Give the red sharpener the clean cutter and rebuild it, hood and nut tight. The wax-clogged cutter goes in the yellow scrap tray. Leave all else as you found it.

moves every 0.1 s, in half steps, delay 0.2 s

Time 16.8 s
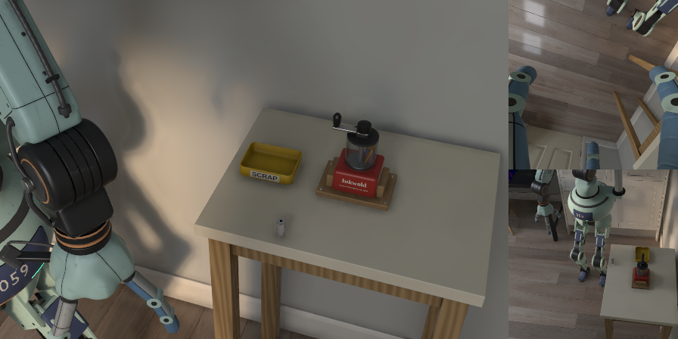C540 R451671374499600500554500584142t500418647i571541647m429541647e409548420

hold
B501503500
B503509500
B506517500
B509524500
B511529500
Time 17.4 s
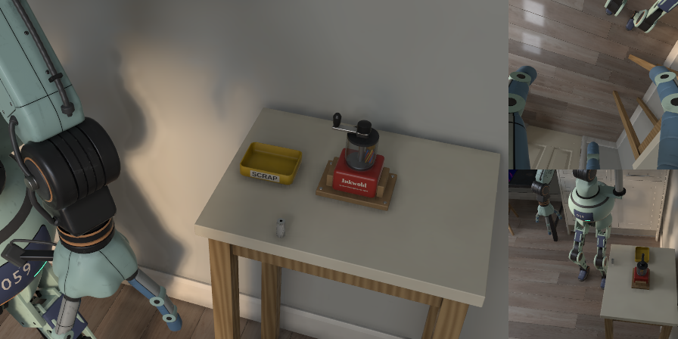C540 R454671376499600501554500584142t500418647i571541647m429541647e412548422

B511529500
B511527500
B509522500
B506515500
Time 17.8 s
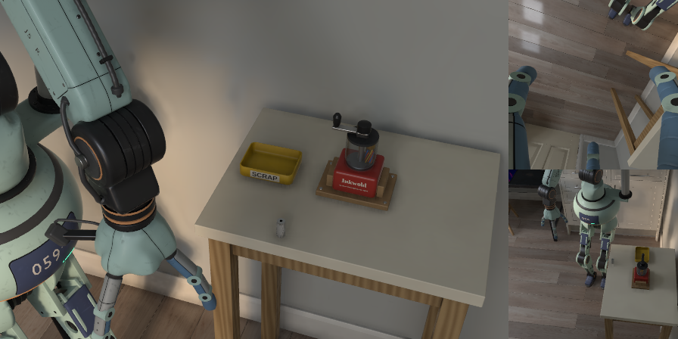C540 R465671384499600500554500584142t500418647i571541647m429541647e422548430

B502507500
hold
hold
hold
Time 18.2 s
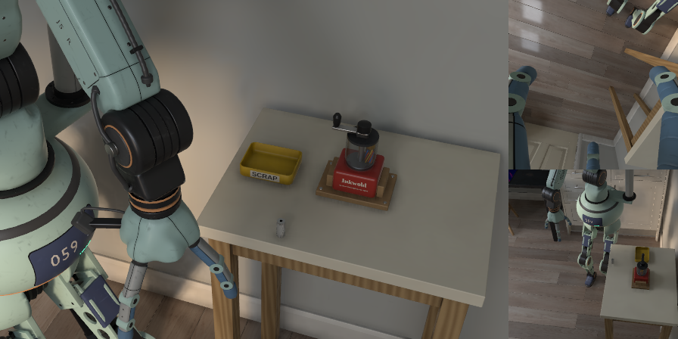C540 R469671387499600500554500584142t500418647i571541647m429541647e426548433

hold
hold
hold
R507500510500508500500t500504500i496498500m504498500
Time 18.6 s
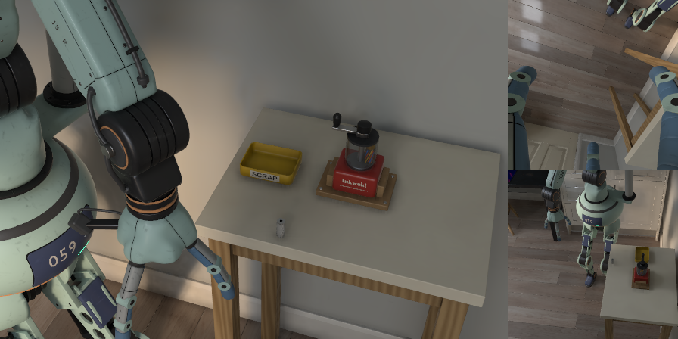C540 R469671387499600500554500584142t500418647i571541647m429541647e426548432

R518500524500520500500t500512500i490494500m510494500
R533498543500536500500i490494500m510494500
R546498561502550499500t500510499i491495499m509495499
R561498577502564499500t500507500i491495500m509495500
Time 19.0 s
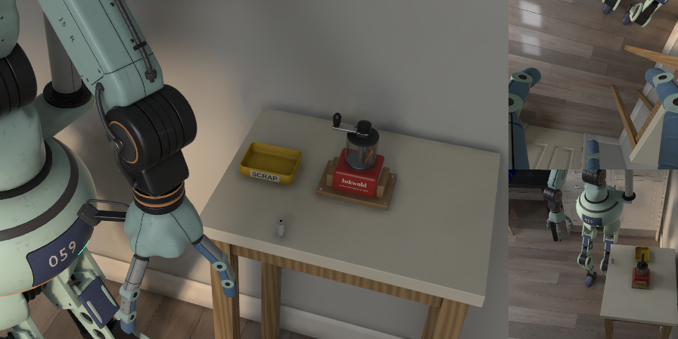C540 R472671392499600500566500575128t500428647i562536647m438536647e426548434

R570498590502574499500t500506500i490495500m510495500
R573498597502578499500t500505500i490494500m510494500
R573498597502578499500t500506500i490494500m510494500
R573498597503580498500t500507500i490494500m510494500
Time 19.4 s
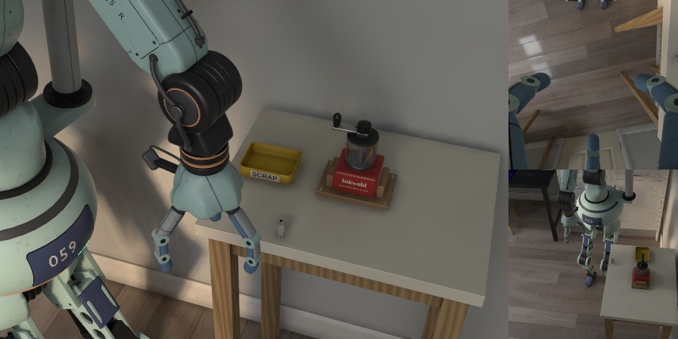C540 R487670410499600500595501532106t500436647i552530647m448530647e430548439

R573498597504580499500t500508500i490494500m510494500
R573498597504580499500t500508500i490494500m510494500
R575498596502580499500t500509500i490494500m510494500
R575498599502580499500t500509500i490494500m510494500
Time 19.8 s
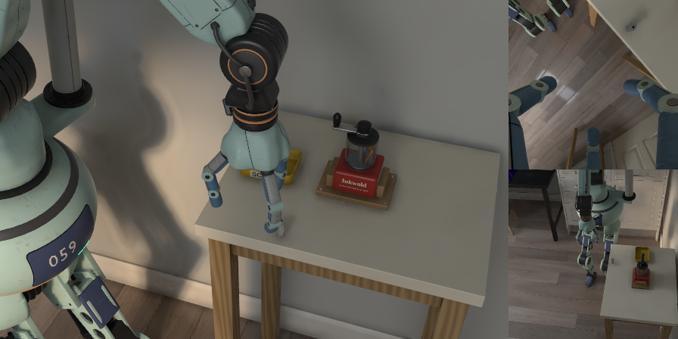C540 R503670431500600500596500473083t500445647i540523647m460523647e438551444

R575498599503582498500t500508500i489494500m511494500
R573498597503580498500t500512500i489494500m511494500
R576498598503582500500t500512500i490494500m510494500
R576498598503582500500t500512500i495497500m505497500
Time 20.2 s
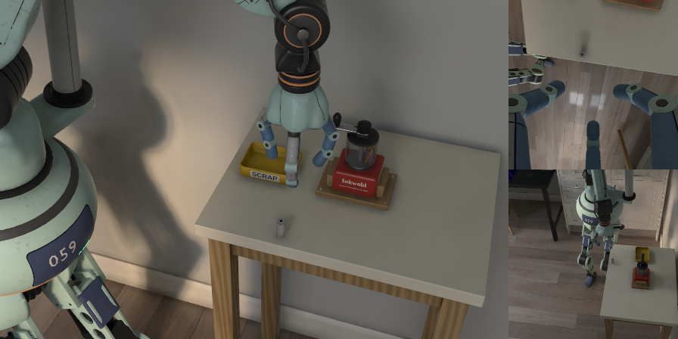C540 R519669452501600500565499424057t500455647i528516647m472516647e448555450

R576498598502582499500t500512500i496498500m504498500
R573498597502580499500t500504500i498499499m502499499
R572500596502578499500t500512496i483490492m517490492
R566500588502572499500t500505500i499499500m501500500
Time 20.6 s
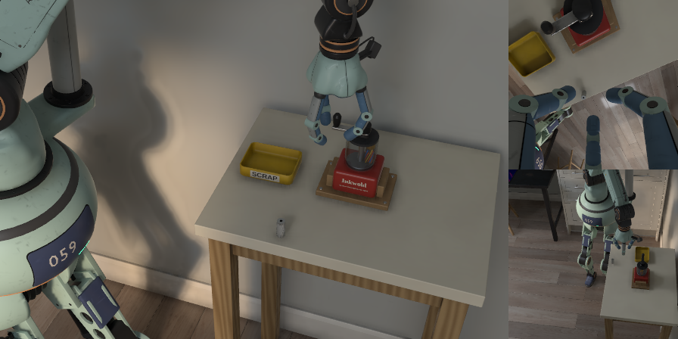C540 R535669474500600499509499400039t500470647i522513647m478513647e460564459

R559498578502566499500t500513495i486492493m514492493
R545498556502550499500t500524488i476486482m524486482
R529500536502532499500t500499501i506504502m494503502
R513500518502516499500i514508507m486508507
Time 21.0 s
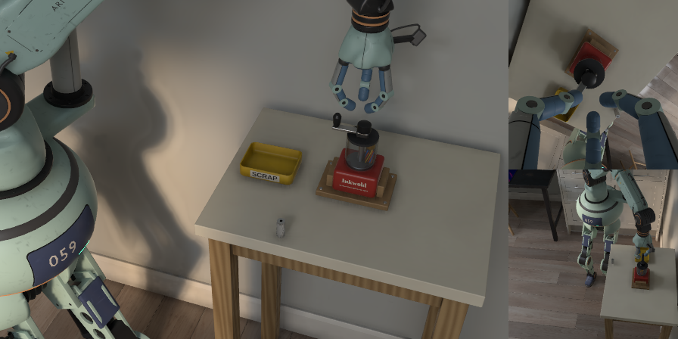C540 R548668490500600499463499407007t500484642i508504640m492505640e469574468

Rt500486507
R500500500
hold
hold
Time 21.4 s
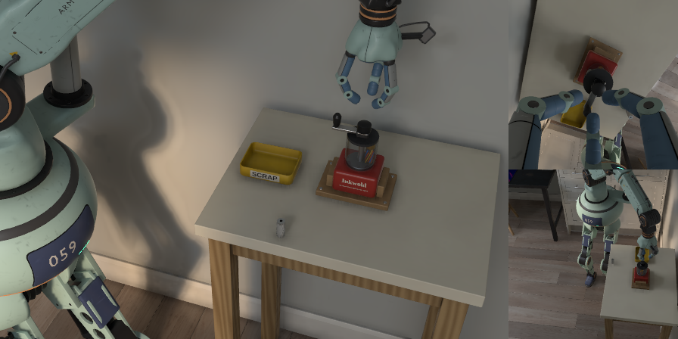C540 R549668492500600500456500410032t500476647i521512646m479512646e471576469

R498508494
R497518490
R498532487
R497542490
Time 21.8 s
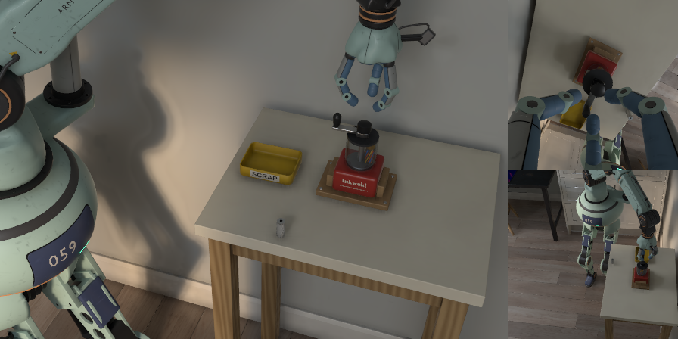C540 R549670491501600500456500410034t500475646i521512647m479512647e471576469

R498542494
R499536498
R500526500
R500520500
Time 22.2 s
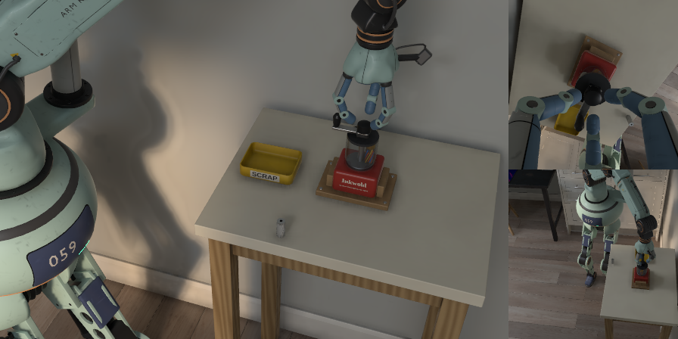C540 R549679490500600500456500410034t500475646i521512647m479512647e473578469

R500512500
hold
hold
hold
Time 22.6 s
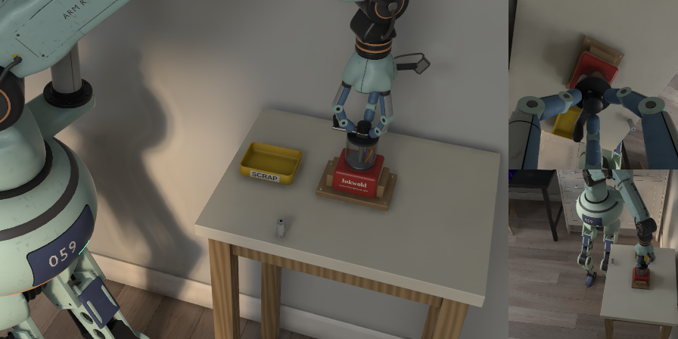C540 R549682490501600500457500410034t500475646i521512647m479512647e474580469

Rt500505500i495498500m504497500
hold
Ri495497500m505497500
R500500500500498500500t500505500i495497500m505498500
R500500500500496500500t500505500i495497500m505498500
R500500500500494500500t500501500i498499499m502499499
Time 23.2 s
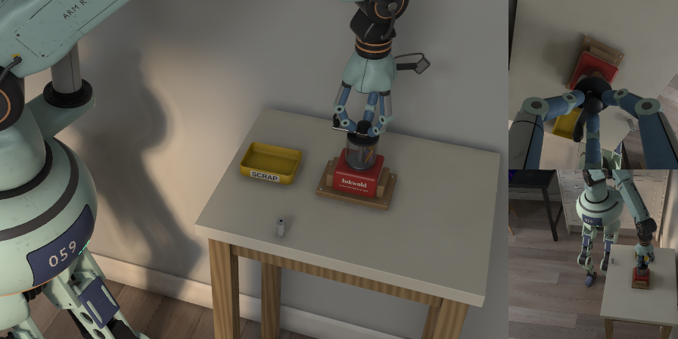C540 R549681490501600500457500410024t500479647i517510647m482510647e474580469

R500500500500482500500t500507497i491494495m510495495
R500500500499466498500t500513493i483489489m518490489
R500500500499434498500t500517491i479486486m522488486
R500498500500404500500
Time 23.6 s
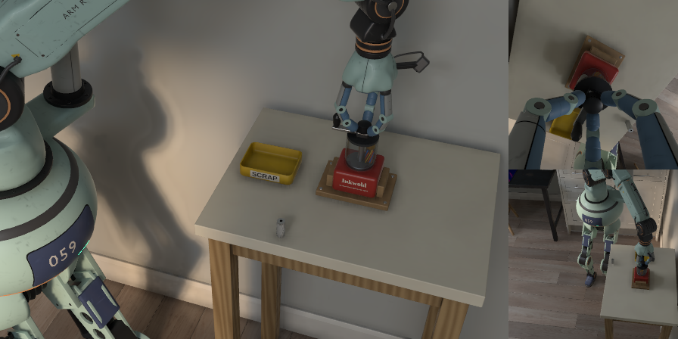C540 R549681490501600500466500406022t500481647i515510647m484509647e474579469

R500498500500390500500i480487487
R500498500499384498500
R500498500499384498500
R500498500500386500500
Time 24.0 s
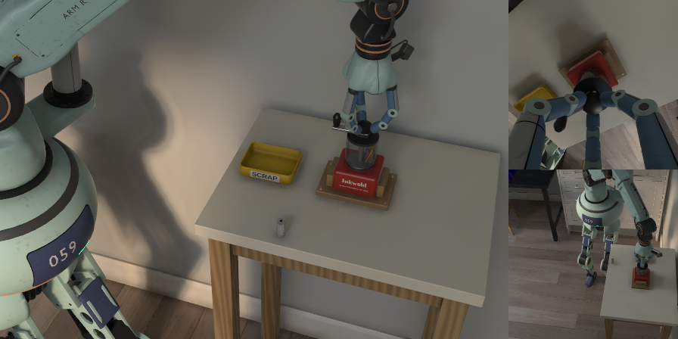C540 R549682490501600500536500407020t500482646i515509646m485509646e473579469

R500498500500386500500
R500498500499388498500
R500498500499386498500
R500498500497388500500
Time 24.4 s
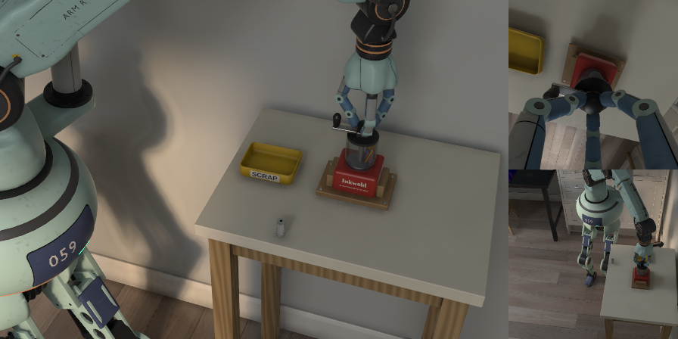C540 R549682490500600501594500466020t500482646i515509646m485509646e474580468

R499498498497386500500
R499498498500384500500
R500498500500386500500
R500498500499386498500
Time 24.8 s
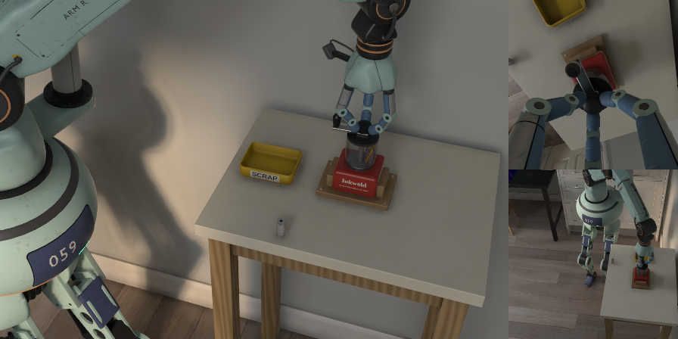C540 R549682490500600501588500548020t500482646i515509646m485509646e474580469

R499498498499388498500
R499498498499386498500
R500498500500388500500
R500498500498386501500
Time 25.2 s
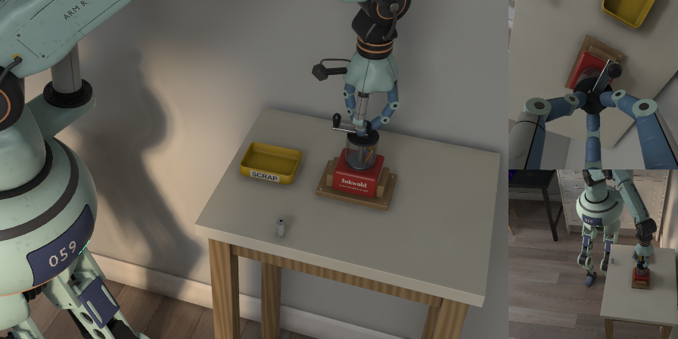C540 R549682490499600500521500598020t500482646i515509646m485509646e474580469

R499498498499386498500
R499498498499388498500
R499498498499388498500
R500498500499388498500
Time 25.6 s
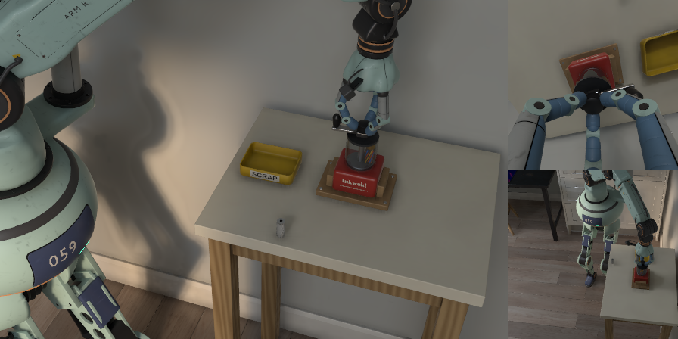C540 R549681490499600500440500580020t500482646i515509646m484509646e474580469

R500498500499386498500
R502498499500394500500
R502498499500432500500
hold
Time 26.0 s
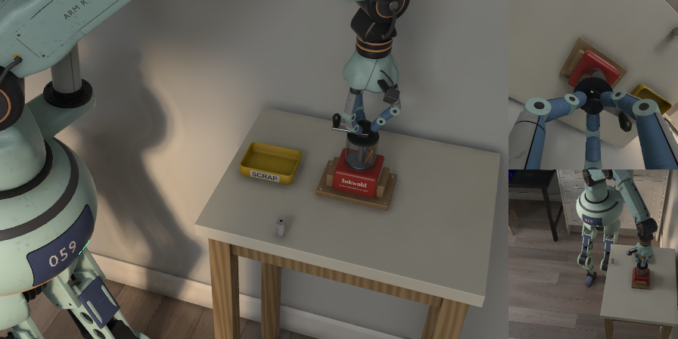C540 R549681490500600499400500509019t500482646i515509646m484509646e474580469

hold
R500498500500500500500
hold
Rt500512494i485490491m516491491
Rt500504498i494496497m506497497
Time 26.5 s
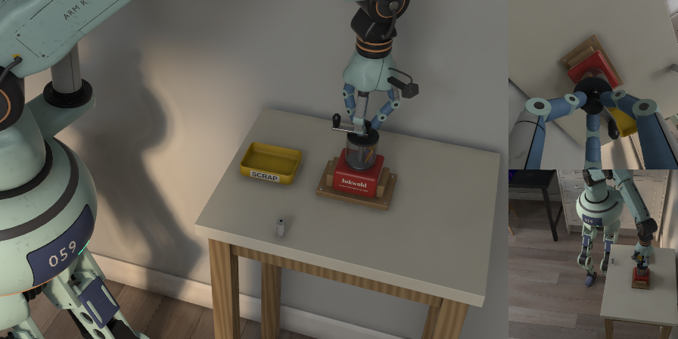C540 R549681490500600499401500489019t500482646i515509646m485509646e474580469

R500498500500504500500t500499500i501501500m499500500
R502494499500514500500t500497500i503502500m497502500
R500492500500530500500t500497500
R499494498500566500500
R499500498500600500500t500499500i502501500m499501500
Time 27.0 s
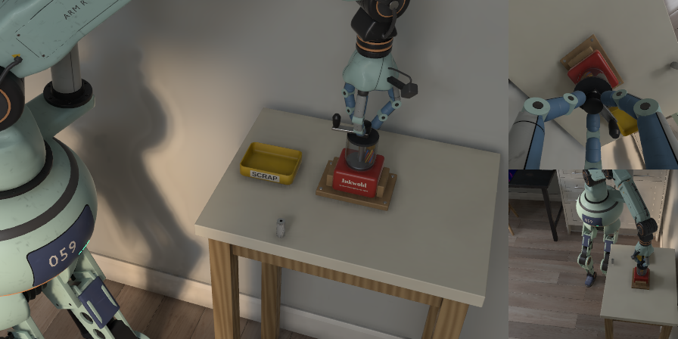C540 R549681490500600499400500496025t500480646i517511646m482510647e474580469

R500500500501614502500t500499500m499501500
R500500500501618502500m499501500
R500500500500618500500i501500500
R500502500500618500500t500499500i501500500m499500500
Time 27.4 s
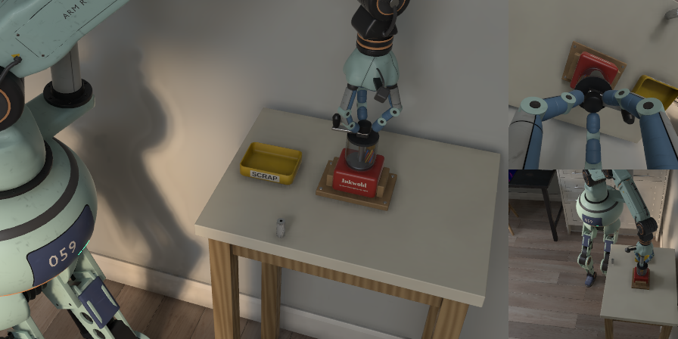C540 R549680490499600499424500564028t500478646i519512646m481511646e474580469

R500500500501616502500
R500500500501620502500
R500500500500618500500
R500500500500620500500
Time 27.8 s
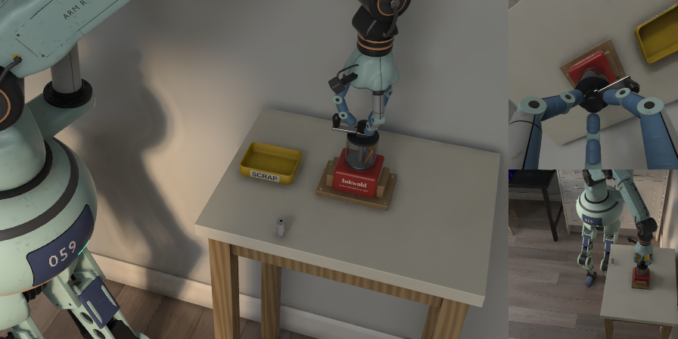C540 R549680490499600500501500600030t500477646i520512646m480511646e474580469

R500500500503618500500
R500500500503620500500
R500500500501620502500
R500500500500618500500
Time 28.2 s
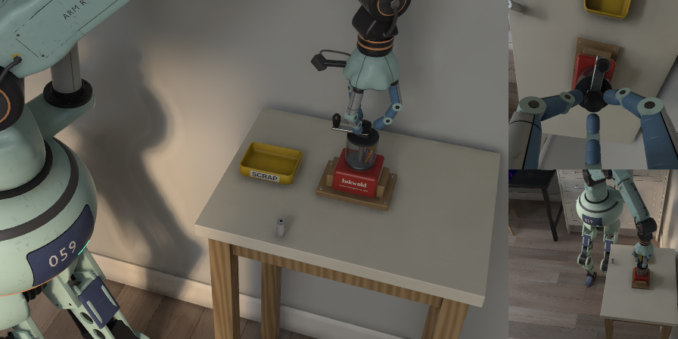C540 R549680490499600501579500561030t500477646i520512646m480511646e474579468

R500500500500618500500
R500500500501618502500
R500500500501618502500
R500500500500618500500
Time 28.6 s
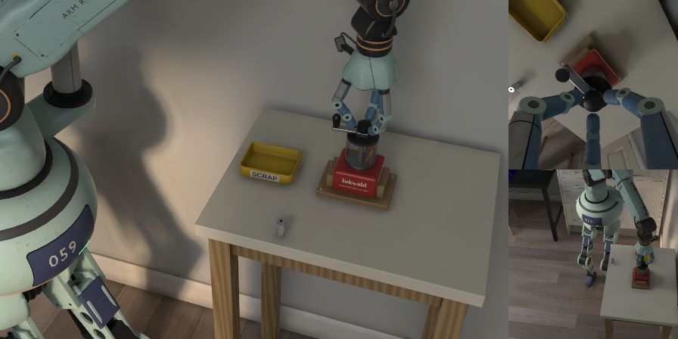C540 R549680490500600501597500477030t500477646i520512646m480511646e473579468

R500500500502618499500
R500500500502616499500
R500500500501618502500
R500500500501618502500
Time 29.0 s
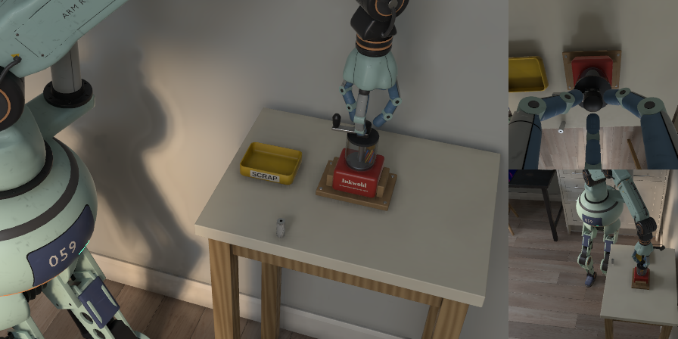C540 R549680490501600500543500410030t500477646i520512646m480511646e473579468

R500500500500618500500
R500500500500608500500
R500500500500568500500
R500500500500526500500
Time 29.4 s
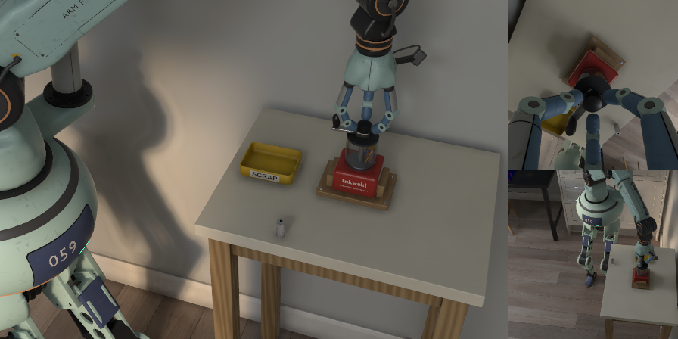C540 R549680490501600499458500409030t500477646i520512646m480511646e473579469

hold
hold
R500504500500498500500t500504500i496498500m504498500
R500508500
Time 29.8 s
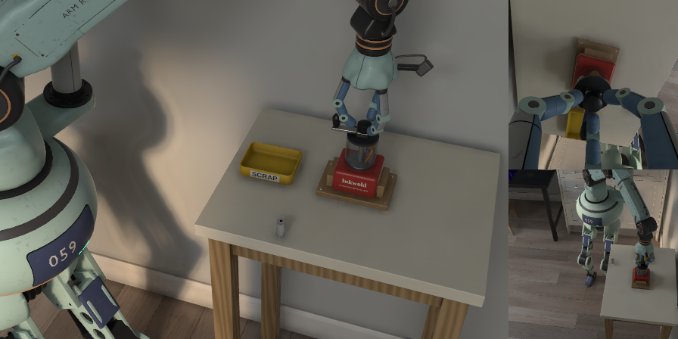C540 R549680490501600499440500420030t500477646i520512646m480511646e473579469

R500506500500496500500i496498500
R500502500500492500500i496497500m504498500
R500500500500482500500t500499500i496497500m499500500
R500500500500466500500t500502500i497498499m503499499
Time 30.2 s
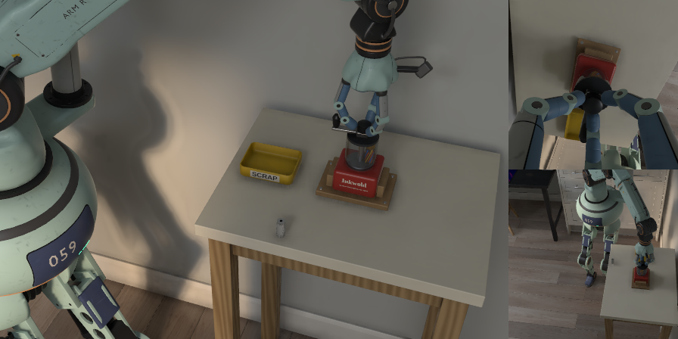C540 R549681490501600499442500419024t500480646i517510647m483510647e474579469

R500500500500432500500t500507497i492495495m509495495
R500500500500400500500t500510496i490493494m512494494
R500500500499384498500t500510496i490492494m512494494
R500498500499382498500t500510496i488491493m513493494
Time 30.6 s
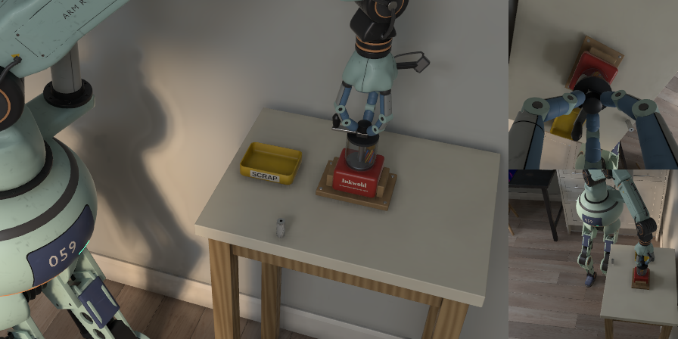C540 R549681490501600500477500403021t500480646i515510646m484509646e474579469

R500498500500384500500t500511495i487490492m514492493
R500500500500384500500t500512494i486490491m515492492
R500498500499384498500
R500498500499380498500
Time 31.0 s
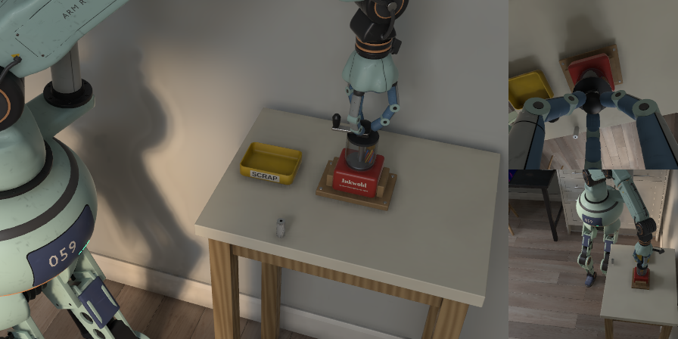C540 R549681490501600501560500420020t500481646i515509646m485509646e474579468

R500498500500380500500
R499498498498380501500
R499498498499382498500
R500498500499384498500
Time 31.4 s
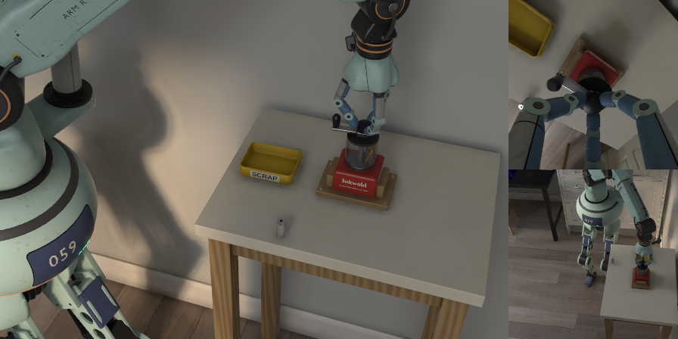C540 R549681490500600501600500496020t500482646i515509646m485509646e474580468

R499498498499382498500
R499498498499384498500
R499498498498380501500
R500498500498380501500
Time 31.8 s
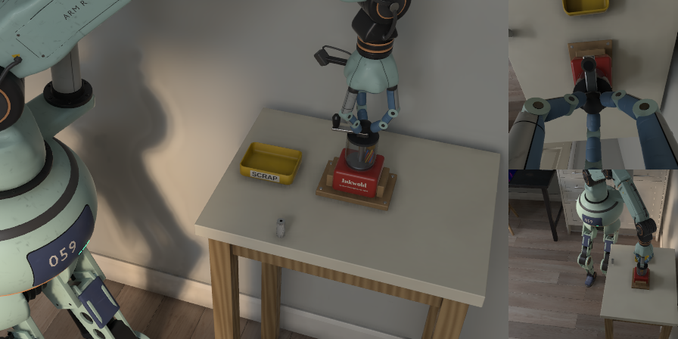C540 R549681490500600501567500574020t500482645i515510646m485509646e474580469

R499498498499382498500
R499498498499380498500
R499498498499384498500
R500498500500380500500
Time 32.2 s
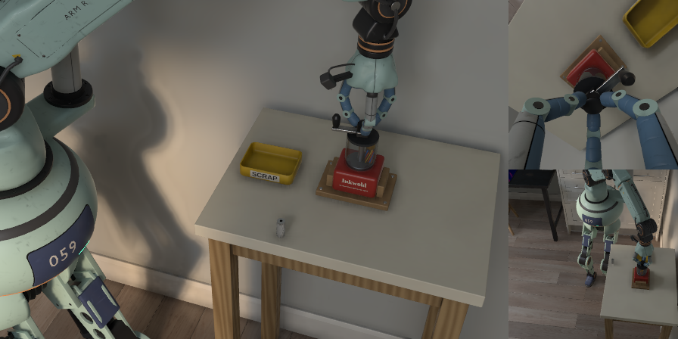C540 R549681490499600500484500599020t500482645i515510646m485509646e474580469

R502498499500384500500
R500498497499382498500
R499498498499382498500t500510495i486489491m514490492
R500498500499388498500
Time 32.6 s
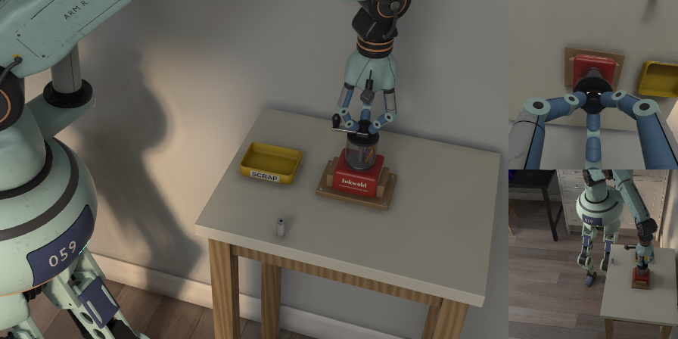C540 R549681490499600500414499551020t500482645i515510646m485509646e474580469

R502498499499430498500
hold
R502498499500496500500
hold
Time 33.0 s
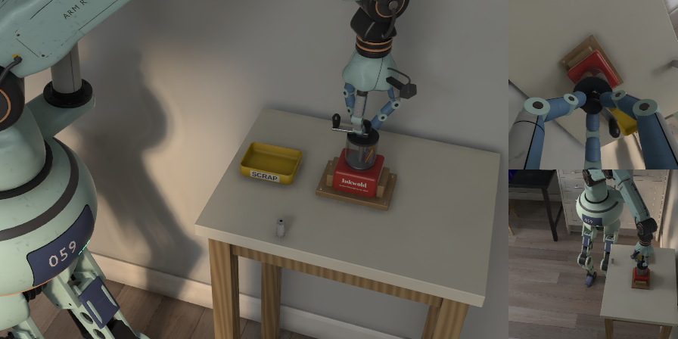C540 R549681490500600499401500489020t500481646i514509646m484508646e474580469

Rt500511495i487489492m515492492
Rt500509496i490491494m512494494
Rt500503499i497497498m504498498
R502498499500506500500t500499500i501501500m499500500
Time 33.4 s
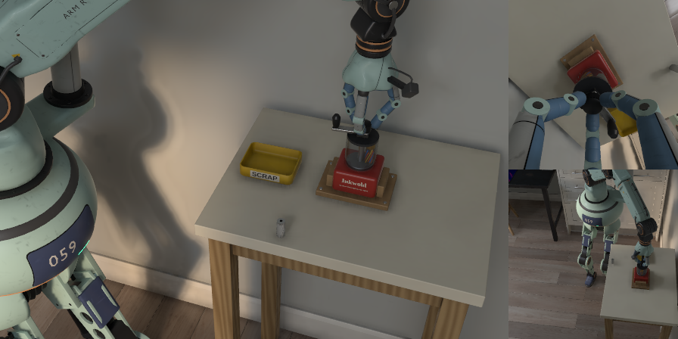C540 R549681490500600499401500488020t500481646i514509646m484508646e474580469

R500494500500516500500t500497500i502502500m497501500
R500492500500532500500
R500494500500566500500
R500500500500600500500t500501500i501500500
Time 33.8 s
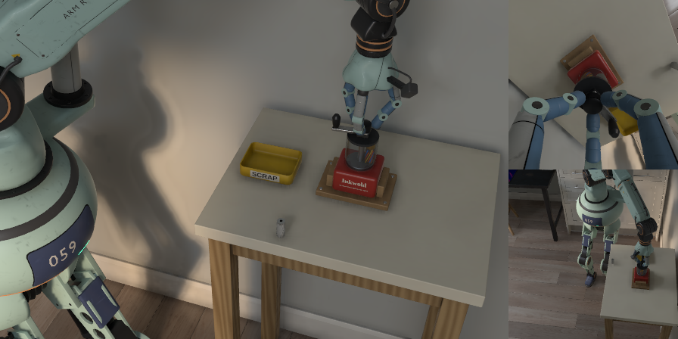C540 R549680490500600499400500496024t500479646i516511646m482510646e473579469

R500502500501614502500t500500501i502500500m499501500
R500500500501618502500t500499500i503500500
R500500500501620502500t500498501i503501501
R500500500500618500500m499501500
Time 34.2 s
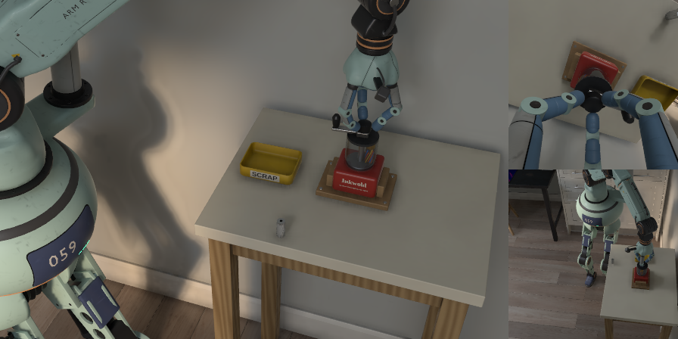C540 R549680490499600499424500565026t500479646i517511646m481510646e474580469

R500500500500620500500
R500500500501618502500
R500500500501620502500
R500500500500620500500
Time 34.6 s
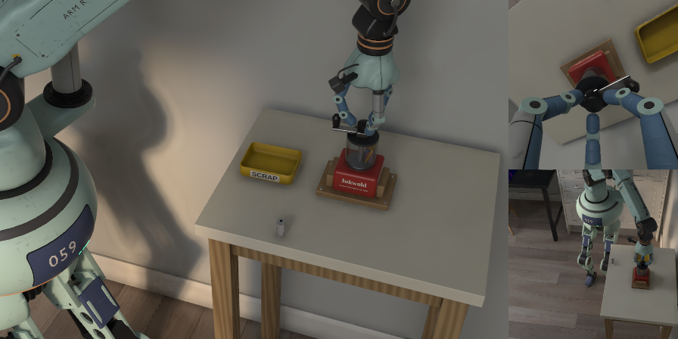C540 R549680490499600500502500600030t500477647i520512647m480511646e474580469

R500500500500620500500
R500500500503618500500
R500500500503620500500
R500500500501620502500
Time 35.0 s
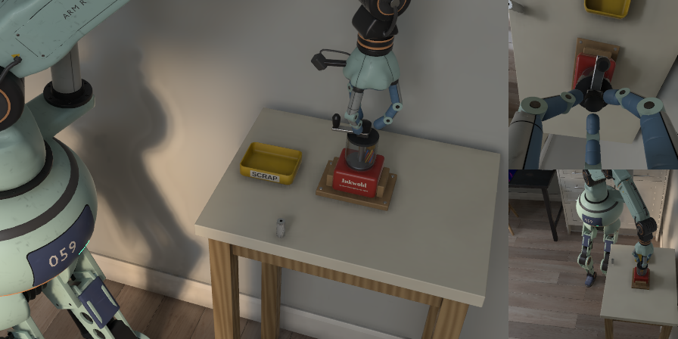C540 R549680490499600500579500562030t500477647i520512647m480511646e474579468

R500500500500620500500
R500500500500618500500
R500500500501616502500
R500500500501616502500
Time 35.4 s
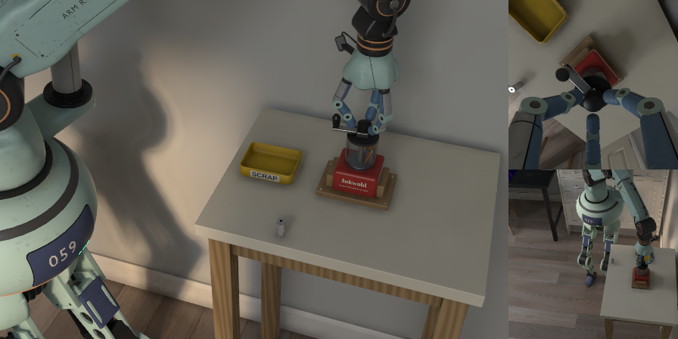C540 R549680490500600501597500476030t500477647i520512647m480511646e473579468

R500500500500620500500
R500500500500620500500
R500500500502620499500
R500500500502618499500
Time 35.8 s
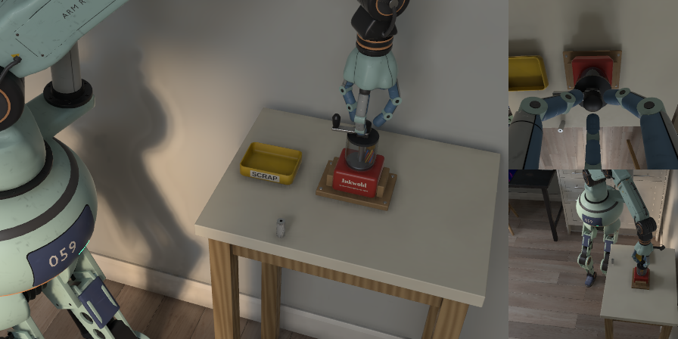C540 R549680490501600500544500410030t500477647i520512647m480511646e473579469

R500500500501618502500
R500500500501610502500
R500500500500568500500
R500500500500524500500
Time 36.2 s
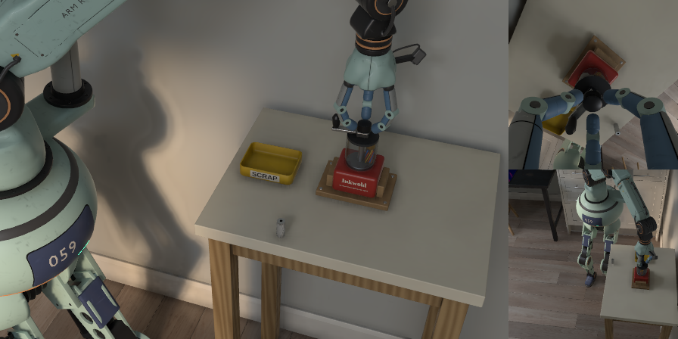C540 R549680490501600500457500410030t500477647i520512647m480511646e473579469

hold
hold
R500504500t500506500i496497500m504498501
R500506500500498500500
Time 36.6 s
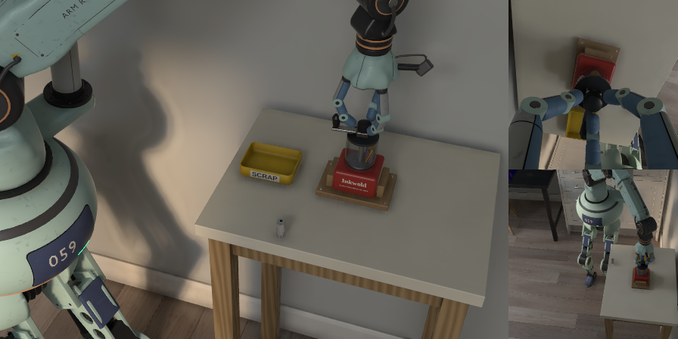C540 R549680490501600500440500420030t500477647i520512647m480511646e473579469

R500506500500496500500t500506500i495497500m504498500
R500502500500492500500t500500499i495497500m505497500
R499500498500482500500t500503499i498499499m503499499
R500500500500466500500t500508497i493496496m508495496
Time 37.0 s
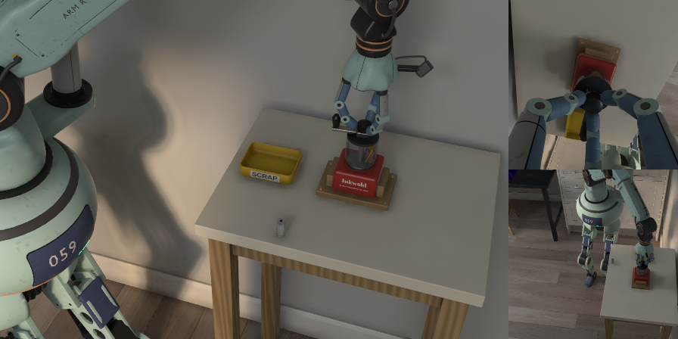C540 R549681490501600500442500418023t500481648i517510647m482510647e474579469

R500502500499432498500t500514494i487492492m514493492
R500500500499400498500t500516492i484490490m517491490
R500500500499386498500t500515493i485490491
R499500498500382500500
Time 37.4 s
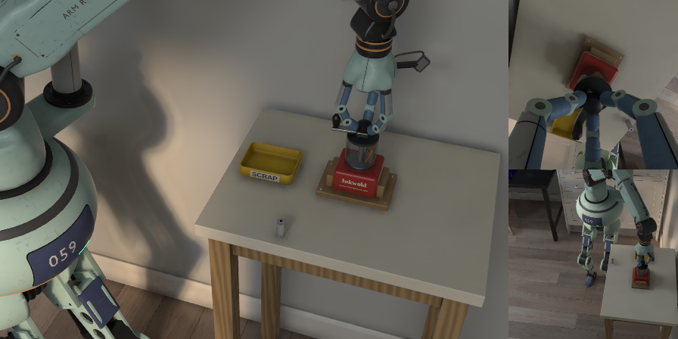C540 R549681490501600500477500403020t500482647i515509646m484509646e473579469

R499498498500380500500t500514494
R499500498497382500500
R499500498499384498500
R499500498500384500500
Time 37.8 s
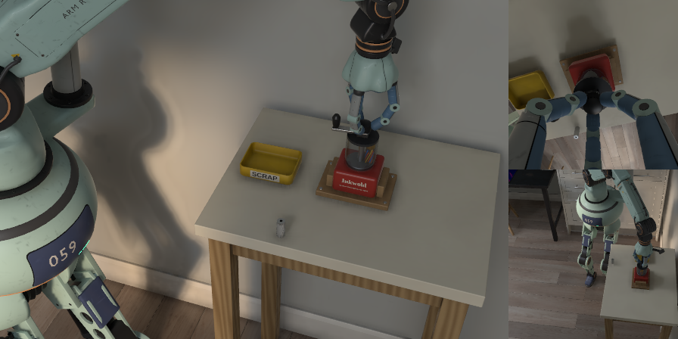C540 R549681490501600501561500421020t500482647i515509646m484509646e473579469

R500498497500384500500
R502498499499382498500
R502500499499384498500
R502500499499382498500i485489491
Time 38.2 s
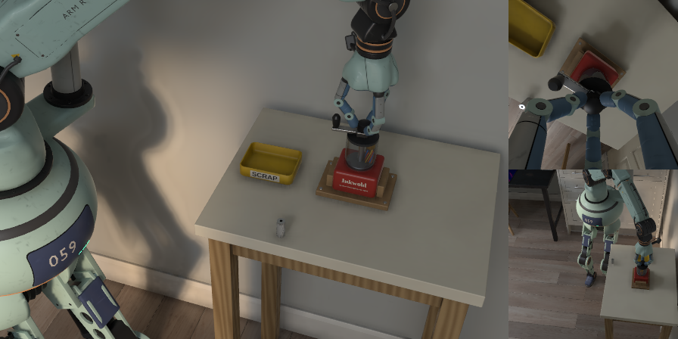C540 R549681490500600502600500496019t500483647i515509646m485509646e474579468

R502498499499382498500
R500500500499382498500
R500500500499380498500
R500498500499380498500
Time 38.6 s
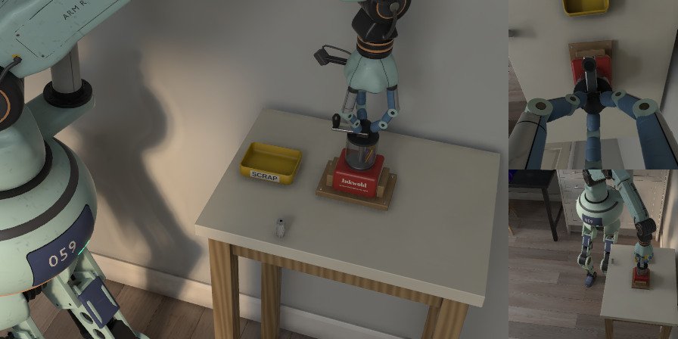C540 R549681490499600501567500574019t500483647i515509646m485509646e474580468

R500500500497384500500
R500500500499380498500
R500498500500382500500
R500500500500382500500
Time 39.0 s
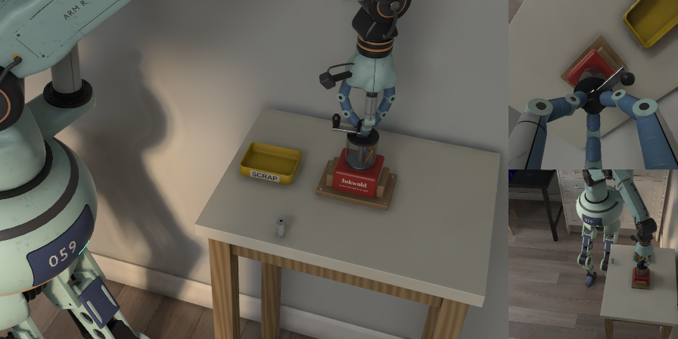C540 R549681490499600500484500599019t500483647i515509646m484509646e474580469

R500500500499380498500
R500498500499382498500
R500500500499382498500
R500500500499390498500
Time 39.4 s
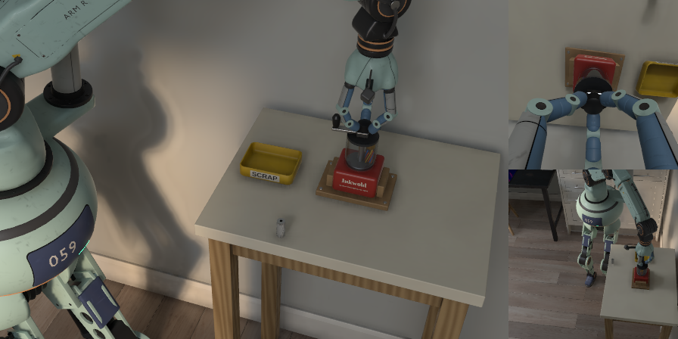C540 R549681490500600499414500550020t500483647i515509646m484509646e474580469

R500498500500432500500
hold
R500500500500496500500
Ri486488491m515490491
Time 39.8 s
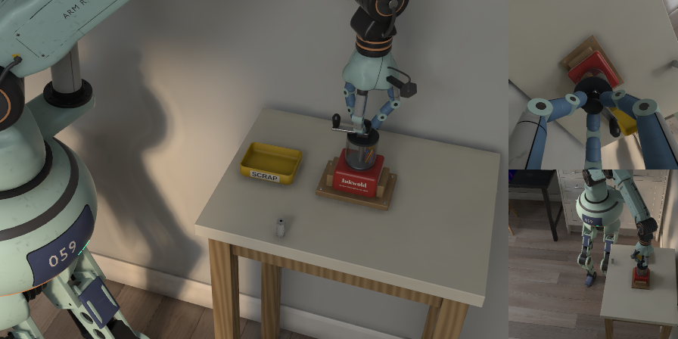C540 R549681490500600499401500489020t500483647i515509646m484509646e474580469

Rt500510495i489491494m512492494
R500500500500502500500t500504498i496497498m504497498
R500498500500504500500t500499500i501501500m499501500
R500496500500514500500t500497500i503502500m497502500
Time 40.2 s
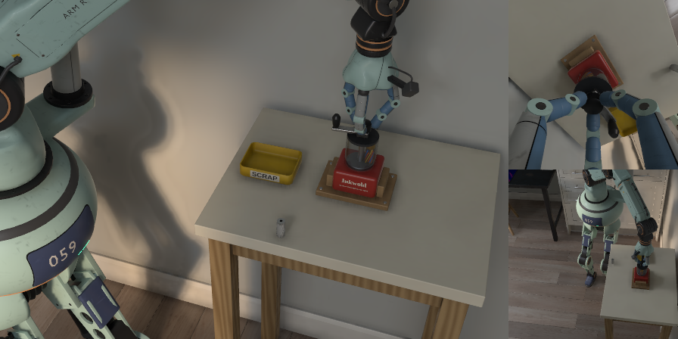C540 R549681490500600499401500489020t500482647i515509646m484509646e474580469

R500494500500530500500t500496500i504502500m496502500
R500494500501566502500
R500498500501600502500t500497500m499501500
R500500500500614500500
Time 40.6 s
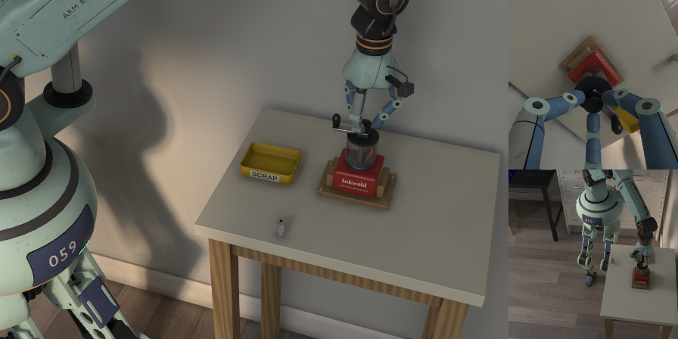C540 R549680490500600499401500517028t500478647i519511646m480511647e474579469

R500500500500616500500
R500500500501618502500m499500500
R500500500501618502500
R500500500501620502500
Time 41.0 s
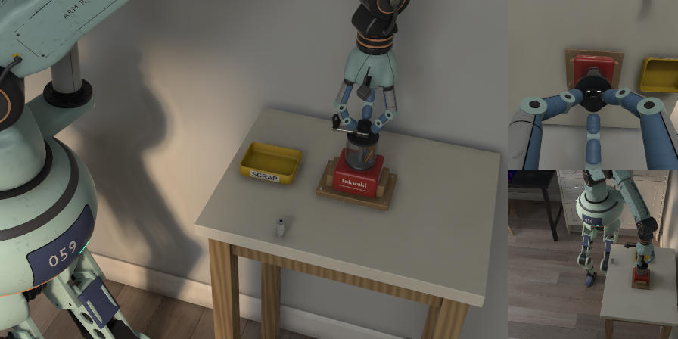C540 R549680490499600499449500586030t500476647i520512646m480512647e474580469

R500500500500618500500
R499500498500620500500
R500500500503618500500
R500500500503618500500
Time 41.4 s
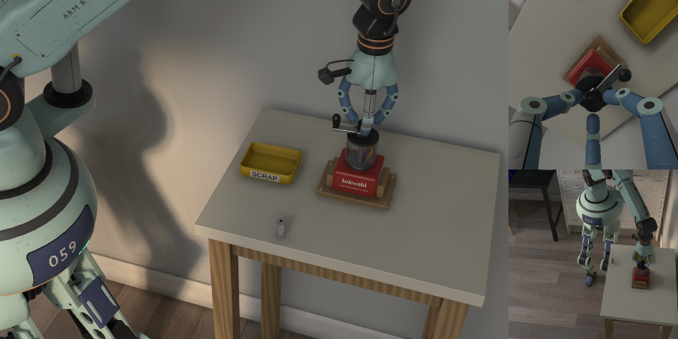C540 R549680490499600500535500594031t500476647i520512646m479512647e474579469

R500500500501620502500
R500500500501618502500
R500500500500618500500
R500500497500620500500
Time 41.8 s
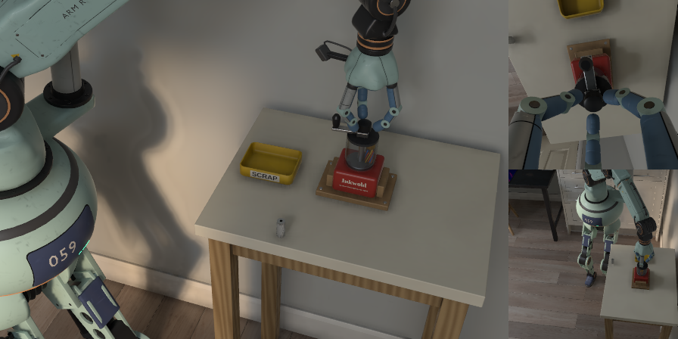C540 R549680490500600501595500532031t500476647i520512646m479512647e473579468

R500500500501616502500
R500500500501618502500
R500500500501620502500
R500500500500618500500
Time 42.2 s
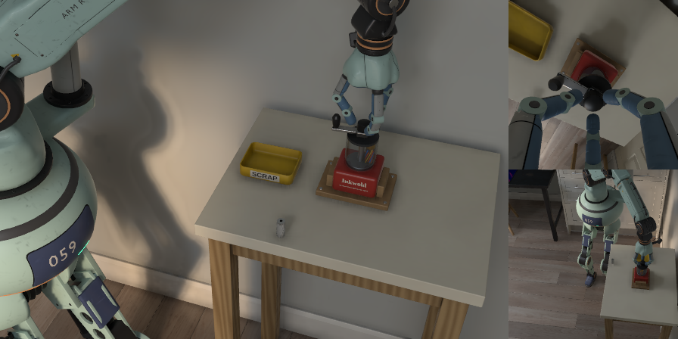C540 R549680490500600501584500446031t500476647i520512646m479512647e473579468

R500500500500618500500
R500500500502620499500
R500500500502620499500
R500500500501618502500
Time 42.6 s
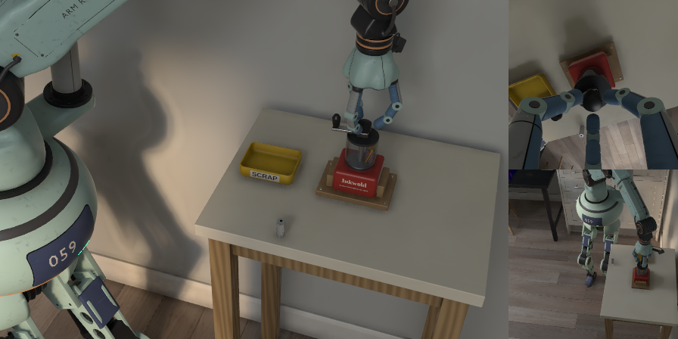C540 R549680490501600500511500401031t500476647i520512646m479512647e473579468

R500500500501610502500
R500502500500570500500
R498500501500524500500
R498500501500504500500
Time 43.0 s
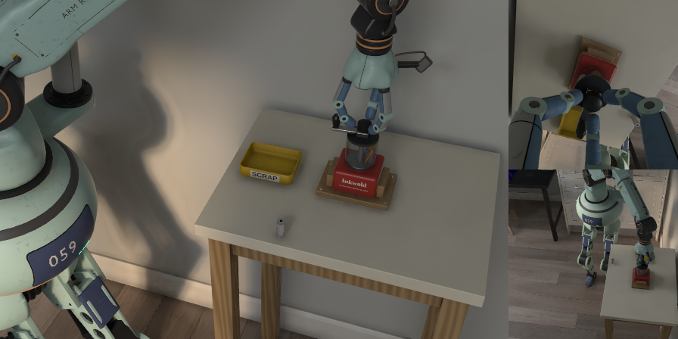C540 R549680490501600500442500419031t500476647i520512646m479512647e473579469

R500500500
Rt500506500i496498500m505498500
R500504500
R500506500500498500500t500506500i496498500m505498500
R500506500500496500500t500501500i496497500m505497500
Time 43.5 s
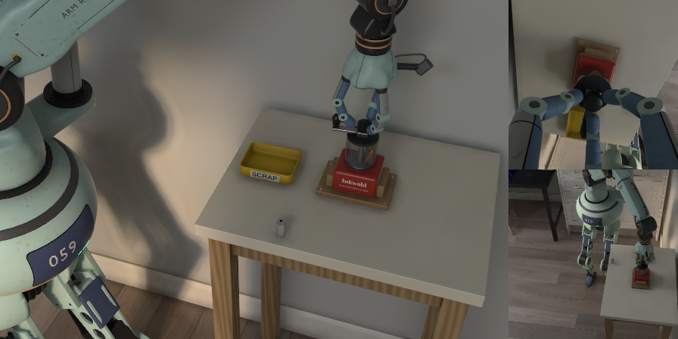C540 R549680490501600500440500420027t500479647i518511646m481511647e473579469

R500504500500492500500t500504499i497498499m503498499
R500502500500482500500t500509496i491494495m509494495
R500502500500466500500t500514493i486491491m515491491
R500502500500432500500t500515493i484490491m516491491
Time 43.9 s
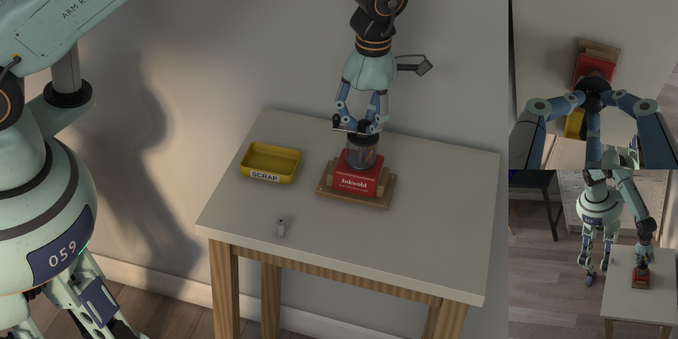C540 R549680490501600500444500417023t500480648i516510647m484510647e473579469

R500500500499400498500
R500500500499386498500i486490492m516492491
R499500498497384500500
R499500498498382501500
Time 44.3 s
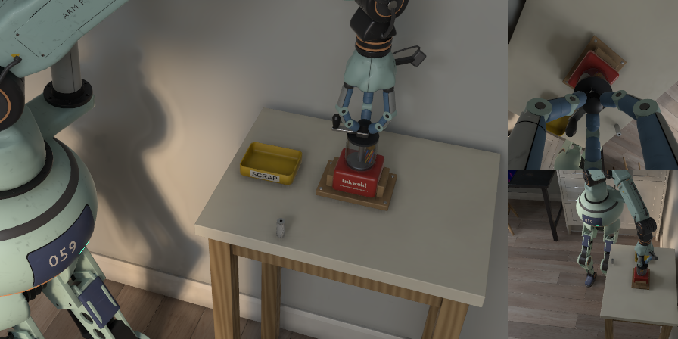C540 R549681490501600500499500400020t500482647i515510646m484509646e473579469

R500500500500380500500
R500500500500384500500
R499500498499384498500
R500500500499380498500
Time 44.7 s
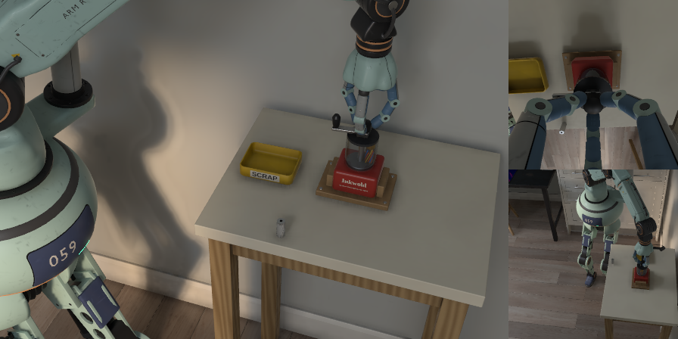C540 R549681490500600501576500435020t500482647i515510646m484509646e474579468

R502500499499384498500
R500500497500384500500
R502500499498380501500
R500500500497382500500t500513494i486488492
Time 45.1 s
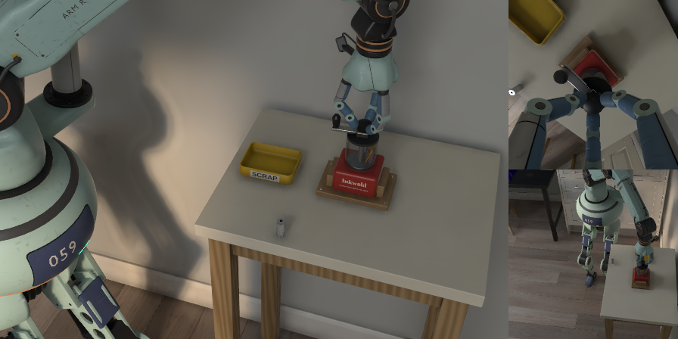C540 R549681490500600501598500518020t500482647i515510646m484509646e474579468

R500500500499382498500
R500500500499384498500
R500500500500380500500
R500500500500382500500
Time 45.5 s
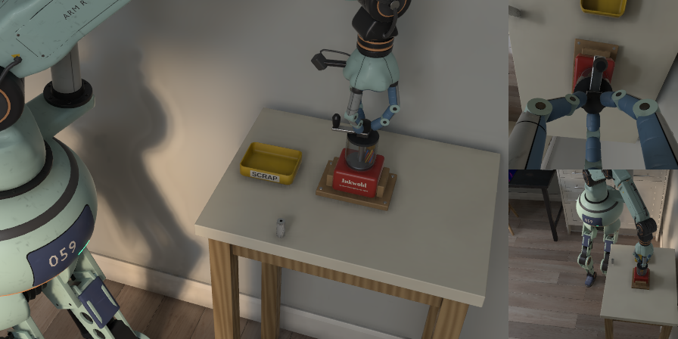C540 R549681490499600500548500587020t500482646i515510646m485509646e474580469

R500500500499384498500
R500500500499382498500
R500500500499382498500
R500500500499380498500
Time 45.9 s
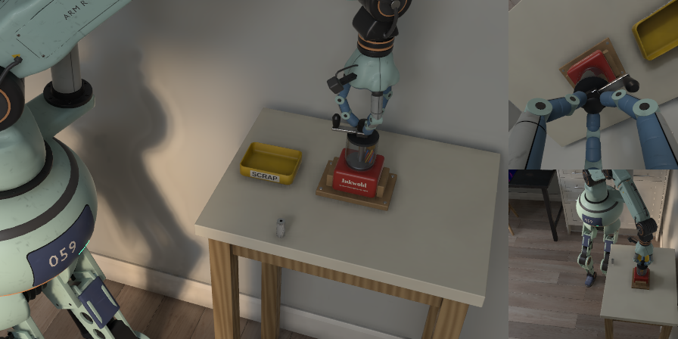C540 R549681490499600500463500593020t500482647i515509646m484509646e474580469

R500500500500380500500
R500500500500382500500
R500500500499392498500
R499500498499432498500
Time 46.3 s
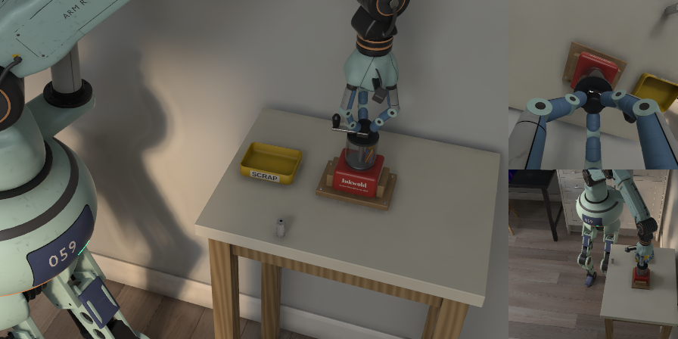C540 R549681490499600499404500530020t500482647i515509646m484509646e474580469

R500500500500474500500i486488491m516493491
hold
hold
Rt500510496i489491494m512494494
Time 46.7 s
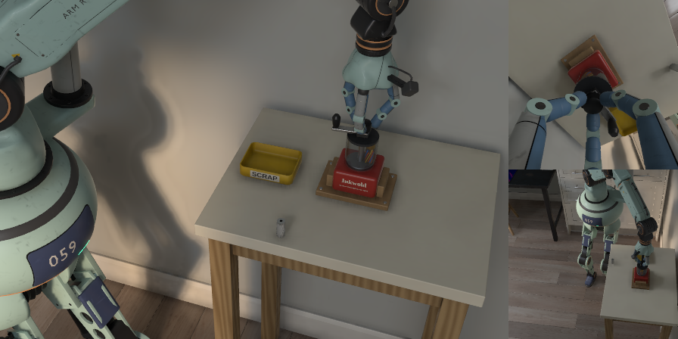C540 R549681490500600499401500488020t500482647i515509646m484509646e474580469

R500500500500504500500t500503498i496497498m504498498
R500496500500514500500t500499500i501501500m499500500
R500494500500530500500t500497500i503502500m497501500
R500494500500566500500t500496500i503502500m497502500
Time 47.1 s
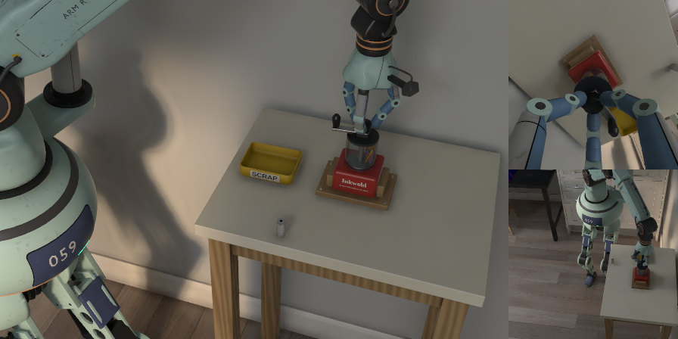C540 R549680490500600499400500491021t500481647i516509646m484510646e474579469

R500496500501600502500
R500500500501616502500
R502502499500620500500i501500500m499500500
R500500500500618500500i501500500m499500500
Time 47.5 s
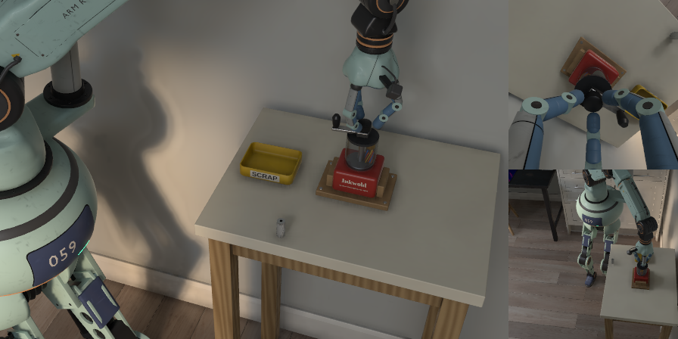C540 R549679490499600499411500546029t500477647i519511646m481512646e474579469

R500500500501620502500
R500500500501618502500
R500500500501618502500
R500500500500620500500
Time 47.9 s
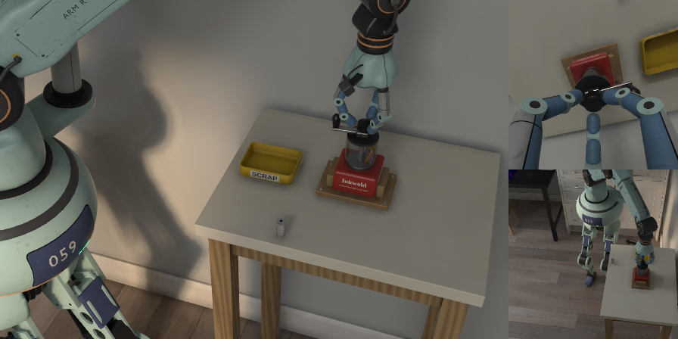C540 R549680490499600500480500598030t500477647i520511646m480512646e474580469

R499500498500618500500
R500500500503616500500
R500500500503618500500
R500500500501620502500
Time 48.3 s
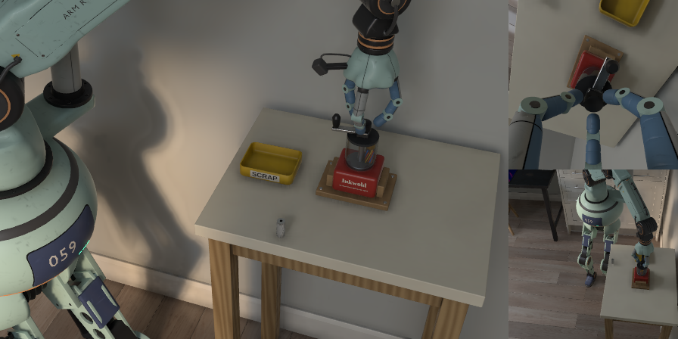C540 R549679490499600500563500578030t500477647i520511646m480512646e474579468

R500500500500620500500
R500500500500618500500
R500500500501620502500
R500500500501620502500
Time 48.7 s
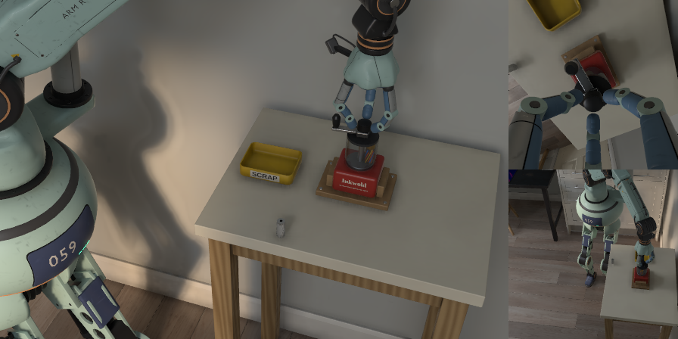C540 R549680490500600501600500500030t500477647i520511646m480512646e473579468

R500500500500618500500
R500500500500618500500
R500500500503618500500
R500500500503618500500
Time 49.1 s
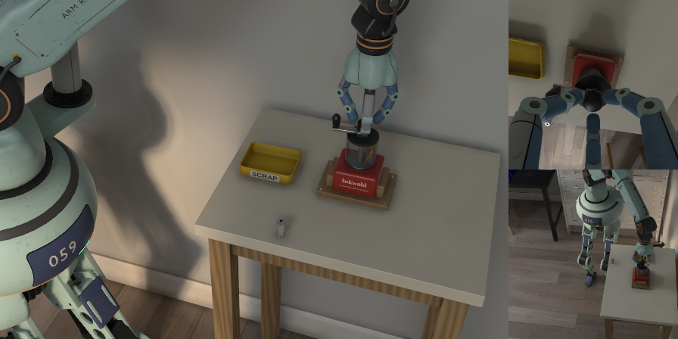C540 R549679490501600500562500422030t500477647i520511646m480512646e473579469

R500500500500620500500
R500500500500618500500
R500500500500610500500
R500500500500570500500
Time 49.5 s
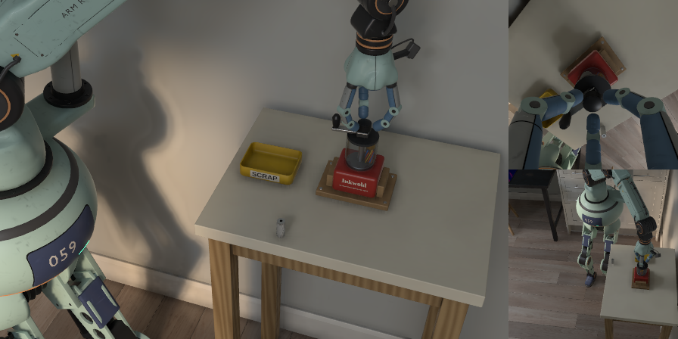C540 R549680490501600500479500402030t500477647i520511646m480512646e473579469

R500500500500524500500
hold
hold
R500504500t500506500i496498500m504498500
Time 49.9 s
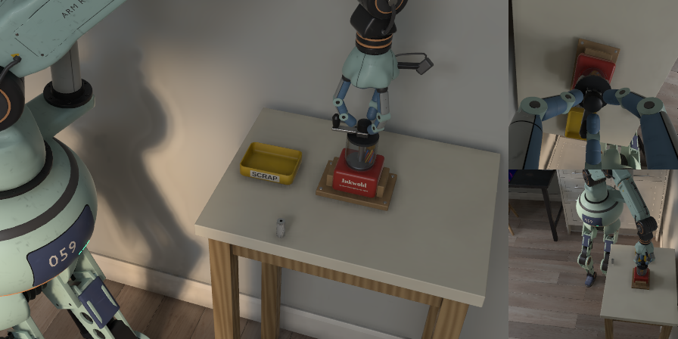C540 R549679490501600499440500420030t500477647i520511646m480512646e473579469

R500508500500498500500
R500506500500496500500i496498500m504498500
R500502500500492500500t500500499i496498500m501499500
R500500500500482500500t500502499i499499500
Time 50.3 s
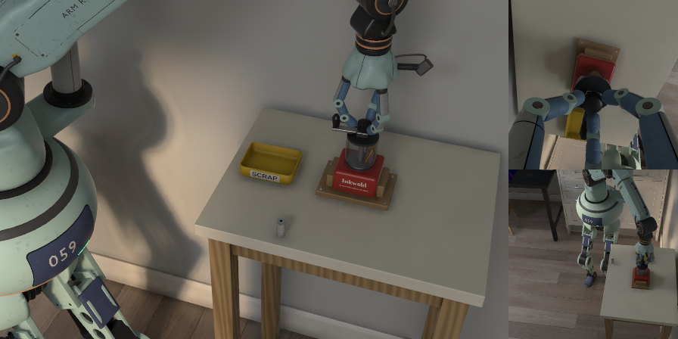C540 R549680490501600499441500419024t500481647i517510647m482510647e473579469

R500502500500466500500t500507497i494496497m507496497
R500502500500432500500t500513495i488492493m514493493
R499500498500400500500t500515493i484490490m518491490
R499500498499386498500i485490491m517491491
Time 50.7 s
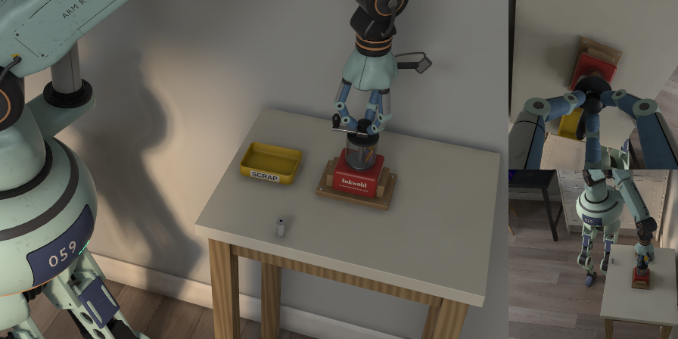C540 R549681490501600500459500409022t500481647i516510647m483510647e473579469

R499500498499384498500
R499498498497382500500t500514494m516492492
R499500498498382501500
R499500498500380500500
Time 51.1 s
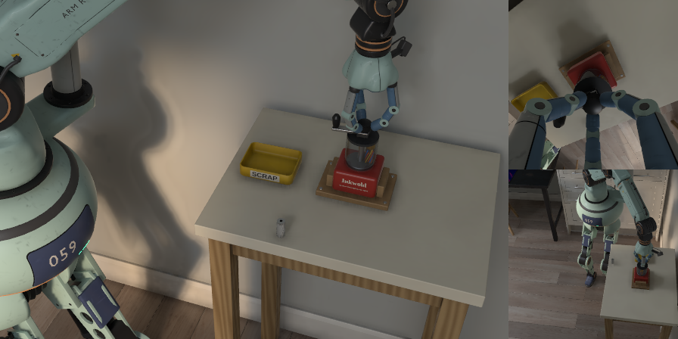C540 R549681490501600500541500409020t500482646i515509646m484509646e473579469

R499498498500382500500
R500498497499384498500
R502500499499382498500
R500500497499380498500
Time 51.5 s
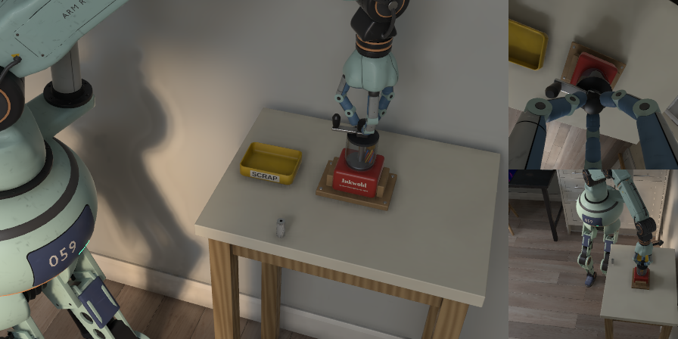C540 R549681490500600501596500474020t500482646i515510646m484509646e473579468

R502500499499384498500
R502500499497382500500
R502500499497380500500
R502500499500380500500
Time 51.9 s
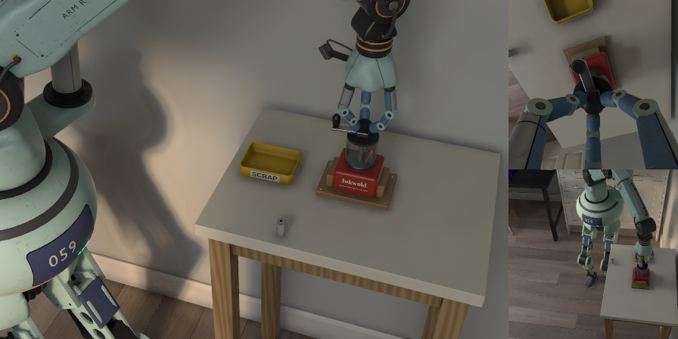C540 R549681490500600501582500558020t500483646i515510646m484509646e474580469

R502500499500380500500i486488491m516492492
R500500500499382498500
R500500500499384498500
R500500500499384498500
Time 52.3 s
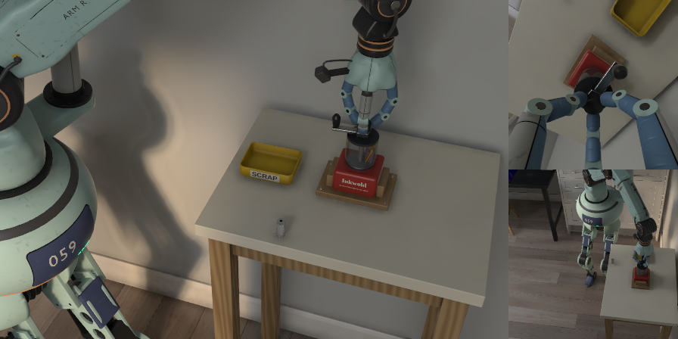C540 R549681490499600500505500600020t500483646i515510646m484510646e474580469

R500500500500384500500
R500500500500384500500
R500500500499382498500
R500500500499382498500
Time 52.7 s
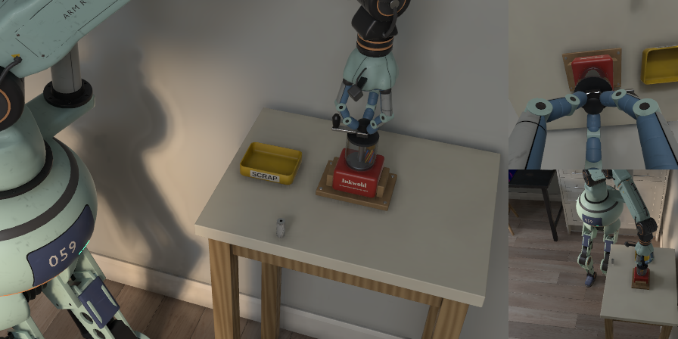C540 R549680490499600500427500568020t500483646i516509646m484510646e474580469

R500500500499388498500
R500496500500432500500
R500494500500476500500
R500496500500496500500
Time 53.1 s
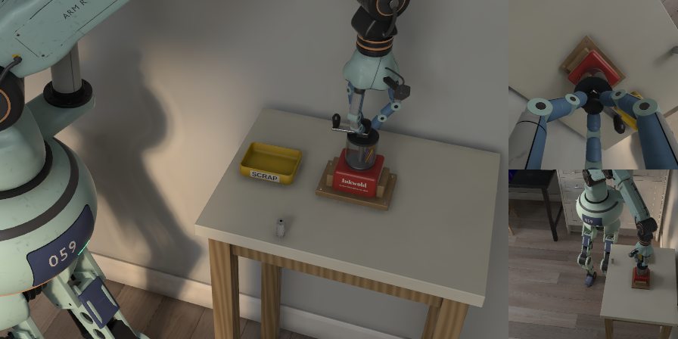C540 R549680490500600499400500493020t500482647i516509646m484510646e474579469

hold
hold
R500488500500502500500
R501478494500506500500
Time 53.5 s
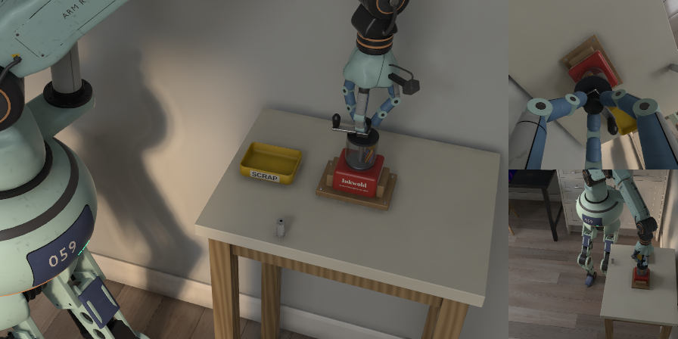C540 R549680490500600499401500489020t500482647i516509646m484510646e473579469

R512484476500520500500
R525502454500536500500t500513494i484491491
R537530429500556500500
R545552413500570500500
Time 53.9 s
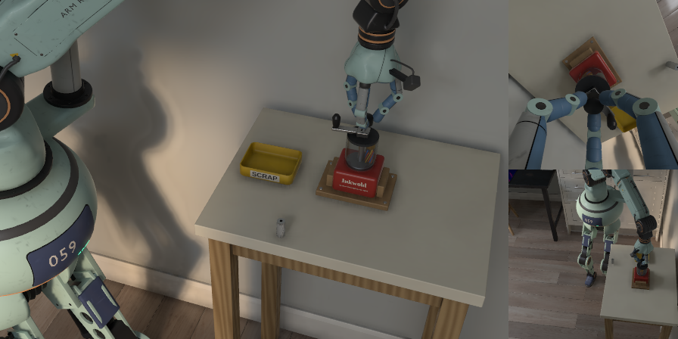C540 R550677486500600499400500499020t500483647i516508646m485510646e474579466

R545568411500574500500m514490492
R543576415500576500500
R541586421500578500500
R537588429500574500500
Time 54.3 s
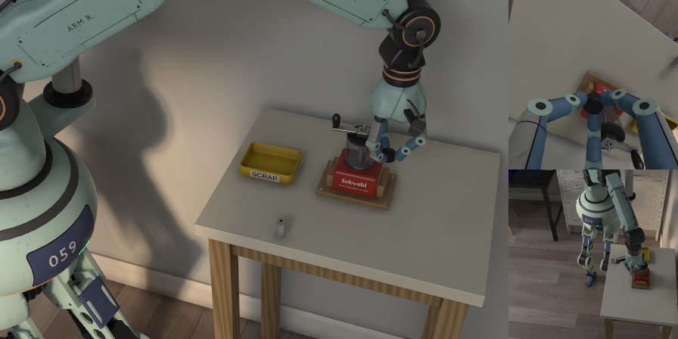C540 R560689468499600499413500549020t500483646i516508646m485510646e483592459

R527586447499566498500
R518574467499554498500
R508560481499540498500
R505542494499526498500
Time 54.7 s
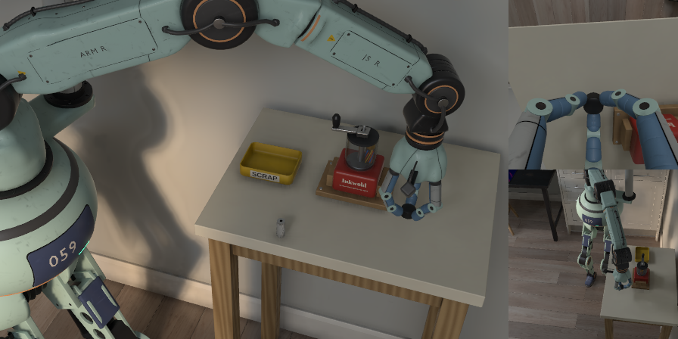C540 R567707455499600500449500586020t500483647i516508646m485510646e489609453

R503526498
R500518500500502500500
R500508500
hold
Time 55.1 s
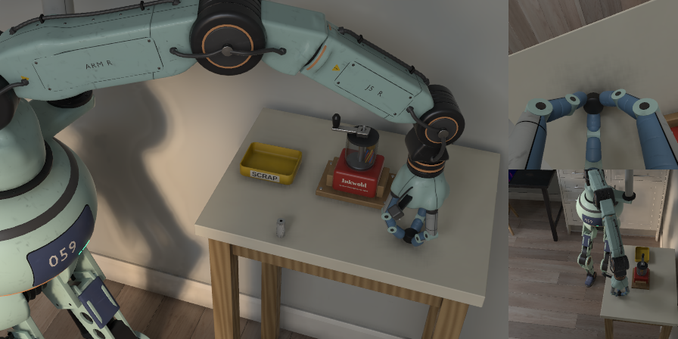C540 R568716453499600499463500593020t500483647i516508646m485510646e491614453

hold
R500502500t500510496i488494494m511492494
R500502500500502500500t500503499i496498498m504497498
Rt500499500i501500500m499501500
R500500500t500497500i503501500m497502500
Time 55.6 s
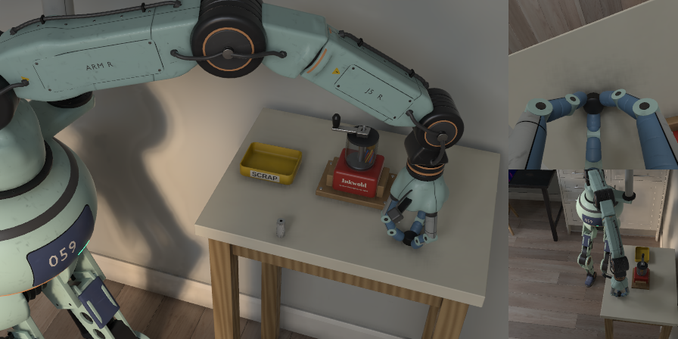C540 R568716453499600499463500593020t500483647i516509646m484510646e491614453

R500490500t500495500i504502500m496502500
R498474501t500492500i507504500m493503500
R498456504500506500500i505504500m495502500
R493442510500516500500
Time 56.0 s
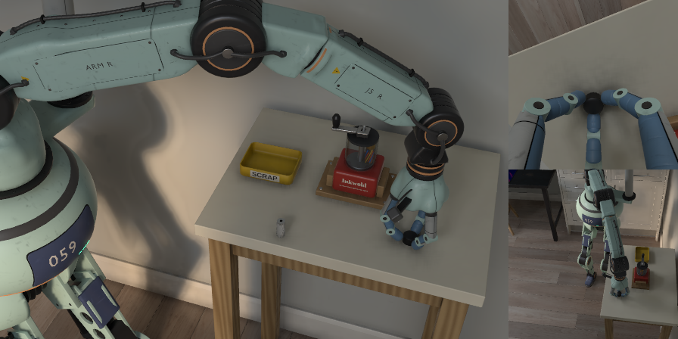C540 R568715453499600499464500593027t500478647i519510646m481512646e490612453

R482428533500538500500i501501500
R469416558501560502500
R461416572501568502500t500501500
R458414577501570502500
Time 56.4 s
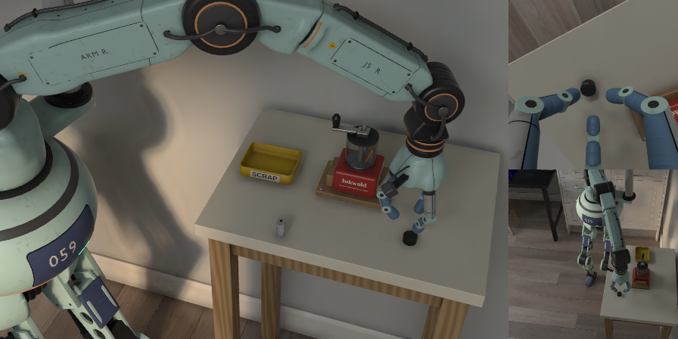C540 R565701458499600499484500599037t500473647i523513646m477513646e486599456

R459416579501570502500
R457416580501572502500
R456420581501572502500
R456430578501568502500
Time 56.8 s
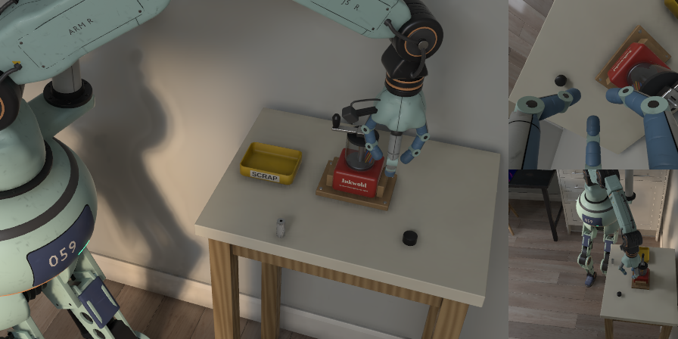C540 R556683475499600500536500593037t500474647i523513646m477513646e477583463

R469468558501554502500
R484510532501536502500
R495542514501518502500
R498554504
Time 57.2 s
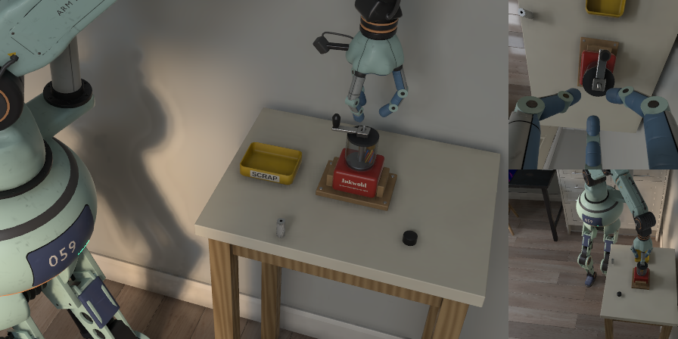C540 R548672489500600500573500568037t500474647i523513646m477513646e471576468

R500546500
R502532499
R499524498
R500516500
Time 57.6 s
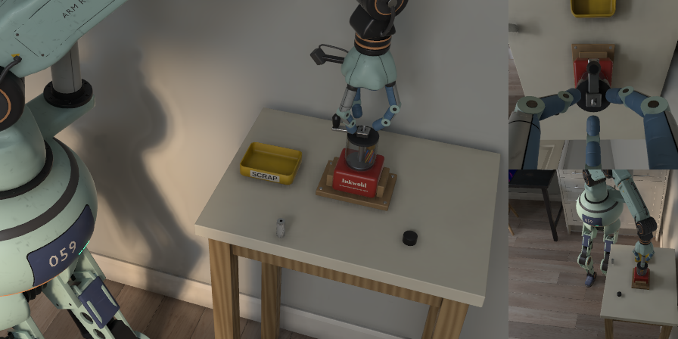C540 R548682490499600500576501565037t500474647i523513646m477513646e474580469

R500508500
hold
hold
hold
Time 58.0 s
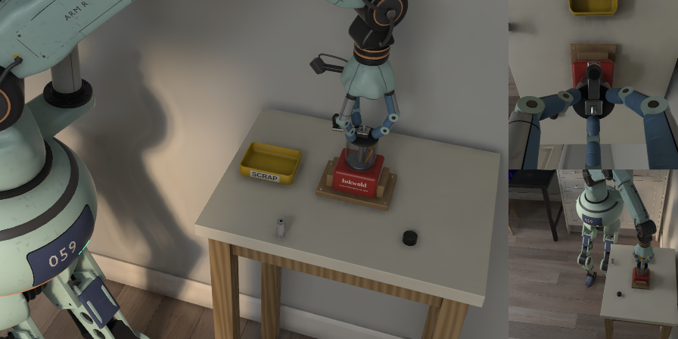C540 R548685490499600500576500565037t500474647i523513646m477513646e475581469

Rt500506500i497498501m504498501
hold
Rt500506500i496498500m504498500
Rt500500499i495497500m505497500
Ri495497500m505497500
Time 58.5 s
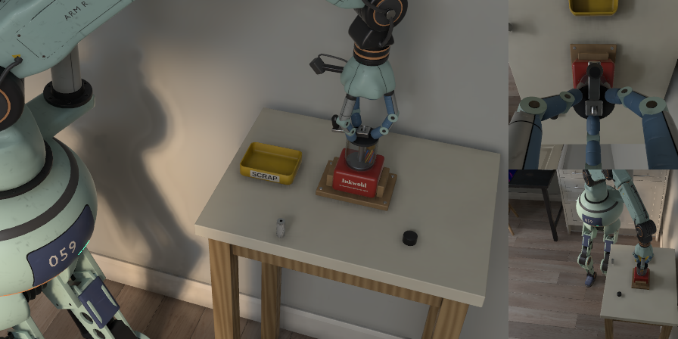C540 R547684490499600500576500565032t500476648i521512647m479512647e474581469

Ri495497500m501499500
Rt500503499i497499498m503499498
Rt500507498i494497496m507497496
Rt500509497i492496495m510495495
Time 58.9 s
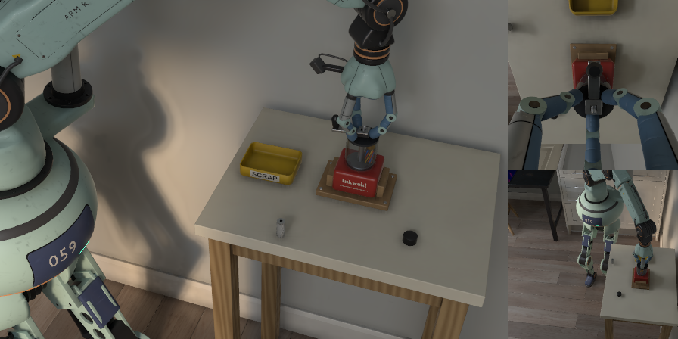C540 R548684490499600500576500565028t500476647i518510648m481510648e474581469

hold
hold
Rt500504499i492496497
R500492500
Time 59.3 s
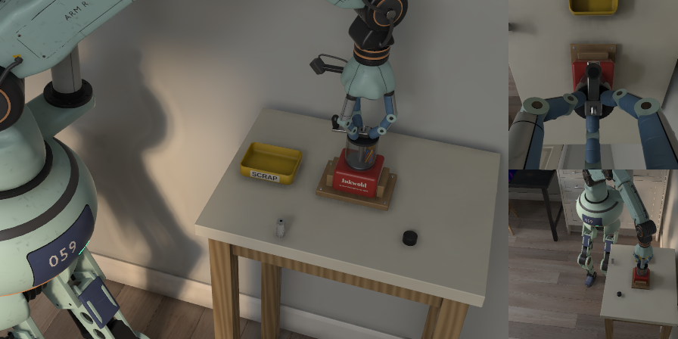C540 R548685490499600500576500565023t500481645i517509646m482510646e474581469

R500480500
R500462500
R499442498
R481458494500496500500
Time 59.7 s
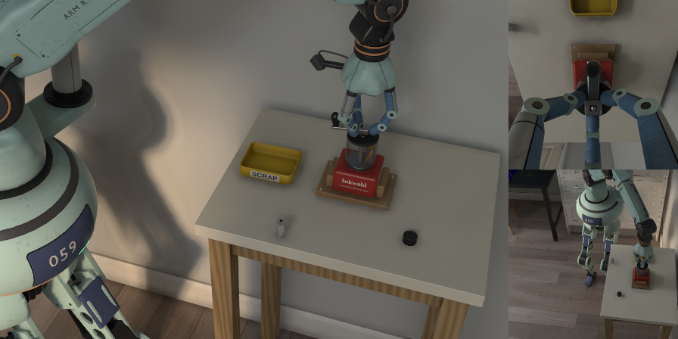C540 R548680490499600500576500565023t500481646i517509646m482509646e473579469

R452504486500488500500
R428544477500482500500
R417564473500478500500
R412574473500476500500
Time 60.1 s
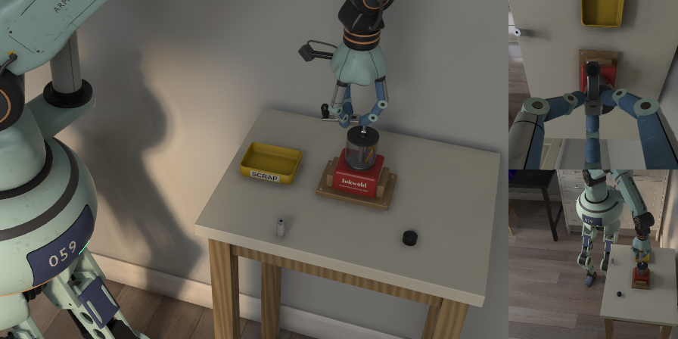C540 R538680487500600501571500571023t500480646i517509646m482509646e467572466

R412578473500476500500
R415580474498476501500
R416582475498476501500
R426578478500478500500t500505498m509497497
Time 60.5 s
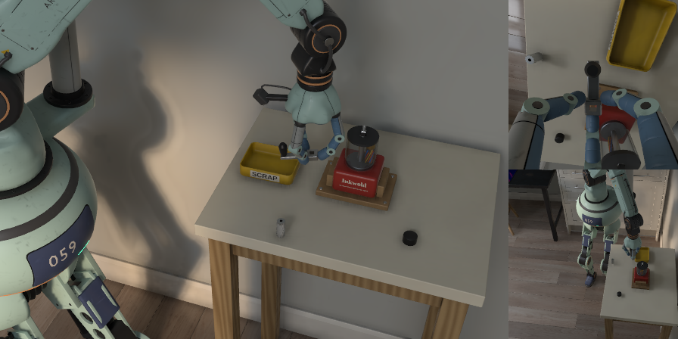C540 R519696481500600500557500582023t500480646i517509646m482509646e465569464

R441566482500482500500
R456556485500486503500
R475542494500492503500
R488530497500494500500
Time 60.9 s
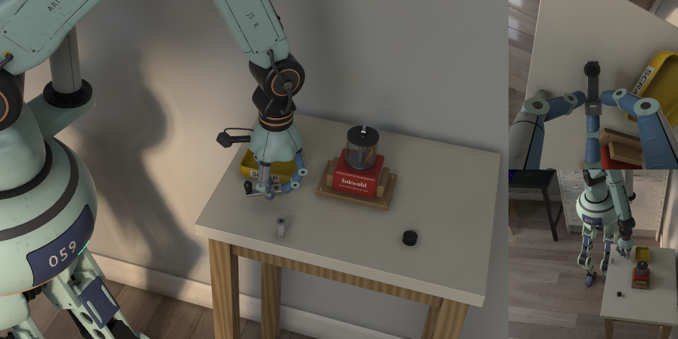C540 R506711477499600500545500590023t500481646i517509646m483510646e468572464

R496522498
R500512500
hold
hold
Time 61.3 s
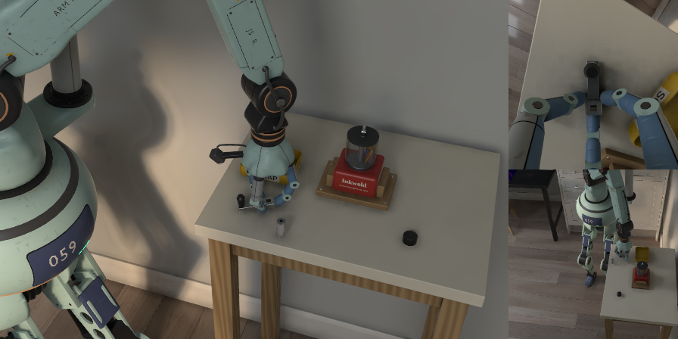C540 R504716477499600500542500591023t500481646i517509646m483510646e471575464

Rt500502499i496498498m504498498
Rt500501500i499500500m501500500
R500502500500502500500t500498500i502501500m498501500
R500500500t500496500i504502500m496502500
R500490500t500489500i510506500m490506500
R501476502500504500500t500478500i520512500m479513500
R501456502500524500500t500481500i516510500m483510500
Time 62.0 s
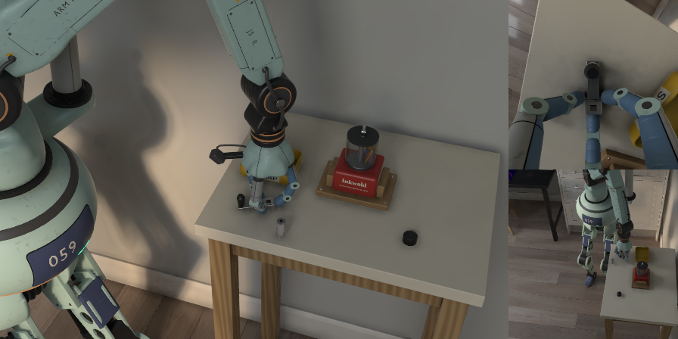C540 R504716477499600500543500590029t500478646i520510646m480511646e470574464

R502440499500550500500t500488500m489506500
R506434501501576502500
R512430503501598502500
R523432508501606502500
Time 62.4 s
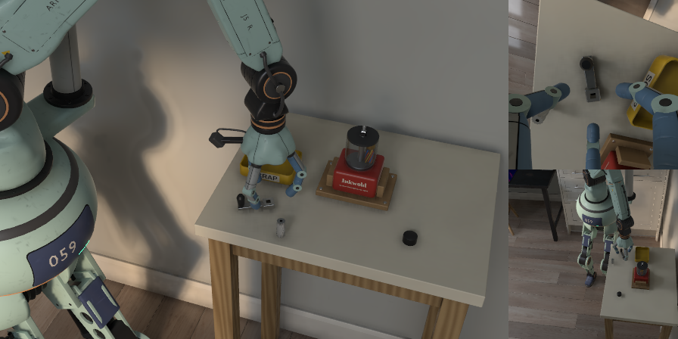C540 R505706477500600500565500576068t500458646i536521647m463521647e463567462

R536436511501608502500
R544444512501606502500
R551450514500604500500
R555454516500608500500
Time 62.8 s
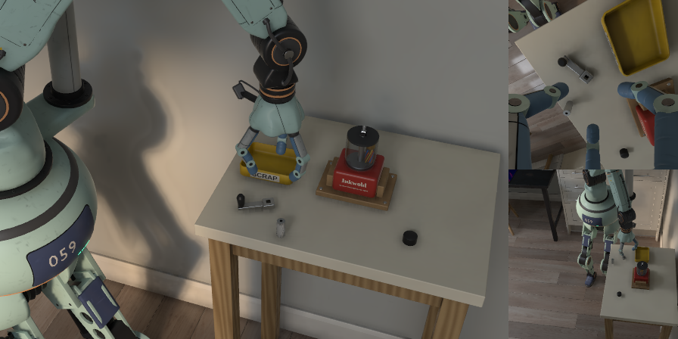C540 R511691479500600501600500508069t500458646i537521646m463521647e458562462

R556458518500606500500
R559460518503606500500
R562462519502606499500
R563464517500608500500
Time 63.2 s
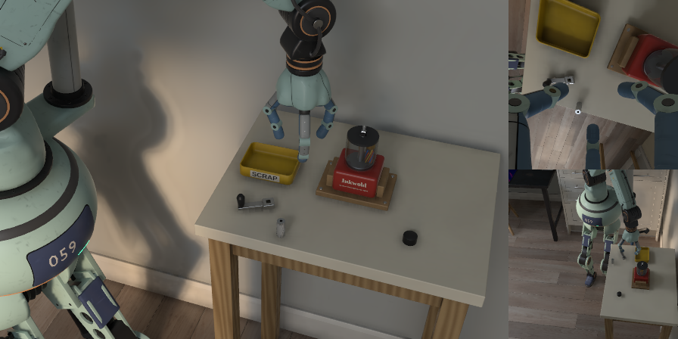C540 R523681482500600500576500434069t500458646i537521646m463521647e459563463

R563468517500606500500
R566474518502604499500
R564482519502602499500
R556500518500596500500
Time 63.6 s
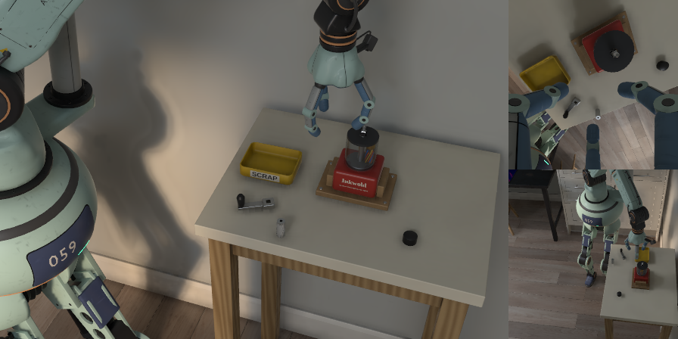C540 R536674486501600500505500400069t500458646i537521646m463521647e465569466

R544522515500586500500
R528546507502588499500
R514560502502592499500
R504558502500570500500
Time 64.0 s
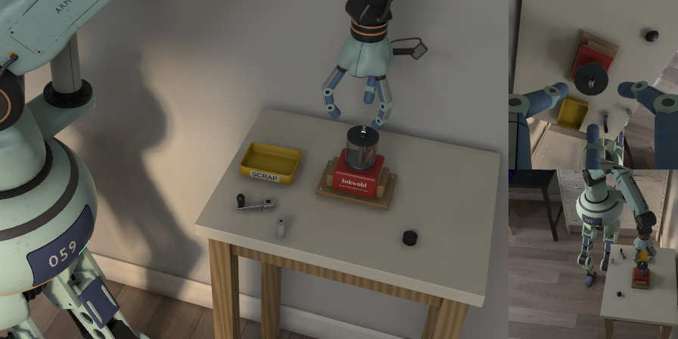C540 R548676490500600499440500420069t500458646i537521646m463521647e472578468

R501546502500538500500
R500534500500516500500
R499524498
hold
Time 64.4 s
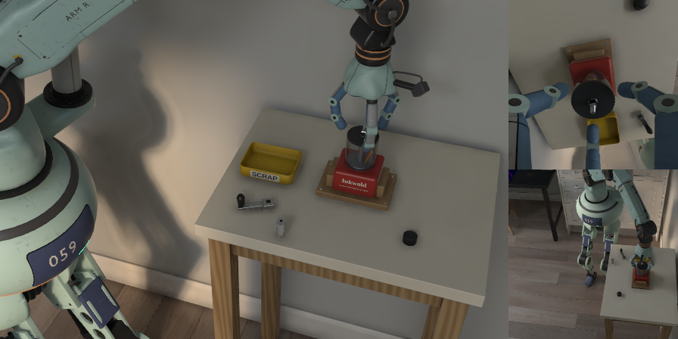C540 R549687490500600499412500453069t500458646i537521646m463521647e476583469

R500504500
hold
hold
Rt500505500i496498500m505498500
hold
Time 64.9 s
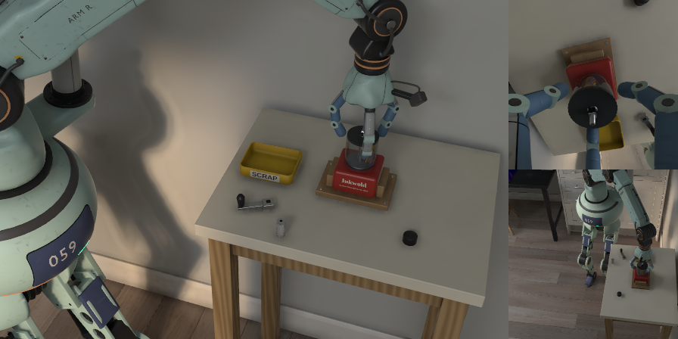C540 R549689490500600499411500454069t500458646i537521646m463521647e476583470

Ri496498500
Rt500504500i496498500m504497500
R499500498500496500500t500504500i496498500m504497500
R499500498500492500500t500504500i496498500m504497500
R500500500500482500500t500499500i496498500m501500500
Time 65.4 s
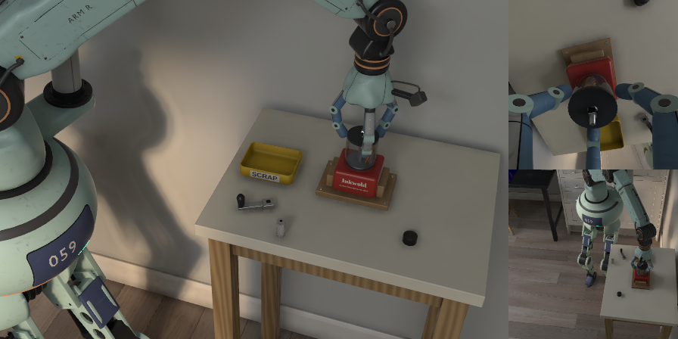C540 R549689490500600499411500453058t500463646i532519647m468518647e476583469

R500500500499466498500i496497500m500501500
R500500500499432498500t500508498i491494497m511495497
R500500500500398500500t500517495i482488492m521489492
R500500500500384500500t500524492i475484487m528484487
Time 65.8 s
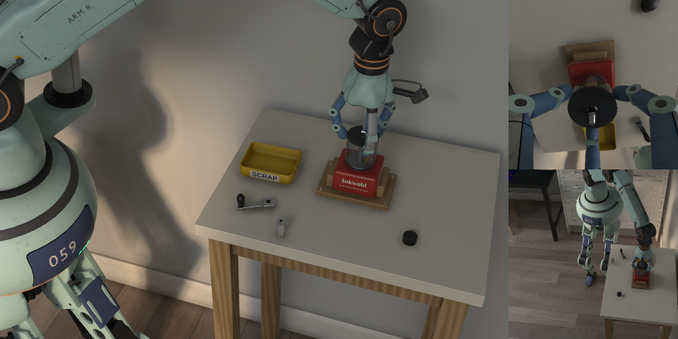C540 R549689490501600499423500436057t500462647i529518647m468518647e476583469

R500498500499380498500i478481488m528489488
R500498500499380498500i479480489
R500498500500380500500i479480489m527490489
R500498500500380500500
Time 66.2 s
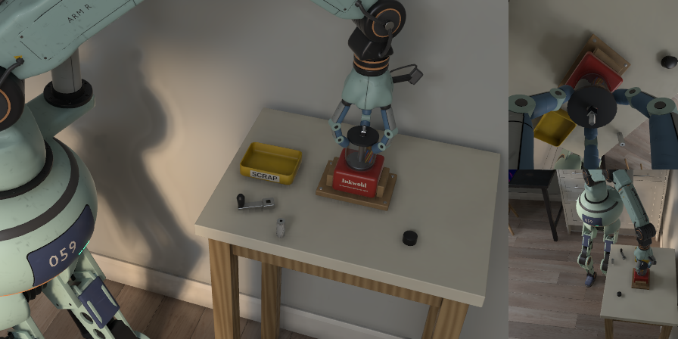C540 R549689490501600500498500400052t500465646i527520646m470515646e476583469

R500498500499378498500
R500498500499382498500
R498498501499380498500
R498498501498382501500
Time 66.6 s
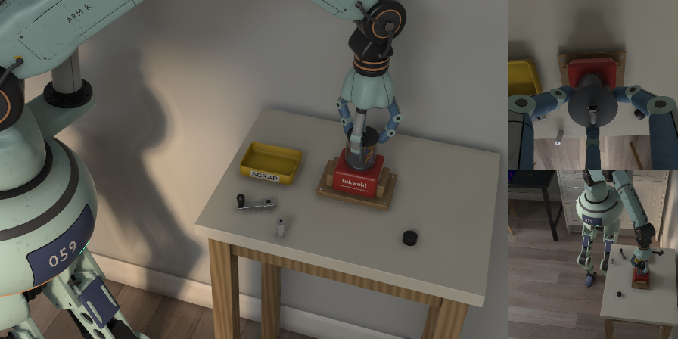C540 R549689489501600501577500436052t500465646i529519646m472516646e476583469

R498498501498382501500
R498498501499382498500
R498498501499380498500
R498498501497378500500t500520493i476480488m524487489
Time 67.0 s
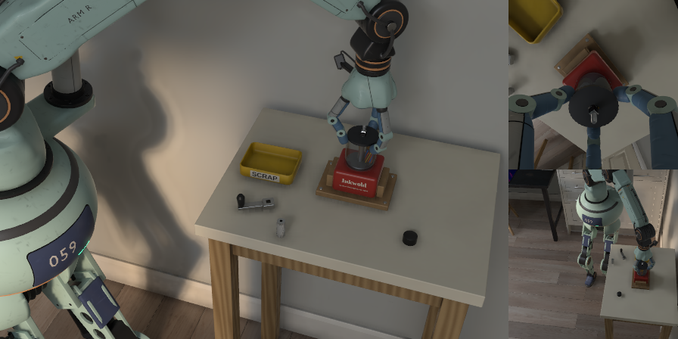C540 R549689490500600501598500520052t500466646i529519646m472517646e476583469

R497498500497380500500
R497498500499378498500
R497498500500382500500
R496498498499382498500
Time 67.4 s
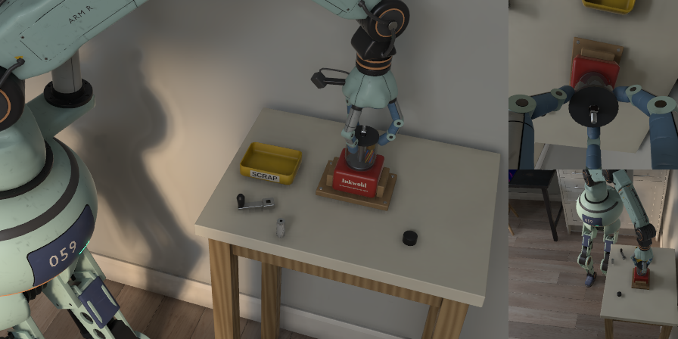C540 R549689490499600500545500589052t500466646i529519646m472517646e476584469

R496500498499390498500i476479487
R496500498499428498500
hold
Ri478479488
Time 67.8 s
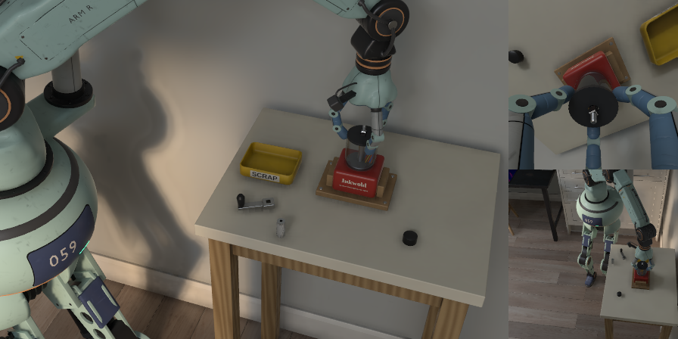C540 R549689490499600500465500594052t500466646i529519646m472517646e476584469

R498498497500500500500
hold
hold
R498500497500502500500t500516495i481486492m519490493
R498500497500504500500t500505499i494494498m507497498
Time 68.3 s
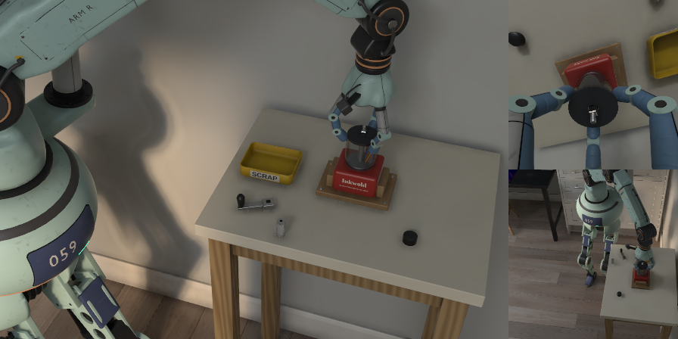C540 R549689490499600500460500592052t500466646i529519646m472516646e476584469

R498500497500514500500t500499500i501500500m499500500
R498500497500532500500t500497500i503501500m498501500
R498500497500566500500t500495500i504502500m496502500
R499500498500600500500t500494500i506501500m494503500
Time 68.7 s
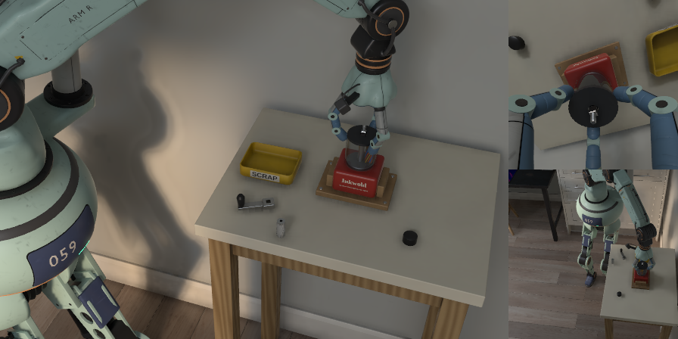C540 R549689490499600500471500596056t500463646i530520646m470518647e476584469

R499500498501612502500t500497500i504501500m494502499
R500500500501614502500i503500500m496501500
R500500500500616500500m499500500
R500500500500616500500
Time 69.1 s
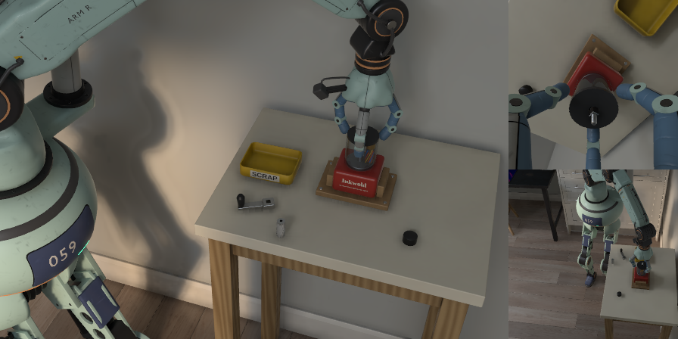C540 R548689490499600500547500588066t500459646i535521646m464521646e476583469

R500500500503614500500m501500500
R500500500503616500500
R499500498501616502500
R500500500500612500500
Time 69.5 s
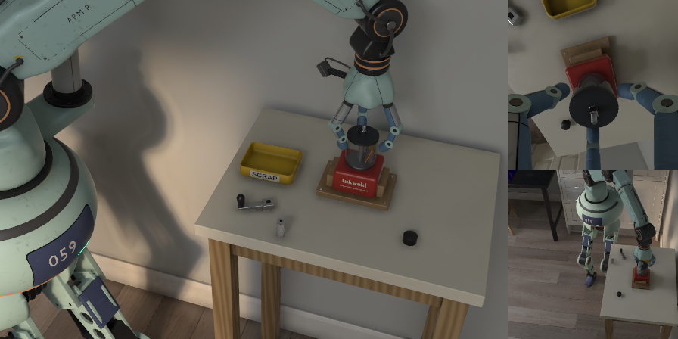C540 R549689490500600501598500520066t500459646i535521646m464521647e476583469

R500500500500612500500
R500500500501616502500
R500500500503614500500
R500500500500614500500
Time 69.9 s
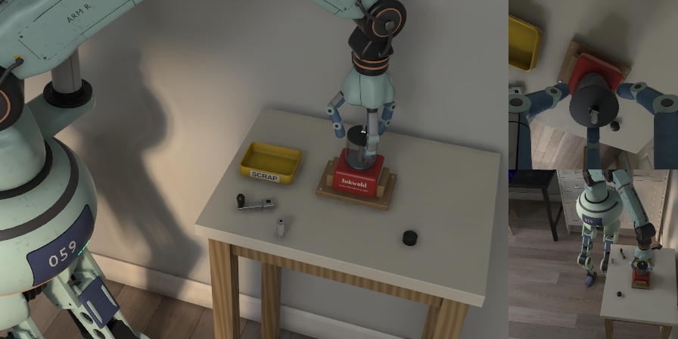C540 R548689490500600501580500440066t500459646i535521646m464521647e476583469

R500500500500614500500
R501500502500614500500
R500500500500614500500
R500500500501608502500
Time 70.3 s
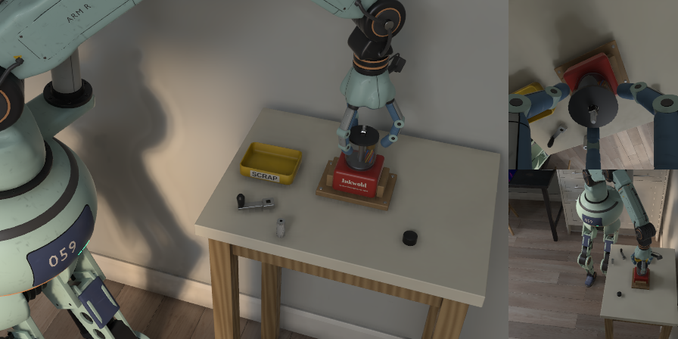C540 R548689490501600500506500400066t500459646i535521646m464521647e476583469

R500500500502564499500
R500500500500524500500
R500498500500504500500
hold
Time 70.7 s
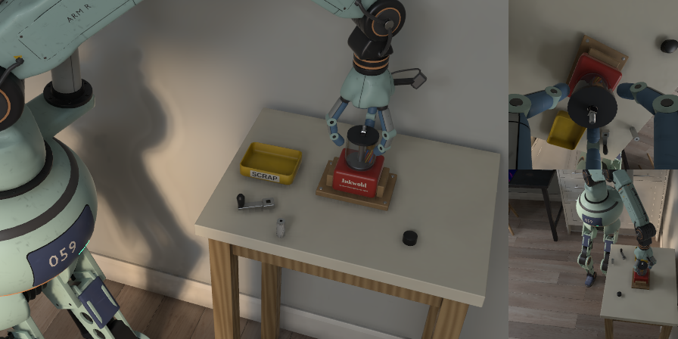C540 R548689490501600500456500410066t500459646i535521646m464521647e476583469

Rt500505500i496497500m504497500
R500500500500498500500
Rm504497500
R500500500500496500500t500501500i496498500m505498500
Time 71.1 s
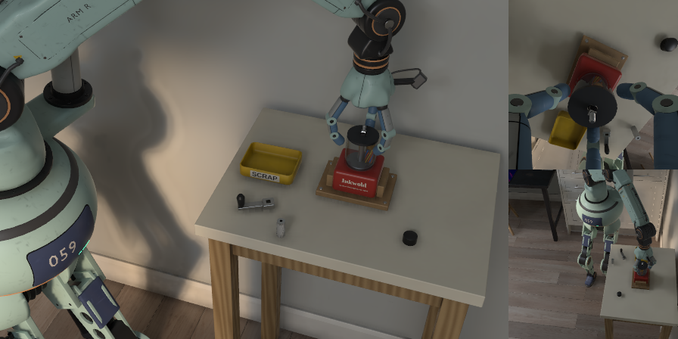C540 R548689490501600500456500410060t500462646i533519646m466519647e476582469

R500500500500492500500t500499500i496498500m505498500
R500500500500482500500i496498500m505498500
R500500500500466500500t500504499i497497499m504498499
R500500500500432500500t500511498i489493496m512494496
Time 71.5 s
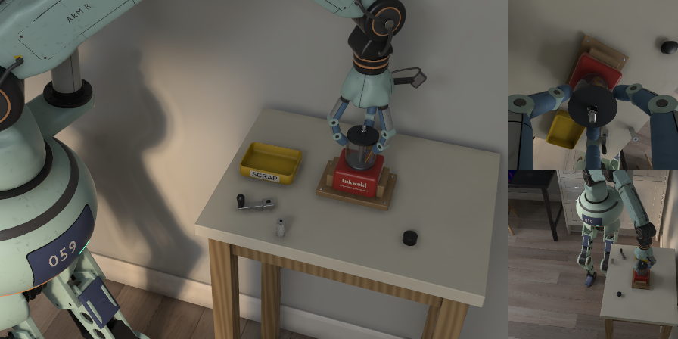C540 R548689490501600500463500407056t500462646i531518647m470517647e476583469

R500500500499398498500t500517495i481488492m519489492
R500500500499382498500t500517495i479487491m521489491
R500500500499382498500
R500500500500380500500
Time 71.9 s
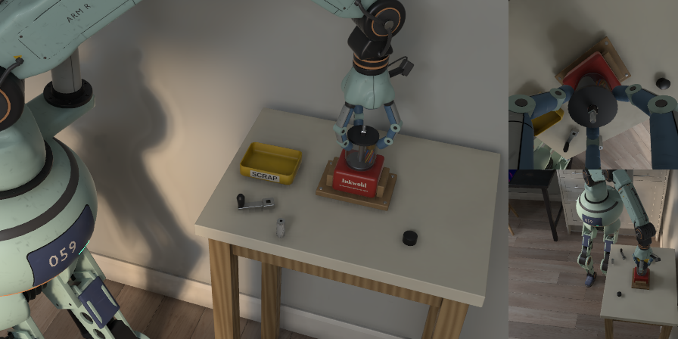C540 R549689490501600500528500404052t500465646i530518646m471516646e476582469

R500500500498382501500
R500500500497380500500
R500498500499380498500
R500498500500380500500
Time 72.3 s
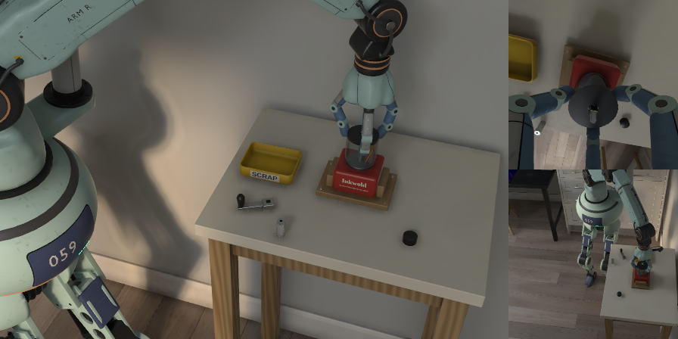C540 R549689490500600501593500462052t500465646i530518646m471516646e476583469

R500500500499378498500
R497500500499382498500
R497498500499382498500
R499500498499382498500
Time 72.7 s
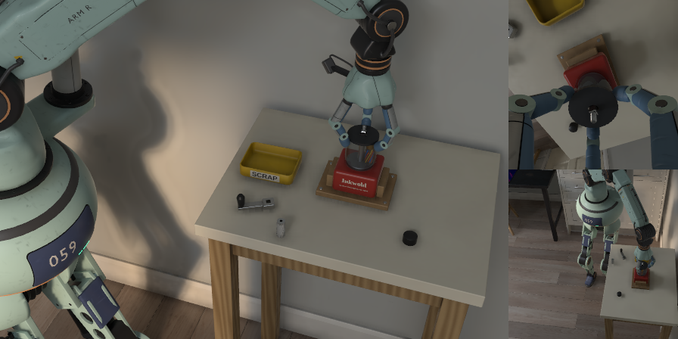C540 R549689490500600501587500549052t500466646i529519646m471517646e476583469

R497500500499380498500
R497498500497380500500
R499500498497380500500
R499500498500380500500
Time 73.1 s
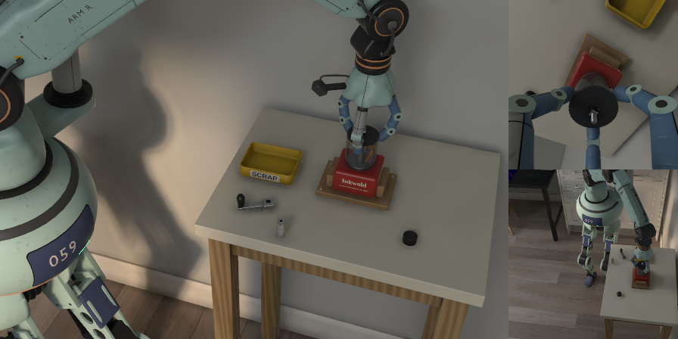C540 R549689490499600500516500599052t500466646i529519646m471517646e476583469

R499498498500380500500
R499500498499382498500t500514496m522490492
R499500498499390498500
R499498498500428500500
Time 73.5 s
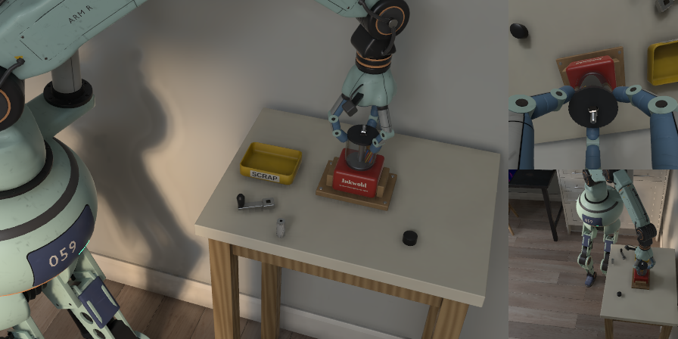C540 R549689490499600499434500575052t500466646i529519646m471517646e476583470

hold
hold
hold
Rt500508498i490493497m511495497
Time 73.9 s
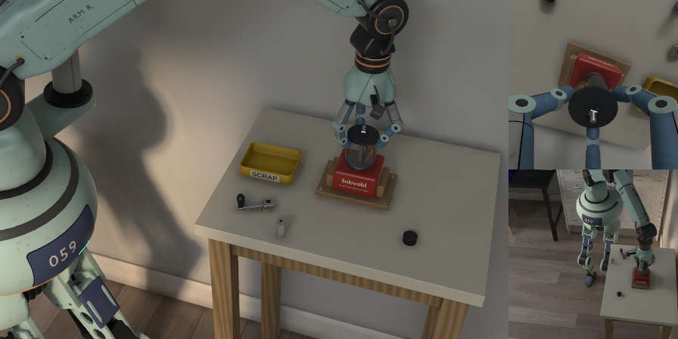C540 R549689490499600499414500550052t500466646i529519646m471517646e476583470

R500500497500504500500t500501500i499500500m501500500
R500500497500514500500t500498500i502501500m498501500
R499500498500530500500t500496500i503502500m497502500
R499500498500566500500t500495500i504502500m497502500
R500500500500598500500t500497500
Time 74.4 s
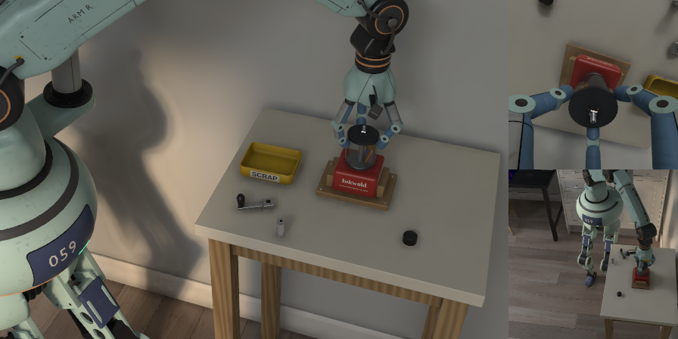C540 R549689490499600499420500560058t500463646i531520646m468518647e476583470

R500500500502612499500i502501500
R500500500502614499500i501500500m498501500
R502500499501612502500t500499500i501500500
R500500500501612502500i502499500
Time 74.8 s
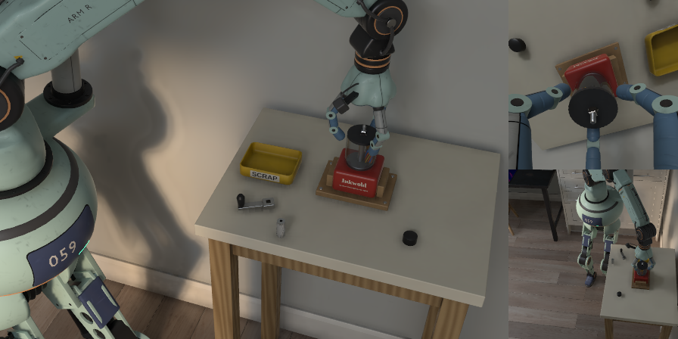C540 R549689490500600500487500599063t500460646i534521646m466520647e476583469

R500500500501614502500
R500500500501614502500
R500500500501614502500
R500500500500612500500
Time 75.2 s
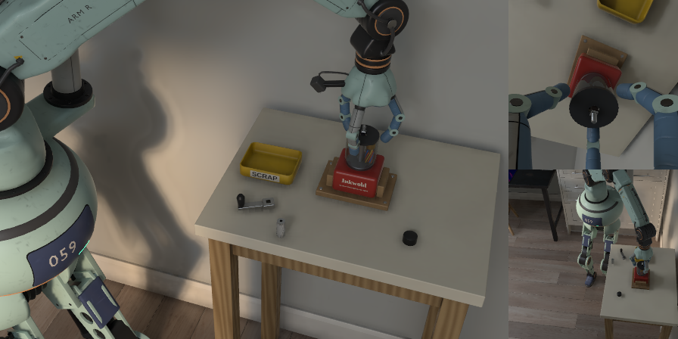C540 R549689490499600500566500575065t500459646i535520646m465520647e476583469

R500500500500616500500
R500500500502614499500
R500500500502614499500
R499500498501616502500
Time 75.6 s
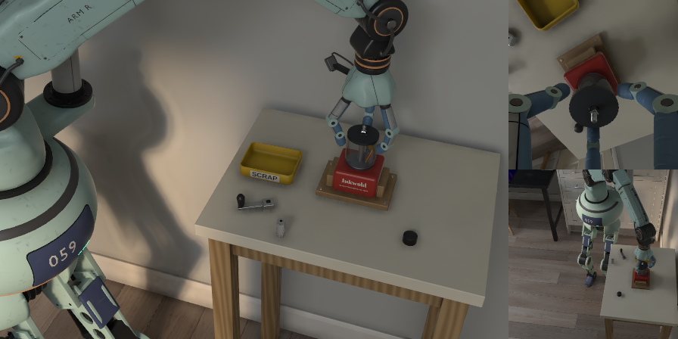C540 R549689490500600501600500500065t500459646i535520646m465520647e476583469

R500500500501616502500
R500500500500614500500
R500500500500616500500
R500500500502606499500
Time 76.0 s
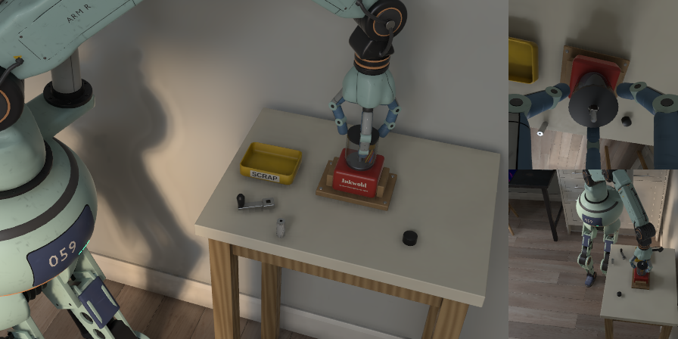C540 R549689490500600500564500423065t500459646i535520646m465520647e476583469

R500500500502568499500
hold
hold
hold
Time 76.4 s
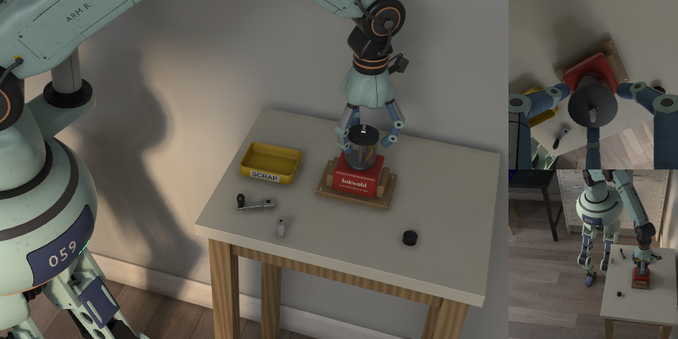C540 R548689490501600500518500402065t500459646i535520646m465520647e476582469

Rt500504500i496498500m505497500
R500500500500498500500
R500500500500496500500t500504501
R500500500500492500500t500504500i496498500m505497500
R500500500500482500500t500500501i496498500m505497500
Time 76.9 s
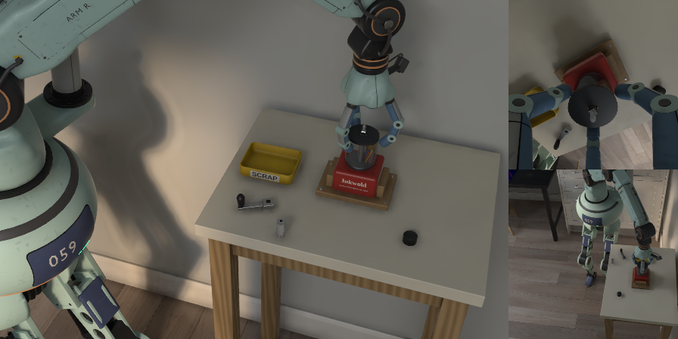C540 R549689490501600500520500402057t500463646i532519646m469518647e476582469

R500500500500466500500t500501499i500499500m501499499
R500500500500432500500t500508498i493495498m509495497
R500500500498400501500t500515496i485490495m516492494
R500500500497384500500t500518494i479487491m522489491
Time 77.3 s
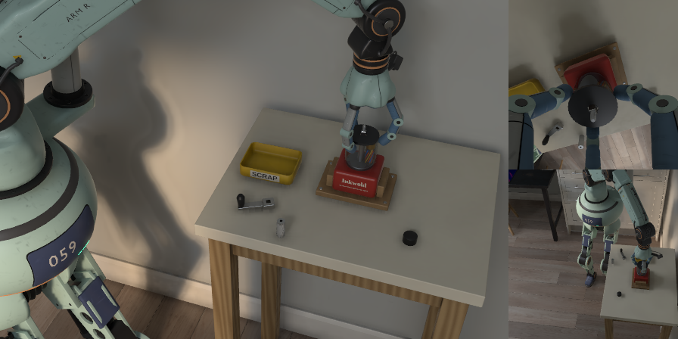C540 R548689490501600501548500412055t500464647i531519646m470516647e476582469

R500500500499382498500i479487492
R500498500500382500500
R500498500500382500500t500515495i480486492
R500498500499382498500
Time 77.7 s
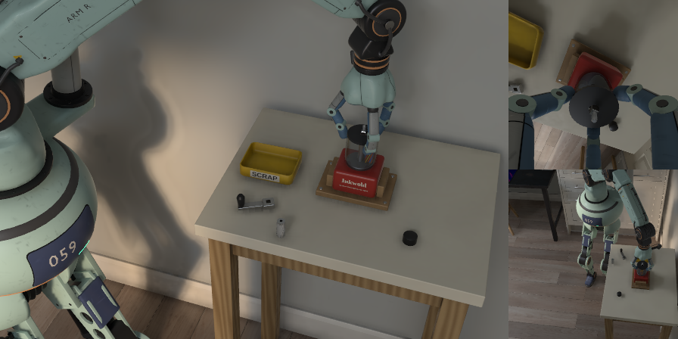C540 R549689490500600501598500481052t500466646i530519646m472517646e476583469

R498498501499378498500
R498498501497378500500
R498498501498380501500
R497498500500380500500
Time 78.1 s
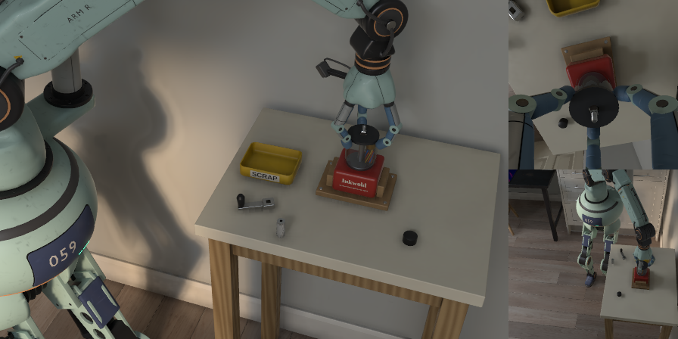C540 R549689490500600501576500564052t500466646i530519646m472517646e476583469

R497500500499380498500
R497500500499380498500
R497498500497380500500
R497498500499378498500
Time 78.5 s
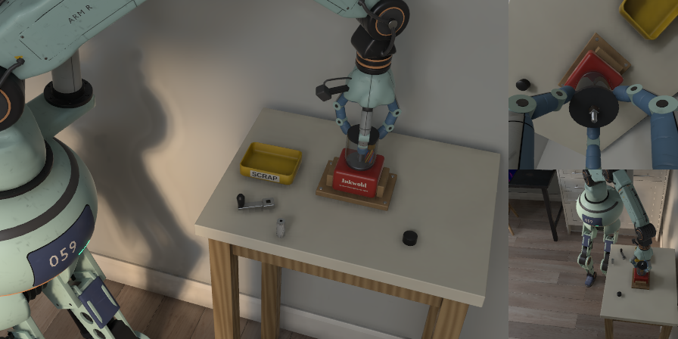C540 R549689490499600500498500600052t500466646i530519646m471517646e476583469

R496500498499378498500
R498500497499382498500
R498498497497382500500i482485492m522490491
R498498497499380498500
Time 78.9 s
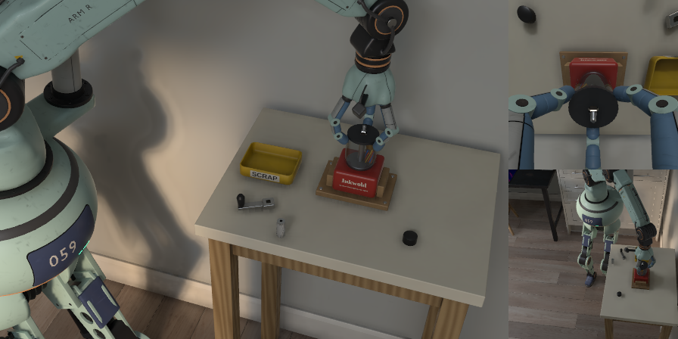C540 R549689490500600499420500560052t500466646i530519646m471516646e476583469

R499500498500390500500
R500498497500432500500
R502496499t500516495i480487492m519490493
R500496500
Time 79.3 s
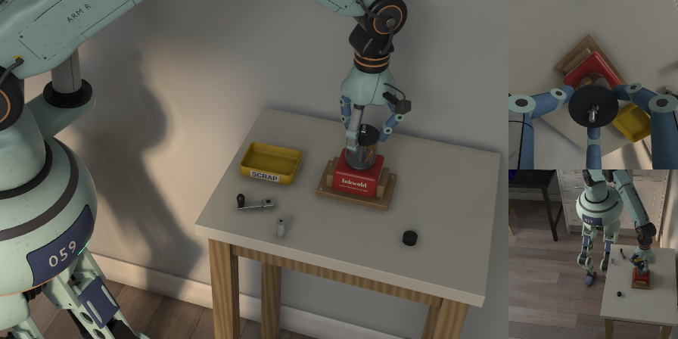C540 R549688490500600500400500490052t500465646i531517646m473517646e476583469

hold
R500496500
hold
R500496497
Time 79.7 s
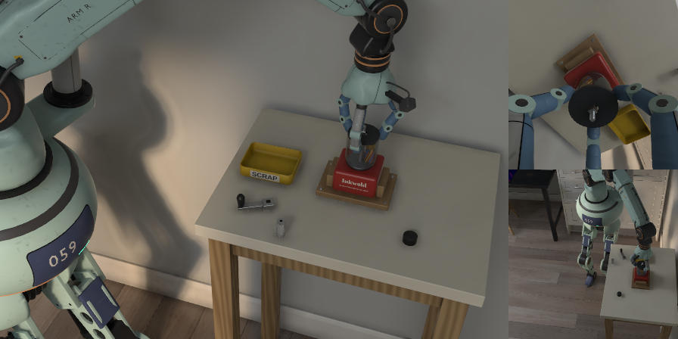C540 R549688490500600500401500489052t500465646i531518646m472517646e476583469

R500486497
R500470497
R500446497
R499428498500502500500
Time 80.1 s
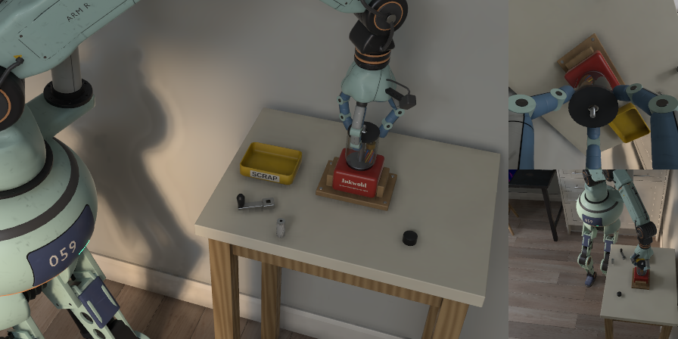C540 R549685490500600499401500489052t500465646i531518646m473517646e475581469

R499410498500504500500
R498402494500506500500
R496434478498506501500
R494476462498506501500
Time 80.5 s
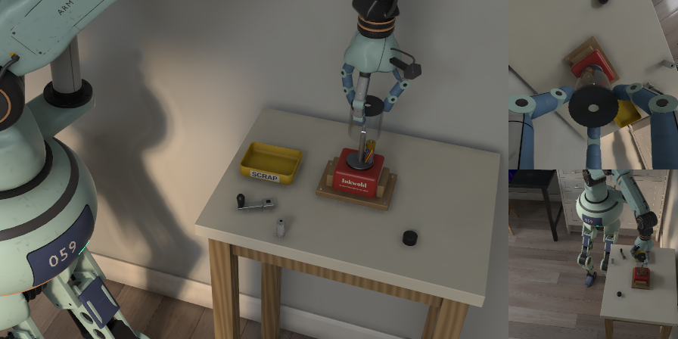C540 R548666489501600499400501492052t500465646i531517646m473517646e469574467

R491520442500510500500
R487554422500512500500
R487576417500512500500m519489492
R488586421500512500500
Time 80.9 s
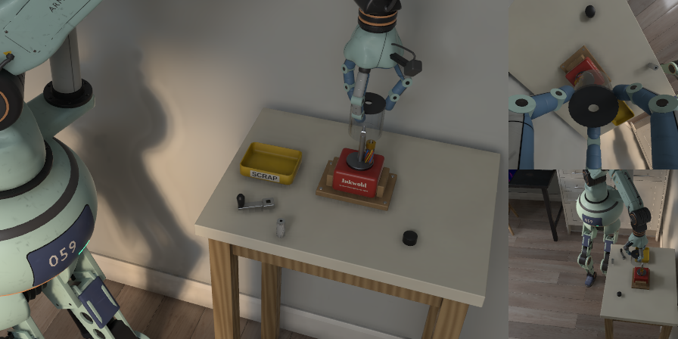C540 R546669477500600499400500499052t500465646i531517646m473517646e468571462

R489596436500512500500
R490604450500512500500
R496592471498510501500
R499576488498508501500
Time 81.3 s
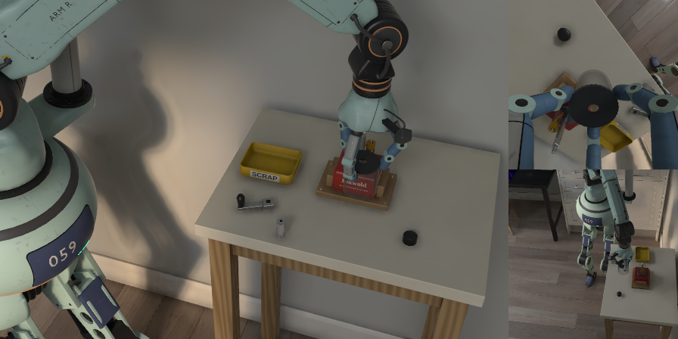C540 R544689462500600500400500508052t500465646i531517646m473517646e473577456

R500558497499506498500
R499540498i479488492m518489492
R497526500
R500516500
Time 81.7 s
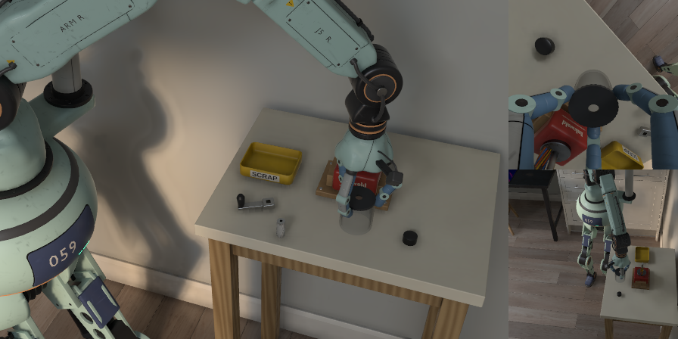C540 R544703461500600499401500512052t500465646i531517646m473517646e478584455

R501508502500502500500
hold
R500500500
hold
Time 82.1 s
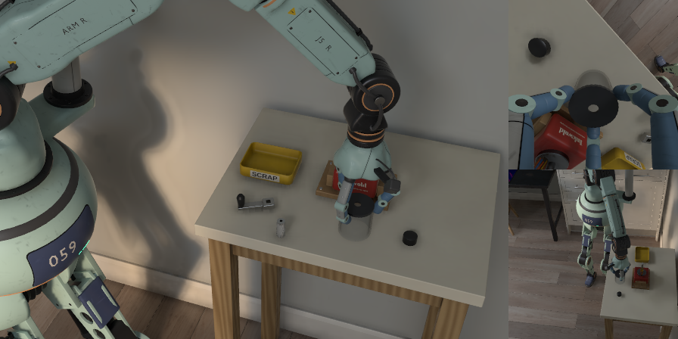C540 R544705461500600499401500513052t500465646i531518646m472516646e479585455

Rt500512497i484490495m514492495
Rt500504499i494496499m505497499
Rt500499500i501500500m499501500
Rt500497500i503502500m497502500
R500500500t500496500i504502500m497502500
R500492500
R500480500i501501500m496502500
R500466500
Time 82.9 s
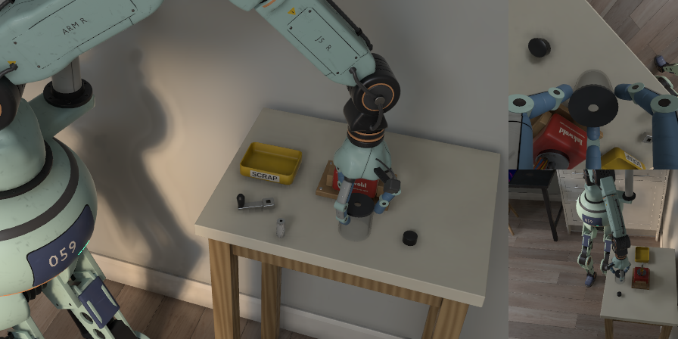C540 R544705461500600499401500513060t500461646i534520646m469518646e478585455

R500460500t500499500m497502500
R500472500i501500500m498501500
hold
hold
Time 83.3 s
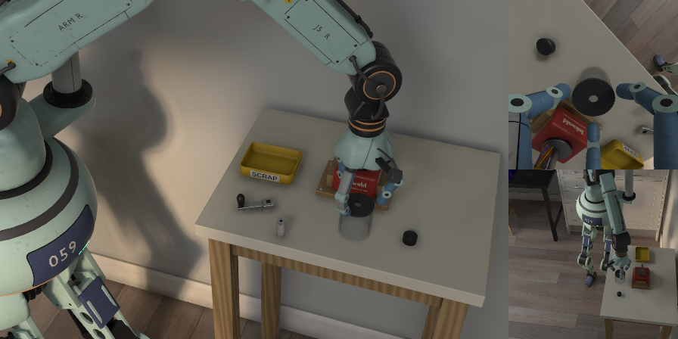C540 R544698461500600499401500513064t500460646i535520646m466520646e476581455

hold
R501490502t500511500i490495500m510494500
R501478504500502500500
R504464512500506500500t500512500i490494500m510494500
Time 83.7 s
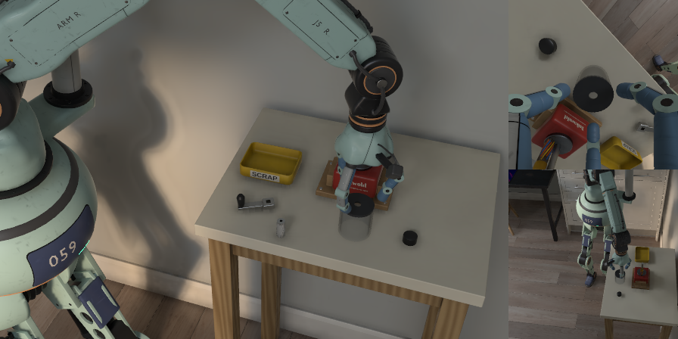C540 R544697461500600499401500513062t500461646i534520646m466520646e476581455

R508454524500510500500t500511500i490494500m510494500
R514442545500512500500t500502499i498498499m503498499
R519434561500514500500t500507498i491495497m510494497
R524436575500516500500t500501500i499500500m501499500
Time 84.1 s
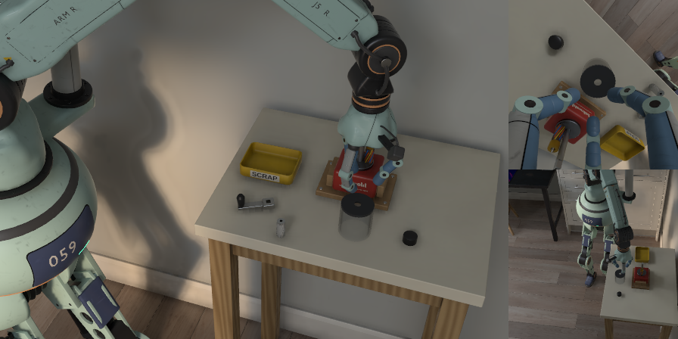C540 R545687466500600499402500519035t500475646i522513646m478513646e473577458

R525444579501518502500t500507499i492496498m508495498
R523462573501516502500t500501502i500500502m499501502
R519482558500510500500t500502499i496498499m504498499
R513498540502508499500t500508497i490494496m511494495
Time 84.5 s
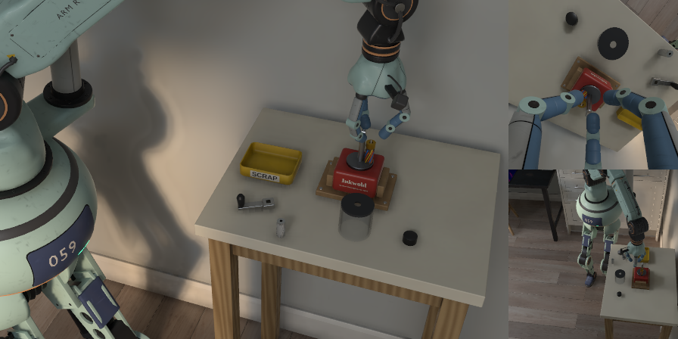C540 R550675482499600499405500531024t500480645i517510645m484509645e473578465

R507510522t500499500i501500501m498501501
R504510509500502500500
R502504503
hold
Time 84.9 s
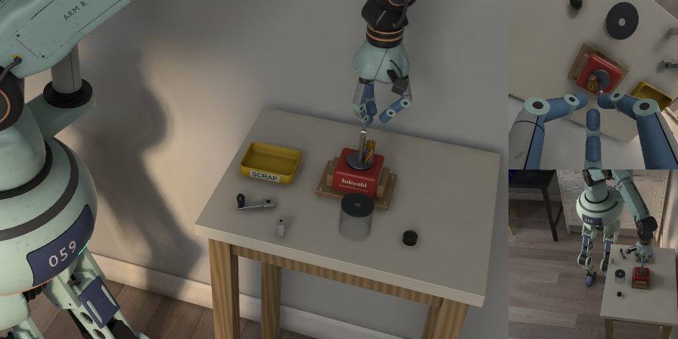C540 R552676488500600499406500535021t500480645i516509645m485509645e475581468

Rt500499501
R499502498
R500512500500498500500
R500524500500496500500
R500534500500496500500
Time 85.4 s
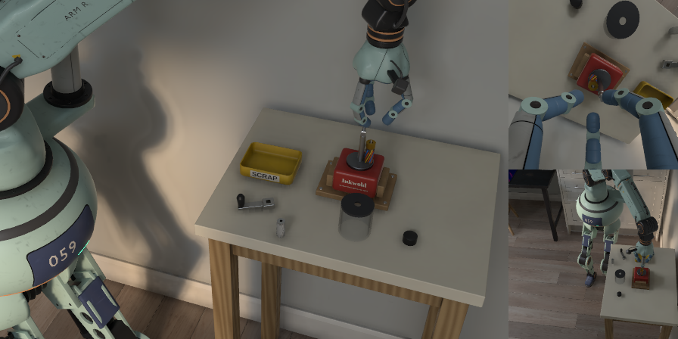C540 R552676488500600499406500535027t500478647i519511646m481511647e475581469

R499540498
R500542500
R500540500
R500532500
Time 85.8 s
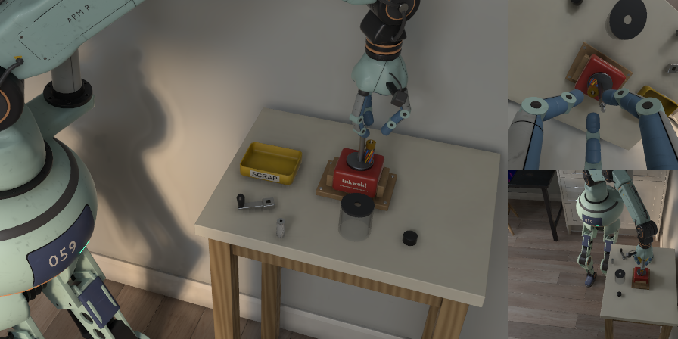C540 R552684488500600499406500533027t500478647i519511646m481511647e477584469

R500522500
R500512500
hold
hold
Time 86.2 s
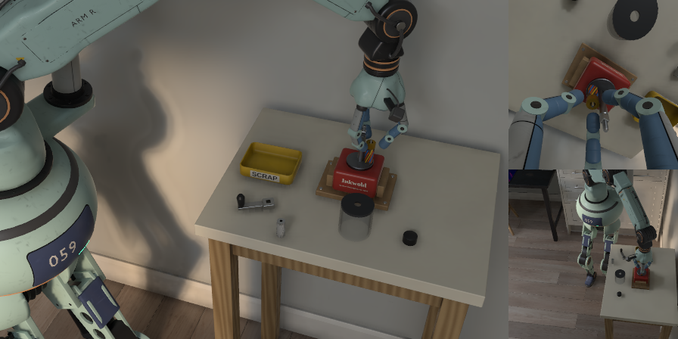C540 R552690488500600499406500533027t500478647i519511646m481511647e478587469

hold
Rt500506500i496498500m504498500
hold
Rt500506500i496498500m504497500
Rt500506500i496498500m505497500
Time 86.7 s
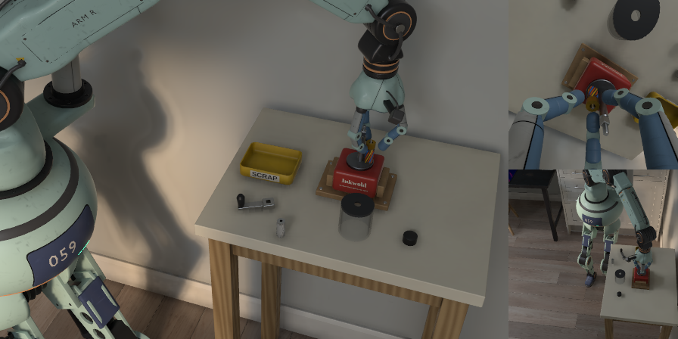C540 R552691488500600499406500533022t500482647i517509647m483510647e478587469

Rt500506500i496498500
Rt500501500i496498500m502499500
Rt500500499i495497500m500500499
Rt500505497i496498498m506497497
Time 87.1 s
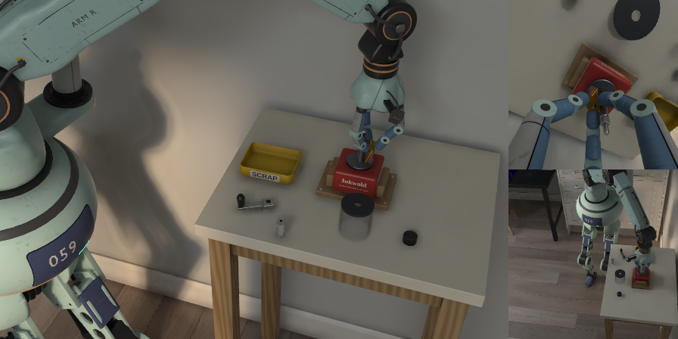C540 R552690488500600499406500533015t500485648i513508647m486508647e478587469

Rt500509496i494496496m509495495
Rt500507497i497498497m507496497
R500492500t500506498
R500480500i496498498m505495498
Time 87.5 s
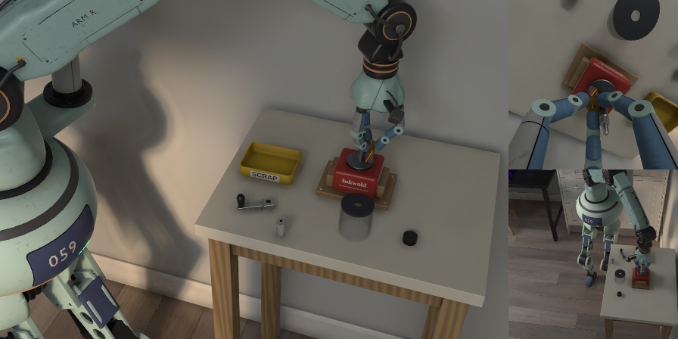C540 R552691488500600499406500533013t500486647i512507646m487508647e478587469

R500458500
R500434500
R496430505500502500500
R489452516500506500500
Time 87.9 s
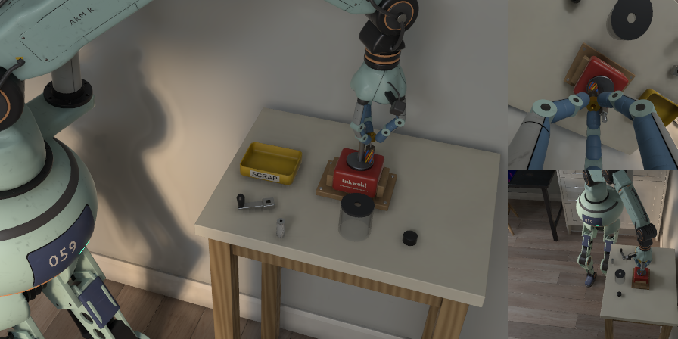C540 R552682488500600499406500533014t500486647i512507646m486508647e476583469

R478492534501512502500
R463540558501520502500
R456572571500526500500
R453586573500530500500m506494497
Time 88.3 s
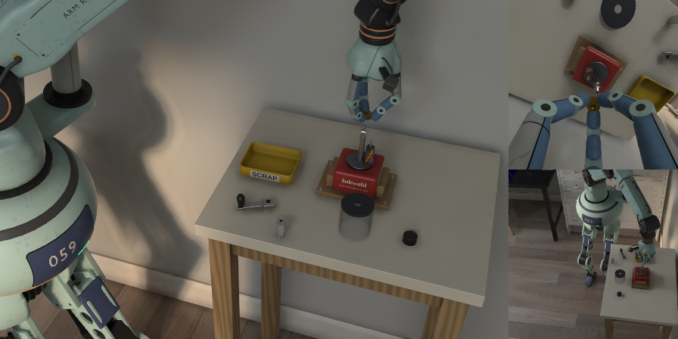C540 R548680495500600499409500541014t500486647i512507646m486508647e473580472

R455590569500530500500
R456596568501530502500
R462588559503526500500i495498498
R468578547502522499500t500506497i494497497m507494496
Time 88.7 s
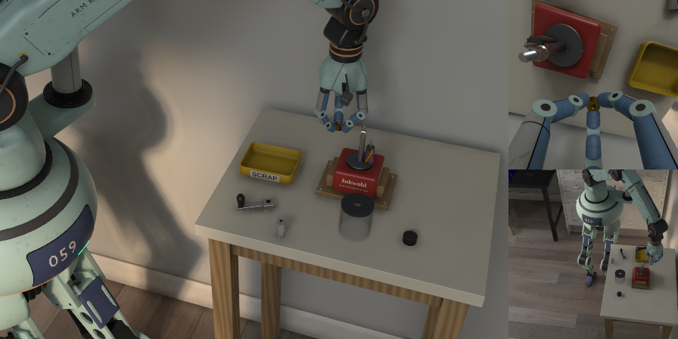C540 R538699511499600499420500561013t500486647i512507646m486508647e475586481

R477562532500516500500t500507497m508493495
R487546520500512500500
R494532509500508500500
R498522504m507494496
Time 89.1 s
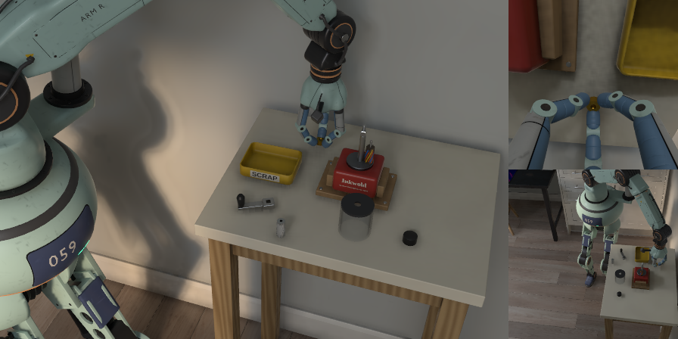C540 R533713519499600499429500571013t500486647i512508646m487508647e477593487

R500512500
hold
R500504500i494496497m507493496
hold
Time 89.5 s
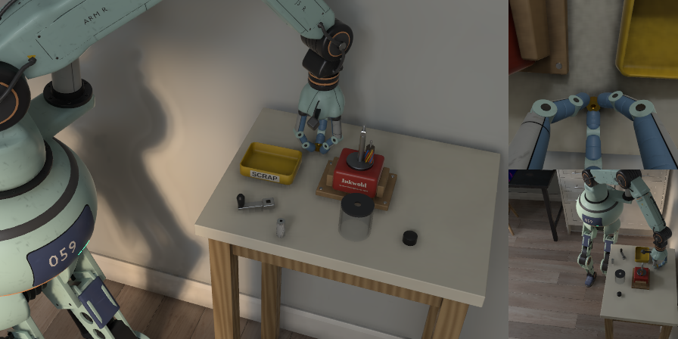C540 R532716519499600499430500572013t500486647i512508646m487508647e478595488

hold
Rt500503499i497498499m504496498
Rt500501500i500501500m501500500
Rt500498500i502501500m498501500
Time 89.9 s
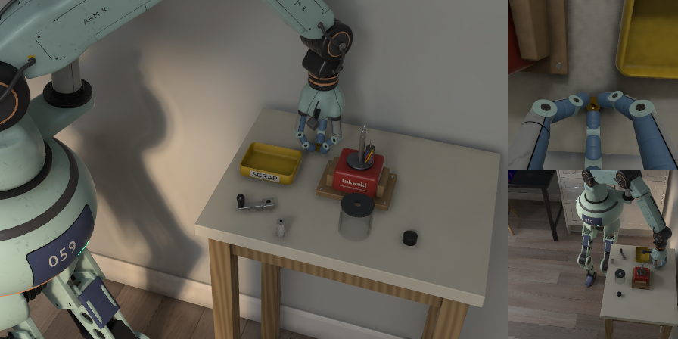C540 R532716519500600499430500572013t500486647i512507646m487508647e478595488

R500502500t500495500i503502500m496502500
R500492500t500491500i506503500m493504500
R500478497t500490500i506503500m493503500
R499456498t500495500i504502500m496502500
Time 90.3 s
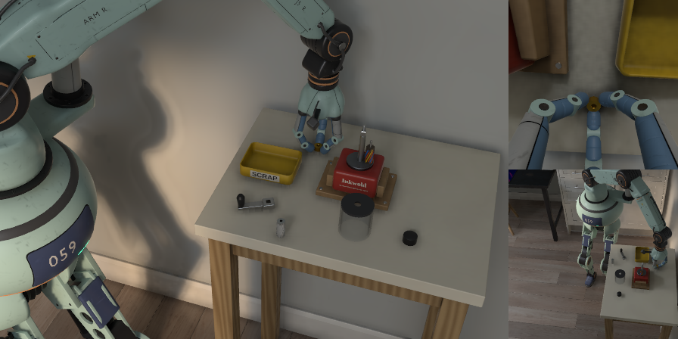C540 R532716519499600499430500572021t500482647i515509647m484510647e477594488

R500436497500498500500t500499500m499500500
R509426486500490500500m501499500
R520422473500482500500
R531418454500476500500
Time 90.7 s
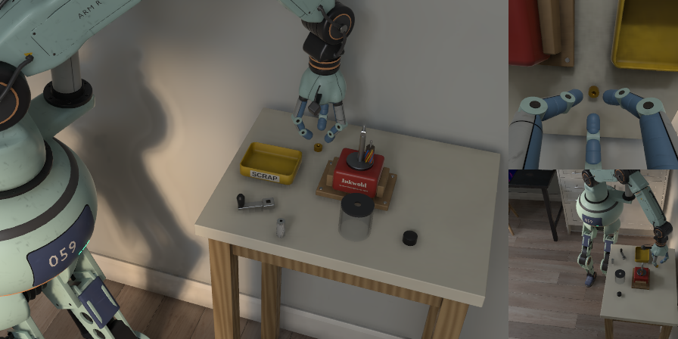C540 R533703518500600499428500569030t500477647i519511647m480512647e474587485

R538418441500472500500
R542418433500472500500
R545422431500472500500
R549428425498470501500
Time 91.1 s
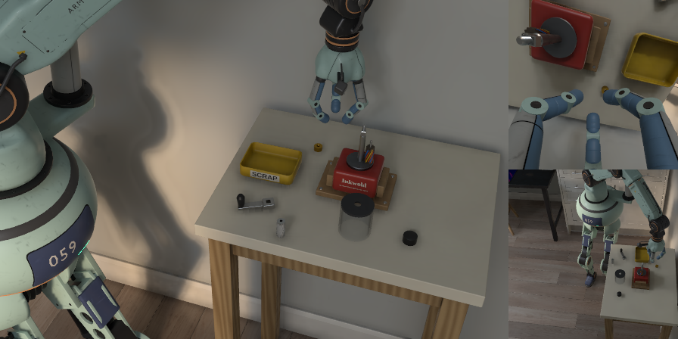C540 R541685506500600500416500554029t500477647i519511647m481511647e472579477

R547438427498472501500
R540462440500478500500
R527494457499484498500
R513544478
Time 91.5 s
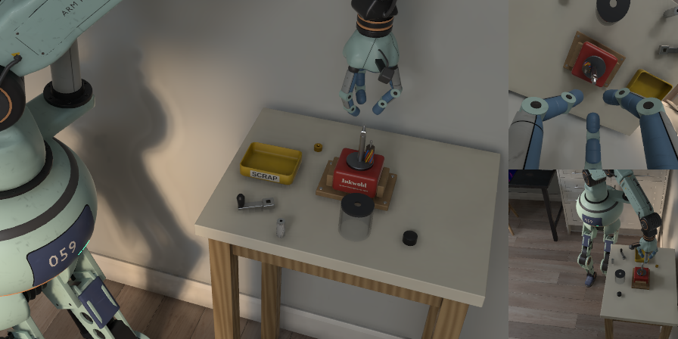C540 R551672491500600500407500536029t500477647i519511647m481511647e473578469

R505582494
R501584502500500500500
R500570500
R500550500
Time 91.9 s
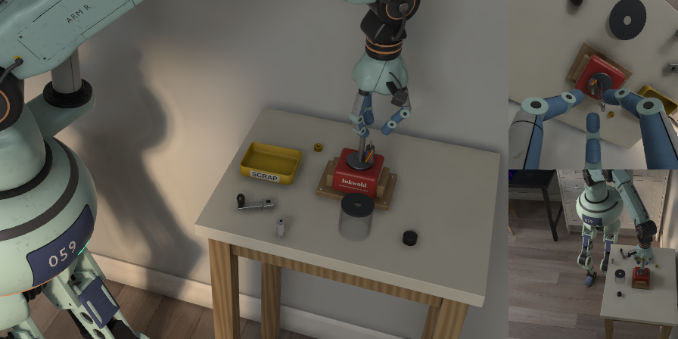C540 R552686488500600499406500533029t500477647i519511647m481511647e477585469

R500534500
R498524501
R500516500
R500510500
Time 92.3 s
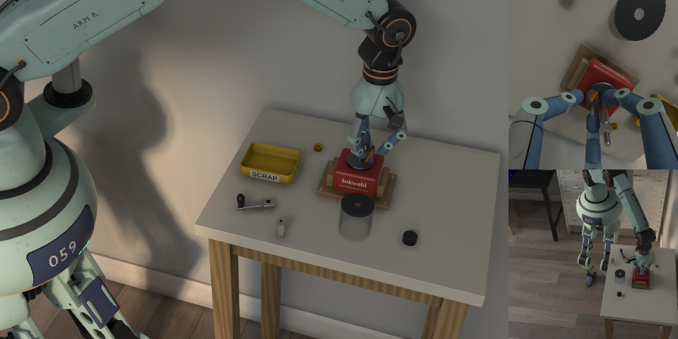C540 R552694488500600499406500533029t500477647i519511647m481511647e480589469

hold
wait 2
Rt500506500i496497500m505497500
hold
Rt500506500i496497500
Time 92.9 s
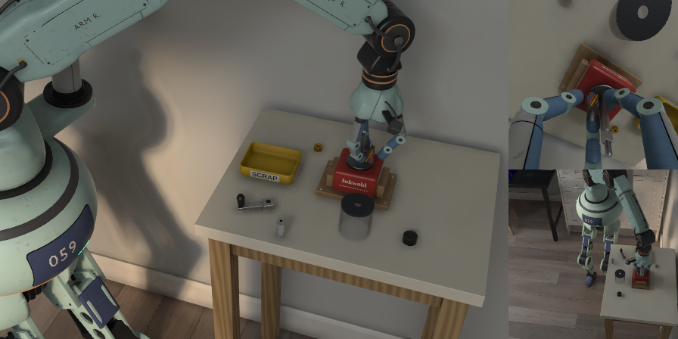C540 R552696488500600499406500533029t500477647i519511647m481511647e480589469

Rt500506500i495497500m505497500
Rt500506500i495498500m505497500
Rt500506500i495497500m505497500
Rt500501499i495497500m501500499
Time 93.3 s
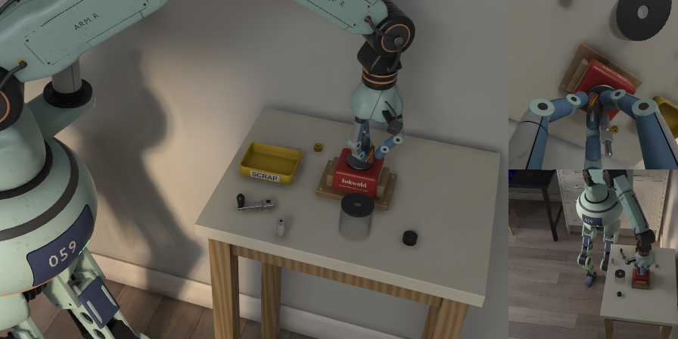C540 R552696488500600499406500533015t500485647i514508647m486508647e480589469

Rt500504498i498499499m504498498
Rt500507496i494496496m508495495
Rt500508497i494497496
R500492500m508494496
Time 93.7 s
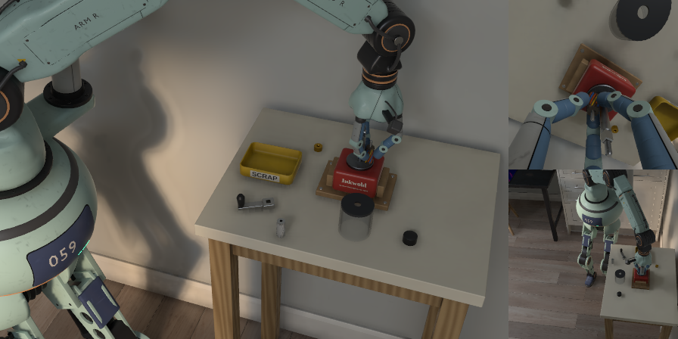C540 R552695488500600499406500533012t500486647i512507647m487508647e480589469

R500480500
R500460500
R498438501
R498418501i494496496m509494495
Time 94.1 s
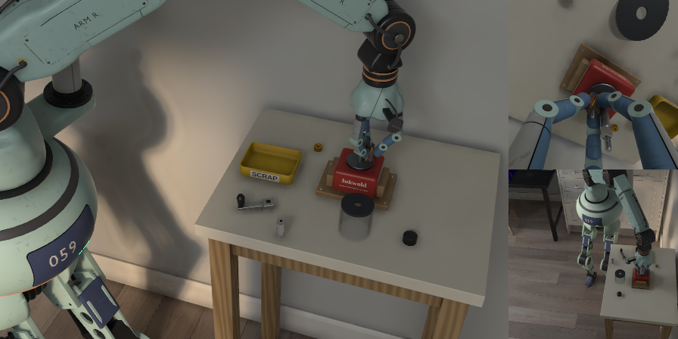C540 R552693488500600499406500533011t500487647i511507647m488508647e479587469

R497406500t500508496i493496496m509493495
R486424505i492496496m510492495
R467460512
R441502522t500508496
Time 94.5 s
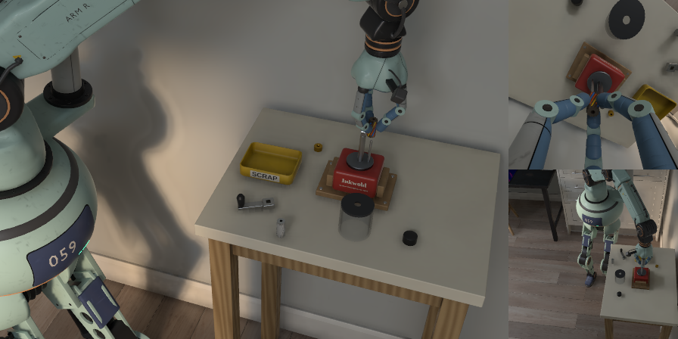C540 R552675488500600499406501533011t500487647i511507646m488508647e473578468

R416530531
R405548537
R405558537
R408562534
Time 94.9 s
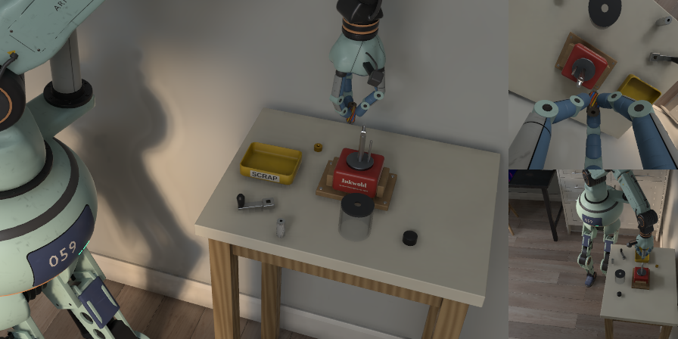C540 R537677494500600499406501533011t500487647i511507646m488508648e465570470

R405568534t500507497i493496497m508493495
R414568532i492496496m509492494
R423566528t500508497m510492494
R441560522t500508496
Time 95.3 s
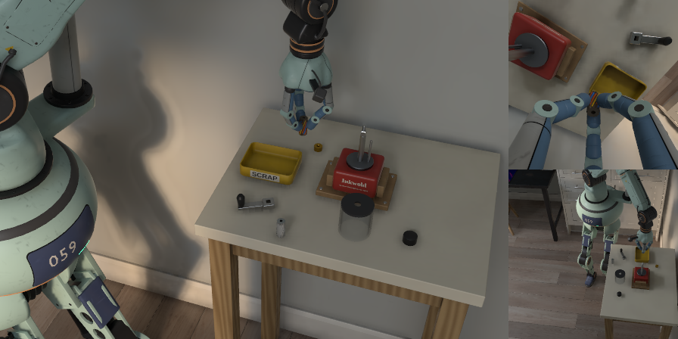C540 R517691501500600499406501533011t500487647i511507647m488508648e462567474

R464546515
R484528505t500507496i493496496m508493495
R494512502t500506497i495497497m507494496
hold
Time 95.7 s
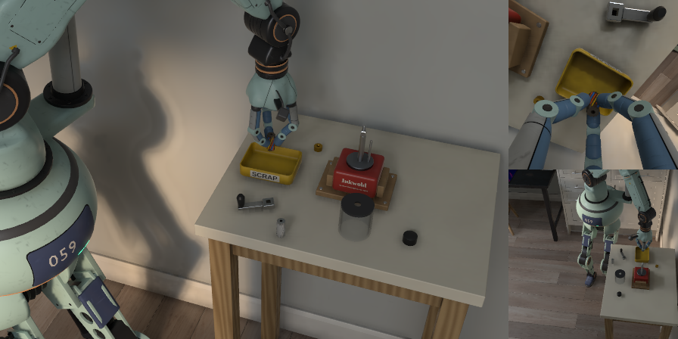C540 R506702505500600499406500533011t500487647i511507647m488507647e463570478

hold
Rm508493496
R502508499
R502522499
R500532500
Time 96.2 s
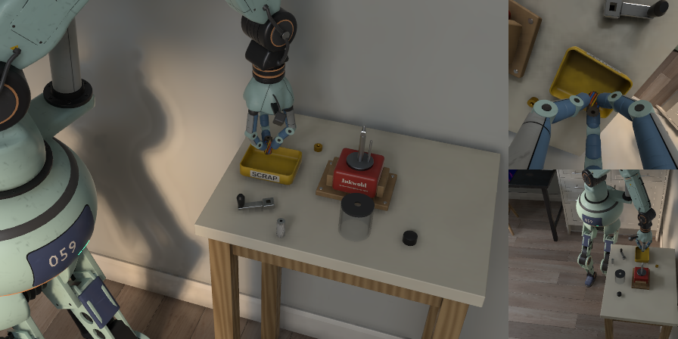C540 R506703506500600499406500533011t500487647i511507646m487507648e463571479

R498530501
R500524500
R499518498
R499512498
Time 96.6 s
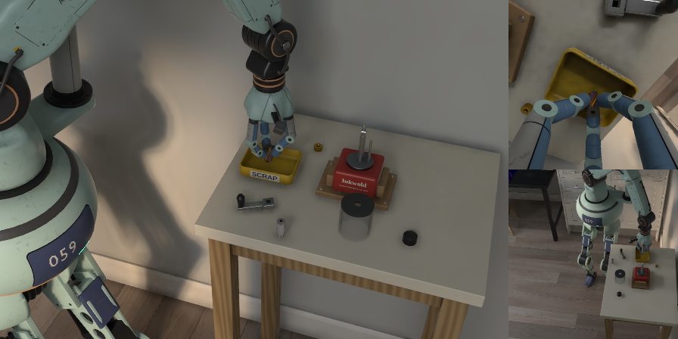C540 R506710506500600499406500533011t500487647i511507646m488507648e467574480

hold
hold
hold
Rt500505498i496498498m506495496
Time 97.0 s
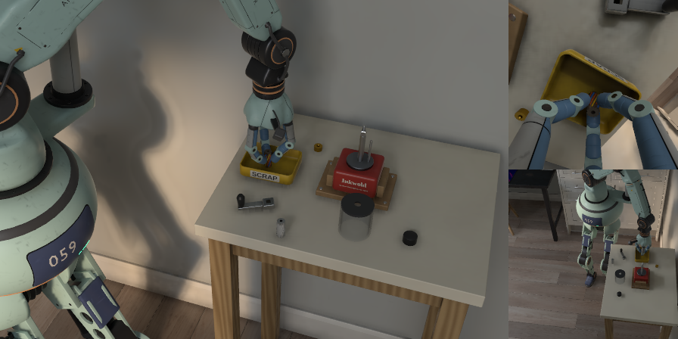C540 R506712505500600499406500533011t500487647i511507646m488507648e467575480

Rt500502500i499499500m502498499
Rt500499500i501501500m499501500
R500498500t500497500i503502500m497502500
R501490502t500495499i504503499m495503500
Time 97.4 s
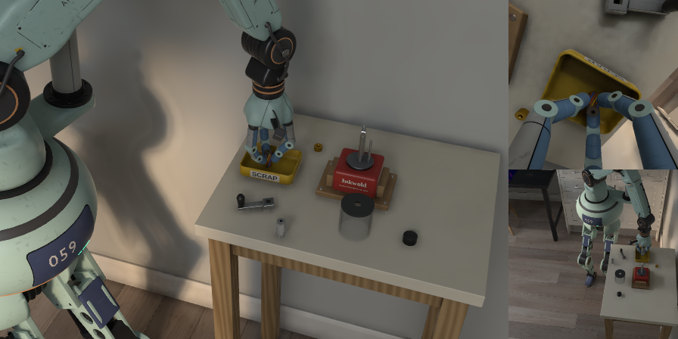C540 R506711505500600499406500533013t500486648i512507647m487508648e467575480

R500476500t500491499i508504500m492504499
R500460497t500493499i505503500m495503499
R500452490t500496500
R504466459m500500499
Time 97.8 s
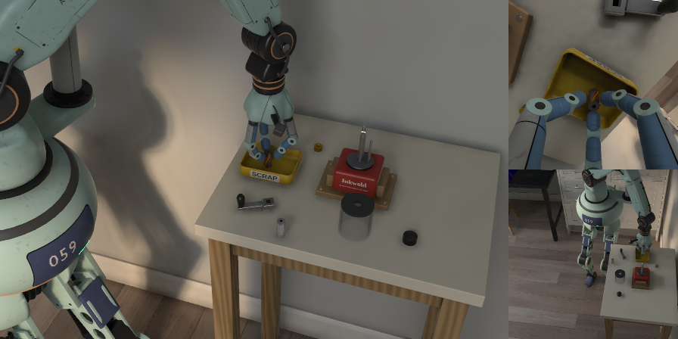C540 R506706505500600499406500533027t500478647i518511646m481511647e465572479

R508484424m500499500
R511496399t500501500
R511502389
R510506384
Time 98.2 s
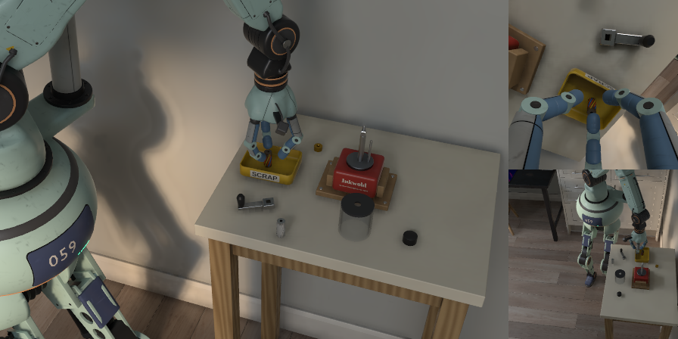C540 R507702491500600500406500533029t500478647i519511646m480511647e463568470

R510508387
R509508398
R509506413497500500500
R506506435
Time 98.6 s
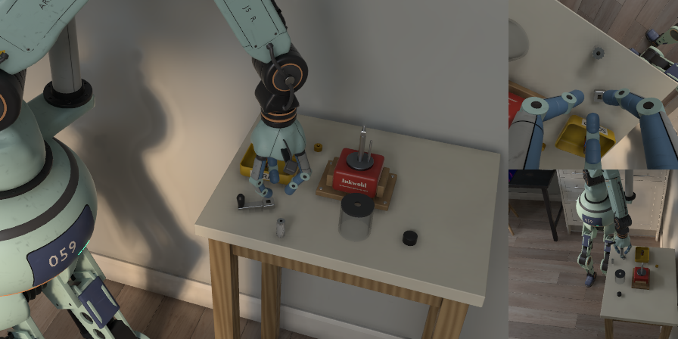C540 R509703467500600500406500533028t500478647i519511646m480511647e464567457

R504504459
R503502480
R501500494
hold
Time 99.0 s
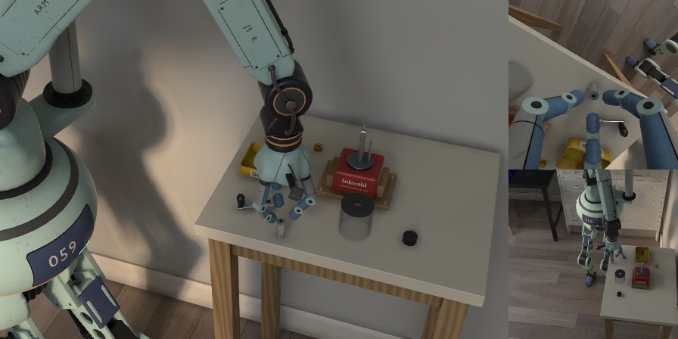C540 R510704457500600499406500533028t500478647i519511646m480511647e464568452

hold
R500510503
R498520504
R498528504
R498532501
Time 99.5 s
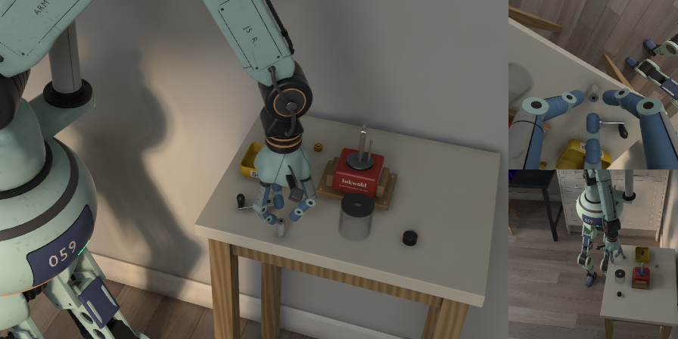C540 R510706457500600499406500533028t500478647i519511646m480511647e466569453

R500528500
R500522500
hold
hold
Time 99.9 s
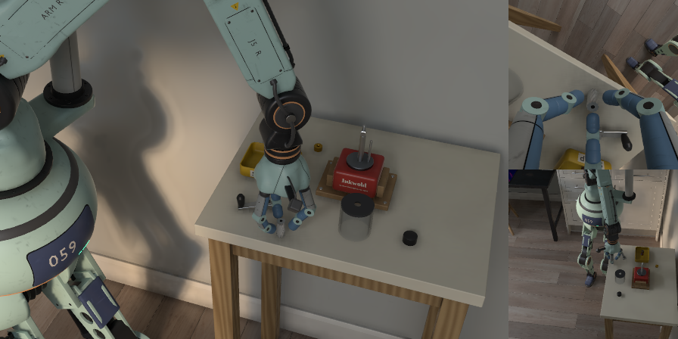C540 R510712458500600499406500533028t500478647i519511646m480511647e469573453

hold
Rt500505500i496498500m505498500
hold
Rt500505500i496497500m505498500
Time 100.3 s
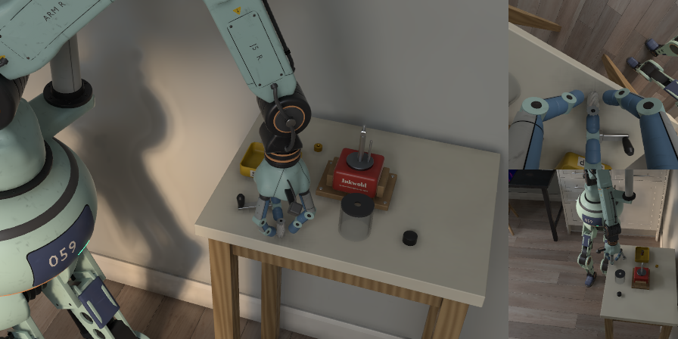C540 R510712458500600499406500533027t500479647i518511646m481511647e469573453

Rt500505500i496497500m505497500
Rt500505500i496497500m505497500
Rt500505500i496498500m505497500
Rt500501500i496498500m503498500
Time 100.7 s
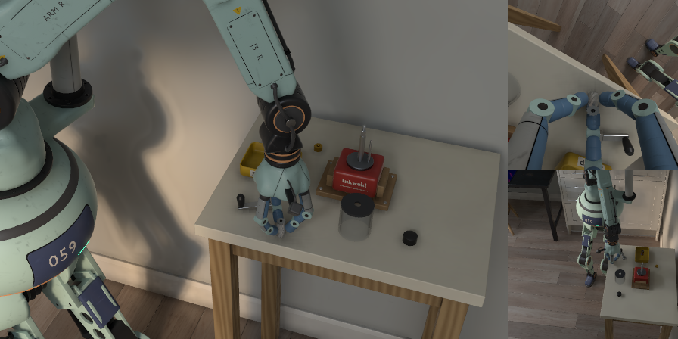C540 R510712458500600499406500533014t500486647i514508647m487508647e469573453

Rt500503498i497498498m504497497
Rt500506497i492496496m508495495
R500502500t500508496i492495495m509495494
R500496500
R500484500
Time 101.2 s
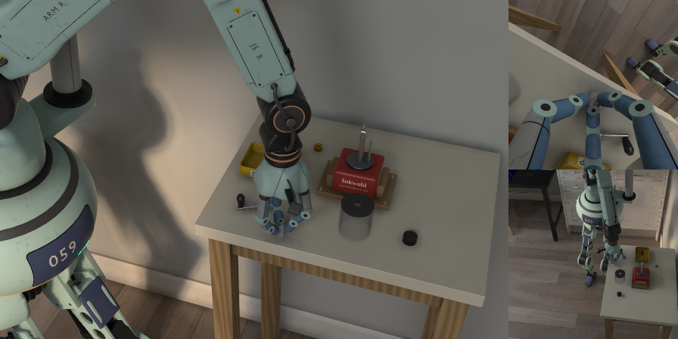C540 R510712458500600499406500533011t500487647i513507647m488507647e469573453

R509470506t500506497m508496496
R523460518
R541450531
R560438543
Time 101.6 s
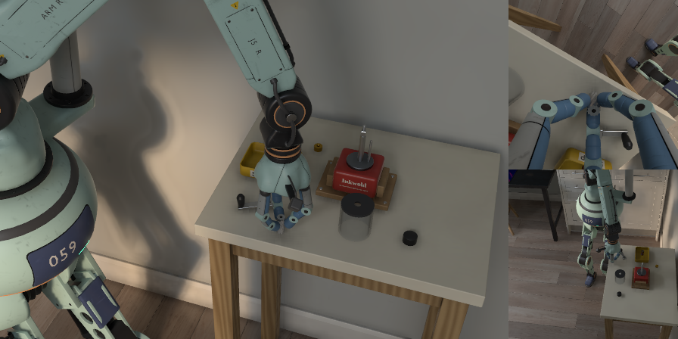C540 R511708459500600499406500533011t500487646i513507646m488507646e467570454

R567432549
R570432553
R573432553
R575434553
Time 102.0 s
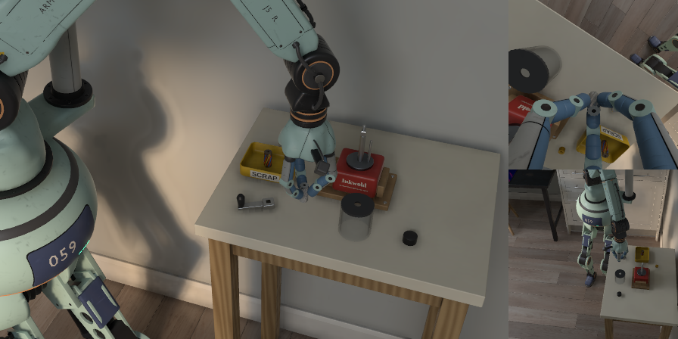C540 R524694468500600499406500533011t500487646i513507646m488507646e465569459

R575436553
R575438556
R570450553
R562466546
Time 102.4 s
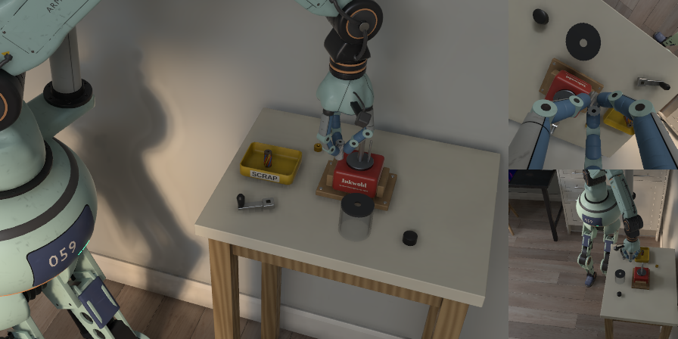C540 R540680480500600499406500533011t500487646i513507646m488507646e469573464

R547492532
R521524514i491496495
R505538504
R502532499
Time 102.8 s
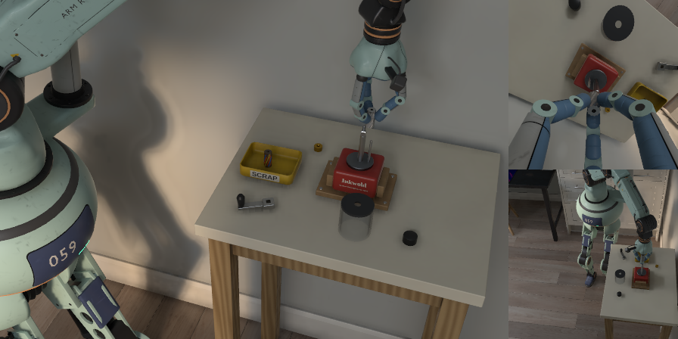C540 R552675488499600499406500533011t500487646i512507646m488507646e475581469

R499520498t500505498i493497497m507496497
Rt500504498i494498497m506497497
R500502500
hold
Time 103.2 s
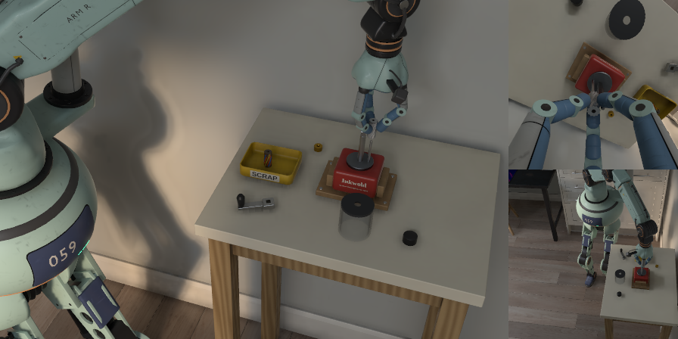C540 R552681488500600499406500533011t500487646i512507646m488507647e476583469

hold
R500506500
R501512502
R501520502
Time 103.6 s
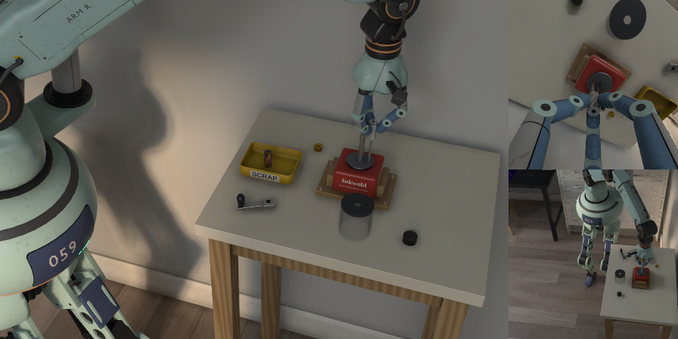C540 R552682488500600499406500533011t500487646i512508646m488507647e476583469

R501526502
R500534500
R500538500
R500536500
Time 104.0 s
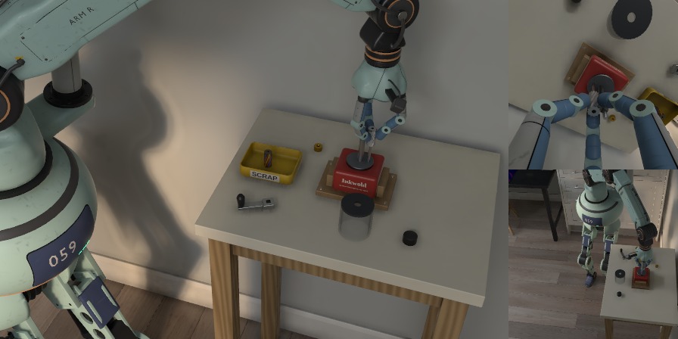C540 R553687489500600499406500533011t500487646i512508646m488507647e478586469

R500532500
R500524500
R500518500
R500510500i495496497m507498497
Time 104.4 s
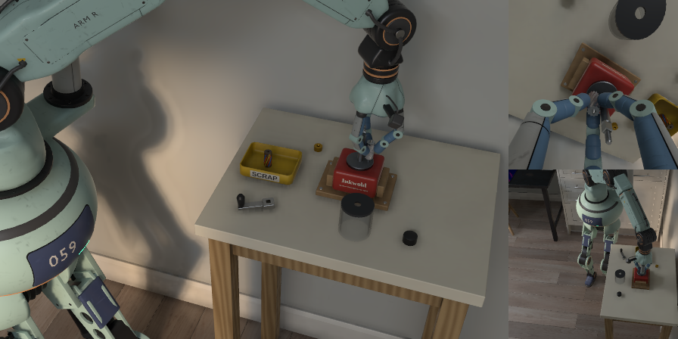C540 R553694489500600499406500533011t500487646i512508646m488507647e480589470

hold
hold
Rt500503499i495498498m505498498
Rt500501499i498499499m501499499
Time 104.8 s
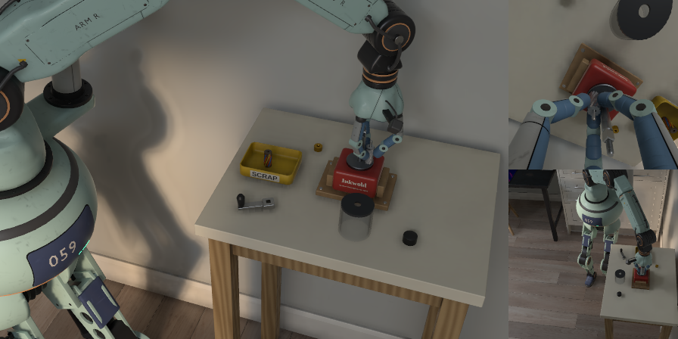C540 R553696489500600499406500533012t500487646i513507646m488508647e480589470

Rt500499500i501501500m499500500
R500498500t500497500i503502500m497501500
R500486500t500495500i504503500m496502500
R500470500t500492500i506504500m493504500
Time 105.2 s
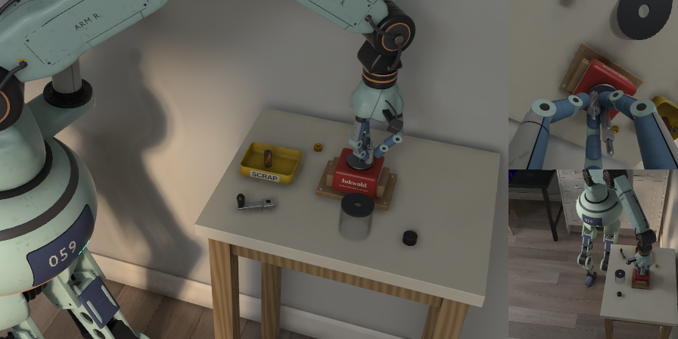C540 R553695489500600499406500533015t500486647i514508646m487508647e480589470

R500446500t500494500i504502500m495503500
R500424500
R498408501
R493412508501496502500
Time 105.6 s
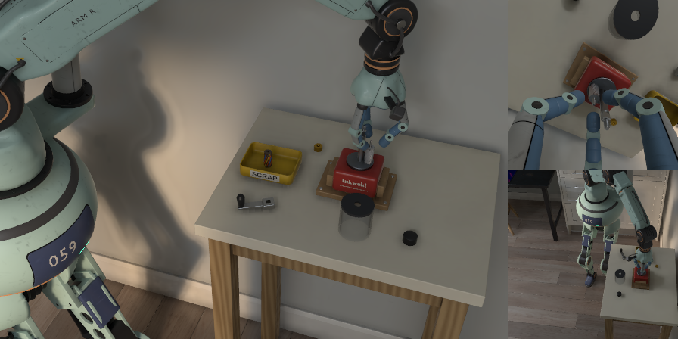C540 R553684489500600499406501533027t500478646i519511646m481511647e477584469

R478470531501482502500
R465534557500468500500
R457574570498462501500
R453586573500458500500
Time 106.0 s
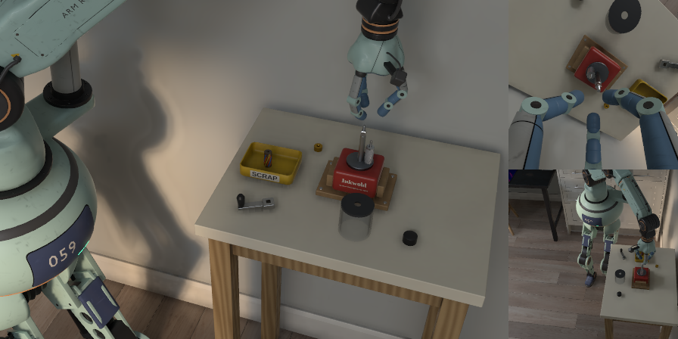C540 R548677495500600499402500521028t500478646i519511646m481511647e473579471

R453586571500458500500
R453586571500458500500
R460580563502462499500
R467572552502466499500
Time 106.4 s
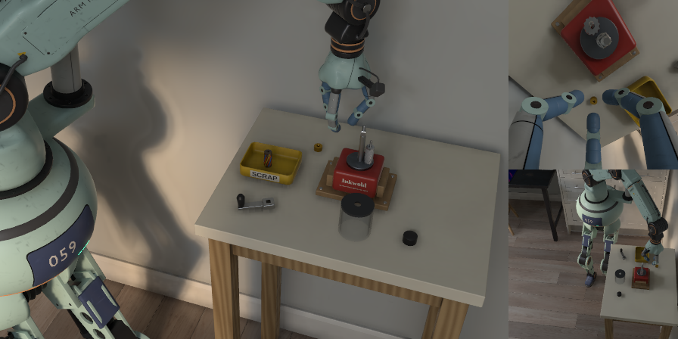C540 R538696511500600499401500489028t500478646i519511646m481511647e474584481

R475556536500474500500
R486536521500484500500
R494518509
hold
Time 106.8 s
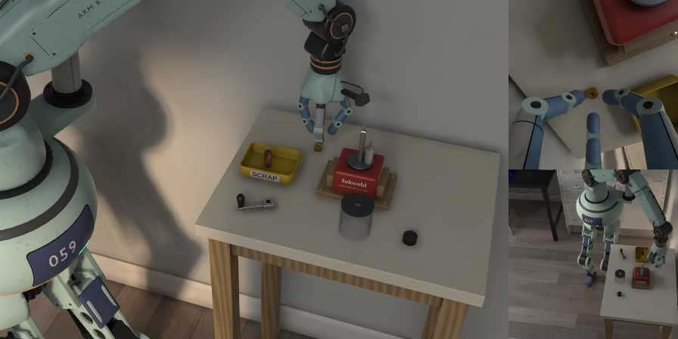C540 R533708519500600499405500470028t500478646i519511646m481511647e475589487

hold
R500500500500500500500
R500502500
R500508500
R499516498
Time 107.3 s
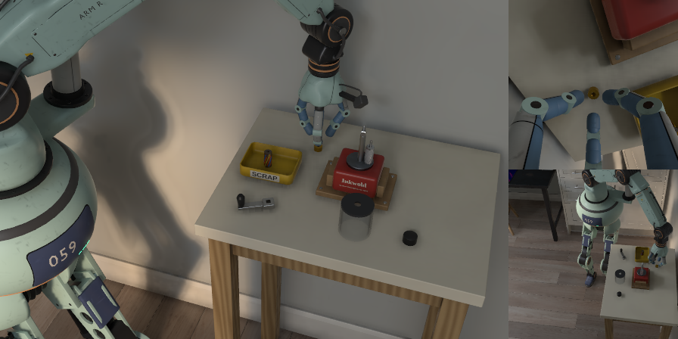C540 R532709520500600499405500469028t500478646i519511646m481511647e475590487

R499524498
R500528500
R501524502
R500518500
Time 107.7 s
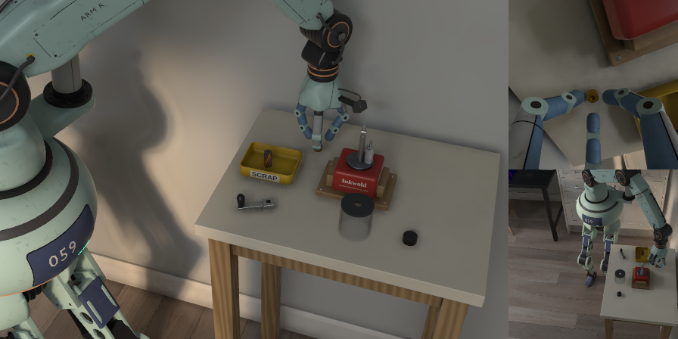C540 R532713519500600499405500469028t500478646i519511646m481511647e477593488

R500508500
hold
hold
Rt500505500i496498500m504497500
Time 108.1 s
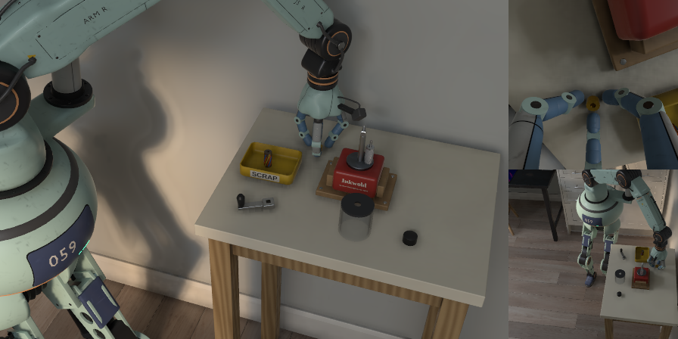C540 R532716519500600499405500469028t500478646i519511646m481511647e477594488

hold
Rm504497500
Rt500505500i496498500m505497500
Rt500505500i496498500m505497500
Ri496498500m505497500
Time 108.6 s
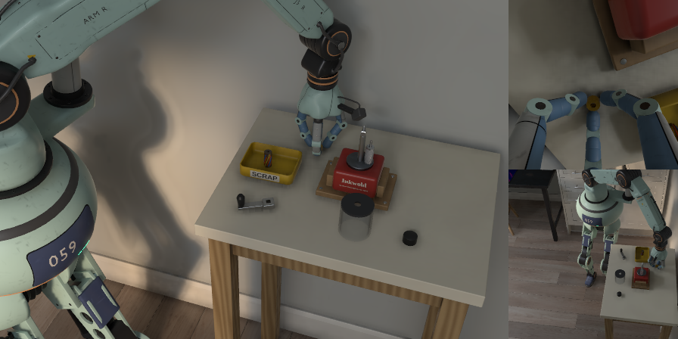C540 R532716519500600499405500469019t500483646i516509646m485509647e477594488

Rt500501500i499500500m502499499
Rt500504498i495497497m506497497
Rt500506497i493496496m508496495
hold
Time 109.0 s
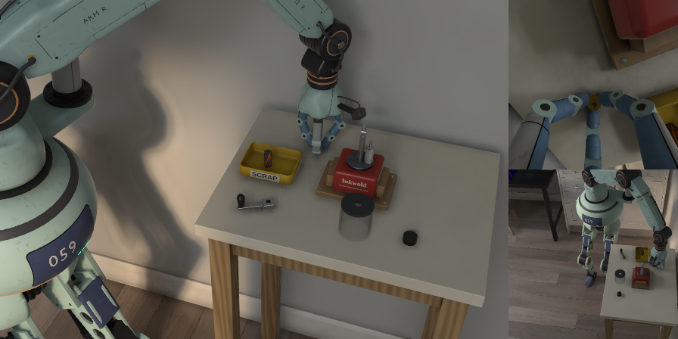C540 R532716520500600499405500469015t500485647i514508647m487508647e477594488

R500494500
R500482500
R506462491500506500500m506496497
R515444476500516500500
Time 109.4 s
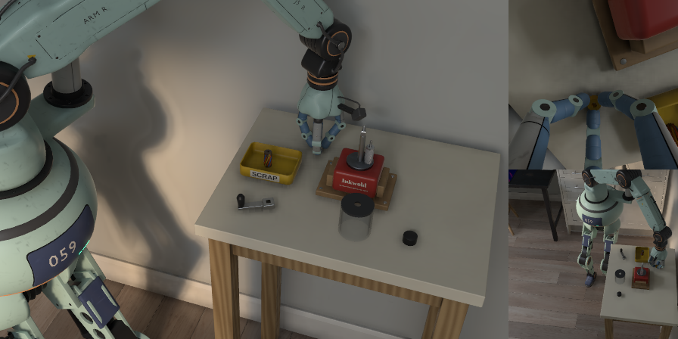C540 R532715519500600499405500469013t500486647i514507646m488507646e477593488

R527426460500526500500
R536412445500532500500
R540404437501534502500
R541406434501534502500
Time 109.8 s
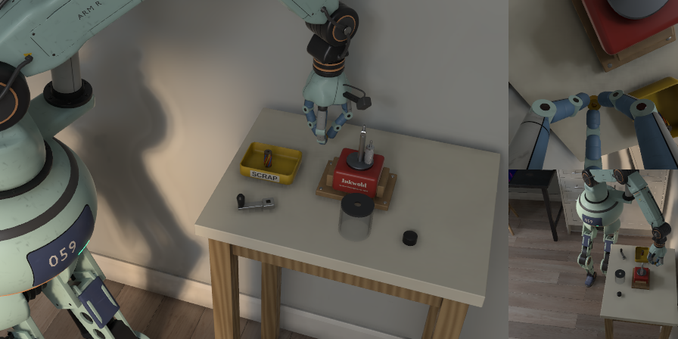C540 R537702513501600499402500483013t500486647i514507646m487507647e474585481

R545408433500534500500
R547410429498534501500
R542432436498530501500
R533466448500524500500
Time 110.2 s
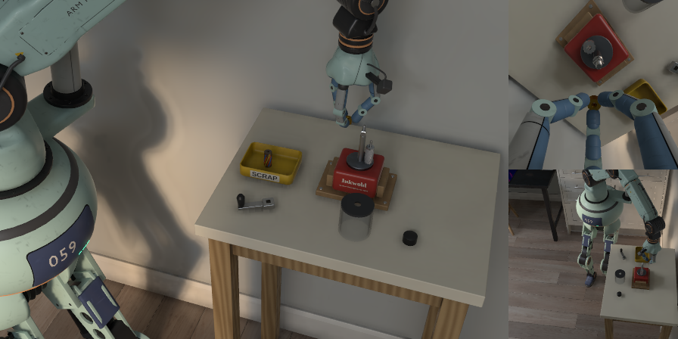C540 R546682499500600500400500508013t500486647i514507646m487507647e473579472

R522508466500518500500
R512540483500518500500i492498497
R505552494499516498500
R502544499499510498500
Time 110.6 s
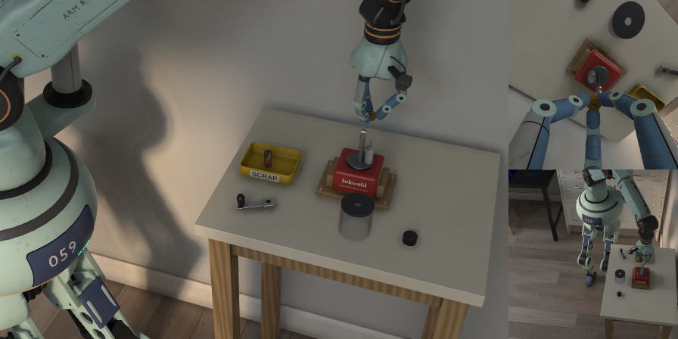C540 R552677489500600500403500526013t500486647i514507646m487507647e475582469

R500528500500506500500
R500512500
hold
hold
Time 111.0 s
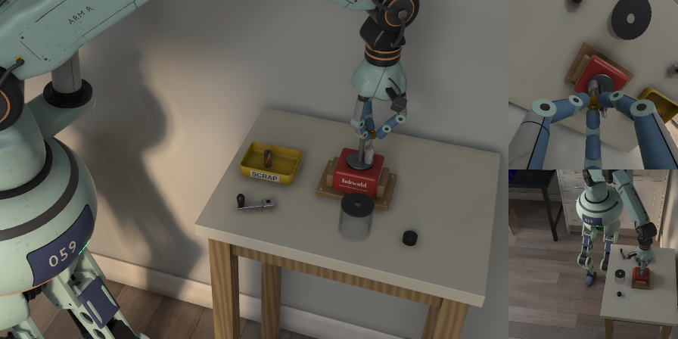C540 R552685488500600499406500533013t500486647i513508646m487507647e477584469

R501506502
R501512502i493496497
R501516502
R500518500
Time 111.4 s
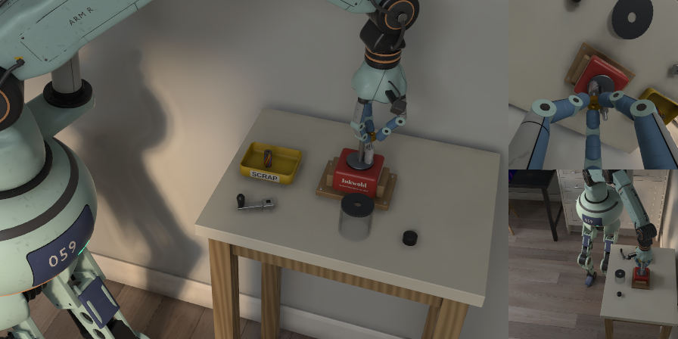C540 R553686489500600499406500533013t500486647i513508646m487507647e478585469

R500518500
R500514500
hold
R500502500
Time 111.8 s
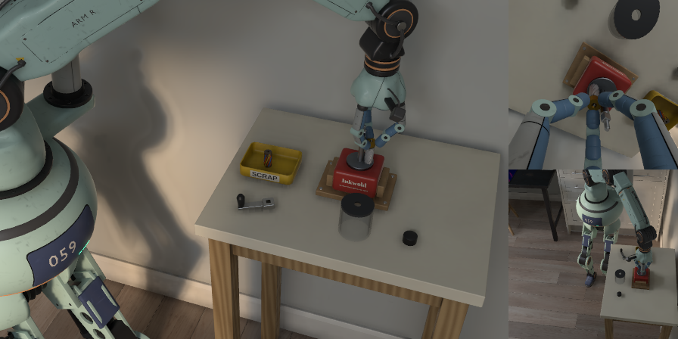C540 R553690489500600499406500533013t500486647i513508647m487507647e479587469

hold
hold
Rt500502498i497498498m504498498
Rt500499500i499500500m501500500
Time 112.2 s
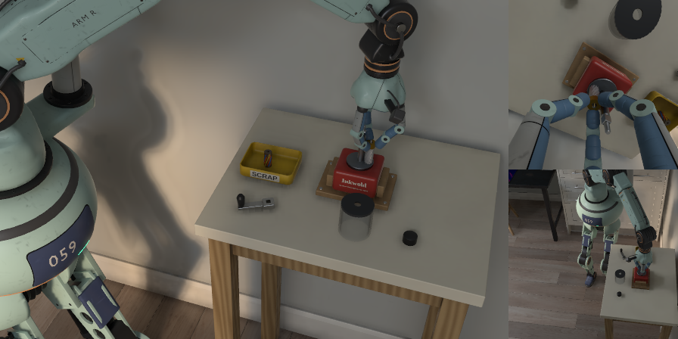C540 R553690489500600499406500533013t500486647i513508647m487507647e479587469

Rt500498500i502501500m498501500
R500498500t500496500i504502500m496502500
R500488500t500489500i509506500m491505500
R500472500t500478500i519511500m481511500
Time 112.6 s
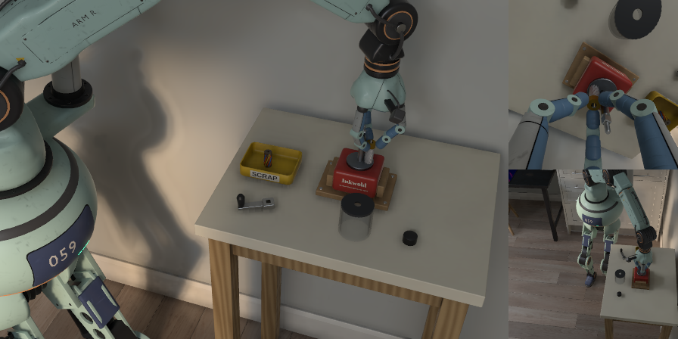C540 R553690489500600499406500533017t500484647i515508647m485508647e479587469

R500446500t500476500i520512500m479512500
R499428498500498500500m484509500
R496434488500496500500
R492452473498494501500
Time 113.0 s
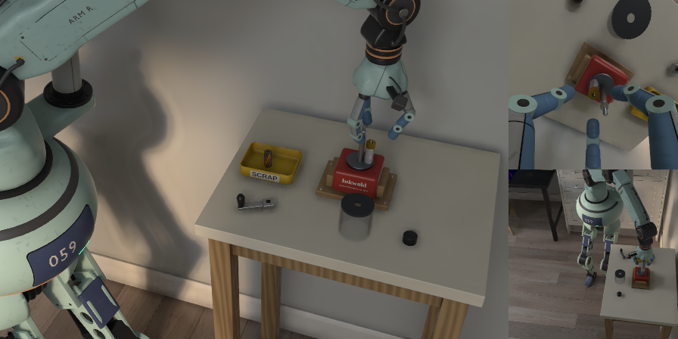C540 R553680489500600499405500532063t500460647i534520647m466519647e476582469

R485486454498490501500
R479520436500488500500
R475552421500488500500
R476574418500486500500
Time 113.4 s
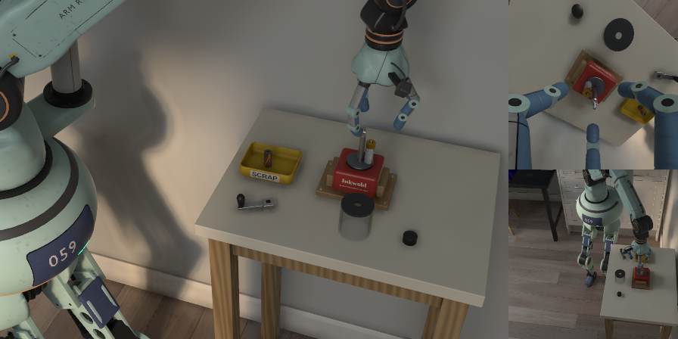C540 R550676479500600499403500526069t500457646i537521647m463521647e472577464

R477580427500486500500
R481572439500486500500
R487556460500490500500
R493538478497494500500
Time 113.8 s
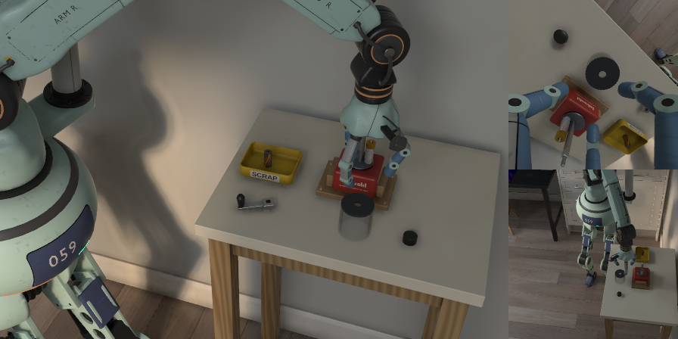C540 R545692463500600500401500515069t500457646i537521647m463521647e474579456

R496520491
R499506498500500500500
hold
hold
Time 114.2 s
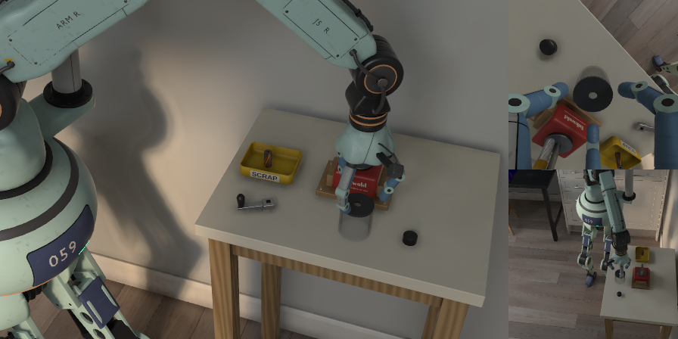C540 R544697461500600499401500513069t500457646i537521647m463521647e476581455

R502510499
R502520499
R500528500
R500530500
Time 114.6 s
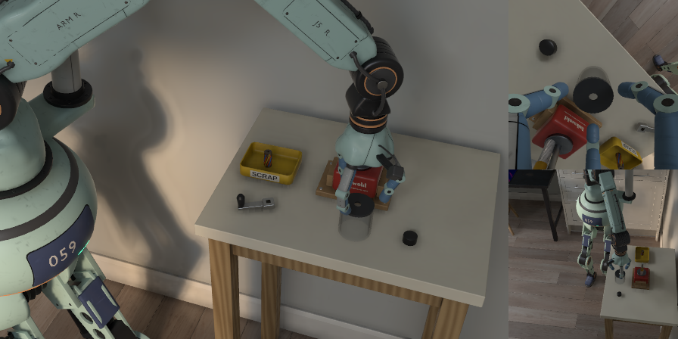C540 R544699460500600499401500513069t500457646i537521647m463521647e476582455

R499528498
R500518500
R498510501
hold
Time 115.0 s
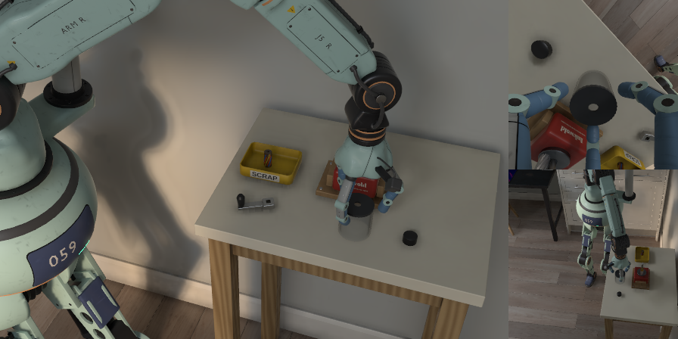C540 R544704460500600499401500513069t500457646i537521647m463521647e478585455

R500500500
hold
Rt500505500i496497500m505498500
hold
Rt500505500i496497500m505498500
Rt500505500i495498500m505497500
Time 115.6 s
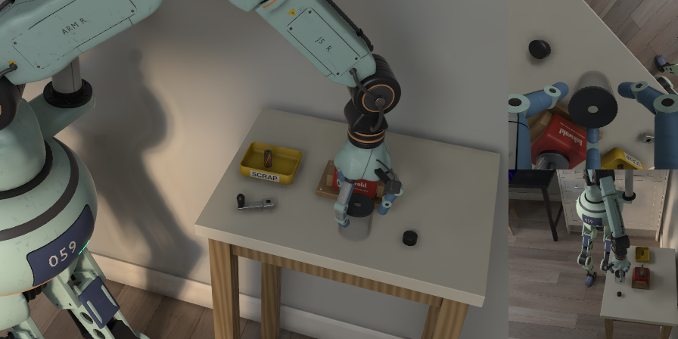C540 R544705460500600499401500513066t500459647i536520647m465520647e479585455

Rt500505500i495498500m505497500
Rt500505500i495498500m505497500
Rt500501500i498499500m502498499
Rt500507498i491495497m510494496
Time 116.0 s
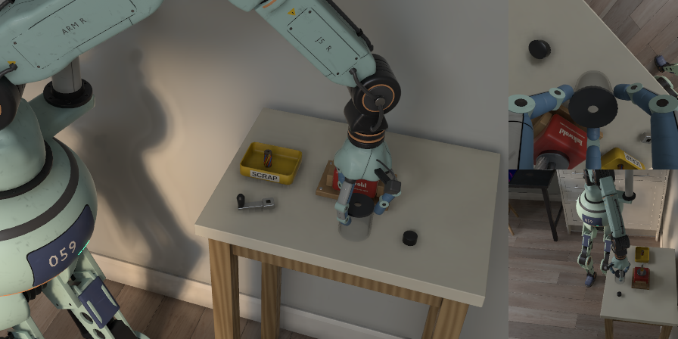C540 R544705460500600499401500513056t500465647i531518647m469518647e479585455

Rt500513496i483490494m518489493
Rt500518494i478487491m522487491
R500498500
R500488500
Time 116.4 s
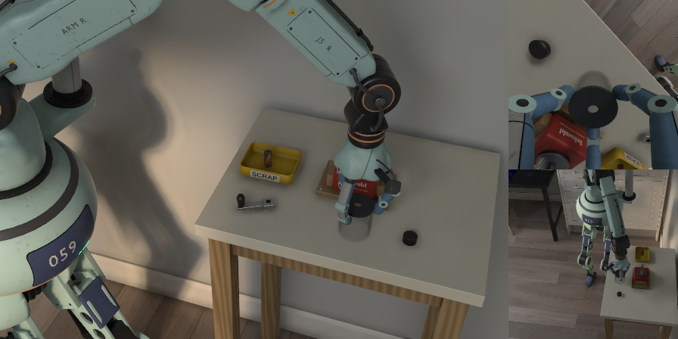C540 R544705460500600499401500513053t500465646i530517646m471517646e479585455

R500474500
R500452500500498500500
R501430504500494500500
R502410516500490500500
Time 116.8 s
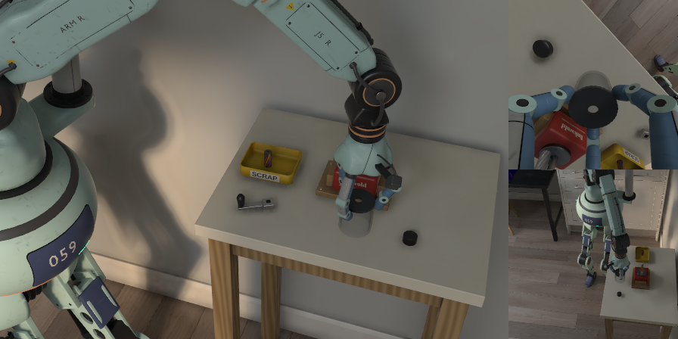C540 R544699460500600499401500513052t500466646i530517646m471517646e476582455

R505396526500490500500
R507392542500490500500
R508402557500488500500
R511414572500486500500
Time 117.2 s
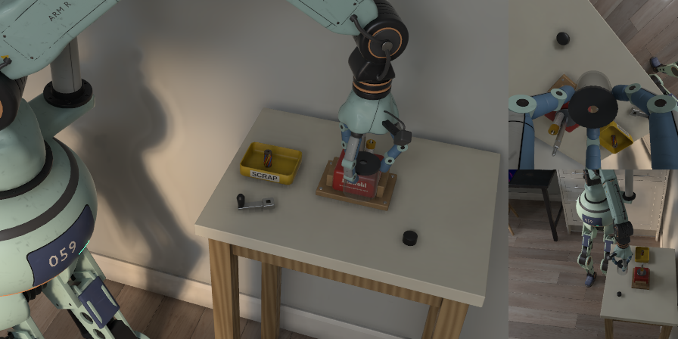C540 R545678466500600499400501505052t500466646i530517646m471517646e469573457

R514432582500486503500
R513466578500486503500
R513498568500488500500
R509526546502492499500
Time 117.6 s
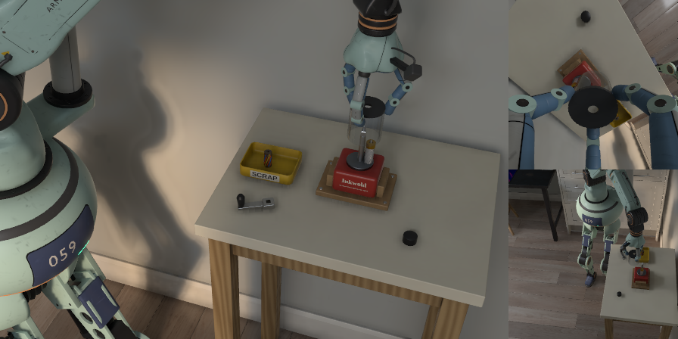C540 R547664482500600499400500495052t500466646i530517646m471517646e468572465

R506542531502494499500
R504540515500496500500
R499532506500496500500
R498518501
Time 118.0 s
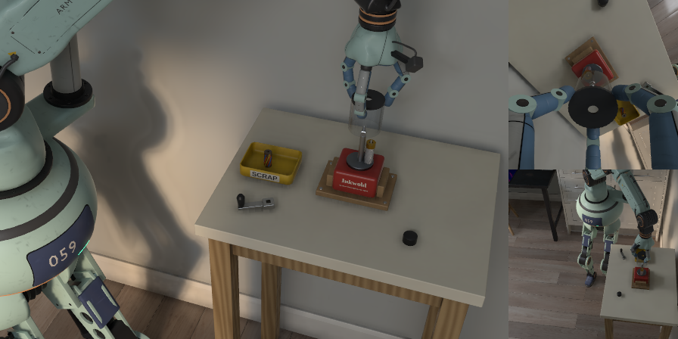C540 R549671490500600499401500490052t500466646i530517646m471517646e471576468

hold
hold
hold
R501512502
R500524503
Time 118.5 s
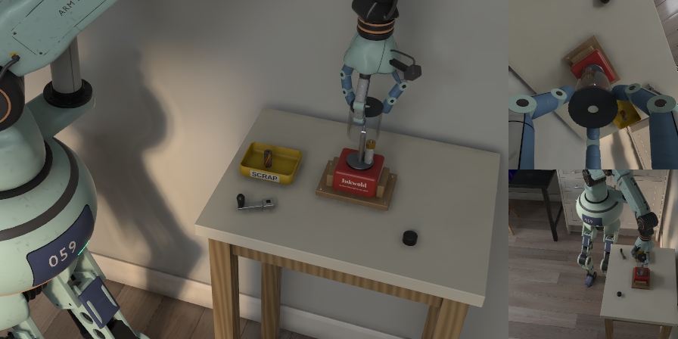C540 R549673490500600499401500489052t500466646i530517646m471517646e471576469

R500534503
R500538500
R500542500
R500538500
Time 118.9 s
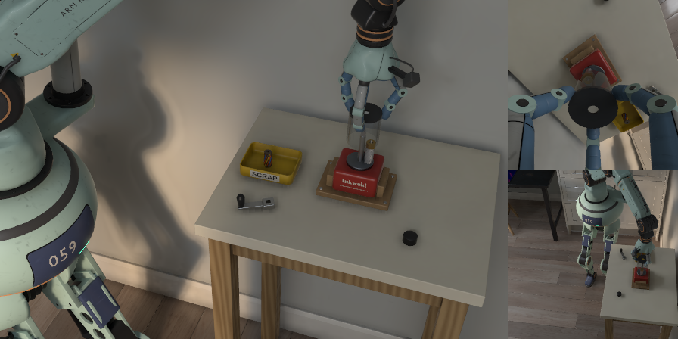C540 R549679490500600499401500489052t500466646i530517646m471517646e473579469

R500530500
R499524498
R500518500
R500512500
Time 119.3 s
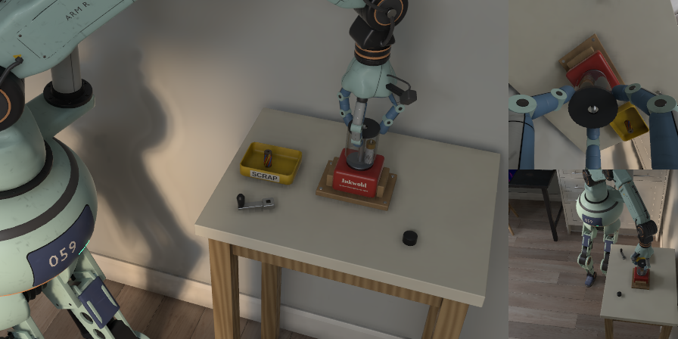C540 R548686490500600499401500489052t500466646i530517646m471517646e475582470

hold
hold
hold
hold
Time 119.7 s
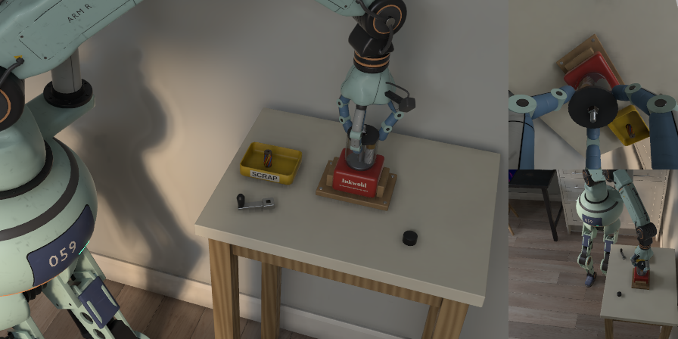C540 R549688490500600499401500489052t500466646i530517646m471517646e476583470

R500500500500516500500t500521492i474486488m526486488
R500500500500538500500t500522492i473485487m527485488
R500500500501572502500
R500500500501600502500
R500500500501610502500
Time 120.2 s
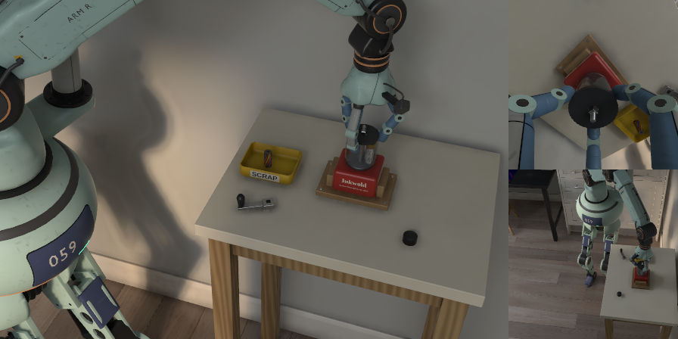C540 R549689490500600499402500519052t500466646i530517646m471517646e476583470

R500500500500614500500
R500500500500614500500
R500500500503616500500
R500500500503616500500
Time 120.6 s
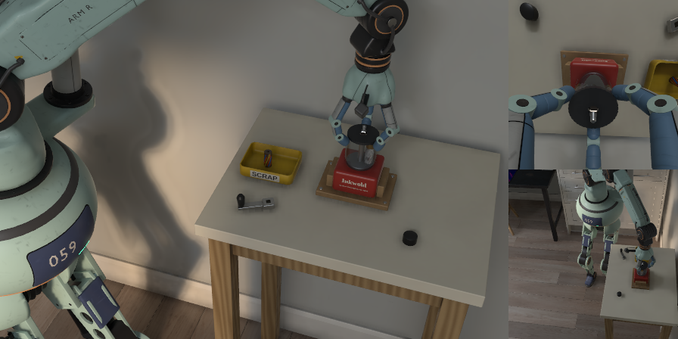C540 R549689490499600499448501586052t500466646i530517646m471517646e476583470

R500500500501614502500
R500500500501614502500
R500500500503618500500
R498500501503618500500
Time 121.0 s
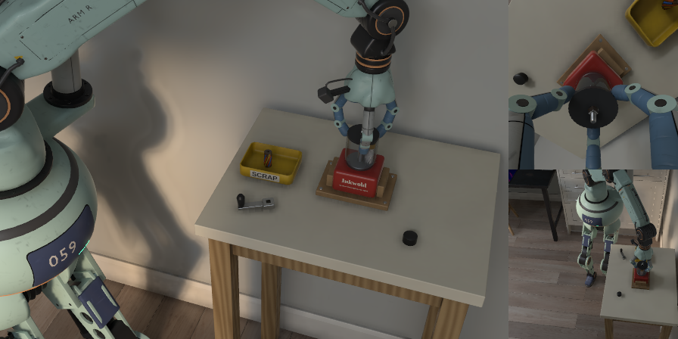C540 R549689490499600500531500595052t500466646i530517646m471517646e476584469

R498500501503616500500
R500500500501616502500
R500500500501616502500
R500500500502614499500
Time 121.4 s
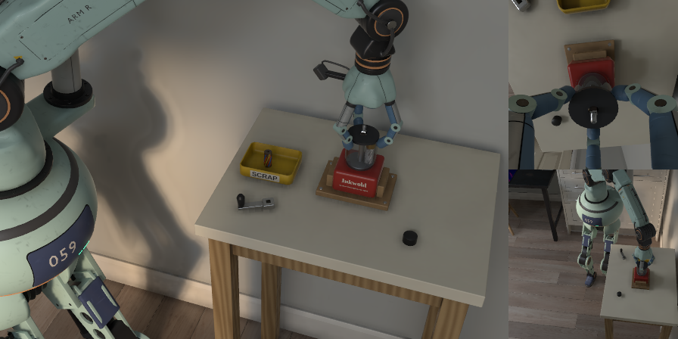C540 R549689490499600501593500537052t500466646i530517646m471517646e476583469

R500500500502614499500
R498500501503616500500
R500500500503616500500
R500500500502616499500
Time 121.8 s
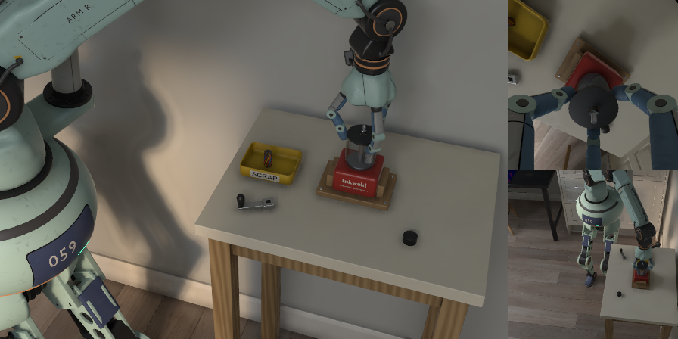C540 R549689490500600501589500454052t500467646i530517646m471517646e476583469

R500500500500606500500
R500500500500568500500
Ri472485487m526484487
hold
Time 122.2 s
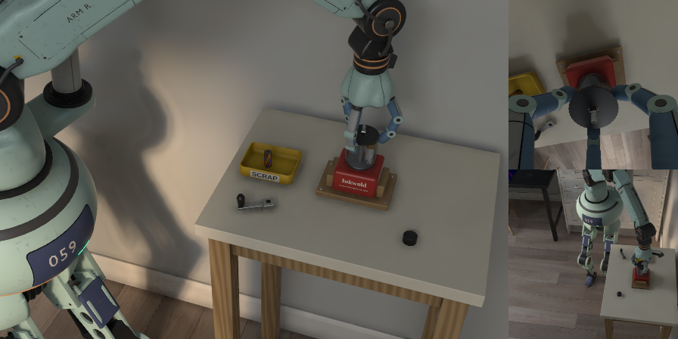C540 R549689490501600500536500407052t500466646i530517646m471517646e476583469

R500500500502500499500
hold
hold
Rt500516495i478489492m520488492
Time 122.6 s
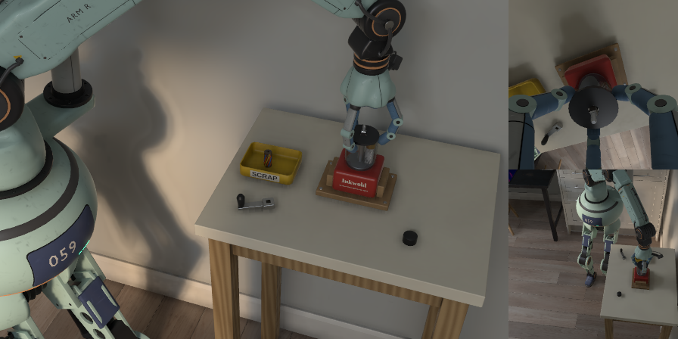C540 R549689490501600501535500406052t500466646i530517646m471517646e476582469

R500500500498496501500t500506498i492496498m507496498
R500500500498486501500t500499500i501500500m499500500
R500500500499470498500t500497500i503501500m498502500
R500500500500436497500t500495500i504502500m497502500
R500500500500404500500t500494500i505502500m495503500
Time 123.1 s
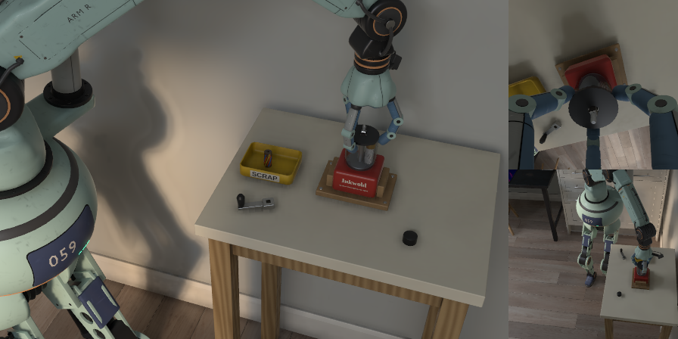C540 R549689490500600500542500409055t500465646i531518647m469518647e476583469

R500500500500390500500t500496500i503502500
R500500500500386500500
R500500500499384498500m499500500
R500500500499388498500
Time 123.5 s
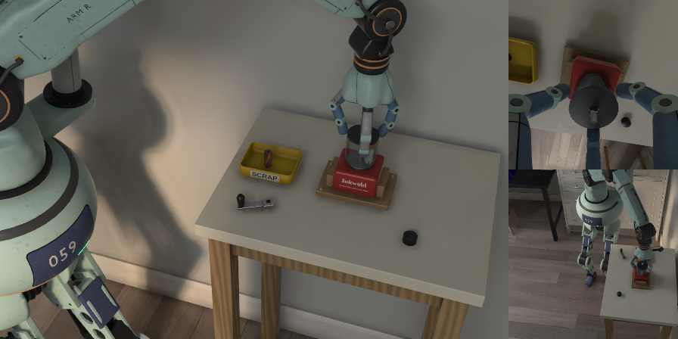C540 R548689490500600501591500459065t500459646i535520647m465520647e476583469

R500500500499386498500
R500500500498386501500
R500500500498388501500
R500500500499386498500
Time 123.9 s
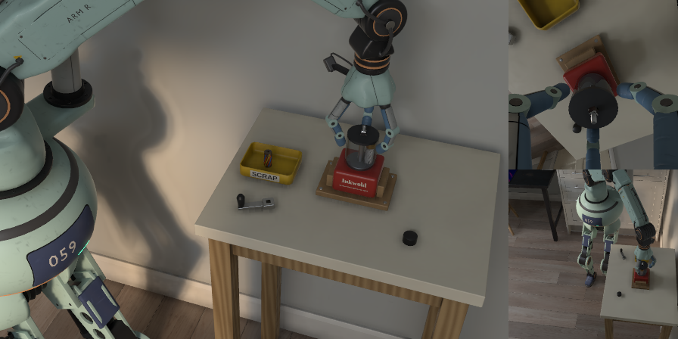C540 R549689490500600501591500542066t500459646i535520647m464520647e476583469

R500500500499384498500
R500500500499384498500
R500500500500386500500
R500500500498384501500
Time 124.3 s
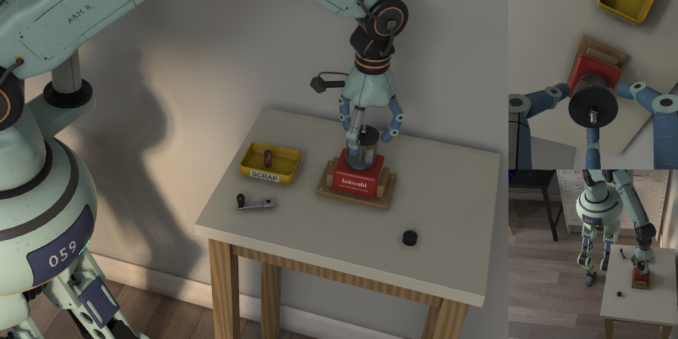C540 R549689490499600500527500596066t500459646i535520647m464520647e476583469

R500500500499384498500
R501500502499386498500
R500500500499384498500
R500500500499394498500
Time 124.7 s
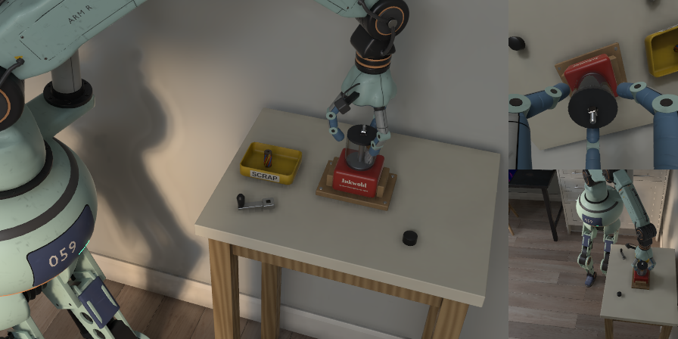C540 R549689490499600500445500583066t500459646i535520647m464520647e476583470

R500500500500432500500
R500500500500476500500
hold
hold
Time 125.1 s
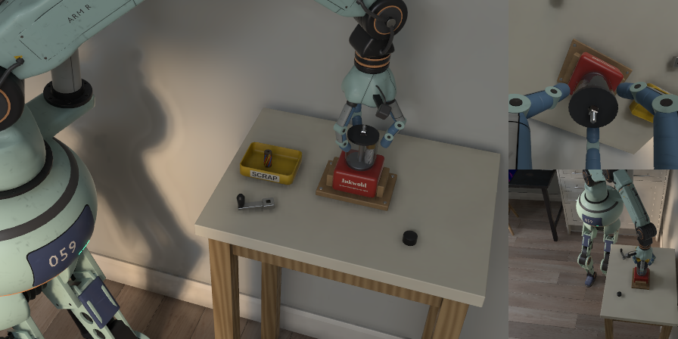C540 R549689490500600499406500535066t500459646i535520647m464520647e476583470

Rt500504500i496497500m504498500
R500500500500502500500
R500500500500504500500i496497500m504498500
R500500500500508500500t500504500i495498500m504498500
R500500500500518500500t500504500i499500500m504498500
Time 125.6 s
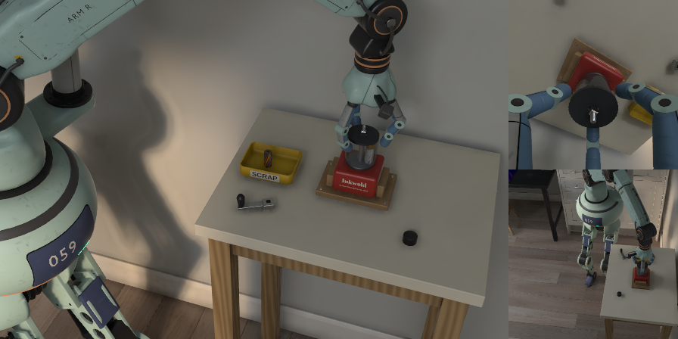C540 R549689490500600499407500536059t500462646i533518647m467519647e476583470

R500500500500534500500m504498500
R500500500501566502500i494497498m505497498
R498500501501598502500t500511497i482490494m515491495
R499500498501614502500t500520493i473485488m524485489
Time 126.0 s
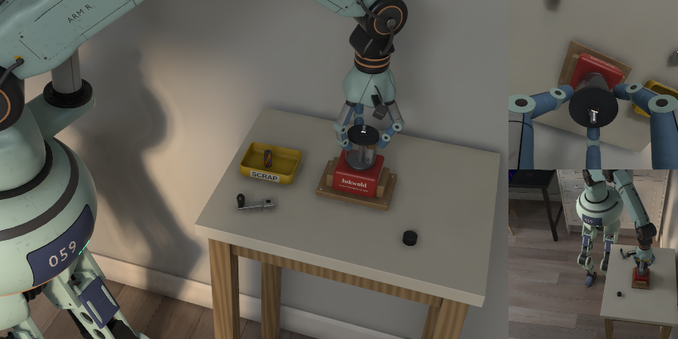C540 R549689490500600499416500554056t500464646i532518647m470518647e476583470

R500500500501614502500t500522492i472484487m526484488
R500500500501614502500
R500500500500614500500m526485488
R500500500500618500500
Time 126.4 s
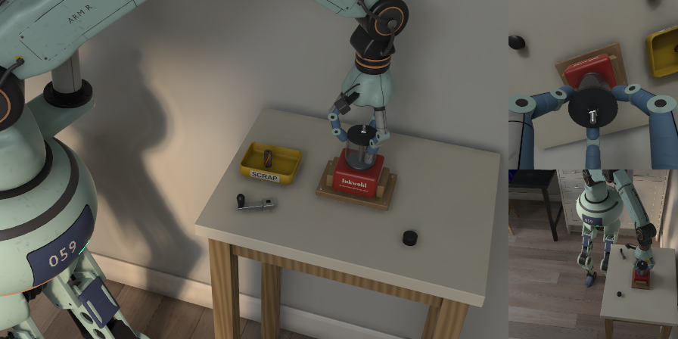C540 R549689490499600500483500599052t500466646i529517646m471516646e476584469

R500500500501616502500
R500500500503616500500
R500500500503614500500
R498500501501614502500
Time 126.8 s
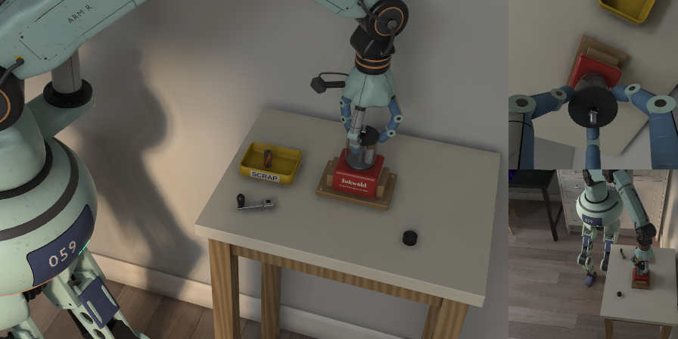C540 R549689490499600500564500576052t500466646i529517646m471517646e476583469

R498500501501614502500
R498500501500614500500
R500498500502614499500i474483488
R500498500503616500500
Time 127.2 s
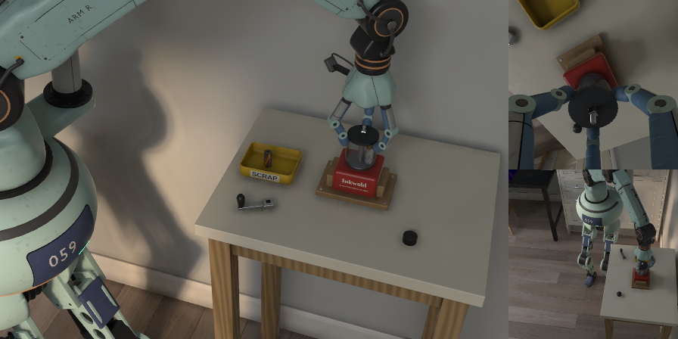C540 R549689490500600501600500501052t500466646i529517646m471517646e476583469

R500500500503614500500
R498500501502614499500
R498498501500616500500
R501500502501618502500
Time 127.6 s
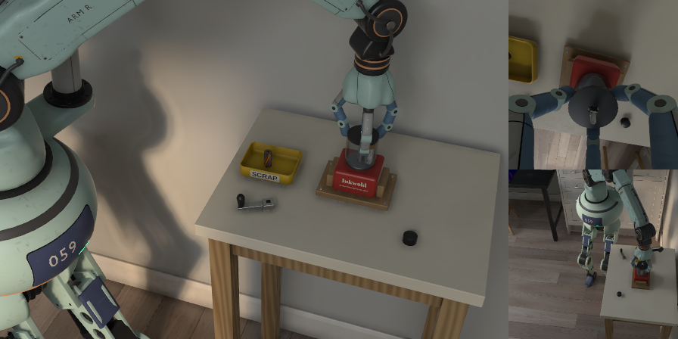C540 R549689490500600501567500425052t500466646i530517646m471517646e476583469

R501500502502608499500
R500498500502566499500
hold
hold
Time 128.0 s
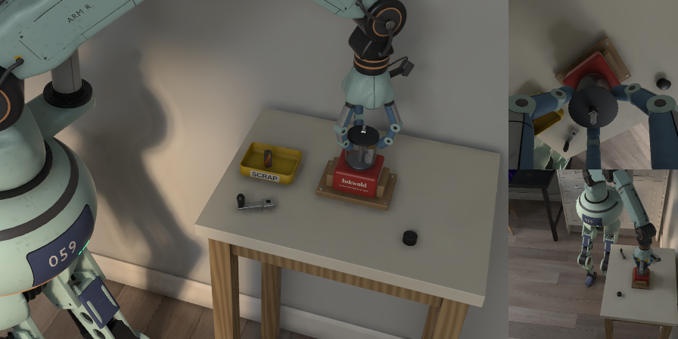C540 R548689490501600500492500400052t500466646i530517646m471517646e476583469

hold
Rt500511497i486491495m513492495
R501500502500496500500t500501500i499500500m501500500
R501500502500486500500t500498500i502501500m498501500
R500500500500470500500t500496500i504502500m497502500
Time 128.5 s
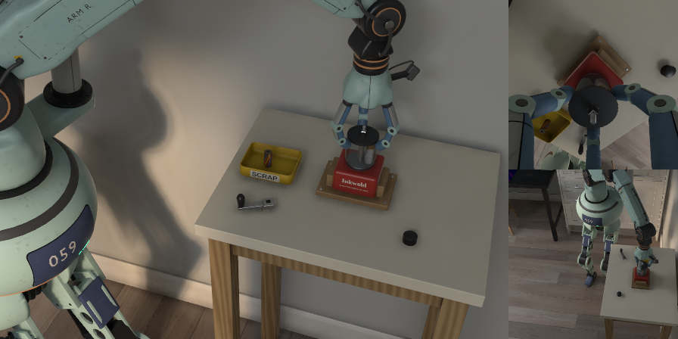C540 R549689490501600500489500401053t500465646i530517646m471517646e476583469

R500500500499436498500t500495500i504501500m497502500
R500500500499404498500t500497500
R500500500500390500500
R500500500500386500500i502501500m498501500
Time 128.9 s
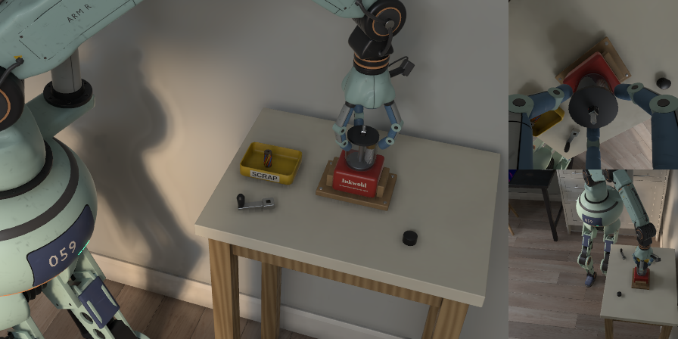C540 R549689490501600500524500403061t500461646i534519647m467519646e476583469

R500500500500384500500t500499500i501501500
R500500500500384500500
R500500500499384498500
R499500498499386498500
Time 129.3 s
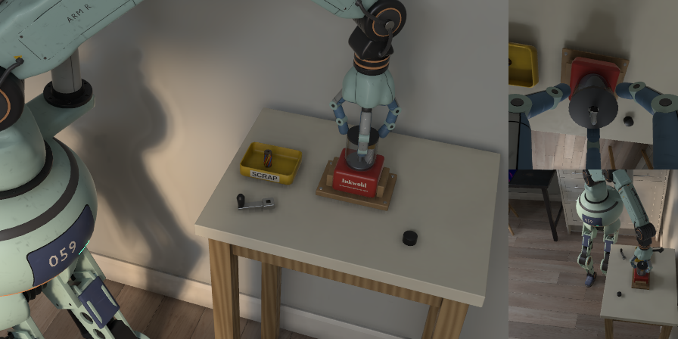C540 R549689490500600501589500455064t500460646i535520647m466520646e476583469

R500500500499384498500
R500500500498384501500m499500500
R500500500498384501500
R500502500499384498500
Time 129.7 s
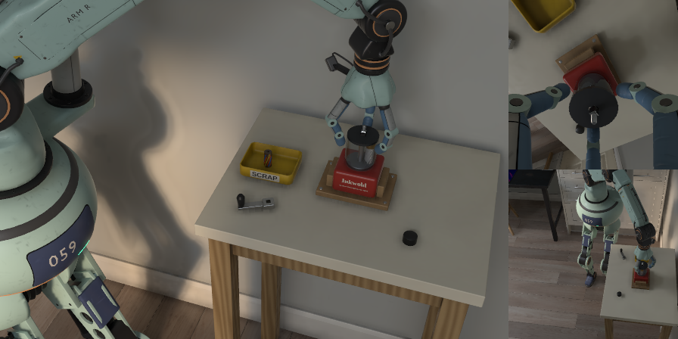C540 R549689490500600501593500538065t500460646i535520647m465520646e476583469

R500500500499386498500
R500500500499386498500
R500500500500386500500
R500500500498384501500
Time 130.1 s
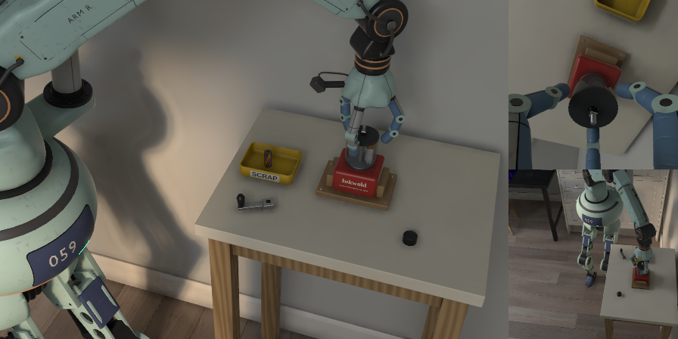C540 R549689490499600500532500595065t500460646i535520647m465520646e476583469

R500500500497384500500
R500500500499392498500
R500500500500432500500
hold
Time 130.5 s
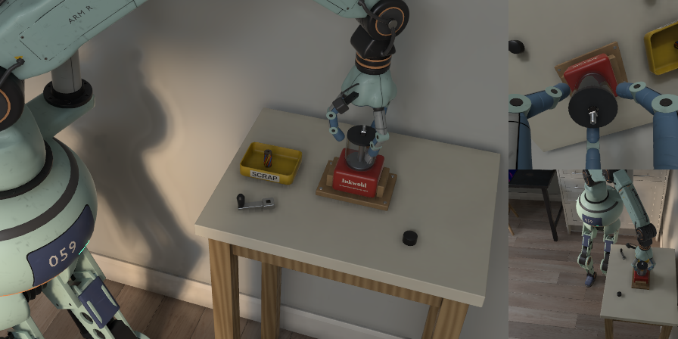C540 R549689490499600499449500586065t500460646i535520647m465520646e476584470

R500500500500496500500
hold
hold
R500500500500502500500t500504500i495498500m504498500
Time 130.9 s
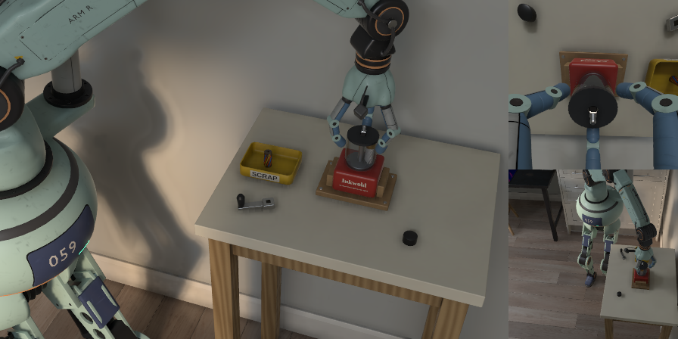C540 R549689490499600499432500574065t500460646i535520647m465520646e476584470

hold
R500500500500504500500t500504500
R500500500500508500500t500504500i496497500m504498500
R500500500500518500500t500501500i496497500m504498500
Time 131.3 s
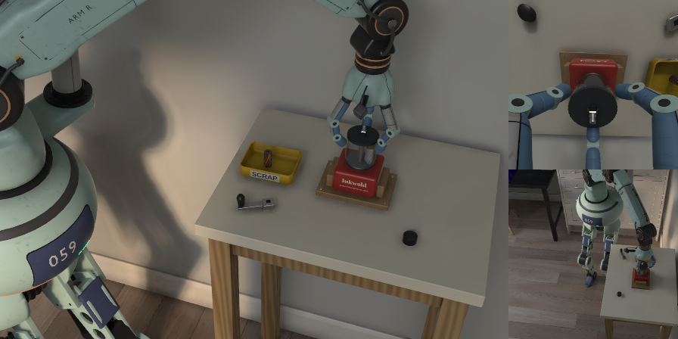C540 R549689490499600499433500574058t500463646i532519647m467519646e476584470

R500500500500534500500t500499500i500499500m501500500
R500500500500568500500t500508498i489495496m509494497
R500500500500598500500t500517495i479489492m519488493
R500500500500610500500t500523492i472485486m527483487
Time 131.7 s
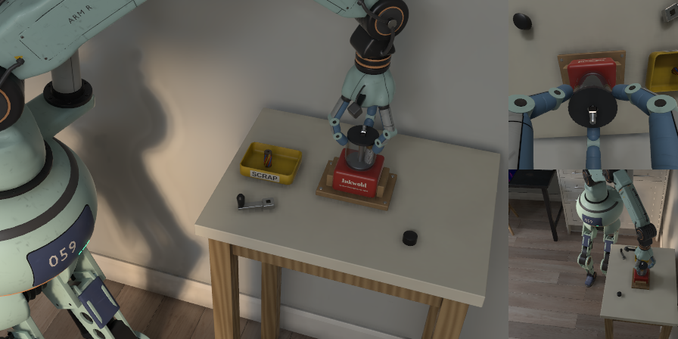C540 R548689490499600499451500587056t500463646i531517647m469519647e476584470

R500500500503614500500i473485487
R502500499503614500500
R502500499501614502500
R500500500501618502500
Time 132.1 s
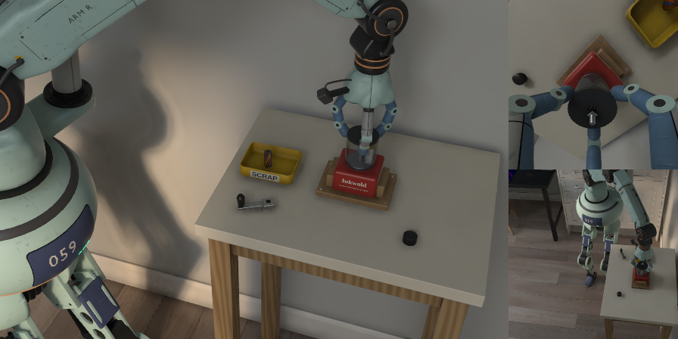C540 R548689490499600501530500595052t500466646i529516646m471518646e476583469

R500500500500616500500
R499500498500616500500
R499500498503614500500
R499500498503616500500
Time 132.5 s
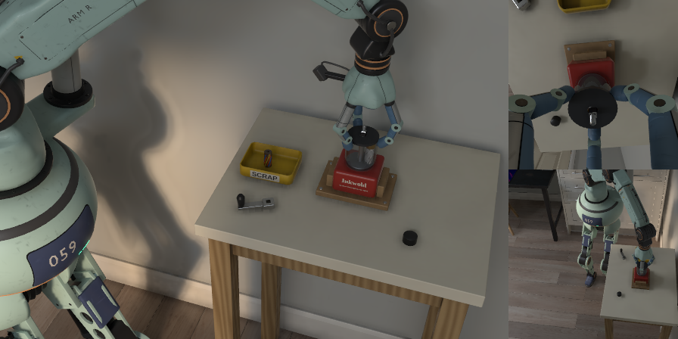C540 R549689490500600500592500539052t500466646i529516646m471519646e476583469

R499500498501616502500
R499500498501616502500
R499498498502614499500
R497498500502614499500
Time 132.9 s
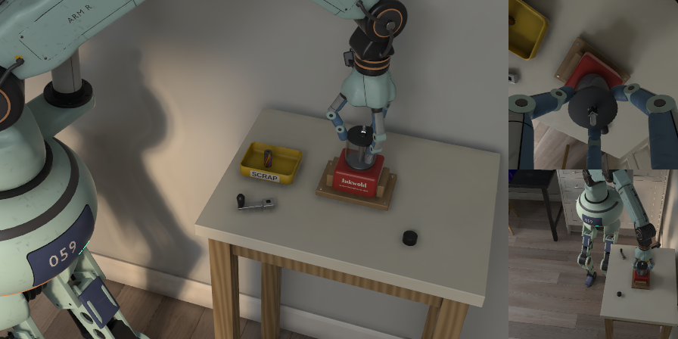C540 R549689490500600501589500455052t500466646i529516646m471519646e476583469

R498500501501612502500
R498498501501614502500
R498498501500614500500i472487488
R498500501502614499500m524482489
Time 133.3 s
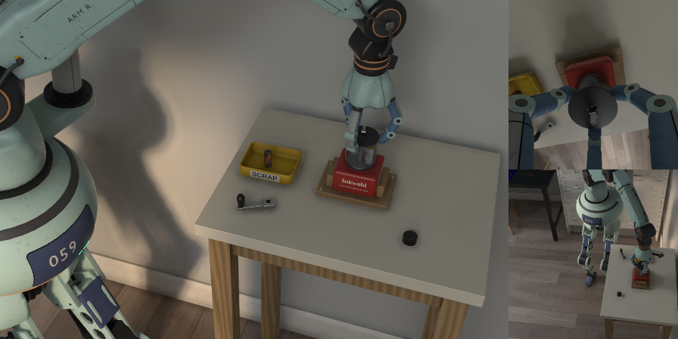C540 R549689490500600500524500403052t500466646i529515646m472519646e476583469

R500500500502610499500i471489488m522480489
R500498500500570500500i468492487m520477489
R500498500500528500500i465500487m514470489
Ri466505488m512466489
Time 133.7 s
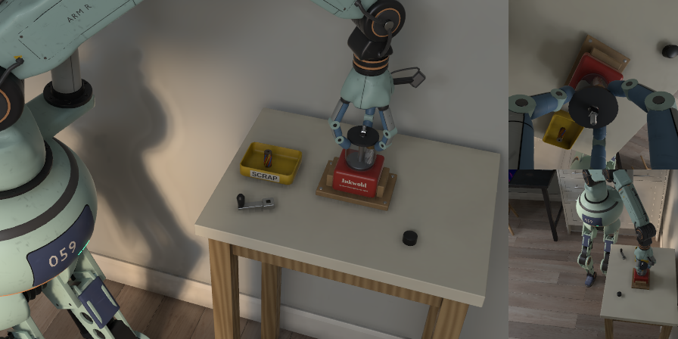C540 R549690490501600500449500414052t500466646i533506645m479527645e476583469

Ri466507489m512464489
Rt500516495i473504492m510472492
Rt500505498i492499498m505492498
Rt500499500i501500500m499501500
Rt500497500i503502500m497501500
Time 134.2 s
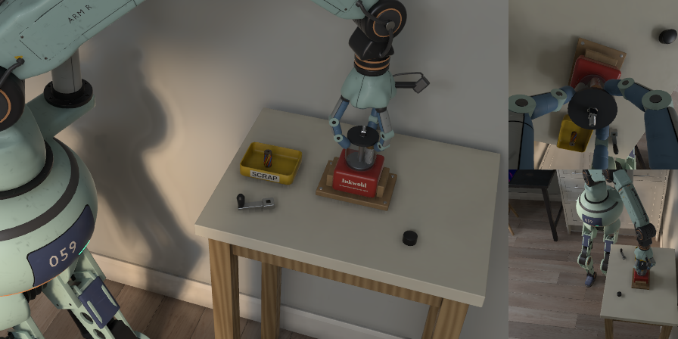C540 R549690490501600500446500416051t500466646i532505645m479528645e476583469

Rt500495500i503504500m495502500
R498490501t500492501i506511501m491501501
R500480500t500494501i506512501m489495502
R500468500t500498501i502514501
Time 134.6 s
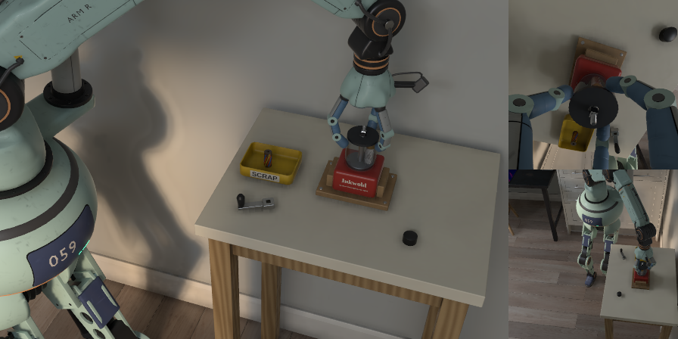C540 R549689490501600500444500417060t500462646i537507646m476530645e476582469

R500464500i498508500m494493501
R500476500t500501500m497495500
Rm498497500
Ri498500500
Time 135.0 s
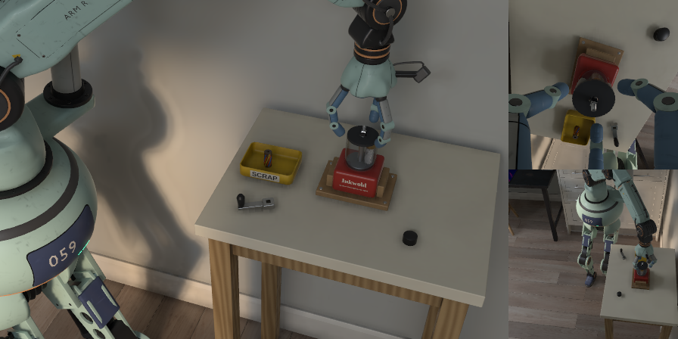C540 R549683490501600500444500417069t500458647i538521647m466524647e474580469

Ri499500500
R499498498500496500500t500506500i495498500m505496500
R493490498500478500500t500512500i490494500m510493500
R486480495500456500500t500512500i490494500m510493500
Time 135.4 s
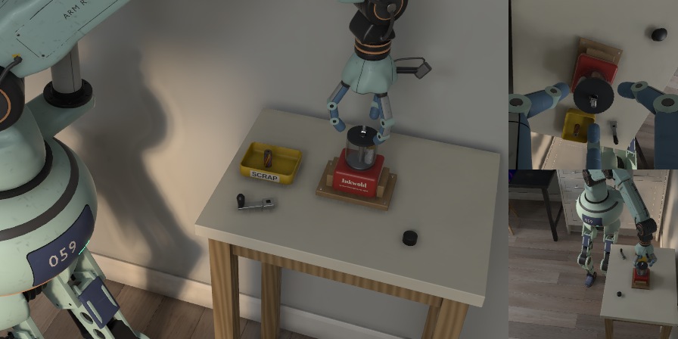C540 R549682490501600500445500416066t500459647i536521646m465521647e474580469

R468482491500428500500t500507500i490494500m509495500
R449492486498406501500t500505500i496498500
R441506482497396500500i496498500
R438516481499390498500t500506498i494497498m506496498
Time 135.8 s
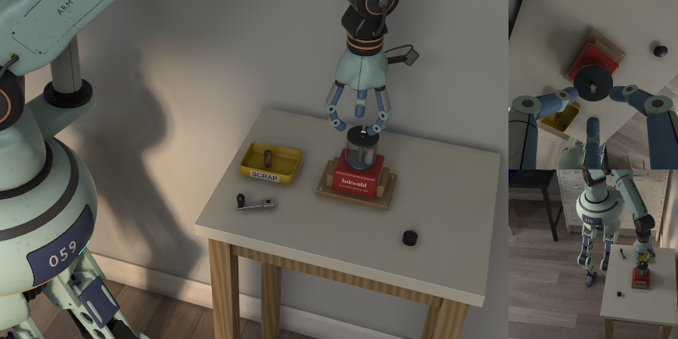C540 R542679488501600500493500400042t500471647i525514647m476514647e469573467

R438522481500388500500t500501500i498499500m501499500
R440526480498388501500
R441528482498388501500m498501501
R442532483498386501500
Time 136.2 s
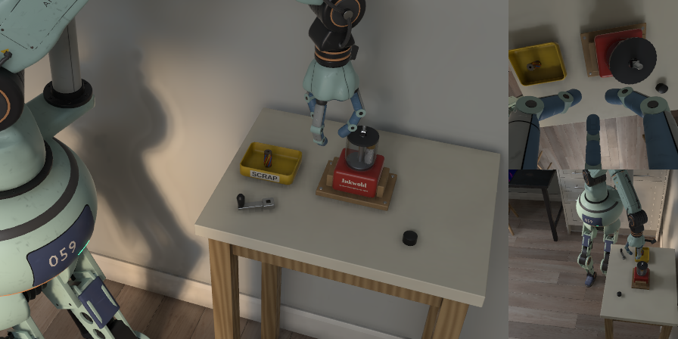C540 R529684484501600501568500427035t500474646i522513646m478512646e463567464

R445534484500388500500
R447536483500388500500
R448538484497388500500
R449542486497390500500
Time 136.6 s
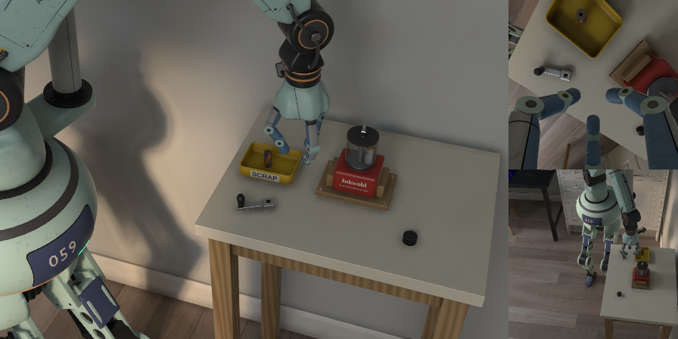C540 R516691480500600501600500504037t500473647i523513646m477513647e460564462

R453548488498388501500
R460550487498394501500
R474542492500414500500
R488530497500440500500
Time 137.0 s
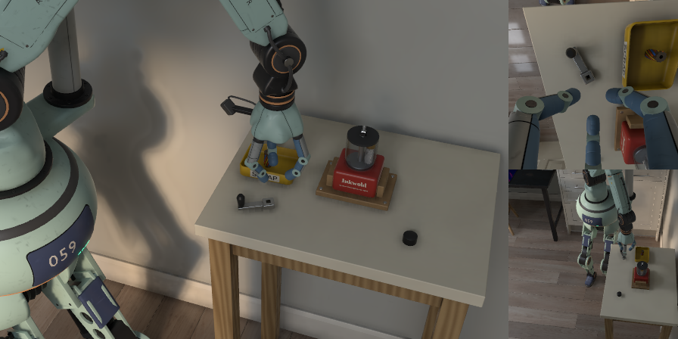C540 R506701477499600500565500576037t500473647i523513646m477513647e462565462

R496518498500466500500
R500506500
R500500500
hold
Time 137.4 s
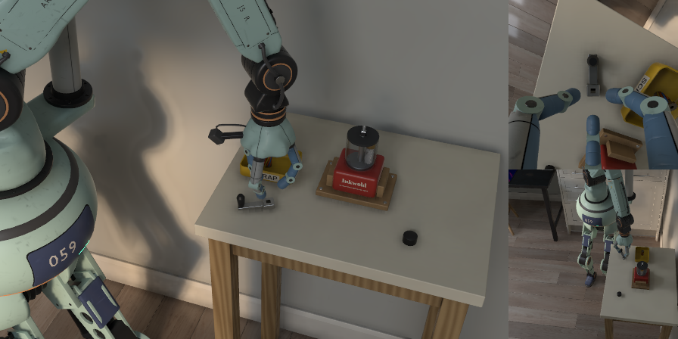C540 R505705477499600501542500591037t500473647i523513646m477513647e464567462

R500502500
R500514500500498500500
R497526500
R497538500
R500542500
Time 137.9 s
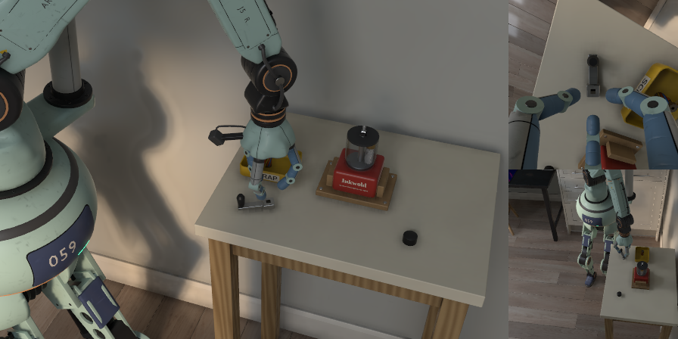C540 R504707477499600501541500591037t500473647i523513646m477513647e465569463

R500538500
R500526500
R500512500
hold
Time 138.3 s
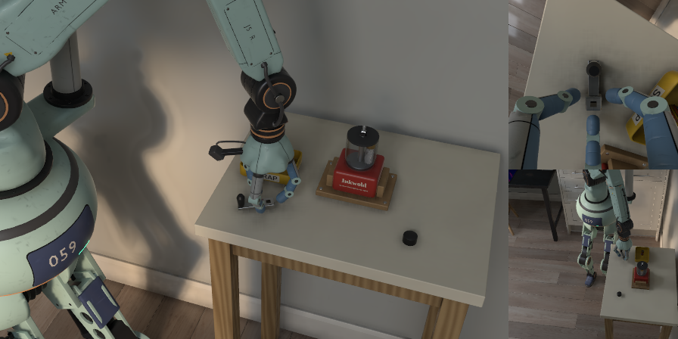C540 R504715477499600501541500591037t500473647i523513646m477513647e470574464

hold
Rt500505500i496498500m505498500
hold
Rt500505500m505497500
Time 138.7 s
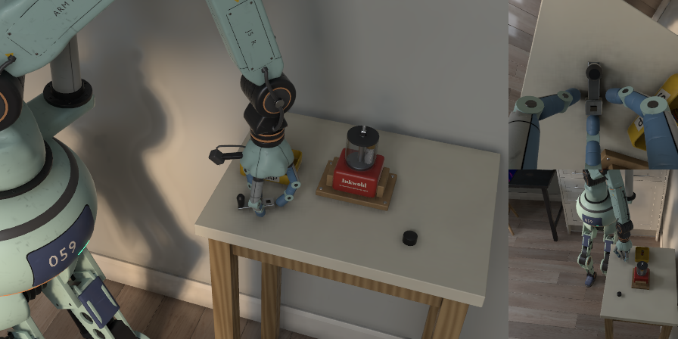C540 R504716477499600501541500591036t500474647i523513646m478513647e470575464

Rt500505500i496498500m505497500
Rt500505500i496498500m505497500
Rt500505500i496498500m505497500
Rt500502499i498499499m502498499
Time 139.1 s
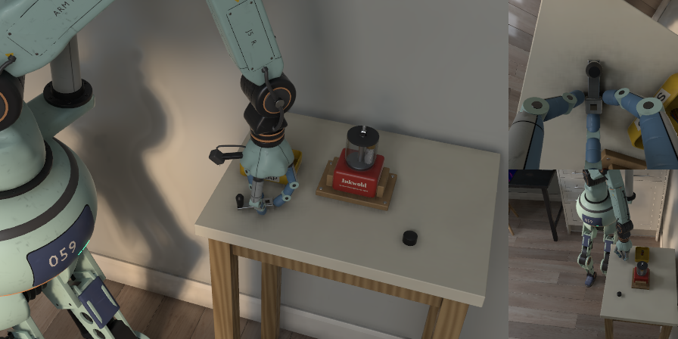C540 R504716477499600501541500591025t500480647i518511647m483510647e470575464

Rt500504498i494496497m506496497
Rt500507496i491494495m509495495
R500502500
R500496500t500505498i494495497m506497497
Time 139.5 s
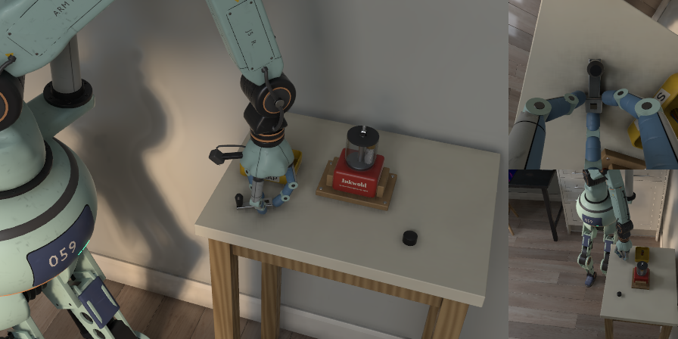C540 R504716477499600501541500591022t500481647i517511646m485509647e470575464

R501484502t500504499i495496498m504498498
R510470503500502500500
R523458508500508500500m503498499
R541446514500514500500t500505498
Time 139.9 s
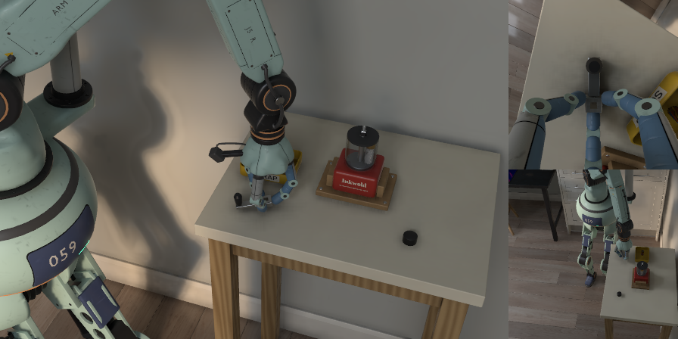C540 R505713477499600501542500591021t500481647i517511646m486508646e469573464

R559430518500520500500
R568424521500520500500t500506497i494494497m504498498
R575420523500522500500i493493496m505497497
R576422525500522500500t500506497
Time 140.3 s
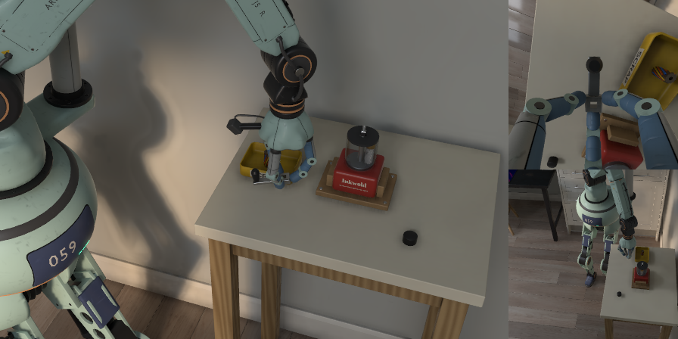C540 R516699481500600501553500585021t500481647i517511646m486508646e465569464

R576426525501522502500
R579430525501522502500t500507497m504498498
R581434524500522500500
R575446523500520500500
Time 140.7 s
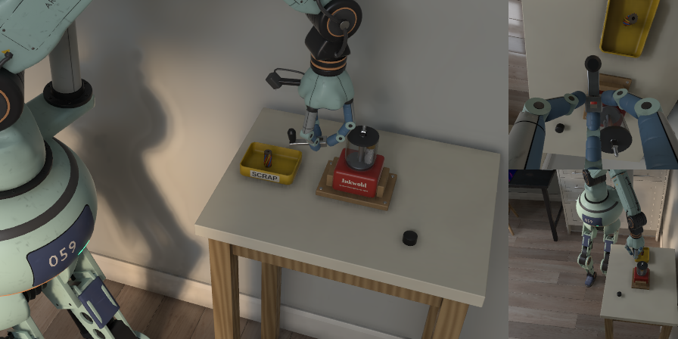C540 R533683486499600501567500575020t500481646i517510646m487508645e466570466

R560470520500514500500
R541494511500510497500
R519514506500506497500
R507518502500504500500i493493496m503497499
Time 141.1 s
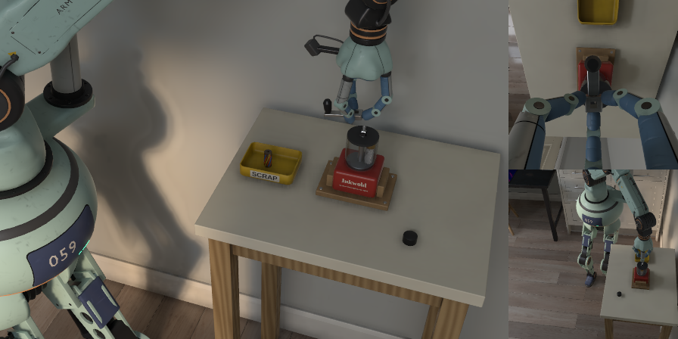C540 R547675490499600501575500566020t500481646i517510646m487508645e471576468

hold
hold
hold
R505500496
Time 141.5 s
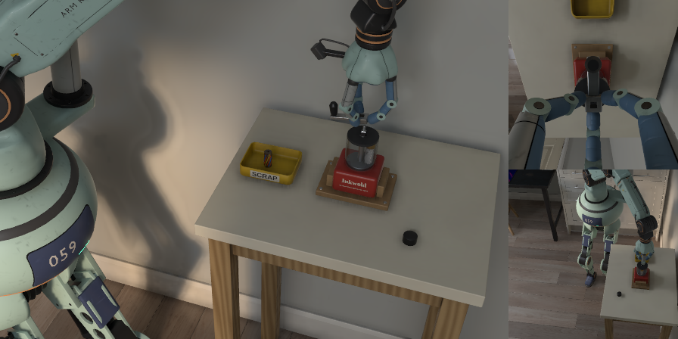C540 R548677491499600501576500565020t500481646i517510646m486508646e473578469

R508502494500502500500
R506508495
R502512499
R500516500i492493496m502498499
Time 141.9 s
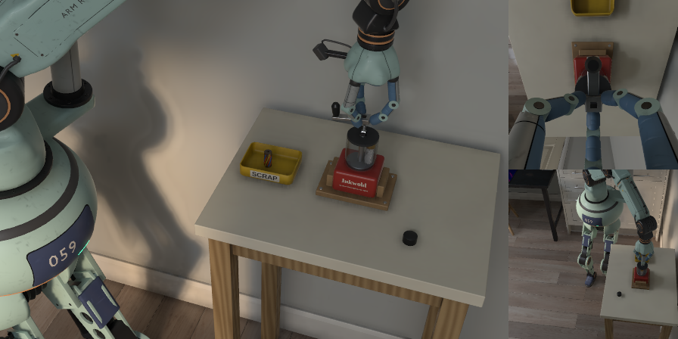C540 R549678490499600501577500564020t500481646i517510646m486508646e473579468

R500518500
R500518500
R500518500
R500516500
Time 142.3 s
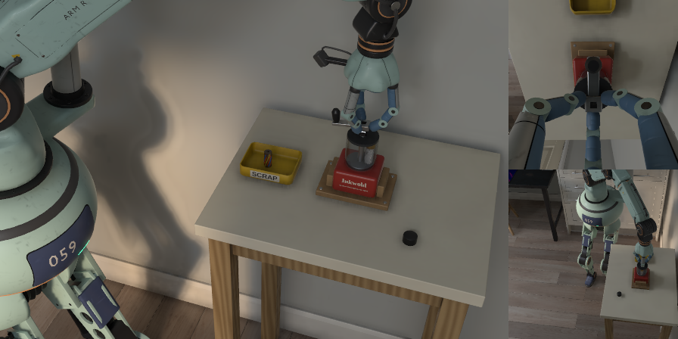C540 R549682490499600501577500564020t500481646i517510646m486508646e474580469

R500512500
hold
hold
hold
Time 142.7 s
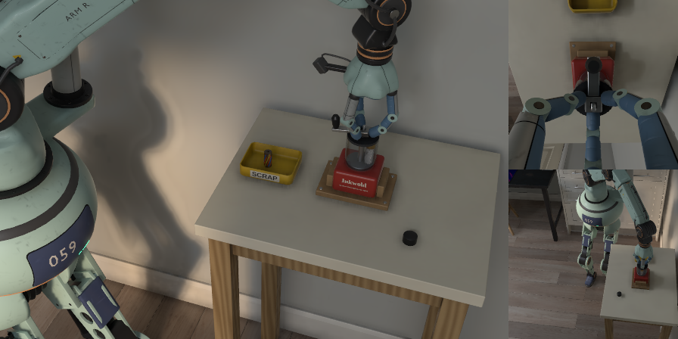C540 R549684490499600501577500564020t500481646i517510646m486508646e475582469

R500500500t500503499i497496498m501499500
Rt500499500i500499500m501500500
Rt500498500i502501500m498501500
R500498500500502500500t500496500i504502500m496502500
R500488500t500495500i505503500m493504500
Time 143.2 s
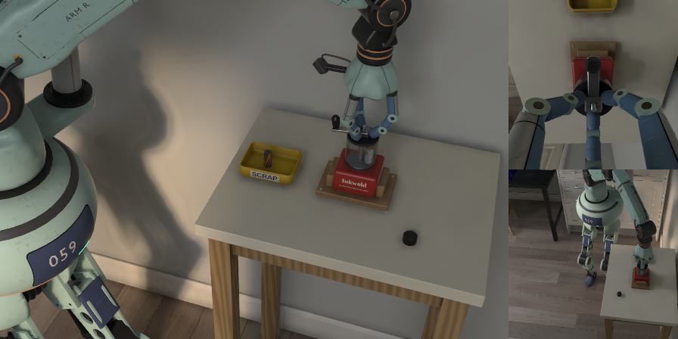C540 R549684490499600501577500564023t500479647i518511647m485508646e475582469

R500474500t500495500
R500456500500498500500t500498500i502501500
R501446494500494500500
R514468472500478500500m499501500
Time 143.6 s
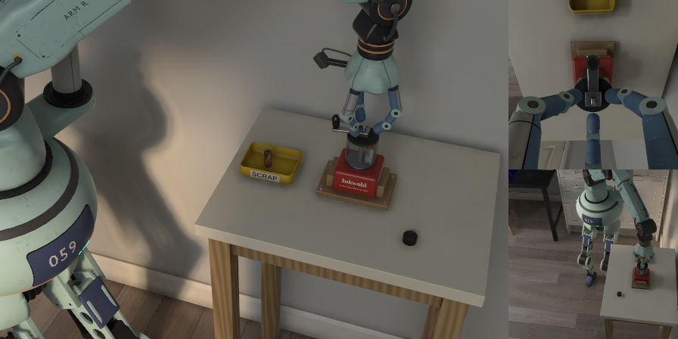C540 R549679490499600501577500564034t500474647i522513646m479512646e474579468

R529504443500458500500
R541534421500440500500
R547550412499430498500
R545560413499428498500
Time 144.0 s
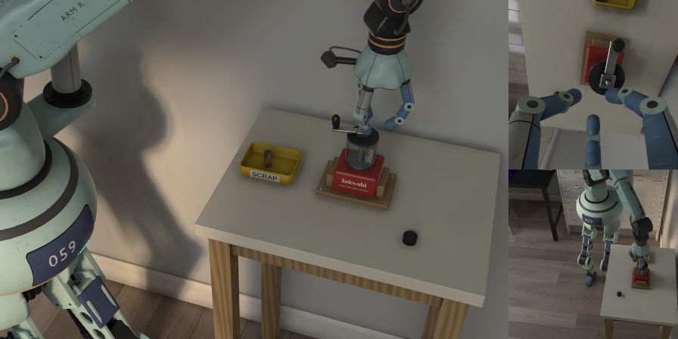C540 R554678479499600501556500583035t500475647i522513646m478513646e476582464

R542568416499426498500
R538576424499428498500
R535582431499428498500
R527578452499438498500
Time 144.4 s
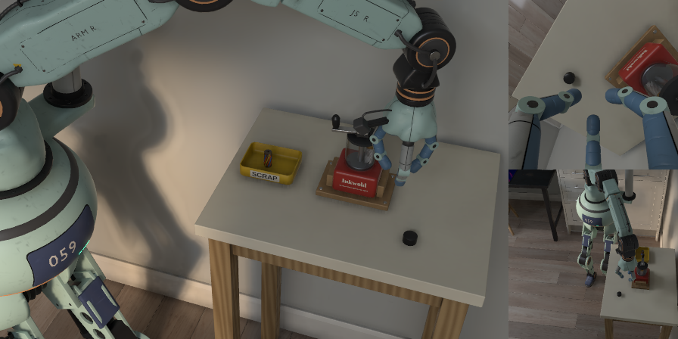C540 R563692461498600501505500600035t500475647i522513646m478513646e484596456

R516566471499452498500
R508548487499468498500
R502532496499480498500
R502514499499490498500
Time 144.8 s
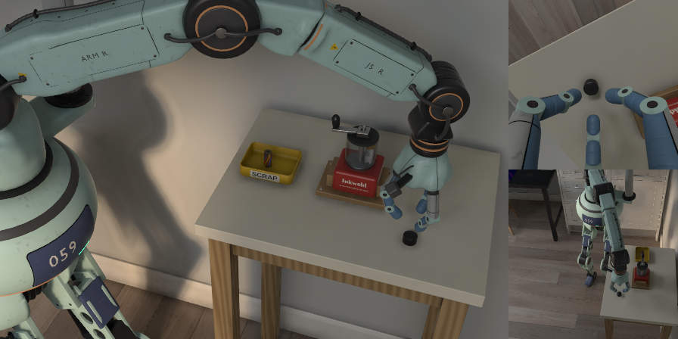C540 R567707454498600500468499595035t500475647i522513646m478513646e489608453

R500504500
hold
hold
R500510500
R500520500
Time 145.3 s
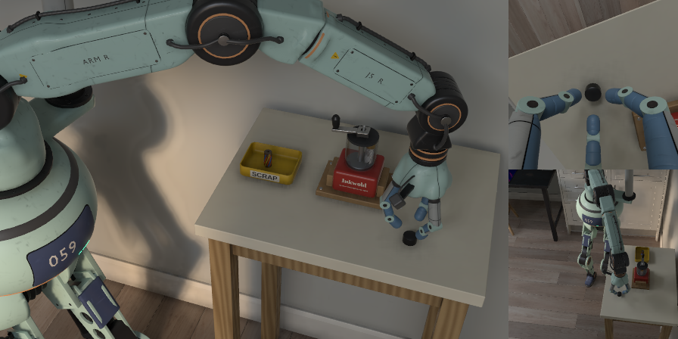C540 R567708453499600500464500593035t500475647i522513646m478513646e489609453

R502524499
R502526499
R500524500
R500518500
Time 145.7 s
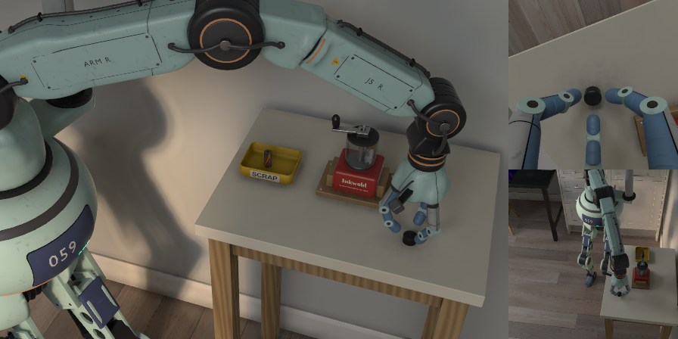C540 R568712453499600500464500593035t500475647i522513646m478513646e490612453

R500508500
hold
hold
Rt500505500i496498500m504498500
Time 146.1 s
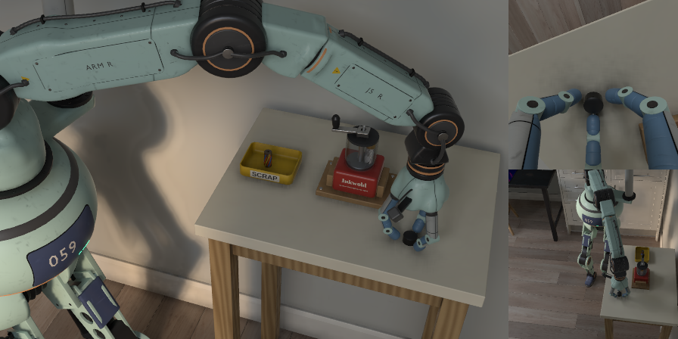C540 R568716453499600500464500593035t500475647i522513646m478513646e491614453

hold
Rt500505500i496498500m504498500
Rt500505500i496498500m504498500
Rt500505500i496498500m504498500
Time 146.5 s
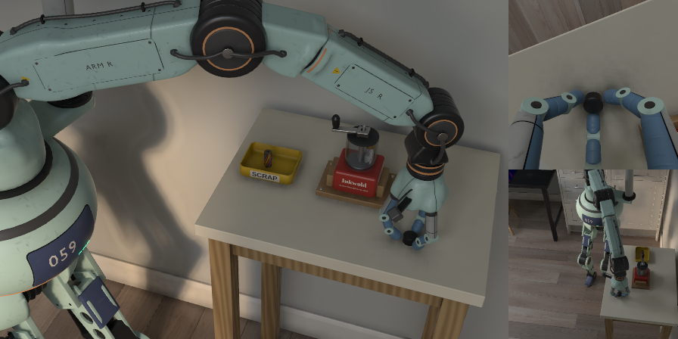C540 R568716453499600500464500593027t500479647i519511646m482511646e491614453

Rt500505500i496498500m504497500
Rt500502499i498498499m502498499
R500502500t500507496i492495495m509494495
Rt500511494i486491492m515491492
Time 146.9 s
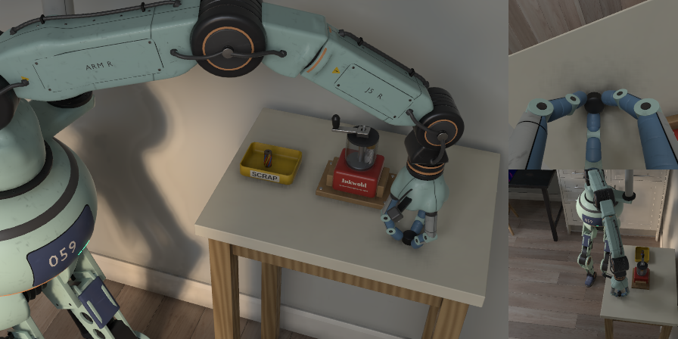C540 R568716453499600500464500593022t500482647i517510647m483510647e491614453

Rt500513493i484491491m516491491
R500498500
R500488500500498500500t500512494
R498476501500494500500
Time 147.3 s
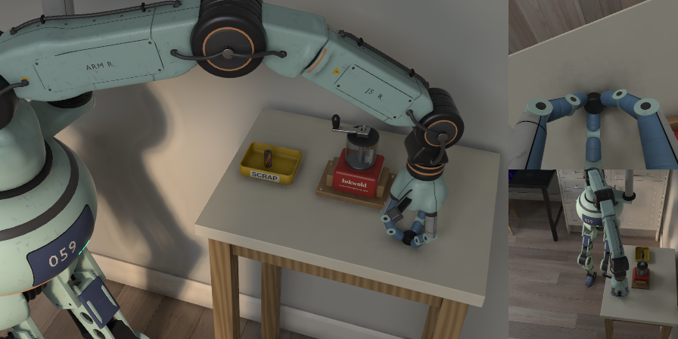C540 R568716453499600500464500593020t500484646i516510646m484510646e491614453

R494460509500480500500
R490446520500466500500
R482428536500450500500
R475420549500440500500
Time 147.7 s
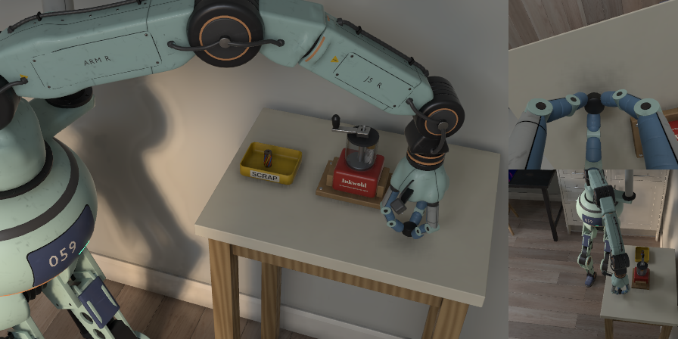C540 R566708455499600500451500587020t500484646i516510646m484510646e489607454

R470416560500434500500
R467420565498434501500
R465424569498434501500
R461428572500434500500
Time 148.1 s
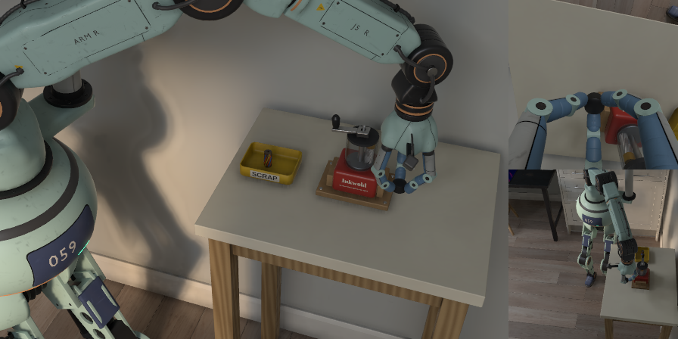C540 R560690468500600499416501555020t500484646i516510646m484510646e482591459

R461434575501436502500
R463444573501438502500
R469468561500450500500
R477490545500464500500
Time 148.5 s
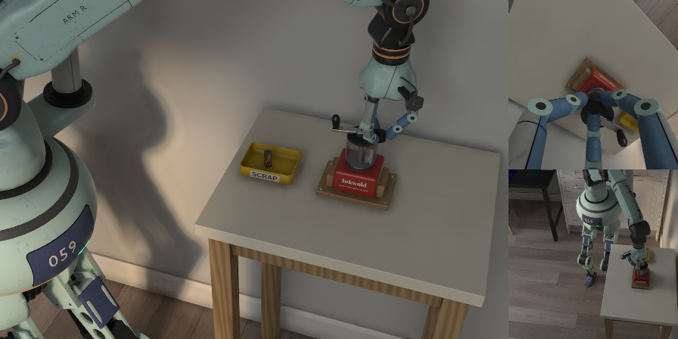C540 R552676483500600499400500509020t500484646i516510646m484510646e474579466

R486510525501478502500
R496518508501488502500
R500514503
R500506500500498500500
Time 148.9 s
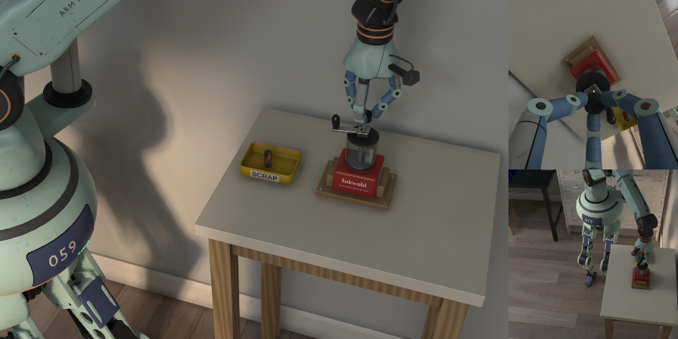C540 R549676490500600499401500490020t500484646i516510646m484510646e472578469

hold
R500500500
hold
R503504500
R503508500
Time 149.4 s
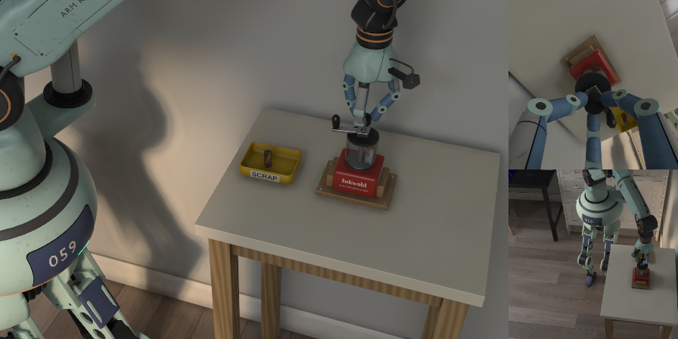C540 R549677490500600499401500489020t500484646i516510646m484510646e473578469

R503512500
R500512500
R500510500
R500508500t500511495m516491491
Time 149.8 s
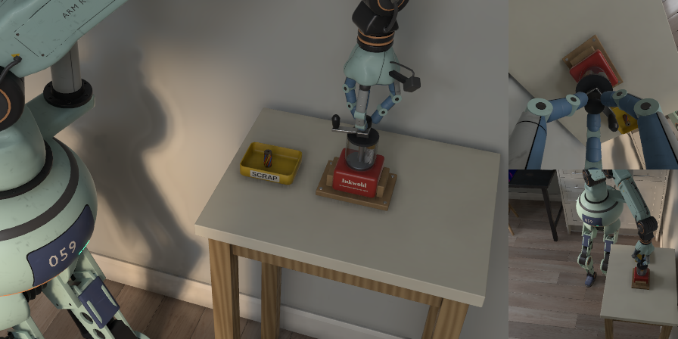C540 R549679490500600499401500489020t500484646i516510646m484510646e473579469

R500506500
hold
hold
R497500500500516500500
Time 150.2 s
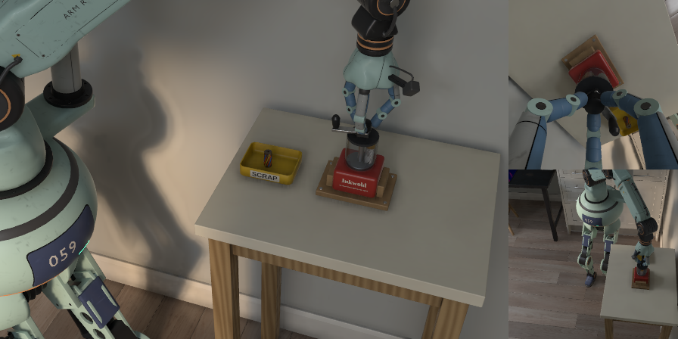C540 R549680490500600499401500489020t500483646i516510646m485510646e474580469

R497500500500538500500
R497500500500572500500
R497500500501600502500
R497500500501614502500
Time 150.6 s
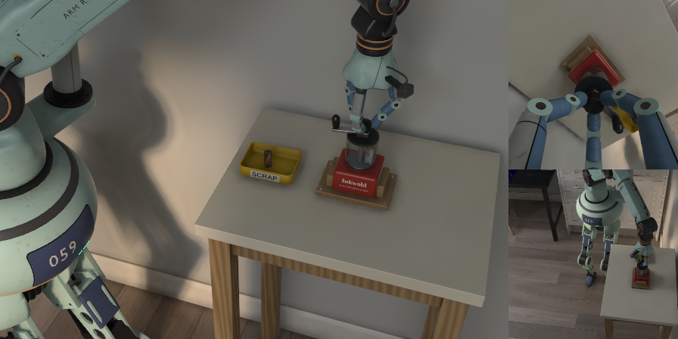C540 R549680490500600499402500518020t500483646i516509646m485509646e474579469

R499500498501618502500
R498500501501618502500
R498500501501616502500
R498500501501616502500
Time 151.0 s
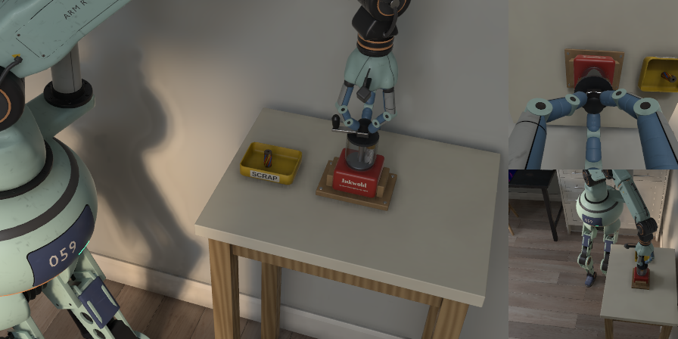C540 R549680490499600500450500586020t500483646i516509646m485509646e474580469

R498500501501616502500
R498500501501616502500
R498500501500616500500
R498500501500614500500
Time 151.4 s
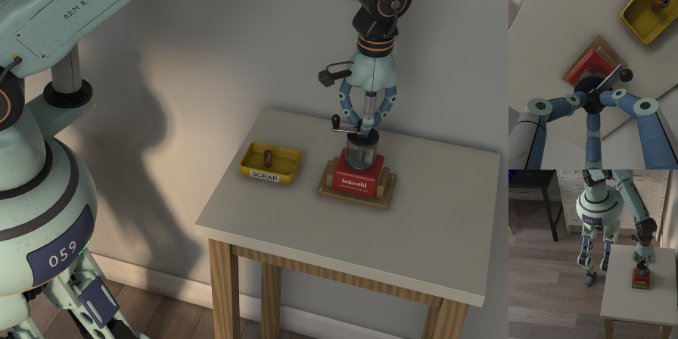C540 R549681490499600500534500594020t500483646i516509646m485509646e474580469

R498500501503614500500
R498500501503618500500
R501500502501618502500i485493492m515490491
R501500502501614502500
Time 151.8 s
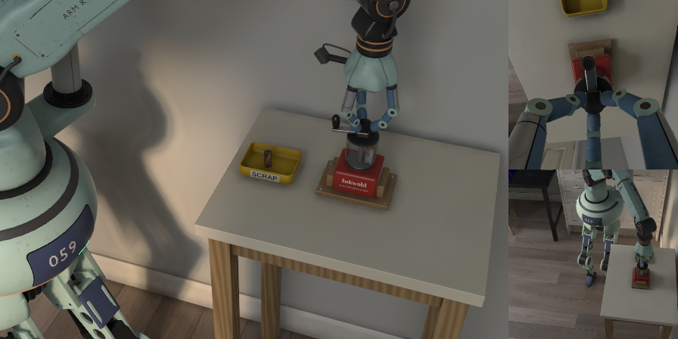C540 R549681490500600501594500535020t500483646i516509646m485510646e474579468

R501500502502616499500
R500500500502616499500
R500500500501616502500
R500500500501618502500
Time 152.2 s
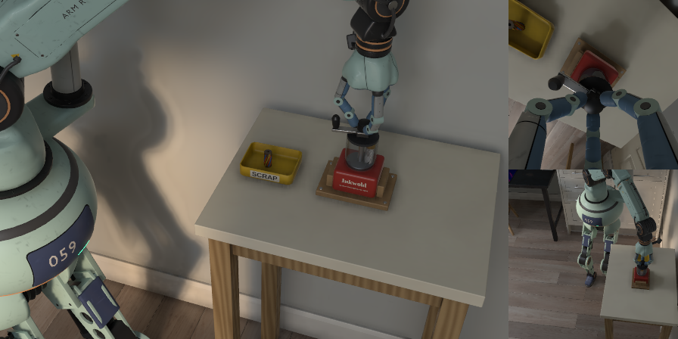C540 R548681490501600501588500452020t500483646i516509646m485509646e473579468

R500500500500616500500
R500500500500616500500
R500500500502616499500
R500500500502616499500
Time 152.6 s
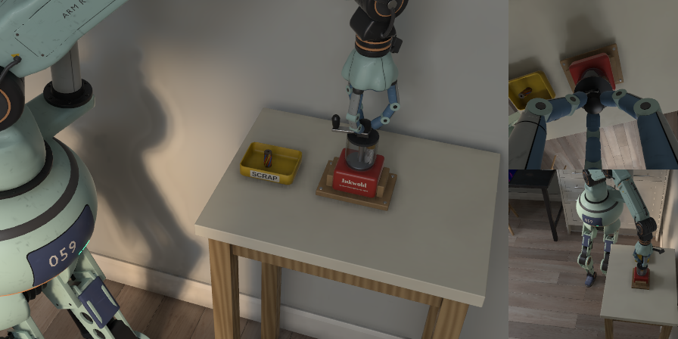C540 R549681490501600500519500402020t500483646i516509646m485509646e473579469

R500500500501610502500
R500500500501570502500
R500500500500524500500
hold
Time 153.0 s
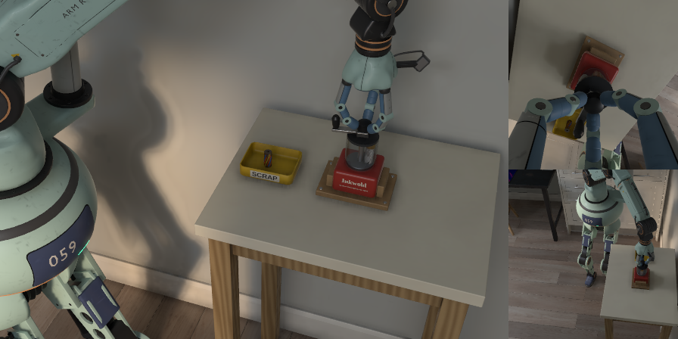C540 R549681490501600500449500414020t500483646i516509646m485509646e473579469

hold
Rt500510496i489494495m511493494
R499500498500496500500t500503498i496498498m504498498
R499496498500486500500t500499500i501501500m499500500
R500492500500470500500t500497500i503502500m497502500
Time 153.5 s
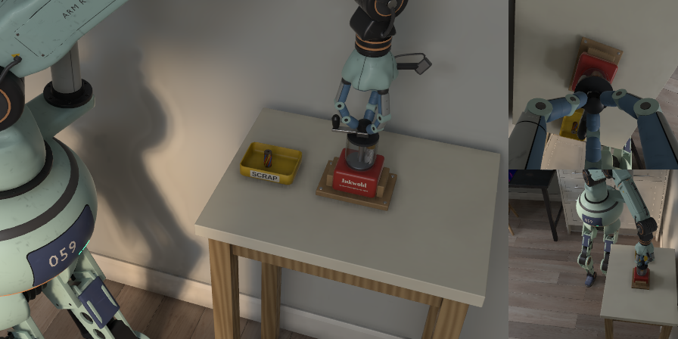C540 R549681490501600500448500415020t500483646i516509646m485509646e473579469

R500494500500436500500t500497500i503502500m497502500
R500498500499404498500
R500500500499390498500t500497500i501500500
R500500500499384498500m499501500
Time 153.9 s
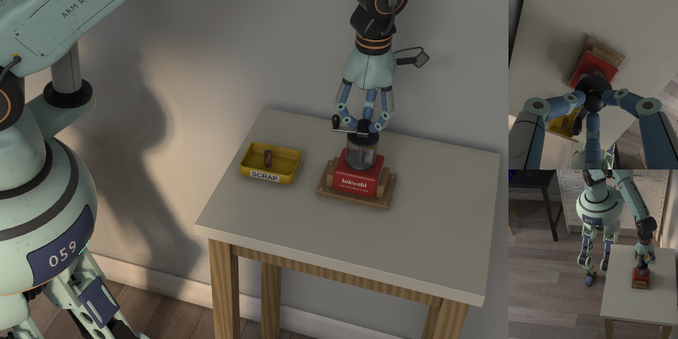C540 R549680490501600500481500402027t500479647i519511646m482510646e473579469

R500500500498384501500i501500500
R500500500498384501500
R500500500500386500500
R500500500499386498500m499500501
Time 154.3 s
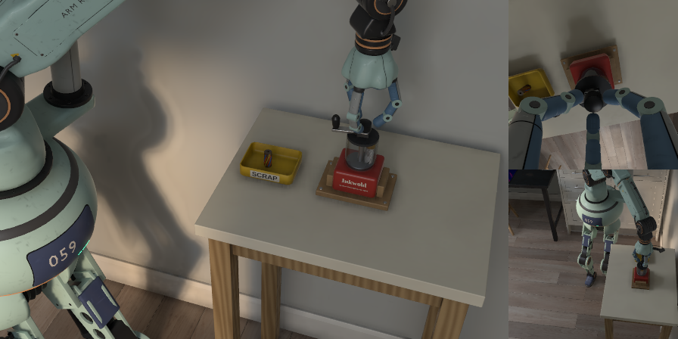C540 R549680490500600500562500422030t500477647i520511646m480511646e473579469

R500500500499386498500
R500500500500386500500
R502500499500384500500
R502500499499384498500
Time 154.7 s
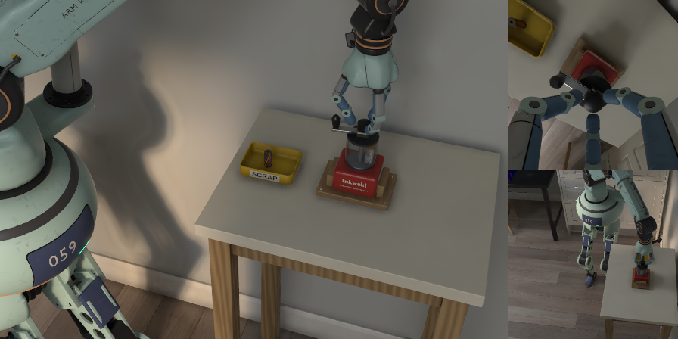C540 R548680490500600501600500495031t500477647i520511646m479511647e473579468

R500500500499386498500
R498500501497386500500
R500500500497386500500
R500500500500384500500
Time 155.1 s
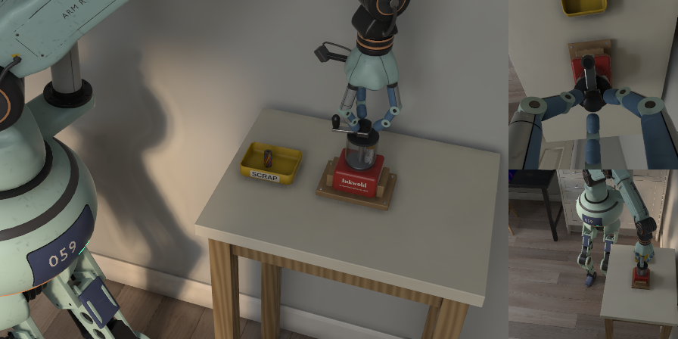C540 R549680490500600501569500572031t500477647i520511646m479511647e473579469

R500500500500384500500
R500500500499386498500
R500500500499386498500
R500500500499386498500
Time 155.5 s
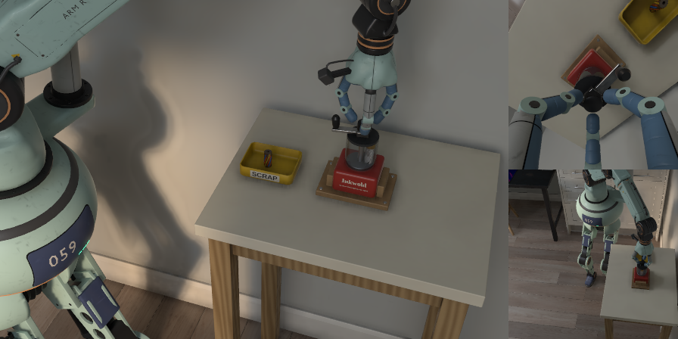C540 R549680490499600500490500599031t500477647i520511646m479511647e474579469

R500500500497386500500
R500500500497384500500
R500500500500386500500
R500500500500394500500
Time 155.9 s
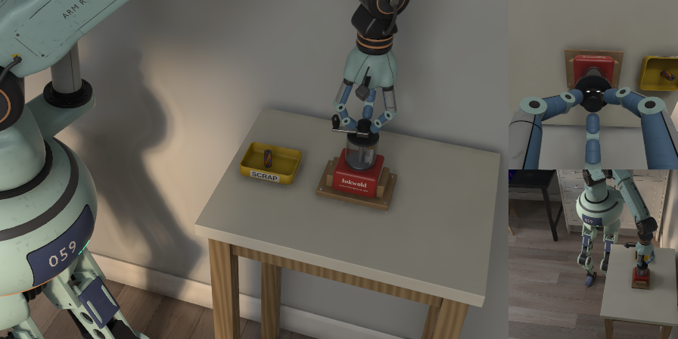C540 R549680490500600499418500558031t500477647i520511646m479511647e473579469

R500500500500432500500
R500500500500476500500
R500500500
hold
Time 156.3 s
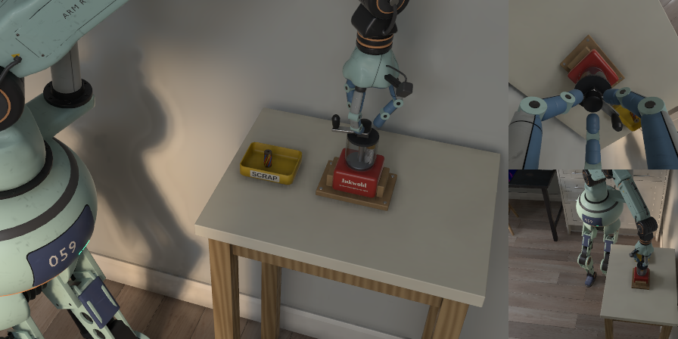C540 R549680490500600499400500500031t500477647i520511646m479511647e473579469

Rt500505500i496499501m505497500
R500504500
R500508500500502500500t500505500i496498500m505497499
R500506500500504500500t500501500i495497500m506497500
R500502500500508500500i495497500m501500500
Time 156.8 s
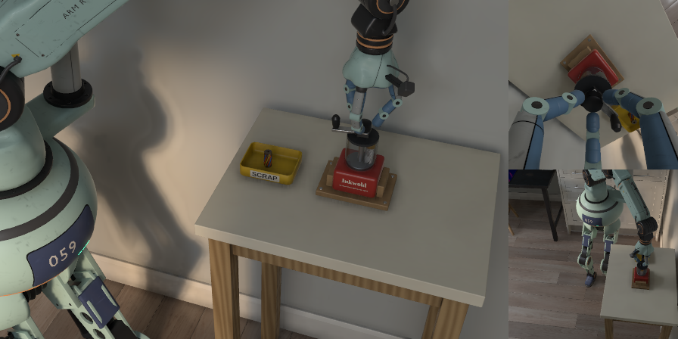C540 R549680490500600499400500500024t500480647i518511647m483509647e474580469

R500500500500518500500t500504498i496498498m505498498
R500500500500534500500t500509496i490495494m511494494
R500502500500568500500t500511496i488494493m513492493
R500500500500598500500t500510496m512492493
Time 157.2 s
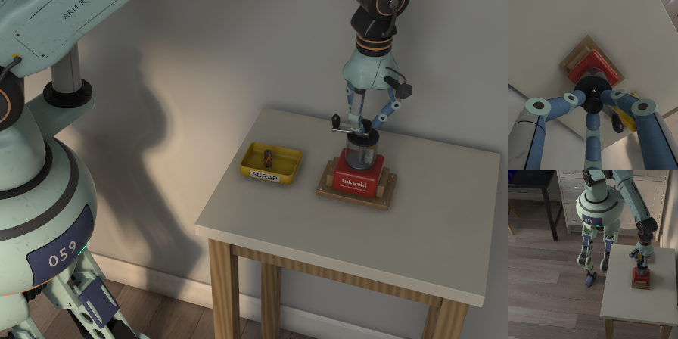C540 R549680490500600499401500510022t500481647i516509647m484509647e474580469

R500500500501612502500t500510496i488494494
R500500500501616502500t500511495i486493493m514490492
R500500500500618500500t500513494i485492492m515490491
R500500500500616500500i484492491m516489490
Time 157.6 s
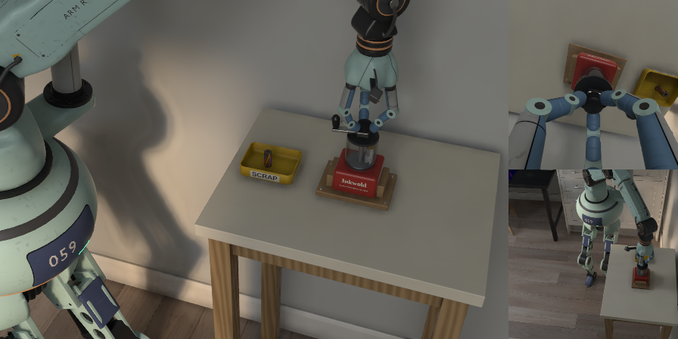C540 R549681490499600499433500574020t500482646i516509646m485509647e474580469

R500500500501616502500
R500500500501614502500
R500500500503616500500
R498500501502616499500
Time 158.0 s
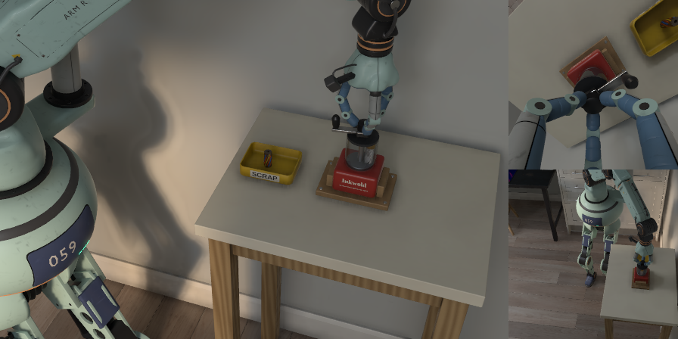C540 R549681490499600500513500599020t500482646i516509646m485509646e474580469

R498500501500618500500
R500500500501618502500
R500500500501616502500
R500498500501616502500
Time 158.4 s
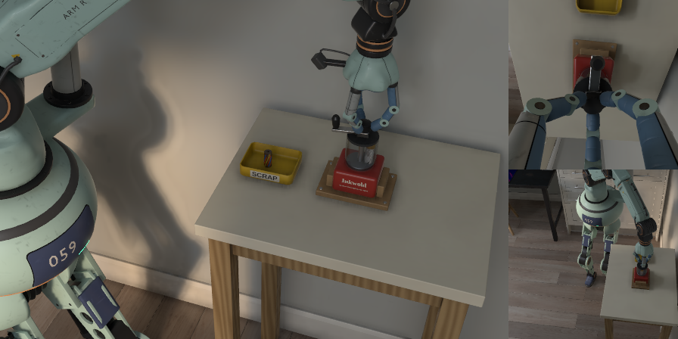C540 R549681490500600500584500554020t500482646i515509646m484509646e474580469

R498500501502616499500
R498500501502616499500
R500498500501616502500
R500500500501616502500
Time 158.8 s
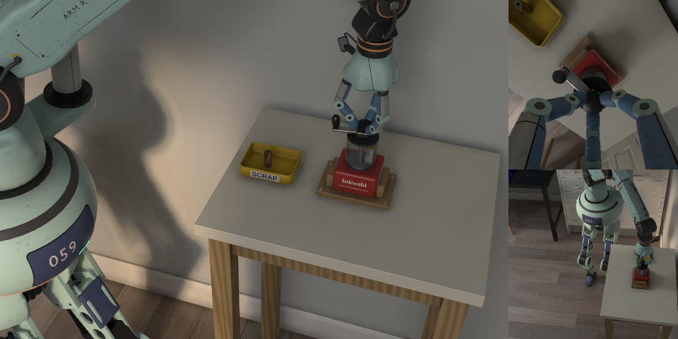C540 R549681490500600501596500471020t500482646i515509646m484509646e473579469

R500500500500618500500
R498498501502618499500
R500500500502618499500
R500500500500618500500
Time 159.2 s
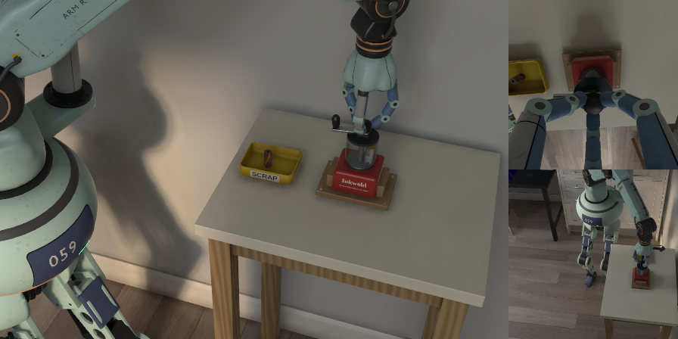C540 R549681490500600500540500408020t500482646i515509646m485509646e473579469

R500500500501614502500
R500500500501608502500m515488491
R500500500500570500500
hold
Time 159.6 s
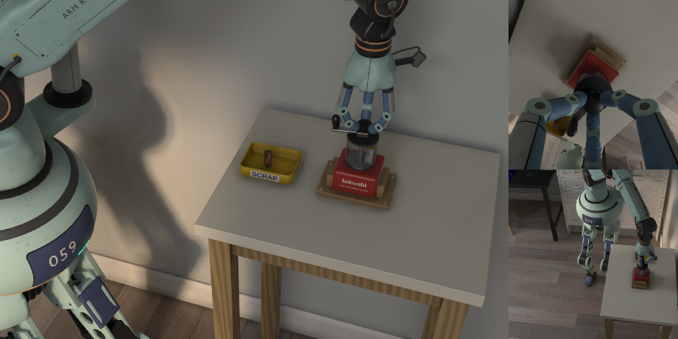C540 R549681490501600500456500410020t500482646i515509646m485509646e474579469

Rt500511495i487493493m513490492
Rt500509496i490494495m511492494
Rt500507497i492496496m508494495
Rt500502499i497498499m503498499
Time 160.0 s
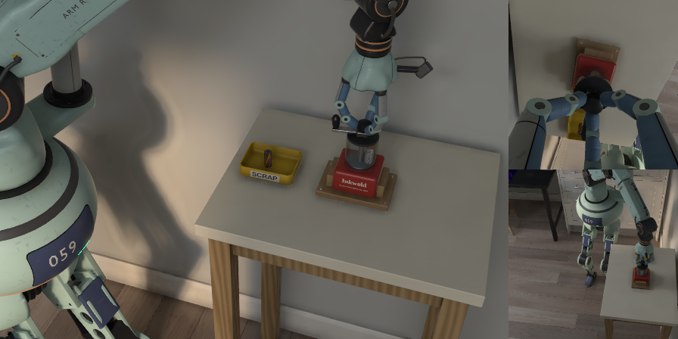C540 R549681490501600499439500421020t500482646i515509646m484508646e474579469

R500498500500496500500t500499500i501500500m499500500
R500496500500486500500t500497500i503501500m498501500
R500494500500470500500t500496500i503502500m497502500
R500494500500436500500
R500498500499404498500m498502500
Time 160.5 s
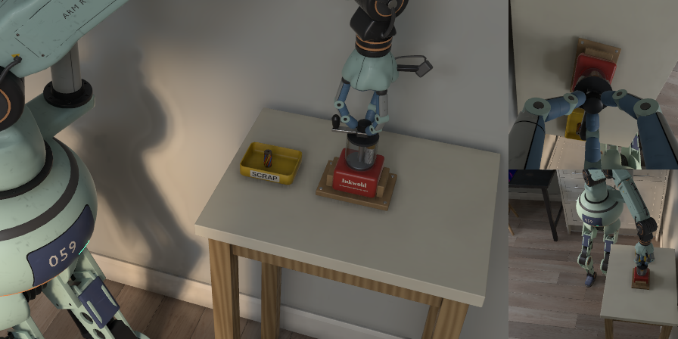C540 R549680490501600500445500416025t500480647i517510646m482509647e473579469

R500500500499390498500i501500500
R498500501500388500500i501500500
R500500500500386500500i501500500
R500500500499386498500
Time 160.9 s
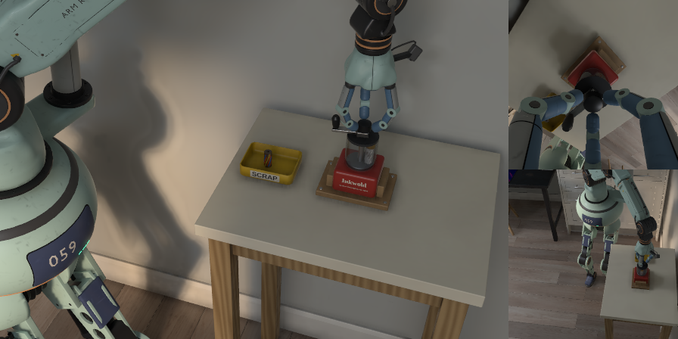C540 R549680490501600500513500401029t500477647i519512647m480511647e473579469

R500500500499384498500
R500500500498388501500
R500500500498386501500
R500500500499384498500
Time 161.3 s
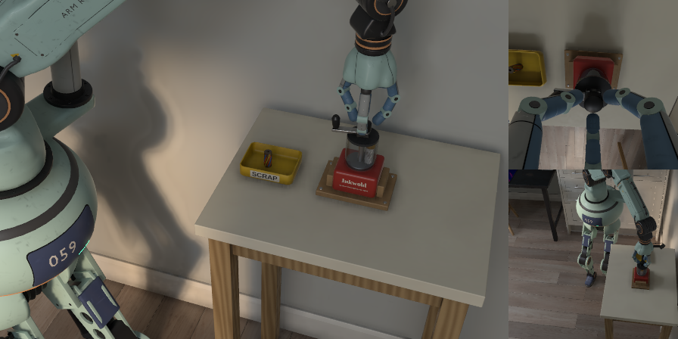C540 R549680490501600501583500444030t500477647i520512647m480511647e473579468

R500500500499384498500
R500500500500386500500
R500500500500388500500
R502500499499386498500
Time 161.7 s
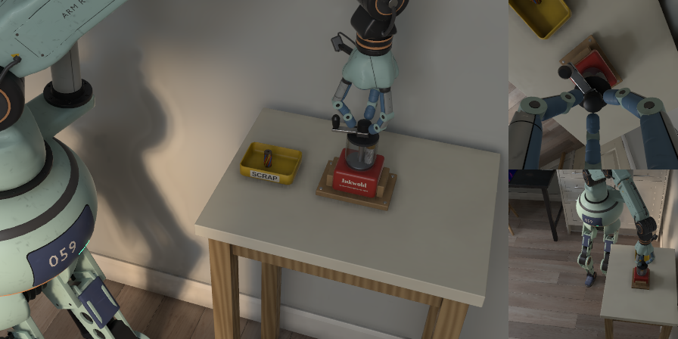C540 R548680490500600501596500527030t500477647i520512647m480511647e473579468

R500500500497386500500
R500500500497384500500
R500500500500386500500
R500500500500384500500
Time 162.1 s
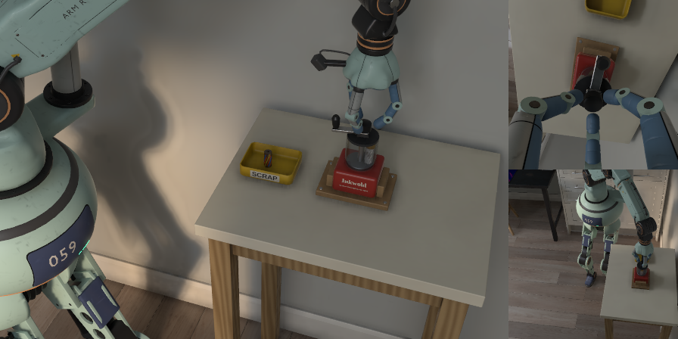C540 R549680490499600500543500590030t500477647i520512647m480511647e474580469

R500500500499386498500
R500500500499384498500
R500500500499384498500
R500500500499388498500
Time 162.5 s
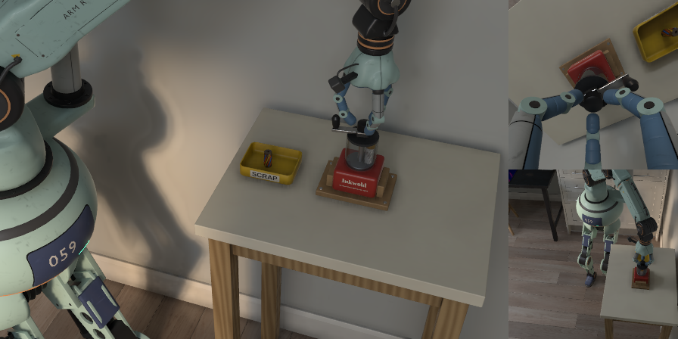C540 R549680490499600500460500592030t500477647i520512647m480511647e474580469

R500500500500386500500
R500500500498392501500
R500500500499430498500
hold
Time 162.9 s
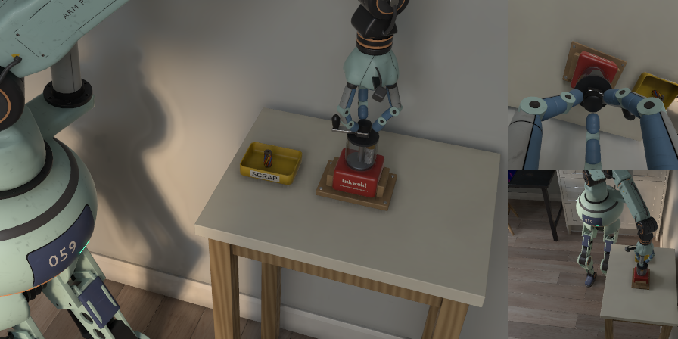C540 R549680490499600499405500530030t500477647i520512647m480511647e474580469

hold
hold
R500504500t500505500i496497500m505498500
R500508500500502500500
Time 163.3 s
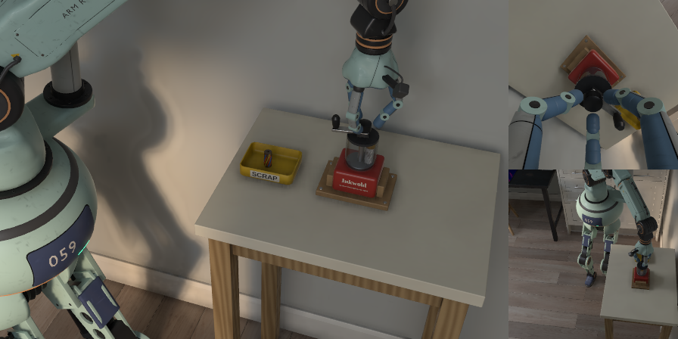C540 R549680490500600499401500511030t500477647i520512647m480511647e473579469

R500506500500504500500t500505500i496497500m505498500
R500502500500508500500t500500499i495497500m505497500
R500500500500518500500t500503499i496498498m504497498
R500500500501534502500t500508497i490495495m510494495
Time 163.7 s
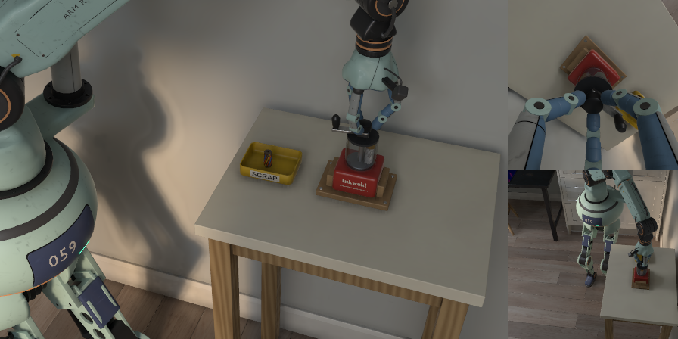C540 R549681490500600499401501514023t500481647i517509647m484510647e474579469

R500502500501566502500t500513495i485492491m515491491
R500502500500598500500t500514493i483492490m516490490
R500500500500612500500t500513494i484492491
R500500500501618502500
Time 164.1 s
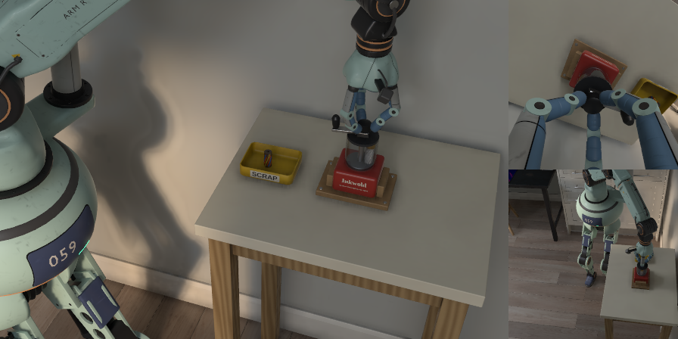C540 R549681490500600499418500557020t500482646i516508646m485510646e474580469

R500500500501618502500
R500500500501614502500m515489491
R500500500501618502500
R500500500501618502500
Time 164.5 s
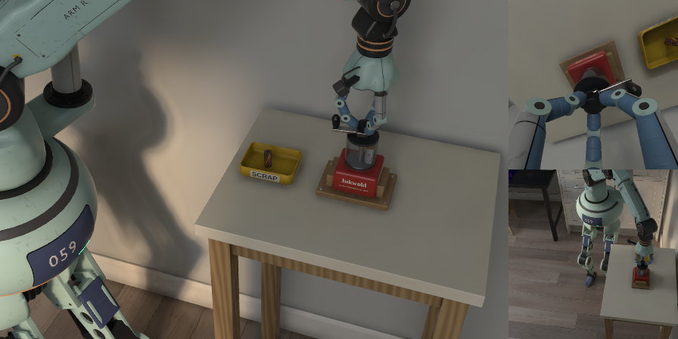C540 R549681490499600500491500600020t500482646i516508646m485509646e474580469

R500500500500616500500
R500500500500616500500
R500500500503616500500
R500500500503618500500
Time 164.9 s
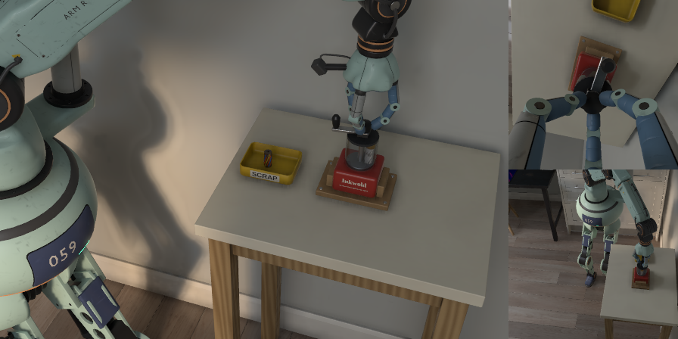C540 R549681490499600500570500571020t500482646i516508646m485509646e474580469

R498500501501616502500
R498500501500616500500
R500500500500614500500
R500500500503618500500
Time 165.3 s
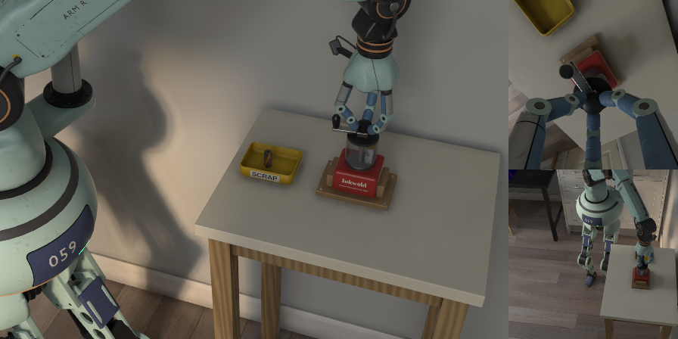C540 R549681490500600501600500492020t500482646i515509646m485509646e474580469

R500500500503614500500
R498500501500616500500
R498500501500618500500
R498500501501618502500
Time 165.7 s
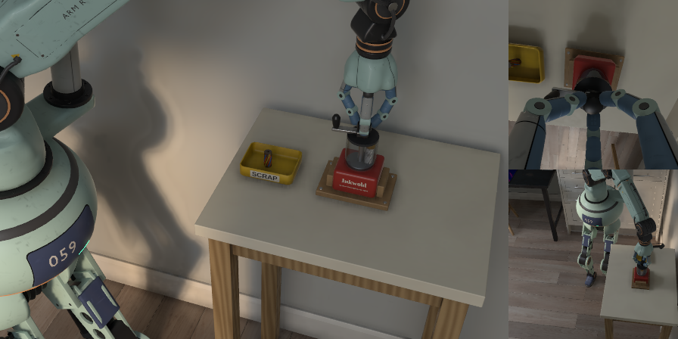C540 R549681490501600500559500419020t500482646i516508646m485509646e474579469

R500500500501616502500
R500500500500618500500
R498500501500618500500
R500500500500608500500
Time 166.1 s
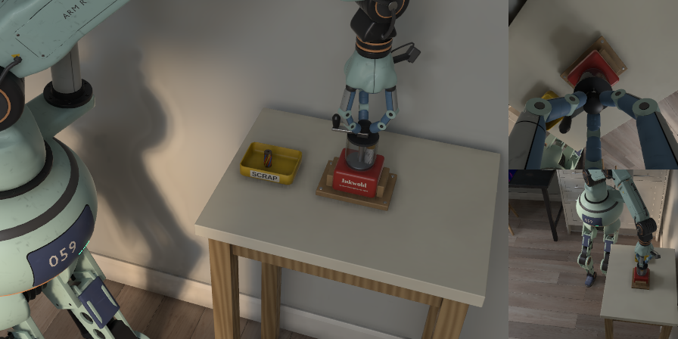C540 R549681490501600500475500403020t500482646i516508646m485509646e474579469

R500500500500568500500i484493491m514488491
hold
R500500500500504500500
hold
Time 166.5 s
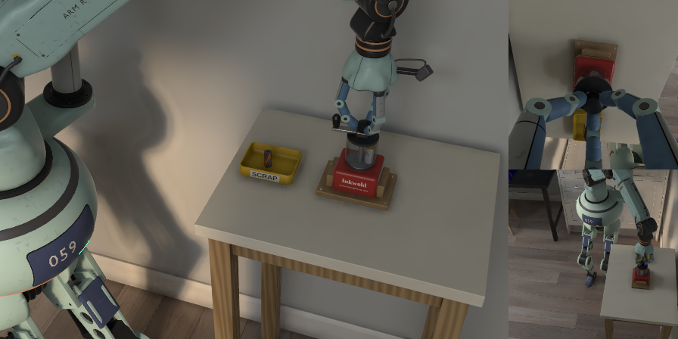C540 R549681490501600499430500428020t500482646i515509646m485509646e474579469

hold
R500500500500498500500t500509496i488494494m512492493
R500498500500496500500t500503499i496498498m504497498
R498496501500486500500t500499500i501500500m499500500
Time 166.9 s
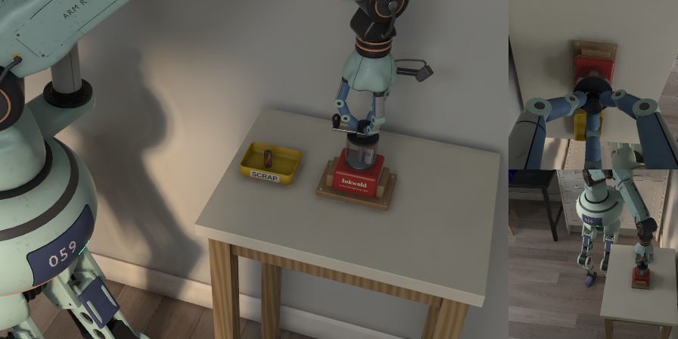C540 R549681490500600499430500428020t500482646i515509646m484509646e474580469

R498492501500470500500t500497500i503501500m497502500
R500494500499436498500t500496500i503502500m497502500
R500496500499404498500
R500500500500390500500m498501500
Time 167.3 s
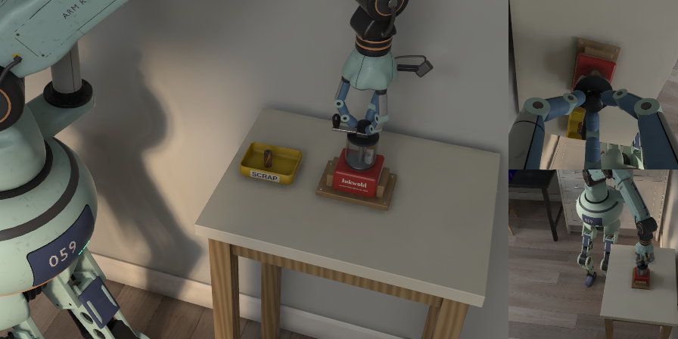C540 R549680490501600499452500412025t500479646i518510646m482510647e473579469

R500502500500386500500i501501500m499501500
R500502500500388500500i501500500m499501500
R500500500499388498500
R500500500499386498500
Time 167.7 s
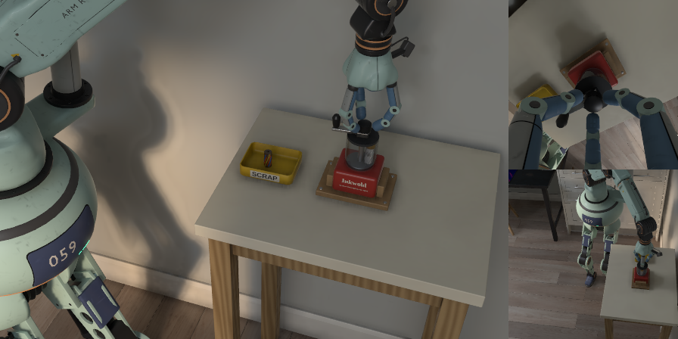C540 R549680490501600501533500406029t500477647i519512646m480511647e473579469

R500500500500386500500i501500500
R500500500498386501500
R502500499499386498500
R500500500499386498500
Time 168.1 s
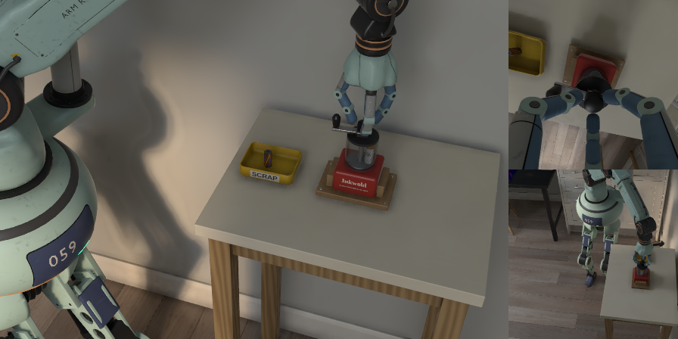C540 R549680490500600501593500463030t500477647i520511646m480511647e473579469

R500500500500386500500
R500500500498384501500
R500500500499388498500
R500500500499386498500
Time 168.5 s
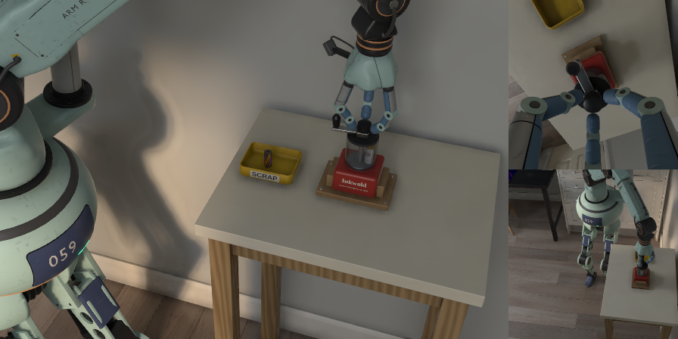C540 R549680490499600501589500546030t500477647i520511646m480511647e474580469

R500500500499386498500
R500500500500384500500
R500500500498384501500
R500500500497384500500
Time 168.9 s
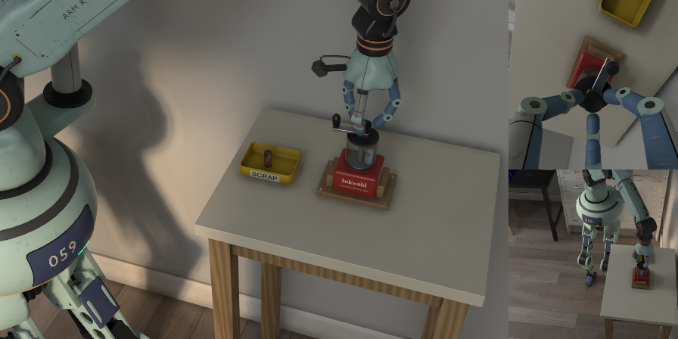C540 R549680490499600501524500597030t500477647i520511646m480511647e474580469

R500500500499386498500
R500498500499386498500
R500500500500388500500
R500500500500386500500
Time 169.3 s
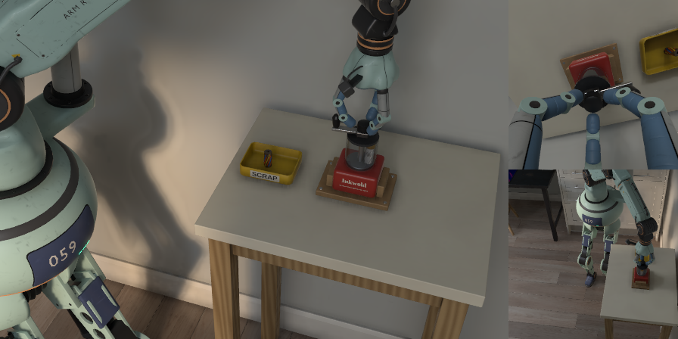C540 R549680490499600499442500581030t500477647i520511646m480511647e474580469

R500500500499392498500
R500500500499432498500
R500500500500478500500
R500500500500496500500
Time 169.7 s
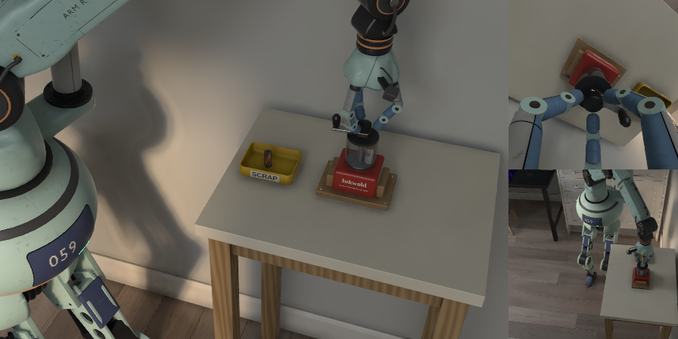C540 R549680490500600499403500523030t500477647i520511646m480511647e474579469

hold
Rt500505500i496498500m505498500
R500504500500502500500
R500508500t500505500i496498500m505497500
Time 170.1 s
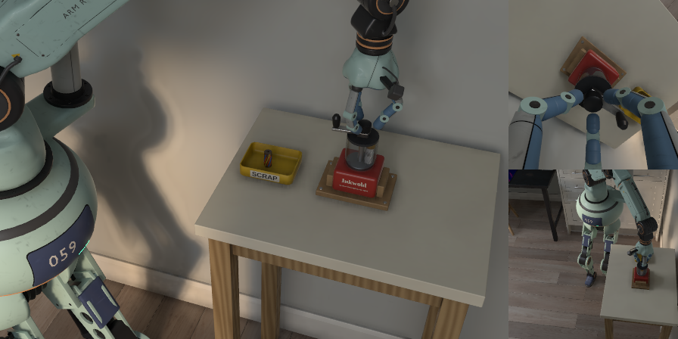C540 R549680490500600499402500521029t500478647i520511646m480511647e474579469

R500506500500504500500t500501500i496498500m505497500
R500502500500508500500i499500500m501499500
R500500500500518500500t500506497i494497497m507496496
R500500500500534500500t500511495i488493494m513492493
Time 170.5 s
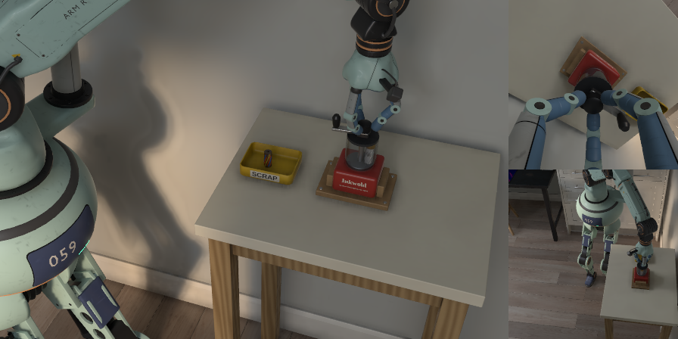C540 R549681490500600499403500525023t500480647i517510647m484510648e474580469

R500502500501568502500t500515493i484491491m517490490
R500500500501600502500t500514494
R500500500500612500500m515490491
R500500500500614500500t500513494m515489491
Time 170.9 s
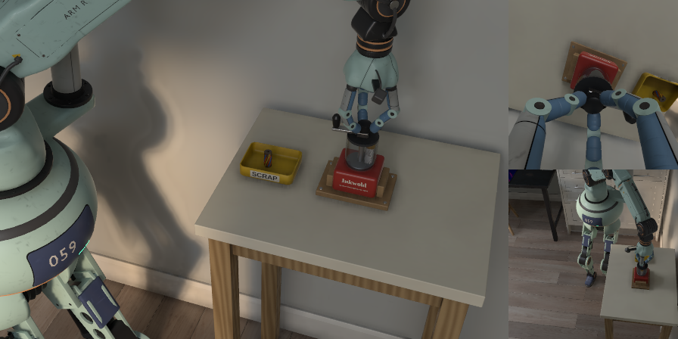C540 R549681490499600499426500567020t500482646i516508646m485510646e474580469

R497500500501616502500
R499500498503616500500
R500500500501616502500
R498500501501618502500
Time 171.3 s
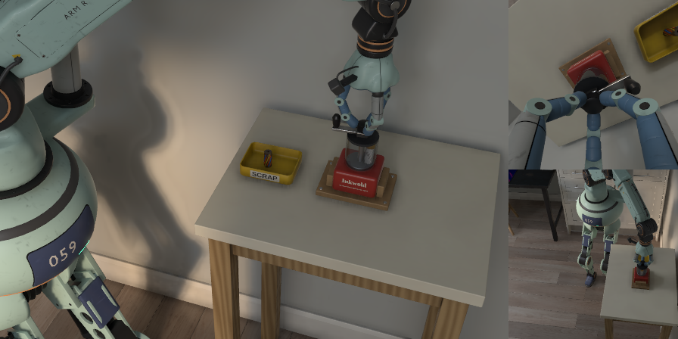C540 R549681490499600500502500600020t500482646i516509646m485509646e474580469

R498500501500618500500
R498500501500616500500
R498500501503614500500
R500500500503616500500
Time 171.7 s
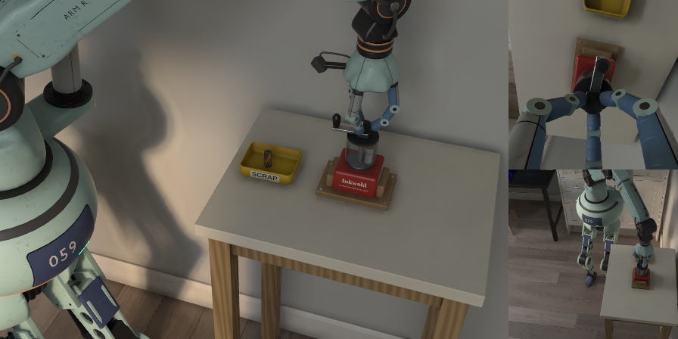C540 R549681490500600500578500563020t500482646i516509646m485509646e474580469

R500500500501618502500
R498500501501616502500
R498500501500616500500
R500500500500614500500
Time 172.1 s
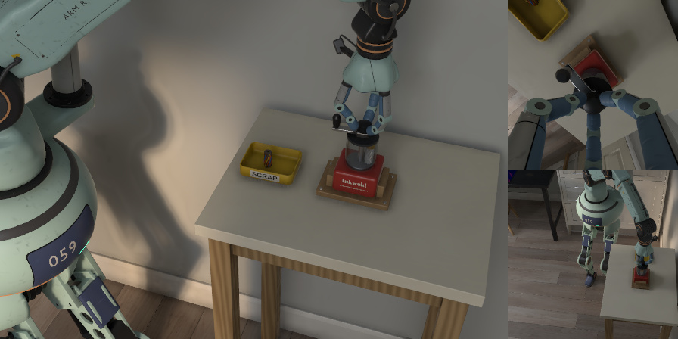C540 R549681490500600501598500480020t500482646i516509646m485509646e474580469

R500500500502616499500
R500500500502618499500
R500500500501618502500
R500500500501614502500
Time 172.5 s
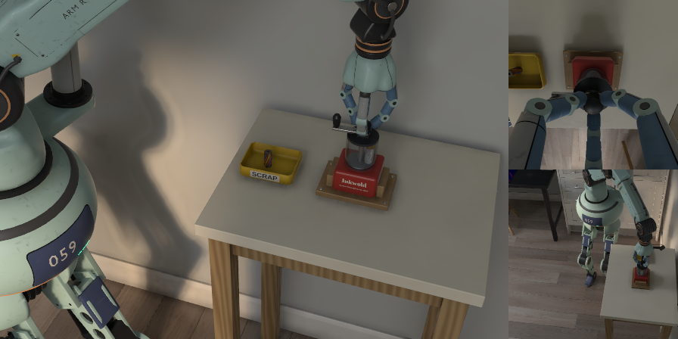C540 R549681490501600500548500412020t500482646i516509646m485509646e473579469

R500500500500616500500
R500500500500618500500
R500500500502618499500
R500500500502608499500i484492492m514488491
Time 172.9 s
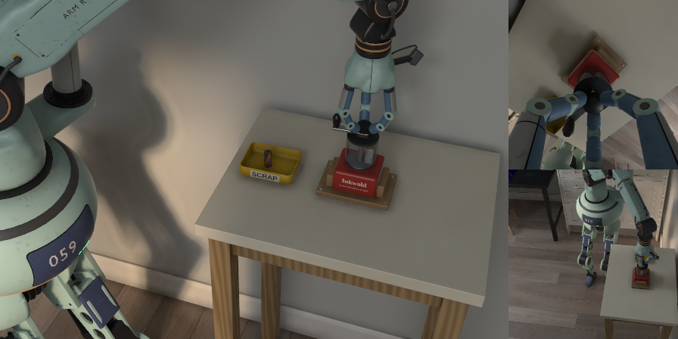C540 R549681490500600500465500406020t500482646i516509646m485509646e474580469

R500500500500568500500
hold
Rt500511495i487493493m513490492
R500500500500500500500t500509496i490495495m510492494
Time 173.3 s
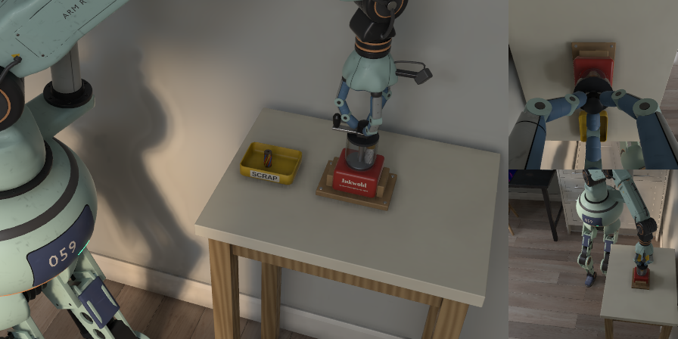C540 R549681490501600499423500437020t500482646i516509646m485509646e474579469

Rt500507497i492496496m508494495
Rt500502499i497499499m503498499
R500498500500496500500t500499500i501500500m499500500
R500496500500486500500t500497500i503501500m498501500
R500494500500470500500t500496500i503502500m497502500
R500494500500436500500
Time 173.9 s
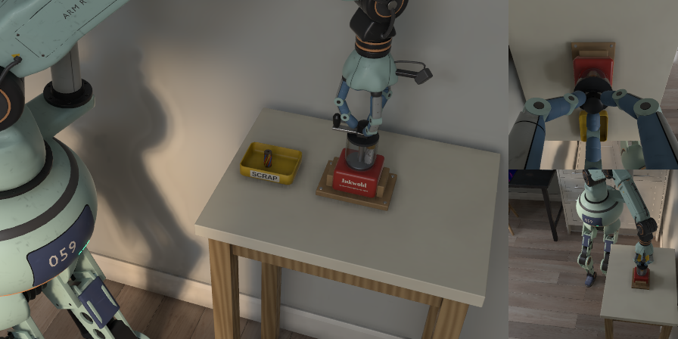C540 R549681490501600499426500433024t500480647i517510646m483510647e474579469

R500498500500404500500i501501500m497502500
R500500500499390498500i501501500m498501500
R500500500499386498500
R500500500500386500500
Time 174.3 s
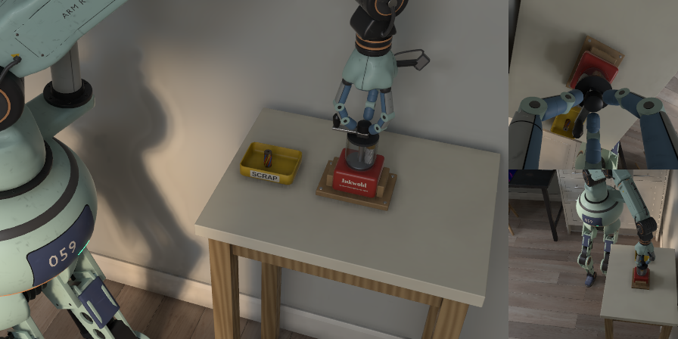C540 R549680490501600500480500402029t500477647i519511646m480512647e473579469

R500500500500386500500
R500500500499386498500
R500500500499388498500
R500500500498384501500
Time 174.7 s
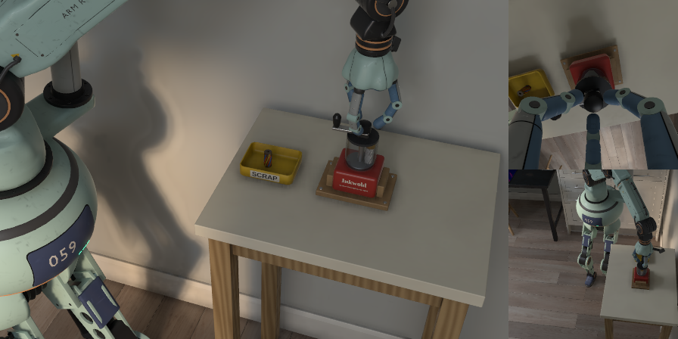C540 R549680490501600501560500420030t500477647i520512646m480512647e473579468

R500502500498384501500
R500502500499386498500
R500500500499388498500
R500498500500386500500
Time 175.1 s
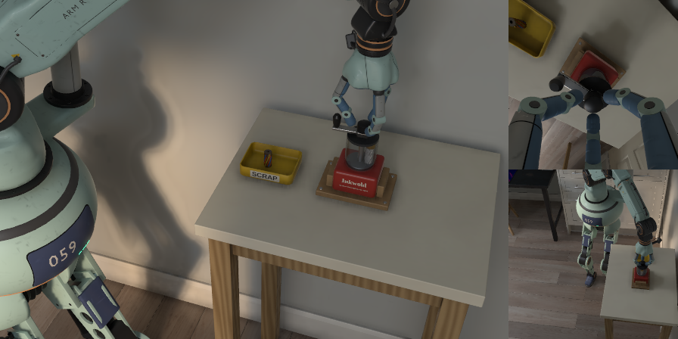C540 R549681490500600501600500494030t500477647i520512646m480512647e473579469

R500500500500384500500
R500500500499384498500
R500500500499384498500
R500500500498386501500
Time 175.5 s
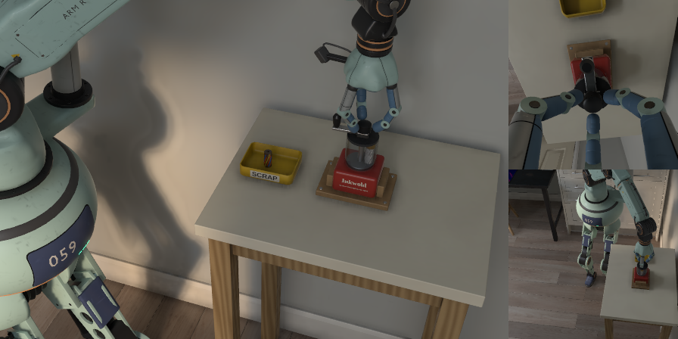C540 R549680490500600501570500572030t500477647i520512646m480512647e474579469

R500500500498388501500
R500500500499386498500
R500500500499384498500
R500500500499386498500
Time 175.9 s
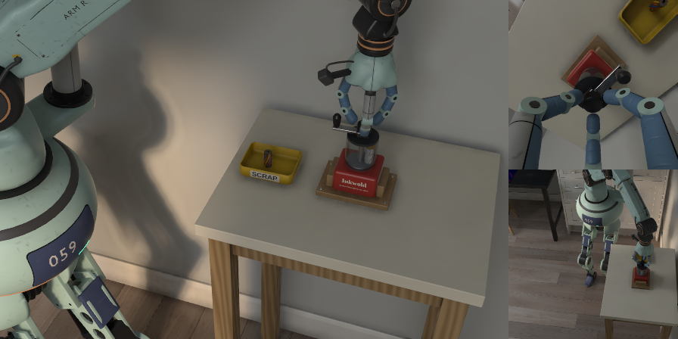C540 R549680490499600500491500600030t500477647i520512646m480512647e474580469

R500500500500386500500
R500500500500384500500
R500500500499392498500
R500500500499434498500
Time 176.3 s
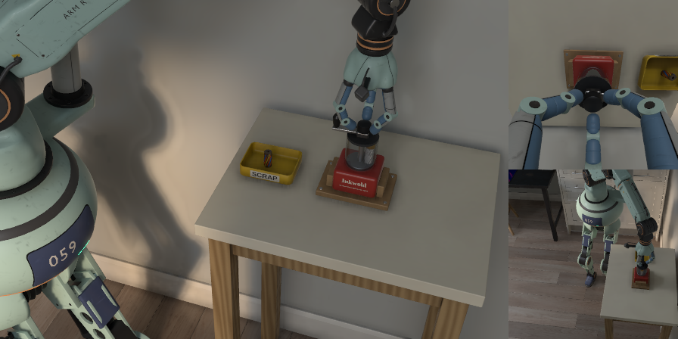C540 R549680490499600500419500559030t500477647i520512646m480512647e474580469

R500498500500476500500
R500500500
hold
Rt500505500i496498500m505497500
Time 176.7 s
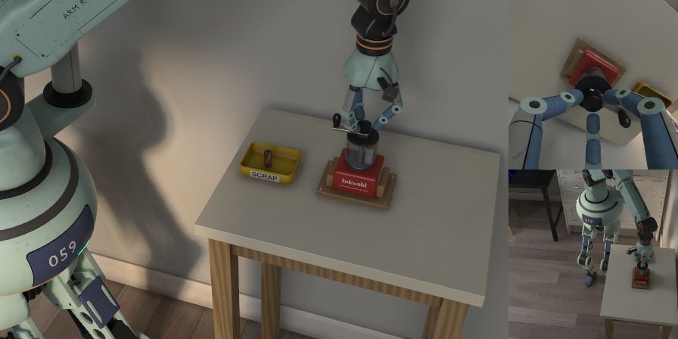C540 R549680490500600499405500532030t500477647i520512646m480512647e474580469

R500504500500502500500
R500506500t500505500i496498500
R500506500500504500500t500501500i496497500m505497500
R500502500500508500500t500502499i499499499m502499499
R500502500500518500500t500506497i493496497m508495496
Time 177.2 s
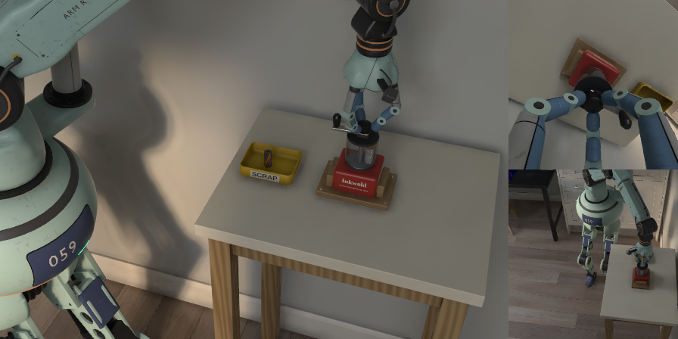C540 R549681490500600499406500533023t500481647i517510647m483510647e474580469

R500502500500534500500t500512495i487493493m514492492
R500500500500568500500t500514494i484491491m517490490
R500500500500598500500m516490491
R500500500501610502500
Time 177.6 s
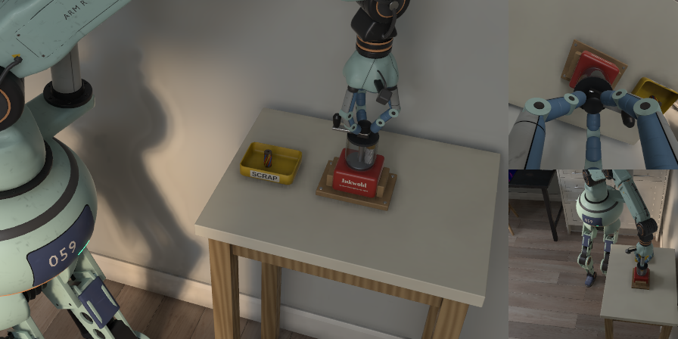C540 R549681490500600499415500552020t500482646i516509646m485509647e474580469

R500500500501618502500
R500500500501618502500
R498500501501618502500
R498500501500616500500
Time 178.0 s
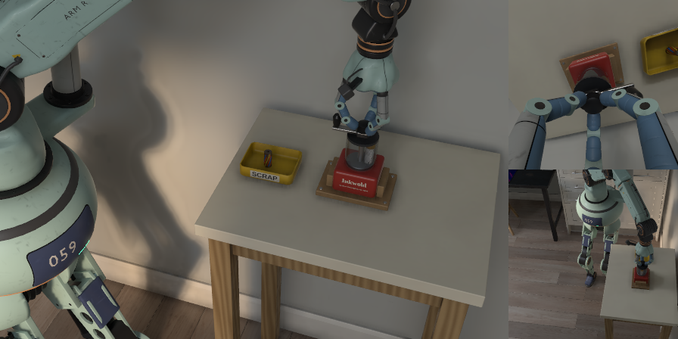C540 R549681490499600500481500598020t500482646i516509646m485509646e474580469

R500500500500616500500
R500500500503614500500
R498500501503616500500
R498498501501616502500
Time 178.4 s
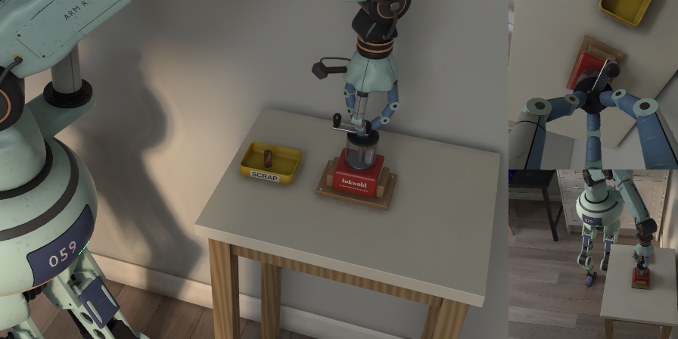C540 R549681490499600500563500578020t500482646i516509646m485509646e474580469

R498498501501616502500i484493492m515489491
R500500500500618500500
R500500500500616500500
R500498500502614499500
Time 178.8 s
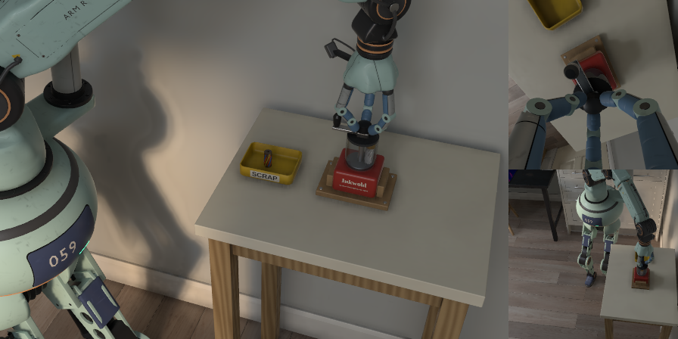C540 R549681490500600501600500501020t500482646i515510646m485509646e474580469

R500500500503616500500
R500500500501616502500
R500500500501618502500
R500500500500614500500
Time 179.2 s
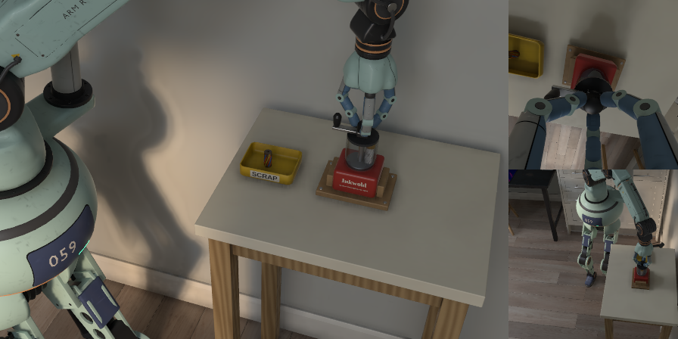C540 R549682490500600501566500425020t500482646i515510646m485509646e474580469

R500498500500614500500
R500500500500616500500
R500500500500616500500
R500500500500616500500m513486491
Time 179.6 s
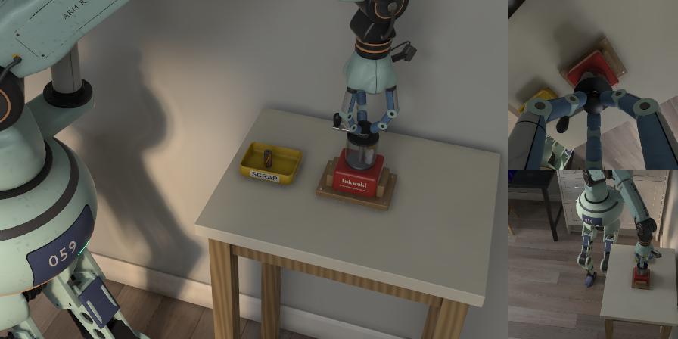C540 R549682490500600500485500401020t500482646i516508646m486510646e474580469

R500500500500608500500i481497491
R500498500500570500500i481499491m510481491
hold
Ri481502492m509480491
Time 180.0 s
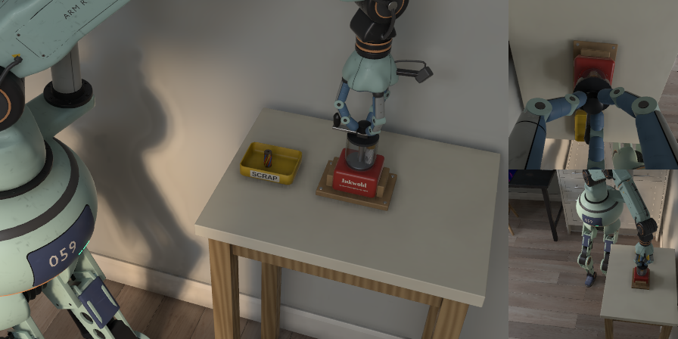C540 R549682490500600499419500441020t500482646i517505646m488513646e474580469

hold
Rt500510495i488498495m510487493
Rt500503498i495500498m503495498
Rt500499500i501500500m499501500
Rt500497500i503502500m497501500
R498498501t500496500i503502500m496501500
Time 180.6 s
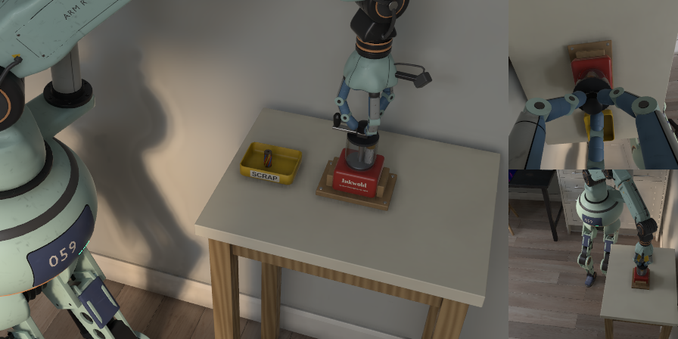C540 R549681490500600499417500445022t500481647i517505645m487514646e474580469

R498490501t500497500m497501500
R500478500
R500464500i500501500m497501500
R492456499i500503501m497499500
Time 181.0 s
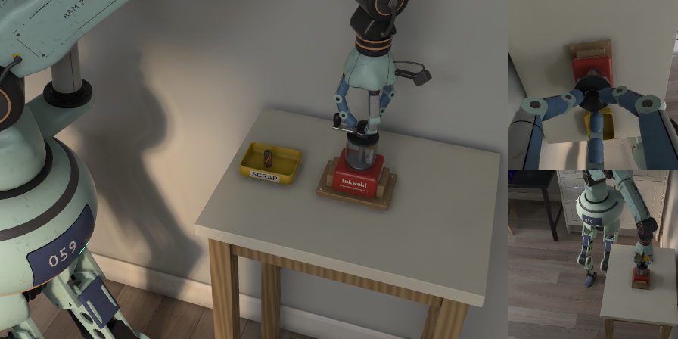C540 R549679490500600499416500445028t500477647i520507645m484515646e473579469

R467452492500496500500i500504501m497498500
R436450485500490500500m498497500
R416450481500488500500
R407452480500488500500i500502500
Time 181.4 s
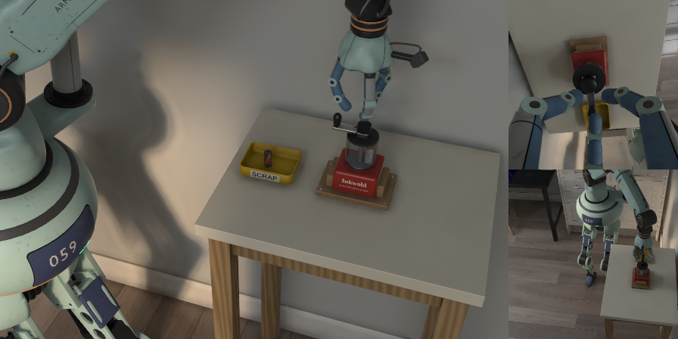C540 R542669488501600499418500442030t500477647i520510646m481513646e465569467

R412458479501488502500
R420464480500490503500
R439474486500492503500
R458484491
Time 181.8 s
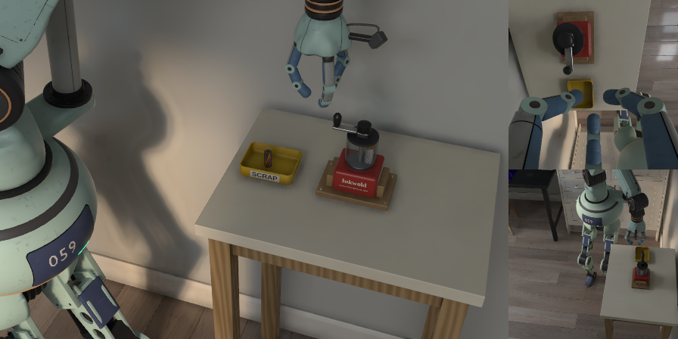C540 R523660484501600499424501436030t500477647i520512646m480512646e449556462

R479492496498498501500
hold
hold
R500500500501500502500
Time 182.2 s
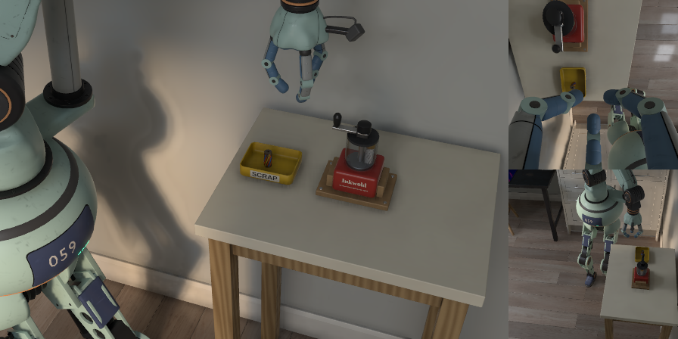C540 R517657483501600499425500434030t500477647i520512646m480512646e444553460

R500500500
hold
hold
hold
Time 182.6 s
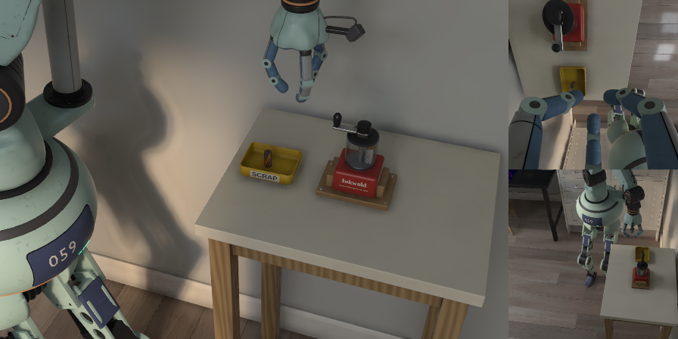C540 R517657483500600499425500434030t500477647i520512646m480512646e444553460

hold
hold
hold
hold
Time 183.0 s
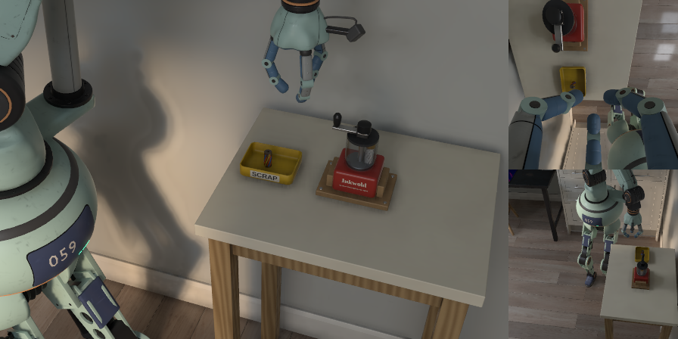C540 R517657483500600499425500434030t500477647i520512646m480512646e444553460

hold
hold
hold
hold
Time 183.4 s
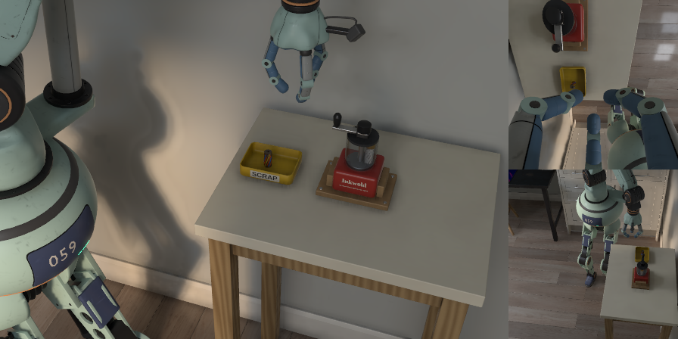C540 R517657483500600499425500434030t500477647i520512646m480512646e444553460

done
